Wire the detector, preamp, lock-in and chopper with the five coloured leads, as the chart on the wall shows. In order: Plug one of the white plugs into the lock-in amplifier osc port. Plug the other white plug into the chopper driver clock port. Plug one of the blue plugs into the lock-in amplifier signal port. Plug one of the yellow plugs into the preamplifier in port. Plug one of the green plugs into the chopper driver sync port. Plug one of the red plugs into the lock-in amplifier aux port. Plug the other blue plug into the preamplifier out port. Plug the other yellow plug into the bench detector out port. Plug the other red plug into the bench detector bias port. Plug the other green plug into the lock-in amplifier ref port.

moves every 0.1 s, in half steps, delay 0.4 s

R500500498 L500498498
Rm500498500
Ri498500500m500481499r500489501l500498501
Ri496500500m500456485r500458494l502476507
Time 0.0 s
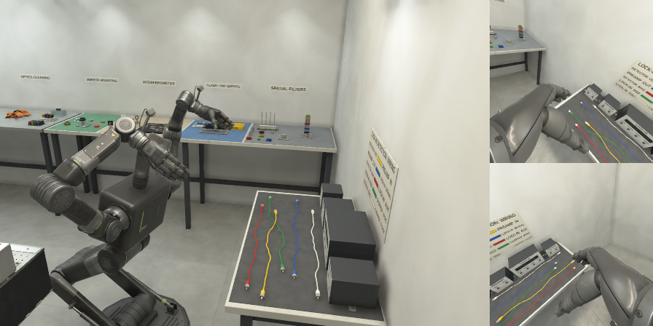C521 R444618549566565537545505411096t515488623i521606624m504606625r487607622l472604602e355623502 L475617678558559444437490423096t515512623i521394624m504394625r487393622l472396602e403645729

Ri495500500m502445462r502437467l506446496
Rm502460457r503450448l507440468
Ri498500500m502483470l505463455
Rr501497480l501490465
Rm500499494l500500486
Rm500500495r500501495l500501494
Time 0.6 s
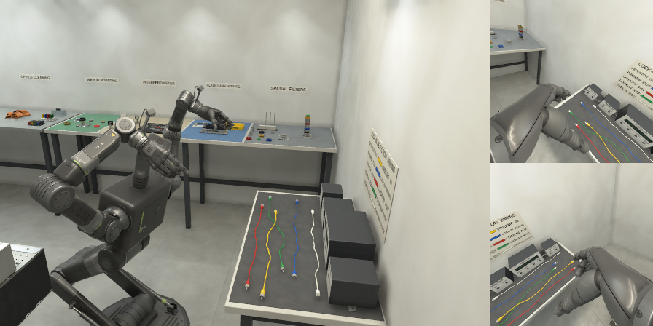C521 R444618549566565537545505411075t515488623i517605624m505552599r489549602l476561605e355623502 L475617678558559444437490423096t515512623i521394624m504394625r487393622l472396602e403645729

Lm500502500
Rr500500498 Li498500500m500519499r500511501l500502501
Rr500500499 Li496500500m500544485r500542494l502524507
Li495500500m502554462r502563467l506554496
Lm502540457r503550448l507560468
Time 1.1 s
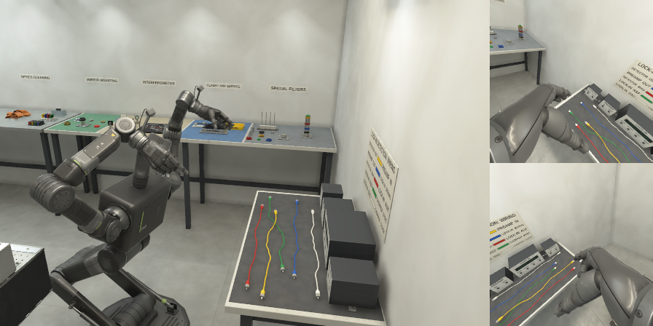C521 R444618549566565537545505411072t515488623i515605624m506543575r490540568l478539561e355623502 L475617678558559444437490423096t515512623i521394624m504394625r487393622l472396602e403645729

Li498500500m502517470l505537455
Ll501510465
Lm500501494l500500486
Lm500500495r500499495l500499494
R500494498e492494504 L500496498
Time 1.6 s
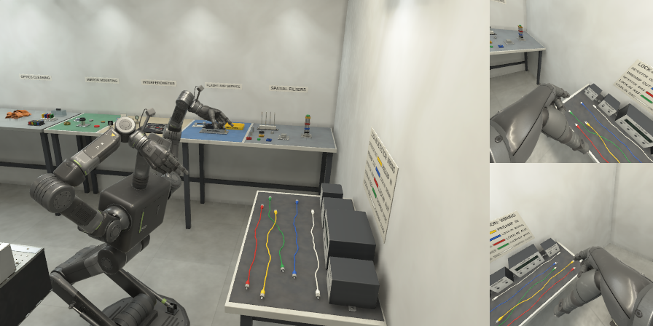C521 R444618549566565537545505411072t515488623i515606624m506543574r490540566l479539560e355623502 L475617678558559444437490423072t515512623i516396624m506455585r490460580l478459586e403645729

R498484500e476480514 L496486500r500500498e494488502
R494472502500500498500e462464523 L494472500500500498500r500500499e488472504
R492460502e457450527 L494460502e482458506
R492452500e457440527 L494452500e482446506
R496444498e463434529 L496446500e482438504
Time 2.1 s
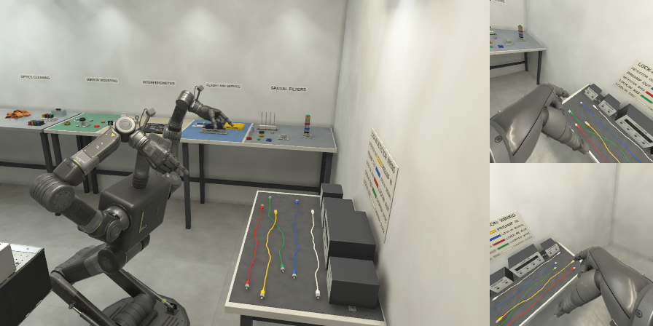C521 R444617549566566537545505411072t515488623i515606624m506543574r490540566l479539560e355623502 L475617678558559444437490423072t515512623i515394624m506457574r490460567l478461560e403645729

R500440498e467432531 L500440498500500500500e482432500
R502446498500500500500e472436525 L504444498e484436502
R504454496e476440518 L504452496e486442504
R504456496e480442516 L504454496e486444506
R504454496e482442516 L502454496e488444504
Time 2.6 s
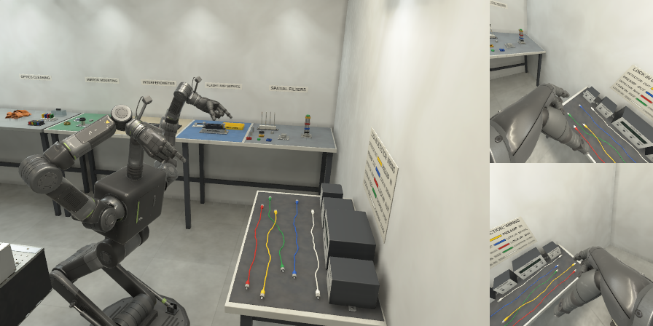C521 R442605550567565537545504411072t515488623i515606624m506543574r490540566l479539560e345610508 L474605679559559444437490423072t515512623i515394624m506457574r490460566l479461560e399634730

R502454498e482442516 L502452498e488444504
R504456498e484444516 L504454498e490446504
R504456496e484444516 L504456498e490446504
R504456496e486446514 L504456496e490446502
R504458496e488448512 L504456496e490448502
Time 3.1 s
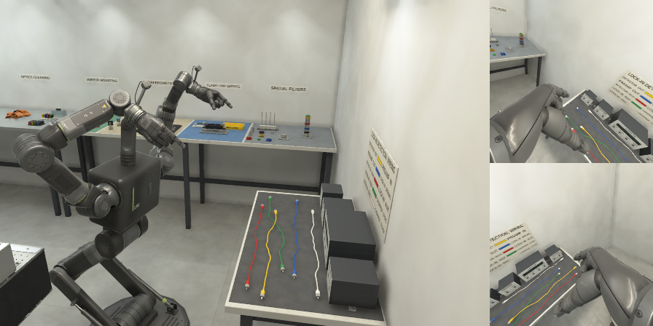C521 R442593550567565537545504411072t515488623i515606624m506543574r490540566l479539560e340595513 L474593679559558444437490423072t515512623i515394624m506457574r490460566l479461560e395619731

R504458496e490448512 L504456496e492448502
R504458496e490448512 L504456496e494450504
R504454496e490446514 L504454496e494446502
R504458496e490448512 L504456496e494448502
R504456496e492446512 L506456496500500502500e494448500
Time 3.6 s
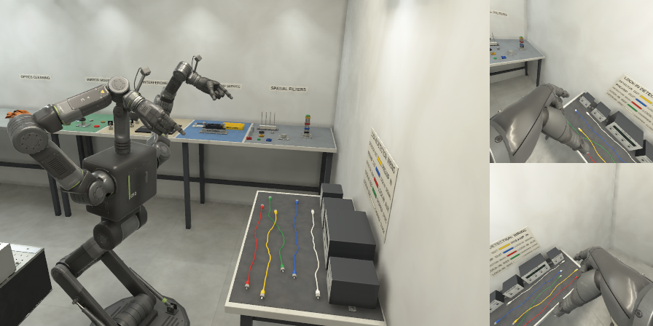C521 R442583550567565537545504411072t515488623i515606624m506543574r490540566l479539560e336582517 L474582679559559444437490423072t515512623i515394624m506457574r490460566l479461560e393605731

R506456496e492446512 L506454496e496448500
R506458496500500502500e492446512 L506456496e496450502
R506466496e492448510 L504464496e496456506
R504474496e490458508 L504474496e498466506
Re492474506 L504486496e500480504
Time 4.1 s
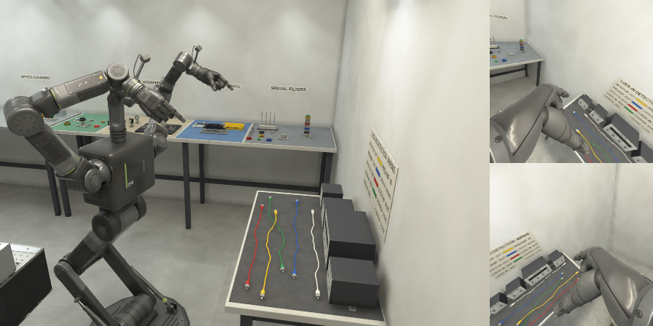C521 R443572550567565537545504411072t515488623i515606624m506543574r490540566l479539560e334569520 L475571679558559444437490423072t515512623i515394624m506457574r490460566l479461560e391592732

R502496496
hold
hold
hold
hold
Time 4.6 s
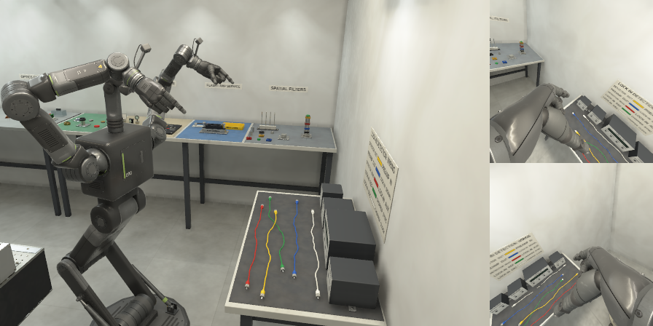C521 R444566549566566537545504411072t515488623i515606624m506543574r490540566l479539560e332557522 L475565679558559444437489423072t515512623i515394624m506457574r490460566l479461560e391582733

hold
L506502496
L518510498502502502500
L534522497504506504500e530514507
L550534497504508504500e548522513
L566548495504510504500e560534517
L578564494504510504500e568542517
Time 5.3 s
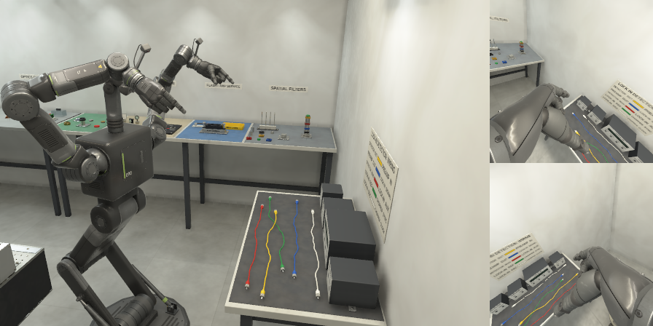C521 R444565549566566537545504411072t515488623i515606624m506543574r490540566l479539560e332557522 L476565678558559444437490423072t515512623i515394624m506457574r490460566l479461560e391582733

L586582494504512506500e576556517
L590598492504514506500e582570516
L592612490502514506500e582582514
L590628488502514506500e578596512
L584642486502514506500e572608507
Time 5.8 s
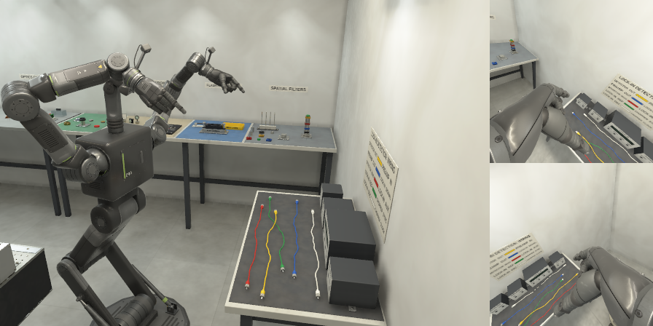C521 R444566549566566537545504411072t515488623i515606624m506543574r490540566l479539560e332558522 L490577678552563442432490428072t515512623i515394624m506457574r490460566l479461560e403588736

L574654485502512506500e560618503
L560660485500510506500
Re500500500 L546662485500508506500e530630493
L532662487500508506500e514628490
L520656490500506506500e498618488
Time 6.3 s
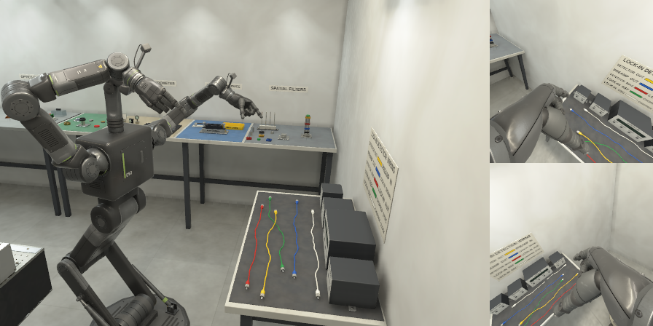C521 R444566549566566536545504411072t515488623i515606624m506543574r490540566l479539560e332557522 L511608676540567437424487437072t515512623i515394624m506457574r490460566l479461560e422609739

L508646490500504506500e488616484
L498638490500502506500e480606482
L490622492500500506500e472594483
L486604494e468578483
L484582496502500504500e470562485
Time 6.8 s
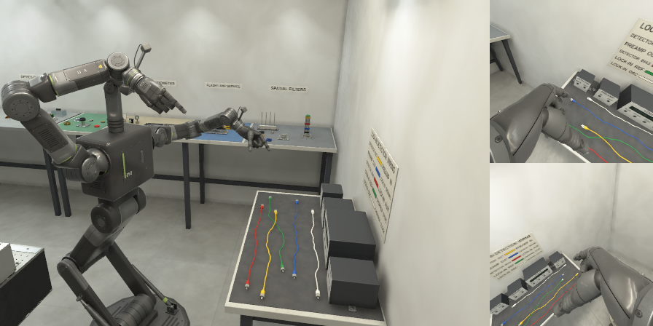C521 R444565549566566536545504411072t515488623i515606624m506543574r490540566l479539560e332558522 L520648674532569435420483442072t515512623i515394624m506457574r490460566l479461560e428640737

L486566498
L490544498
L494524498500498502500
hold
hold
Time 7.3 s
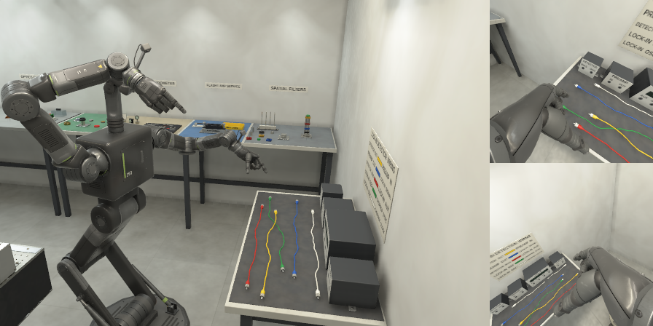C521 R444565549566565537545504411072t515488623i515606624m506543574r490540566l479539560e332557522 L516675673529570435420480443072t515512623i515394624m506457574r490460566l479461560e422662733

hold
hold
hold
L502496494
hold
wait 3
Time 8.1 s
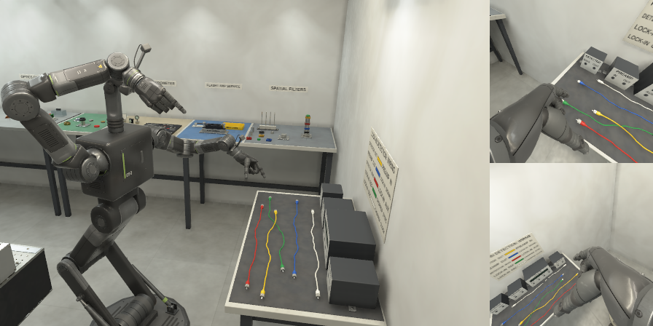C521 R444565549566566536545504411072t515488623i515606624m506543574r490540566l479539560e332557522 L515680673529570435421479442072t515512623i515394624m506457574r490460566l479461560e419666732

R502500490
R502500478502502500500
R501502460502502498500
R501506442502504498500e495522466
R501512426502504496500e495532454
R500518408502506496500e495540444
R500526396502506496500e491550440
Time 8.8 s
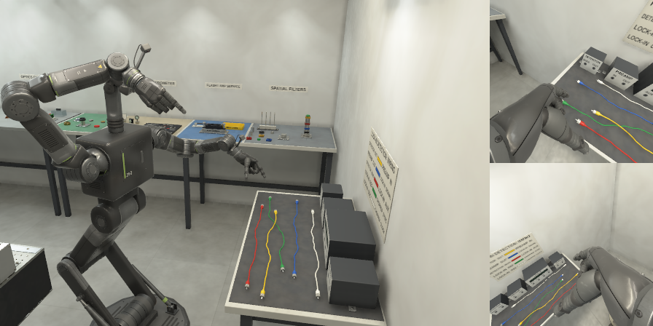C521 R444565548566565536545504411072t515488623i515606624m506543574r490540566l479539560e332558522 L515679673529570435421479442072t515512623i515394624m506457574r490460566l479461560e420665732

R498536386502508498500e493558436
R498550378504508498500e493570432
R495562370504510498500e491582428
R495580368504510500500e491592430
R493596368502512502500e491602434
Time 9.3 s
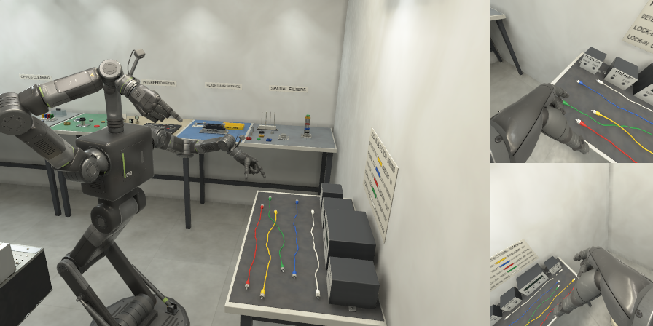C521 R444569530570563535542504409072t515488623i515606624m506543574r490540566l479539560e331566510 L515679672529570435421479442072t515512623i515394624m506457574r490460566l479461560e420665732

R492610374502512502500e491610442
R490624382504512504500e491620448
R490638394504512506500e491628456
R488646408504510506500
R488652422504510508500
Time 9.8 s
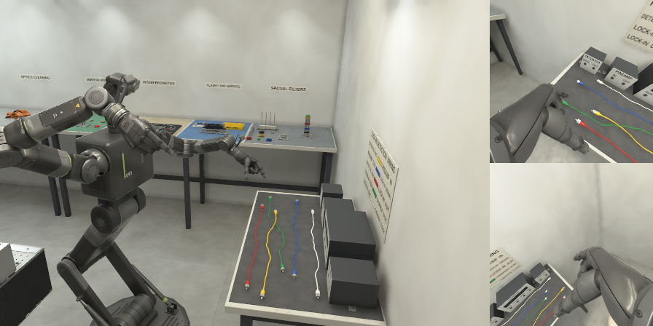C521 R443585499573561531534507406072t515488623i515606624m506543574r490540566l479539560e329587493 L515679672529570435421479442072t515512623i515394624m506457574r490460566l479461560e420665732

R487652440504508508500
R487652456504508510500
R487648472504506510500
R488640484504506510500
R488632494504504508500e494604524
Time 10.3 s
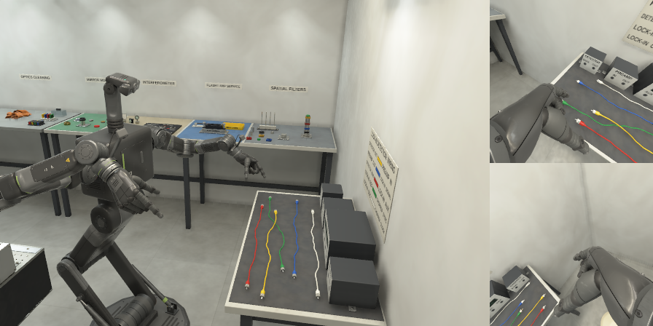C521 R440619473573563527526512404072t515488623i515606624m506543574r490540566l479539560e326619483 L515679672529570435421479442072t515512623i515394624m506457574r490460566l479461560e420665732

R490616504504504506500e497594528
R492602510504502506500e499582530
R492588514502502506500e499566528
R494574514502502506500e499556526
R496558512e500544522
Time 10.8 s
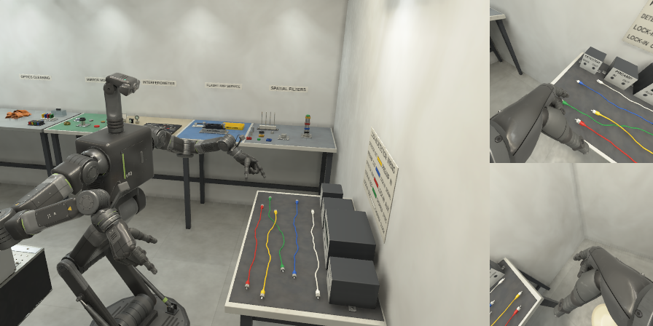C521 R436655466569568526520517403072t515488623i515606624m506543574r490540566l479539560e325647486 L515679672529570435421479442072t515512623i515394624m506457574r490460566l479461560e420665732

R498536510502500502500e500530516
R498524506502500502500e500518510
R500510504
hold
hold
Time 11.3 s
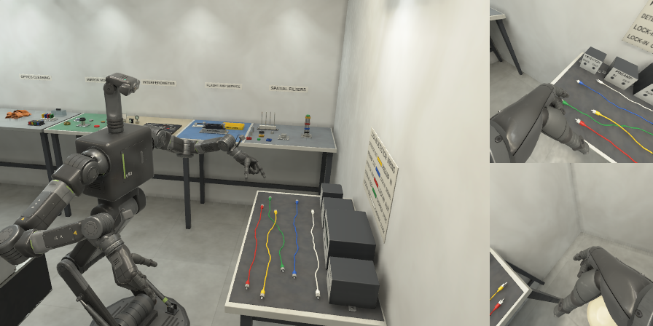C521 R434676469567570527518520404072t515488623i515606624m506543574r490540566l479539560e324664493 L515679672529570435421479442072t515512623i515394624m506457574r490460566l479461560e420665732

hold
hold
hold
R502498498
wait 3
E496505
E482526
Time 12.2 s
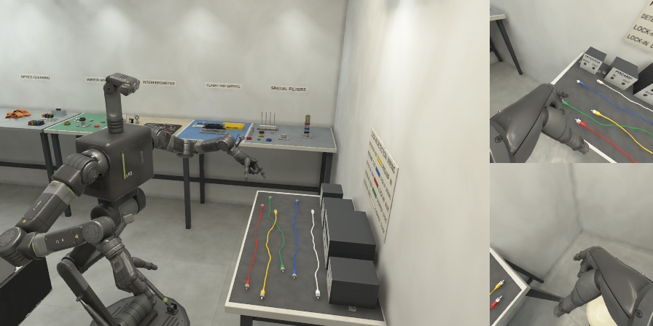C521 R434679470566570527517521404072t515488623i515606624m506543574r490540566l479539560e324666494 L515679672529570435421479442072t515512623i515394624m506457574r490460566l479461560e420665732

E460558
E439588
E428603
E433597
E452570
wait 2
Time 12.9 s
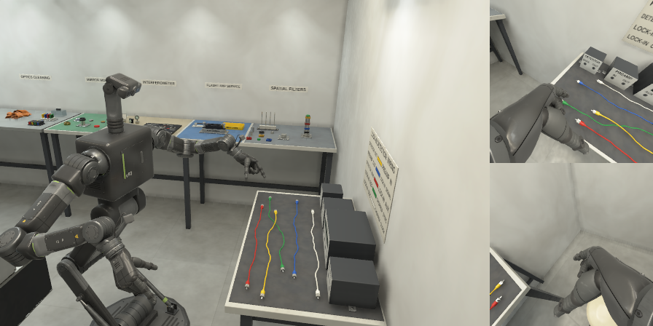C521 R434679470566570527517521404072t515488623i515606624m506543574r490540566l479539560e324666494 L515679672529570435421479442072t515512623i515394624m506457574r490460566l479461560e420665732

hold
hold
hold
hold
hold
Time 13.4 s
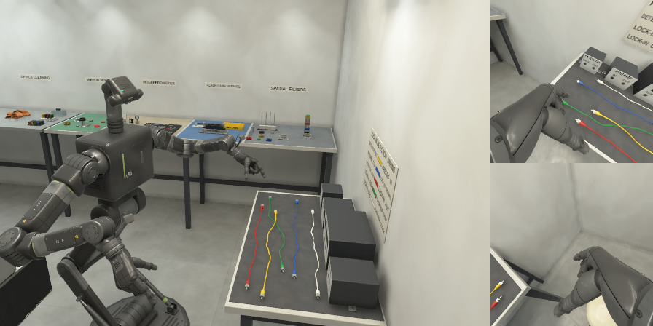C521 R434679470566570527517521404072t515488623i515606624m506543574r490540566l479539560e324666494 L515679672529570435421479442072t515512623i515394624m506457574r490460566l479461560e420665732

B504500501
B514501502
B527503504
B539504505
B550505507
B558506508
B564507510
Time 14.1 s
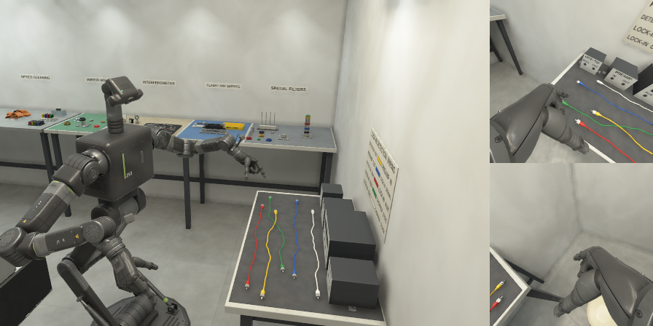C521 R435679470566570527518521404072t515488623i515606624m506543574r490540566l479539560e326666493 L516679672529570435421479442072t515512623i515394624m506457574r490460566l479461560e421665731

B567508510
B566507510
B563507509
B558506508
B551506507
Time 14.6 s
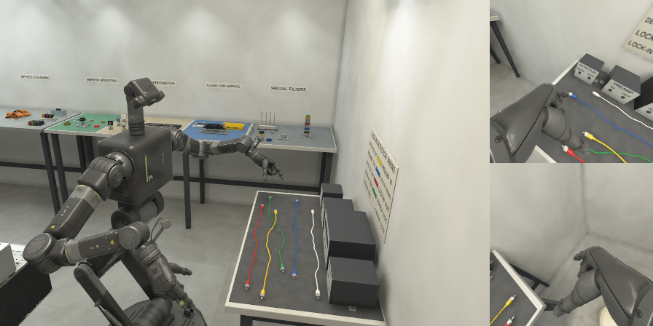C521 R466680464565570529520521404072t515488623i515606624m506543574r490540566l479539560e355666485 L541679669531570436423479440072t515512623i515394624m506457574r490460566l479461560e444665726

B541504506
B530503505
B517501503
hold
hold
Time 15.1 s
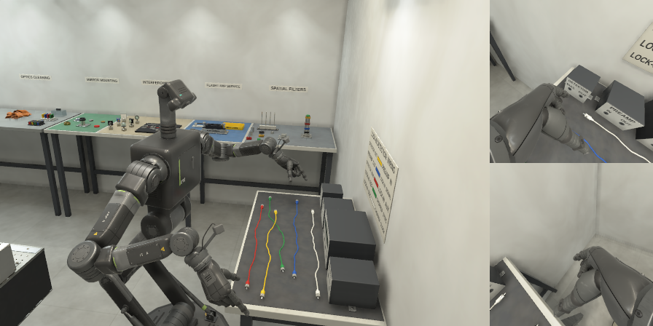C521 R501680459564570531523521405072t515488623i515606624m506543574r490540566l479539560e389666477 L570680666532571437425479438072t515512623i515394624m506457574r490460566l479461560e470665720

hold
hold
hold
hold
hold
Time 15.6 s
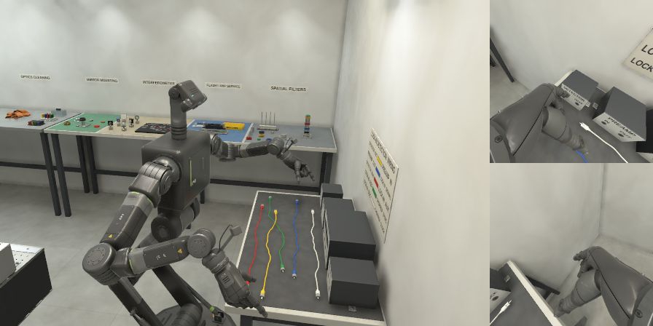C521 R510679458564570532524521405072t515488623i515606624m506543574r490540566l479539560e398666474 L577679665533570437425479437072t515512623i515394624m506457574r490460566l479461560e477666719

hold
hold
R519506519499502503500t500505501i500496501 L502512487503490503500t500495501i500504501
R540516539500506506500t500507502i500493502 L504526473507480508500t500490502i500510502
R564524559499510511500t500511501i500489501 L508536460508472512500t500489501i500511501
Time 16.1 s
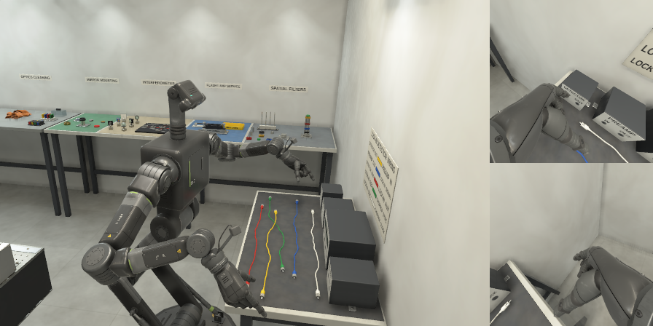C521 R510680458564570532524521405072t515488623i515606624m506543574r490540566l479539560e398666474 L577679665533570437425479437072t515512623i515394624m506457574r490460566l479461560e478665718

R573528567500514513500t500512499i500486496 L510540459509468514500t500494500i500506500
R579530575501514515500t500510496i500489494 L508544455509464516500t500497500i500504500
R578530575501514515500t500505497i500496496 L506542456508464518500t500496500i500505498
R578528577501514515500t500503496i500496492 L506542454506464519500t500495499i500506496
R576526578501514515500t500504494i500495492 L506542454506464517500i500506493
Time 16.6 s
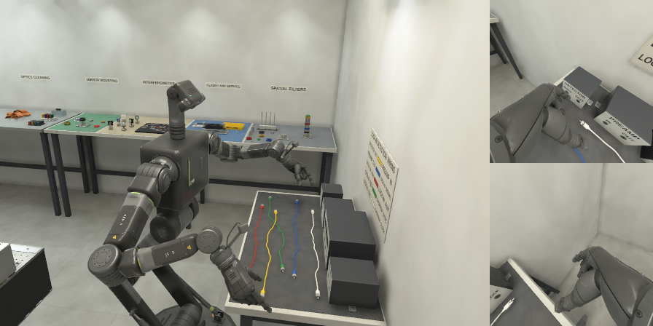C521 R516682465562573529520522404060t515495625i515598626m506543574r490540566l479539560e406667472 L577683662537574443434478428058t515503625i515404626m506457574r490460566l479461560e483666716

R578526577502512514500i500495492 L505544458506464517500t500496495i500504492
R576528576502512514500t499506491i500496493 L503544463504466518500t500496493i500504492
R576528576502514514500t500505492i501495495 L500546475501472516500t500496493i500504492
R574528579502514514500t501505493i501495497 L499544485501480510500t499495491i500505492
R571530575502514512500t501504495i501496499e596496567 L499528496502488506500t500495492i501505495
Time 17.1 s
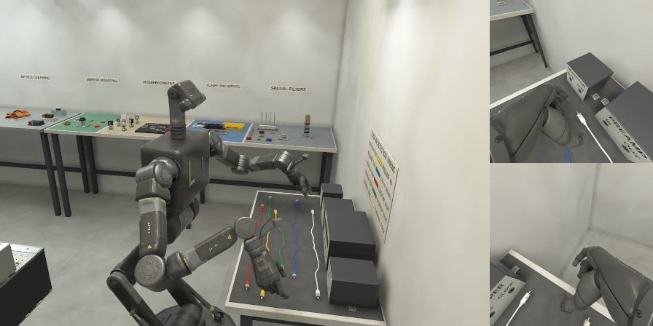C521 R535690483556580522505523403041t516507619i516583615m506543574r490540566l479539560e437678480 L579695651540583460462475411046t515496624i516414621m506457574r490460566l479461560e498677699

R565534569504512511500t500504497i500495500 Lt500495492i500505497
R545540546503510508500t500504498i500495500 Lt501495495i501504500
R523542526502506506500t500505500i500495500 Lt501496497i501505500
R505530509t501504500i501495500 Lt501495498i501505500
R500510500t501504500i501495500 Lt500495499i500505500
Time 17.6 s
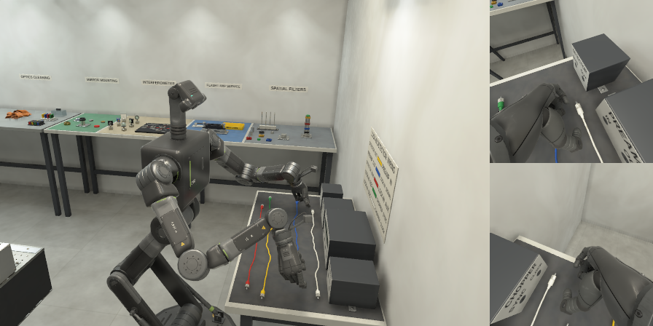C521 R554698502549586518491525404029t516515608i517575608m506543574r490540566l479539560e463681496 L580706646538588470485474405034t515488612i516422608m506457574r490460566l479461560e504683686

Ri501495500 Lt500495500i500505500
Rt500503500i500495500 Li500505500
Rt500503500i500495500 Lt501498500i501505500
Rt500504500i500495500 Lt501497500i501505500
Rt501504500i501495500 Lt501496500i501505500
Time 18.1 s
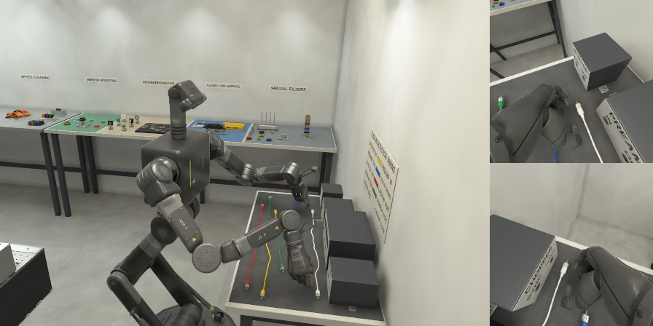C521 R560706509545588516485526404018t517522606i517567608m506543574r490540566l479539560e470681504 L580706646538588471485474404023t516480606i517429608m506457574r490460566l479461560e504683686

Rt501504500i501495500 Lt500496500i500505500
Rt501504500 Lt500496500i500505500
Rt500504500 Lt500496500i500505500
Rt500504500 Lt500496500
Rt500504500 Lt500496500
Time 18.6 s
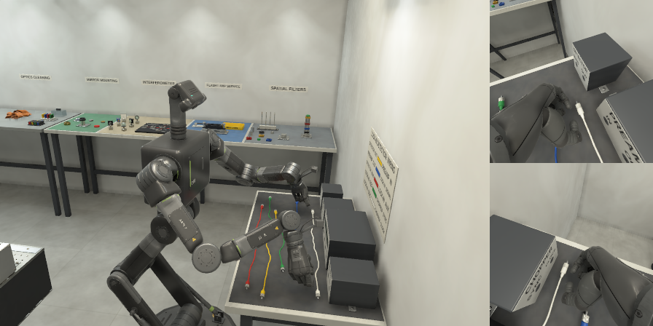C521 R560705509545588517485526404009t517527606i518560608m506543574r490540566l479539560e470681504 L580706646538588471485474404013t517475607i518437608m506457574r490460566l479461560e504683686

Rt500504500 Lt500496500
R496498499t500504500 L496498501t500496500
Rt500503498i500495498m500500499r500500499l500500499 Lt500496500
R496498499t500501500i500499500m500501500r499500500l501500500 Lt500496500i500501500
Rt500502499i500497499r500501500 L496496499t501497498i501505498m500500499r500500499l500500499
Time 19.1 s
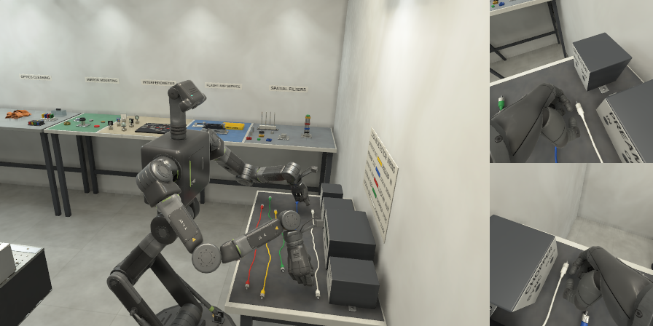C521 R560705509545588517485526404001t518533607i519557608m506543574r490540566l479539560e470681504 L580706646538588471485474404004t517469607i518443608m506457574r490460566l479461560e504683686

Rt501507496i501494496m500500498r500501498l500500498 Lt500500499i500501500m500500501r499500500l501500500
Rt500500499i500500499m500500501r501500500l500499500 Lt501499498i501503498m500499500r500500499
R507502496t499498502i499503502r500500501l500500501 L508500497t500500501i500498501m500500501r500500501
R524506490l500500501 L525506494
R539514485t500499501 L541514489
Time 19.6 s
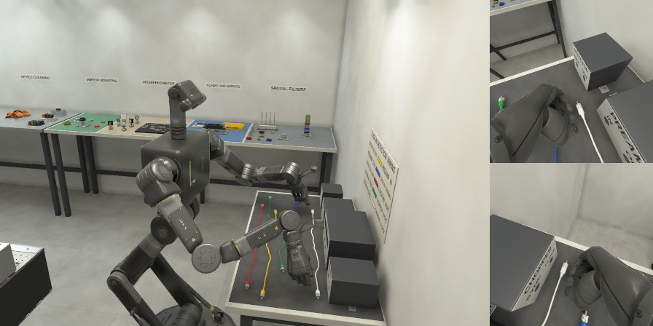C521 R560705509545588517485526404000t518537606i519555607m506544574r490540566l479539560e470682504 L580706646538588471485474404000t517463606i519444608m506457574r490460566l478461560e503683686

R547522482i500501500 L549522488497500499500e522494478
R539530485 L541530489
R526538489 L525538494
R511538494 L509538497
R501534497 L501532497
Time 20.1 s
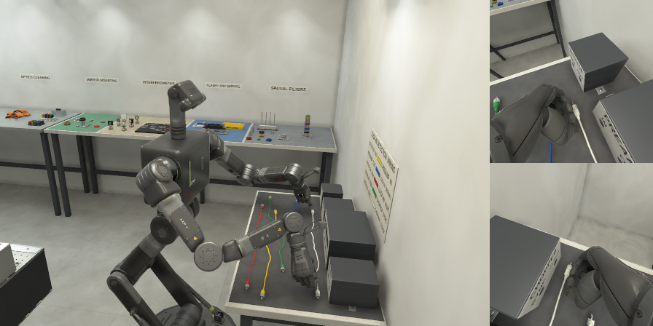C521 R564707507545588517485526405000t517538606i519556608m506544574r490541566l478539560e472680505 L584707645538588471485475404000t518463606i519444608m506457574r490460567l479461560e506683684

R490520501 L490520501
R472516505e480514490 L475516500m500499501
R461516509e467520483 L463516502
R457514510e463522483 L460512501
R452512507 L454510502
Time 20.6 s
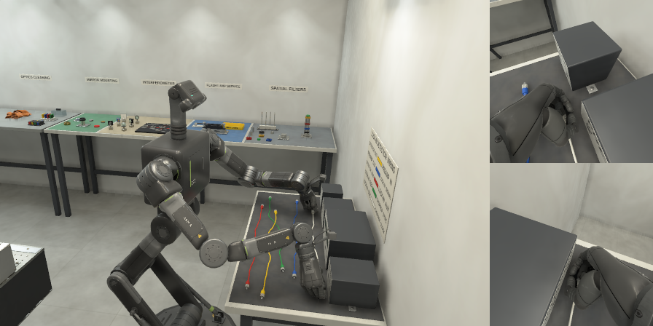C521 R571715505546587516486525404000t518538606i519556608m506543574r490541566l478539560e475679508 L591715644539587470485474405000t518463607i519444608m506457574r490460567l479461560e507683681

R447512507503502501500 L453508505
R446510507i499503502 L451508506
R450510508 L456508506i498497501
R462508506i498503502 L465508503t499499499
Ri498503502m500500501 Lm500500501
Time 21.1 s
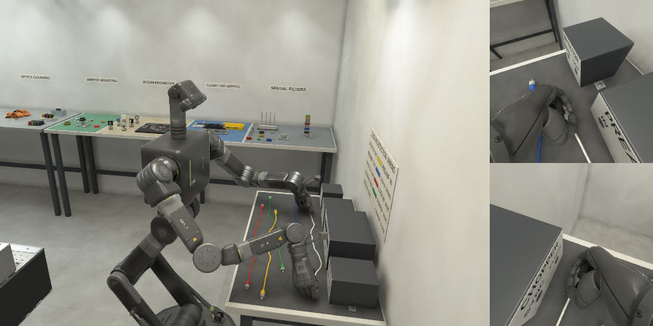C521 R564716506546587516486525404000t518538606i520554606m506543574r490541566l478539560e469683505 L584716645539587470485474405000t518463607i520445607m506456574r490460567l479461560e503685684

Ri498503502 L487508500t499498499m500500502
Rt499502500
R494508500m500500502 Li498497501
Li498497502
R494498500i498503501 L494496500i498496502
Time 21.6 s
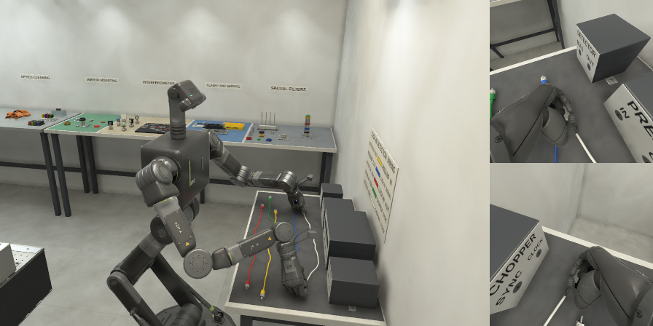C521 R555716507546587516485525404000t518537606i519556608m506543574r490541566l478539560e463686503 L577716646539587470485474405000t518463607i519445607m506456574r490460567l479461560e498686688

R496478499i498504501 L496478499
R490456495502500499500 L489454499500502500500i498496502e510486511
R477436489500500494500t500500499i499501500 L481432500501506496500t500501500i499499500m500500499
R460428473498498486500t501496500i500502499m500500499e463492458 L471426476501516491500t500503500i500500499
R446422459496494474500t500497500i500499499e436494441 L469430437500524487500t500502501i500502499
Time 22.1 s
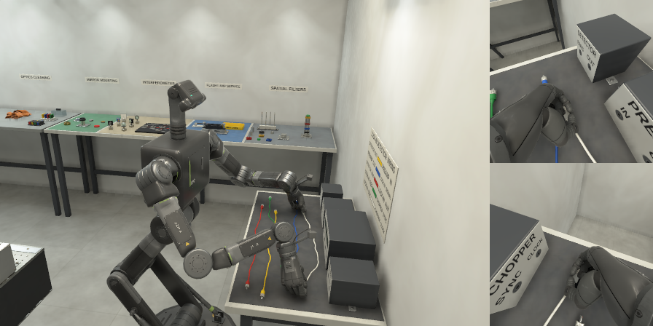C521 R555716508546587516485525404000t517537607i519556608m506543575r490541566l478539560e463686503 L577716646538587470485474405000t517463606i519444608m506457575r490460567l479461560e498686688

R439424442496492468500t500493501i499504499e412492432 L474444401501532485500t501504500i500498499
R434432429496490468500t500496500i500502500 L479456385501534485500t500502500i500500499
R432442423497488472500t500494501i499505500 L482466382501536485500t500504500i499496500
R431452418496488476500t500494501i499505500 L484474381499536484500t500502500i500499500e525508449
R426458417498486480500t500495500 L484482381497538484500t500505500i499495500e524506450
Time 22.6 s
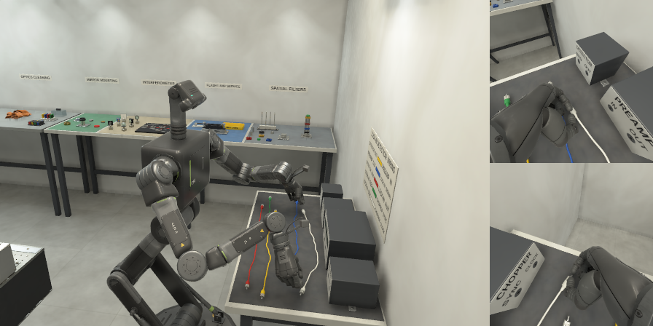C521 R549702503553583516489525404001t517536606i518560608m506543575r490541566l478539560e457684496 L572702641539586467475475406000t517464606i518441608m506456575r490460567l479461560e500683690

R426460417498486486500 L482490382498538486500t500502500i500499500e520506447
R426460417497484492500 L481494380498538488500t500505500i499495500e517506444
R428462416499482496500 L484496381499538490500t500502500i500499500e517504442
R429462418498482501500 L486498380499538492500t500504500i500496499e517502442
R431458420497482505500 L486500380499540492500i500497500e518500439
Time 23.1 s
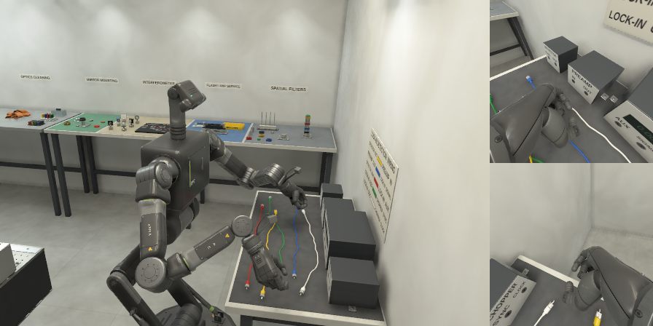C521 R533688484569570520504524403013t517527607i517566608m506543575r490541566l478539560e429679480 L568694612539581455445481418006t517468606i518438608m506456575r490460567l479461560e507685677

R445474436496484506500 L484500381500540494500e517496437
R463504459497488505500 L484500383503540495500e517494437
R480520479499494503500 L486498380503540495500e519488430
L486502380504540494500e519484429
L486504380504540494500e516480427
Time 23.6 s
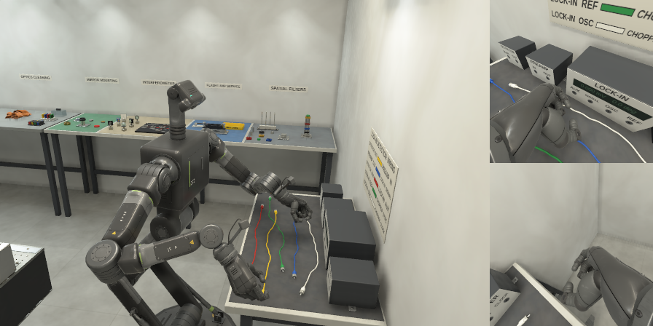C521 R515678464567569529519522404014t517526607i517567608m506543575r490541566l478539560e401658469 L564693581529578444420487441014t517473606i518433607m506456575r490460567l479461560e512686662

L484506381507540496500e513478424
R499498503 L484512381507540496500e510476423
L484518381509540495500e507472420
L485524385509540495500e501470420
L485530385508538493500e500466418
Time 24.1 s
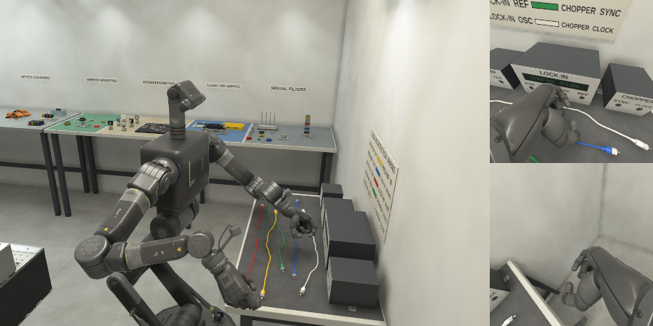C521 R510680458564570532524521405014t517526607i517567608m506543575r490541566l478539560e396657471 L560694551512579440405493471015t517474606i517432608m506456575r490460567l479461560e517683646

L488540407506532494500e503464434
L493548439505522496500e505468456
L498538473502512499500e504480480
L500520494500504500500e501492491
hold
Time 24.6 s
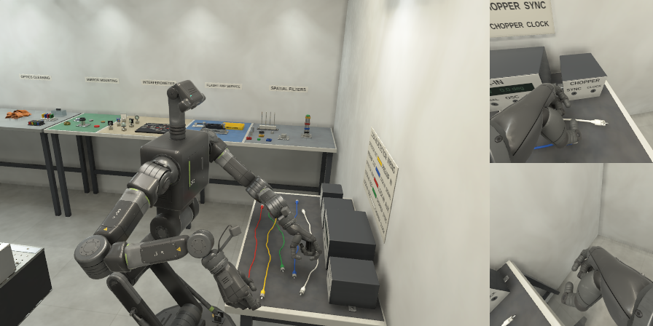C521 R510680458564570532524521405014t517526607i517567608m506543575r490541566l478539560e396657471 L555699521496583445400498504015t517474606i517432608m506456575r490460567l479461560e518675626

hold
L499498503
hold
hold
hold
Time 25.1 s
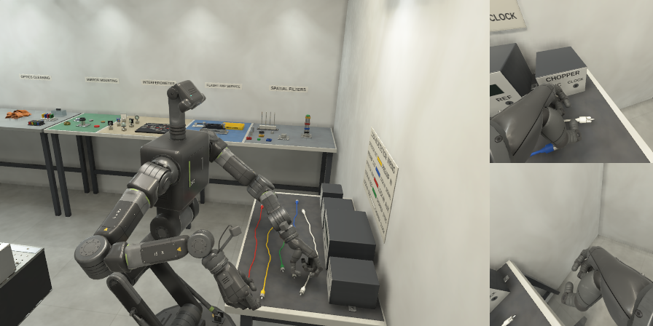C521 R510680458564570532524521405014t517526607i517567608m506543575r490541566l478539560e396657471 L554706513492585447401499514015t517474606i517432608m506456575r490460567l479461560e519671620

hold
hold
R502498506 L501498504
hold
R502496506 L501498504
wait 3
L499508496500512500500e508488499
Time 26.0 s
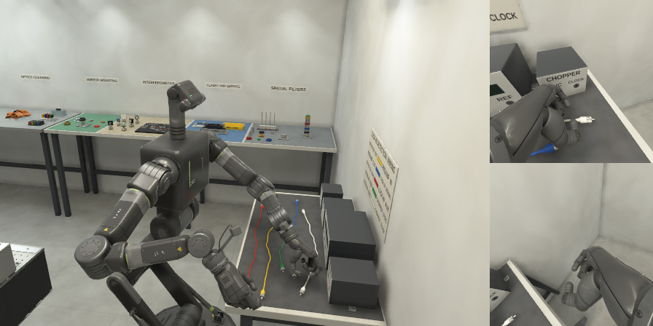C521 R510680458564570532524521405014t517526607i517567608m506543575r490541566l478539560e396657471 L555707513492585447401499514015t517474606i517432608m506456575r490460567l479461560e519671620

L496518489499524498500e516476499
L497526484499532498500e520468496
L496528480500534500500e515468489
L496532480500528500500e509470482
L494530481500522500500e501478477
L493526485e495488478
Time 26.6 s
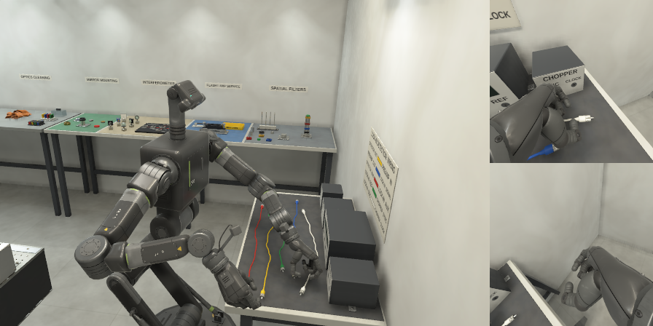C521 R510680458564570532524521405014t517526607i517567608m506543575r490541566l478539560e396657471 L554708512489585448402500521015t517474606i517432608m506456575r490460567l479461560e521669621

L495520491
L494512496
hold
Lr500500499
Lt500498500i500503500
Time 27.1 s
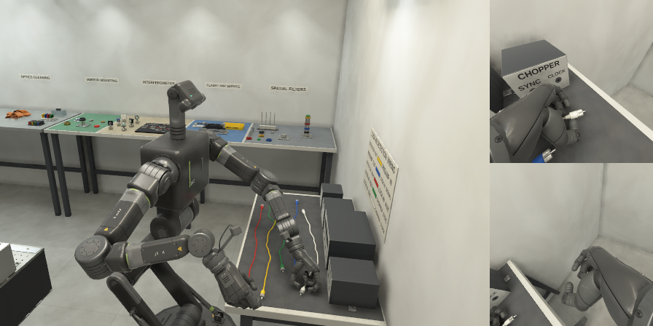C521 R510680458564570532524521405014t517526607i517567608m506543575r490541566l478539560e396657471 L553716507478585452409500542015t517474606i517432608m506456575r490460567l479461560e522663617

Lt500495500i500505500
Li500505500
Li500505500
Li501505500
Lt500498500i501505500
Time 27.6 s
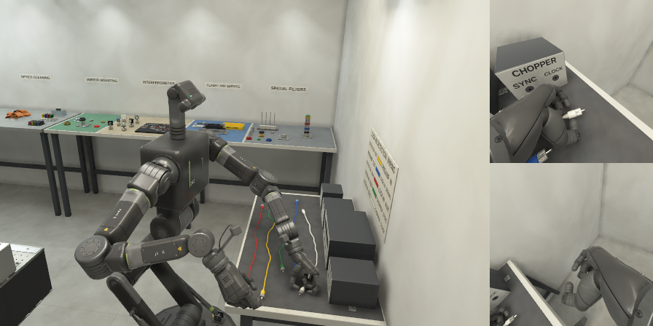C521 R510680458564570532524521405014t517526607i517567608m506543575r490541566l478539560e396657471 L552718506478585452409500541014t517474606i518433608m506456575r490460566l479461560e522664616

Lt500503500i501505500
Li500505500
Lt500499500i500502499
Lt501491497i501505496m500500497r500499498l500500498
Lt501486495i502510494r500500497
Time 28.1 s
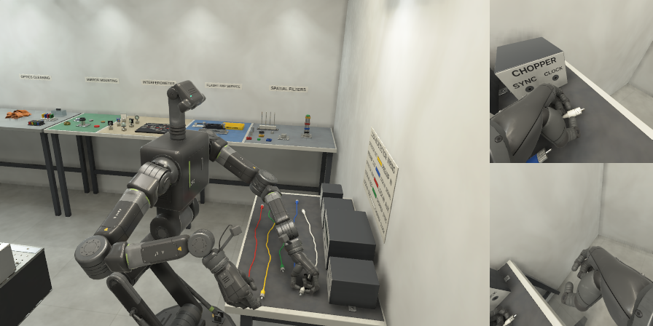C521 R510680458564570532524521405014t517526607i517567608m506543575r490541566l478539560e396657471 L552718506478585452409500541005t518469606i518440608m506457574r490460566l479461560e522664616

Lt501487494m500500497r500500497l500500497
Lt501490496i502509496m500500497r500500497
Lm500500497r500500497l501499498
Lt500494498i501506498m500500497r500500497l501499498
Li500507497m500500497r500500497l500499498
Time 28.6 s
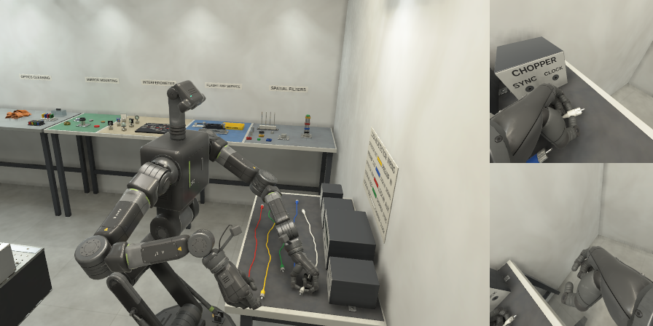C521 R510680458564570532524521405014t517526607i517567608m506543575r490541566l478539560e396657471 L552718506478585452409500541002t518467606i519444607m506456572r490460564l479461558e522664616

Lm500500497l500500498
Lt500493496i501508495m500500497r500499497l500500498
Lt501491495i502510494m500500497l500499498
Lt501490495i502511494l500499498
L503486509498498501500t500494498i501507497m500499498r499499498l500499498
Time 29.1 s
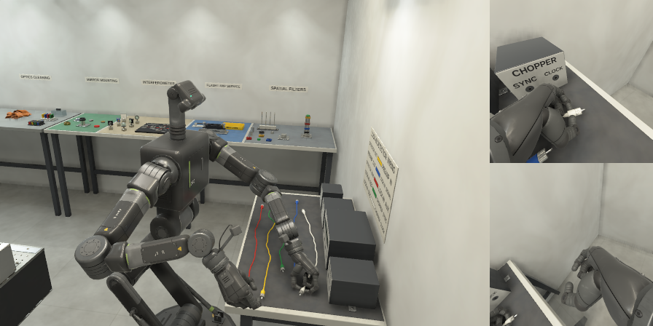C521 R510680458564570532524521405014t517526607i517567608m506543575r490541566l478539560e396657471 L552718506478585452409500541002t518466606i519443608m507456568r490460560l479460555e522664616

L508464523499490503500t501494497
L513448532498480507500m500499499r500499499
L511446534499472509500t501494497r500498500
L507454534497466511500
L504458530496462512500e508496516
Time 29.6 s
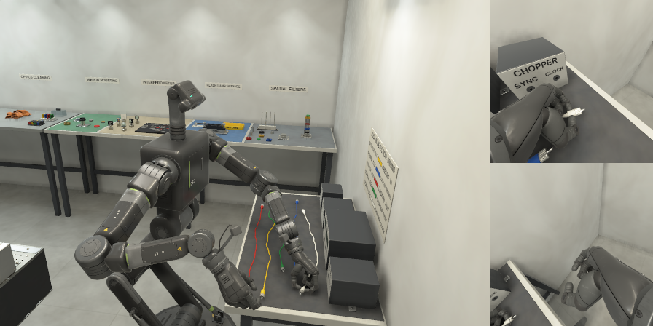C521 R510680458564570532524521405014t517526607i517567608m506543575r490541566l478539560e396657471 L553717507478585451409500540002t517466607i518443608m507456563r490459556l478458551e522664616

L504462530496460512500i501508496
L505462534496460512500i501507496
L504466537497462511500
L502470539497462511500t500494497
L503474541497462511500t500493496i502508495
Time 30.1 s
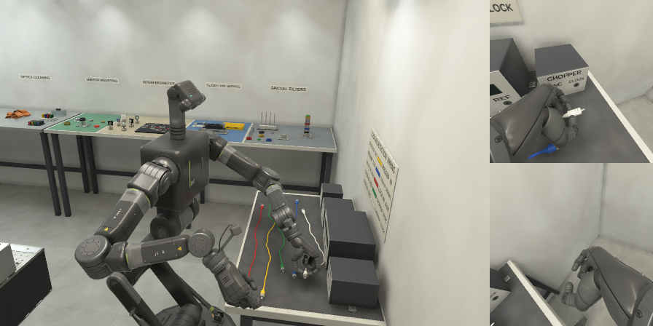C521 R510680458564570532524521405014t517526607i517567608m506543575r490541566l478539560e396657471 L555705514486582444401492515003t518466606i518443609m507455563r490457556l478458551e525663624

L502480546496462512500t500494497i501507496e503502509
L503484547495462510500
L504488549497462509500
L504492549497460511500i502508496
L504494549497460511500i501507496
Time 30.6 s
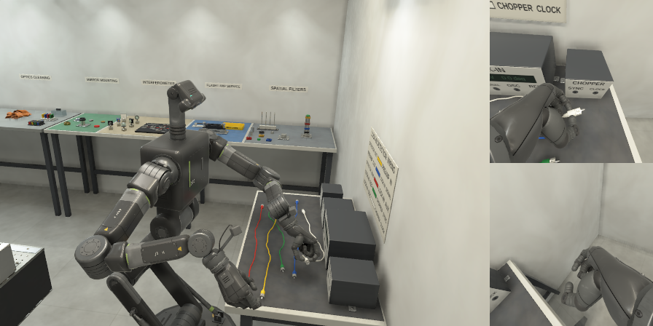C521 R510680458564570532524521405014t517526607i517567608m506543575r490541566l478539560e396657471 L557698523497579439403483482002t517466606i519443608m507455563r490457556l478458551e526664627

L504496549497462511500i502508496
L506498551497462511500i501507496e499508509
L506500551496462512500e499508509
L506502551496462512500e496510508
L504506551496462514500e494512506
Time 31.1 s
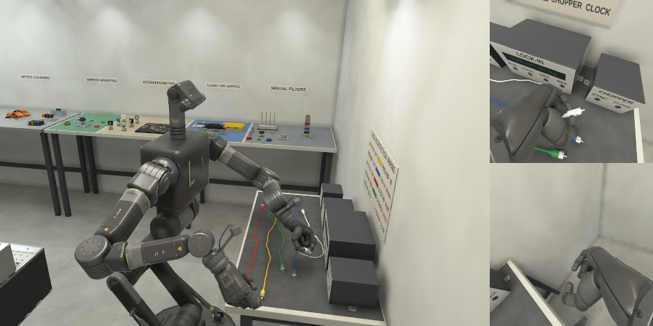C521 R510680458564570532524521405014t517526607i517567608m506543575r490541566l478539560e396657471 L558696535511578438417473452002t517466606i518443608m507455563r490457556l478458551e526666630

L504508549498462513500
L504512549496462514500
L504516549494462515500
L505524547494462515500
L506530542494462515500
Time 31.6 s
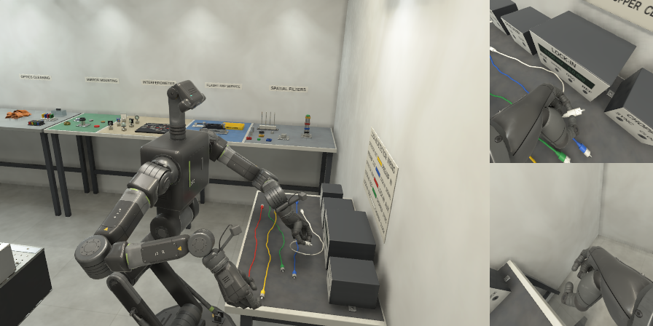C521 R510680458564570532524521405014t517526607i517567608m506543575r490541566l478539560e396657471 L560697547523577441440463429002t517466606i518443608m507455563r490457556l478458551e525669633

L510534537494462515500
L519536532492464513500e491514503
L528534520491468511500
L537530511492474509500
L532520502494484506500
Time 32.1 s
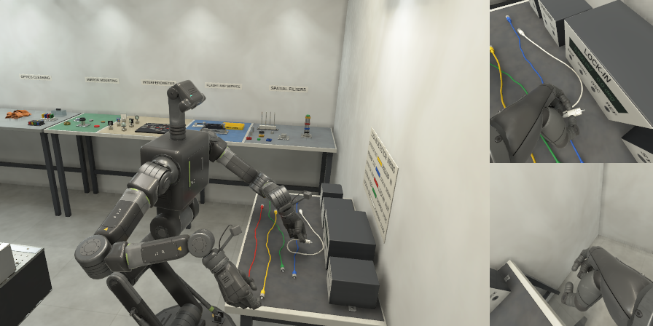C521 R510680458564570532524521405014t517526607i517567608m506543575r490541566l478539560e396657471 L561702558532578446470454416002t517466606i518443608m507455563r490457556l478458551e522674635

L517508501497492503500
hold
hold
hold
hold
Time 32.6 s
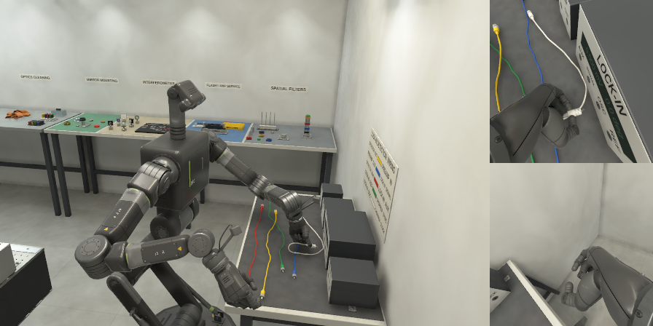C521 R510680458564570532524521405014t517526607i517567608m506543575r490541566l478539560e396657471 L568710562537578449493448415002t517466606i518443608m507455563r490457556l478458551e520676634

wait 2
L512498498
L524498496499498498500
L530498496499496496500
L528498497
L525498498499498498500
L518498498
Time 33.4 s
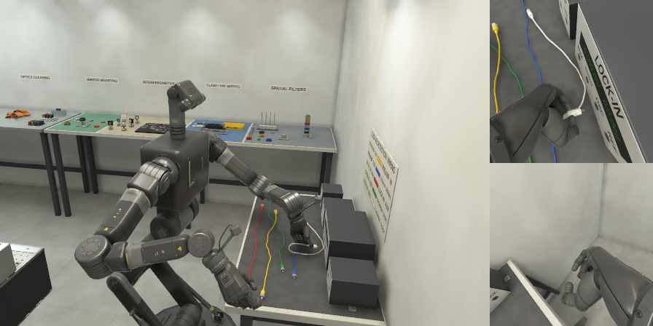C521 R510680458564570532524521405014t517526607i517567608m506543575r490541566l478539560e396657471 L570710561537578449493447415002t517466606i518443608m507455563r490457556l478458551e520676634

L509498501
hold
Lt501493497i502509496
Lt501492496i502510495
Lt501490495i502511494
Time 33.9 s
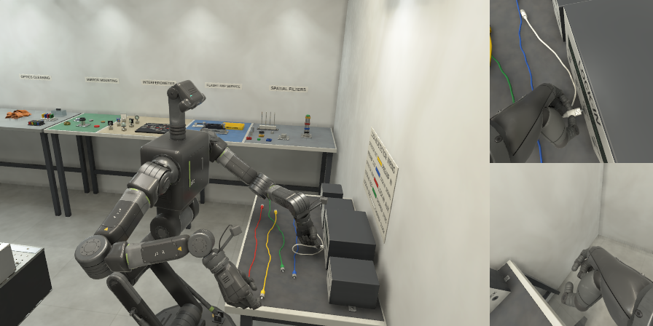C521 R510680458564570532524521405014t517526607i517567608m506543575r490541566l478539560e396657471 L576710560539577450494447415002t517466606i518443608m507455563r490457556l478458551e521673631

L503498501t502489494i502512493
Lt502488493i503513492
Lt502487493i503514491
Li503514492
L504498501t503482489i504519487
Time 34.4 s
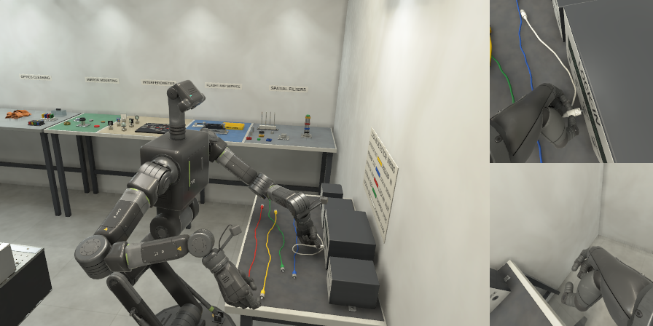C521 R510680458564570532524521405014t517526607i517567608m506543575r490541566l478539560e396657471 L576709560540577450494447415002t516466606i518443608m507455563r490457556l478458551e521673631

L507498502t504480488i505521486
L511498501t504479487i505521485
L513496500
L515496499
L515496499t504479487
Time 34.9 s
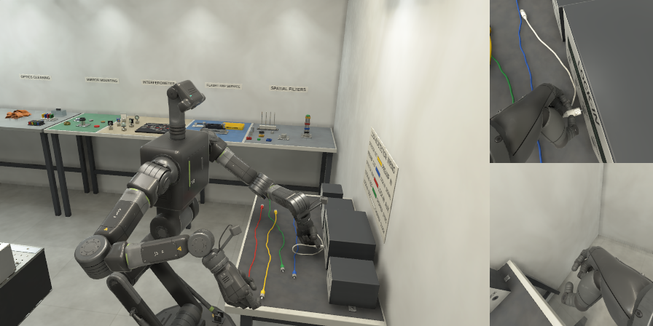C521 R510680458564570532524521405014t517526607i517567608m506543575r490541566l478539560e396657471 L576710560539577450494447415001t517466606i519443607m507455563r490457556l478458551e521673631

L516496499
L518494498
L520494498
L522496497
L522496497
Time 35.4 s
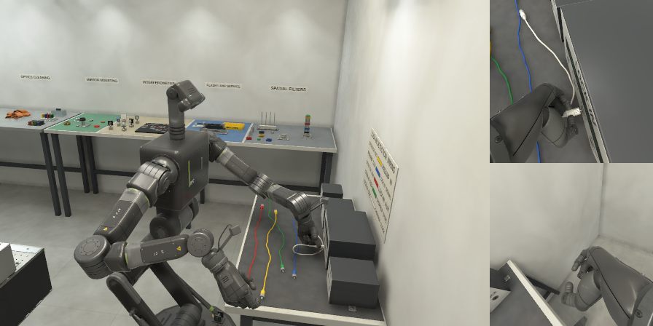C521 R510679459564570532524521405014t517526607i517567608m506543575r490541566l478539560e396657471 L577709560539577450495447415001t516465605i519443607m507455563r490457556l478458551e522673630

hold
hold
hold
hold
hold
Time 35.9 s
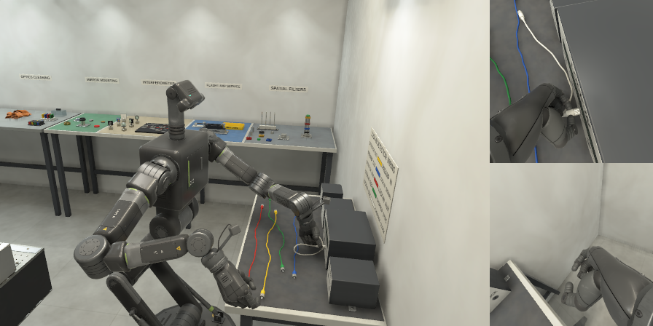C521 R510679459564570532524521405014t517526607i517567608m506543575r490541566l478539560e396657471 L578709560539577450495448415001t515465605i518443607m507455563r490457556l478458551e522672629

L506496500
L501498502t504484491i504517490
L500498500500500500500t501494497i501507497
Lt499500500i500500501
Lt499501500i500499500
Lt500502500i500499499
Lt500503499i500499499
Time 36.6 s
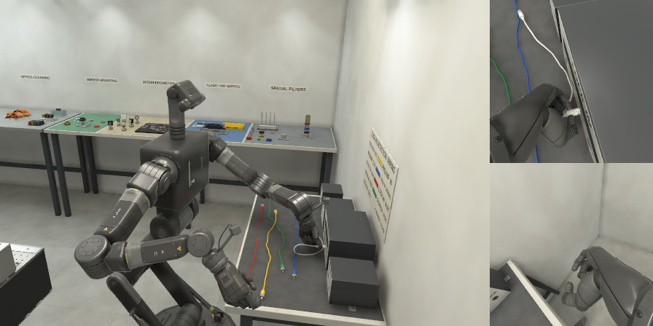C521 R510679458564570532524521405014t517526607i517567608m506543575r490541566l478539560e396657471 L578709560540577450494447415001t516465606i518443608m507455563r490457556l478458551e522672630

L501500502t500506500i499495499m500501502r500501501l500501501
Lt501509501i499491500m500501506r500500503
Lt501505501m500502507r500501504l500501504
Li500497500m500501507r500503505
L497494505t501499500m500500505r500502506l501501506
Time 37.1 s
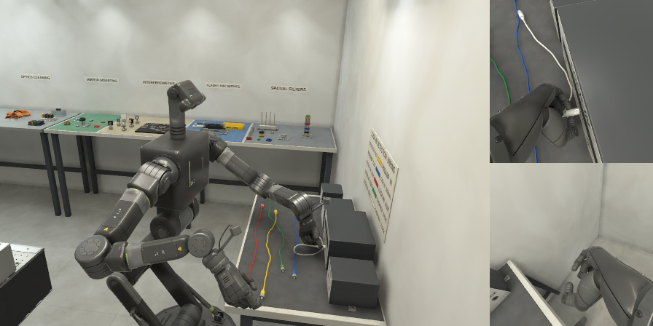C521 R510680458564570532524521405014t517526607i517567608m506543575r490541566l478539560e396657471 L578709560540577450495448415006t515468605i518439608m507455563r490457556l478458551e522672629

L487476519501502497500i500501500m500499504l500500503e509498520
L477456539503502495500l500500503
L471440564504506488500r500500502
L471436583504508482500l501501502
L474438599505512477500
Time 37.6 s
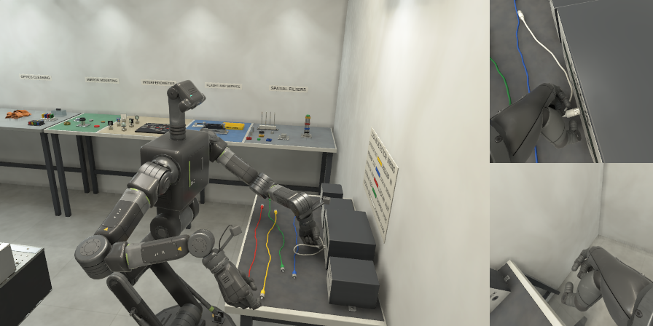C521 R510680458564570532524521405014t517526607i517567608m506543575r490541566l478539560e396657471 L578709560540577450495448415015t516474606i517432608m507457572r490460563l478460557e522672629

L478446606507512477500e503498611
L488454611508514479500e499490618
L495460613506516479500e492484623
L505468616504518480500e480482631
L509472617504518482500e471474634
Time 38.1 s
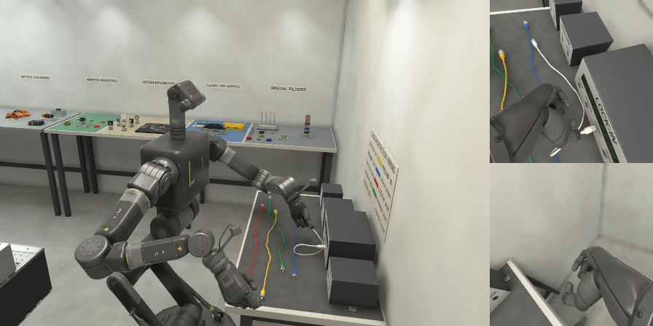C521 R510680458564570532524521405014t517526607i517567608m506543575r490541566l478539560e396657471 L571695578546573450482452414014t517473606i517432608m507456574r490460566l479461559e524674647

L514476620505518484500e460464635
L516478619506520485500e450452636
L518480618504522488500
L517480616505524490500
L517478616508524493500
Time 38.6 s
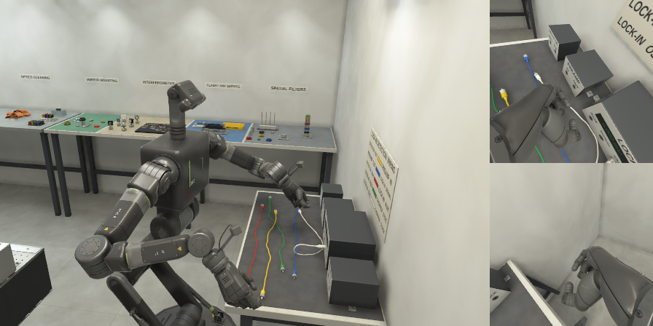C521 R510680458564570532524521405014t517526607i517567608m506543575r490541566l478539560e396657471 L571686605551567446463461416014t517473606i517432608m507456574r490460566l479461559e520670677

L517478616508524493500
L516476617509524495500
L514474618509526495500
L508472613511526496500
L506478608511524496500
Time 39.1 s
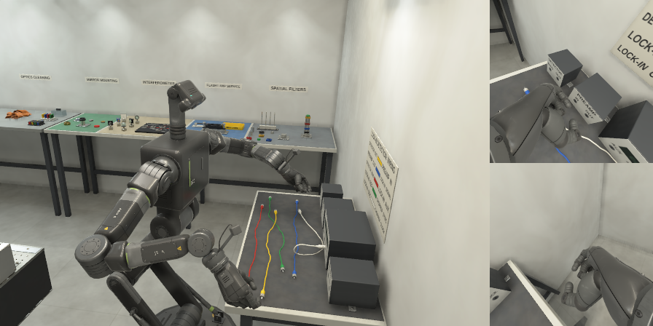C521 R510679459564570532524521405014t517526607i517567608m506543575r490541566l478539560e396657471 L575681634546566440444470423014t517473606i517432608m507456574r490460566l479461559e505655709

L504498581508518497500
L505518553504512499500
L503522522502506499500
hold
L502502499
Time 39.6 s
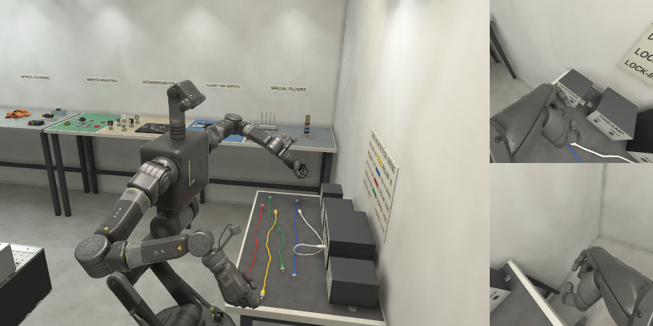C521 R510679459564570532524521405014t517526607i517567608m506543575r490541566l478539560e396657471 L577676661536570438428478434014t517473606i517432608m507456574r490460566l479461559e485627726

hold
hold
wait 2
L503500497
hold
L503500497
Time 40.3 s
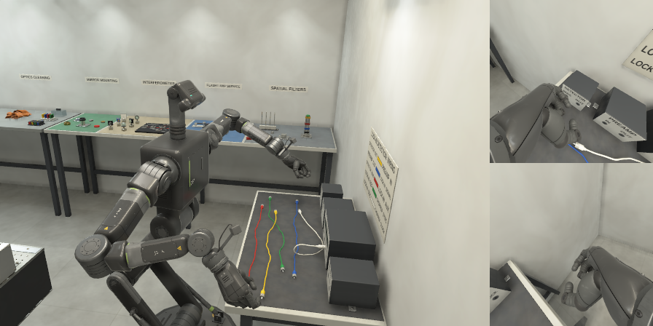C521 R510679459564570532524521405014t517526607i517567608m506543575r490541566l478539560e396657471 L577679666534570437425480437014t517473606i517432608m507456574r490460566l479461559e481621727

hold
hold
hold
B499503505
B498513519
B496525538
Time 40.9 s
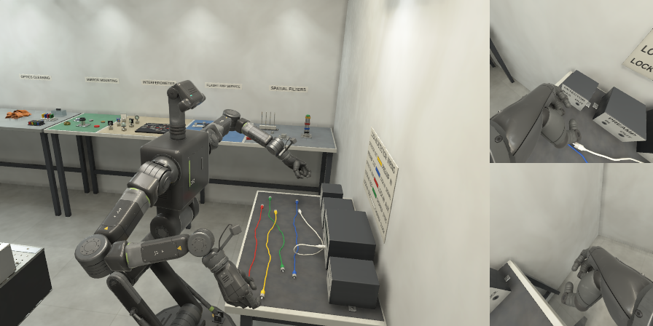C521 R510679459564570532524521405014t517526607i517567608m506543575r490541566l478539560e396657471 L577679666534570437425480437014t517473606i517432608m507456574r490460566l479461559e482622727

B494533550
B493533550
B495526538
B497513519
hold
hold
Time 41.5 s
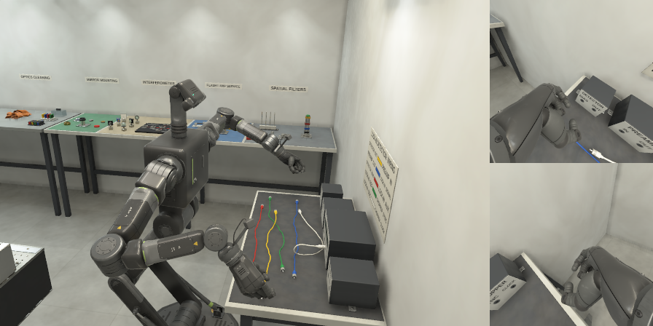C521 R523680474561570538532521408014t517526607i517567608m506543575r490541566l478539560e409657476 L572679686539571441431480430014t517473606i517432608m507456574r490460566l479461559e471622739

hold
hold
hold
hold
hold
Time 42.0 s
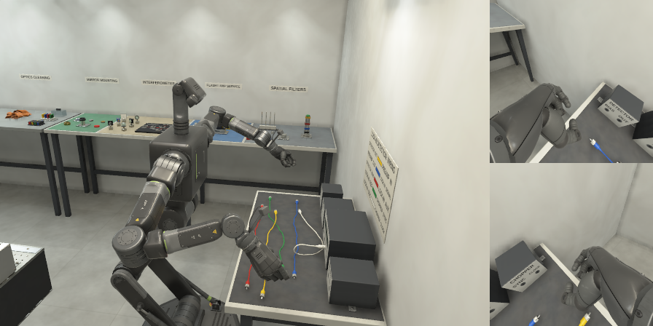C521 R532680487558570541538521410014t517526607i517567608m506543575r490541566l478539560e418657482 L565679702543570443436480426014t517473606i517432608m507456574r490460566l479461559e462622748

hold
hold
R511504529500494500500
R518508564498488500500
R528512597494480503500
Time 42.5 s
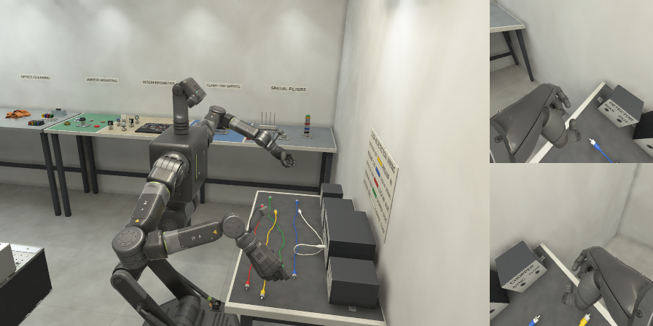C521 R532679488558570541539521410014t517526607i517567608m506543575r490541566l478539560e418657481 L566680703543570443436479426014t517473606i517432608m507456574r490460566l479461559e462622748

R532514608494476503500
R535514614494474501500
R535516618494472501500
R535514618494472501500
R535514618494470501500
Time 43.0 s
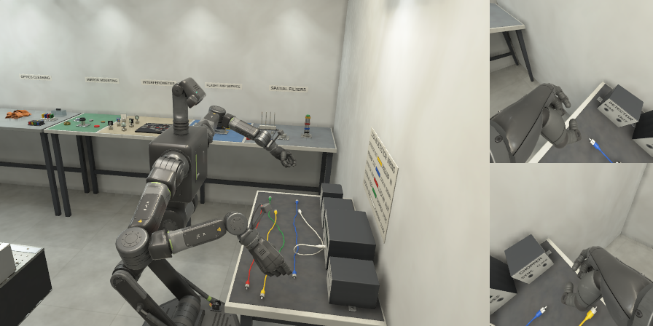C521 R535681498554571544545520413014t517526607i517567608m506543575r490541566l478539560e422656480 L565679703543570444436480426014t517473606i517432608m507456574r490460566l479461559e462622748

R533514616494472501500
R533512616494472501500
R533512618494472499500
R533512616494472499500
R533512616494472499500e578528554
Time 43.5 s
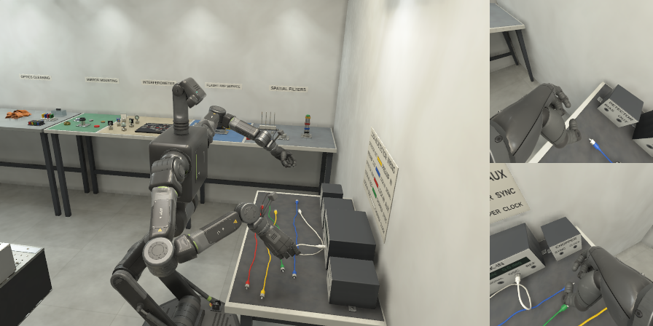C521 R543685527542574552564516425014t517526607i517567608m506543575r490541566l478539560e439669486 L566679703543570444436480426014t517473606i517432608m507456574r490460566l479461559e462622748

R533512616494472499500
R533512616494472499500
R533512616494472499500
R533512616493472497500
R533512616493472497500
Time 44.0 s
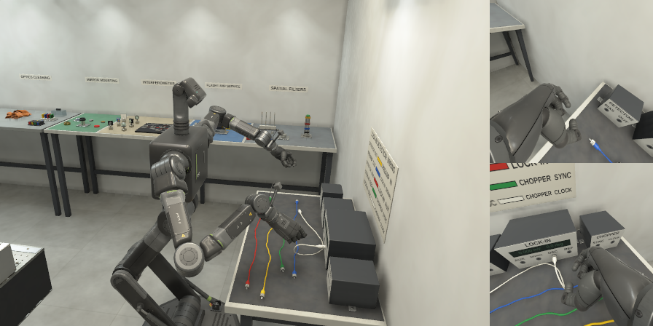C521 R550688557530578556580512441014t517526607i517567608m506543575r490541566l478539560e459679499 L566680703543570443436479426014t517473606i517432608m507456574r490460566l479461559e462622748

R533512614495472497500e562500569
R533512614495474497500e560494569
R533514616495474497500e556492574
R531516617495472495500e553490579
R531520617495472495500e549488579
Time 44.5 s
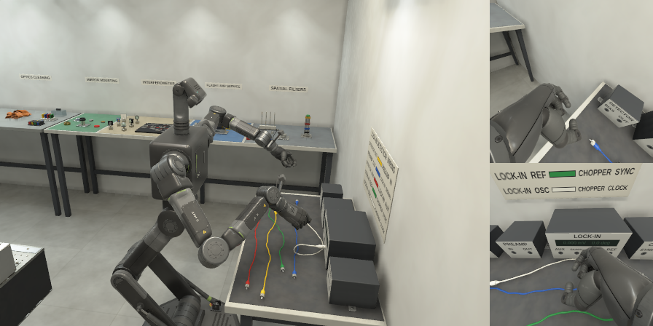C521 R558692587517581557592508462014t517526607i517567608m506543575r490541566l478539560e476683516 L566680703543570443436479426014t517473606i517432608m507456574r490460566l479461559e462622748

R530524613495474495500
R532526610495474495500
R529530605497476494500
R521538580497482496500
R512544549500488498500
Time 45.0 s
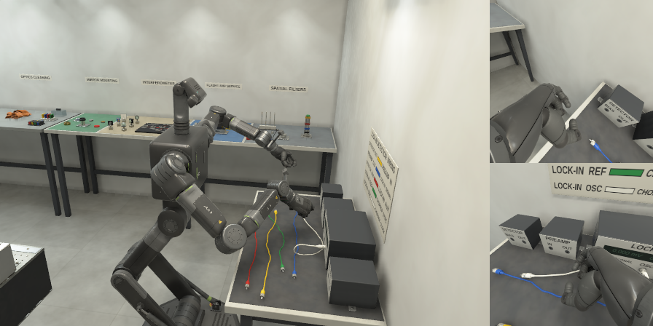C521 R565696616506583555599504484014t517526607i517567608m506543575r490541566l478539560e490681535 L566680703543570443436479426014t517473606i517432608m507456574r490460566l479461559e462622748

R507530517
R501512504
hold
hold
hold
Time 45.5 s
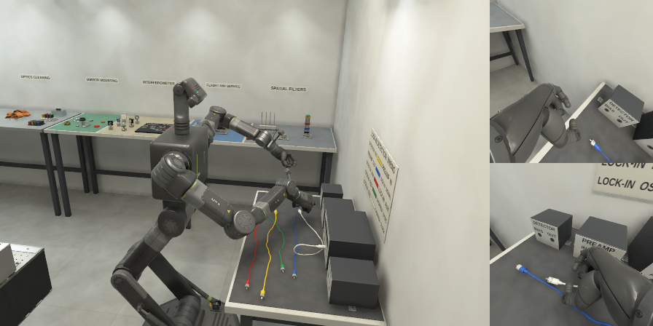C521 R571705639498585553600501502014t517526607i517567608m506543575r490541566l478539560e496678552 L566680703543570443436479426014t517473606i517432608m507456574r490460566l479461559e462622748

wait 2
R499498496
hold
R499500494
R499500492
hold
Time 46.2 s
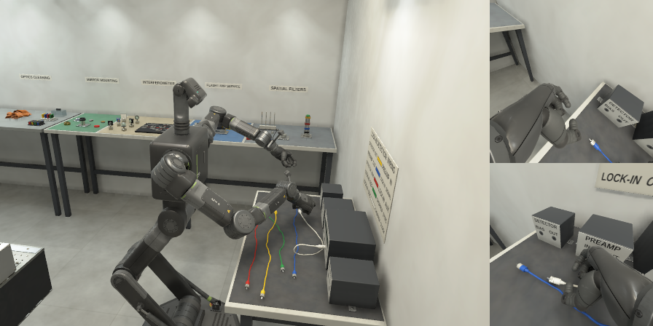C521 R571707639498585553600500503014t517526607i517567608m506543575r490541566l478539560e496679553 L566680703543570443436479426014t517473606i517432608m507456574r490460566l479461559e462622748

hold
hold
R497510519500498510500e517478516
R496522537497496519500e529462532
R495532547498496523500e531456544
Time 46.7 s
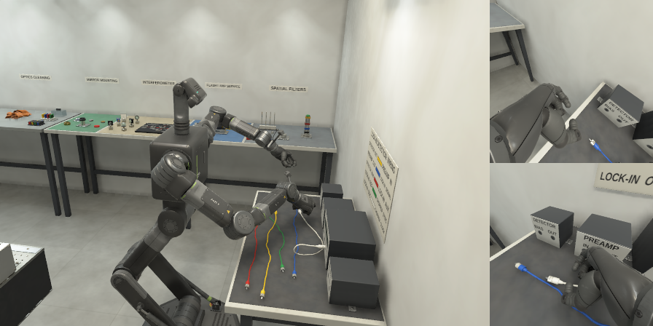C521 R571707638498585553600500503014t517526607i517567608m506543575r490541566l478539560e496679552 L566680703543570443436479426014t517473606i517432608m507456574r490460566l479461559e462622748

R496540541499496520500e523466545
R498536527500498512500e513478532
R498528512e505490519
R498514502e501496508
hold
hold
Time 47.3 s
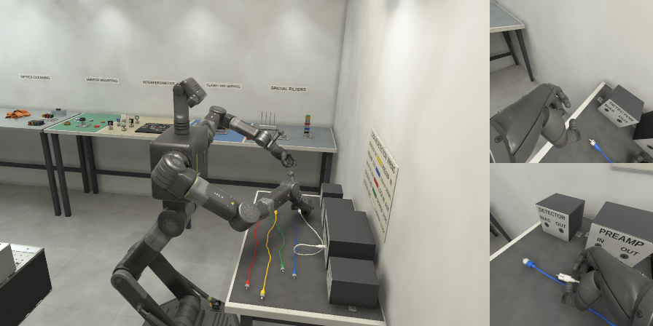C521 R570713646486584552599514505014t517526607i517567608m506543575r490541566l478539560e501672559 L566680703543570443436479426014t517473606i517432608m507456574r490460566l479461559e462622748

Rt500503500i500497500
Rt500505500i501495500
hold
Rt500503500i501495500
Ri500495500
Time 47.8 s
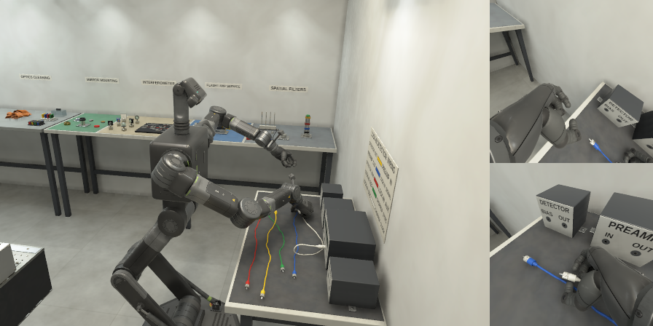C521 R570717648484584552599516505014t517526607i517567608m506543575r490541566l478539560e501671561 L566680703543570443436479426014t517473606i517432608m507456574r490460566l479461559e462622748

Rt500502500i500495500
Rt500503500i500495500
Ri500499500
Rt501504497i501495497m500500499r500500499l501500499
Rt501510494i502489494m500500497r500500497l501500497
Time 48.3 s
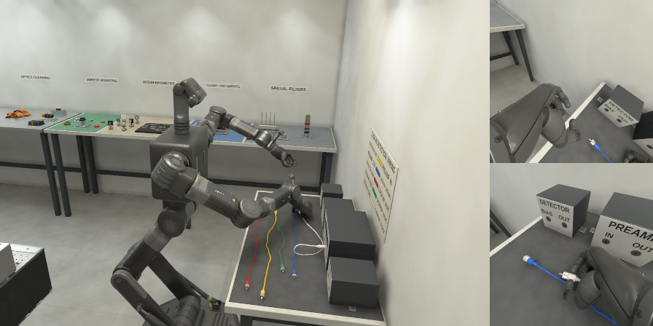C521 R570717648484584552599516505004t517532607i518559608m506543575r490541566l478539560e501671561 L566680703543570443436479426014t517473606i517432608m507456574r490460566l479461559e462622748

hold
Rm500500497r500500497l501500497
Rm500500497r500500497l501500497
Rm500500497r500500497
Rt501508496i502491495m500500497r500500497l500500498
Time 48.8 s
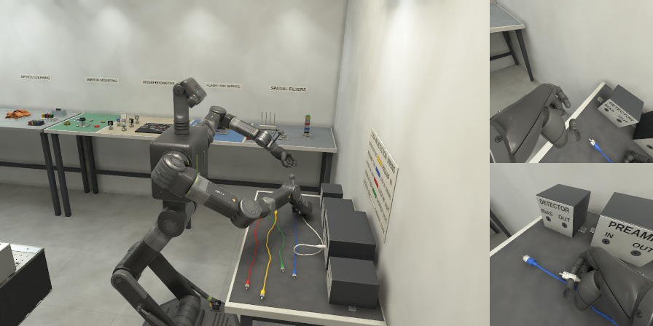C521 R570717648484584552599516505001t518534606i518557608m507543573r490541564l479539558e501671561 L566680703543570443436479426014t517473606i517432608m507456574r490460566l479461559e462622748

Rt500506497i501493496m500500497r500500497l500500498
Rm500500497
Rm500500497r500501497l500501498
Rm500500497
hold
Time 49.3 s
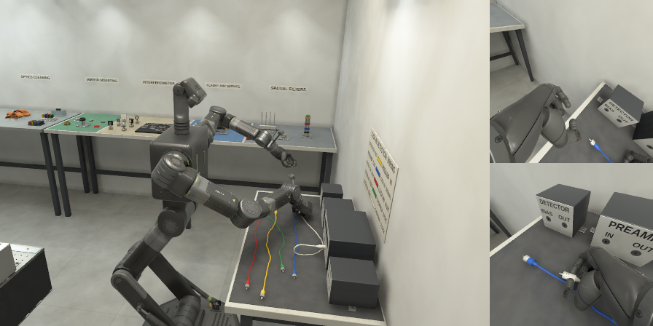C521 R570717648484584552599516505001t518534606i518557608m507543568r490540560l479539554e501671561 L566680703543570443436479426014t517473606i517432608m507456574r490460566l479461559e462622748

R498498500m500501498r499501499l500501499
hold
hold
R498498500m500501500r500502499l500501500
hold
hold
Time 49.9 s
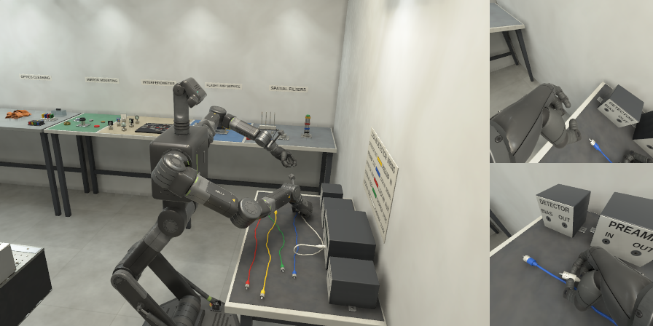C521 R570717648484584552599516505002t518534606i518557608m507544563r490542556l478541551e501671561 L566680703543570443436479426014t517473606i517432608m507456574r490460566l479461559e462622748

R501472482500504500500e513482478
R504448461502510502500e522462450
R505432432506522501500t500507497e519460420
R497432415509530503500e506476410
R489440405509536505500t501508496i502491495e490494411
R484446403509538505500t500510495i502490494e480502416
R484454401511538502500t501511494i503488493e473510421
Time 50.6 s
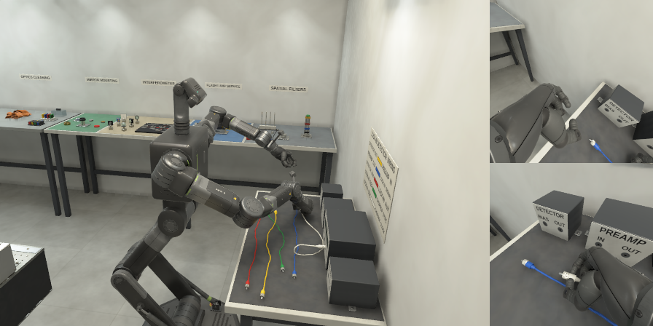C521 R571711644486583553599516501002t518534606i518557608m507545563r490543556l478542551e503668557 L566680703543570443436479426014t517473606i517432608m507456574r490460566l479461559e462622748

R482462400511538502500t501513493i503487492e466520428
R483468395509538503500t501514492i503486491
R481476392507540503500
R481484392507540503500
R480490390507538503500
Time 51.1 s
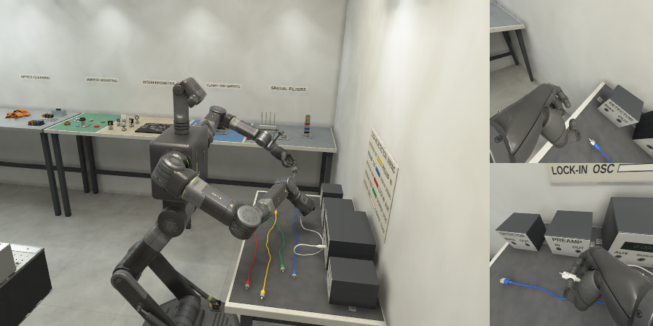C521 R569698621502579562594519472002t518534606i519557608m507545563r490543556l478542551e501665535 L566680703543570443436479426014t517473606i517432608m507456574r490460566l479461559e462622748

R482494385506538501500e454506439
R482498387504540501500e454500441
R480500388503540504500
R480498386503540506500t500510495i502489494
R480498386503538506500t500508496i502491495
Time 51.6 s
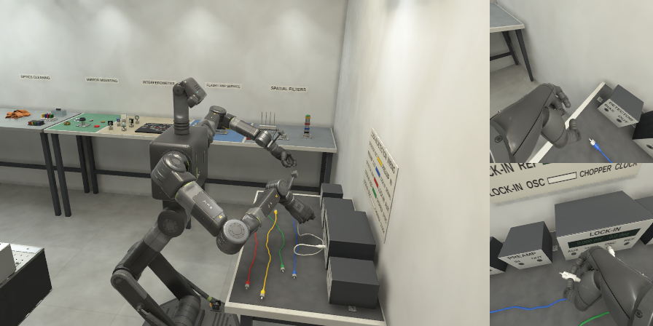C521 R566693595522575562579523444002t518534606i518557608m507545563r490543556l478542551e491670518 L566680703543570443436479426014t517473606i517432608m507456574r490460566l479461559e462622748

R481500384501538506500t500507496i501492495e456488452
R481500384501538506500e458484456
R482500385501538508500t500506497i501493496e461482460
R480504386502538510500e462484464
R482508387502538510500e464484467
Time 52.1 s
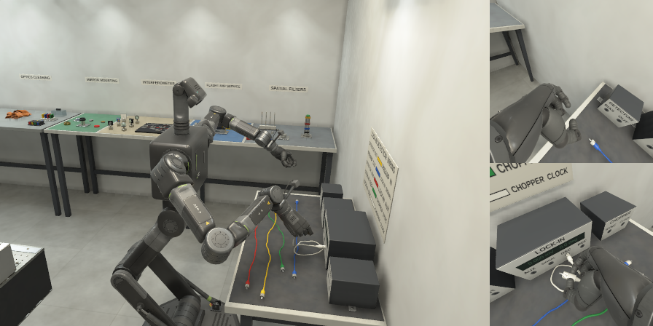C521 R562693567539574554556527422002t518534606i518557609m507545563r490543556l478542551e479670505 L566680703543570443436479426014t517473606i517432608m507456574r490460566l479461559e462622748

R480518388502538510500
R482522387502536512500
R483530391502534512500
R484536391502536514500
R491544394504536512500e482492487
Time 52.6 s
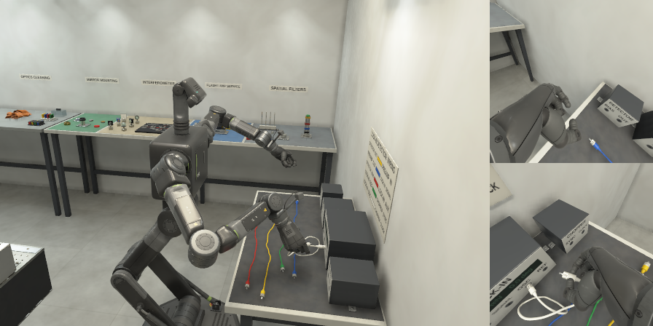C521 R558694538549577540525531409002t518534606i518557609m507545563r490543556l478542551e469666494 L566680703543570443436479426014t517473606i517432608m507456574r490460566l479461559e462622748

R503546404504532512500
R521540430503522508500
R532532458503514506500t500507496i502491495
R526518486500508502500t500509495i502490494
R512506496t500508496i502491495
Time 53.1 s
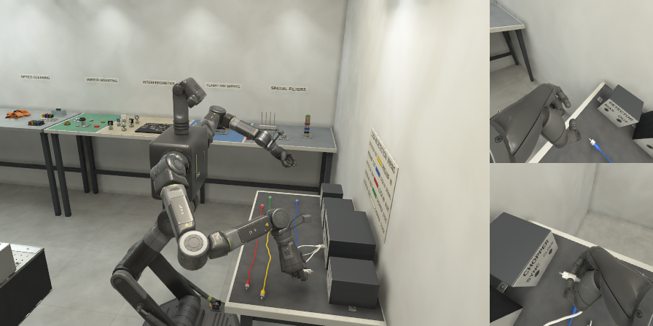C521 R555703511552581527494535406002t518534606i518557609m507545563r490543556l478542551e461664489 L566680703543570443436479426014t517473606i517432608m507456574r490460566l479461559e462622748

Rt500506497i501493496
hold
hold
hold
hold
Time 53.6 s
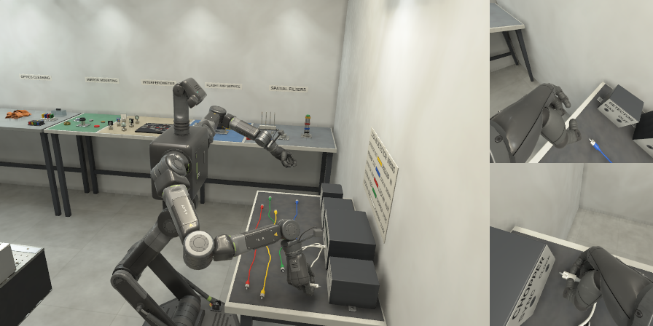C521 R560709504551583523484536408002t518534606i518557609m507545563r490543556l478542551e465665492 L566680703543570443436479426014t517473606i517432608m507456574r490460566l479461559e462622748

hold
R512500496500498498500
R525500492499496496500
R533500491499496496500
R531500493499496496500
R523500494
R517500495
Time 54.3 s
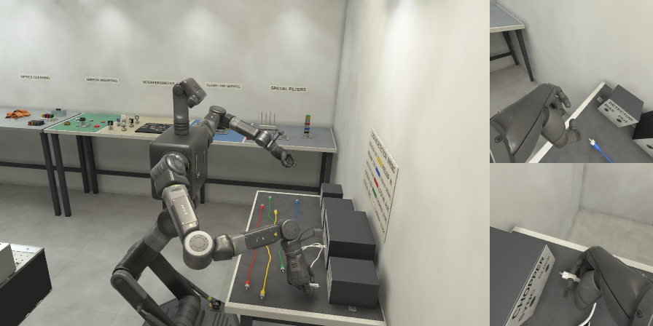C521 R560709503551583523484535408002t518534606i518557609m507545563r490543556l478542551e465665492 L566680703543570443436479426014t517473606i517432608m507456574r490460566l479461559e462622748

R510498496
Ri502492496
Rt501508496i502491495
Rt501510495i502489494
Rt502511494i502488492
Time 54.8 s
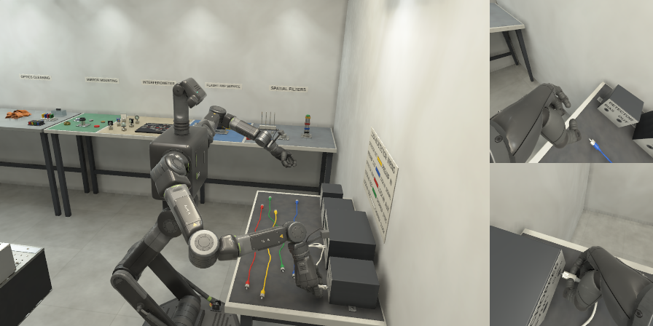C521 R567709502553582524487535407002t518534606i518557609m507545563r490543556l478542551e469666494 L566680703543570443436479426014t517473606i517432608m507456574r490460566l479461559e462622748

Rt502512494i503487492
Rt502514493i503486491
hold
hold
R506498499t503519488i505481486
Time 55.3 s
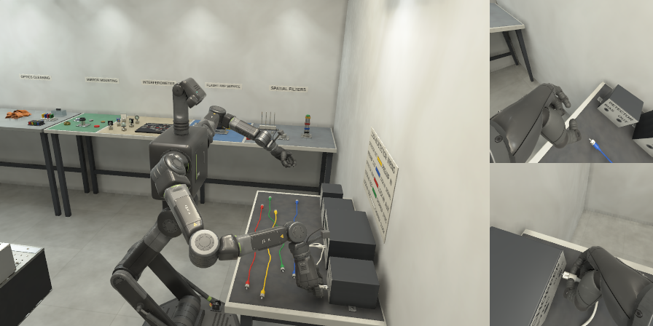C521 R567709502553581524487535407002t517534606i518557609m507545563r490543556l478542551e469666494 L566680703543570443436479426014t517473606i517432608m507456574r490460566l479461559e462622748

R510498500t503521486i505479484
R514496500t503523486i505478484
R516496499
R518494501
R518494501t504522486i505477483
R520496501
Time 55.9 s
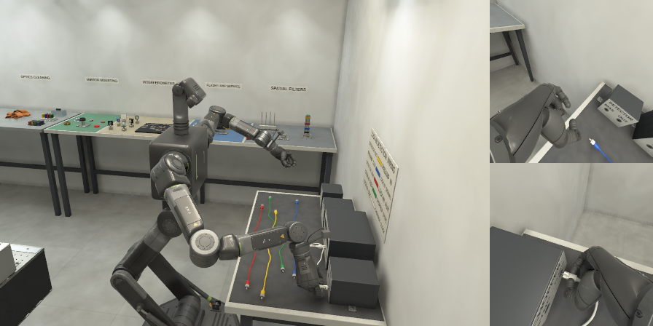C521 R568709502553582524487535407002t517534606i518557609m507545563r490543556l478542551e470666495 L565679703543570443436479426014t517473606i517432608m507456574r490460566l479461559e462622748

R522494498
hold
hold
R514496502
hold
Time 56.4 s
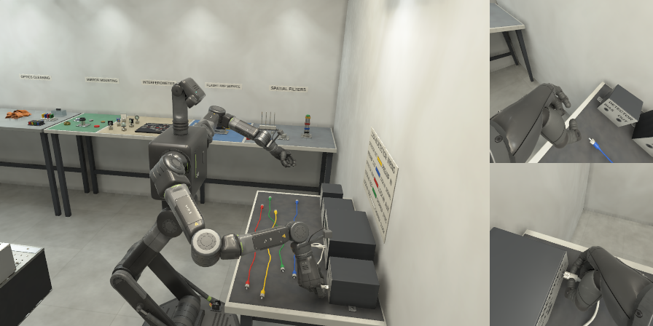C521 R569709502553582524487535407001t516535606i518558609m507545563r490543556l478542551e471666496 L565679703543570443436480426014t517473606i517432608m507456574r490460566l479461559e462622748

hold
R506498501 L501502471502504500500
R500498500500498500500t504517490i504482488 L500506439504508501500
R500500500t501506497i501493496 L497508407504516501500
R498496498t500499500i500501500 L495508395506520501500
R485476494500498498500t500499500 L492506388508522499500
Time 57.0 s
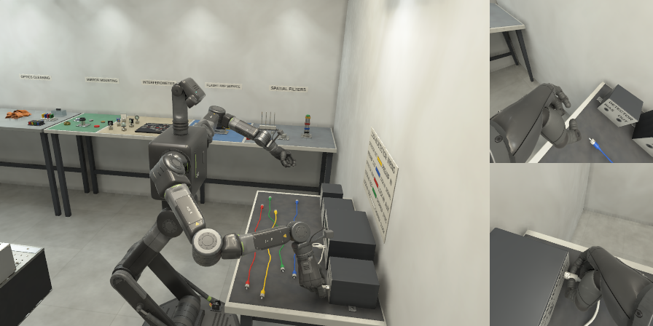C521 R570709502552582524487535407001t516535606i518558609m507545563r490543556l478542551e472666496 L565679703543570443436480426014t517473606i517432608m507456574r490460566l479461559e462622748

R470454487499496494500t500498500i500502500e464478467 L492506384508522499500
R448438478495490485500t500497500i500502500e433468448 L492506384508522499500
R433432472492482477500t500492500i499508499m500499505r500498504l500498504e403460437 L490506384508522499500
R420432470490476473500t501493501i499508499m500498507l500499503e382448436 L490506386508522499500
R418432469492472475500t501496501m500498507r500498507l501498505 L489506384508522499500
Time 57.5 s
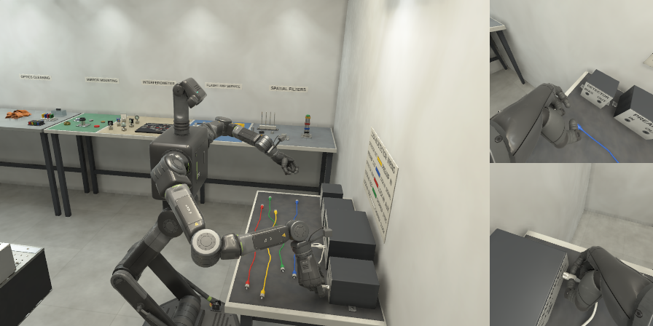C521 R568707501553581524488535407003t516534606i518559609m507545563r490543556l478542551e470665495 L564682679535573442426483435014t517473606i517432608m507456574r490460566l479461559e470636746

R416432469493470479500t501499500m500500506r500499504l501500503 L491506384508522497500
R414432469492466485500r500500504l500500503 L492508386508522497500e567552428
R417432473492466491500m500500503r500500502l500500502 L492508390508522497500e563540427
R419440475493466495500r500500502 L492508388508522497500e562536421
R438468480493474497500r500500502l500500501 L492508388508522497500e557534416
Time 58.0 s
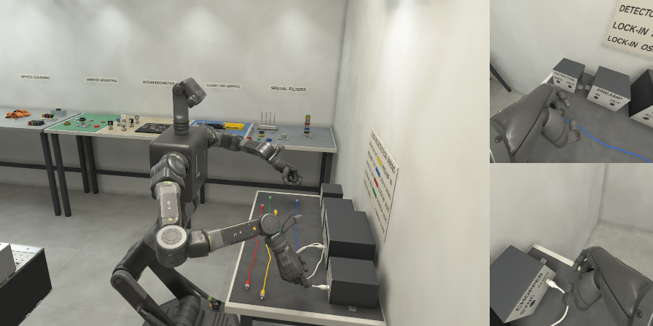C521 R551690494563572529511529405014t517526607i517568608m507543570r490541562l478540555e447654481 L562684651524577441415488449014t517473606i517432608m507456574r490460566l479461559e486655734

R457500485496482499500l501500501 L492508388508522497500e555530412
R481512493498490500500r500499501 L494508388506522497500e548524411
L496508387506522497500e546518410
Rl500499501 L494508388506522497500e540512408
L492508390505520495500e536508407
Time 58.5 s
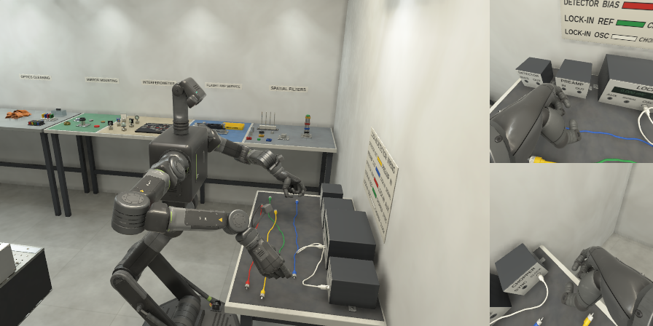C521 R533678488559570540536521409014t517526606i517568608m507543574r490541565l478540558e421624475 L560686622515581443406493466014t517473606i517432608m507456574r490460566l479461559e502666715

L491510392505520495500e530506410
L492518398505520495500e523506415
L494528426503514495500
L497534456502508498500
L497526484500504498500
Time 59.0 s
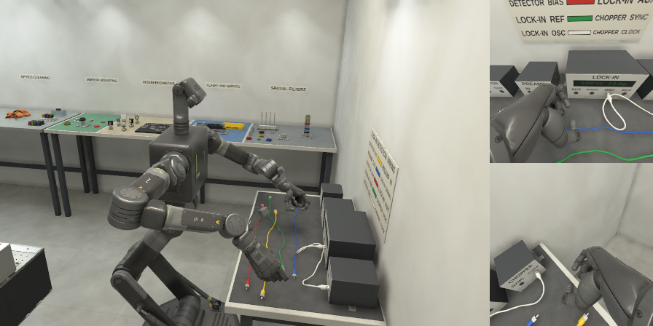C521 R531679487557571542539521410014t517526606i517568608m507543574r490540566l479539559e419620476 L558689594507584446402497483014t517473606i517432608m507456574r490460566l479461559e513671693

L498510498500502500500
hold
hold
L500498502
hold
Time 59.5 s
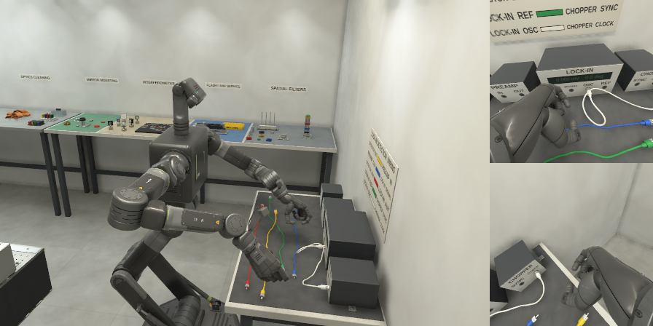C521 R531679487557571542539521410014t517526606i517568608m507543574r490540566l479539560e419620476 L557695580504585447400500492014t517473606i517432608m507456574r490460566l479461559e515673680

hold
R501498504 L499498504
hold
L499498504
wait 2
B501498495
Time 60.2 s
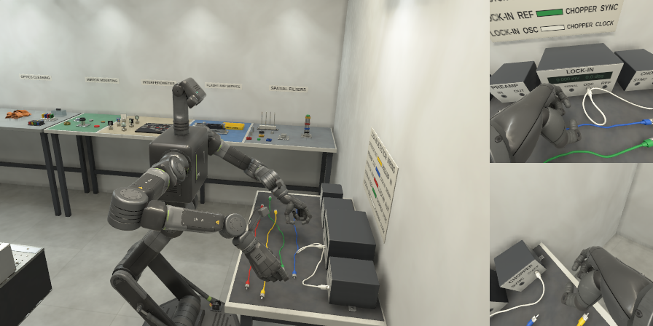C521 R532680488557571542539521410014t517526606i517568608m507543574r490540566l479539560e419620476 L557695580504585447400500492014t517473606i517432608m507456574r490460566l479461559e515673680

B502491481
L500498500 B503481462
B504473447
B504470440
R497502495 B504472444
B503478456
B502488476
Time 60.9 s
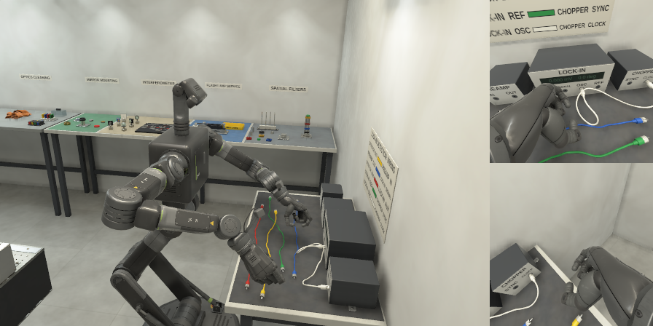C521 R526679481559571538534521408014t517526606i517568608m507543574r490540566l479539560e413621473 L556695572501585447400500497014t517473606i517432608m507456574r490460566l479461559e519673673

hold
hold
hold
hold
hold
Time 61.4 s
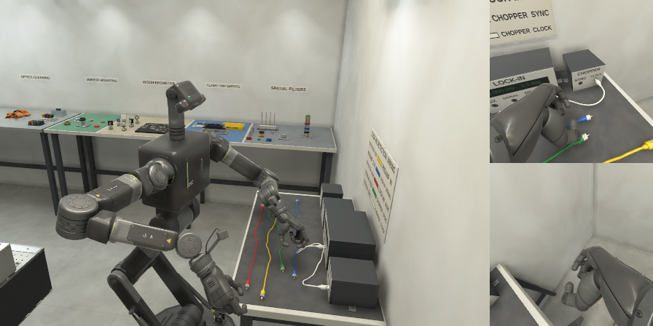C521 R500680453565570528518521404014t517526606i517568608m507543574r490540566l479539560e389620467 L546695538492585448401500514014t517473606i517432608m507456574r490460566l479461559e527673646

hold
hold
R502496506
hold
hold
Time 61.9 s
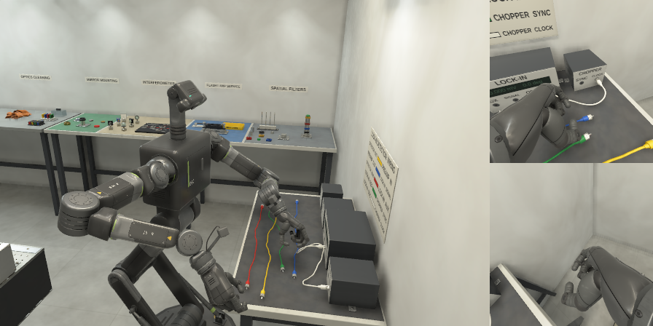C521 R501680454565571528519521404014t517526606i517568608m507543574r490540566l479539560e389620467 L546695539492585448401500514014t517473606i517432608m507456574r490460566l479461559e527673646

L500502500
L508522493
L514544488498502501500
L515556490
L509552496499500498500
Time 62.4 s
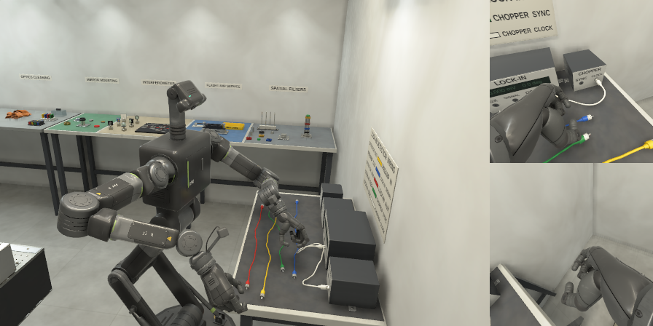C521 R501680454565571528519521404014t517526606i517568608m507543574r490540566l479539560e389621467 L546695539492585448401500514014t517473606i517432608m507456574r490460566l479461559e527673646

L504532500
L501512502
L501500502500500500500
hold
hold
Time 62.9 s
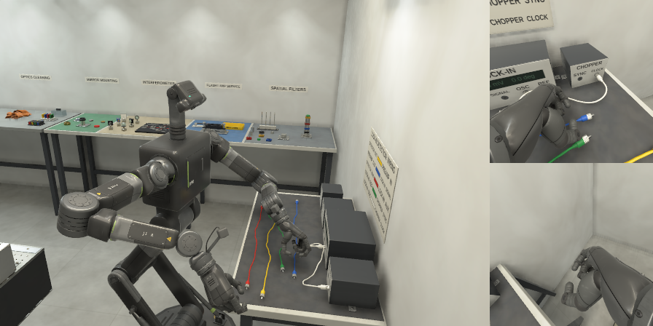C521 R501680454565571528519521404014t517526606i517568608m507543574r490540566l479539560e389621467 L549705537492585447401500515014t517473606i517432608m507456574r490460566l479461559e525677645

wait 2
L498510484502500510500
L497524467502500521500e502494461
L496538457503500525500
L497542465504500520500
L497538475
L498528490
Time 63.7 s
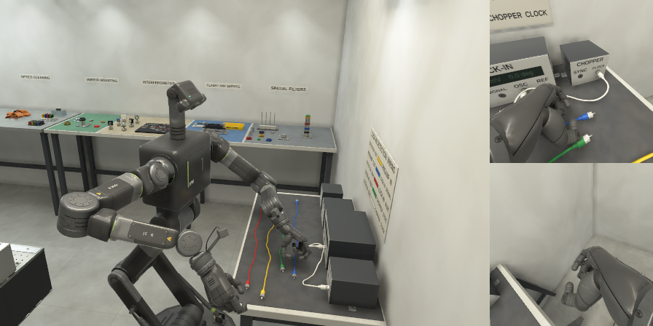C521 R501680454565571528519521404014t517526606i517568608m507543574r490540566l479539560e389621467 L549707536491585448401498515014t517473606i517432608m507456574r490460566l479461559e524677644

L499516498
hold
L499500503
Lt501498500i500502500
Lt501495500i501505500
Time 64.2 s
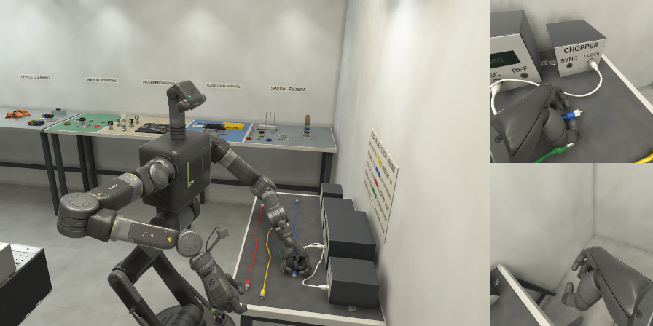C521 R501680454565571528519521404014t517526606i517568608m507543574r490540566l479539560e389621467 L548716528479584450402485515014t517473606i517432608m507456574r490460566l479461559e523678635

hold
Li500504500
Li500504500
Lt499499500i500504500
Lt500498500i501505500
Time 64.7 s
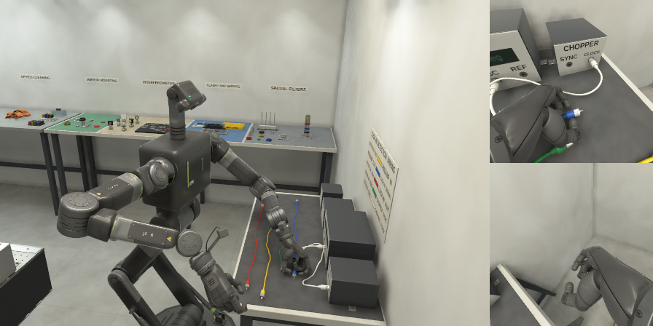C521 R501680454565571528519521404014t517526606i517568608m507543574r490540566l479539560e389621467 L548717528480584450402485515011t518472606i518435607m507456574r490460566l479461559e522678635

Lt500497500i501505500
Lt500499500i500500501
Lt500496498i500504498m500500499r500500499l500500499
Lt501491495i501509494m500500497r500500497l500500497
Lt501489494i502511493l501500497
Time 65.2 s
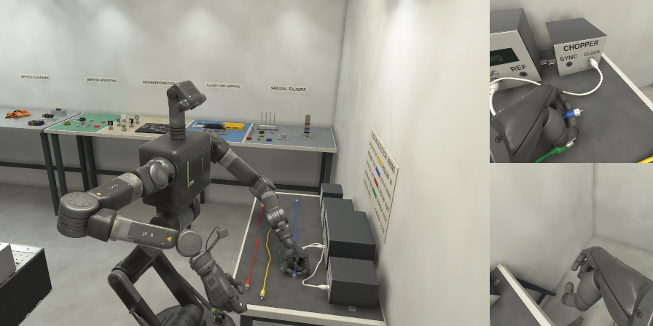C521 R501680454565571528519521404014t517526606i517568608m507543574r490540566l479539560e389621467 L548717528480584450402485515004t517468606i518441608m507456574r490460566l479461559e522678635

Lt501492496i502508495m500500497r500500497
Lt501490496i502510495m500500497r500500497l501499498
Lm500500497l501500498
Lm500500497r500500497l500500498
Lt500494497i501507496m500500497l500500498
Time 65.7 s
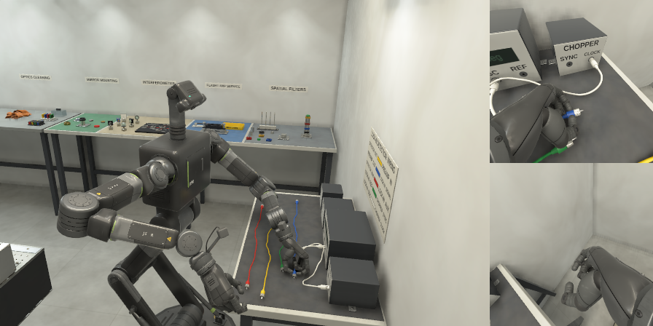C521 R501680454565571528519521404014t517526606i517568608m507543574r490540566l479539560e389621467 L548717528479584450402485515002t518466606i518442608m507456571r490460564l479461557e522678635

Lm500500497r500499497l500500498
Lm500500497l500499498
Lm500500497r500499498
L504488509499496503500
L509466522497490503500m500499499r500499498l500499499
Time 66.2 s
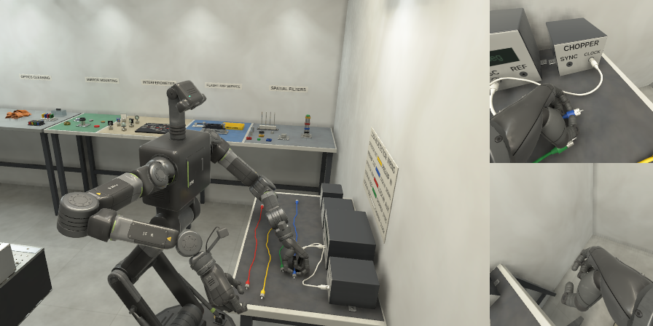C521 R501680454565571528519521404014t517526606i517568608m507543574r490540566l479539560e389621467 L548717528479584450402485515002t518466606i518442608m507456567r490460560l479461554e522678635

L513452533496482506500
L513452538496472506500
L511462539495466509500e501500514
L511468539493462509500i502508496r499499500l500499500e499502513
L511470539492462507500i502507496
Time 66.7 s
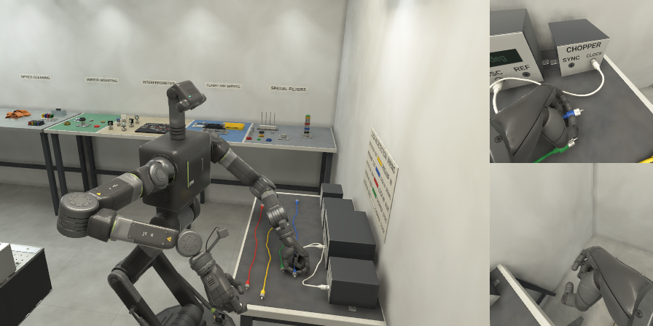C521 R501680454565571528519521404014t517526606i517568608m507543574r490540566l479539560e389621467 L548715530480583449402484512002t518466606i518442608m507456563r490458557l479459552e523678637

L511472539492462507500i501507496
L512476540494462507500
L513478542495462509500
L513478542495462509500
L513480542495462509500
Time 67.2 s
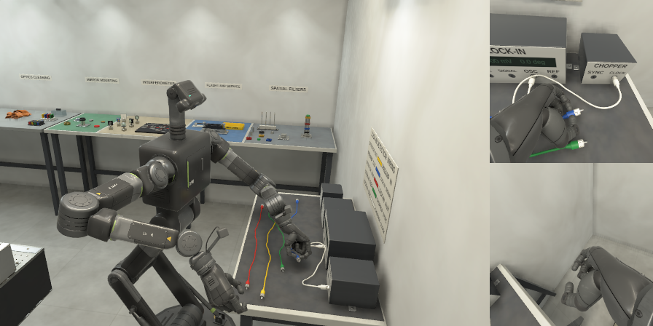C521 R501680454565571528519521404014t517526606i517568608m507543574r490540566l479539560e389621467 L552705538490579440404477486002t518466606i519442608m507455563r490457556l478458551e523679641

L511484545495462509500e498506505
L512488547495462509500e498504505
L515492548497462508500
L515496548497462508500
L515502548497462508500
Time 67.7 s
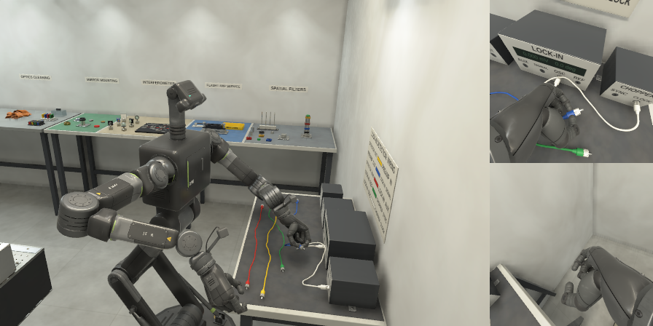C521 R501680454565571528519521404014t517526606i517568608m507543574r490540566l479539560e389621467 L555700548506576435415470457002t518466606i518442608m507455563r490457556l478458551e521681643

L513508549497462510500
L515512548496462512500
L515516548496462512500
L517518547496462512500e491508506
L518520545496464512500e493506505
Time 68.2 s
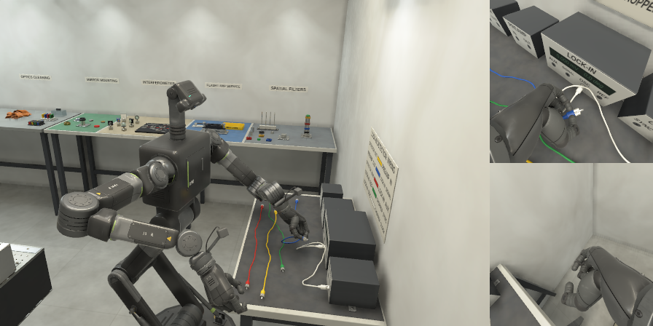C521 R501680454565571528519521404014t517526606i517568608m507543574r490540566l479539560e389621467 L559699560521575437435462434002t518466606i518442608m507455563r490457556l478458551e519683645

L522522543494464513500
L526524537494464513500
L533522528494468511500
L537522513495476509500
L532518504496484506500
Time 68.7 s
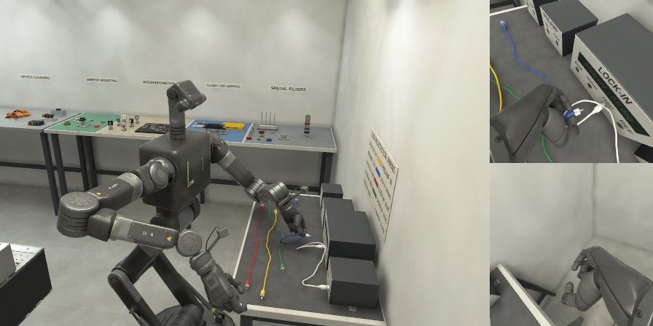C521 R501680454565571528519521404014t517526606i517568608m507543574r490540566l479539560e389621467 L563703571533575443463455419002t518466606i518442608m507455563r490457556l478458551e517686646

L519508499499492503500
hold
hold
hold
hold
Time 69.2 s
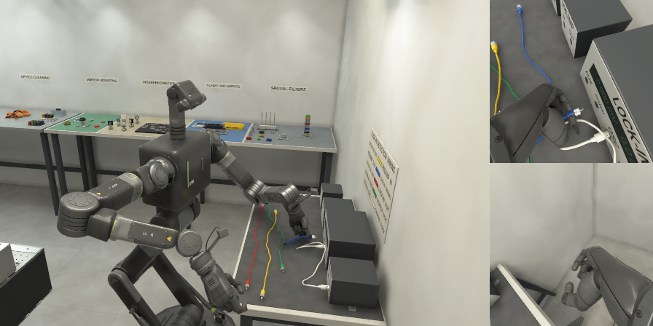C521 R501680454565571528519521404014t517526606i517568608m507543574r490540566l479539560e389621467 L571708577539576448488449415002t518466606i518442608m507455563r490457556l478458551e515687644

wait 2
L512500502500506500500t499495498
L524500501500510500500
L530500501500512500500
L530498499499510503500
L523500499
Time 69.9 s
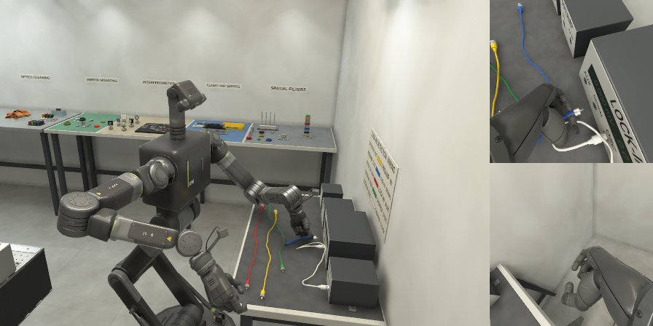C521 R501680454565571528519521404014t517526606i517568608m507543574r490540566l479539560e389621467 L572709576540576449489449415002t518466606i518442608m507455563r490457556l478458551e515687643

L516498498500502500500
L508498499
hold
Lt501494497i502508495
Lt501495498
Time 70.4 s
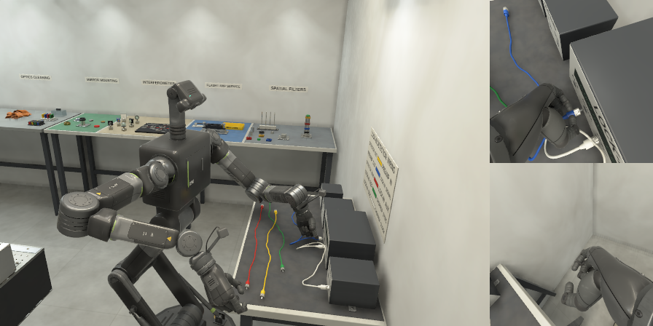C521 R501680454565571528519521404014t517526606i517568608m507543574r490540566l479539560e389621467 L578709576535577446483448416003t518466606i518443608m507455563r490457556l478458551e518684643

hold
Lt500493497
Lt501491496i502510494
Lt501490495i502511493
Lt501489495i501512492
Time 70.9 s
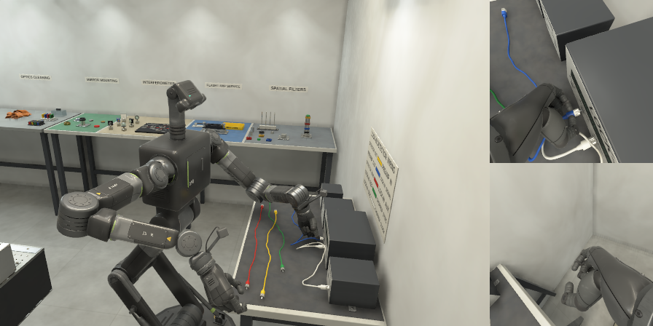C521 R501680454565571528519521404014t517526606i517568608m507543574r490540566l479539560e389621467 L579709576535577446483449416003t517466606i519443608m507455563r490457556l478458551e518684643

Lt502487494i500514491
L501496497t503481489i499518486
L503496497t505479487i501520484
L506498500t504481489i503518487r500499499
L508498499t503486492i502514491m500500499l500500499
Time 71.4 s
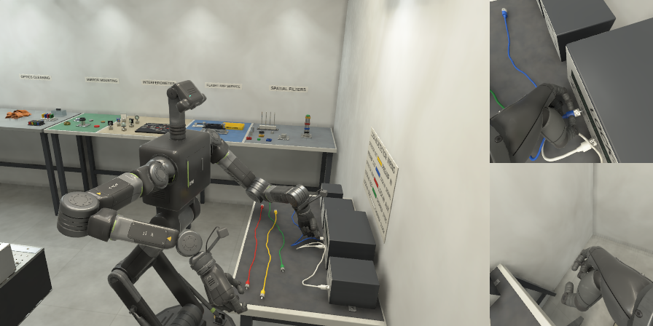C521 R501680454565571528519521404014t517526606i517568608m507543574r490540566l479539560e389621467 L579709576535577447483449416002t516466606i523443608m507455563r490457556l478458551e518684643

L511498500t503484491i503516490
L513496499t504482489i504518488e510492498
L514494497t504480488i503519486l501500500e510490498
L516496498t505478486i505521484
L518496497
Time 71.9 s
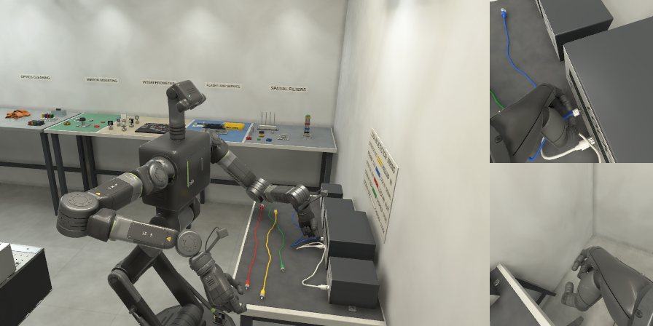C521 R501680454565571528519521404014t517526606i517568608m507543574r490540566l479539560e389621467 L579709575535577446483449416002t516466607i519443608m507455563r490457556l478458551e519684642

L520496496m500500501
L518496497
hold
hold
hold
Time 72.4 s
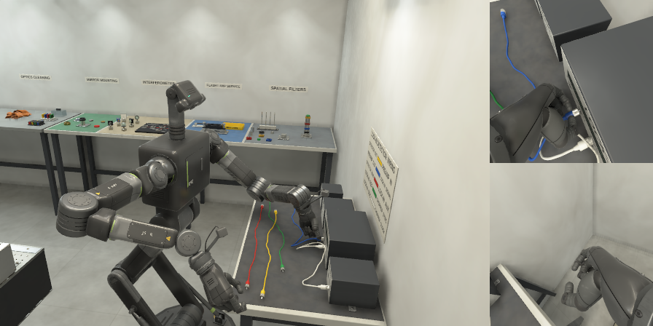C521 R501679454565570528519521404014t517526606i517568608m507543574r490540566l479539560e389621467 L580709575535577447483449416002t516466607i518442608m507455562r490456555l478458550e520683642

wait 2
L506498500
L501498502500500500500t504483491i504517489
L499498503t501494497i501506497
Lt500501500i500499500
hold
Lt500502500i500498500
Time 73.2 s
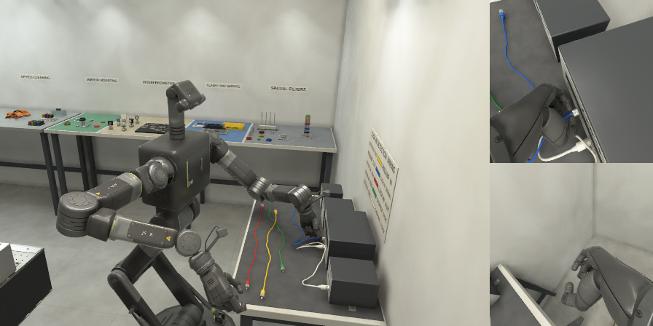C521 R501679454565570528519521404014t517526606i517568608m507543574r490540566l479539560e389621467 L581709575535577446483449416002t516466607i518442608m507455563r490456555l478458550e520682642

Lt500503501i500497500
Lt500506500i499493500m500500502r500501501l500501501
Lt500508501i499492499m500501505r500503503l501503503
Lt501504500m500502507r500501505l500502504
Lm500501507r500503505l501501506
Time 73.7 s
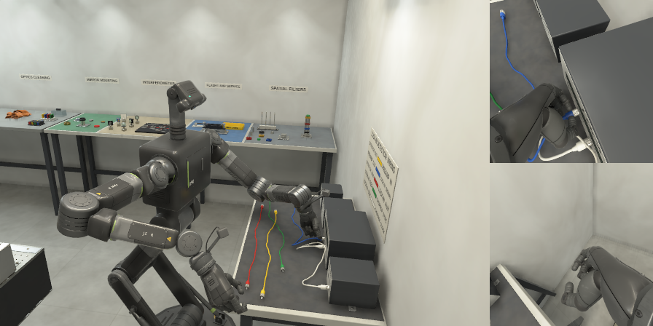C521 R501680454565571528519521404014t517526606i517568608m507543574r490540566l479539560e389621467 L581708575535577447483449416004t516467606i518441608m507455563r490456555l478458550e520682642

L497494503t501499499m500500506r500501506l500501505
L486474512501504497500r500501505
L471452520502510495500l500500502
L452442500506520489500r500500502l501500502
L441444470509528484500
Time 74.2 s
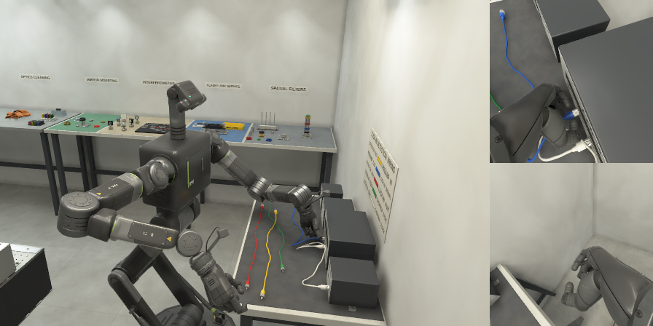C521 R501680454565571528519521404014t517526606i517568608m507543574r490540566l479539560e389621467 L581709575535577447483449416015t517474607i517432607m507457570r490459560l478460555e520682642

L436458442509534479500e504492483
L438470432507536480500e505492481
L440482431505538481500
L441486433506538483500
L439490434506538483500
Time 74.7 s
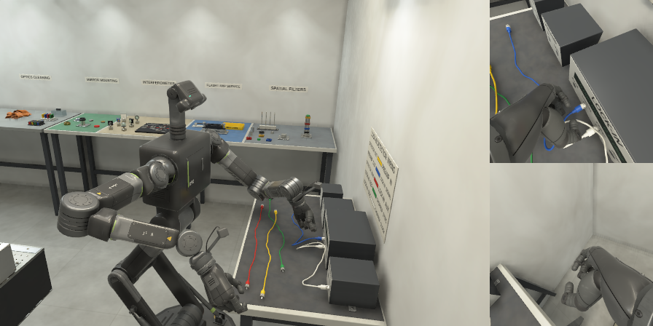C521 R501680454565571528519521404014t517526606i517568608m507543574r490540566l479539560e389621467 L573699574534577445470454417015t517474606i517432607m507456574r490460566l479461559e520682644

L440494431504538483500
L441498433505538485500e500496474
L441498433506540487500e502490473
L444498436506540489500e502490471
L444498434506540489500e500490468
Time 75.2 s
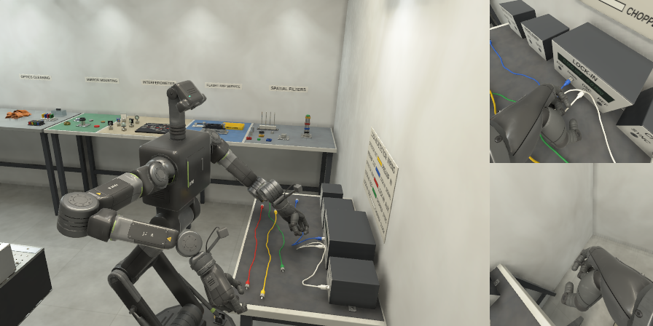C521 R501680454565571528519521404014t517526606i517568608m507543574r490540566l479539560e389621467 L558694557528575440438467429015t517474606i517432607m507456574r490460566l479461560e520682638

L444500436506540489500
L445500438508540488500
L448504439509538490500
L448508439511538489500e497486460
L448512439511538489500e498484462
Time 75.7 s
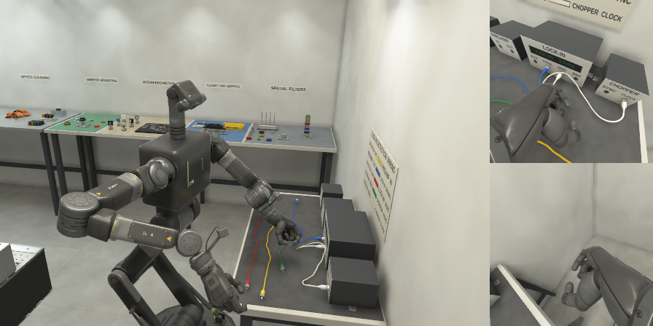C521 R501680454565571528519521404014t517526606i517568608m507543574r490540566l479539560e389621467 L543694540516576437415478452015t517474606i517432607m507456574r490460566l479461560e520680631

L448516439510540487500e497484460
L449524443510538487500e492488464
L453530446508536488500e499480464
L465538460507530491500e507474474
L478544477506520493500e510476483
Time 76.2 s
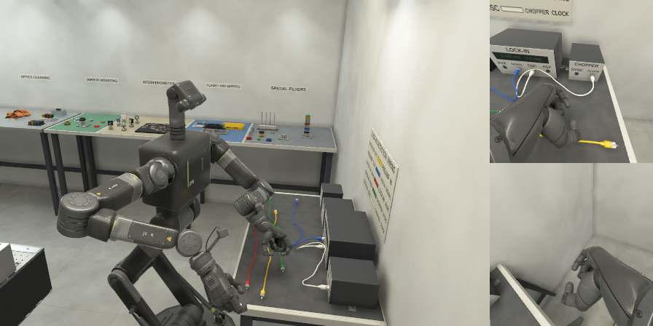C521 R501680454565571528519521404014t517526606i517568608m507543574r490540566l479539560e389621467 L529696524503580440402490482015t517474606i517432607m507456574r490460566l479461560e520677622

L490532491503512497500e505486491
Le502494495
hold
hold
hold
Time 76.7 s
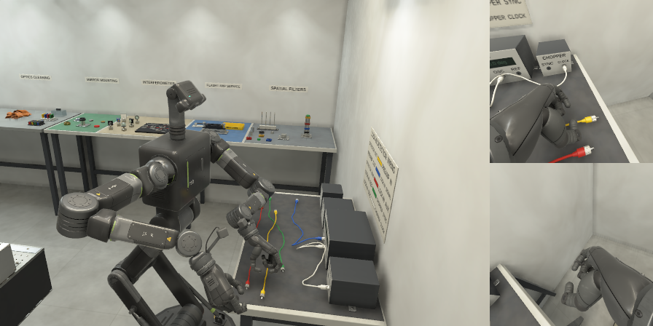C521 R501680454565571528519521404014t517526606i517568608m507543574r490540566l479539560e389621467 L519705512495585447400499508015t517474606i517432607m507456574r490460566l479461560e520672615

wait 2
L499514486500504500500
L497530467500508500500
L496544457500510500500
L496544458500508500500
L497538471
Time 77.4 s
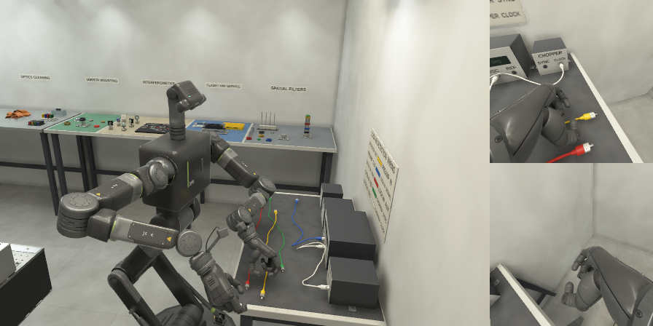C521 R501680454565571528519521404014t517526606i517568608m507543574r490540566l479539560e389621467 L519706512494585447401500511015t517474606i517432607m507456574r490460566l479461560e521671615

L497526482498502501500
L500516494
Le498496494
hold
Lt500497500i500502500
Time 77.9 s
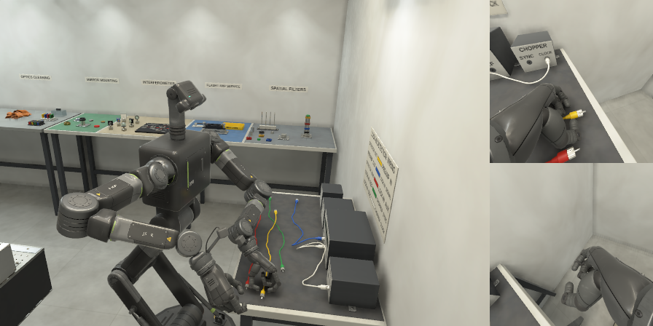C521 R501680454565571528518521404014t517526606i517568608m507543574r490540566l479539560e389621467 L518716503491585448401500517015t517474606i517432607m507456574r490460566l479461560e516673609

Lt500495500i500504500
hold
Li500504500
Li501504500
Lt500499500i501504500
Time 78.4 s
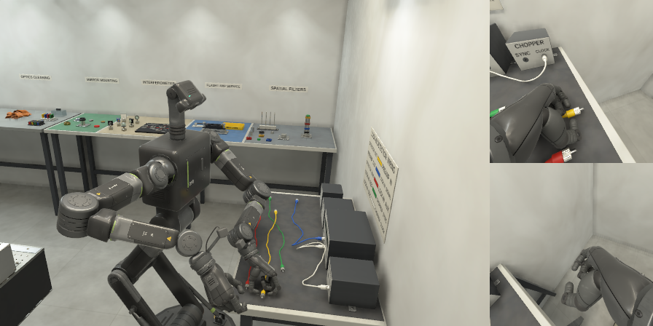C521 R501680454565571528519521404014t517526606i517568608m507543574r490540566l479539560e389621467 L518718501491585448401500517014t517473606i517433607m507456574r490460566l479461560e515673609

Lt500498500i500504500
Lt500497500i500504500
Lt500497500i500504500
Lt500498499i500503499
Lt501492496i502508496m500500498r500500498l500500498
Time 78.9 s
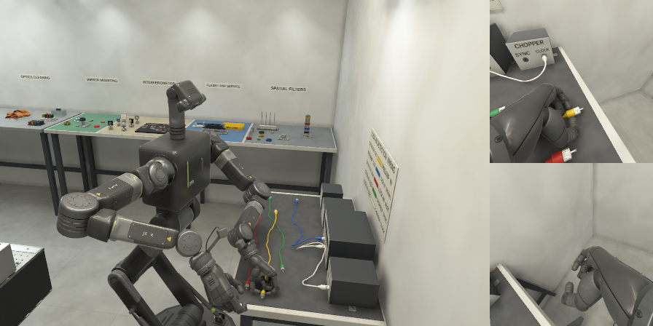C521 R501680454565571528519521404014t517526606i517568608m507543574r490540566l479539560e389621467 L518718501491585448401499517006t518469606i518439607m507456574r490460566l479461560e515673609

Lt502487493i503513493m500500497r500500497l501500497
Lt501488494i502512494m500500497r500500497
Lt501491496i500509495m500500497r500500497l501499497
Li498509495m500500497r500500497
Lt501494498i501506497m500500497r500500497l500500498
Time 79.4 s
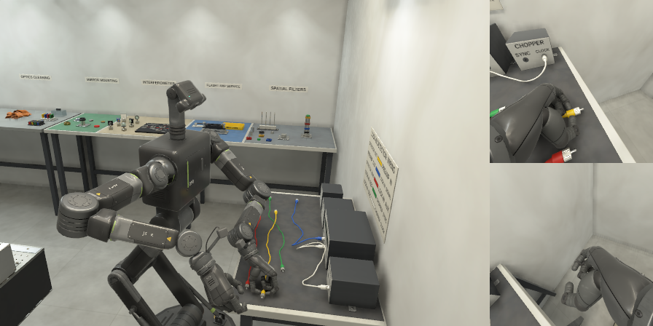C521 R501680454565571528519521404014t517526606i517568608m507543574r490540566l479539560e389621467 L518718501491585448401500517002t518466606i518442608m507456573r490460566l479461559e515673609

Lm500500497r500500497l500500498
Li501506497m500500497l500500498
Lm500500497r500499497l500499498
hold
L502486510500498500500m500499498l500499499
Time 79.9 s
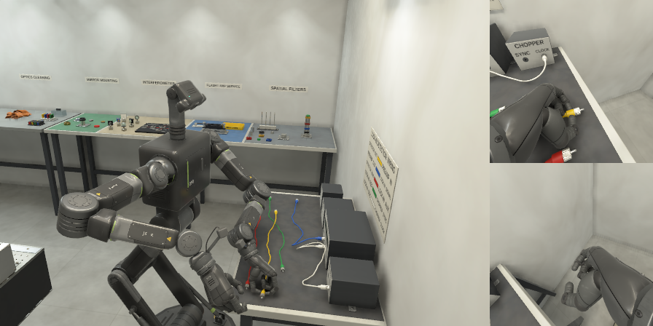C521 R501680454565571528519521404014t517526606i517568608m507543574r490540566l479539560e389621467 L518718501491585448401500517002t518466606i518443608m507456568r490460561l479460555e515674609

L504462526498494501500
L513440549497486503500r500499499l500499499
L523430573494478507500e533492545
L532434586493470509500t501492496i502508496r500499499e534494553
L538438595493464509500t501491495i502509495r499499499e529498557
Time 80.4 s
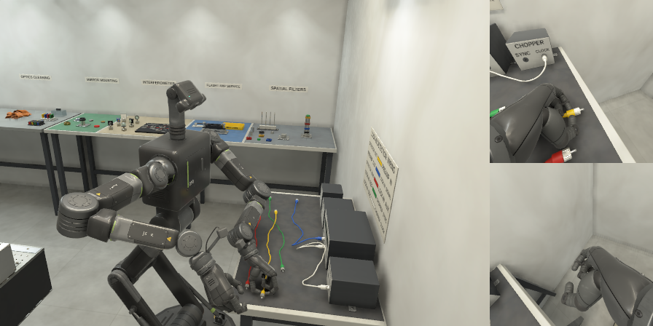C521 R501680454565571528519521404014t517526606i517568608m507543574r490540566l479539560e389621467 L518717502491585448401499517002t518466606i518442608m507456564r490459557l478459552e515673609

L542446600493462509500t501489495i502510494r499498499e521504558
L543454603492462507500t501488494i501512493e518506562
L544462605492462507500t502487494i502513493e515508565
L544472605492462507500i503513492e511508566
L545480607493462509500e508508568
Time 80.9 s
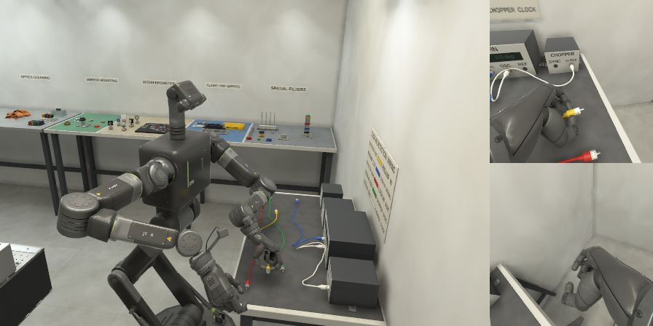C521 R501680454565571528519521404014t517526606i517568608m507543574r490540566l479539560e389621467 L523702518497582443400495497002t518466606i519442608m507455563r490458556l478458551e522673621

L546488609495462509500e502510570
L546494611495462509500e498510572
L546498609497462508500e497508572
L545500607497462508500e496504571
L547500606497462508500e494500571
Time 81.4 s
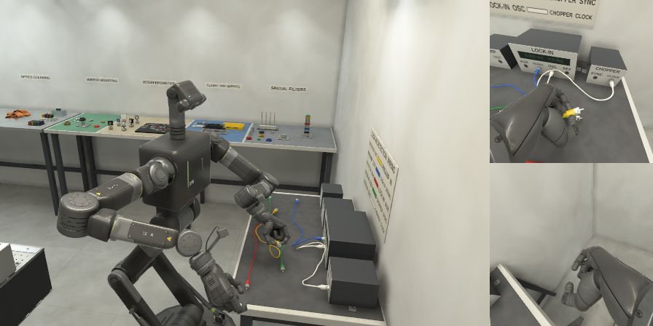C521 R501680454565570528519521404014t517526606i517568608m507543574r490540566l479539560e389621467 L534694543511578439407487467002t518465606i518443608m507455563r490457556l478458551e526674638

L547500606497464508500t501491496i502509495m500500499e492498572
L544498605497464510500t501492497i502508496e490496571
L544500605498466512500t500494498i501506497e487492570
L545500607498466512500e485488571
L546504609498466512500t501494497e483486571
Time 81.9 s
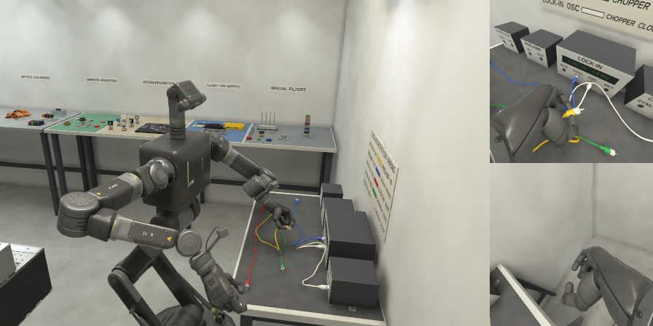C521 R501680454565570528519521404014t517526606i517568608m507543574r490540566l479539560e389621467 L546693570525577441423479440002t518465606i518443608m507455563r490457556l478458551e525676656

L545506607498466512500e482486568
L546514604499466513500e478484565
L546522604497466514500e476484563
R501498502 L546528604497466514500e473482562
L544536601496468517500e473484556
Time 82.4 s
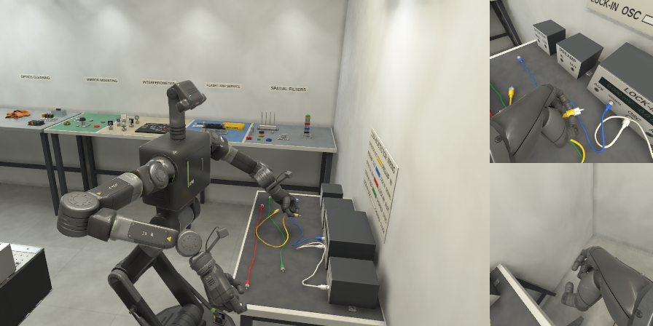C521 R501680454565571528519521404014t517526606i517568608m507543574r490540566l479539560e389621467 L557693597534578448446471421002t517466606i518442608m507455562r490457556l478458551e521674675

L547540595495470515500e475484546
L551546590495470515500e480488536
L555542568496476510500
L556536538497482508500i502507496
L542524513498490505500
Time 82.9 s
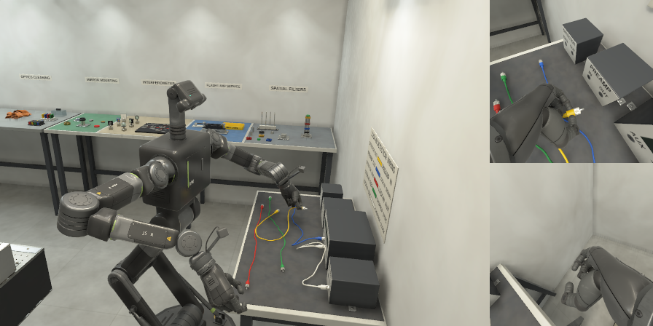C521 R501679454565570528519521404014t517526606i517568608m507543574r490540566l479539560e389620467 L568699622538582456474464410002t518466606i518442608m507455562r490457556l478458551e515670690

L522512502t501492497i502509495
Lt501493497i501508496
Lt500494498i500507497
hold
Li501507496
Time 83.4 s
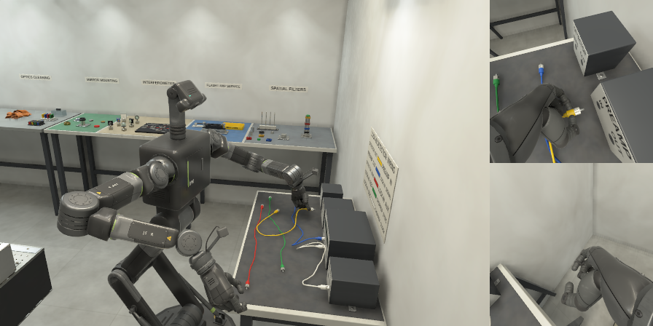C521 R501680455565571528519521404014t517526606i517568608m507543574r490540566l479539560e389621467 L580709636538584460494459409002t518466606i519442608m507455562r490457556l478458551e513669693

Lt501494497i501507496
hold
hold
hold
L512500497499502498500
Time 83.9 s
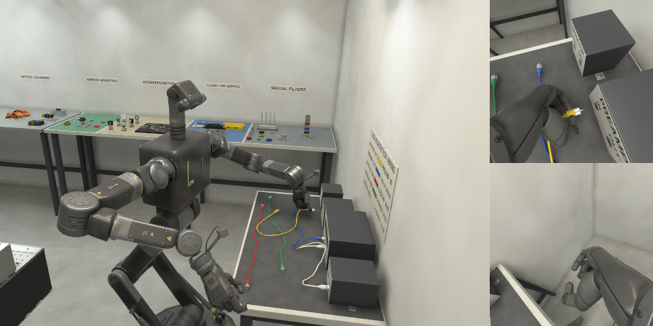C521 R501680454565571528519521404014t517526606i517568608m507543574r490540566l479539560e389621467 L581709636538584460495459409002t517466606i519442608m507455562r490457556l478458551e513669693

L524500495
L530500494499502498500
L531498496
L525498499499502498500
L519498499
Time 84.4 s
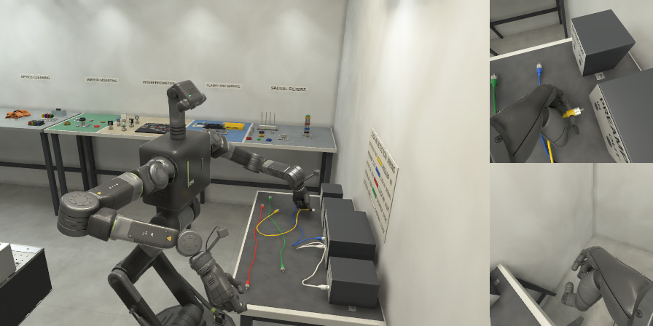C521 R501680454565571528519521404014t517526606i517568608m507543574r490540566l479539560e389621467 L581709636538583460494459409002t518466606i518442608m507455562r490457556l478458551e513669692

hold
L504498500
Lt502493497i502508495
Lt502491496i502509494
Lt502490496i502510494
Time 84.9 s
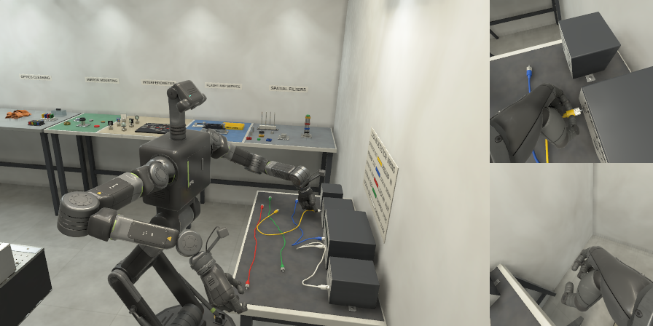C521 R501680454565571528519521404014t517526606i517568608m507543574r490540566l479539560e389621467 L588710635538583459492459409002t517466606i518442608m507455562r490457556l478458551e516669689

Lt502488495i502511493
Lt502487494i503513492
hold
hold
L506500500t503481490i504518488m500500501
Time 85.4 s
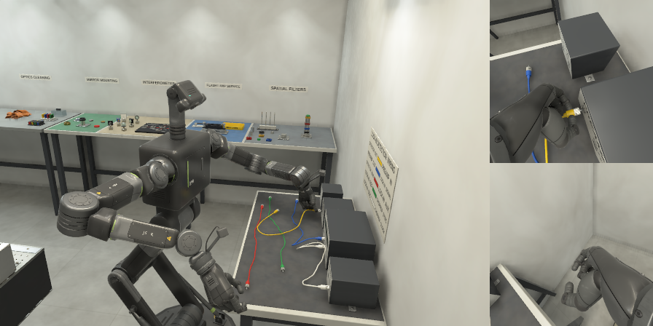C521 R501680454565571528519521404014t517526606i517568608m507543574r490540566l479539560e389621467 L588710635539583459492459409002t517466606i518443608m507455562r490457556l478458551e516669689

L510500498t504479488i505520486
L513498495t504478487
L515498494
L517498495500500500500i505521486m500500499
L517496495t504479488
L519496494
L521496494
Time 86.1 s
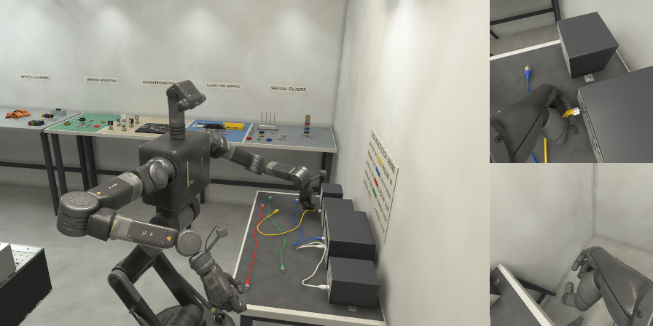C521 R501679455565570528519521404014t517526606i517568608m507543574r490540566l479539560e389621467 L588710635539583459493459409001t517465605i518443607m507455563r490457556l478458551e516670688

L521498494
hold
hold
hold
hold
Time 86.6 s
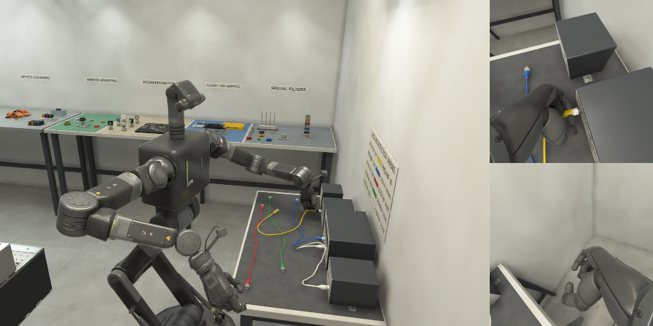C521 R501679455565570528519521404014t517526606i517568608m507543574r490540566l479539560e389621467 L590710635539583460493459409000t515464605i518442607m507455562r490457556l478458551e517670687

R511502528498496501500 L506498498
R519504557498490501500 L500498500500500500500t504484491i504516490
R527506588497482503500 Lt501494497i501506497
R530506602495478504500 L499494503t499500500i500501500
R531506610493476503500 L490474513501504497500t499501500i500499500
R530506613493474503500 L479452523501510493500t500502499i500499499
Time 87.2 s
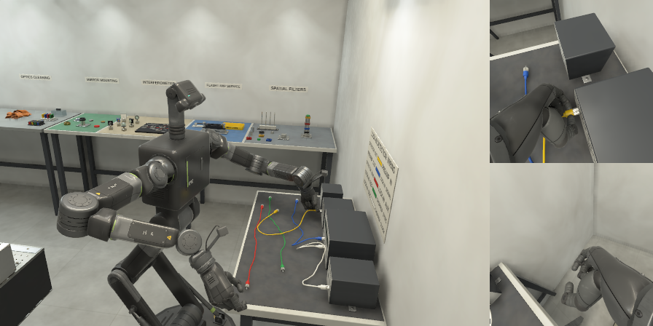C521 R501680458565571529520520404014t517526606i517568608m507543574r490540566l479539560e389621467 L590710635539583460493459409000t516464605i518443607m507455562r490457556l478458551e517670687

R527506612493474503500 L472440533503520486500t500503500i500499499e477460565
R527506612494474502500 L469444536504528479500t500506501i499493500m500501504r500501502l500501501
R530506613494476502500 L471448540506534476500t501506502i499492500m500502507r500502506l500501503
R530506613494476502500 L473450539504536477500t501504500m500501509r500501504l501503504
R529508611492474501500 L477450539503536480500t502502500r501503504l501501505
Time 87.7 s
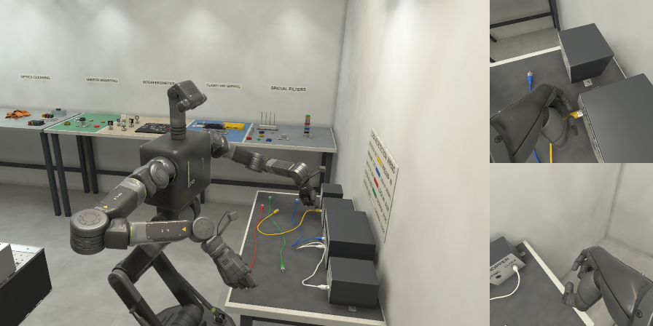C521 R508682483556574537538516409014t517526606i517568608m507543574r490540566l479539560e396633465 L588704637540582459488460409004t515466605i518441607m507455562r490457556l478458551e516668691

R529508611492474501500e585572518 L481448538501538480500t501501500m499499504r500502504
R529508611492476501500e593566523 L487446538500540483500m499500503l500500503
R530506613494476500500 L494444539500540483500r500500502
R529508609494474500500 L502446538500538485500m500500501r500500502l500500502
R529508609494474500500 L507450534501538487500
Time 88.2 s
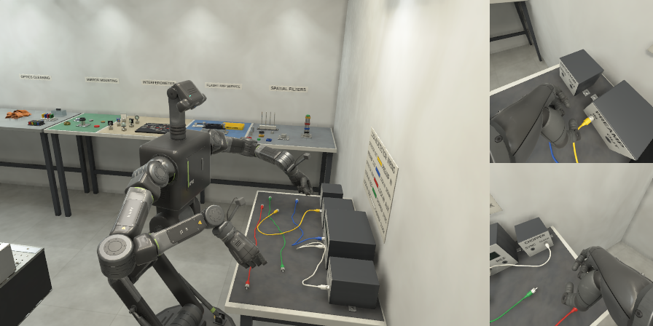C521 R514684511547577543556512418014t517526606i517568608m507543574r490540566l479539560e412653466 L581691647542576450456469416013t517473606i517432607m507457572r490460562l478461556e505654710

R530508607494476500500 L509472527500532489500r500499501l501500501
R530506608494476500500e595536555 L508498520499524492500r500499501
R530506608493476499500e592528558 L504508511
R529506611493476499500e589522561
R529508609493476499500e582520566 L499500498500502500500
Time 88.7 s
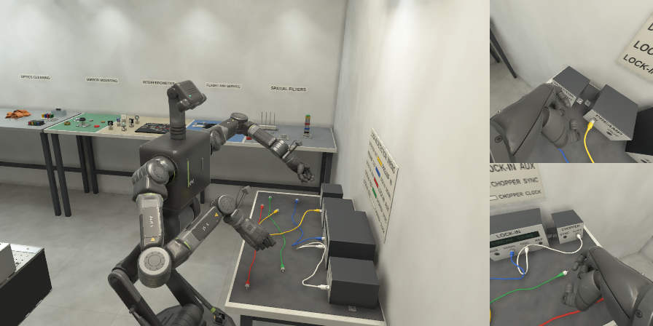C521 R521686539537580547572508431014t517526606i517568608m507543574r490540566l479539560e435669474 L580678655533571438427477435014t517474607i517432607m506457574r490461565l478461559e492625722

R528508607493476499500e577514568
R527510605493476499500e569510570
R525516600495478498500e559508567
R518526572497484497500
R509536544497490499500
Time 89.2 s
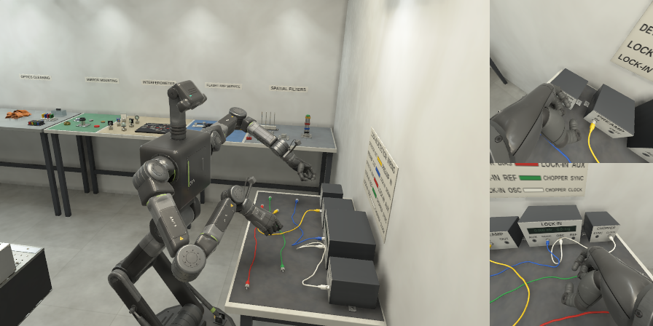C521 R528688567527583548585503447014t517526606i517568608m507543574r490540566l479539560e457676489 L581680658529570435422479442014t517474607i517432607m506457574r490460566l479461560e490619723

R502526516
R499510503500498500500 L499496496
hold
hold
hold
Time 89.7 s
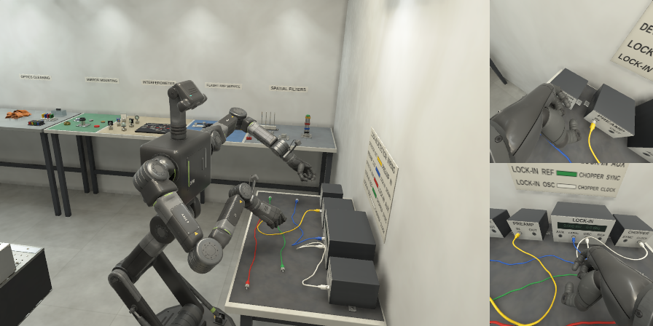C521 R532694586521585548592500460014t517526606i517568608m507543574r490540566l479539560e469679503 L581680658529570435422479442014t517474607i517432607m506457574r490460566l479461560e490619723

hold
hold
R500498494 L498498494
hold
hold
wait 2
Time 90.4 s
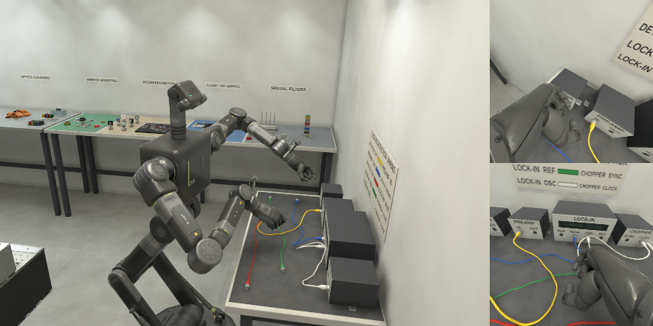C521 R532695586521585548592500460014t517526606i517568608m507543574r490540566l479539560e468679504 L581680658529570435422479442014t517474607i517432607m506457574r490460566l479461560e490619723

B500506506
B499516516
B498528528
B496538537
B495547545
B495552552
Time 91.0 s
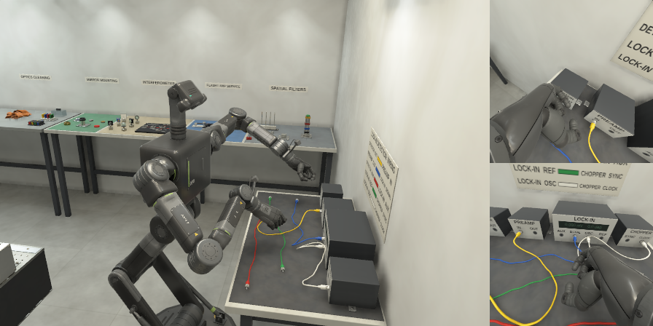C521 R533695587520585549592500461014t517526606i517568608m507543574r490540566l479539560e469679504 L581679659530570436422479441014t517474607i517432607m506457574r490460566l479461560e490619724

B494555555
B494556556
B494554554
B495550550
B496543542
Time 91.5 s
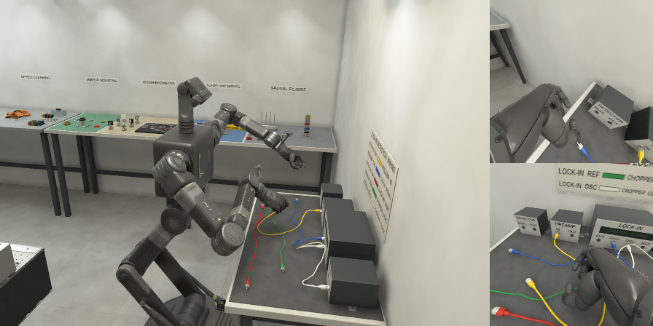C521 R539695625513585551597500476014t517526606i517568608m507543574r490540566l479539560e486679529 L575680703539570441432479430014t517474607i517432607m506457574r490460566l479461560e476619749

B497534533
B498523523
B499511512
hold
hold
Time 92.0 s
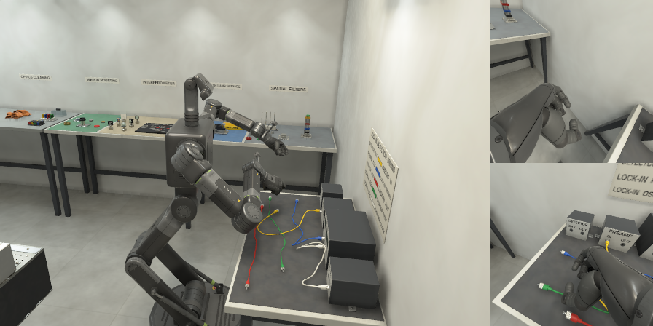C521 R538695668504585552600500493014t517526606i517568608m507543574r490540566l479539560e503679565 L560680751549570448445479419014t517474607i517432607m506457574r490460566l479461560e454619780

hold
hold
hold
hold
hold
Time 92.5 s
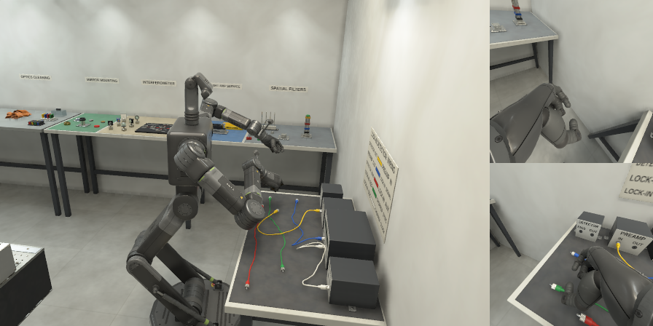C521 R537695673502585553600500496014t517526606i517568608m507543574r490540566l479539560e506679573 L556679757551570450448479417014t517474607i517432607m506457574r490460566l479461560e448619787

hold
hold
hold
R498522498
R496546498
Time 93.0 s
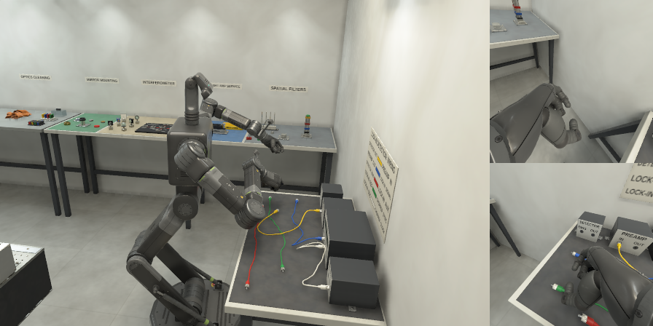C521 R537695674502585553600500496014t517526606i517568608m507543574r490540566l479539560e507679574 L556680759551570450448479417014t517474607i517432607m506457574r490460566l479461560e447619787

R496560496
R498552496
R500532498
R500512498
hold
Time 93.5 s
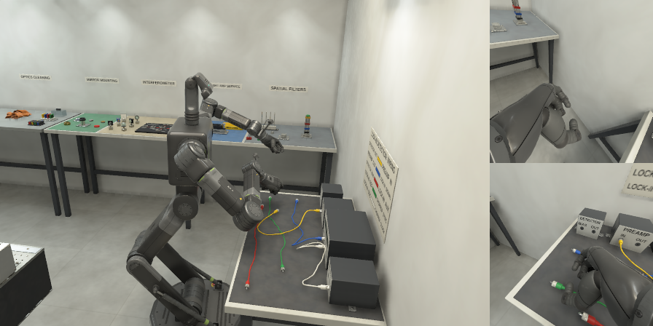C521 R536701674502585553600500496014t517526606i517568608m507543574r490540566l479539560e505681573 L556680759551570450448479417014t517474607i517432607m506457574r490460566l479461560e447619787

hold
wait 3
R500516512502504500500e500506516
R498532526502506500500
R498546536502508500500
R500544534500506498500
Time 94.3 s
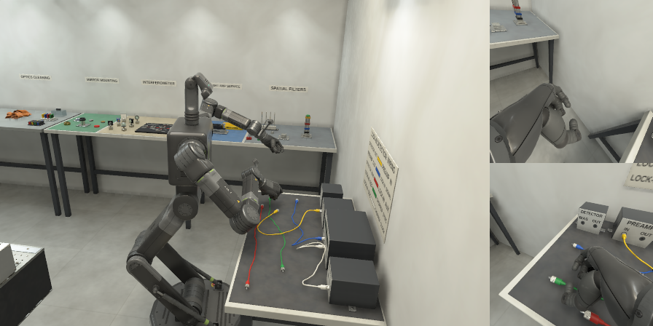C521 R536706674502585553600500496014t517526606i517568608m507543574r490540566l479539560e502684572 L556680759551570450448479417014t517474607i517432607m506457574r490460566l479461560e447619787

R500540526500504498500
R500528518
R500514506
R500504502
hold
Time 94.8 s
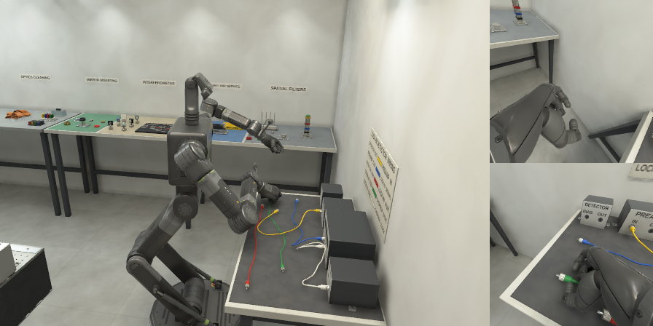C521 R536715681505585553600500492014t517526606i517568608m507543574r490540566l479539560e500688579 L556680759551570450448479417014t517474607i517432607m506457574r490460566l479461560e447619787

Rt500503500i500497499
Rt500505501i500495500
Rt500504500
Rt500503500i501495500
Rt500502500i501495500
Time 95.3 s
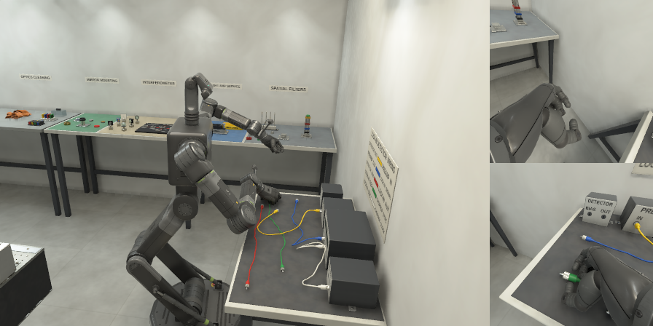C521 R536718683505585553600499491014t517526606i517568608m507543574r490540566l479539560e498689581 L556679758551570450448479417014t517474607i517432607m506457574r490460566l479461560e447619787

Rt500502500i501495500
Rt500497500i501495500
Ri500495500
Rt500502499i500498498
Rt500509497i501494496m500500498r500501498l500501498
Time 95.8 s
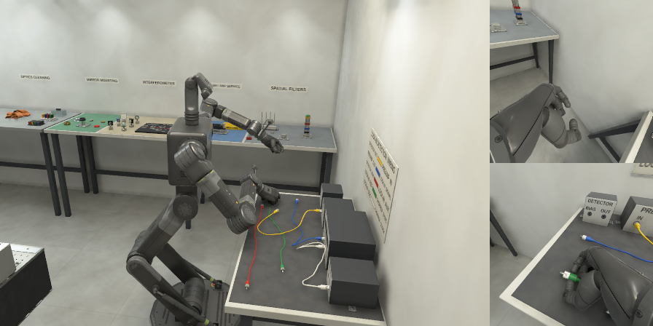C521 R536718683505585553600499491005t518531606i518560608m507543574r490540566l479539560e498689581 L556680759551570450448479417014t517474607i517432607m506457574r490460566l479461560e447619787

Rt501515494i502490493m500500497r500500497l501500497
Rt501515494i502488493m500500497r500500497l501501497
Rt501510496i502491495m500500497r500500497l501501497
Rt501506498i501494497m500500497r500500497
Rm500500497r500500497l500500498
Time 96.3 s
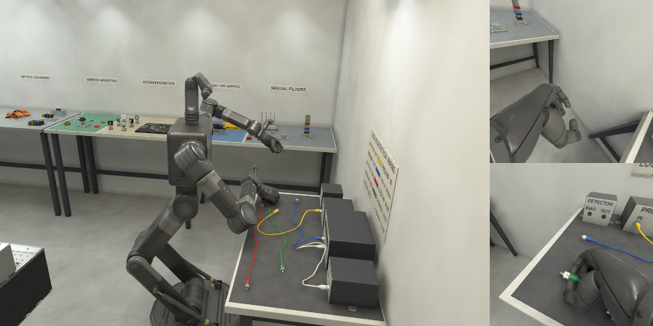C521 R536718683505585553600499491002t518532606i519556607m507543573r490540565l478539558e498689581 L556680759551570450448479417014t517474607i517432607m506457574r490460566l479461560e447619787

Ri500493497m500500497r500500497l500500498
Rm500500497l500500498
Rm500500497r500501497l500501498
hold
Rm500501498l500501498
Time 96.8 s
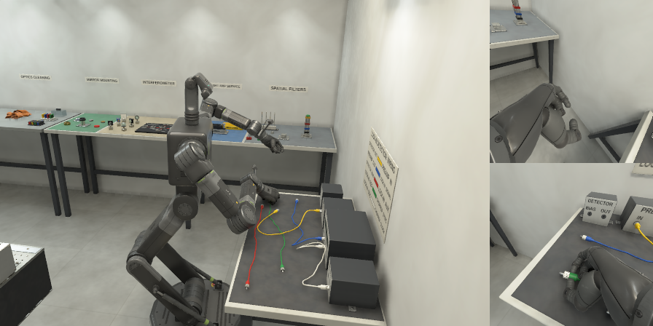C521 R536718683505585553600499491001t518534606i519557608m507543568r490540560l479540554e498689581 L556680759551570450448479417014t517474607i517432607m506457574r490460566l479461560e447619787

R500486488500502502500r499501499
R500462472502506502500e508488482
R503440446504514500500e508484466
R513432422506522500500t500506497m500501499r500502499e502484452
R521436404508528500500e491488444
R529444398508532500500t500507496i501491495e487488442
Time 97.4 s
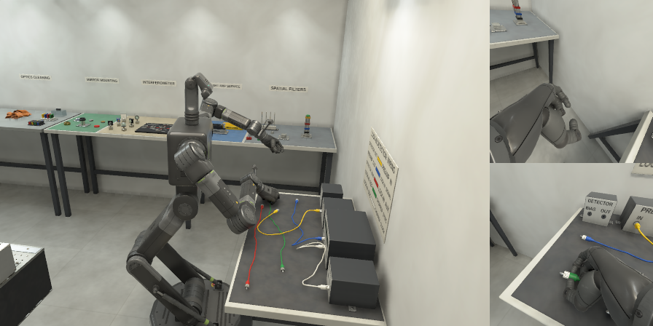C521 R536717682505585553600500491002t518534606i519557608m507544564r490541557l478541551e498689581 L556680759551570450448479417014t517474607i517432607m506457574r490460566l479461560e447619787

R533454394508534502500t501508496i502490494e485488442
R535460394508536502500t501510495i502488493e483486442
R533464390508536500500t501508496i502490494e479484440
R529470388506536498500t501507497i502491495e473482440
R525478386504534500500t500505497i501493496e469482440
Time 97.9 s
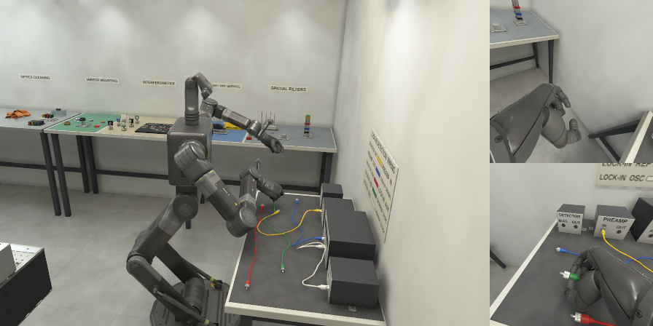C521 R541703664515582555596501472002t517534606i518557608m507545563r490543556l478541551e498686568 L556680758551570450448479417014t517474607i517432607m506457574r490460566l479461560e448619787

R521484384504536500500e465482440
R517490384504536500500e461482438
R515496384504534500500t500505498e459478440
R513498382502534502500e457476442
R513498382502534502500e457472446
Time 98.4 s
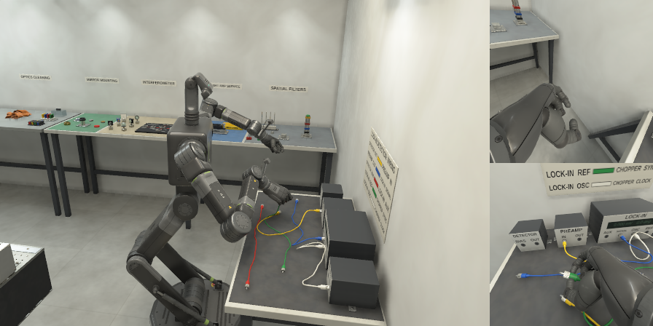C521 R549694637532579553583503445002t518534606i519557608m507545563r490543556l478541551e492682553 L556679758551570450448479417014t517474607i517432607m506457574r490460566l479461560e447619787

R513500382502536502500e460470450
R515500384500534504500e464468454
R513500382500534506500e466466458
R513498380500534506500e470464462
R513500382500536506500e472466466
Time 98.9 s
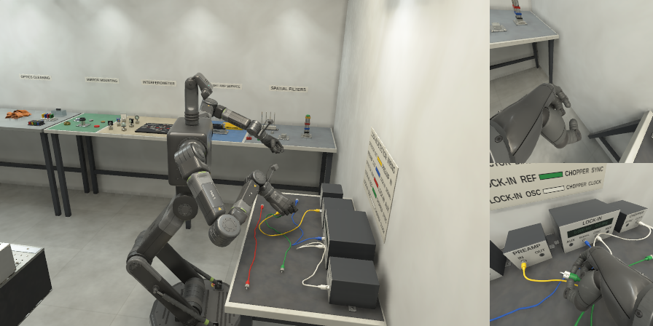C521 R553693607545578544563506423003t517534606i518557608m507545563r490543556l478541551e482676538 L556679758551570450448479417014t517474607i517432607m506457574r490460566l479461560e447619787

R513500382498534508500e478466470
R513502382498534510500e480466474
R509508382500534510500
R505514382500534510500
R499522384500534512500
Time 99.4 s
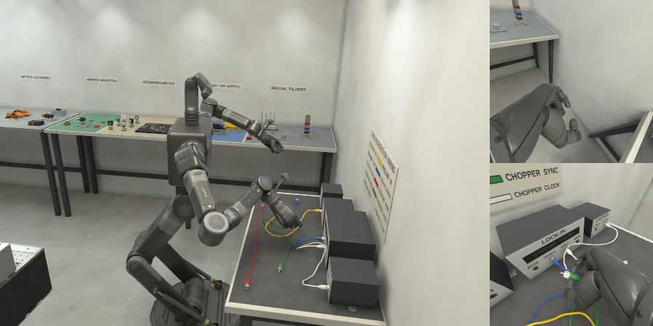C521 R557693578553579530538509408002t517534606i518557608m507545563r490543556l478541551e473668527 L556680758551570450448479417014t517474607i517432607m506457574r490460566l479461560e447619787

R493528386502534512500
R489534388502534512500e484480486
R491540390502532512500
R499544396502532512500t500506497i502491495
R513544412504526510500t500505497i502492496
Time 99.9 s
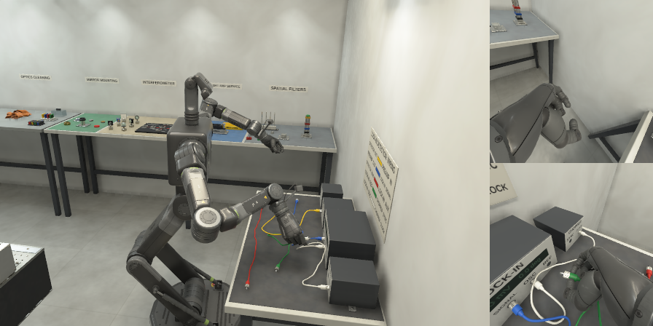C521 R559696549552584514510511401002t517534606i518557608m507545563r490543556l478541551e468661522 L556679758551570450448479417014t517474607i517432607m506457574r490460566l479461560e447619787

R529538444504518508500t500507497i502491495
R534526472502510504500t501508496i502490494
R522512490t501510495i502488493
R506502498498502500500t501511494i501487492
Rt501507497i499491495
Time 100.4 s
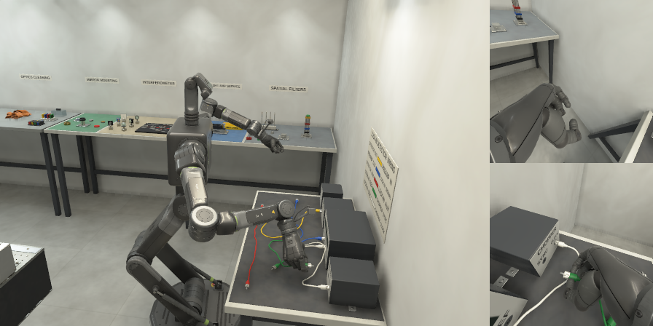C521 R558706523546589503482513403002t517534606i519557608m507545563r490543556l478541551e467659521 L556679758551570450448479417014t517474607i517432607m506457574r490460566l479461560e447619787

Rt502505497i497494496
hold
Rt502505497
hold
hold
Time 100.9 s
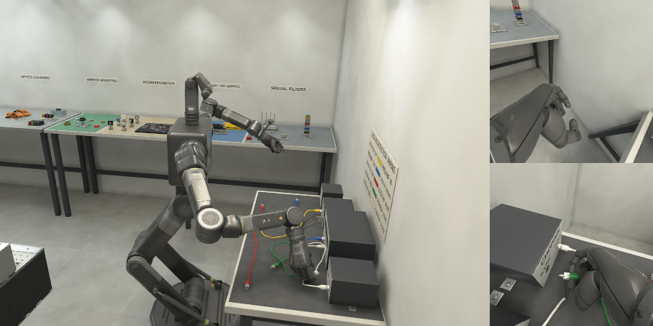C521 R563710519545590502477513404002t516534606i522556608m507545563r490543556l478541551e471662524 L556679758551570450448479417014t517474607i517432607m506457574r490460566l479461560e447619787

hold
hold
R500500500
R500500502
hold
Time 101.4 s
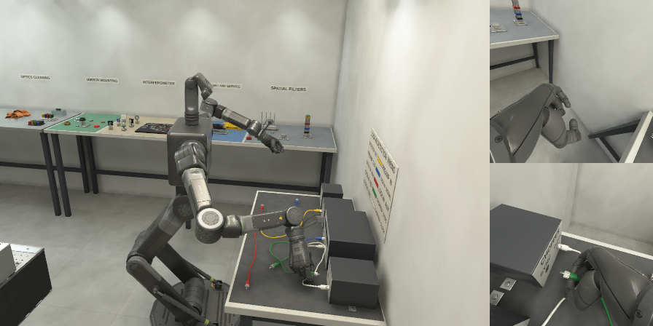C521 R563710519545589502477513404002t518534606i518557608m507545563r490543556l478541551e471662524 L556679758551570450448479417014t517474607i517432607m506457574r490460566l479461560e447619787

hold
hold
hold
hold
R512500496500498502500
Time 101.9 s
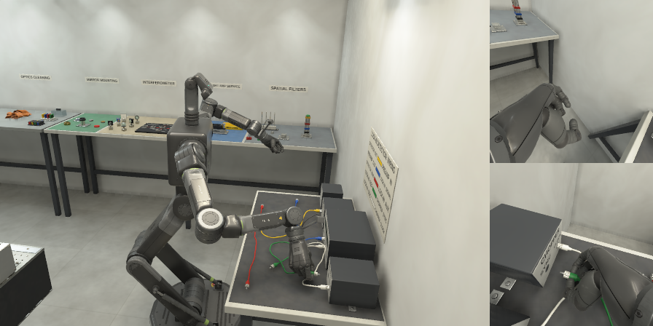C521 R563710519545589502477513404002t518534606i518557608m507545563r490543556l478541551e471663524 L556679758551570450448479417014t517474607i517432607m506457574r490460566l479461560e447619787

R524500494500496502500
R532498494500494502500
R532498494500496502500t500505498i502492496
R526498496500498502500
R518500496
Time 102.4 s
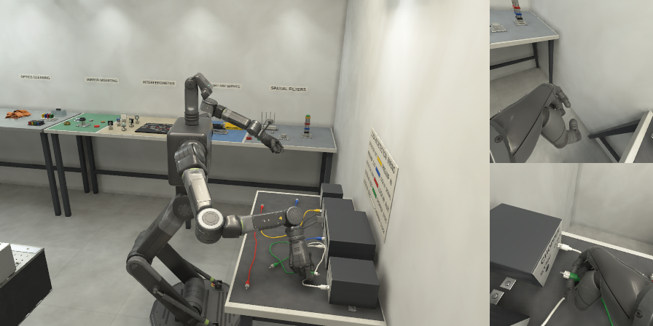C521 R563710519544590502477513403002t518534606i518557608m507545563r490543556l478541551e471663524 L556679758551570450448479417014t517474607i517432607m506457574r490460566l479461560e447619787

R510498498
Ri501491495
Rt501507496i501490494
Rt501509496i501489494
Rt501510495i502488493
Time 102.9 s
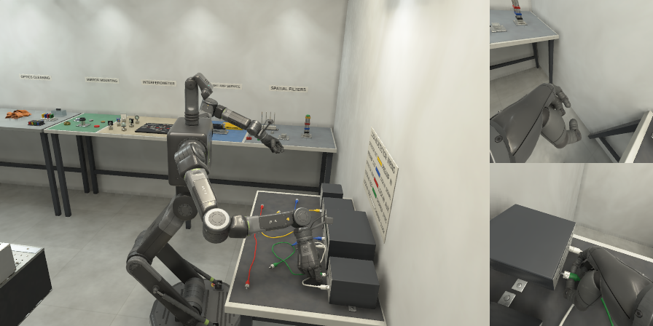C521 R570710518542590503480513403002t517534606i520557608m507545563r490543556l478541551e477664527 L556680758551570450448479417014t517474607i517432607m506457574r490460566l479461560e447619787

Rt501511495i502487492
Rt501513494i503485491
hold
Ri501486491
R504500502t503519489i503481487
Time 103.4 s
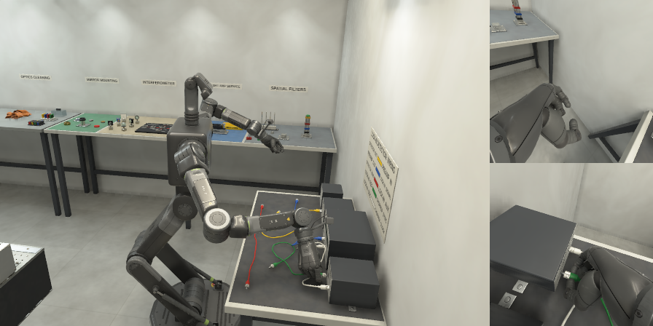C521 R570710517543590503480513403002t517534606i518557608m507545563r490543556l478541551e477664527 L556679758551570450448479417014t517474607i517432607m506457574r490460566l479461560e447619787

R508500504t504521488i504479485
R512498504t504521487
R514498504i505478485
R516498504
R518498504
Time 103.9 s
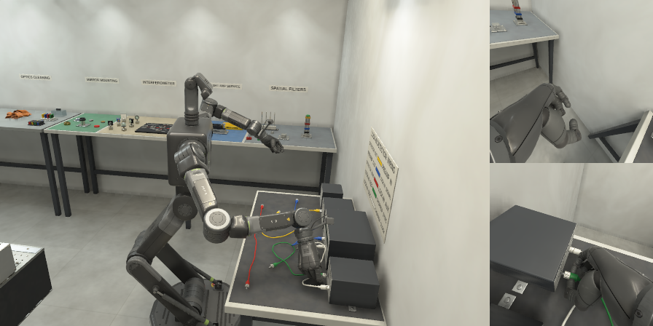C521 R570710517543590503480513403002t516534606i519557608m507545563r490543556l478541551e477664527 L556679758551570450448479417014t517474607i517432607m506457574r490460566l479461560e447619787

R520498504
R522498504
R522500504
hold
hold
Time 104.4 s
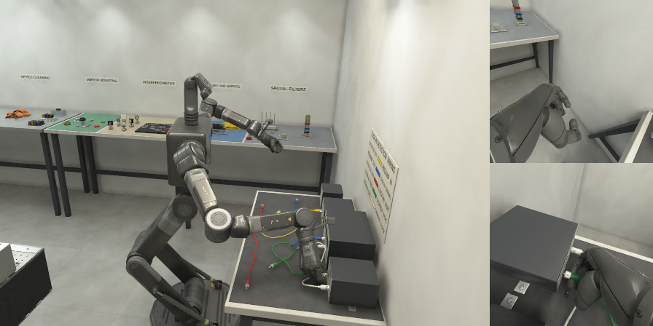C521 R571710517542591503479513403001t516535605i519557607m507545563r490543556l478541551e479665528 L556679758551570450448479417014t517474607i517432607m506457574r490460566l479461560e448619787

hold
hold
hold
R506498502
R500500500500500500500t504516491i504483490
R500500500t501506497i501493497
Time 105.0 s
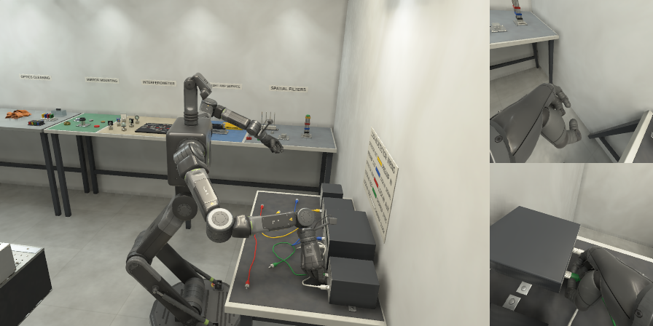C521 R572710517542591502479512403001t516535605i518557608m507545563r490543556l478541551e480665529 L556679758551570450448479417014t517474607i517432607m506457574r490460566l479461560e448619787

Rt499500500i500499500
R502500500t499499500i500501500
Rt500498500i500501499
Rt500497499i500501499
Rt500494500i499506500m500499502r500499501l500499501
Rt501490500i499509499m500499505r500499502l501497503
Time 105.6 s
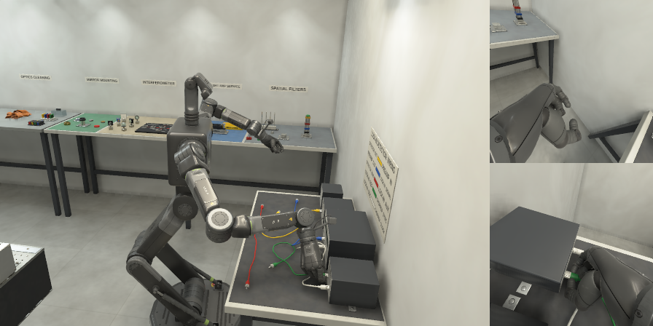C521 R572710517543590502479512403002t516534606i518559608m507545563r490543556l478541551e479665529 L556679759551570450448479417014t517474607i517432607m506457574r490460566l479461560e447619787

Rt501495501i499507500m500500506r500498506l500498505
Rt501499501m500500506r500499504
R496494502m500500506r500499507l500500502
R486472506500496498500t501501500m499499505l500501503e486482484
R474448516498490496500i500499500r500499503e470470470
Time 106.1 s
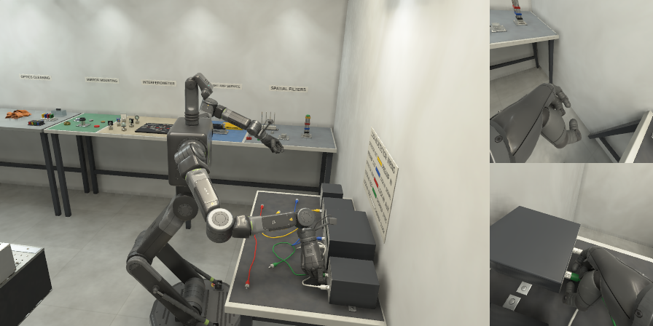C521 R572710517542590502479512403015t516525606i517567607m507544566r490542558l479539553e479665529 L556679758551570450448479417014t517474607i517432607m506457574r490460566l479461560e447619787

R466438544498480492500r500500501l501501503
R465446578498472490500r500500501
R469456602496466486500l501500501
R475466612496464486500l500499501
R481478616498464486500
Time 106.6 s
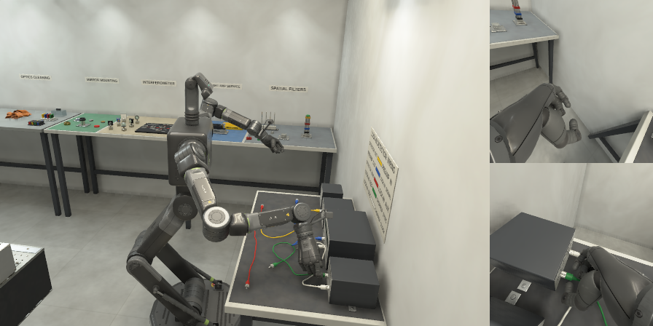C521 R569704519544590503483512402014t517526606i517568608m506543574r490540565l478540558e476662526 L556680758551570450448479417014t517474607i517432607m506457574r490460566l479461560e447619787

R481484616500462488500e490500498
R483490616502462488500e496504500
R483492614502462488500e500510506
R485498616502462490500e506524512
R485498614500462492500e512528518
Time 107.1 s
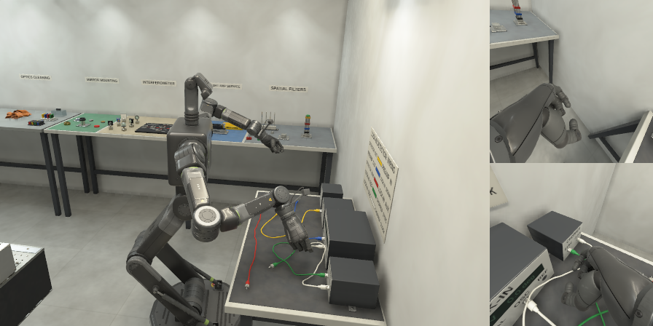C521 R562695545551585515513509401014t517526606i517567608m506543574r490540566l479539560e469659521 L556679758551570450448479417014t517474607i517432607m506457574r490460566l479461560e447619787

R485500614500462492500e518532522
R485498614502462494500e522532526
R485500616500462496500e528534530
R485500616500462496500e532534536
R483502616498460498500e534534538
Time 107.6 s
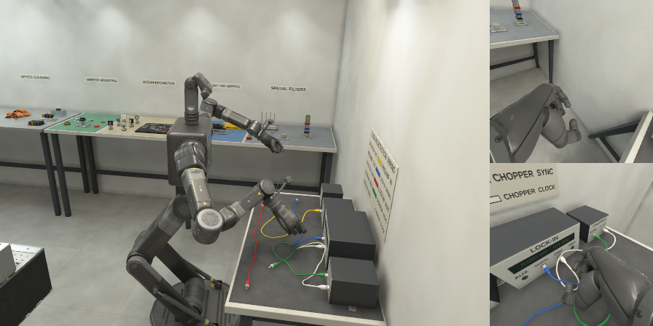C521 R558693575551580532545507411014t517526606i517567608m506543574r490540566l478539560e469663524 L556679758551570450448479417014t517474607i517432607m506457574r490460566l479461560e447619787

R479502616498460498500e536534542
R471502612498460498500e532532544
R461506608496462500500e530530544
R451510604494462500500e528526540
R443514599494462502500
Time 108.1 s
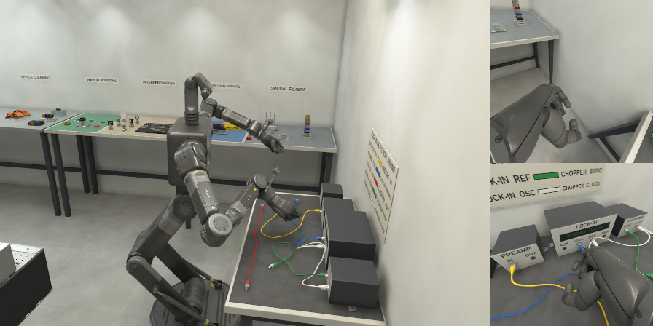C521 R553693604540579546571504430014t517526606i517567608m506543574r490540566l478539560e476672532 L556680758551570450448479417014t517474607i517432607m506457574r490460566l479461560e447619787

R435518593494460502500
R429520589492460500500
R427524587492462500500
R433528581492466500500e514526544
R451536560494474500500
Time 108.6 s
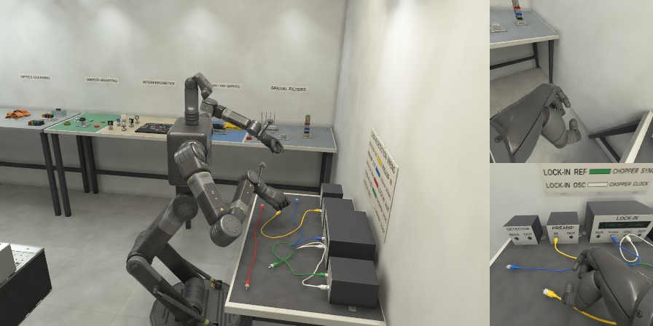C521 R541696631524581553590502456014t517526606i517567608m506543574r490540566l478539560e484679543 L556680759551570450448479417014t517474607i517432607m506457574r490460566l479461560e447619787

R468542538496482500500
R486530514
R496512502
hold
hold
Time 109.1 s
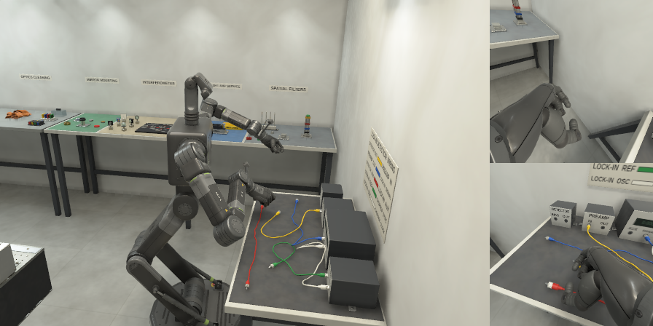C521 R525703650509585552599500483014t517526606i517567608m506543574r490540566l478539560e487686553 L556680759551570450448479417014t517474607i517432607m506457574r490460566l479461560e447619787

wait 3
R500500498
R500502500
R502516512500498500500
R504532526
R506544532
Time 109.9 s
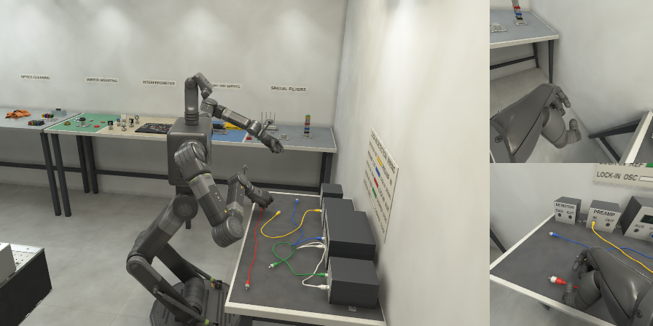C521 R524706651508585552599500485014t517526606i517567608m506543574r490540566l478539560e486687553 L556680759551570450448479417014t517474607i517432607m506457574r490460566l479461560e447619787

R506546532
R504538524e500512522
R502528516
R502514506
hold
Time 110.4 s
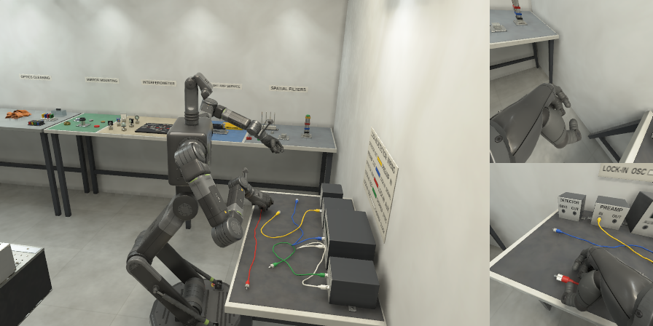C521 R524713656507585552599500486014t517526606i517567608m506543574r490540566l478539560e485690557 L556680759551570450448479417014t517474607i517432607m506457574r490460566l479461560e447619787

hold
Rt500503500i500497500
Rt500505500i501495500
hold
Ri501495500
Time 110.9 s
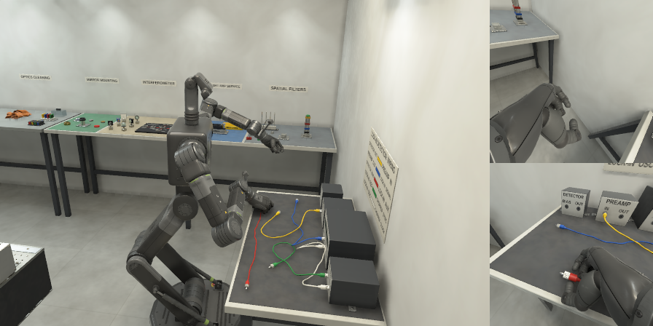C521 R525718659508585552599500486014t517526606i517567608m506543574r490540566l478539560e485692560 L556679758551570450448479417014t517474607i517432607m506457574r490460566l479461560e447619787

Ri500495500
Rt500502500i500495500
Rt500503500i500495500
Rt500498500i501495500
Rt500502499i500497499
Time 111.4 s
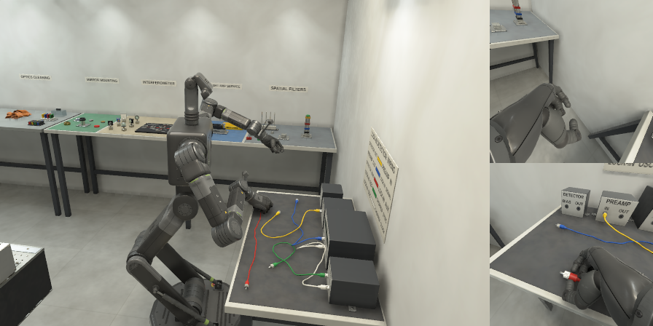C521 R525718659508585552599500486006t518531606i518562608m506543574r490540566l478539560e485692560 L556680759551570450448479417014t517474607i517432607m506457574r490460566l479461560e447619787

Rt501508496i502492495m500500498r500500498l500500498
Rt501514493i502488492m501500497r500500497l501500497
Rt501513494m501500497r500500497
Rt501510496i499491495m500500497r500500497l501501497
Rt501506498i495495498m500500497r500500497
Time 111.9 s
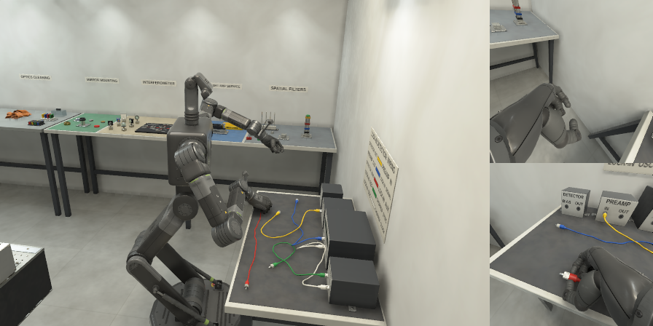C521 R525718659508585552599500486003t518532606i518557608m506543574r490540566l478539560e485692560 L556680759551570450448479417014t517474607i517432607m506457574r490460566l479461560e447619787

Ri496494497m500500497r500500497l500500498
Rt501506497m500500497r500500497l500500498
Rm500500497l500500498
Rm500500497r500501497l500501498
hold
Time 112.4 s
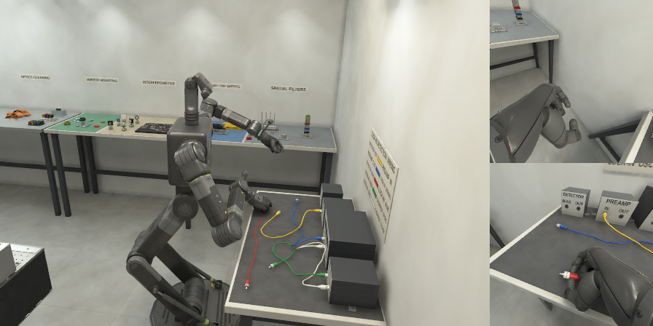C521 R525718659508585552599500486001t517534606i519557608m506543569r490540561l479540555e485692560 L556680759551570450448479417014t517474607i517432607m506457574r490460566l479461560e447619787

Rm500501498l500501498
R500486490502504500500r500501499
R500460474504510502500
R502440458506520502500
R510434450508530500500m500501499r499501499l500501500
R516440450510536500500t501507497i501492496e498500500
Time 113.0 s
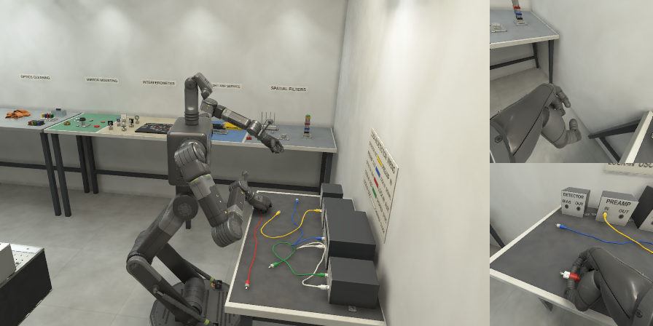C521 R525718659508585552599500486001t517534606i518557608m507544564r490541557l478541552e485692560 L556680759551570450448479417014t517474607i517432607m506457574r490460566l479461560e447619787

R524446452510540500500t501508496i502490495r499501499e504502506
R532452450508542500500t501510495i502489494e506502510
R537458448508542500500t501509496i502491495e504502510
R539468444508540500500t501507497i502492496e504502506
R541478440506540500500t501506497i501493496e504502504
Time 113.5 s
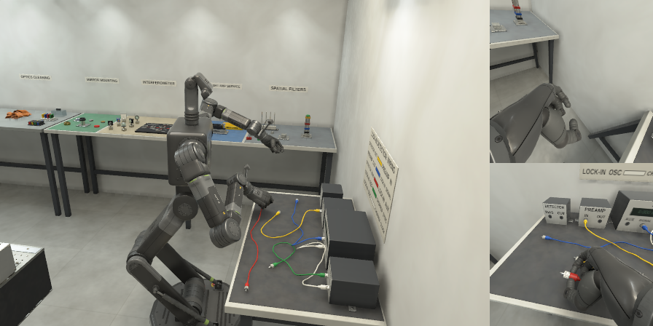C521 R526706650517582554595502468002t517534606i518557608m506545563r490542556l478542551e483691558 L556679758551570450448479417014t517474607i517432607m506457574r490460566l479461560e447619787

R543484438504542500500e504502506
R545488438502542500500e504500508
R545494438502542500500e506500508
R545496436502542502500e510500508
R545498438502542504500e512498512
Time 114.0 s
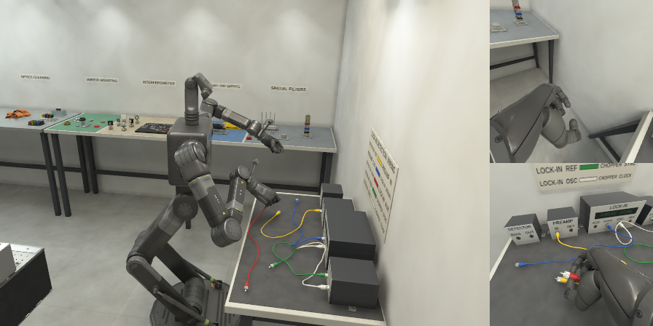C521 R536696637535578551578505438002t517534606i519557608m506545562r489543556l478542551e484692559 L556680759551570450448479417014t517474607i517432607m506457574r490460566l479461560e447619787

R543500438500542506500e516496514
R543502440500540508500e506510530
R545504438500540508500e479546576
R543512440500540510500t501507497i502492496e465558604
R541520440500542512500t501508496i502490495e475544606
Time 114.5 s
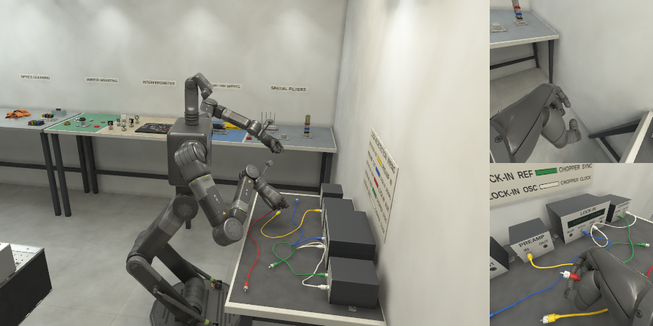C521 R548695622550578537551508414002t517534606i518557608m506545562r489543556l478542551e486691560 L556680759551570450448479417014t517474607i517432607m506457574r490460566l479461560e447619787

R541526442500542514500t501510495i502489494e495520584
R539534444500540514500t502511494i502488493e509508566
R540540448502538514500t502513493i503487492e518498552
R544540454502538514500t502514493i503486492e530490542
R548538464504534512500
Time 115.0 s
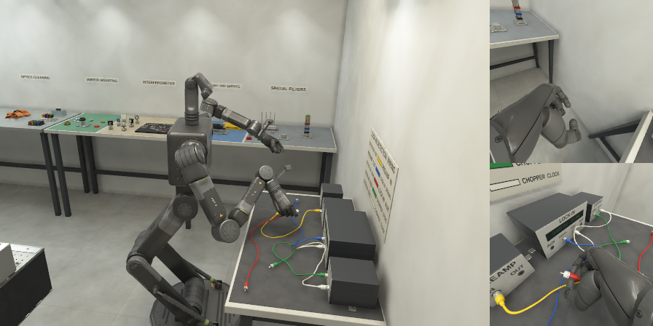C521 R559697606553582519518511402002t517534606i519557608m506545562r489543556l478542551e482699577 L556679759551570450448479417014t517474607i517432607m506457574r490460566l479461560e447619787

R550534476502528510500
R540524486502518506500
R520510494
Rt502512494i503488493
Rt501508496i502491495l500500499
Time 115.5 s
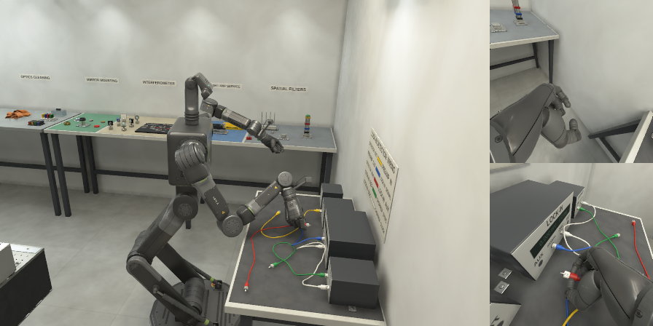C521 R569707594546588505485513402002t517534606i518557608m506545562r489543556l478542551e487698590 L556680758551570450448479417014t517474607i517432607m506457574r490460566l479461560e447619787

Rt501506497i502493496
R500498498
Rl501500500
hold
hold
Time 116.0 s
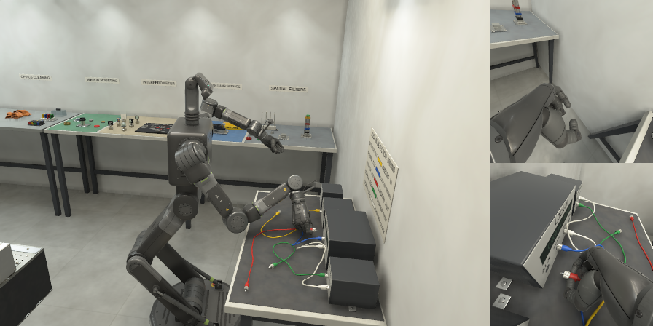C521 R574710593544590502477513404002t517534606i518557608m506545562r489543556l478542551e491696592 L556680759551570450448479417014t517474607i517432607m506457574r490460566l479461560e447619787

hold
hold
hold
R500498496
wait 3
R512498496500502502500
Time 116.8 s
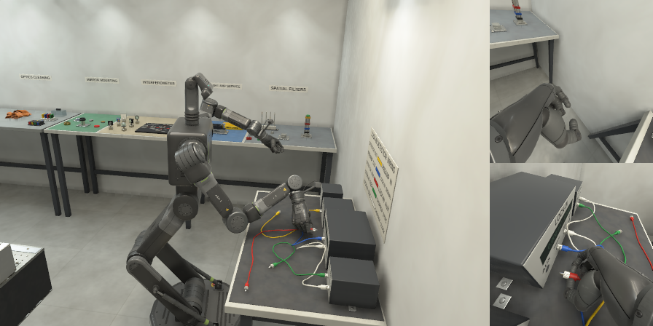C521 R574710593544590502477513404002t517534606i520557608m506545562r489543556l478542550e491696592 L556680759551570450448479417014t517474607i517432607m506457574r490460566l479461560e447619787

R522498494502504504500
R530496492502504504500
R528498494502504502500
R524498494
R518498496
R510498496
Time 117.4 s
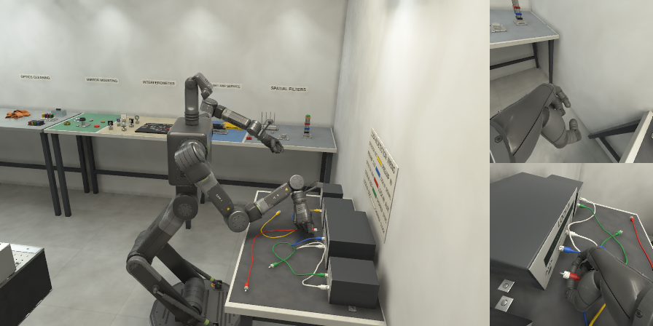C521 R576710592543590501476513404002t517534606i520557608m506545562r489543556l478542550e494694593 L556680759551570450448479417014t517474607i517432607m506457574r490460566l479461560e447619787

hold
Rt502507497i500491495
Rt502509496i501489494
Rt503510495i502488493
Rt503512495i503487493
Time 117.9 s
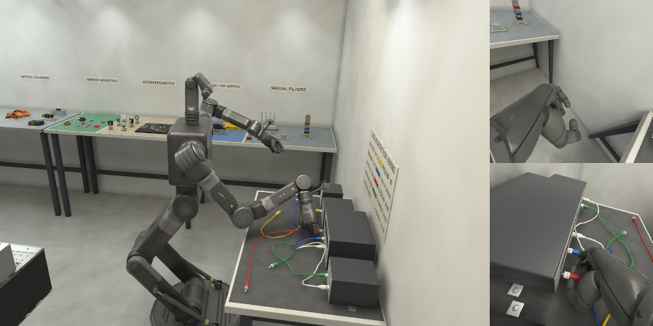C521 R582710591542591501474514404002t517534606i520557608m506545562r489543556l478542550e498691594 L556680759551570450448479417014t517474607i517432607m506457574r490460566l479461560e447619787

Rt503513494i503486492
Rt503514493
hold
Rt504520489i505481487m500500501
R506498498t504522487i505479485
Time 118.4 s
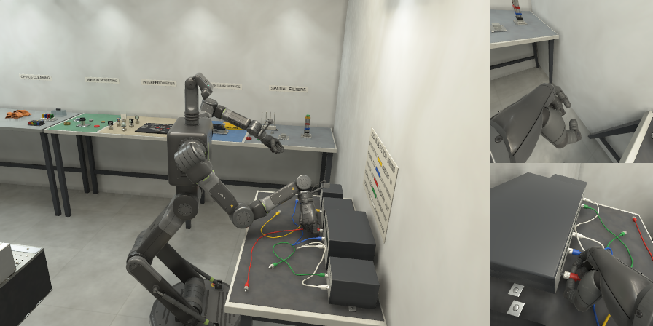C521 R582710591542591501474514404002t517534606i518557608m506545562r489543556l478542550e498691594 L556680759551570450448479417014t517474607i517432607m506457574r490460566l479461560e447619787

R508498498t504522486
R510498498i505479485
R512498498m500500499
R514498498
R516496498
R518496500
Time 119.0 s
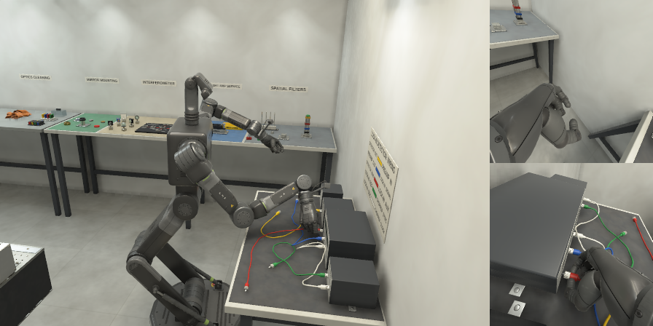C521 R582710591542591501474514404001t517535606i518557608m506545563r489543556l478542550e498691594 L556680759551570450448479417014t517474607i517432607m506457574r490460566l479461560e447619787

R520496498
R520496498
R520496498
hold
hold
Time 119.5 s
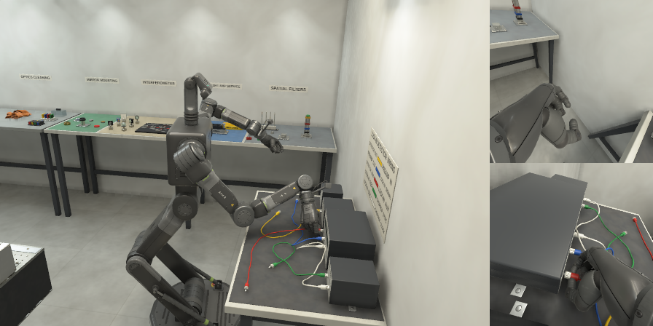C521 R583710591542591501473513405001t516535605i518557608m506545562r489543556l478542550e499690595 L556679758551570450448479417014t517474607i517432607m506457574r490460566l479461560e448619787

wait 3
R506496498500500500500
R500498498t504517491i504483489
R500498498t501506497i501493497
Rt499500500i500500501
Rt500499500i500501500
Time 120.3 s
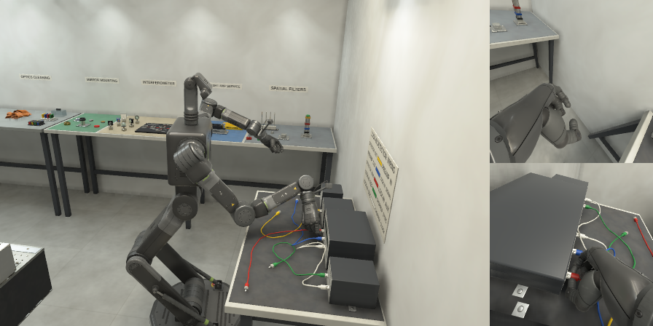C521 R584710591542591501473514405001t515535605i518557608m506545562r489543556l478542550e500689595 L556679758551570450448479417014t517474607i517432607m506457574r490460566l479461560e448619787

Rt500498500i500501499
R500500498t500497500i500501499
Rt500494500i499506499m500499502r500499501l500499501
Rt501492500i499509499m500498506r500499502l501497503
Rt502495500i499507499m500498507r500498506l500499504
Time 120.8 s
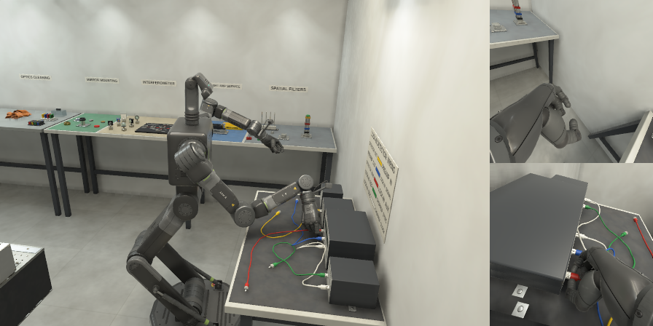C521 R584710591542591501473513405003t515534606i518560609m506545562r489543556l478542550e499690595 L556680759551570450448479417014t517474607i517432607m506457574r490460566l479461560e447619787

Ri500503500m500499507r500499504l501499506
R496494500m500500506l501499505
R486472502500494498500i500499500r500500502l500500503
R474450508498488496500l500500502e488508482
R464444520496476490500r500500502
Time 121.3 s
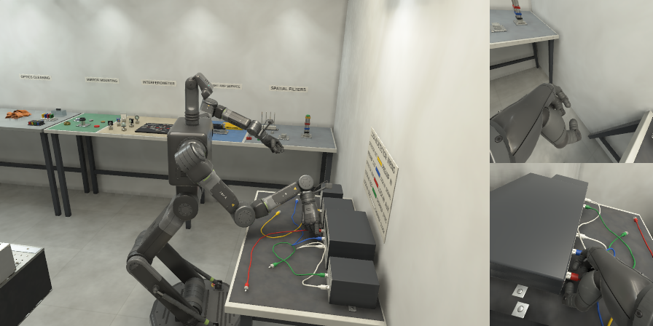C521 R584710591542591501473513405015t516526606i517568608m506543569r490541560l478540554e499690595 L556680759551570450448479417014t517474607i517432607m506457574r490460566l479461560e447619787

R464452536496468486500m500500501r500500502
R466466548496464486500r500500502l501500501
R473474554496462486500r500500502
R479482560498462486500
R483488564498460486500r500500501
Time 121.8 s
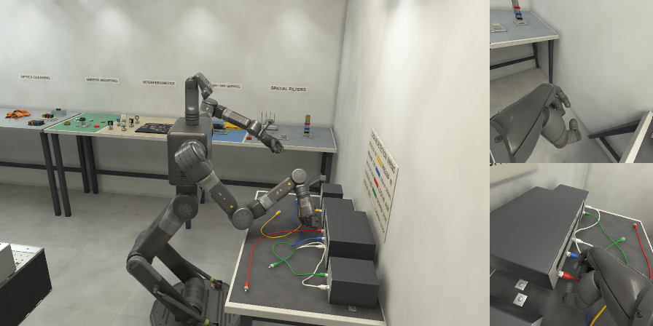C521 R579701594546589504485513402014t517526606i517568608m506543574r490541563l478540559e497692592 L556680758551570450448479417014t517474607i517432607m506457574r490460566l479461560e447619787

R489490564500460488500e478514492
R491492566500460488500e482510490
R495494564500462490500e486508492
R497496568500460490500e488506496
R501498568500458492500e494504496
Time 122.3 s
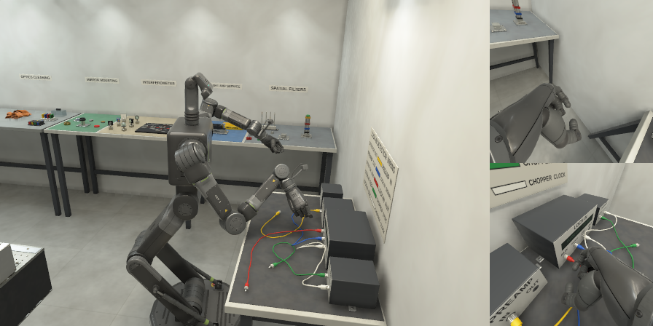C521 R573696609553583518518510402014t517526606i517568608m506543574r490541565l479540559e489697590 L556680759551570450448479417014t517474607i517432607m506457574r490460566l479461560e447619787

R503498568500458494500e506494482
R503500568500458496500e522482466
R503498566500460498500e536472454
R501500564498460500500e542466456
R501502566496458500500e538468470
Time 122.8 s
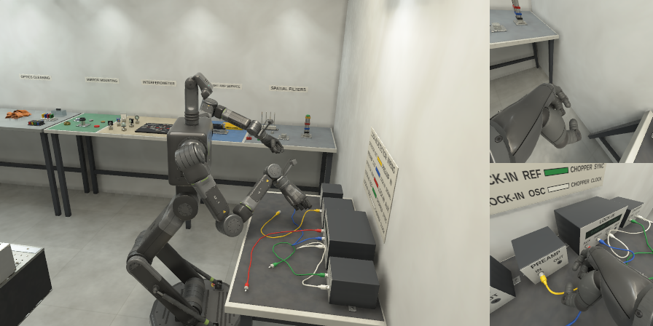C521 R572695627550579535551507414014t517526606i517568608m506543574r490541566l479540559e486699588 L556680759551570450448479417014t517474607i517432607m506457574r490460566l479461560e447619787

R501504566496458500500e528478490
R501508566494460500500e522486504
R499510566494460500500
R497514564492460500500
R495520560492460500500
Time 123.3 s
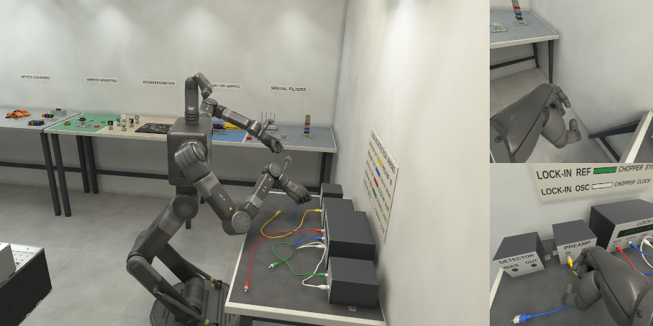C521 R572695644536580549577504437014t517526606i517568608m506543574r490541566l479540559e493693580 L556679758551570450448479417014t517474607i517432607m506457574r490460566l479461560e448619787

R493528554492462500500
R494538540494468500500
R496542526494476500500
R498530510
hold
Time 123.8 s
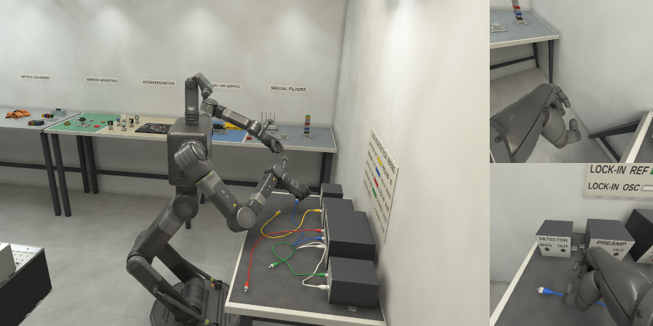C521 R570699661518583552594501466014t517526606i517568608m506543574r490541566l479540559e498690582 L556680759551570450448479417014t517474607i517432607m506457574r490460566l479461560e447619787

hold
hold
R500498498500498500500
hold
hold
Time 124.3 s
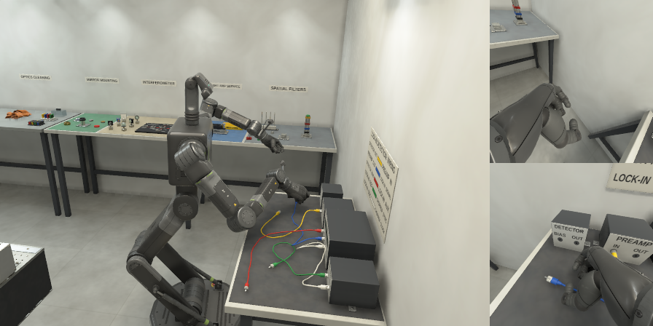C521 R569706666511585552598500479014t517526606i517568608m506543574r490541566l479540559e498690582 L556680758551570450448479417014t517474607i517432607m506457574r490460566l479461560e447619787

hold
R500508510500504500500
R500518524500506500500e500504524
R500530536502508500500e498506536
R502534538502508498500
R502536534
R502532526500504500500
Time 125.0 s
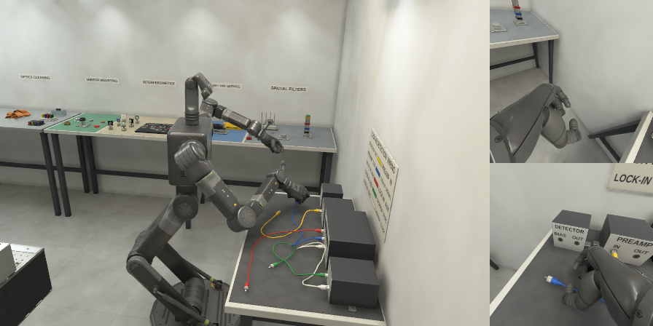C521 R570707666511585551598500479014t517526606i517568608m506543574r490541566l479540559e498690583 L556680758551570450448479417014t517474607i517432607m506457574r490460566l479461560e447619787

R504526516500502500500
R502518512
R502510504
hold
hold
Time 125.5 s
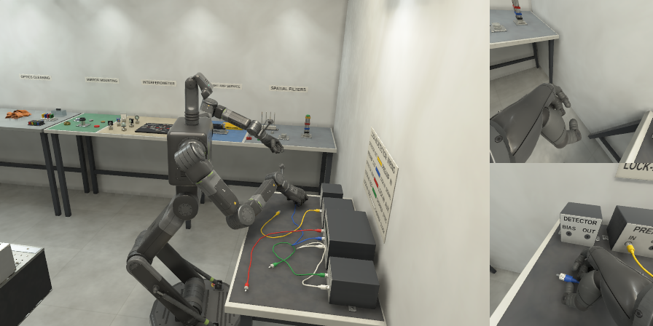C521 R570715675514585551597500474014t517526606i517568608m506543574r490541566l479540559e497692591 L556680759551570450448479417014t517474607i517432607m506457574r490460566l479461560e448619787

Rt500503500i500497500
Rt501505500i501495500
hold
Ri500495500
Rt500502500i500495500
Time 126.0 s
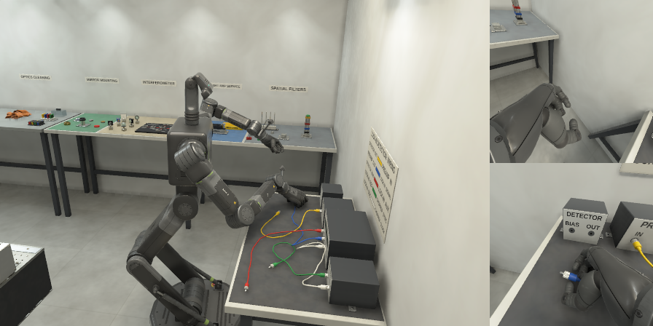C521 R571718676514585551597500474014t517526606i517568608m506543574r490541566l479540559e497692593 L556680758551570450448479417014t517474607i517432607m506457574r490460566l479461560e448619787

Rt500502500i501495500
Rt500503500i501495500
Rt500501500i500497500
Rt500504498i500495497m500500499l500500499
Rt501510495i502490494m500500497r500500497l500500497
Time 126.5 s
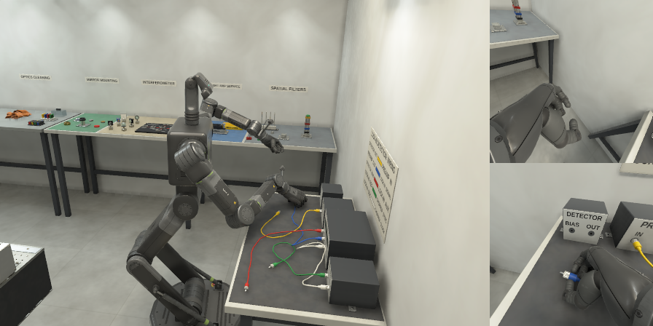C521 R571718676514585551597500474006t518531606i518561608m507543574r490541566l479540559e497692593 L556680759551570450448479417014t517474607i517432607m506457574r490460566l479461560e448619787

Rt502515493i503486492
Rm500500497r500500497
Rm500500497r500500497l501501498
Rm500500497l501501498
Rm500500497r500500497l501501498
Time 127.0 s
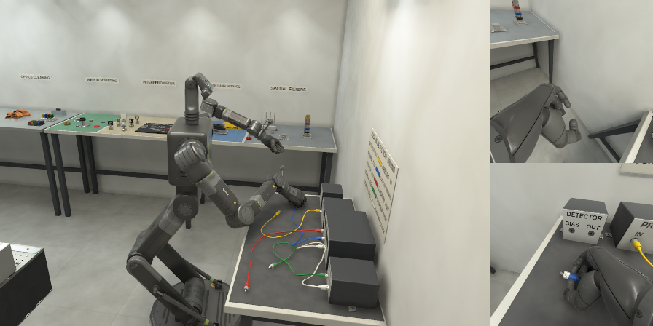C521 R571718676514585551597500474002t518533606i518557608m507543573r490541565l478540558e497692593 L556680759551570450448479417014t517474607i517432607m506457574r490460566l479461560e448619787

Rm500500497r500501497l500500498
hold
Rm500500497r500501497l500500498
R498486490500504500500
R494464474502510502500
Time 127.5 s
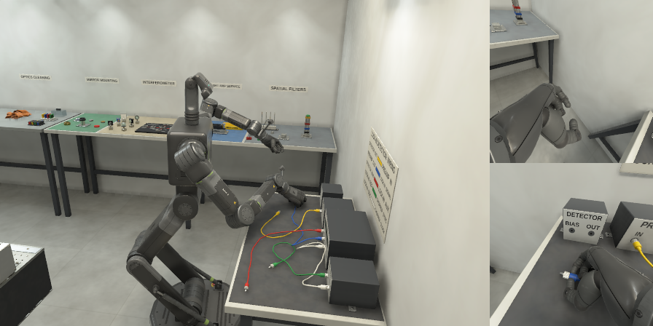C521 R571718677514585551597500474001t518534606i518557608m507543568r490541560l479541554e497692593 L556680759551570450448479417014t517474607i517432607m506457574r490460566l479461560e448619787

R492448462506520506500m500501498r500501499l500501499
R492450456510530508500
R494460456510536510500e496504504
R496466456510538510500e496504506
R500468456510540510500e496502510
R500472454512540508500e494504514
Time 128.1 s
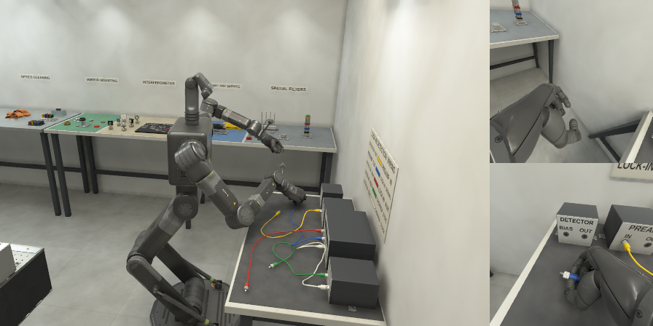C521 R570712673516584552595502468001t518534606i518557608m507544564r490542556l478541552e496692591 L556680759551570450448479417014t517474607i517432607m506457574r490460566l479461560e448619787

R500472454512540508500e494504514
R500476452510540508500e496504514
R502478450510540510500
R502484448510540510500
R501488446510540510500
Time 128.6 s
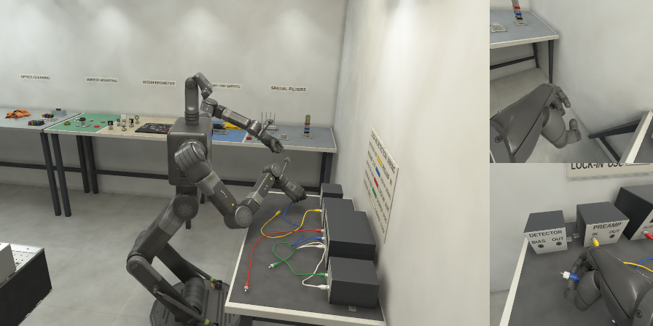C521 R570704662527581553579513440002t518534606i518557608m507544563r490542556l478542551e494694592 L556679759551570450448479417014t517474607i517432607m506457574r490460566l479461560e447619787

R501492446510540510500
R501498444510540510500
R501504444510538512500
R501512444510538512500e500500504
R501516446510538512500
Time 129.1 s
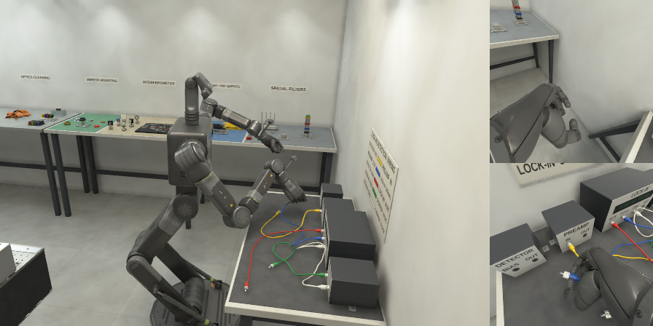C521 R570699650538579549553525419002t518534606i518557608m507544563r490542556l478542551e493695595 L556680759551570450448479417014t517474607i517432607m506457574r490460566l479461560e448619787

R503520446512540512500
R506522448514538514500
R510524448514538514500e506496500
R516524452514536512500e516490486
R526526458514534510500e520486490
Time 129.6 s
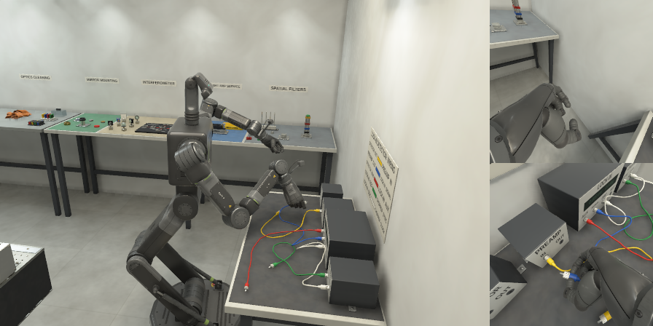C521 R571701636545579542521536409002t518534606i518557608m507544563r490542556l478542551e492695597 L556680759551570450448479417014t517474607i517432607m506457574r490460566l479461560e447619787

R534526470512526508500
R532518486508516506500
R518508494
hold
hold
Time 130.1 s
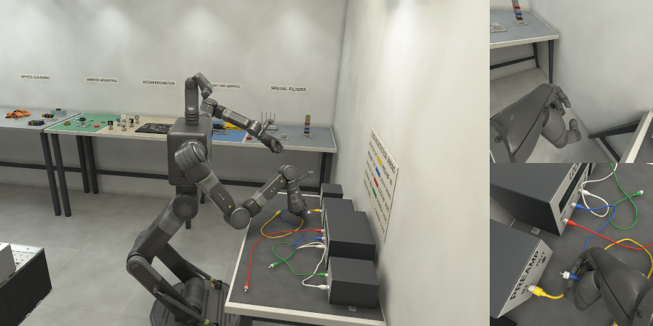C521 R575707624549579536488548413002t518534606i518557608m507544563r490542556l478542551e494694596 L556680759551570450448479417014t517474607i517432607m506457574r490460566l479461560e447619787

hold
hold
hold
hold
R512500496500500498500
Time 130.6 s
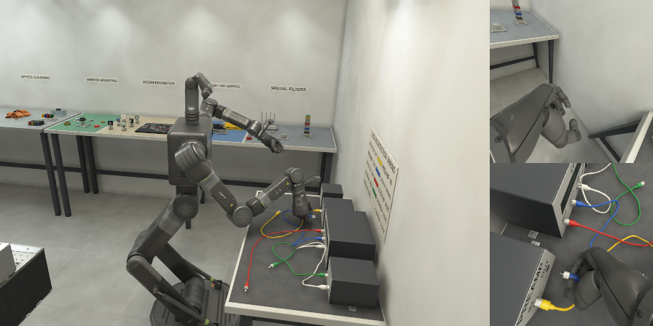C521 R579709623550579535480550416002t518534606i518557608m507544563r490542556l478542551e496692597 L556680759551570450448479417014t517474607i517432607m506457574r490460566l479461560e447619787

R522500492500500494500
R530498490500500494500
R528498490500500494500
R524498494
R518500496
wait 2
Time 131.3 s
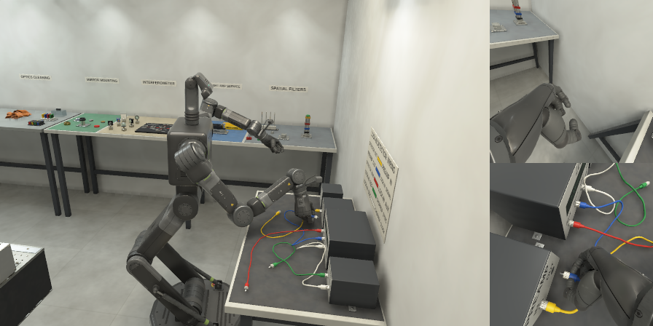C521 R583710622552578535482550416002t518534606i518557608m507544563r490542556l478542551e497692597 L556680759551570450448479417014t517474607i517432607m506457574r490460566l479461560e448619787

hold
hold
hold
R506498496t502519488i504482487m500501500
R510498496t503521487i505480486
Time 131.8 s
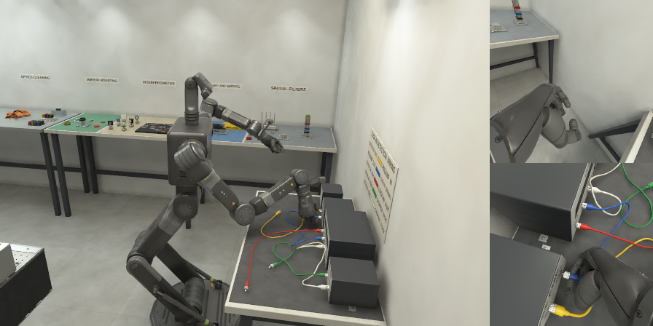C521 R586709621553577535483551416001t517534606i518557608m507544563r490542556l478542551e499690597 L556680759551570450448479417014t517474607i517432607m506457574r490460566l479461560e447619787

R512496496t504522486i505479485r500501500
R514496498
R516496498
R518496496
R520496496
R522496496500498498500
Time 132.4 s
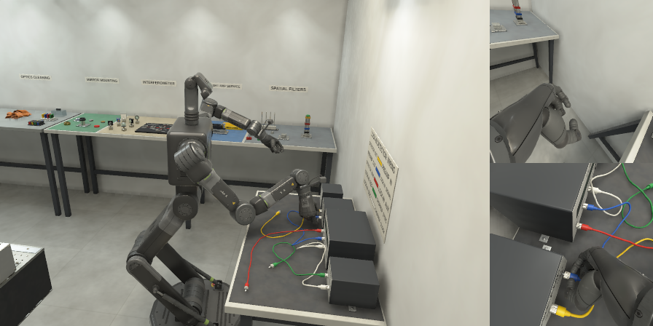C521 R587709621553577535482551416001t517534606i518557608m507545563r490543556l478542551e500689598 L556679759551570450448479417014t517474607i517432607m506457574r490460566l479461560e447619787

hold
hold
hold
hold
hold
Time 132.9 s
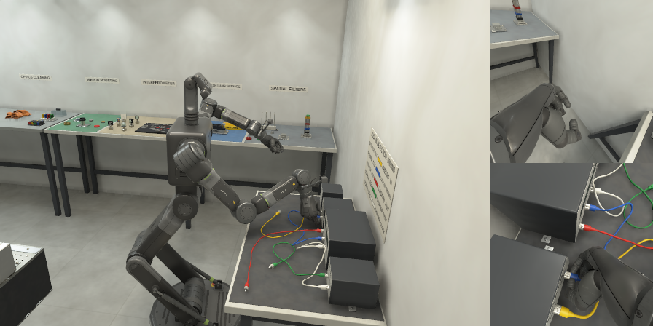C521 R589709621553577535482550415001t516535605i518557608m507545563r490543556l478542551e501688598 L556679759551570450448479417014t517474607i517432607m506457574r490460566l479461560e447619787

R506498498
R500498498500502500500t503517491i504482489
Rt501506497i501493497
R500498500t499500500i500501500
Rt500499500
Rt500498500i500501500
Rt500497499i500501499
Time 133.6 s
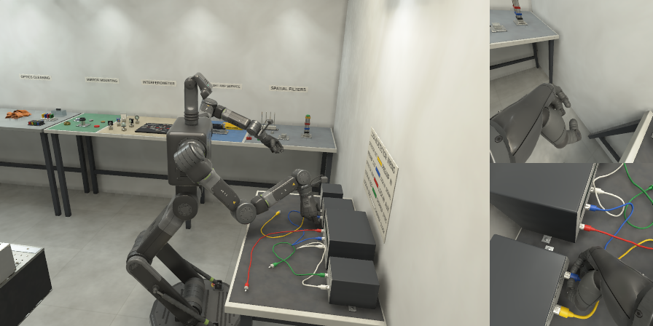C521 R588709621553577535483550415001t516535606i518557608m507545563r490543556l478542551e500689598 L556679759551570450448479417014t517474607i517432607m506457574r490460566l479461560e448619787

Rt500494499i499506499m500499502r500499501l500499501
Rt501491500i499510499m500499505r500500503l500500503
Rt501495501i499508500m500500506r500498506l501498505
Rt501499501i500503500m500500506r500499503l500499503
R496496496500498500500i500499500m500500506r500497504l501498503
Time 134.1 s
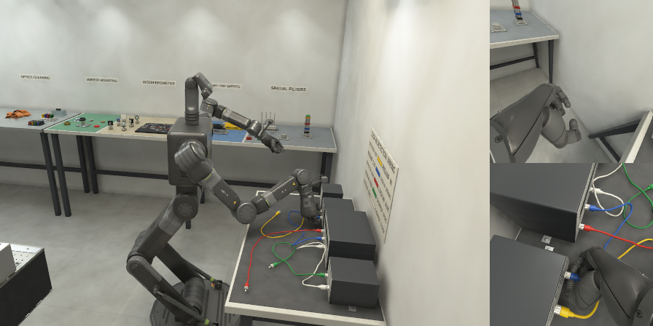C521 R589709621553577535482550415006t516532606i518560608m507545563r490543556l478542551e500689598 L556680758551570450448479417014t517474607i517432607m506457574r490460566l479461560e448619787

R482478490498494498500m500499505r500498503l501499503
R466460484494490496500r500499503e488512474
R452454488490482492500r500500502e480518464
R448462496486472490500l500500501
R446472509484466488500r500501502l500500501
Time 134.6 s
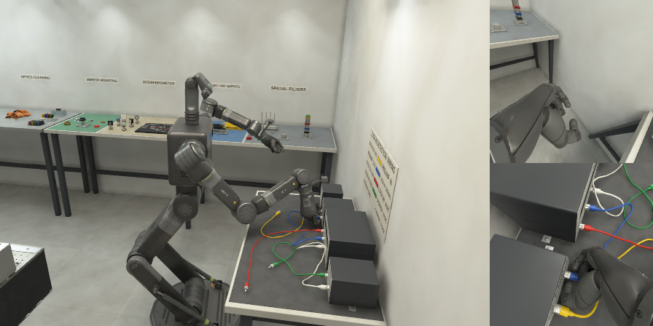C521 R588709621553577535483550415015t517526606i517568608m507544572r490540562l478539557e500689598 L556680759551570450448479417014t517474607i517432607m506457574r490460566l479461560e447619787

R446478515484466486500
R448484518484466486500
R450488518486466488500
R450490518486464490500
R450492518488464490500e472510458
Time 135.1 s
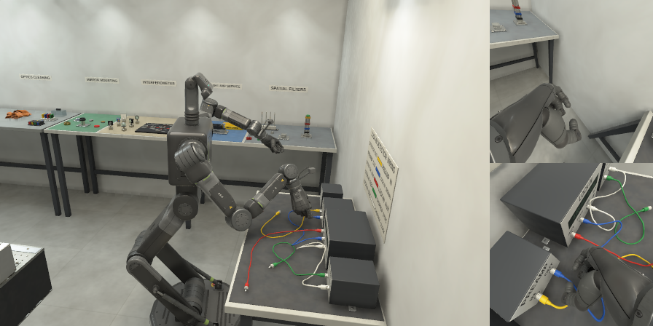C521 R576700620551577538505541409014t517526606i517568608m507544574r490540566l479539559e495693590 L556680758551570450448479417014t517474607i517432607m506457574r490460566l479461560e447619787

R450494518488464490500
R450498518488462490500
R450500518486462492500
R452502518486462494500
R454504518486464494500
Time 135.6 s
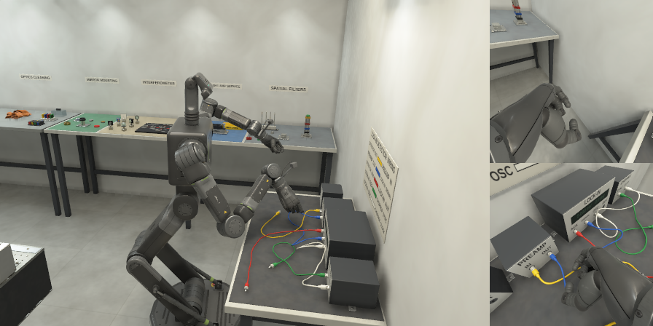C521 R564697625547577543535528411014t517526606i517568608m507544574r490541566l479539559e487697582 L556680759551570450448479417014t517474607i517432607m506457574r490460566l479461560e447619787

R454508518488464494500
R454510518486464494500e482494458
R454510516486464494500e486492458
R456514516486464494500
R460520516486464494500
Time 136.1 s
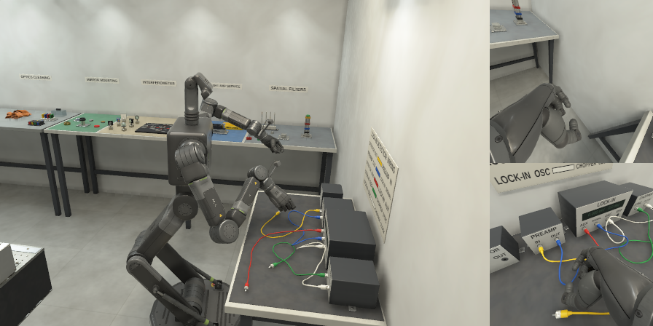C521 R551698631538580547563515424014t517526606i517568608m507544574r490541566l479539559e481698572 L556680759551570450448479417014t517474607i517432607m506457574r490460566l479461560e447619787

R472528510488472494500
R482534506492478496500
R490526502496488498500
R498510500
hold
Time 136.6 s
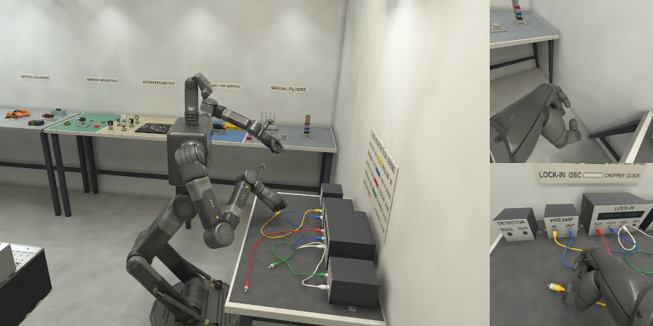C521 R540702635528584547584503445014t517526606i517568608m507544574r490541566l479539559e476697562 L556680758551570450448479417014t517474607i517432607m506457574r490460566l479461560e447619787

hold
hold
hold
hold
R510514512500502500500
R518532526500506500500
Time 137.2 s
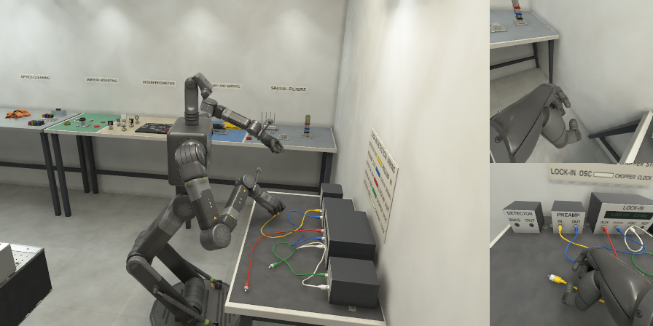C521 R538706636526585547587500451014t517526606i517568608m507544574r490541566l479539559e473697559 L556680759551570450448479417014t517474607i517432607m506457574r490460566l479461560e447619787

R522546536500506502500e508514540
R522546532500506502500e508512536
R518538524e504508526
R512530516e500508518
R504516506
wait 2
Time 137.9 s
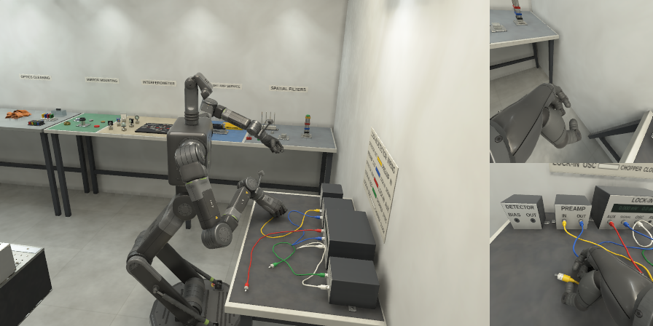C521 R542714642527585546586501448014t517526606i517568608m507544574r490541566l479539559e474699565 L556680759551570450448479417014t517474607i517432607m506457574r490460566l479461560e447619787

Rt501505500i501495500
hold
Rt500504500i500495500
Rt500502500i500495500
Ri501495500
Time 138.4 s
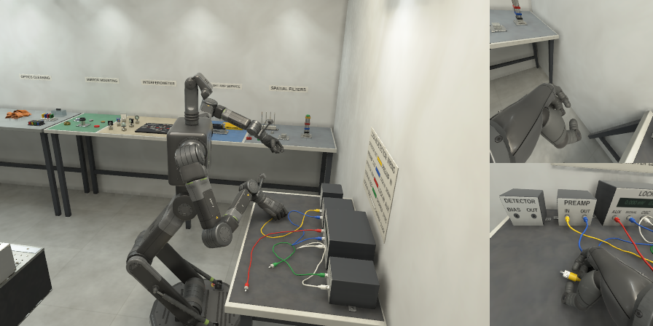C521 R543718644527585545585501448014t517526606i517567608m507544574r490541566l479539559e474700567 L556679758551570450448479417014t517474607i517432607m506457574r490460566l479461560e447619787

Rt500502500i501495500
Ri500499500
Rt500505498i500495498m500500499r500500499l500500499
Rt501510495i502490494m500500497r500500497l500500498
Rt502514492i503486491l501500497
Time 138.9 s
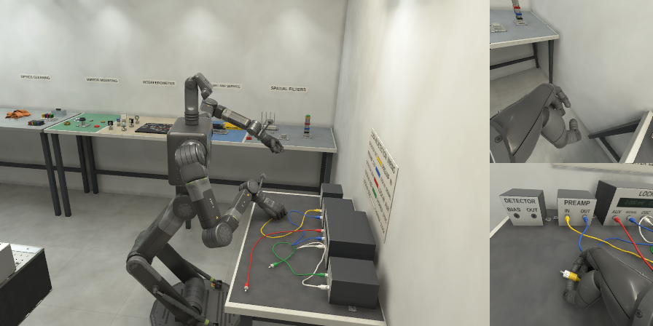C521 R543718644527585545585501448005t518532607i518560608m507544574r490541566l479539559e474700567 L556680759551570450448479417014t517474607i517432607m506457574r490460566l479461560e447619787

Ri503486492m500500497r500500497
Rm500500497r500500497l501501497
Rm500500497
Rt501513494m500500497r499500497l500500498
Rm500500497r499500497l500500498
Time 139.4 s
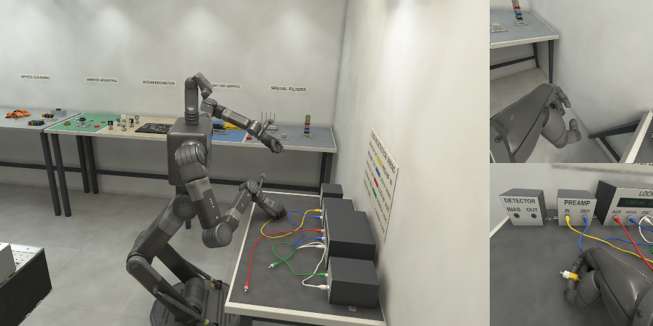C521 R543718644527585545585501448001t518534606i519557607m507544571r491541564l479539557e474700567 L556680759551570450448479417014t517474607i517432607m506457574r490460566l479461560e447619787

hold
Rm500500497r500501497l500501498
R500496496
R494474488502506500500
R492452480504512502500m500501499r500501499l500501499
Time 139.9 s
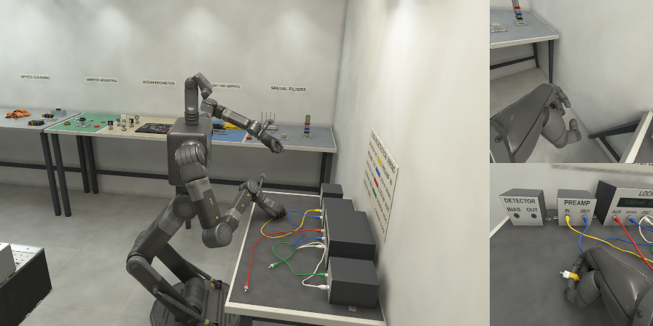C521 R543718644527585545585501448001t518534606i518557608m507544567r490540560l479539554e474700567 L556680759551570450448479417014t517474607i517432607m506457574r490460566l479461560e447619787

R500440486508520504500
R514444498512528506500e526504548
R528454512516534508500r500501499e535504568
R536462522516536508500e537502578
R540470528516536508500e535500584
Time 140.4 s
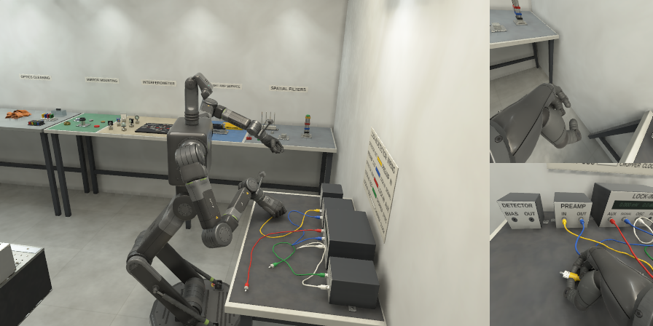C521 R543713642529584545583502445001t518534606i518557608m507544564r490541557l478541552e474700567 L556680759551570450448479417014t517474607i517432607m506457574r490460566l479461560e447619787

R540472530514536508500e535494584
R542476530514536508500
R544482532514536508500
R546488534514536508500e539476572
R546494534512536508500e547468558
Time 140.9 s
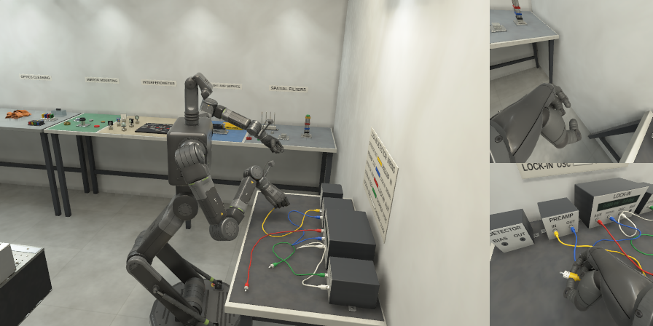C521 R549703645536581547565514425001t517534606i518557608m507545563r490543556l478541551e481701583 L556680759551570450448479417014t517474607i517432607m506457574r490460566l479461560e447619787

R548500534514536510500e551462552
R548508536514534510500e546460550
R548512536514534512500e542458548
R546516534514534512500e538456546
R546520532516532514500e538454540
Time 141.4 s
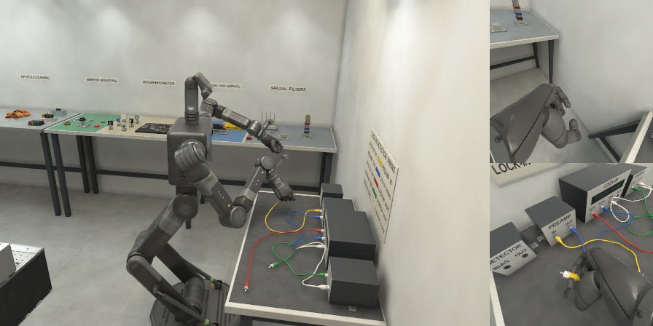C521 R560699654545578543538527412001t517534606i518557608m507545563r490543556l478541551e490696601 L556680759551570450448479417014t517474607i517432607m506457574r490460566l479461560e448619787

R546524530518532514500e540450534
R550524526518532514500e540446532
R548524520518530512500e536448530
R548524510516522510500e532452520
R544522500512516508500e528458510
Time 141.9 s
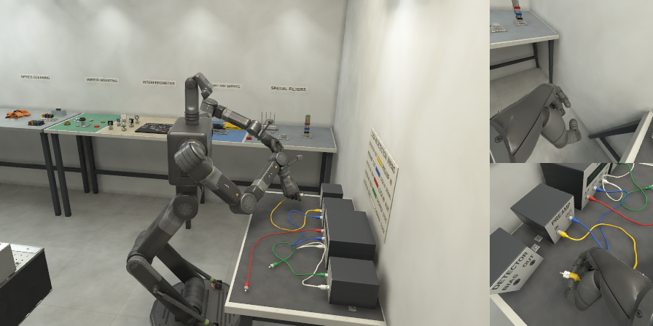C521 R572703663549578539508541409001t517534606i518557608m507545563r490543556l478541551e501686612 L556680759551570450448479417014t517474607i517432607m506457574r490460566l479461560e448619787

R528512496e518472506
R510502496502504500500e508488504
hold
hold
hold
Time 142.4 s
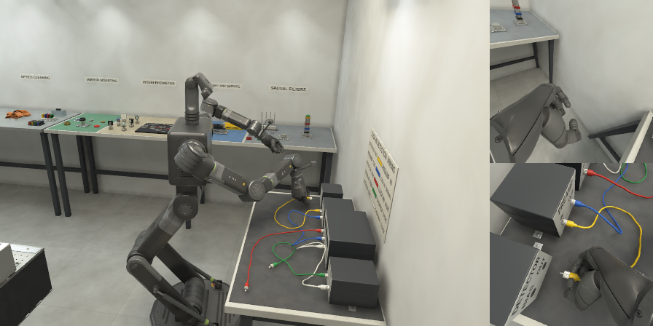C521 R585709667550578538484552416001t517534606i518557608m507545563r490543556l478541551e509674618 L556680759551570450448479417014t517474607i517432607m506457574r490460566l479461560e448619787

hold
hold
R510498496
R520498494502502500500e514478504
R528498494502504500500e520466506
R528498492500504500500e518466508
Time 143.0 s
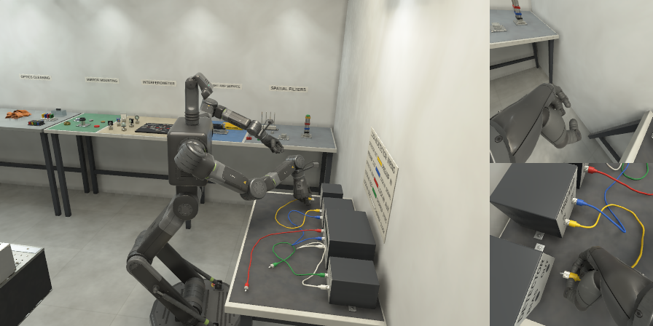C521 R586710667550578538482553417001t517534606i518557608m507545563r490543556l478541551e510672618 L556680759551570450448479417014t517474607i517432607m506457574r490460566l479461560e448619787

R522498494e514470508
R516496494e512478506
Re508486504
R502498496
hold
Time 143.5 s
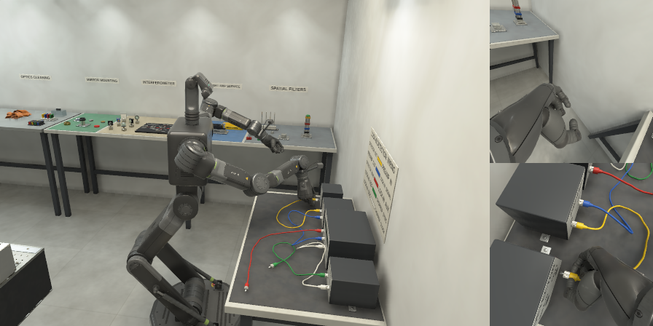C521 R592710666551578537480553417001t517534606i518557608m507545563r490543556l478541551e513667619 L556680759551570450448479417014t517474607i517432607m506457574r490460566l479461560e448619787

hold
hold
R506498498t504519489i504482488
R508498496t504521487i505480486
R512496496i505479485e510480502
R514496494e512478500
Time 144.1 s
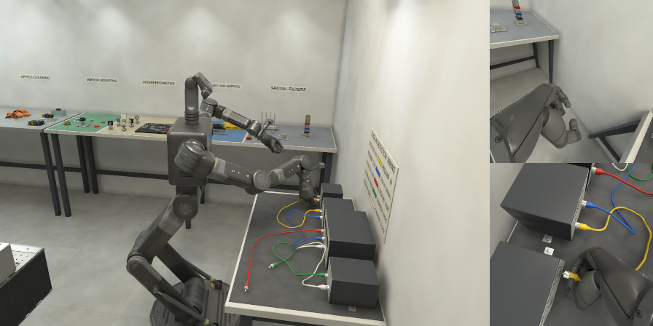C521 R593710666551578537480553417001t517535606i518557608m507545563r490543556l478541551e515665619 L556680759551570450448479417014t517474607i517432607m506457574r490460566l479461560e448619787

R516494494e512476504
R516496494e508478506
R518496494e508478508
R520496494e508478508
R520496494
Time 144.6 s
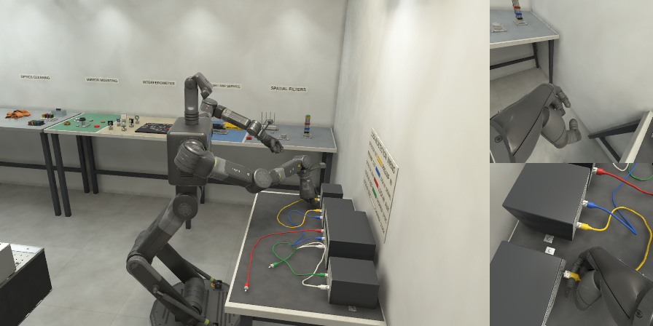C521 R594710666551578537480553417001t517535605i518558608m507545563r490543556l478541551e516662619 L556680759551570450448479417014t517474607i517432607m506457574r490460566l479461560e447619787

hold
hold
hold
hold
R516498494
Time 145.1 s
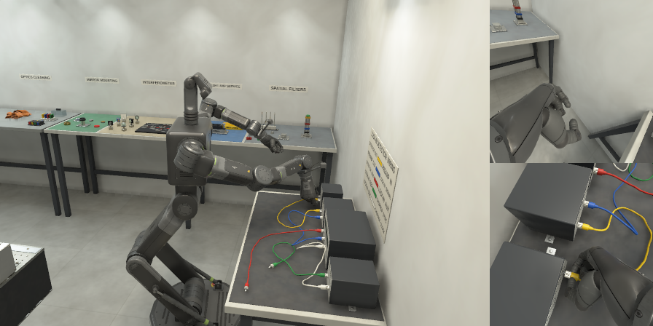C521 R595709666551578537480553417001t516536605i518558608m507545563r490543556l478541551e517660619 L555679759551570450448479417014t517474607i517432607m506457574r490460566l479461560e447619787

R514496492
R516496492e508480504
R518496492500500500500e508478506
Re506480508
hold
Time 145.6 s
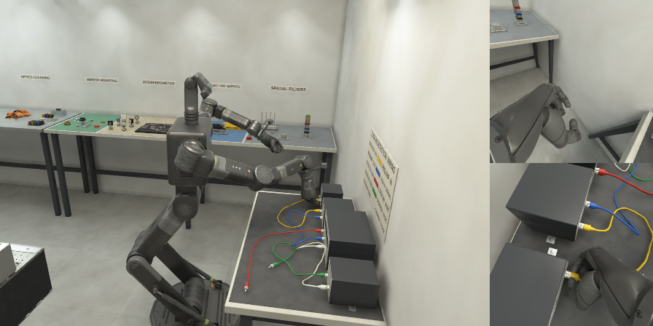C521 R596710666551578537480553418001t516536605i518558608m507545563r490543556l478541551e517659619 L556679758551570450448479417014t517474607i517432607m506457574r490460566l479461560e448619787

hold
hold
hold
R508498496
R500498498502500500500t504516492i504482490
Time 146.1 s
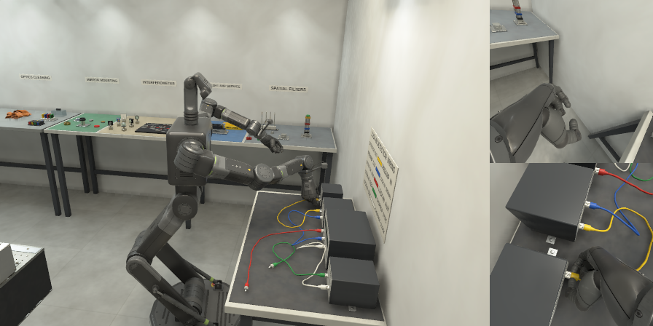C521 R596710665551578537479553418001t515536605i518558608m507545563r490543556l478541551e518658619 L555679759551570450448479417014t517474607i517432607m506457574r490460566l479461560e448619787

R498498498t501506497i501493497
Rt499500499i500500501e506492498
Rt499499499i500501499
Rt500498500i500501499
Rt500497500i500501499
Rt500494501i499506500m500500502r500499501l500499501
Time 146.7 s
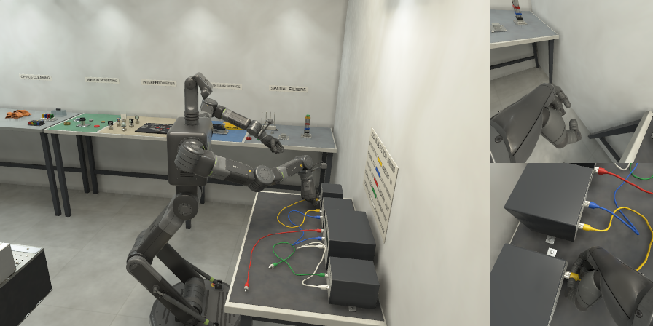C521 R595709665551577538479554418001t516535605i518558608m507545563r490543556l478541551e518659617 L556680758551570450448479417014t517474607i517432607m506457574r490460566l479461560e448619787

Rt501492501i499509500m500499506r500497503l501498503
Rt501495501i499507500m500498507r500498506l501498505
Rt502498501i500502500m499499507
R496494498m499500505r500500503
R482476486500498500500r500500502l500500502e508506466
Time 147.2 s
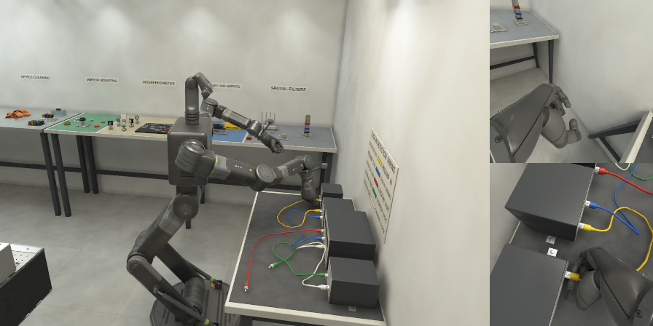C521 R596710665551578538479553418007t515531605i518562608m507545564r490542556l478541551e518658617 L556680759551570450448479417014t517474607i517432607m506457574r490460566l479461560e448619787

R466456468498496498500r500500502e515506426
R449448446496490496500m500500501r500500502l500500502e513514394
R439448431496484492500t500501500i500499500r500500503l500500502
R433458417494480492500t500502499i500498499r500500502
R431460409492480490500t500501500i500499500
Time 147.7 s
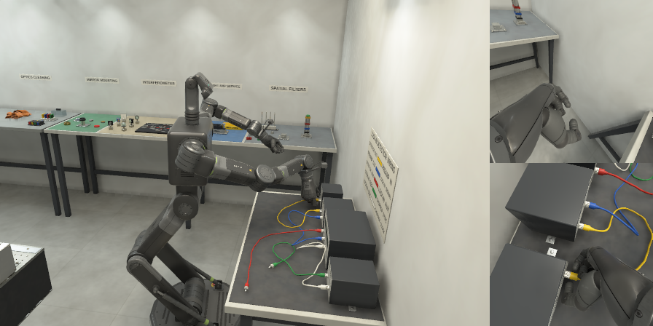C521 R595708665550578538480554418014t517526607i517568608m506543573r490540562l479539556e519658615 L556680759551570450448479417014t517474607i517432607m506457574r490460566l479461560e448619787

R437470401490480490500t500502499i500498499
R447476395488482490500t500508497i501492497m500500498r500500498l501500499e473502382
R457484386486484492500t500503500i500497500m500501500r500500501l501500501e469494384
R465488382486484492500t500503499i500497499r499500500l501500500e461488388
R473496380484486494500t500496502i499501502r500500501l500500501e455488392
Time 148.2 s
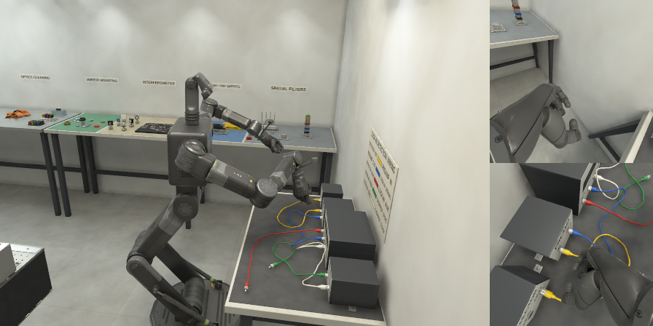C521 R581697648550576541494551414012t517527606i517567607m506543574r490540566l478539559e519664586 L556680758551570450448479417014t517474607i517432607m506457574r490460566l479461560e447619787

R477496382484490494500t500501501i500496501m500500501e451482400
R479500384484492496500t500502501e449480408
R481498382484496496500t500504500i500495500e443478413
R481500382484498498500t500504500i500497500e441476421
R481498384484502498500i500497500e441472429
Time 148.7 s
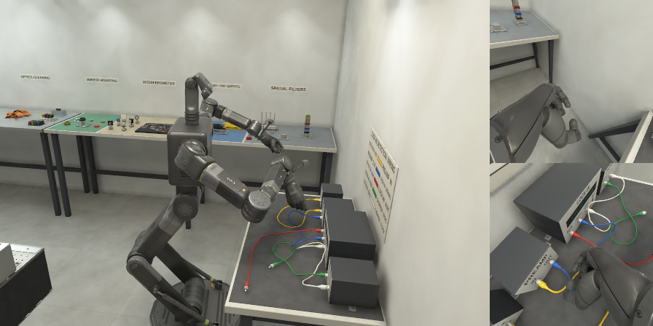C521 R571693621551577540510540409007t517531605i518563607m506544573r490540566l479539559e511663558 L556679758551570450448479417014t517474607i517432607m506457574r490460566l479461560e447619787

R481498382484504500500t500502500e441470437
R481500384484508504500t500502500e445470445
R485502382484512506500t501502498i501495498m500500499r500500499l500500499e450472452
R489504384486514508500t500499500i500499500m500500501r499500500l500501500e454474460
R497506382488518508500t500501499i500498499m500500501l501500500e460476468
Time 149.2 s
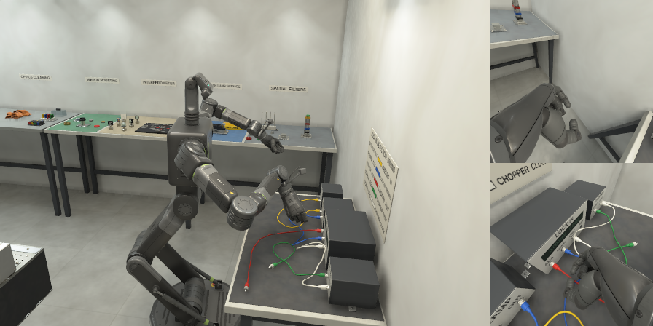C521 R567693592552580531514527405000t517535606i518558608m506543574r490540566l479539560e497657537 L556680758551570450448479417014t517474607i517432607m506457574r490460566l479461560e447619787

R503510384490520510500t500501501i500502501r500500501l500500501e470478476
R509518388492522512500i500501500
R515524392494522512500
R513532416496518510500
R507540444498514508500
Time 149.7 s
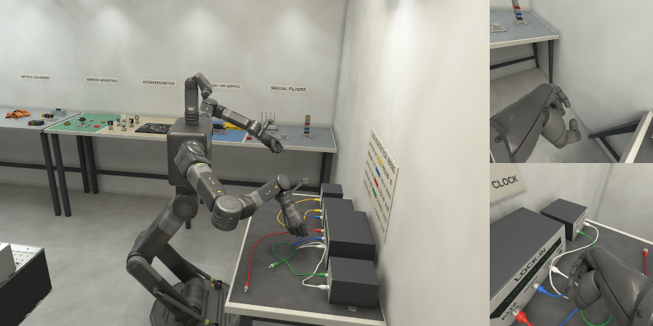C521 R564694563550585515503516401000t518537606i519555608m506543574r490540566l479539559e485650525 L556679758551570450448479417014t517474607i517432607m506457574r490460566l479461560e447619787

R504532474
hold
hold
hold
hold
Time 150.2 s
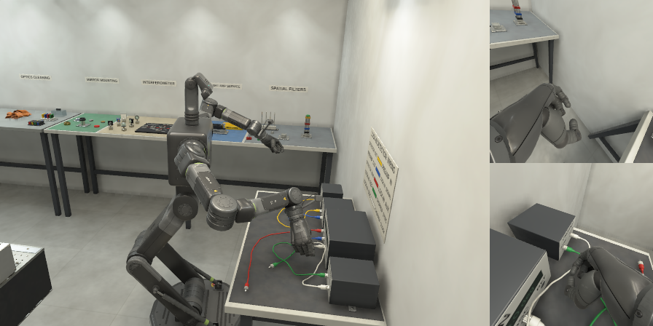C521 R566701540543590504486511402000t518538606i519556608m506543575r490540566l478539560e482649523 L556679758551570450448479417014t517474607i517432607m506457574r490460566l479461560e447619787

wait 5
R500498502
hold
hold
R500500498
hold
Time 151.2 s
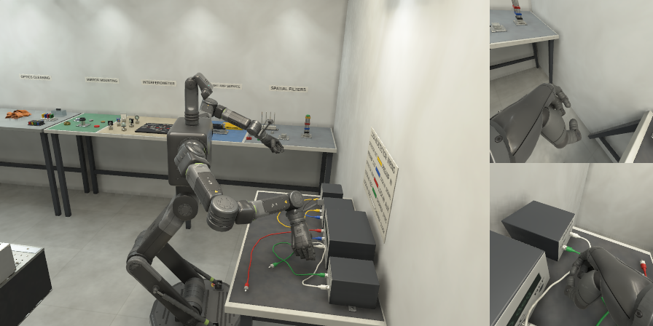C521 R566703538543590503485511402000t518538606i519556608m506543575r490540566l478539560e482650523 L556680758551570450448479417014t517474607i517432607m506457574r490460566l479461560e447619787

R506504498
R522510496500502500500
R538520494
R546530492
R544540492
R530546494
R514546496e512514514
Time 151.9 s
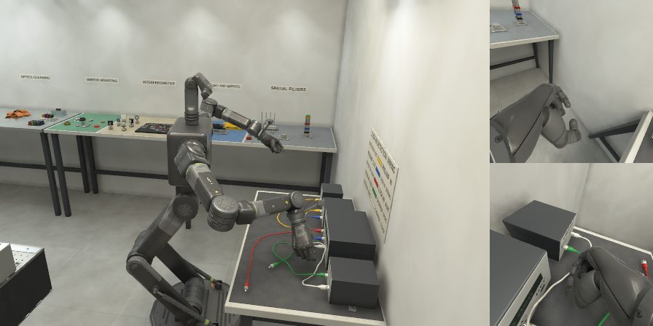C521 R568704538543590503485511402000t518538606i519556608m506543575r490540566l478539560e483651524 L556679758551570450448479417014t517474607i517432607m506457574r490460566l479461560e447619787

R504538498
R494526500
R476512504
R462502506
R454498504
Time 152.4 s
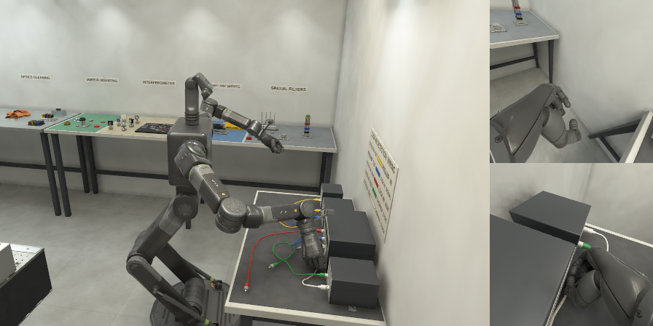C521 R577714537543590503484511402000t518538606i519556608m506543575r490540566l478539560e489655530 L556680758551570450448479417014t517474607i517432607m506457574r490460566l479461560e447619787

R452500506
R454500506
R456500508t500499500
R460498504
R466498504
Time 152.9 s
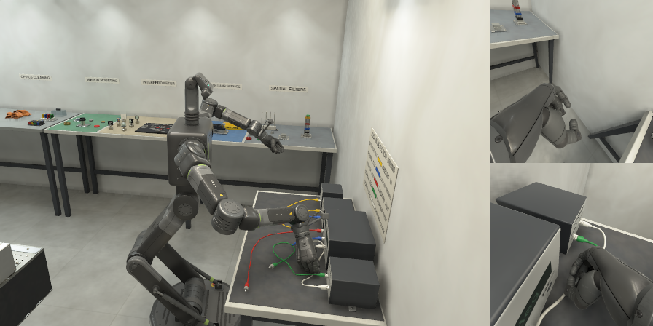C521 R571717538543590503484511402000t518538606i519556608m506543575r490540566l478539560e485656528 L556680758551570450448479417014t517474607i517432607m506457574r490460566l479461560e447619787

hold
R494500500
hold
hold
R502480498 L504500470502504500500
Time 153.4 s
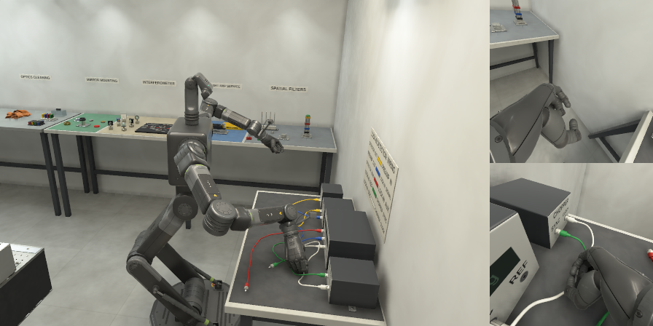C521 R560717539543590503484511402000t518537606i519556608m506543575r490540566l478539560e479654524 L556680758551570450448479417014t517474607i517432607m506457574r490460566l479461560e447619787

R502460498i500502500e500480492 L505502436502508500500
R494442498500498498500e488470484 L509504404504512500500
R482438498502492496500t499497500i499503500e474464478 L511506388506514502500
R480440496502482490500t500495500i499504500e454458470 L511504380506518500500
R484444498504472486500t500497500i500502500 L509504380506518500500
R490444498506466484500t500494501i499506500 L503504380506518500500
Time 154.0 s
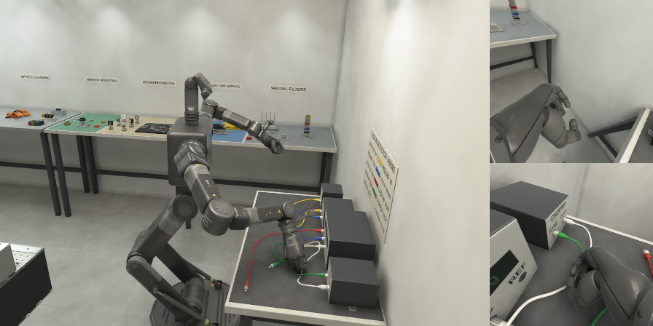C521 R560714539543590503484511402000t518537606i519556608m506543575r490540566l478539560e478653523 L557680753550571450446480418014t517474607i517432607m506457574r490460566l479461560e449623787

R494442498506466484500t500497500i500503500 L499506380506518500500
R498442498508466484500t500493501i499506500 L495506380506520500500e570576451
R500444500508466484500t499496500 L491506382506518500500e569564447
R500442500510466484500 L487506382506518500500
R500442500510466486500t500499499 L485506382506518500500
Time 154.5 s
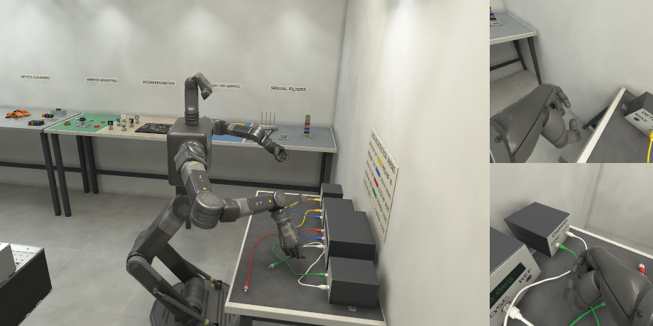C521 R556700539549586513502514401005t518533607i518561608m506543575r490540566l478539560e468643516 L559681725542574447435483426014t517474607i517432607m506457574r490460566l479461560e462650782

R500444502512466486500 L483506384506518500500
R502446502512468486500 L483506382506518500500
R500470500510474490500 L483506384506518498500e565536419
R500494500506480494500 L485506384506518498500e563528417
R500508502504490496500 L485508384506520498500e559526413
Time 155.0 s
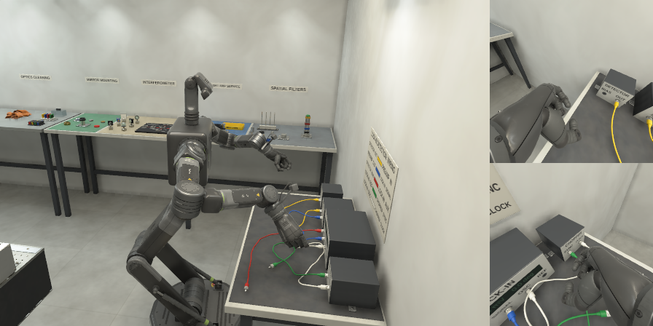C521 R556686540553578534532518407013t517527607i517567608m506543575r490540566l478539560e454631512 L556683695533577445424487436014t517474607i517432607m506457574r490460566l479461560e480667769

L485508384506518500500e553524407
L483506384504518500500e549518406
L483504384504518498500e545510404
L479506386506518498500e537508404
R500496502 L477504386506518498500e533504402
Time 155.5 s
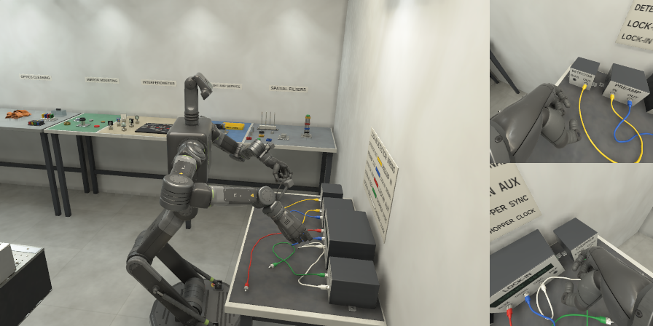C521 R556679540551571549551521417014t517526606i517567608m506543575r490540566l478539560e446625512 L552685665526579445415491448014t517474607i517432607m506457574r490460566l479461560e496677748

L471504386504518498500e525502404
L467506386504518496500e521500404
L463506388506518496500e515498404
L459506392506518496500e509496404
L457510394504518498500e505490410
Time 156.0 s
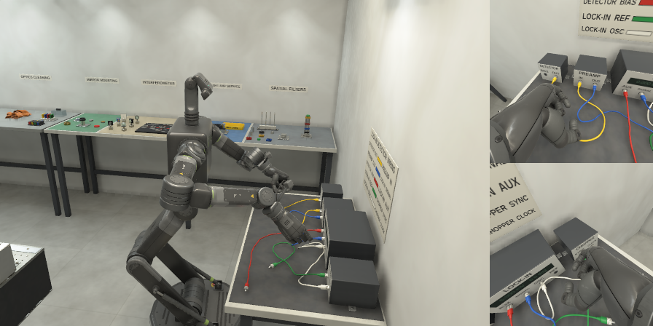C521 R556680541551570549551521417014t517526606i517567608m506543575r490540566l478539560e446625512 L547687637518582446408495461014t517474607i517432607m506457574r490460566l479461560e506679725

L457514398504516498500e513472420
L469526424502512498500e519466446
L482534454502508498500e518470472
L492528484e510486490
hold
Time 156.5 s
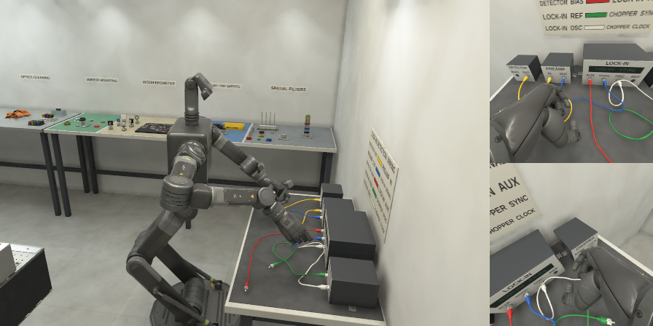C521 R556680540551570549551521417014t517526606i517567608m506543575r490540566l478539560e446625512 L538689609512584447403499476014t517474607i517432607m506457574r490460566l479461560e510679701

hold
hold
hold
hold
hold
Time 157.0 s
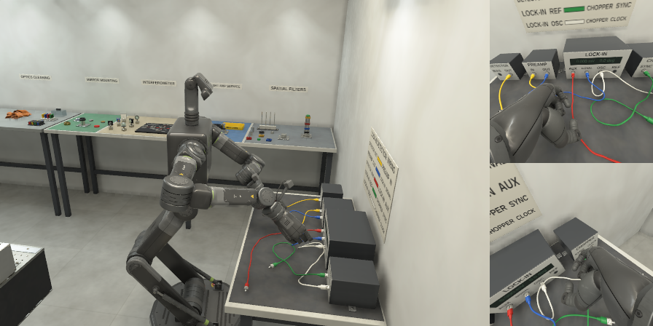C521 R556680541551570549551521417014t517526606i517567608m506543575r490540566l478539560e447625512 L534695597510585448402500481014t517474607i517432607m506457574r490460566l479461560e513673694

R500498504 L500498506
hold
hold
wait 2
B500495496
B500486489
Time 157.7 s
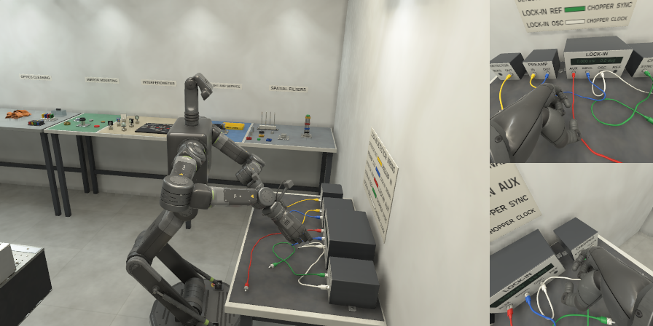C521 R556680541551570549551521417014t517526606i517567608m506543575r490540566l478539560e447625512 L534695598510585448402500481014t517474607i517432607m506457574r490460566l479461560e513673695

B500475479
B499465471
B498456463
B498451459
B498447456
B498445454
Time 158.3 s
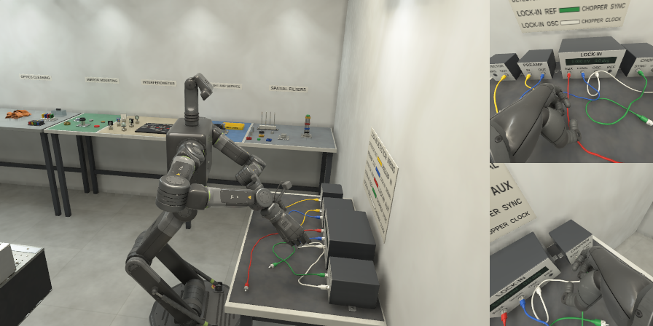C521 R553679534552571548549521415014t517526606i517567608m506543575r490540566l478539560e443625507 L532695591508585448401500484014t517474607i517432607m506457574r490460566l479461560e515673687

R499496506 B498446455
B498448456
B498453461
B498462468
B499471476
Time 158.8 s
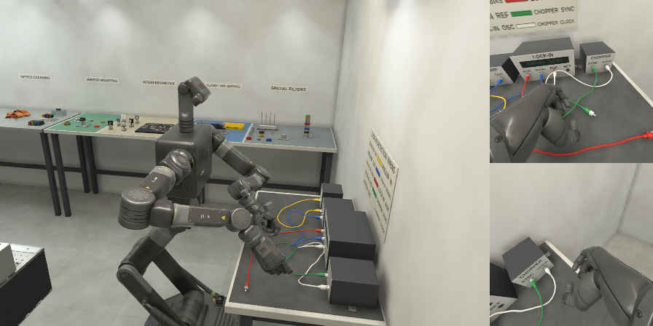C521 R533680492559570540536522409014t517526606i517567608m506543575r490540566l478539560e420625483 L521695552501585447400500499014t517474607i517432607m506457574r490460566l479461560e517673651

B500481484
hold
hold
hold
hold
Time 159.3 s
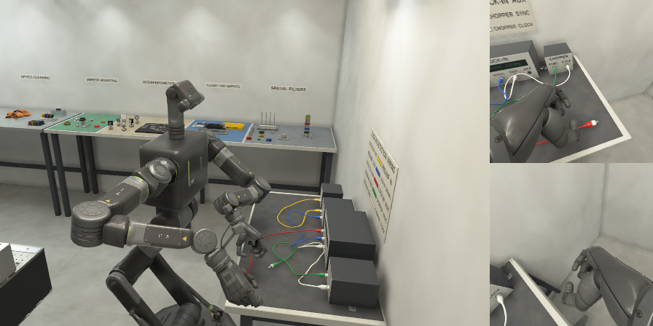C521 R510680459564570532524522405014t517526606i517567608m506543575r490540566l478539560e397625465 L506695520494585448401500512014t517474607i517432607m506457574r490460566l479461560e516673620

hold
hold
hold
hold
hold
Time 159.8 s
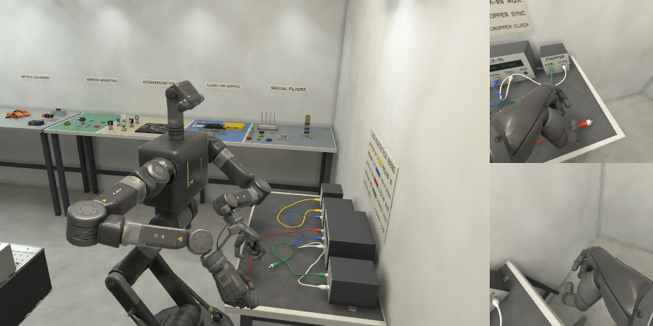C521 R509679458564570531523521405014t517526606i517567608m506543575r490540566l478539560e395625464 L505695519493585448401500513014t517474607i517432607m506457574r490460566l479461560e516673617

hold
hold
L499522503e505496503
L499546504e507494508
L502558506e503502509
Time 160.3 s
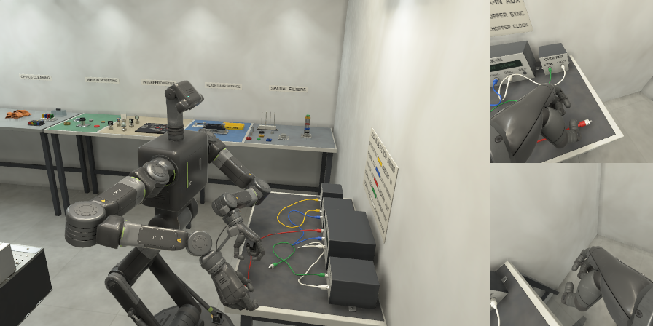C521 R508680457564570531523521405014t517526606i517567608m506543575r490540566l478539560e395625464 L505695518493585448401500513014t517474607i517432607m506457574r490460566l479461560e515673617

L503548503e496510508
L501532504
hold
hold
hold
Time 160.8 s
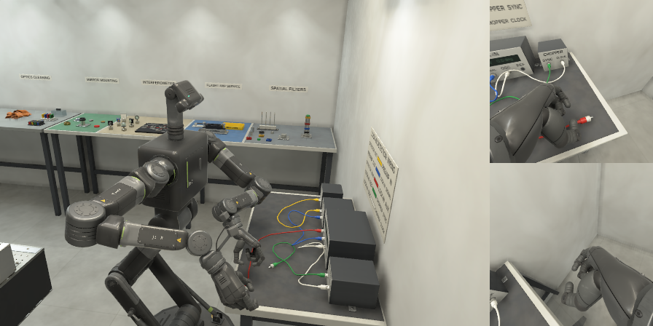C521 R508680457564570531523521405014t517526606i517567608m506543575r490540566l478539560e395625464 L505702518493585448401500513014t517474607i517432607m506457574r490460566l479461560e516673618

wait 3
L500516487
L497532473498502501500
L497546465
L497544467
L498538475e482506479
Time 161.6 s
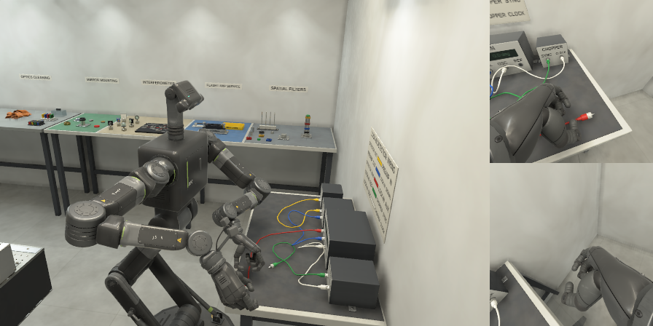C521 R508680457564570531523521405014t517526606i517567608m506543575r490540566l478539560e395625464 L505706519493585448401500513014t517474607i517432607m506457574r490460566l479461560e516674619

L497526484
L500514494
L500504500
hold
Lt500497500i500502500
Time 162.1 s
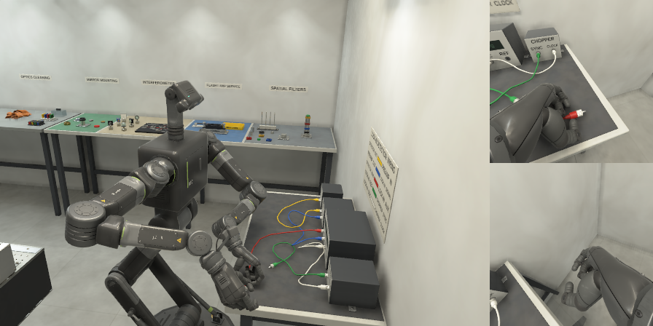C521 R508680457564570531523521405014t517526606i517567608m506543575r490540566l478539560e395625464 L504716511492585447401500514014t517474607i517432607m506457574r490460566l479461560e511677615

Lt500495500i500505500
hold
Li501505500
Li501505500
Lt500499500i501505500
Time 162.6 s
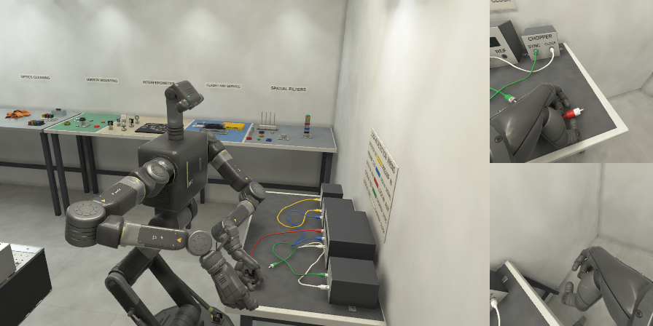C521 R508680457564570531523521405014t517526606i517567608m506543575r490540566l478539560e395625464 L504718510492585447401500514012t517472606i517433607m506457574r490460566l479461560e510677614

Lt500498500i500505500
Lt500497500i500505500
Lt500500499i500501500
Lt500494497i501506497m500500499r500500499l500500499
Lt501488495i502511494m500500497r500500497l500500497
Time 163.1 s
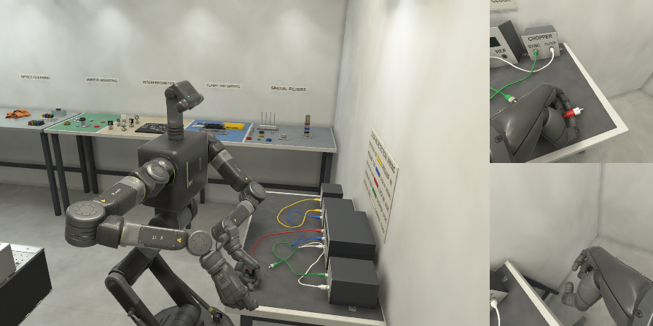C521 R508680457564570531523521405014t517526606i517567608m506543575r490540566l478539560e395625464 L504718510493585447401500514005t518468606i519441608m506457574r490460566l479461560e510678614

Lt501487494i502512493m500500497
Lt501492497i502508496m500500497r500500497l501500497
Lt500494497i501506497m500500497r500500497l501499498
Lm500500497r500500497l501499498
Lm500500497r500500497l500500498
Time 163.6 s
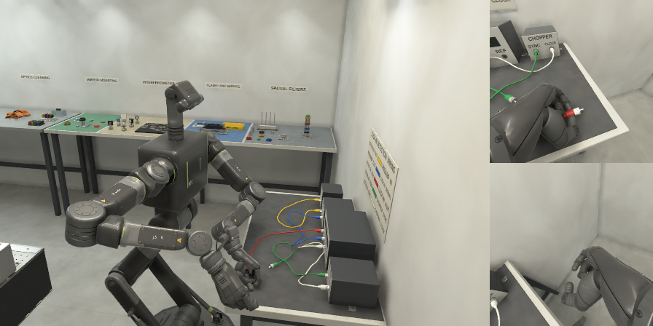C521 R508680457564570531523521405014t517526606i517567608m506543575r490540566l478539560e395625464 L504718510493585447401500514002t518466606i518443608m506457572r490460564l479461558e510678614

Lm500500497r500500497l500500498
hold
Lm500500497r500499498l500499498
hold
L501486510500498500500
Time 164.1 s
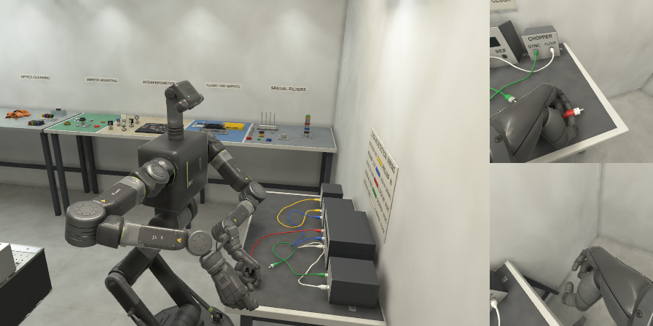C521 R508680457564570531523521405014t517526606i517567608m506543575r490540566l478539560e395625464 L504718510493585447401500514002t517466606i518443608m506457567r490460560l479460554e510678614

L505462528498496501500m500499499r499499499l500499499
L515442552497490503500
L528434575495482504500e532490546
L536438589495476504500t501493497i502508496m500499499r500499499e534492556
L542444598494472506500t501491496i502510495e531496566
L545454601494472506500t501490495i502511494r500499499e522502571
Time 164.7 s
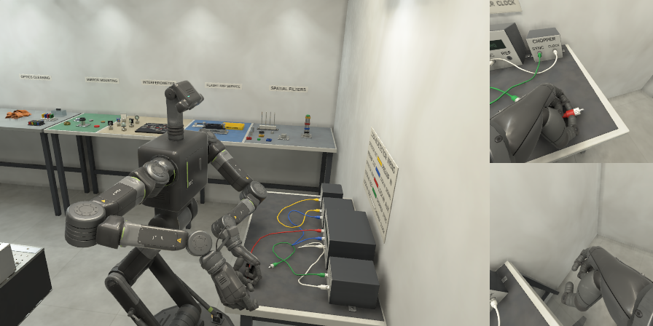C521 R508680457564570531523521405014t517526606i517567608m506543575r490540566l478539560e395625464 L504713513493584446401500512002t517466606i518442608m506456563r490459557l478459552e511677615

L547458602494470506500t502488494i502512493e519500574
L548464604493470504500t502487493i503513492e515500575
L549470606493470504500t502486493i503514492e512500578
L549478608495470504500e507500584
L551482607496470506500e504498585
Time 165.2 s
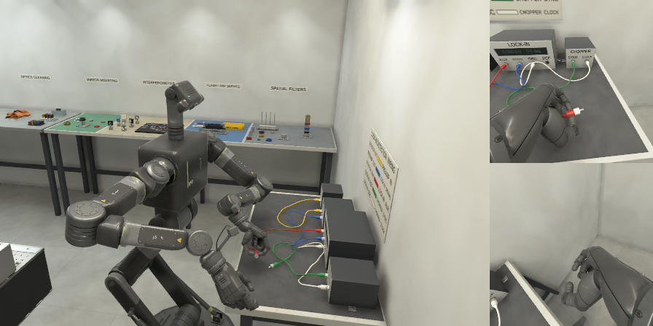C521 R508680457564570531523521405014t517526606i517567608m506543575r490540566l478539560e395625464 L514700536501581442400495491002t517466606i518443608m506455562r490458556l478458551e519676630

L549488608496470506500e498496587
L550494610495470504500t501488494i502512493e493494593
L549498608495470504500t501490495i502510494e489490592
L551500607497470505500t501491496i500509495e485486594
L551500607497470505500t502494497i496506496r500499499e480480591
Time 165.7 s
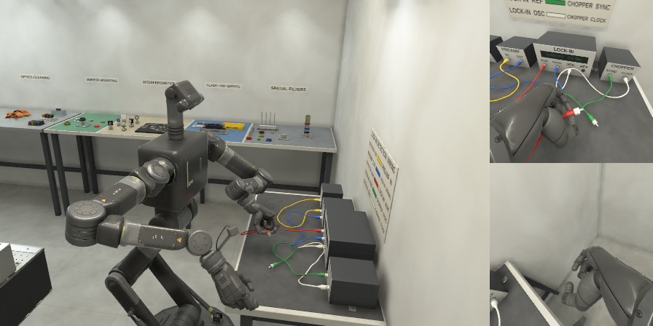C521 R508680457564570531523521405014t517526606i517567608m506543575r490540566l478539560e395625464 L526694561513578439406490467002t518466606i518443608m506455562r490457556l478458551e521676651

L551498607497472505500e476476592
L549500608497472505500e474472591
L549500608498472507500e473466587
L551498607500470506500e473460581
L551498607500472506500e469456576
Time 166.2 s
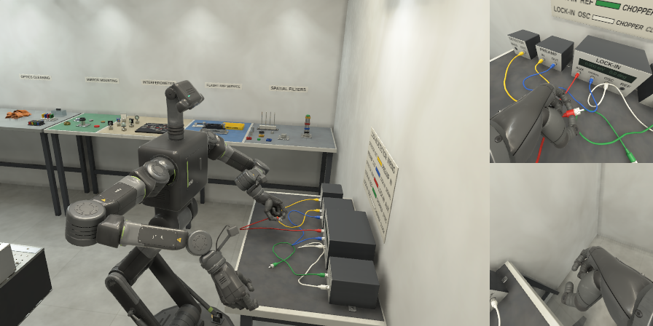C521 R508679457564570531523521405014t517526606i517567608m506543575r490540566l478539560e395625464 L538693588525577442418485445002t518466606i519443608m506455562r490457556l478458551e518673674

L552500609500472506500e466452575
L549500606501472508500e467450570
L551500607501472508500
L551502607499472511500
L551508607499472511500
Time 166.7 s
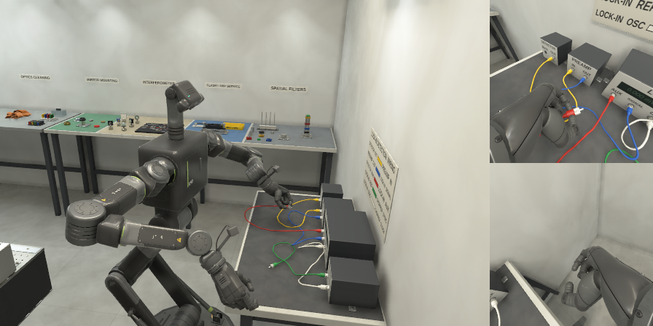C521 R508680457564570531523521405014t517526606i517567608m506543575r490540566l478539560e395625464 L551693615535578448434481427002t518466606i518442608m506455562r490457555l478458551e510664696

L550512605499472511500
L550520605499474511500
L550524604499474511500
L548530604499474511500
L549534602498474513500
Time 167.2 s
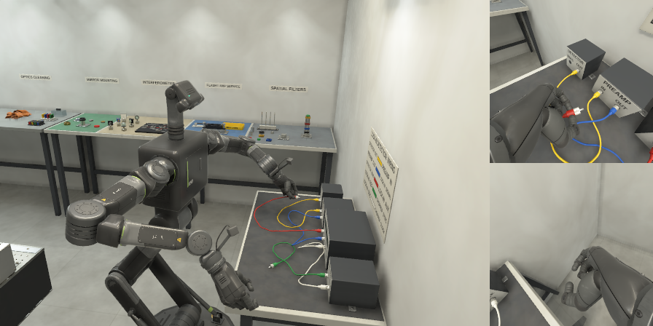C521 R508680457564570531523521405014t517526606i517567608m506543575r490540566l478539560e395625464 L563694641539581456455476414002t518466606i518442608m506455562r490457555l478458551e502652710

L552536598498474511500
L556538591498476511500i501508496e507500496
L558538571499480509500t501492496i502509495
L560534539498486507500t501491495i502510494
L544526512499492504500t501489495i503512494
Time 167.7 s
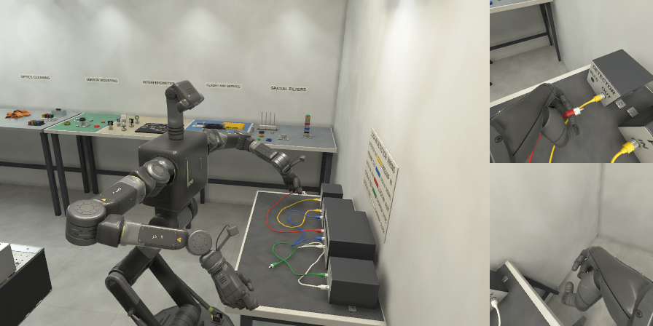C521 R508679457564570531523521405014t517526606i517567608m506543575r490540566l478539560e395625464 L575702667540584464477471407002t518466606i518442608m506455562r490457555l478458551e496646716

L523512501t501488494i502513493
Lt501489495i500512493
Lt502493497i495507496
Lt503494497i496506496
hold
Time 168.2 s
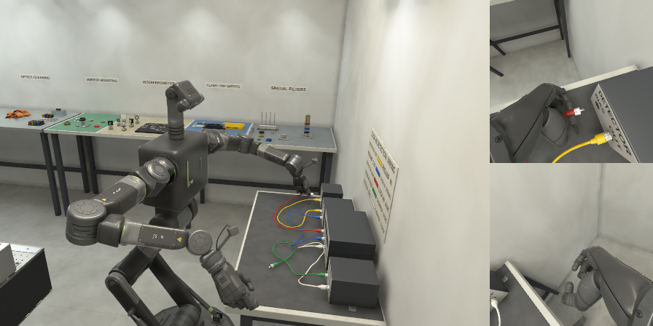C521 R508680457564570531523521405014t517526606i517567608m506543575r490540566l478539560e395625464 L587710679539586467492468406002t518466606i524444608m506455562r490457555l478458551e500650713

Lt502494497i500507496
hold
hold
hold
hold
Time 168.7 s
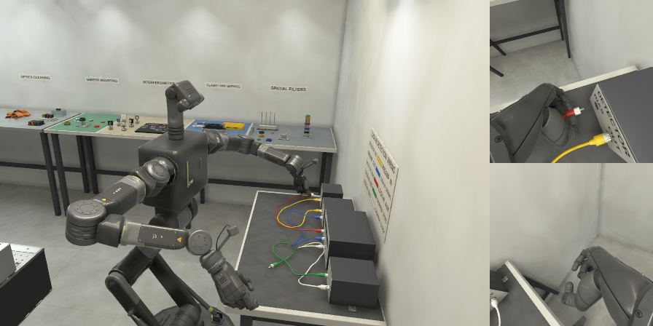C521 R508679457564570531523521405014t517526606i517567608m506543575r490540566l478539560e395625464 L587710679539586468491468406002t518466606i519442608m506455562r490457555l478458551e500650712

L502498499
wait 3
L511500496500504500500
L523500494501506502500
L530500494501508502500
L530498494501506502500
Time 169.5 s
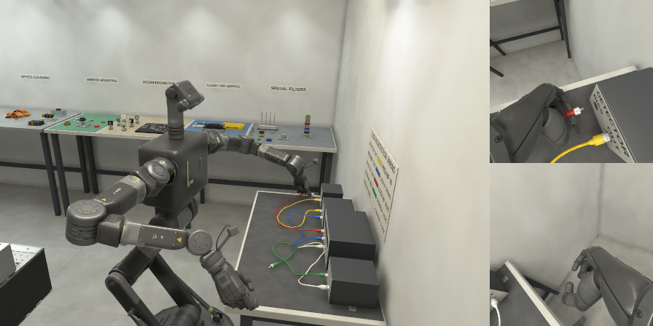C521 R508679457564570531523521405014t517526606i517567608m506543575r490540566l478539560e395625464 L587710679539586468491468406002t519466606i519443608m506455562r490457555l478458551e501650712

L524498496500504500500
L518498496
L510498499
hold
Lt501493497i501509495
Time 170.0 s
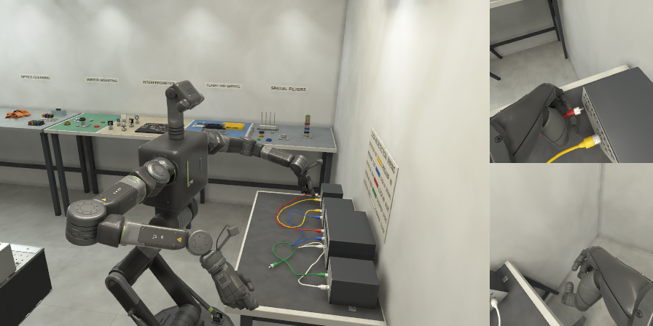C521 R508680457564570531523521405014t517526606i517567608m506543575r490540566l478539560e395625464 L593710678536587466487468406002t519466606i519443608m506455562r490457555l478458551e503652709

Lt501491496i501510494
Lt501490496i502511494
Lt502489495i503512493
Lt502487494i503513492
Li500514491
Li498515490
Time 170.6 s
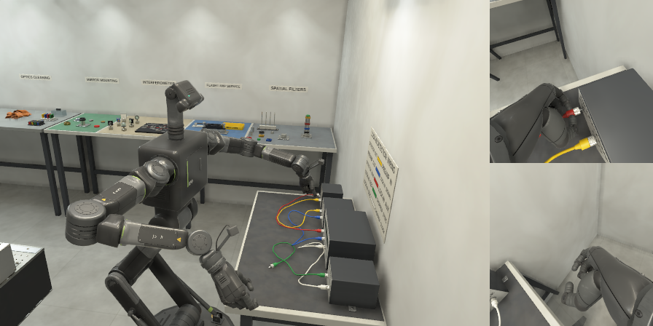C521 R508679457564570531523521405014t517526606i517567608m506543575r490540566l478539560e395625464 L594710678537587466487468406002t518466606i518443608m506455562r490457555l478458551e505653708

L495498497i502514492
L482498502
L470500504
L462498507t502488494i502513492
L468500505t501493496i501509495
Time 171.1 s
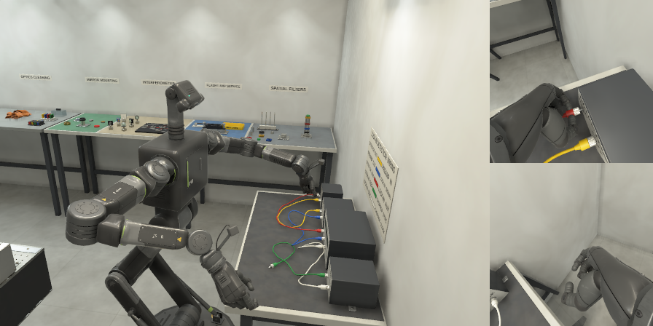C521 R508679457564570531523521405014t517526606i517567608m506543575r490540566l478539560e395625464 L595710678537587466487468406002t517465606i519443608m506455562r490457555l478458551e505653708

L482498504t501495498i501507497
L494500500
Li501507496
hold
hold
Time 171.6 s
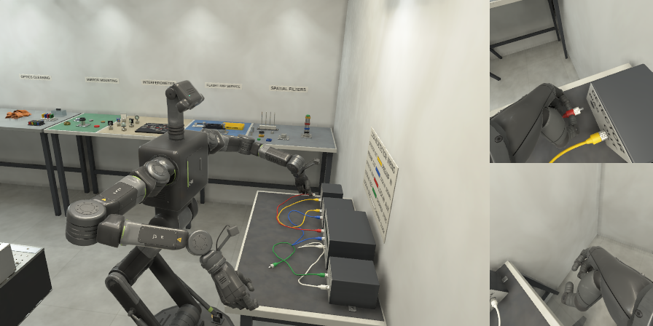C521 R508679457564570531523521405014t517526606i517567608m506543575r490540566l478539560e395625464 L588710678537586466487469406002t518466606i518443608m506455562r490457555l478458551e501651712

hold
hold
L513500500
L525502498500498500500
L530502496
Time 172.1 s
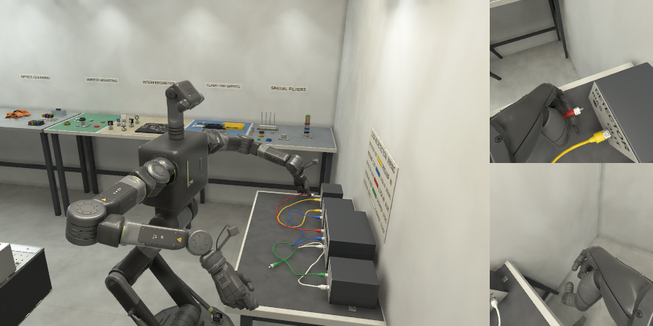C521 R508679457564570531523521405014t517526606i517567608m506543575r490540566l478539560e395625464 L587710678537587466487468406003t518466606i518443608m506455562r490457555l478458551e500650712

L528502495
L524500496
L518498496
L510498499
Lt501493497
Lt501492496i502509495
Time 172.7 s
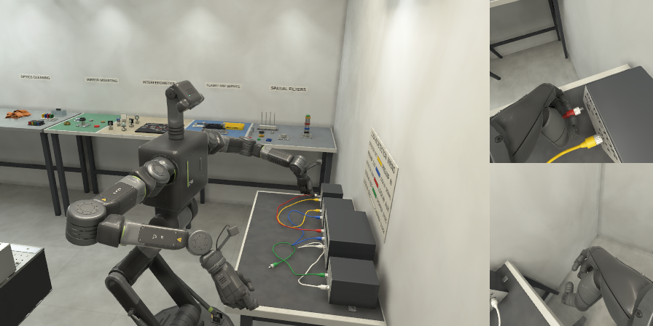C521 R508680457564570531523521405014t517526606i517567608m506543575r490540566l478539560e395625464 L592711678537587466488468406003t518466606i518443608m506455562r490457555l478458551e503653709

Lt501490495i502510494
Lt501489495i502512493
Lt502488494i503513492
Lt502487494i503514492
hold
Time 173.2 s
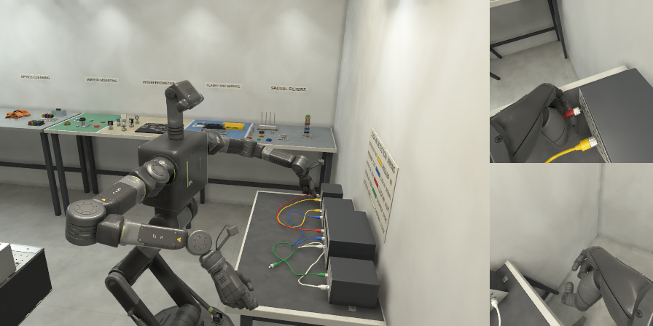C521 R508679457564570531523521405014t517526606i517567608m506543575r490540566l478539560e395625464 L594710678537587466488468406002t518466606i518443608m506455562r490457555l478458551e505654707

hold
L506498498
L508498497500500500500
L509498495
L511498494
hold
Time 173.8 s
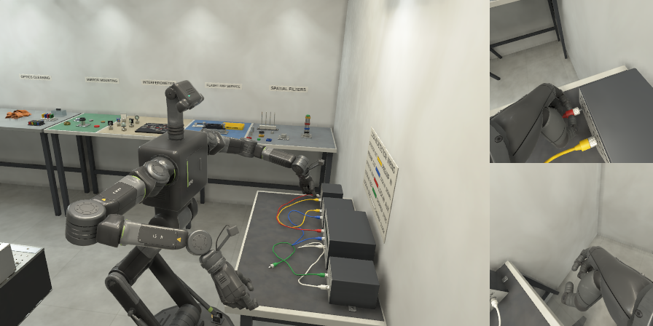C521 R508679457564570531523521405014t517526606i517567608m506543575r490540566l478539560e395625464 L594711678537587466488468406002t517466606i518443608m506455562r490457555l478458551e505654707

hold
hold
L509498495500500500500
hold
hold
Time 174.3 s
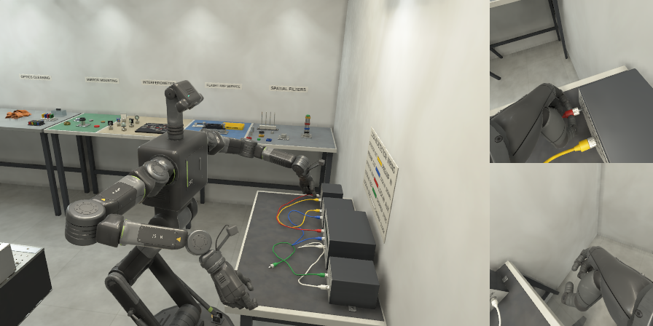C521 R508679458564570531523521405014t517526606i517567608m506543575r490540566l478539560e395625464 L594711678537587467489468406002t516465606i518443608m506455562r490457555l478458551e505654707

L495498497
L481498500
L468500505t503489495i503512493
L464500506t502493497i502508495
L474498505t501495498i501507496
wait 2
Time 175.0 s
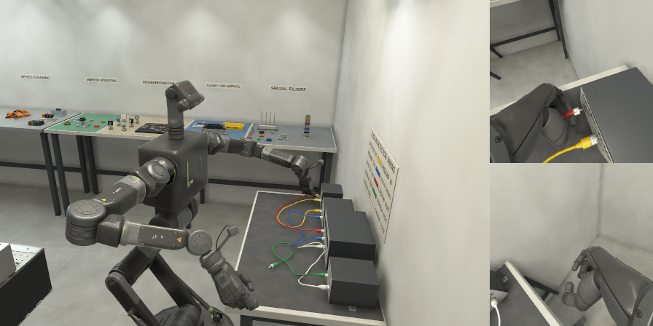C521 R508680457564570531523521405014t517526606i517567608m506543575r490540566l478539560e395625464 L593710677537587466489468406002t517466606i518443608m506455562r490457555l478458551e504653708

hold
hold
hold
hold
L510496499499504490500
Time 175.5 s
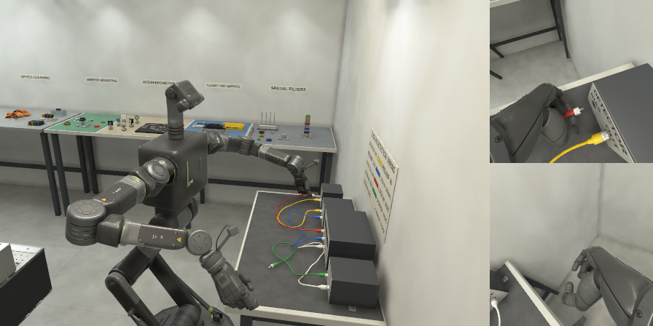C521 R508679457564570531523521405014t517526606i517567608m506543575r490540566l478539560e395625464 L588710678537587467489469406002t518466606i518443608m506455562r490457555l478458551e501652711

L521496499497508480500
L527496499495510474500e489490512
L525498498497508478500
L522496497497504486500
L516498497
L510498499
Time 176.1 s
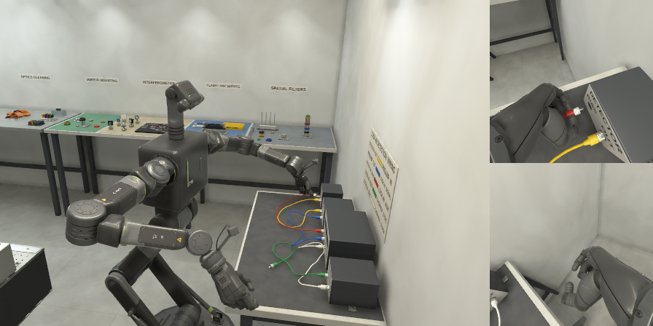C521 R508680457564570531523521405014t517526606i517567608m506543575r490540566l478539560e395625464 L591710678543583464483469407002t518466606i518443608m506455562r490457555l478458551e500651712

Lt502494497
Lt502492497i502509495
Lt502491496i502511494
Lt502489495i502512493
Lt503488494i503513492
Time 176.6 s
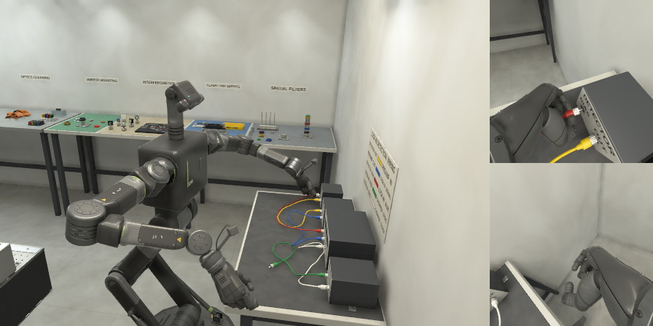C521 R508679457564570531523521405014t517526606i517567608m506543575r490540566l478539560e395625464 L595710678548579462478469408002t517466606i518443608m506455562r490457555l478458551e500651712

Lt503487494i503514492
hold
hold
L492498501
L476498504
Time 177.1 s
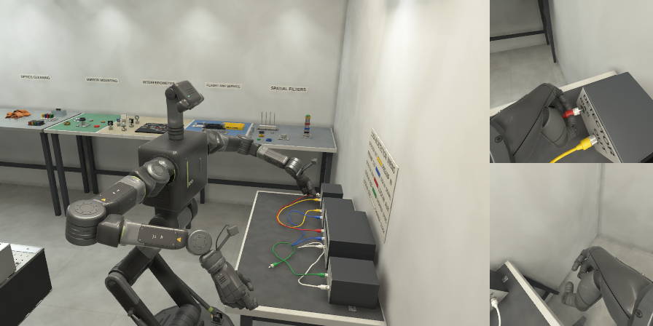C521 R508679457564570531523521405014t517526606i517567608m506543575r490540566l478539560e395625464 L595710678549579462478469408002t517466606i518443608m506455562r490457555l478458551e500651712

L464498506t502489495i503512493
L461496505t501493497i502508495
L462478500502504499500t501495498i502507496
L463460491503512497500
L470456479506524492500i501507496
L474464467507532489500
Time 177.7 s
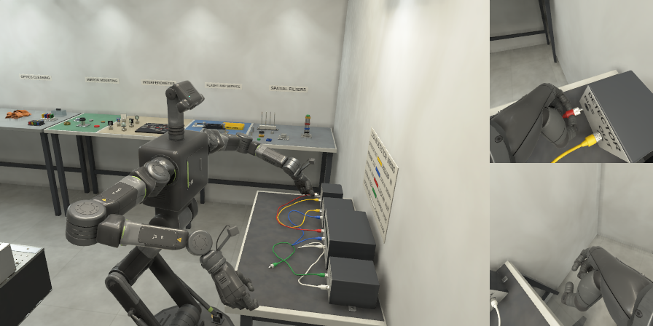C521 R508680457564570531523521405014t517526606i517567608m506543575r490540566l478539560e395625464 L591710678549579462478469408002t518466606i518443608m506455562r490457555l478458551e497649715

L478474459507538489500
L481480456508540491500
L481490458508540491500
L481498456508540491500
L481508458508540491500
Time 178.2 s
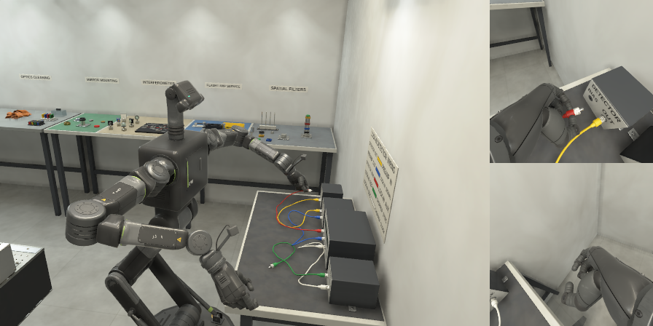C521 R508679457564570531523521405014t517526606i517567608m506543575r490540566l478539560e395625464 L583702675547578458464474410003t518466606i519443608m506455562r490457555l478458551e492641720

L483514457508540491500
L483522461510540492500
L484528465511538494500
L487532467511538496500
L487532468513538496500
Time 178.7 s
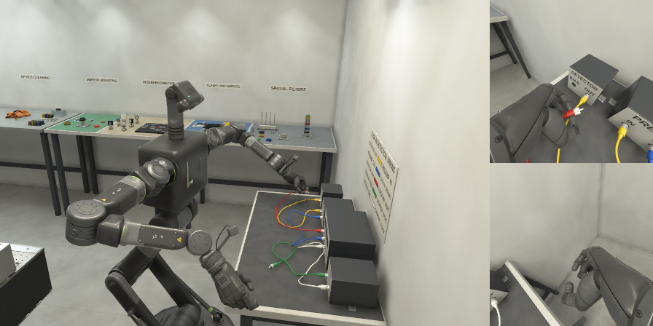C521 R508679457564570531523521405014t517526606i517567608m506543575r490540566l478539560e395625464 L578700664537578449434483426003t518466606i519443608m506455562r490457555l478458551e489637722

L488534470513538494500
L490536476513536494500
L494540483511530494500
L496540489509524497500t500496498i501505497
L498526494506512498500t500498499i500502499
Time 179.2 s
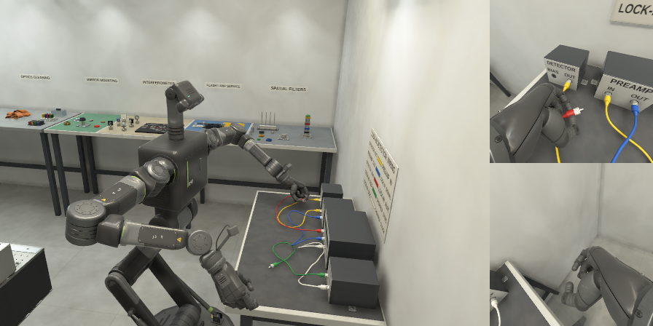C521 R508679457564570531523521405014t517526606i517567608m506543575r490540566l478539560e395625464 L573707655523581446413493451003t518466606i519443608m506455562r490457555l478458551e489640721

Lt500501500i500499500
L500500500t500502500
Lt500503500i500499499
Lt500503500i500498499
Lt500506501i499493500m500501502r500501501l500501501
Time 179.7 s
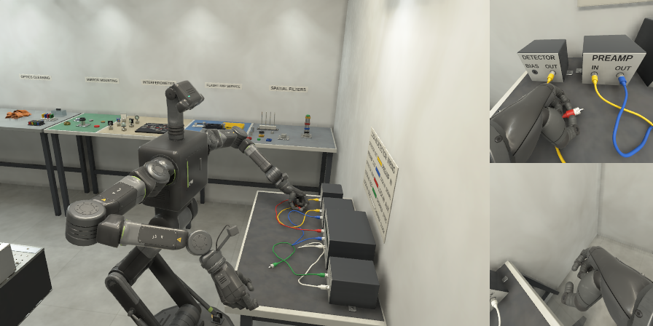C521 R508679457564570531523521405014t517526606i517567608m506543575r490540566l478539560e395625464 L571716651514585449404500472003t518466606i519442608m506455562r490457555l478458551e490644720

Li499492500m500501506r500501502l500500503
Lt499503500r500501505l500501503
Lm500500506r500503505l501502506
Lm500500506r500502506
Lr500500504l500500503
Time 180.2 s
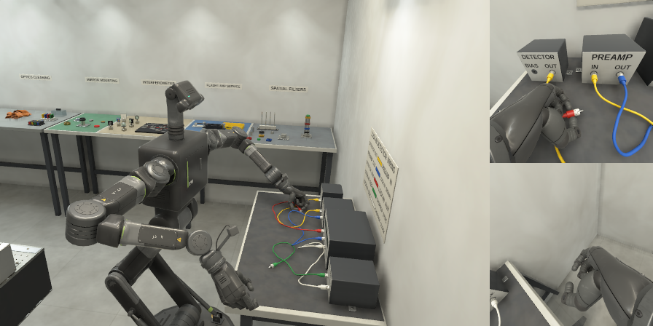C521 R508679457564570531523521405014t517526606i517567608m506543575r490540566l478539560e395625464 L571716651515585449404500472010t518471606i518438608m506455563r490457556l478458551e490644720

Lm500500503r500499503l500500502
Lr500500502
Lr500500502l501500502
Ll501500502
Lr500500501
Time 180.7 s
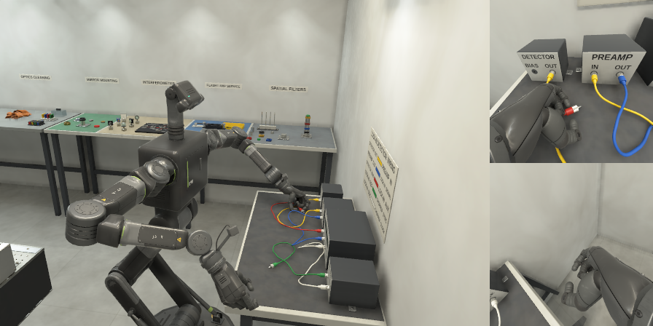C521 R508679457564570531523521405014t517526606i517567608m506543575r490540566l478539560e395625464 L571716651515585449404500472015t517474606i518432608m506456573r490460563l478461558e490644720

hold
L500488506
L496468518
L494442532l500500499
L490424539497500499500
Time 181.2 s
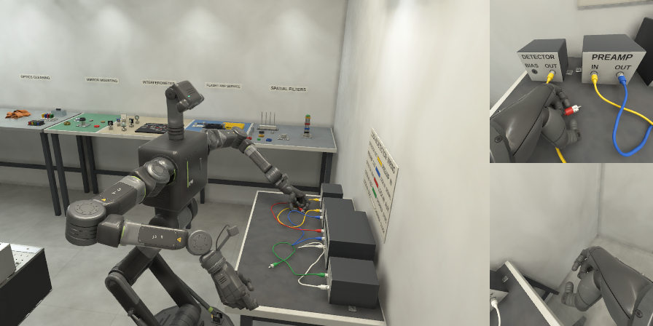C521 R508679457564570531523521405014t517526606i517567608m506543575r490540566l478539560e395625464 L571716651515585449404500472015t517474606i518432608m506456574r490459566l479461560e490644720

L491438537
L492478526500502500500
L496506512
L499510504
L501504502
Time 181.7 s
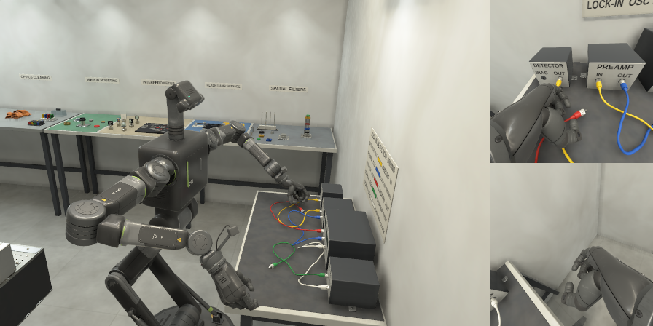C521 R508679457564570531523521405014t517526606i517567608m506543575r490540566l478539560e395625464 L570707656515585449404500472015t517474606i518432608m506456574r490460566l479461560e487635723

hold
hold
L502498499
hold
hold
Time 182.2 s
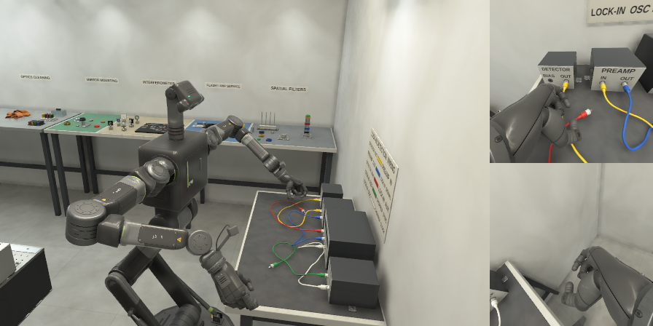C521 R508679457564570531523521405014t517526606i517567608m506543575r490540566l478539560e395625464 L569705659515585449404500473015t517474606i518432608m506456574r490460566l479461560e485630724

hold
hold
L497478510
L494458515498498501500
L490444491493496498500
L490450451486492496500
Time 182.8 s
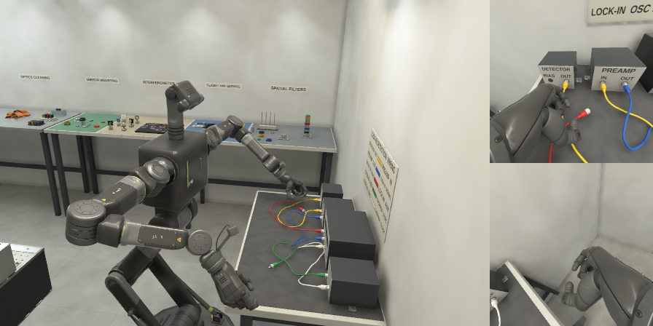C521 R508679457564570531523521405014t517526606i517567608m506543575r490540566l478539560e395625464 L569705660515585449404500473015t517474606i518432608m506456574r490460566l479461560e485630724

L490458419489492498500
L495470403494490500500
L496480400503490503500
L496490406510490503500e561580462
L497508434512494504500e551566464
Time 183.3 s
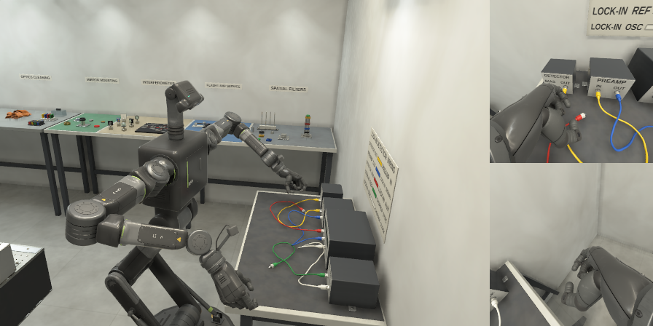C521 R508679457564570531523521405014t517526606i517567608m506543575r490540566l478539560e395625464 L567695655518581445405500469015t517474606i518432608m506456574r490460566l479461560e482626725

L500524462510496503500
L500526487
hold
hold
hold
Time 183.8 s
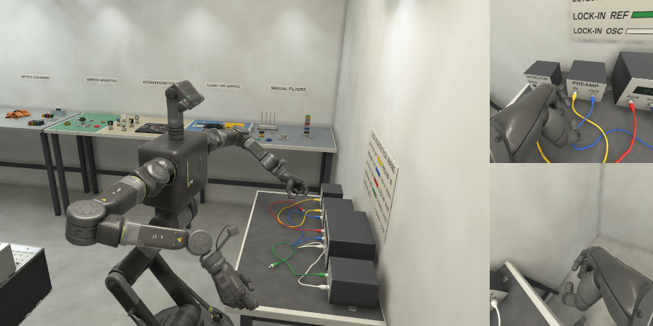C521 R508679457564570531523521405014t517526606i517567608m506543575r490540566l478539560e395625464 L566693635520584450407500463015t517474606i518432608m506456574r490460566l479461560e493642719

hold
B500503505
B500510519
B499518536
B499523546
B499522542
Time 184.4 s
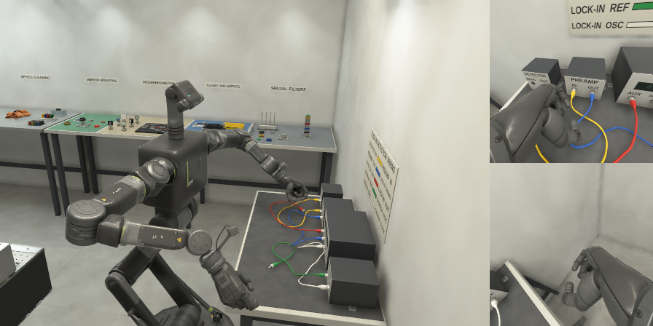C521 R508679457564570531523521405014t517526606i517567608m506543575r490540566l478539560e395625464 L566695634520585451408500462015t517474606i518432608m506456574r490460566l479461560e495645717

B500514525
hold
hold
hold
hold
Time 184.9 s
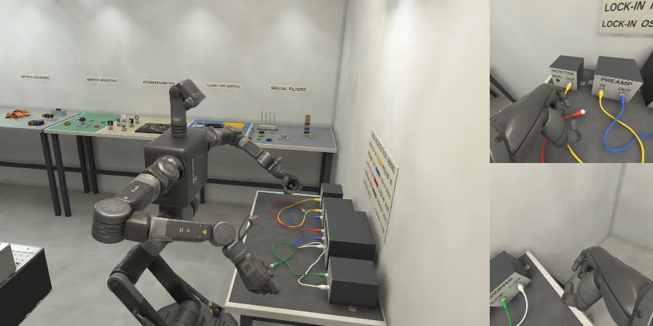C521 R526679476560570538534521408014t517526606i517567608m506543575r490540566l478539560e413625468 L563695658525585454413500451015t517474606i518432608m506456574r490460566l479461560e483645732

hold
hold
hold
hold
hold
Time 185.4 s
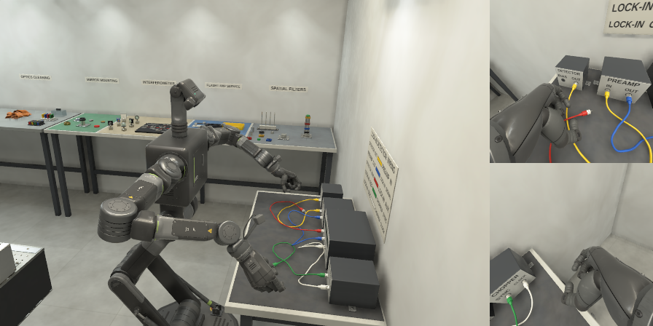C521 R528680476559570539535522409014t517526606i517567608m506543575r490540566l478539560e414625469 L562695659526585454413500450015t517474606i518432608m506456574r490460566l479461560e481645733

L524518497498500498500
L545538499
L547556499
L531556500502502502500
L512538500
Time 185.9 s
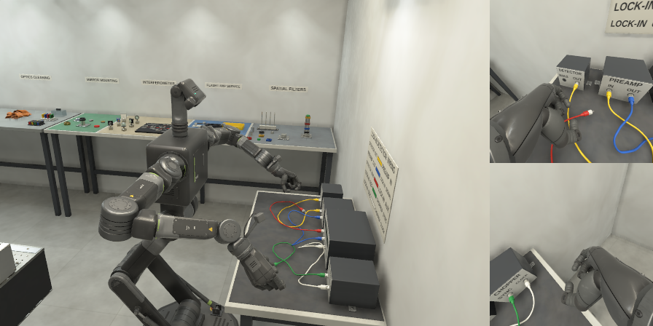C521 R528679477559570539535521409014t517526606i517567608m506543575r490540566l478539560e415625469 L562695660526585454413500450015t517474606i518432608m506456574r490460566l479461560e481645733

L504514499502500500500
L500500500
hold
hold
hold
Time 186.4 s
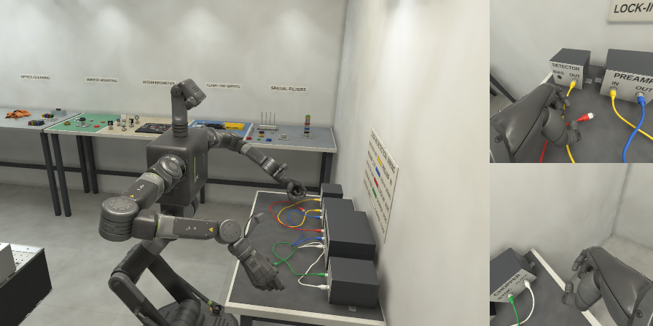C521 R528680477559570539535521409014t517526606i517567608m506543575r490540566l478539560e415625469 L570706660525585454413499451015t517474606i518432608m506456574r490460566l479461560e485652729

hold
L508516488
L515532475
L520548465
L520546467
L515540475
L509528484
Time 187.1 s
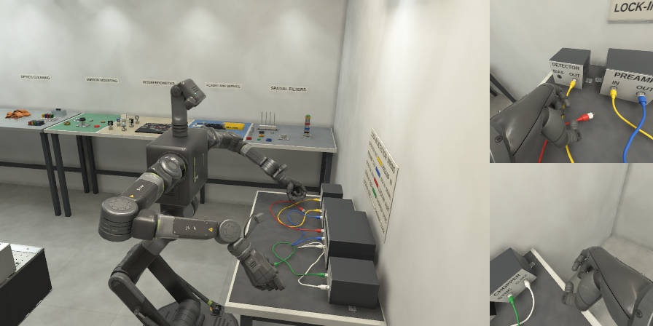C521 R528679477559570539535521409014t517526606i517567608m506543575r490540566l478539560e415625469 L570707659526585454413500451015t517474606i518432608m506456574r490460566l479461560e486654729

L503516493
L500508498
hold
Lt500497500i500503500
Lt500495500i500505500
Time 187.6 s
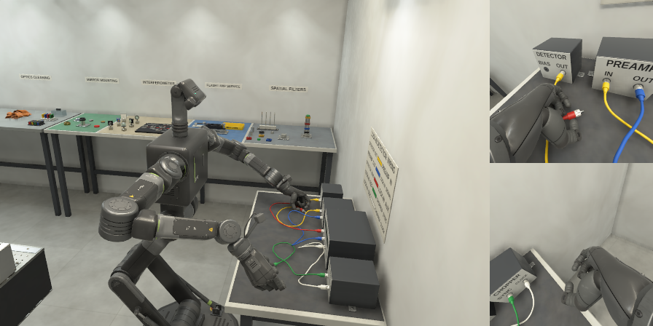C521 R528680477559570539535521409014t517526606i517567608m506543575r490540566l478539560e415625469 L574717652526585454413500451015t517474606i518432608m506456574r490460566l479461560e490663722

Li500505500
Li500505500
Lt500498500i501505500
Li501505500
Lt500498500i501505500
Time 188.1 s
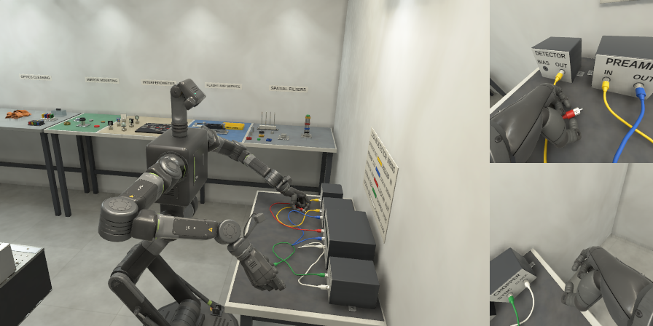C521 R528680477559570539535521409014t517526606i517567608m506543575r490540566l478539560e415625469 L574717652526585455413501451011t517472607i518435608m506456574r490460566l479461560e490664721

Lt500501500
Lt501495498i501505497m500500499r500500499l500500499
Lt502489495i502510494m500500497r500500497l500500497
Lt502485492i503513491l501500497
Lt502486493i502513492m500500497r500500497
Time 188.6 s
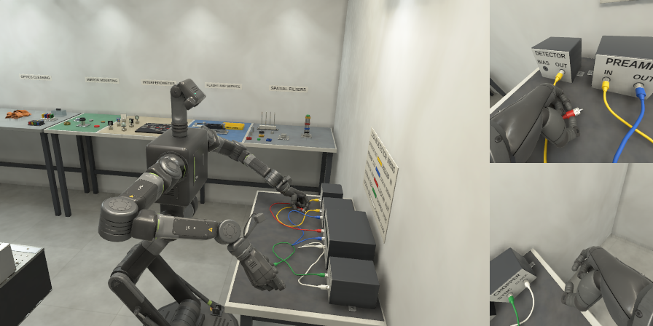C521 R528680477559570539535521409014t517526606i517567608m506543575r490540566l478539560e415625469 L574717652526585455413501451004t517468607i519442608m506456574r490460566l479461560e490664721

Lm500500497r500500497l501499498
Lm500500497l501500498
Lt502486493i503514492m500500497r500500497l500500498
hold
Lm500500497r500500497l500500498
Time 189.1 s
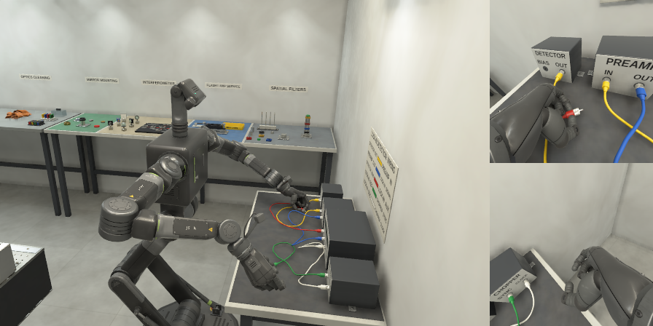C521 R528680477559570539535521409014t517526606i517567608m506543575r490540566l478539560e415625469 L575718652526585455413501451002t518466606i518443608m506456571r490459564l479461557e490663721

hold
L495490507496496501500m500500497r500500497l500499498
L487468519496492503500
L486448531495482505500e491464524
L491442536491472508500m500499499r500499497l500499499e496466519
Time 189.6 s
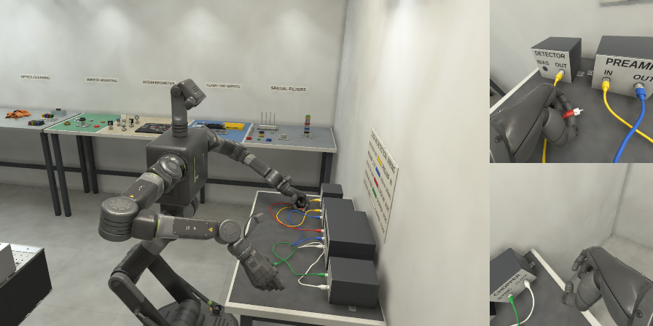C521 R528680477559570539535521409014t517526606i517567608m506543575r490540566l478539560e415625469 L575717652526585454413501451001t517466606i518443608m506456566r490459561l479460554e490663721

L499448537489464508500e500476512
L505456538488460511500
L512460540490460510500
L517464544490460510500
L519476545490462512500
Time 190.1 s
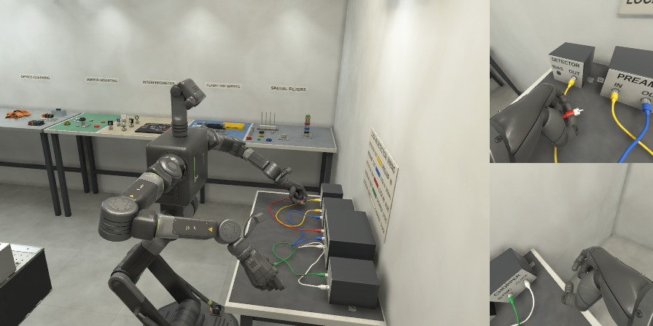C521 R528679477560570539535521409014t517526606i517567608m506543575r490540566l478539560e415625469 L572708658529584454421495439002t517466606i518443608m506455563r490458557l478459552e489658725

L522488549490462512500
L524504550491462514500
L522520549491462514500
L527530542491464514500
L531534535491464516500
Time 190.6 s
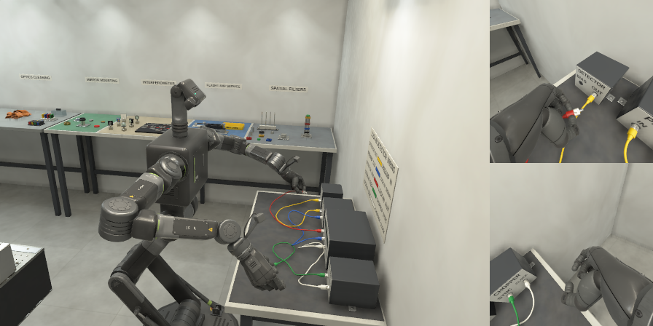C521 R528679477559570539535521409014t517526606i517567608m506543575r490540566l478539560e415625469 L576700668537583458446482418002t517466606i518443608m506455563r490458557l478459551e490656725

L537532521491468514500
L540528508492474512500e537518460
L533520500495482507500e530510467
L518508498
hold
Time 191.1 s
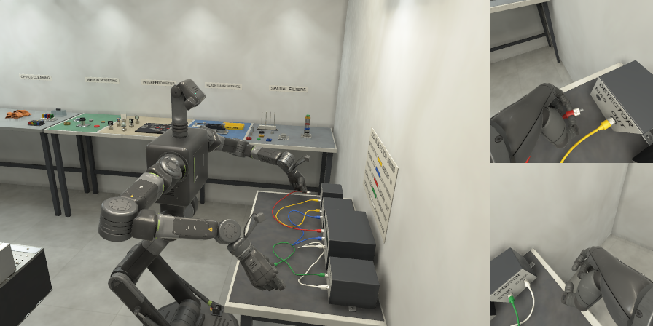C521 R528679477559570539535521409014t517526606i517567608m506543575r490540566l478539560e415625469 L582706679539584463477470408002t517466606i518443608m506455563r490458557l478459551e494659721

hold
hold
hold
hold
hold
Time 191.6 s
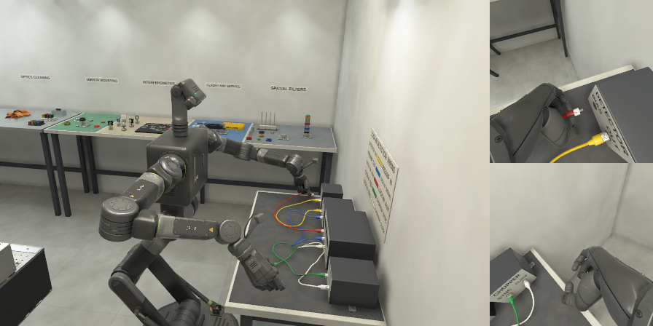C521 R528680477559570539535521409014t517526606i517567608m506543575r490540566l478539560e415625469 L588710679539585464488466407002t517466606i518443608m506455563r490458557l478459551e500662715

L512498500500502502500
L524498497
L530498496498502502500
L528500496500502502500
L524500497
L518498498
L510498500
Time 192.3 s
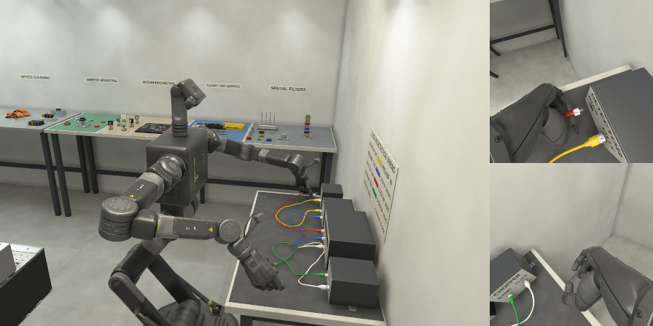C521 R528680477559570539535521409014t517526606i517567608m506543575r490540566l478539560e415625469 L591709679538585464488466407002t517466606i518443608m506455563r490458557l478459551e501662713

hold
hold
hold
hold
L506498499t503480488i504519487r500499499
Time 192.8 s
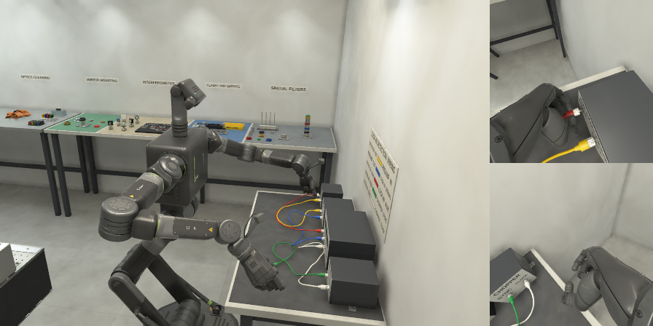C521 R528680477559570539535521409014t517526606i517567608m506543575r490540566l478539560e415625469 L595710678537586464487466407002t517466606i518443608m506455563r490458557l478459551e505662710

L510498498t504478486i505521485
L512498498
L513498495i505522484l500499499
L515498495
L517496495
L519496494
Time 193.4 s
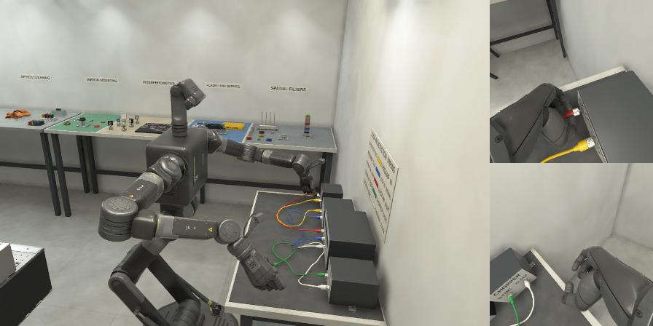C521 R528679477559570539535521409014t517526606i517567608m506543575r490540566l478539560e415625469 L595709678537586464487466407002t517466606i518443608m506455563r490457556l478459551e505662709

L521496494
L523498493
L521498494
hold
hold
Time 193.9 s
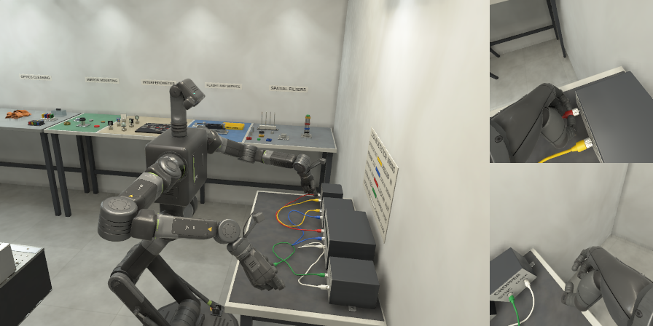C521 R527679478560570539535521409014t517526606i517567608m506543575r490540566l478539560e415625469 L596709678537586464488466407001t516465606i518443608m506455563r490457556l478458551e506662708

L519498494
hold
hold
L508498498
L500498502t504483491i504518489
L500500502t501494497i501507497
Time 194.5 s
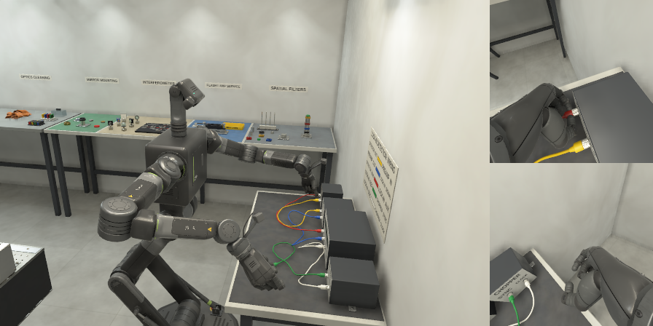C521 R527679477560570539535521409014t517526606i517567608m506543575r490540566l478539560e415625469 L597709677537586464488467407001t515465605i518443608m506455563r490457556l478458551e507662707

L500500500500500502500t499500500i500499500
Lt500501500
Lt500502500i500499500
Lt500503501i500499500
Lt500506501i499493499m500501502r500501501l500501501
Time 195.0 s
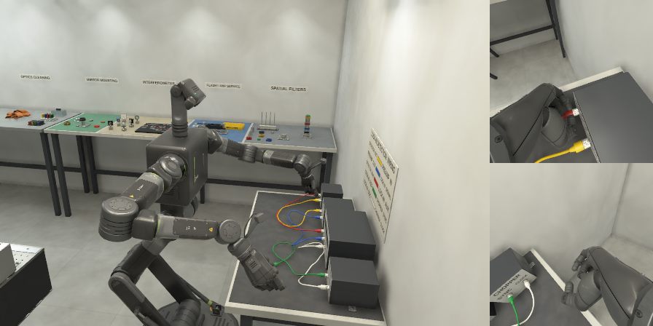C521 R528680477560570539535521409014t517526606i517567608m506543575r490540566l478539560e415625469 L597709677537586464487466407002t516465606i518442608m506455563r490457556l478458551e506662708

Lt501510501i499490499m500501506r500501502l501503503
Lt501506500i499493499m500502507r500502506l501503504
Lt502501499i500498500m500501507r500501504l501501505
L498494502t501498499m500500505r500501507l500500504
L487474507500504498500m500499504
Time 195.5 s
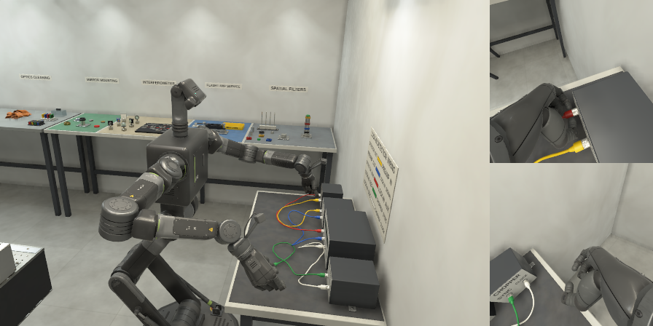C521 R528680477559570539535521409014t517526606i517567608m506543575r490540566l478539560e415625469 L597710677536586464488466407010t515471607i518436608m506456564r490457556l478458551e507662708

L475450507501510496500r500501503l500500502
L458442484502520491500r500500502
L448446453502530487500l501500502e471480540
L446460431501536485500r500500501e474486534
L450470424501536485500
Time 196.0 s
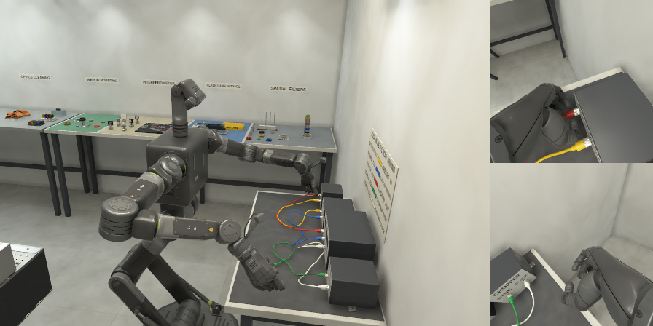C521 R528680477559570539535521409014t517526606i517567608m506543575r490540566l478539560e415625469 L596707678536586464486467407014t517474606i517432608m506456573r490459565l478461557e506662709

L453480420501538485500
L457482419501538485500
L459486418499538486500
L461488416500538488500
L463492416498538488500e504506491
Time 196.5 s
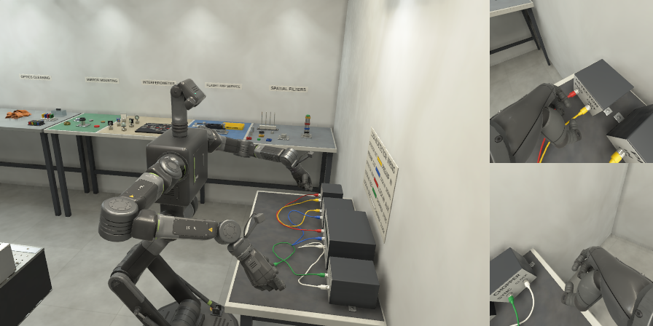C521 R528680477559570539535521409014t517526606i517567608m506543575r490540566l478539560e415625469 L584696664535583456459472413014t517474606i517432608m506456574r490460566l479461559e500658717

L465496415498538490500e508508488
L467498415498538490500e509510486
L469498414500538490500
L469496416500538492500
L467496417500540492500
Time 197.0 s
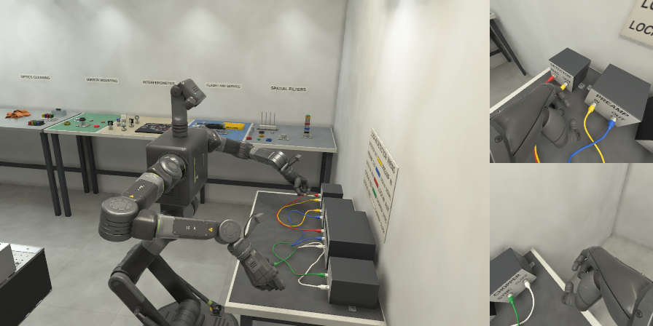C521 R528679477559570539535521409014t517526606i517567608m506543575r490540566l478539560e415625469 L574693643529579446431478431014t517474606i517432608m506456574r490460566l479461559e499660717

L467496419501540494500
L467498417501540494500
L469498416503538493500e526508464
L469496416503538493500e529504462
L469494418505538493500
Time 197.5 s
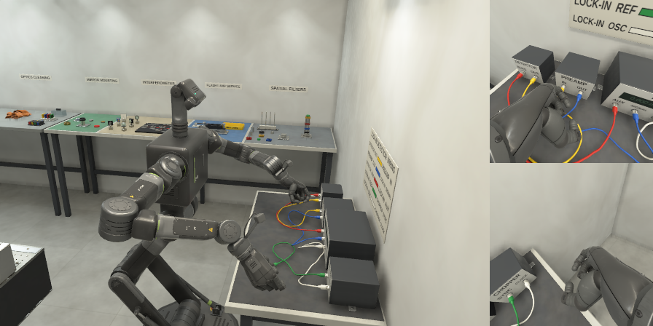C521 R528680477559570539535521409014t517526606i517567608m506543575r490540566l478539560e415625469 L566693622515578439411484458014t517474606i517432608m506456574r490460566l479461559e502664712

L468496421505538493500
L466494421505538493500
L466494419505538493500
L466492421505538493500e533494449
L466492421505538493500
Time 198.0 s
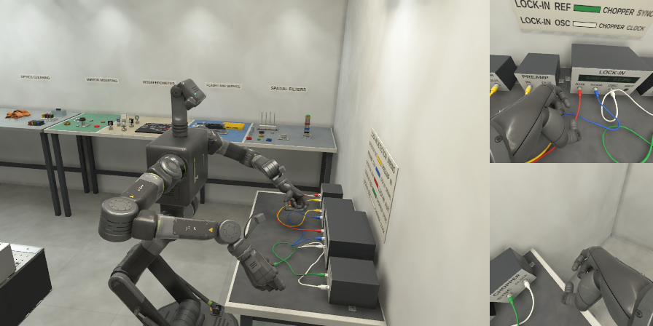C521 R528680477559570539535521409014t517526606i517567608m506543575r490540566l478539560e415625469 L557692600499579439401491489014t517474606i517432608m506456574r490460566l479461559e508666703

L466494421507538493500
L466500423507536493500
L472514440503528493500
L480528463501518496500
L491524485499510496500
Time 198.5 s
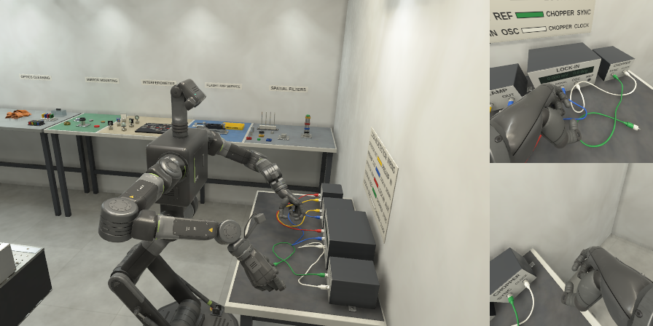C521 R528680477559570539535521409014t517526606i517567608m506543575r490540566l478539560e415625469 L548691580485583446402496521014t517474606i517432608m506456574r490460566l479461559e516666690

L497510496500504498500
hold
hold
hold
hold
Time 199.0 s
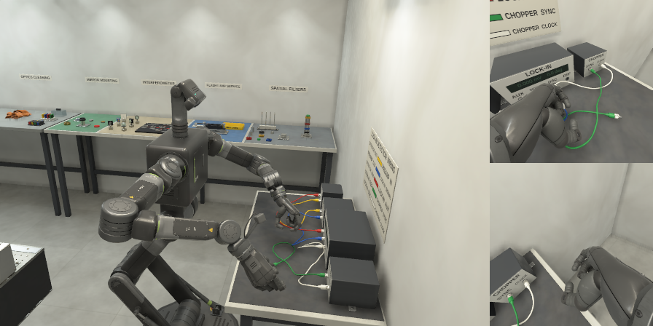C521 R528680477559570539535521409014t517526606i517567608m506543575r490540566l478539560e415625469 L543695569480585451408500539014t517474606i517432608m506456574r490460566l479461559e519668680

hold
L499498504
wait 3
B500499499
B500494489
B501486472
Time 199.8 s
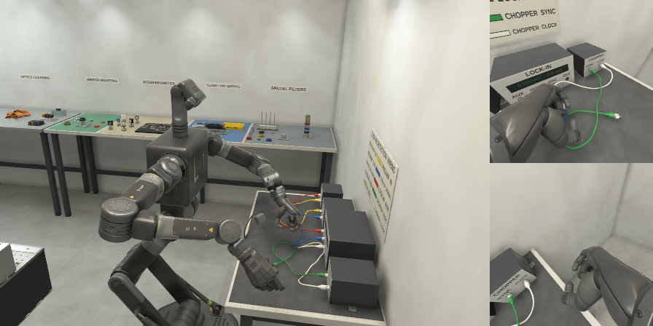C521 R528680477559570539535521409014t517526606i517567608m506543575r490540566l478539560e415625469 L543695569480585451408500538014t517474606i517432608m506456574r490460566l479461559e519668681

B501480458
B501478456
B500484468
hold
hold
hold
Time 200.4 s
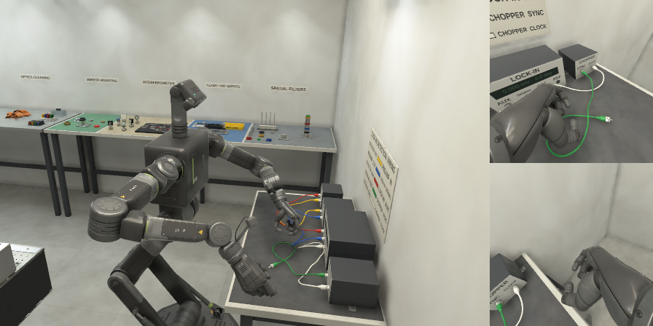C521 R519679468562571535528521406014t517526606i517567608m506543575r490540566l478539560e405625466 L540695558476585452410500545014t517474606i517432608m506456574r490460566l479461559e523668670

hold
hold
hold
hold
hold
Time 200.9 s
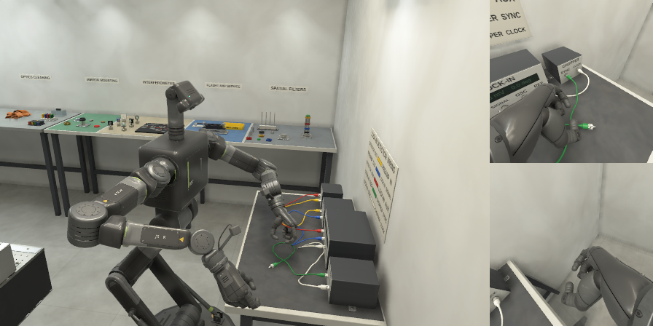C521 R510679459564570531523521405014t517526606i517567608m506543575r490540566l478539560e397626464 L537695549474585454413500549014t517474606i517432608m506456574r490460566l479461559e526668662

hold
hold
hold
L500522500
L498544501
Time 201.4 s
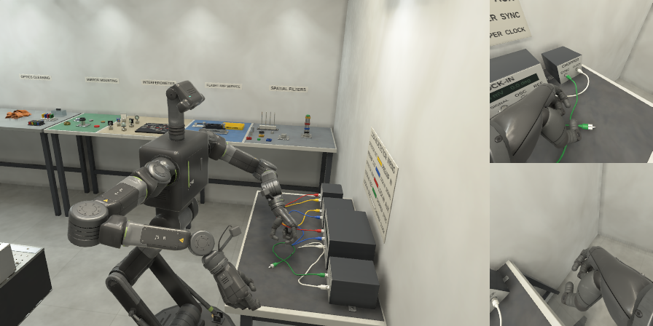C521 R510680458564570532523522405014t517526606i517567608m506543575r490540566l478539560e396625464 L536695548474585454413500550014t517474606i517432608m506456574r490460566l479461559e526668661

L498558501
L499550503
L501532502
hold
hold
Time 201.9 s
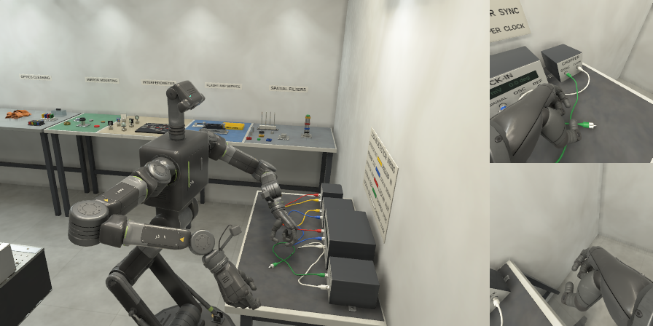C521 R510680458564570532523521405014t517526606i517567608m506543575r490540566l478539560e396625464 L536699548474585454413500550014t517474606i517432608m506456574r490460566l479461559e525670661

hold
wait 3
L497506497500510500500
L492512490500520500500
L489518485500530500500
L488520483500534500500
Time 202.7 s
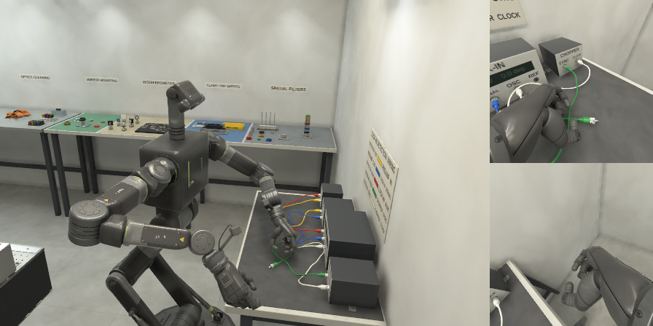C521 R510680458564570532523521405014t517526606i517567608m506543575r490540566l478539560e396625464 L536706548474585454413500549014t517474606i517432608m506456574r490460566l479461559e522673662

L489522485498538501500e520474483
L489522485498536501500e518474479
L487524487498528501500
L485528486500520500500
L486526490500510500500
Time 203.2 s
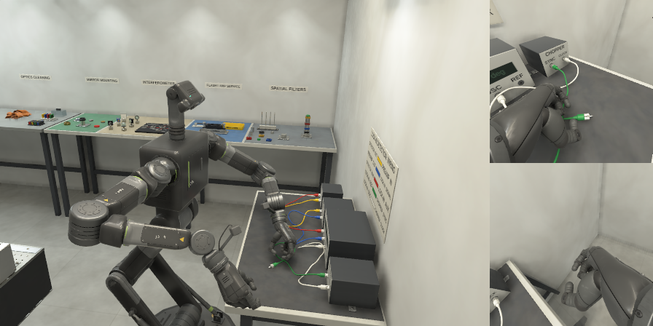C521 R510680458564570532523521405014t517526606i517567608m506543575r490540566l478539560e396625464 L534710545465585461425500566014t517474606i517432608m506456574r490460566l479461559e524671660

L487522494
L493512498
hold
hold
Lt500498500i500503500
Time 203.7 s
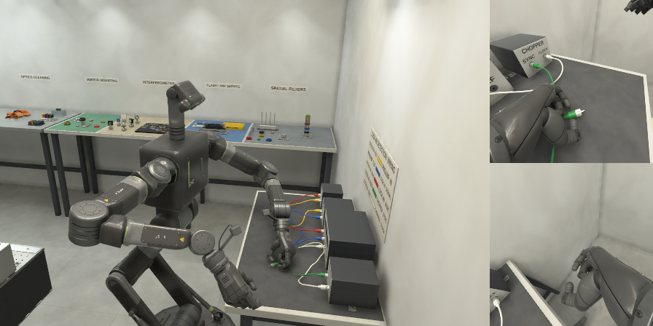C521 R510680458564570532523521405014t517526606i517567608m506543575r490540566l478539560e396625464 L530717541458585467439500579014t517474606i517432608m506456574r490460566l479461559e526668655

Lt500495500i500505500
L496504501501502502500i500505500
Li501505500
Li501505500
Lt501499500i501505500
Lt500498500i500505500
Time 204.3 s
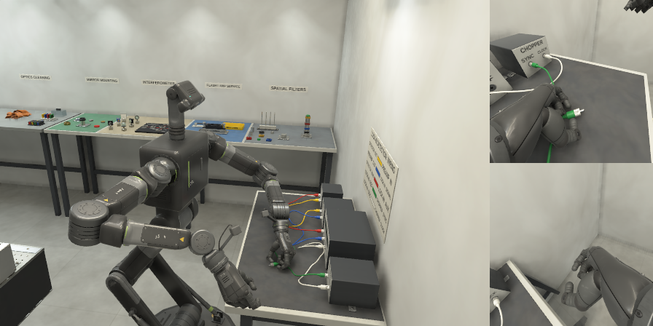C521 R510680458564570532523521405014t517526606i517567608m506543575r490540566l478539560e396625464 L530717541459585467439501579011t517472606i517435608m506456574r490460566l479461559e526669654

Lt500501500i500505500
Lt501495498i501505497m500500499r500500499l500500499
Lt501489495i502510494m500500497r500500497l500500497
Lt502484493i503513492
Li503513492m500500497r500500497l501500497
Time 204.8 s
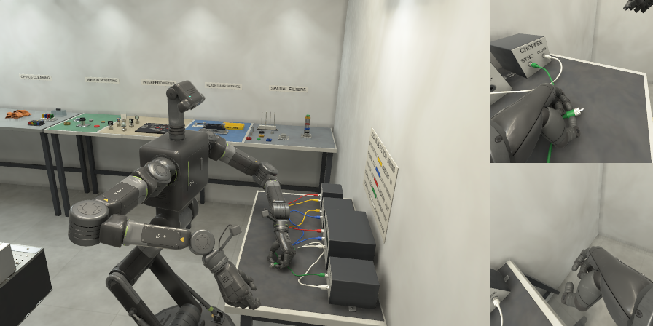C521 R510680458564570532523521405014t517526606i517567608m506543575r490540566l478539560e396625464 L530717541458585467439501579004t518468606i518442608m506456574r490460566l479461559e526669654

Lm500500497r500500497
Lm500500497l501499498
Li503514492m500500497r500500497l500500498
hold
Lm500500497r500500497l500500498
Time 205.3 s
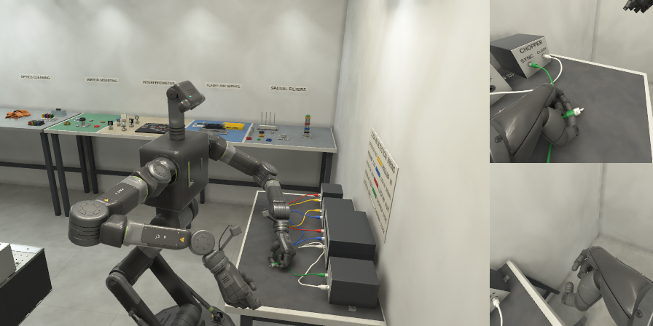C521 R510680458564570532523521405014t517526606i517567608m506543575r490540566l478539560e396625464 L531717541458585467439501579002t518466606i519444608m507456570r490460563l479460556e526669654

hold
Lt502486493m500500497r500499497l500499498
L501492508501496502500
L511474515501490502500
L519462519501480502500m500499499r500499498l500499499
L520462516501470502500
L515470512499462503500
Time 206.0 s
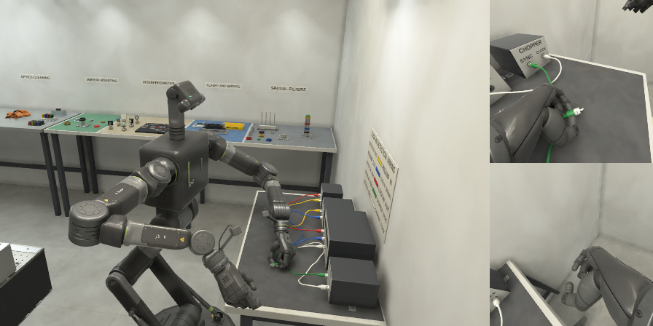C521 R510680458564570532523521405014t517526606i517567608m506543575r490540566l478539560e396625464 L530717541458585468440500580001t518466606i518444608m507456565r490459559l479460553e526669654

L513476508499460503500
L513478508499460504500
L513480508501460504500e488518496
L513480506501458502500e489518491
L513480506499460503500e489518487
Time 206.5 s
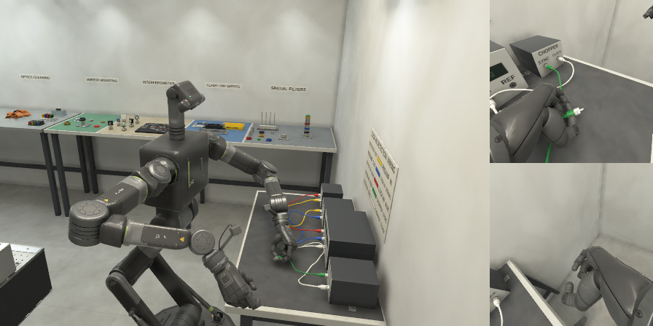C521 R510680458564570532523521405014t517526606i517567608m506543575r490540566l478539560e396625464 L534711544463584461426499567002t518466606i518444608m507455563r490458557l478458551e525669658

L515480506499460503500e490518482
L517482507499460503500
L516482505501460502500
L516484505501460502500
L516484503501460502500
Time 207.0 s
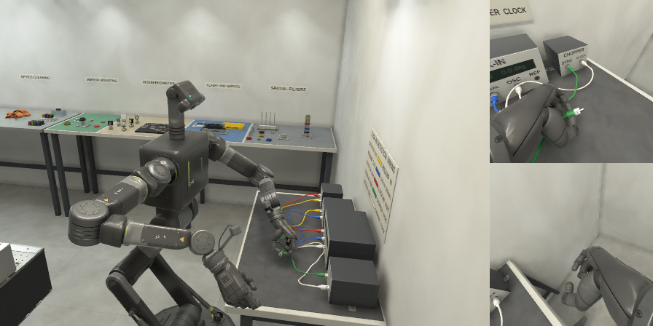C521 R510680458564570532523521405014t517526606i517567608m506543575r490540566l478539560e396625464 L538706545477583450407497538002t518466606i518444608m507455563r490458557l478458551e522674658

L516484505501458502500
L518484504501458502500e497504459
L518486504501460504500
L522490503501460504500
L523492505501460504500
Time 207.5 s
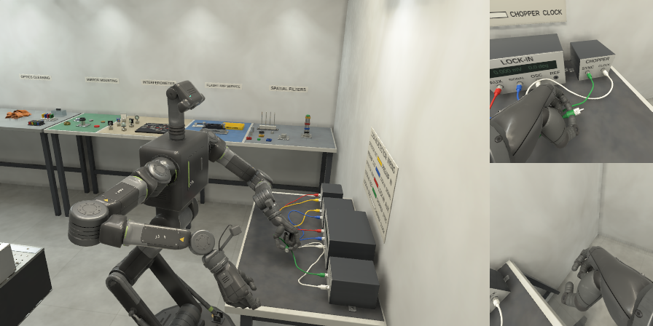C521 R510680458564570532523521405014t517526606i517567608m506543575r490540566l478539560e396625464 L543702545493583444400495505002t518466606i518444608m507455563r490458557l478458551e520678651

L523494505503460501500
L523496505503460501500
L522500503501460502500
L520502504501460504500e493494454
L520506504501460504500
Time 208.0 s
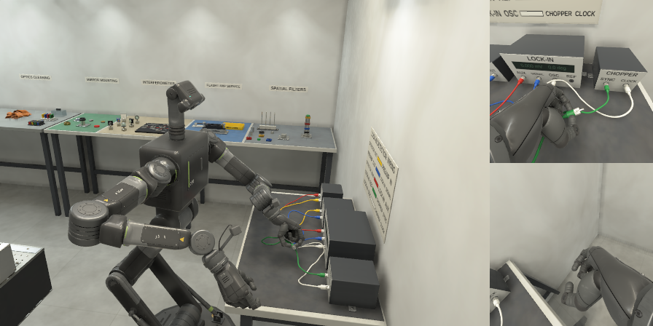C521 R510680458564570532523521405014t517526606i517567608m506543575r490540566l478539560e397625464 L548699546510583446405492470002t518466606i518444608m507455563r490458557l478458551e518680641

L522506503501460504500
L522510503502460506500
L520508504502460506500e492484450
L520508502502460506500e501474453
L520508502501460504500e506466456
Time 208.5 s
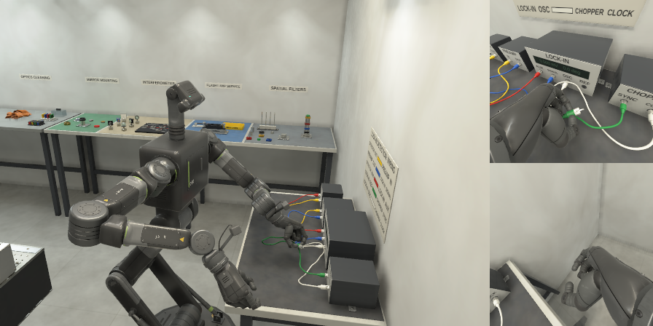C521 R510680458564570532523521405014t517526606i517567608m506543575r490540566l478539560e397625464 L554700547526584453421491440002t518466606i518444608m507455563r490458557l478458551e516679630

L522510501501460504500e504464454
L522508501500460506500e501462453
L522508501500462506500e499460452
L523508499500462506500e498456450
L523508499499466504500e498454450
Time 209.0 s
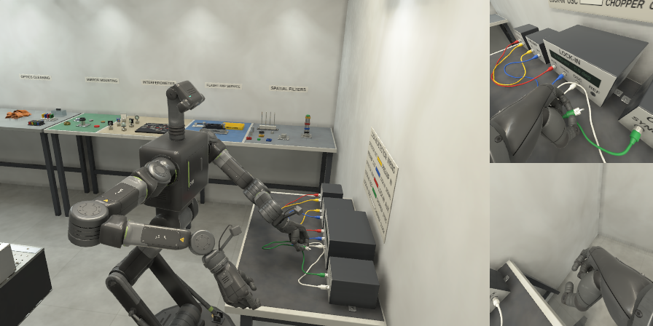C521 R510680458564570532523521405014t517526606i517567608m506543575r490540566l478539560e397626464 L560703548536586465446489417002t518466606i518444608m507455563r490458557l478458551e515675619

L525510498499472504500e496456455
L521508499499480503500e495464466
hold
hold
hold
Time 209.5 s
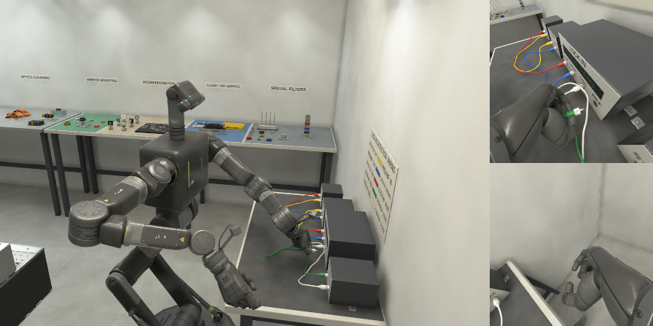C521 R510680458564570532523521405014t517526606i517567608m506543575r490540566l478539560e397626464 L566705548542588478476487404002t518466606i518444608m507455563r490458557l478458551e516665608

hold
hold
hold
hold
L506502500501498502500
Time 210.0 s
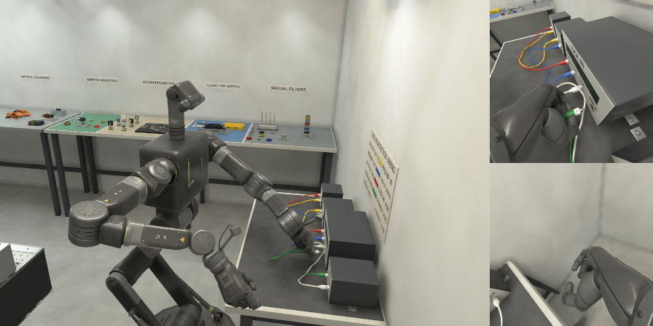C521 R510680458564570532523521405014t517526606i517567608m506543575r490540566l478539560e397625464 L568707548542589481485487402002t518466606i518444608m507455563r490458557l478458551e515661604

L515506499501496502500
L516510499501494504500e491474472
L513514500501494504500e489472474
L513512500
L513510500498498501500
L513506502
L511500503
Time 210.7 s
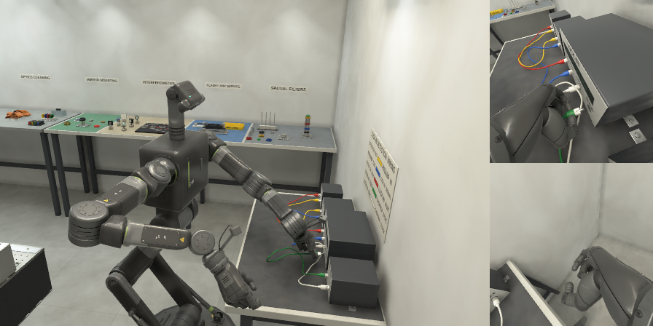C521 R510680458564570532523521405014t517526606i517567608m506543575r490540566l478539560e397626464 L571709547541590483488487402002t518466606i518444608m507455563r490458557l478458551e514658600

L507498502
hold
hold
hold
hold
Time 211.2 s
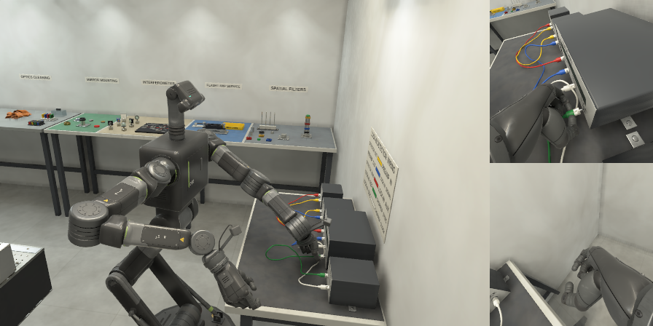C521 R510680458564570532523521405014t517526606i517567608m506543575r490540566l478539560e397625464 L574711547541590483490486401002t517466606i518443608m507455563r490458557l478458551e512655596

hold
L503496503t503480488i505519487r499499499
L507494502t503478487i505521485e496480482
L511494501e493474479
L511492501e492474477
L511492501t504478487e494478483
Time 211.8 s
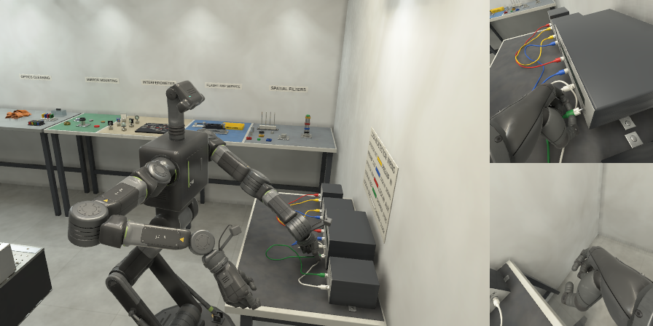C521 R510680458564570532523521405014t517526606i517567608m506543575r490540566l478539560e397625464 L574711547541590483490486401002t517466606i518443608m507455563r490457557l478458551e512654596

L513490502e498474486
hold
hold
hold
hold
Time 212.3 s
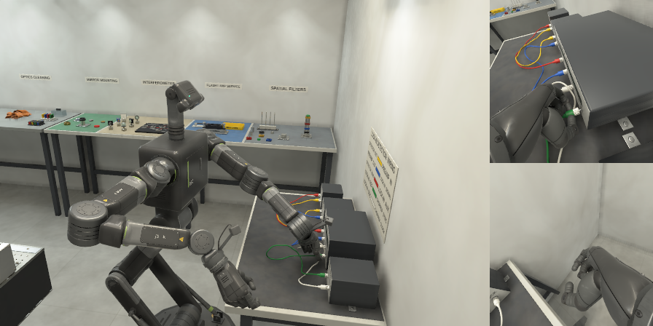C521 R510680459564570532523521405014t517526606i517567608m506543575r490540566l478539560e397625464 L575710546541590484490487401001t516465606i518443608m507455563r490457556l478458551e511650593

L507496502492502501500
L508496504484502503500
L508496504480502502500
L506496504480500502500
L507496502
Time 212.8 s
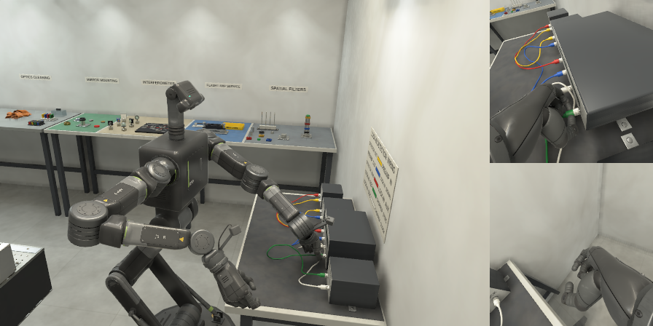C521 R510679458564570532523521405014t517526606i517567608m506543575r490540566l478539560e397625464 L576710546541590483490486401001t516465606i518443608m507455563r490457556l478458551e511648592

L511496501
L513496500
L515494499
L516494499
L518496498
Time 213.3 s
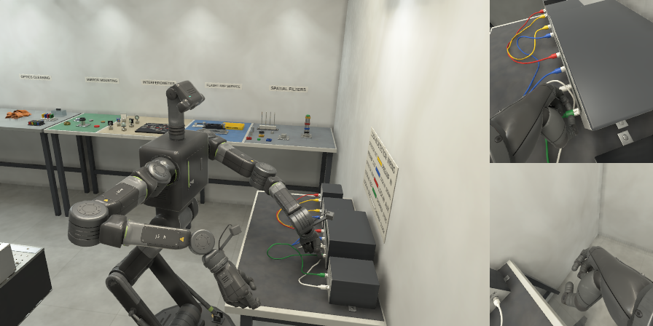C521 R510679459564570531523521405014t517526606i517567608m506543575r490540566l478539560e397625464 L576710546539588471490473404001t516465606i518443608m507455563r490457556l478458551e520650604

L519496500
hold
hold
hold
hold
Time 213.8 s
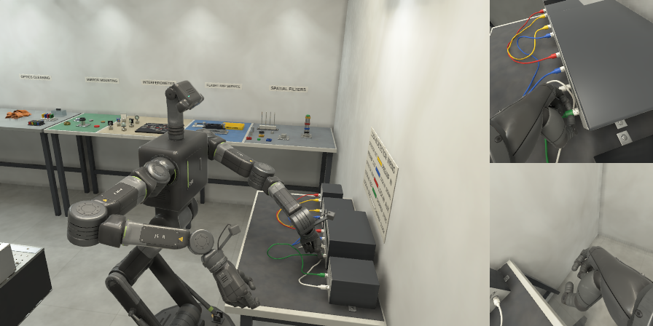C521 R509679459564570531523521405014t517526606i517567608m506543575r490540566l478539560e396625464 L576709546539588472490473404001t515465606i518443608m507455563r490457556l478458551e519649602

L509496501
L501498502
L499498503498500501500t504485492i503516490m500501502r500501502l500501501
Lt502497499i500501497m500501506r500501503l501501503
Lt501507501i499491499m500501510r500502508l501502507
L503498501t501510502i498490500m499500509r500502507l500501505
Lt502510502i499490500
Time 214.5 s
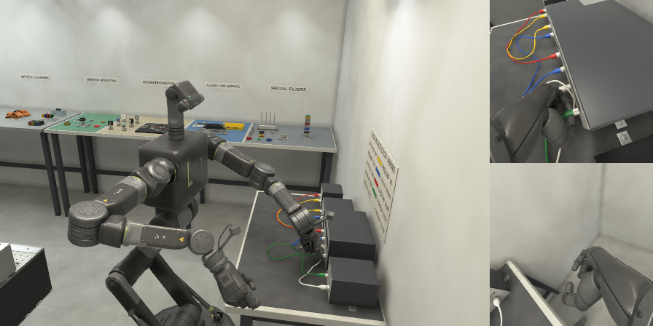C521 R510680458564570532523521405014t517526606i517567608m506543575r490540566l478539560e397626464 L576709546539587471490473404001t516465606i518443608m507455563r490457556l478458551e520650603

Lt500504500i499492500m500500502r500500502l500500502
Lt500500499r500500502l501501502
L499496509l501500502
L489474518499502498500
L479452532500504494500e543488560
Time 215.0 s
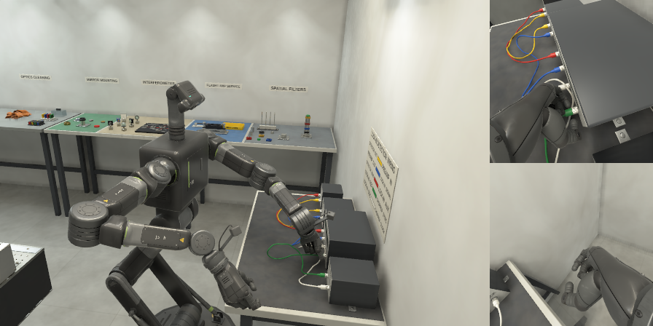C521 R510680458564570532523522405014t517526606i517567608m506543575r490540566l478539560e397625464 L576709545539587471490472404015t518475608i517433607m506456574r490460565l478460557e520650603

L471440554499508490500i500501501e551498591
L469444573499510485500i500503501e540524603
L473448591498512482500e530544616
L477452602498514480500i500502500e522542623
L483456613495514478500e519528633
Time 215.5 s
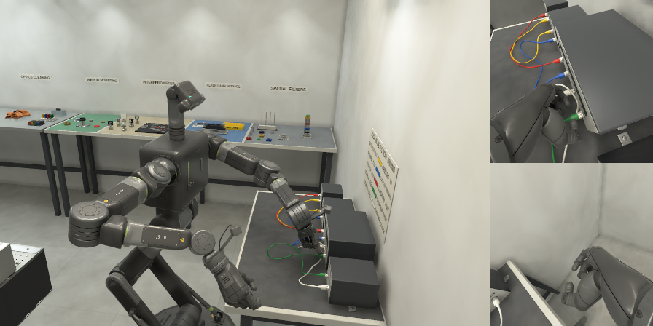C521 R510680458564570532523521405014t517526606i517567608m506543575r490540566l478539560e397626464 L574703549541586470488473404016t517474606i517429607m506457574r490460566l479461559e524649609

L488462618496516480500e514510637
L498470621496516482500e506498639
L505474623497518484500e495488643
L511478621495518485500e483482645
L515480621496518487500e469476649
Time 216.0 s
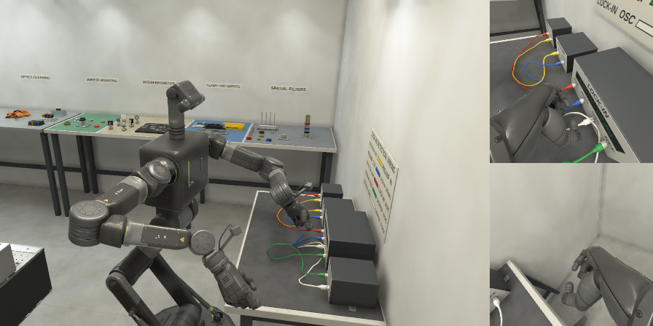C521 R510680458564570532523521405014t517526606i517567608m506543575r490540566l478539560e397625464 L569691572550578463473474407015t517474606i517432608m506457574r490460566l479461559e532656638

L517482621497518491500e457472645
L519480622497518492500e442464643
L519480620500520494500e430458637
L519480620500520494500e417452631
L517480621501520496500e407446621
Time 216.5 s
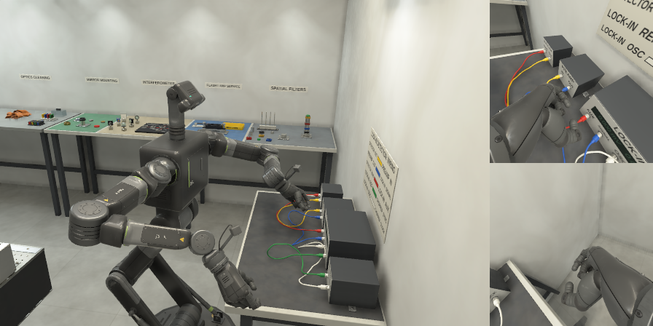C521 R510680458564570532523521405014t517526606i517567608m506543575r490540566l478539560e396626464 L571686601554570453456475414015t517474606i517432608m506457574r490460566l479461559e529653674

L517480621499522498500
L515476621502522499500
L512476620503522501500
L511476616505522503500
L509480617505522503500
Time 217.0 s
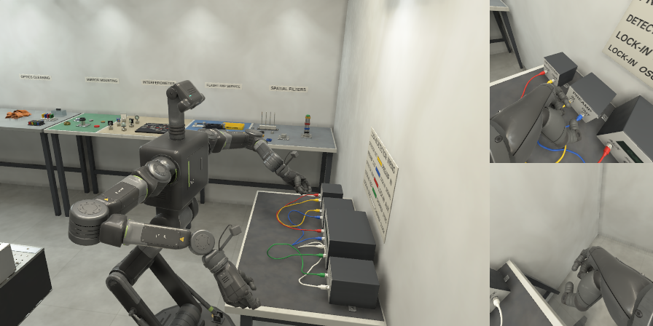C521 R510680459564570532523521405014t517526606i517567608m506543575r490540566l478539560e396625464 L575681630548567444441477423015t517474606i517432608m506457574r490460566l479461559e511642707

L507494597503518501500
L506516568503512501500
L503524535
hold
L503504501
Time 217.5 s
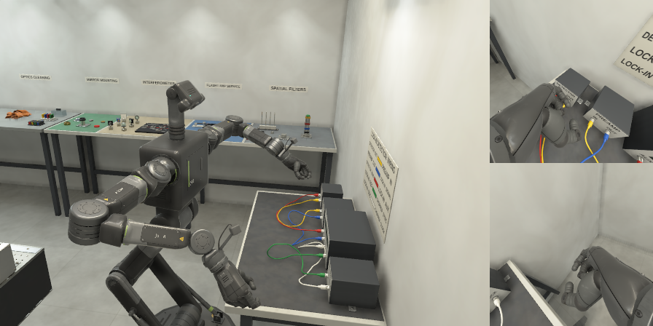C521 R510679459564570532523521405014t517526606i517567608m506543575r490540566l478539560e396625464 L576676659536570438428479434015t517474606i517432608m506457574r490460566l479461559e486629725

hold
hold
hold
hold
L501500497
L503500495
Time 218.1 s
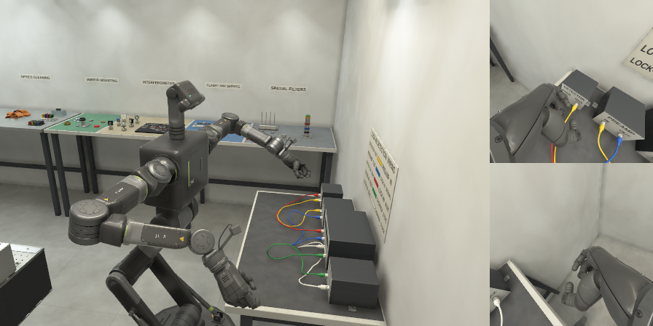C521 R510679459564570531523521405014t517526606i517567608m506543575r490540566l478539560e396625464 L577679665533570437425479437015t517474606i517432608m506457574r490460566l479461559e480626727

hold
hold
hold
hold
hold
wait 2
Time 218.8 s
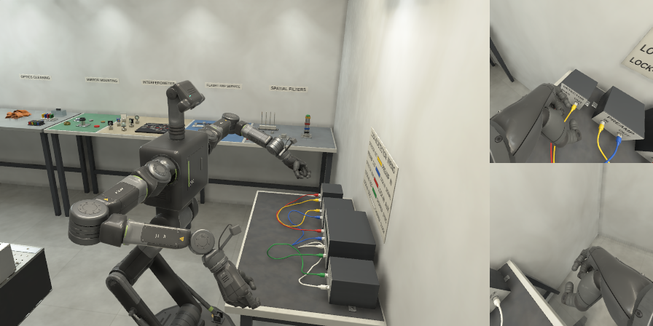C521 R510679459564570531523521405014t517526606i517567608m506543575r490540566l478539560e396625464 L577679665533570437425479437015t517474606i517432608m506457574r490460566l479461559e481627727

hold
hold
hold
hold
hold
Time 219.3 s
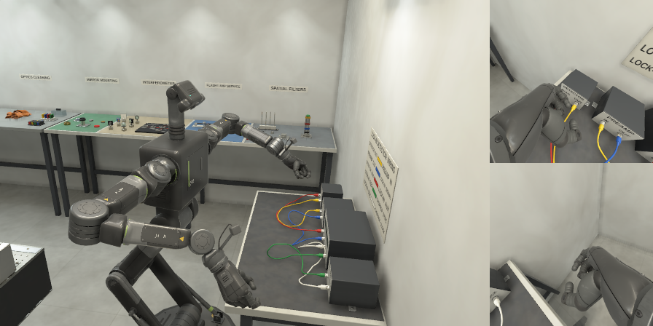C521 R510679459564570531523521405014t517526606i517567608m506543575r490540566l478539560e396625464 L577679665533570437425479437015t517474606i517432608m506457574r490460566l479461559e481627727

hold
hold
hold
hold
hold
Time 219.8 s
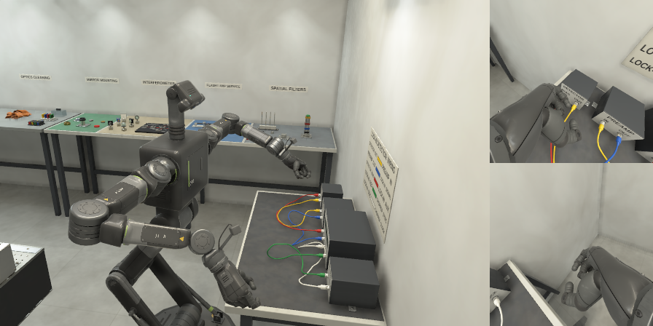C521 R510679459564570531523521405014t517526606i517567608m506543575r490540566l478539560e396625464 L577679665533570437425479437015t517474606i517432608m506457574r490460566l479461559e481627727

done
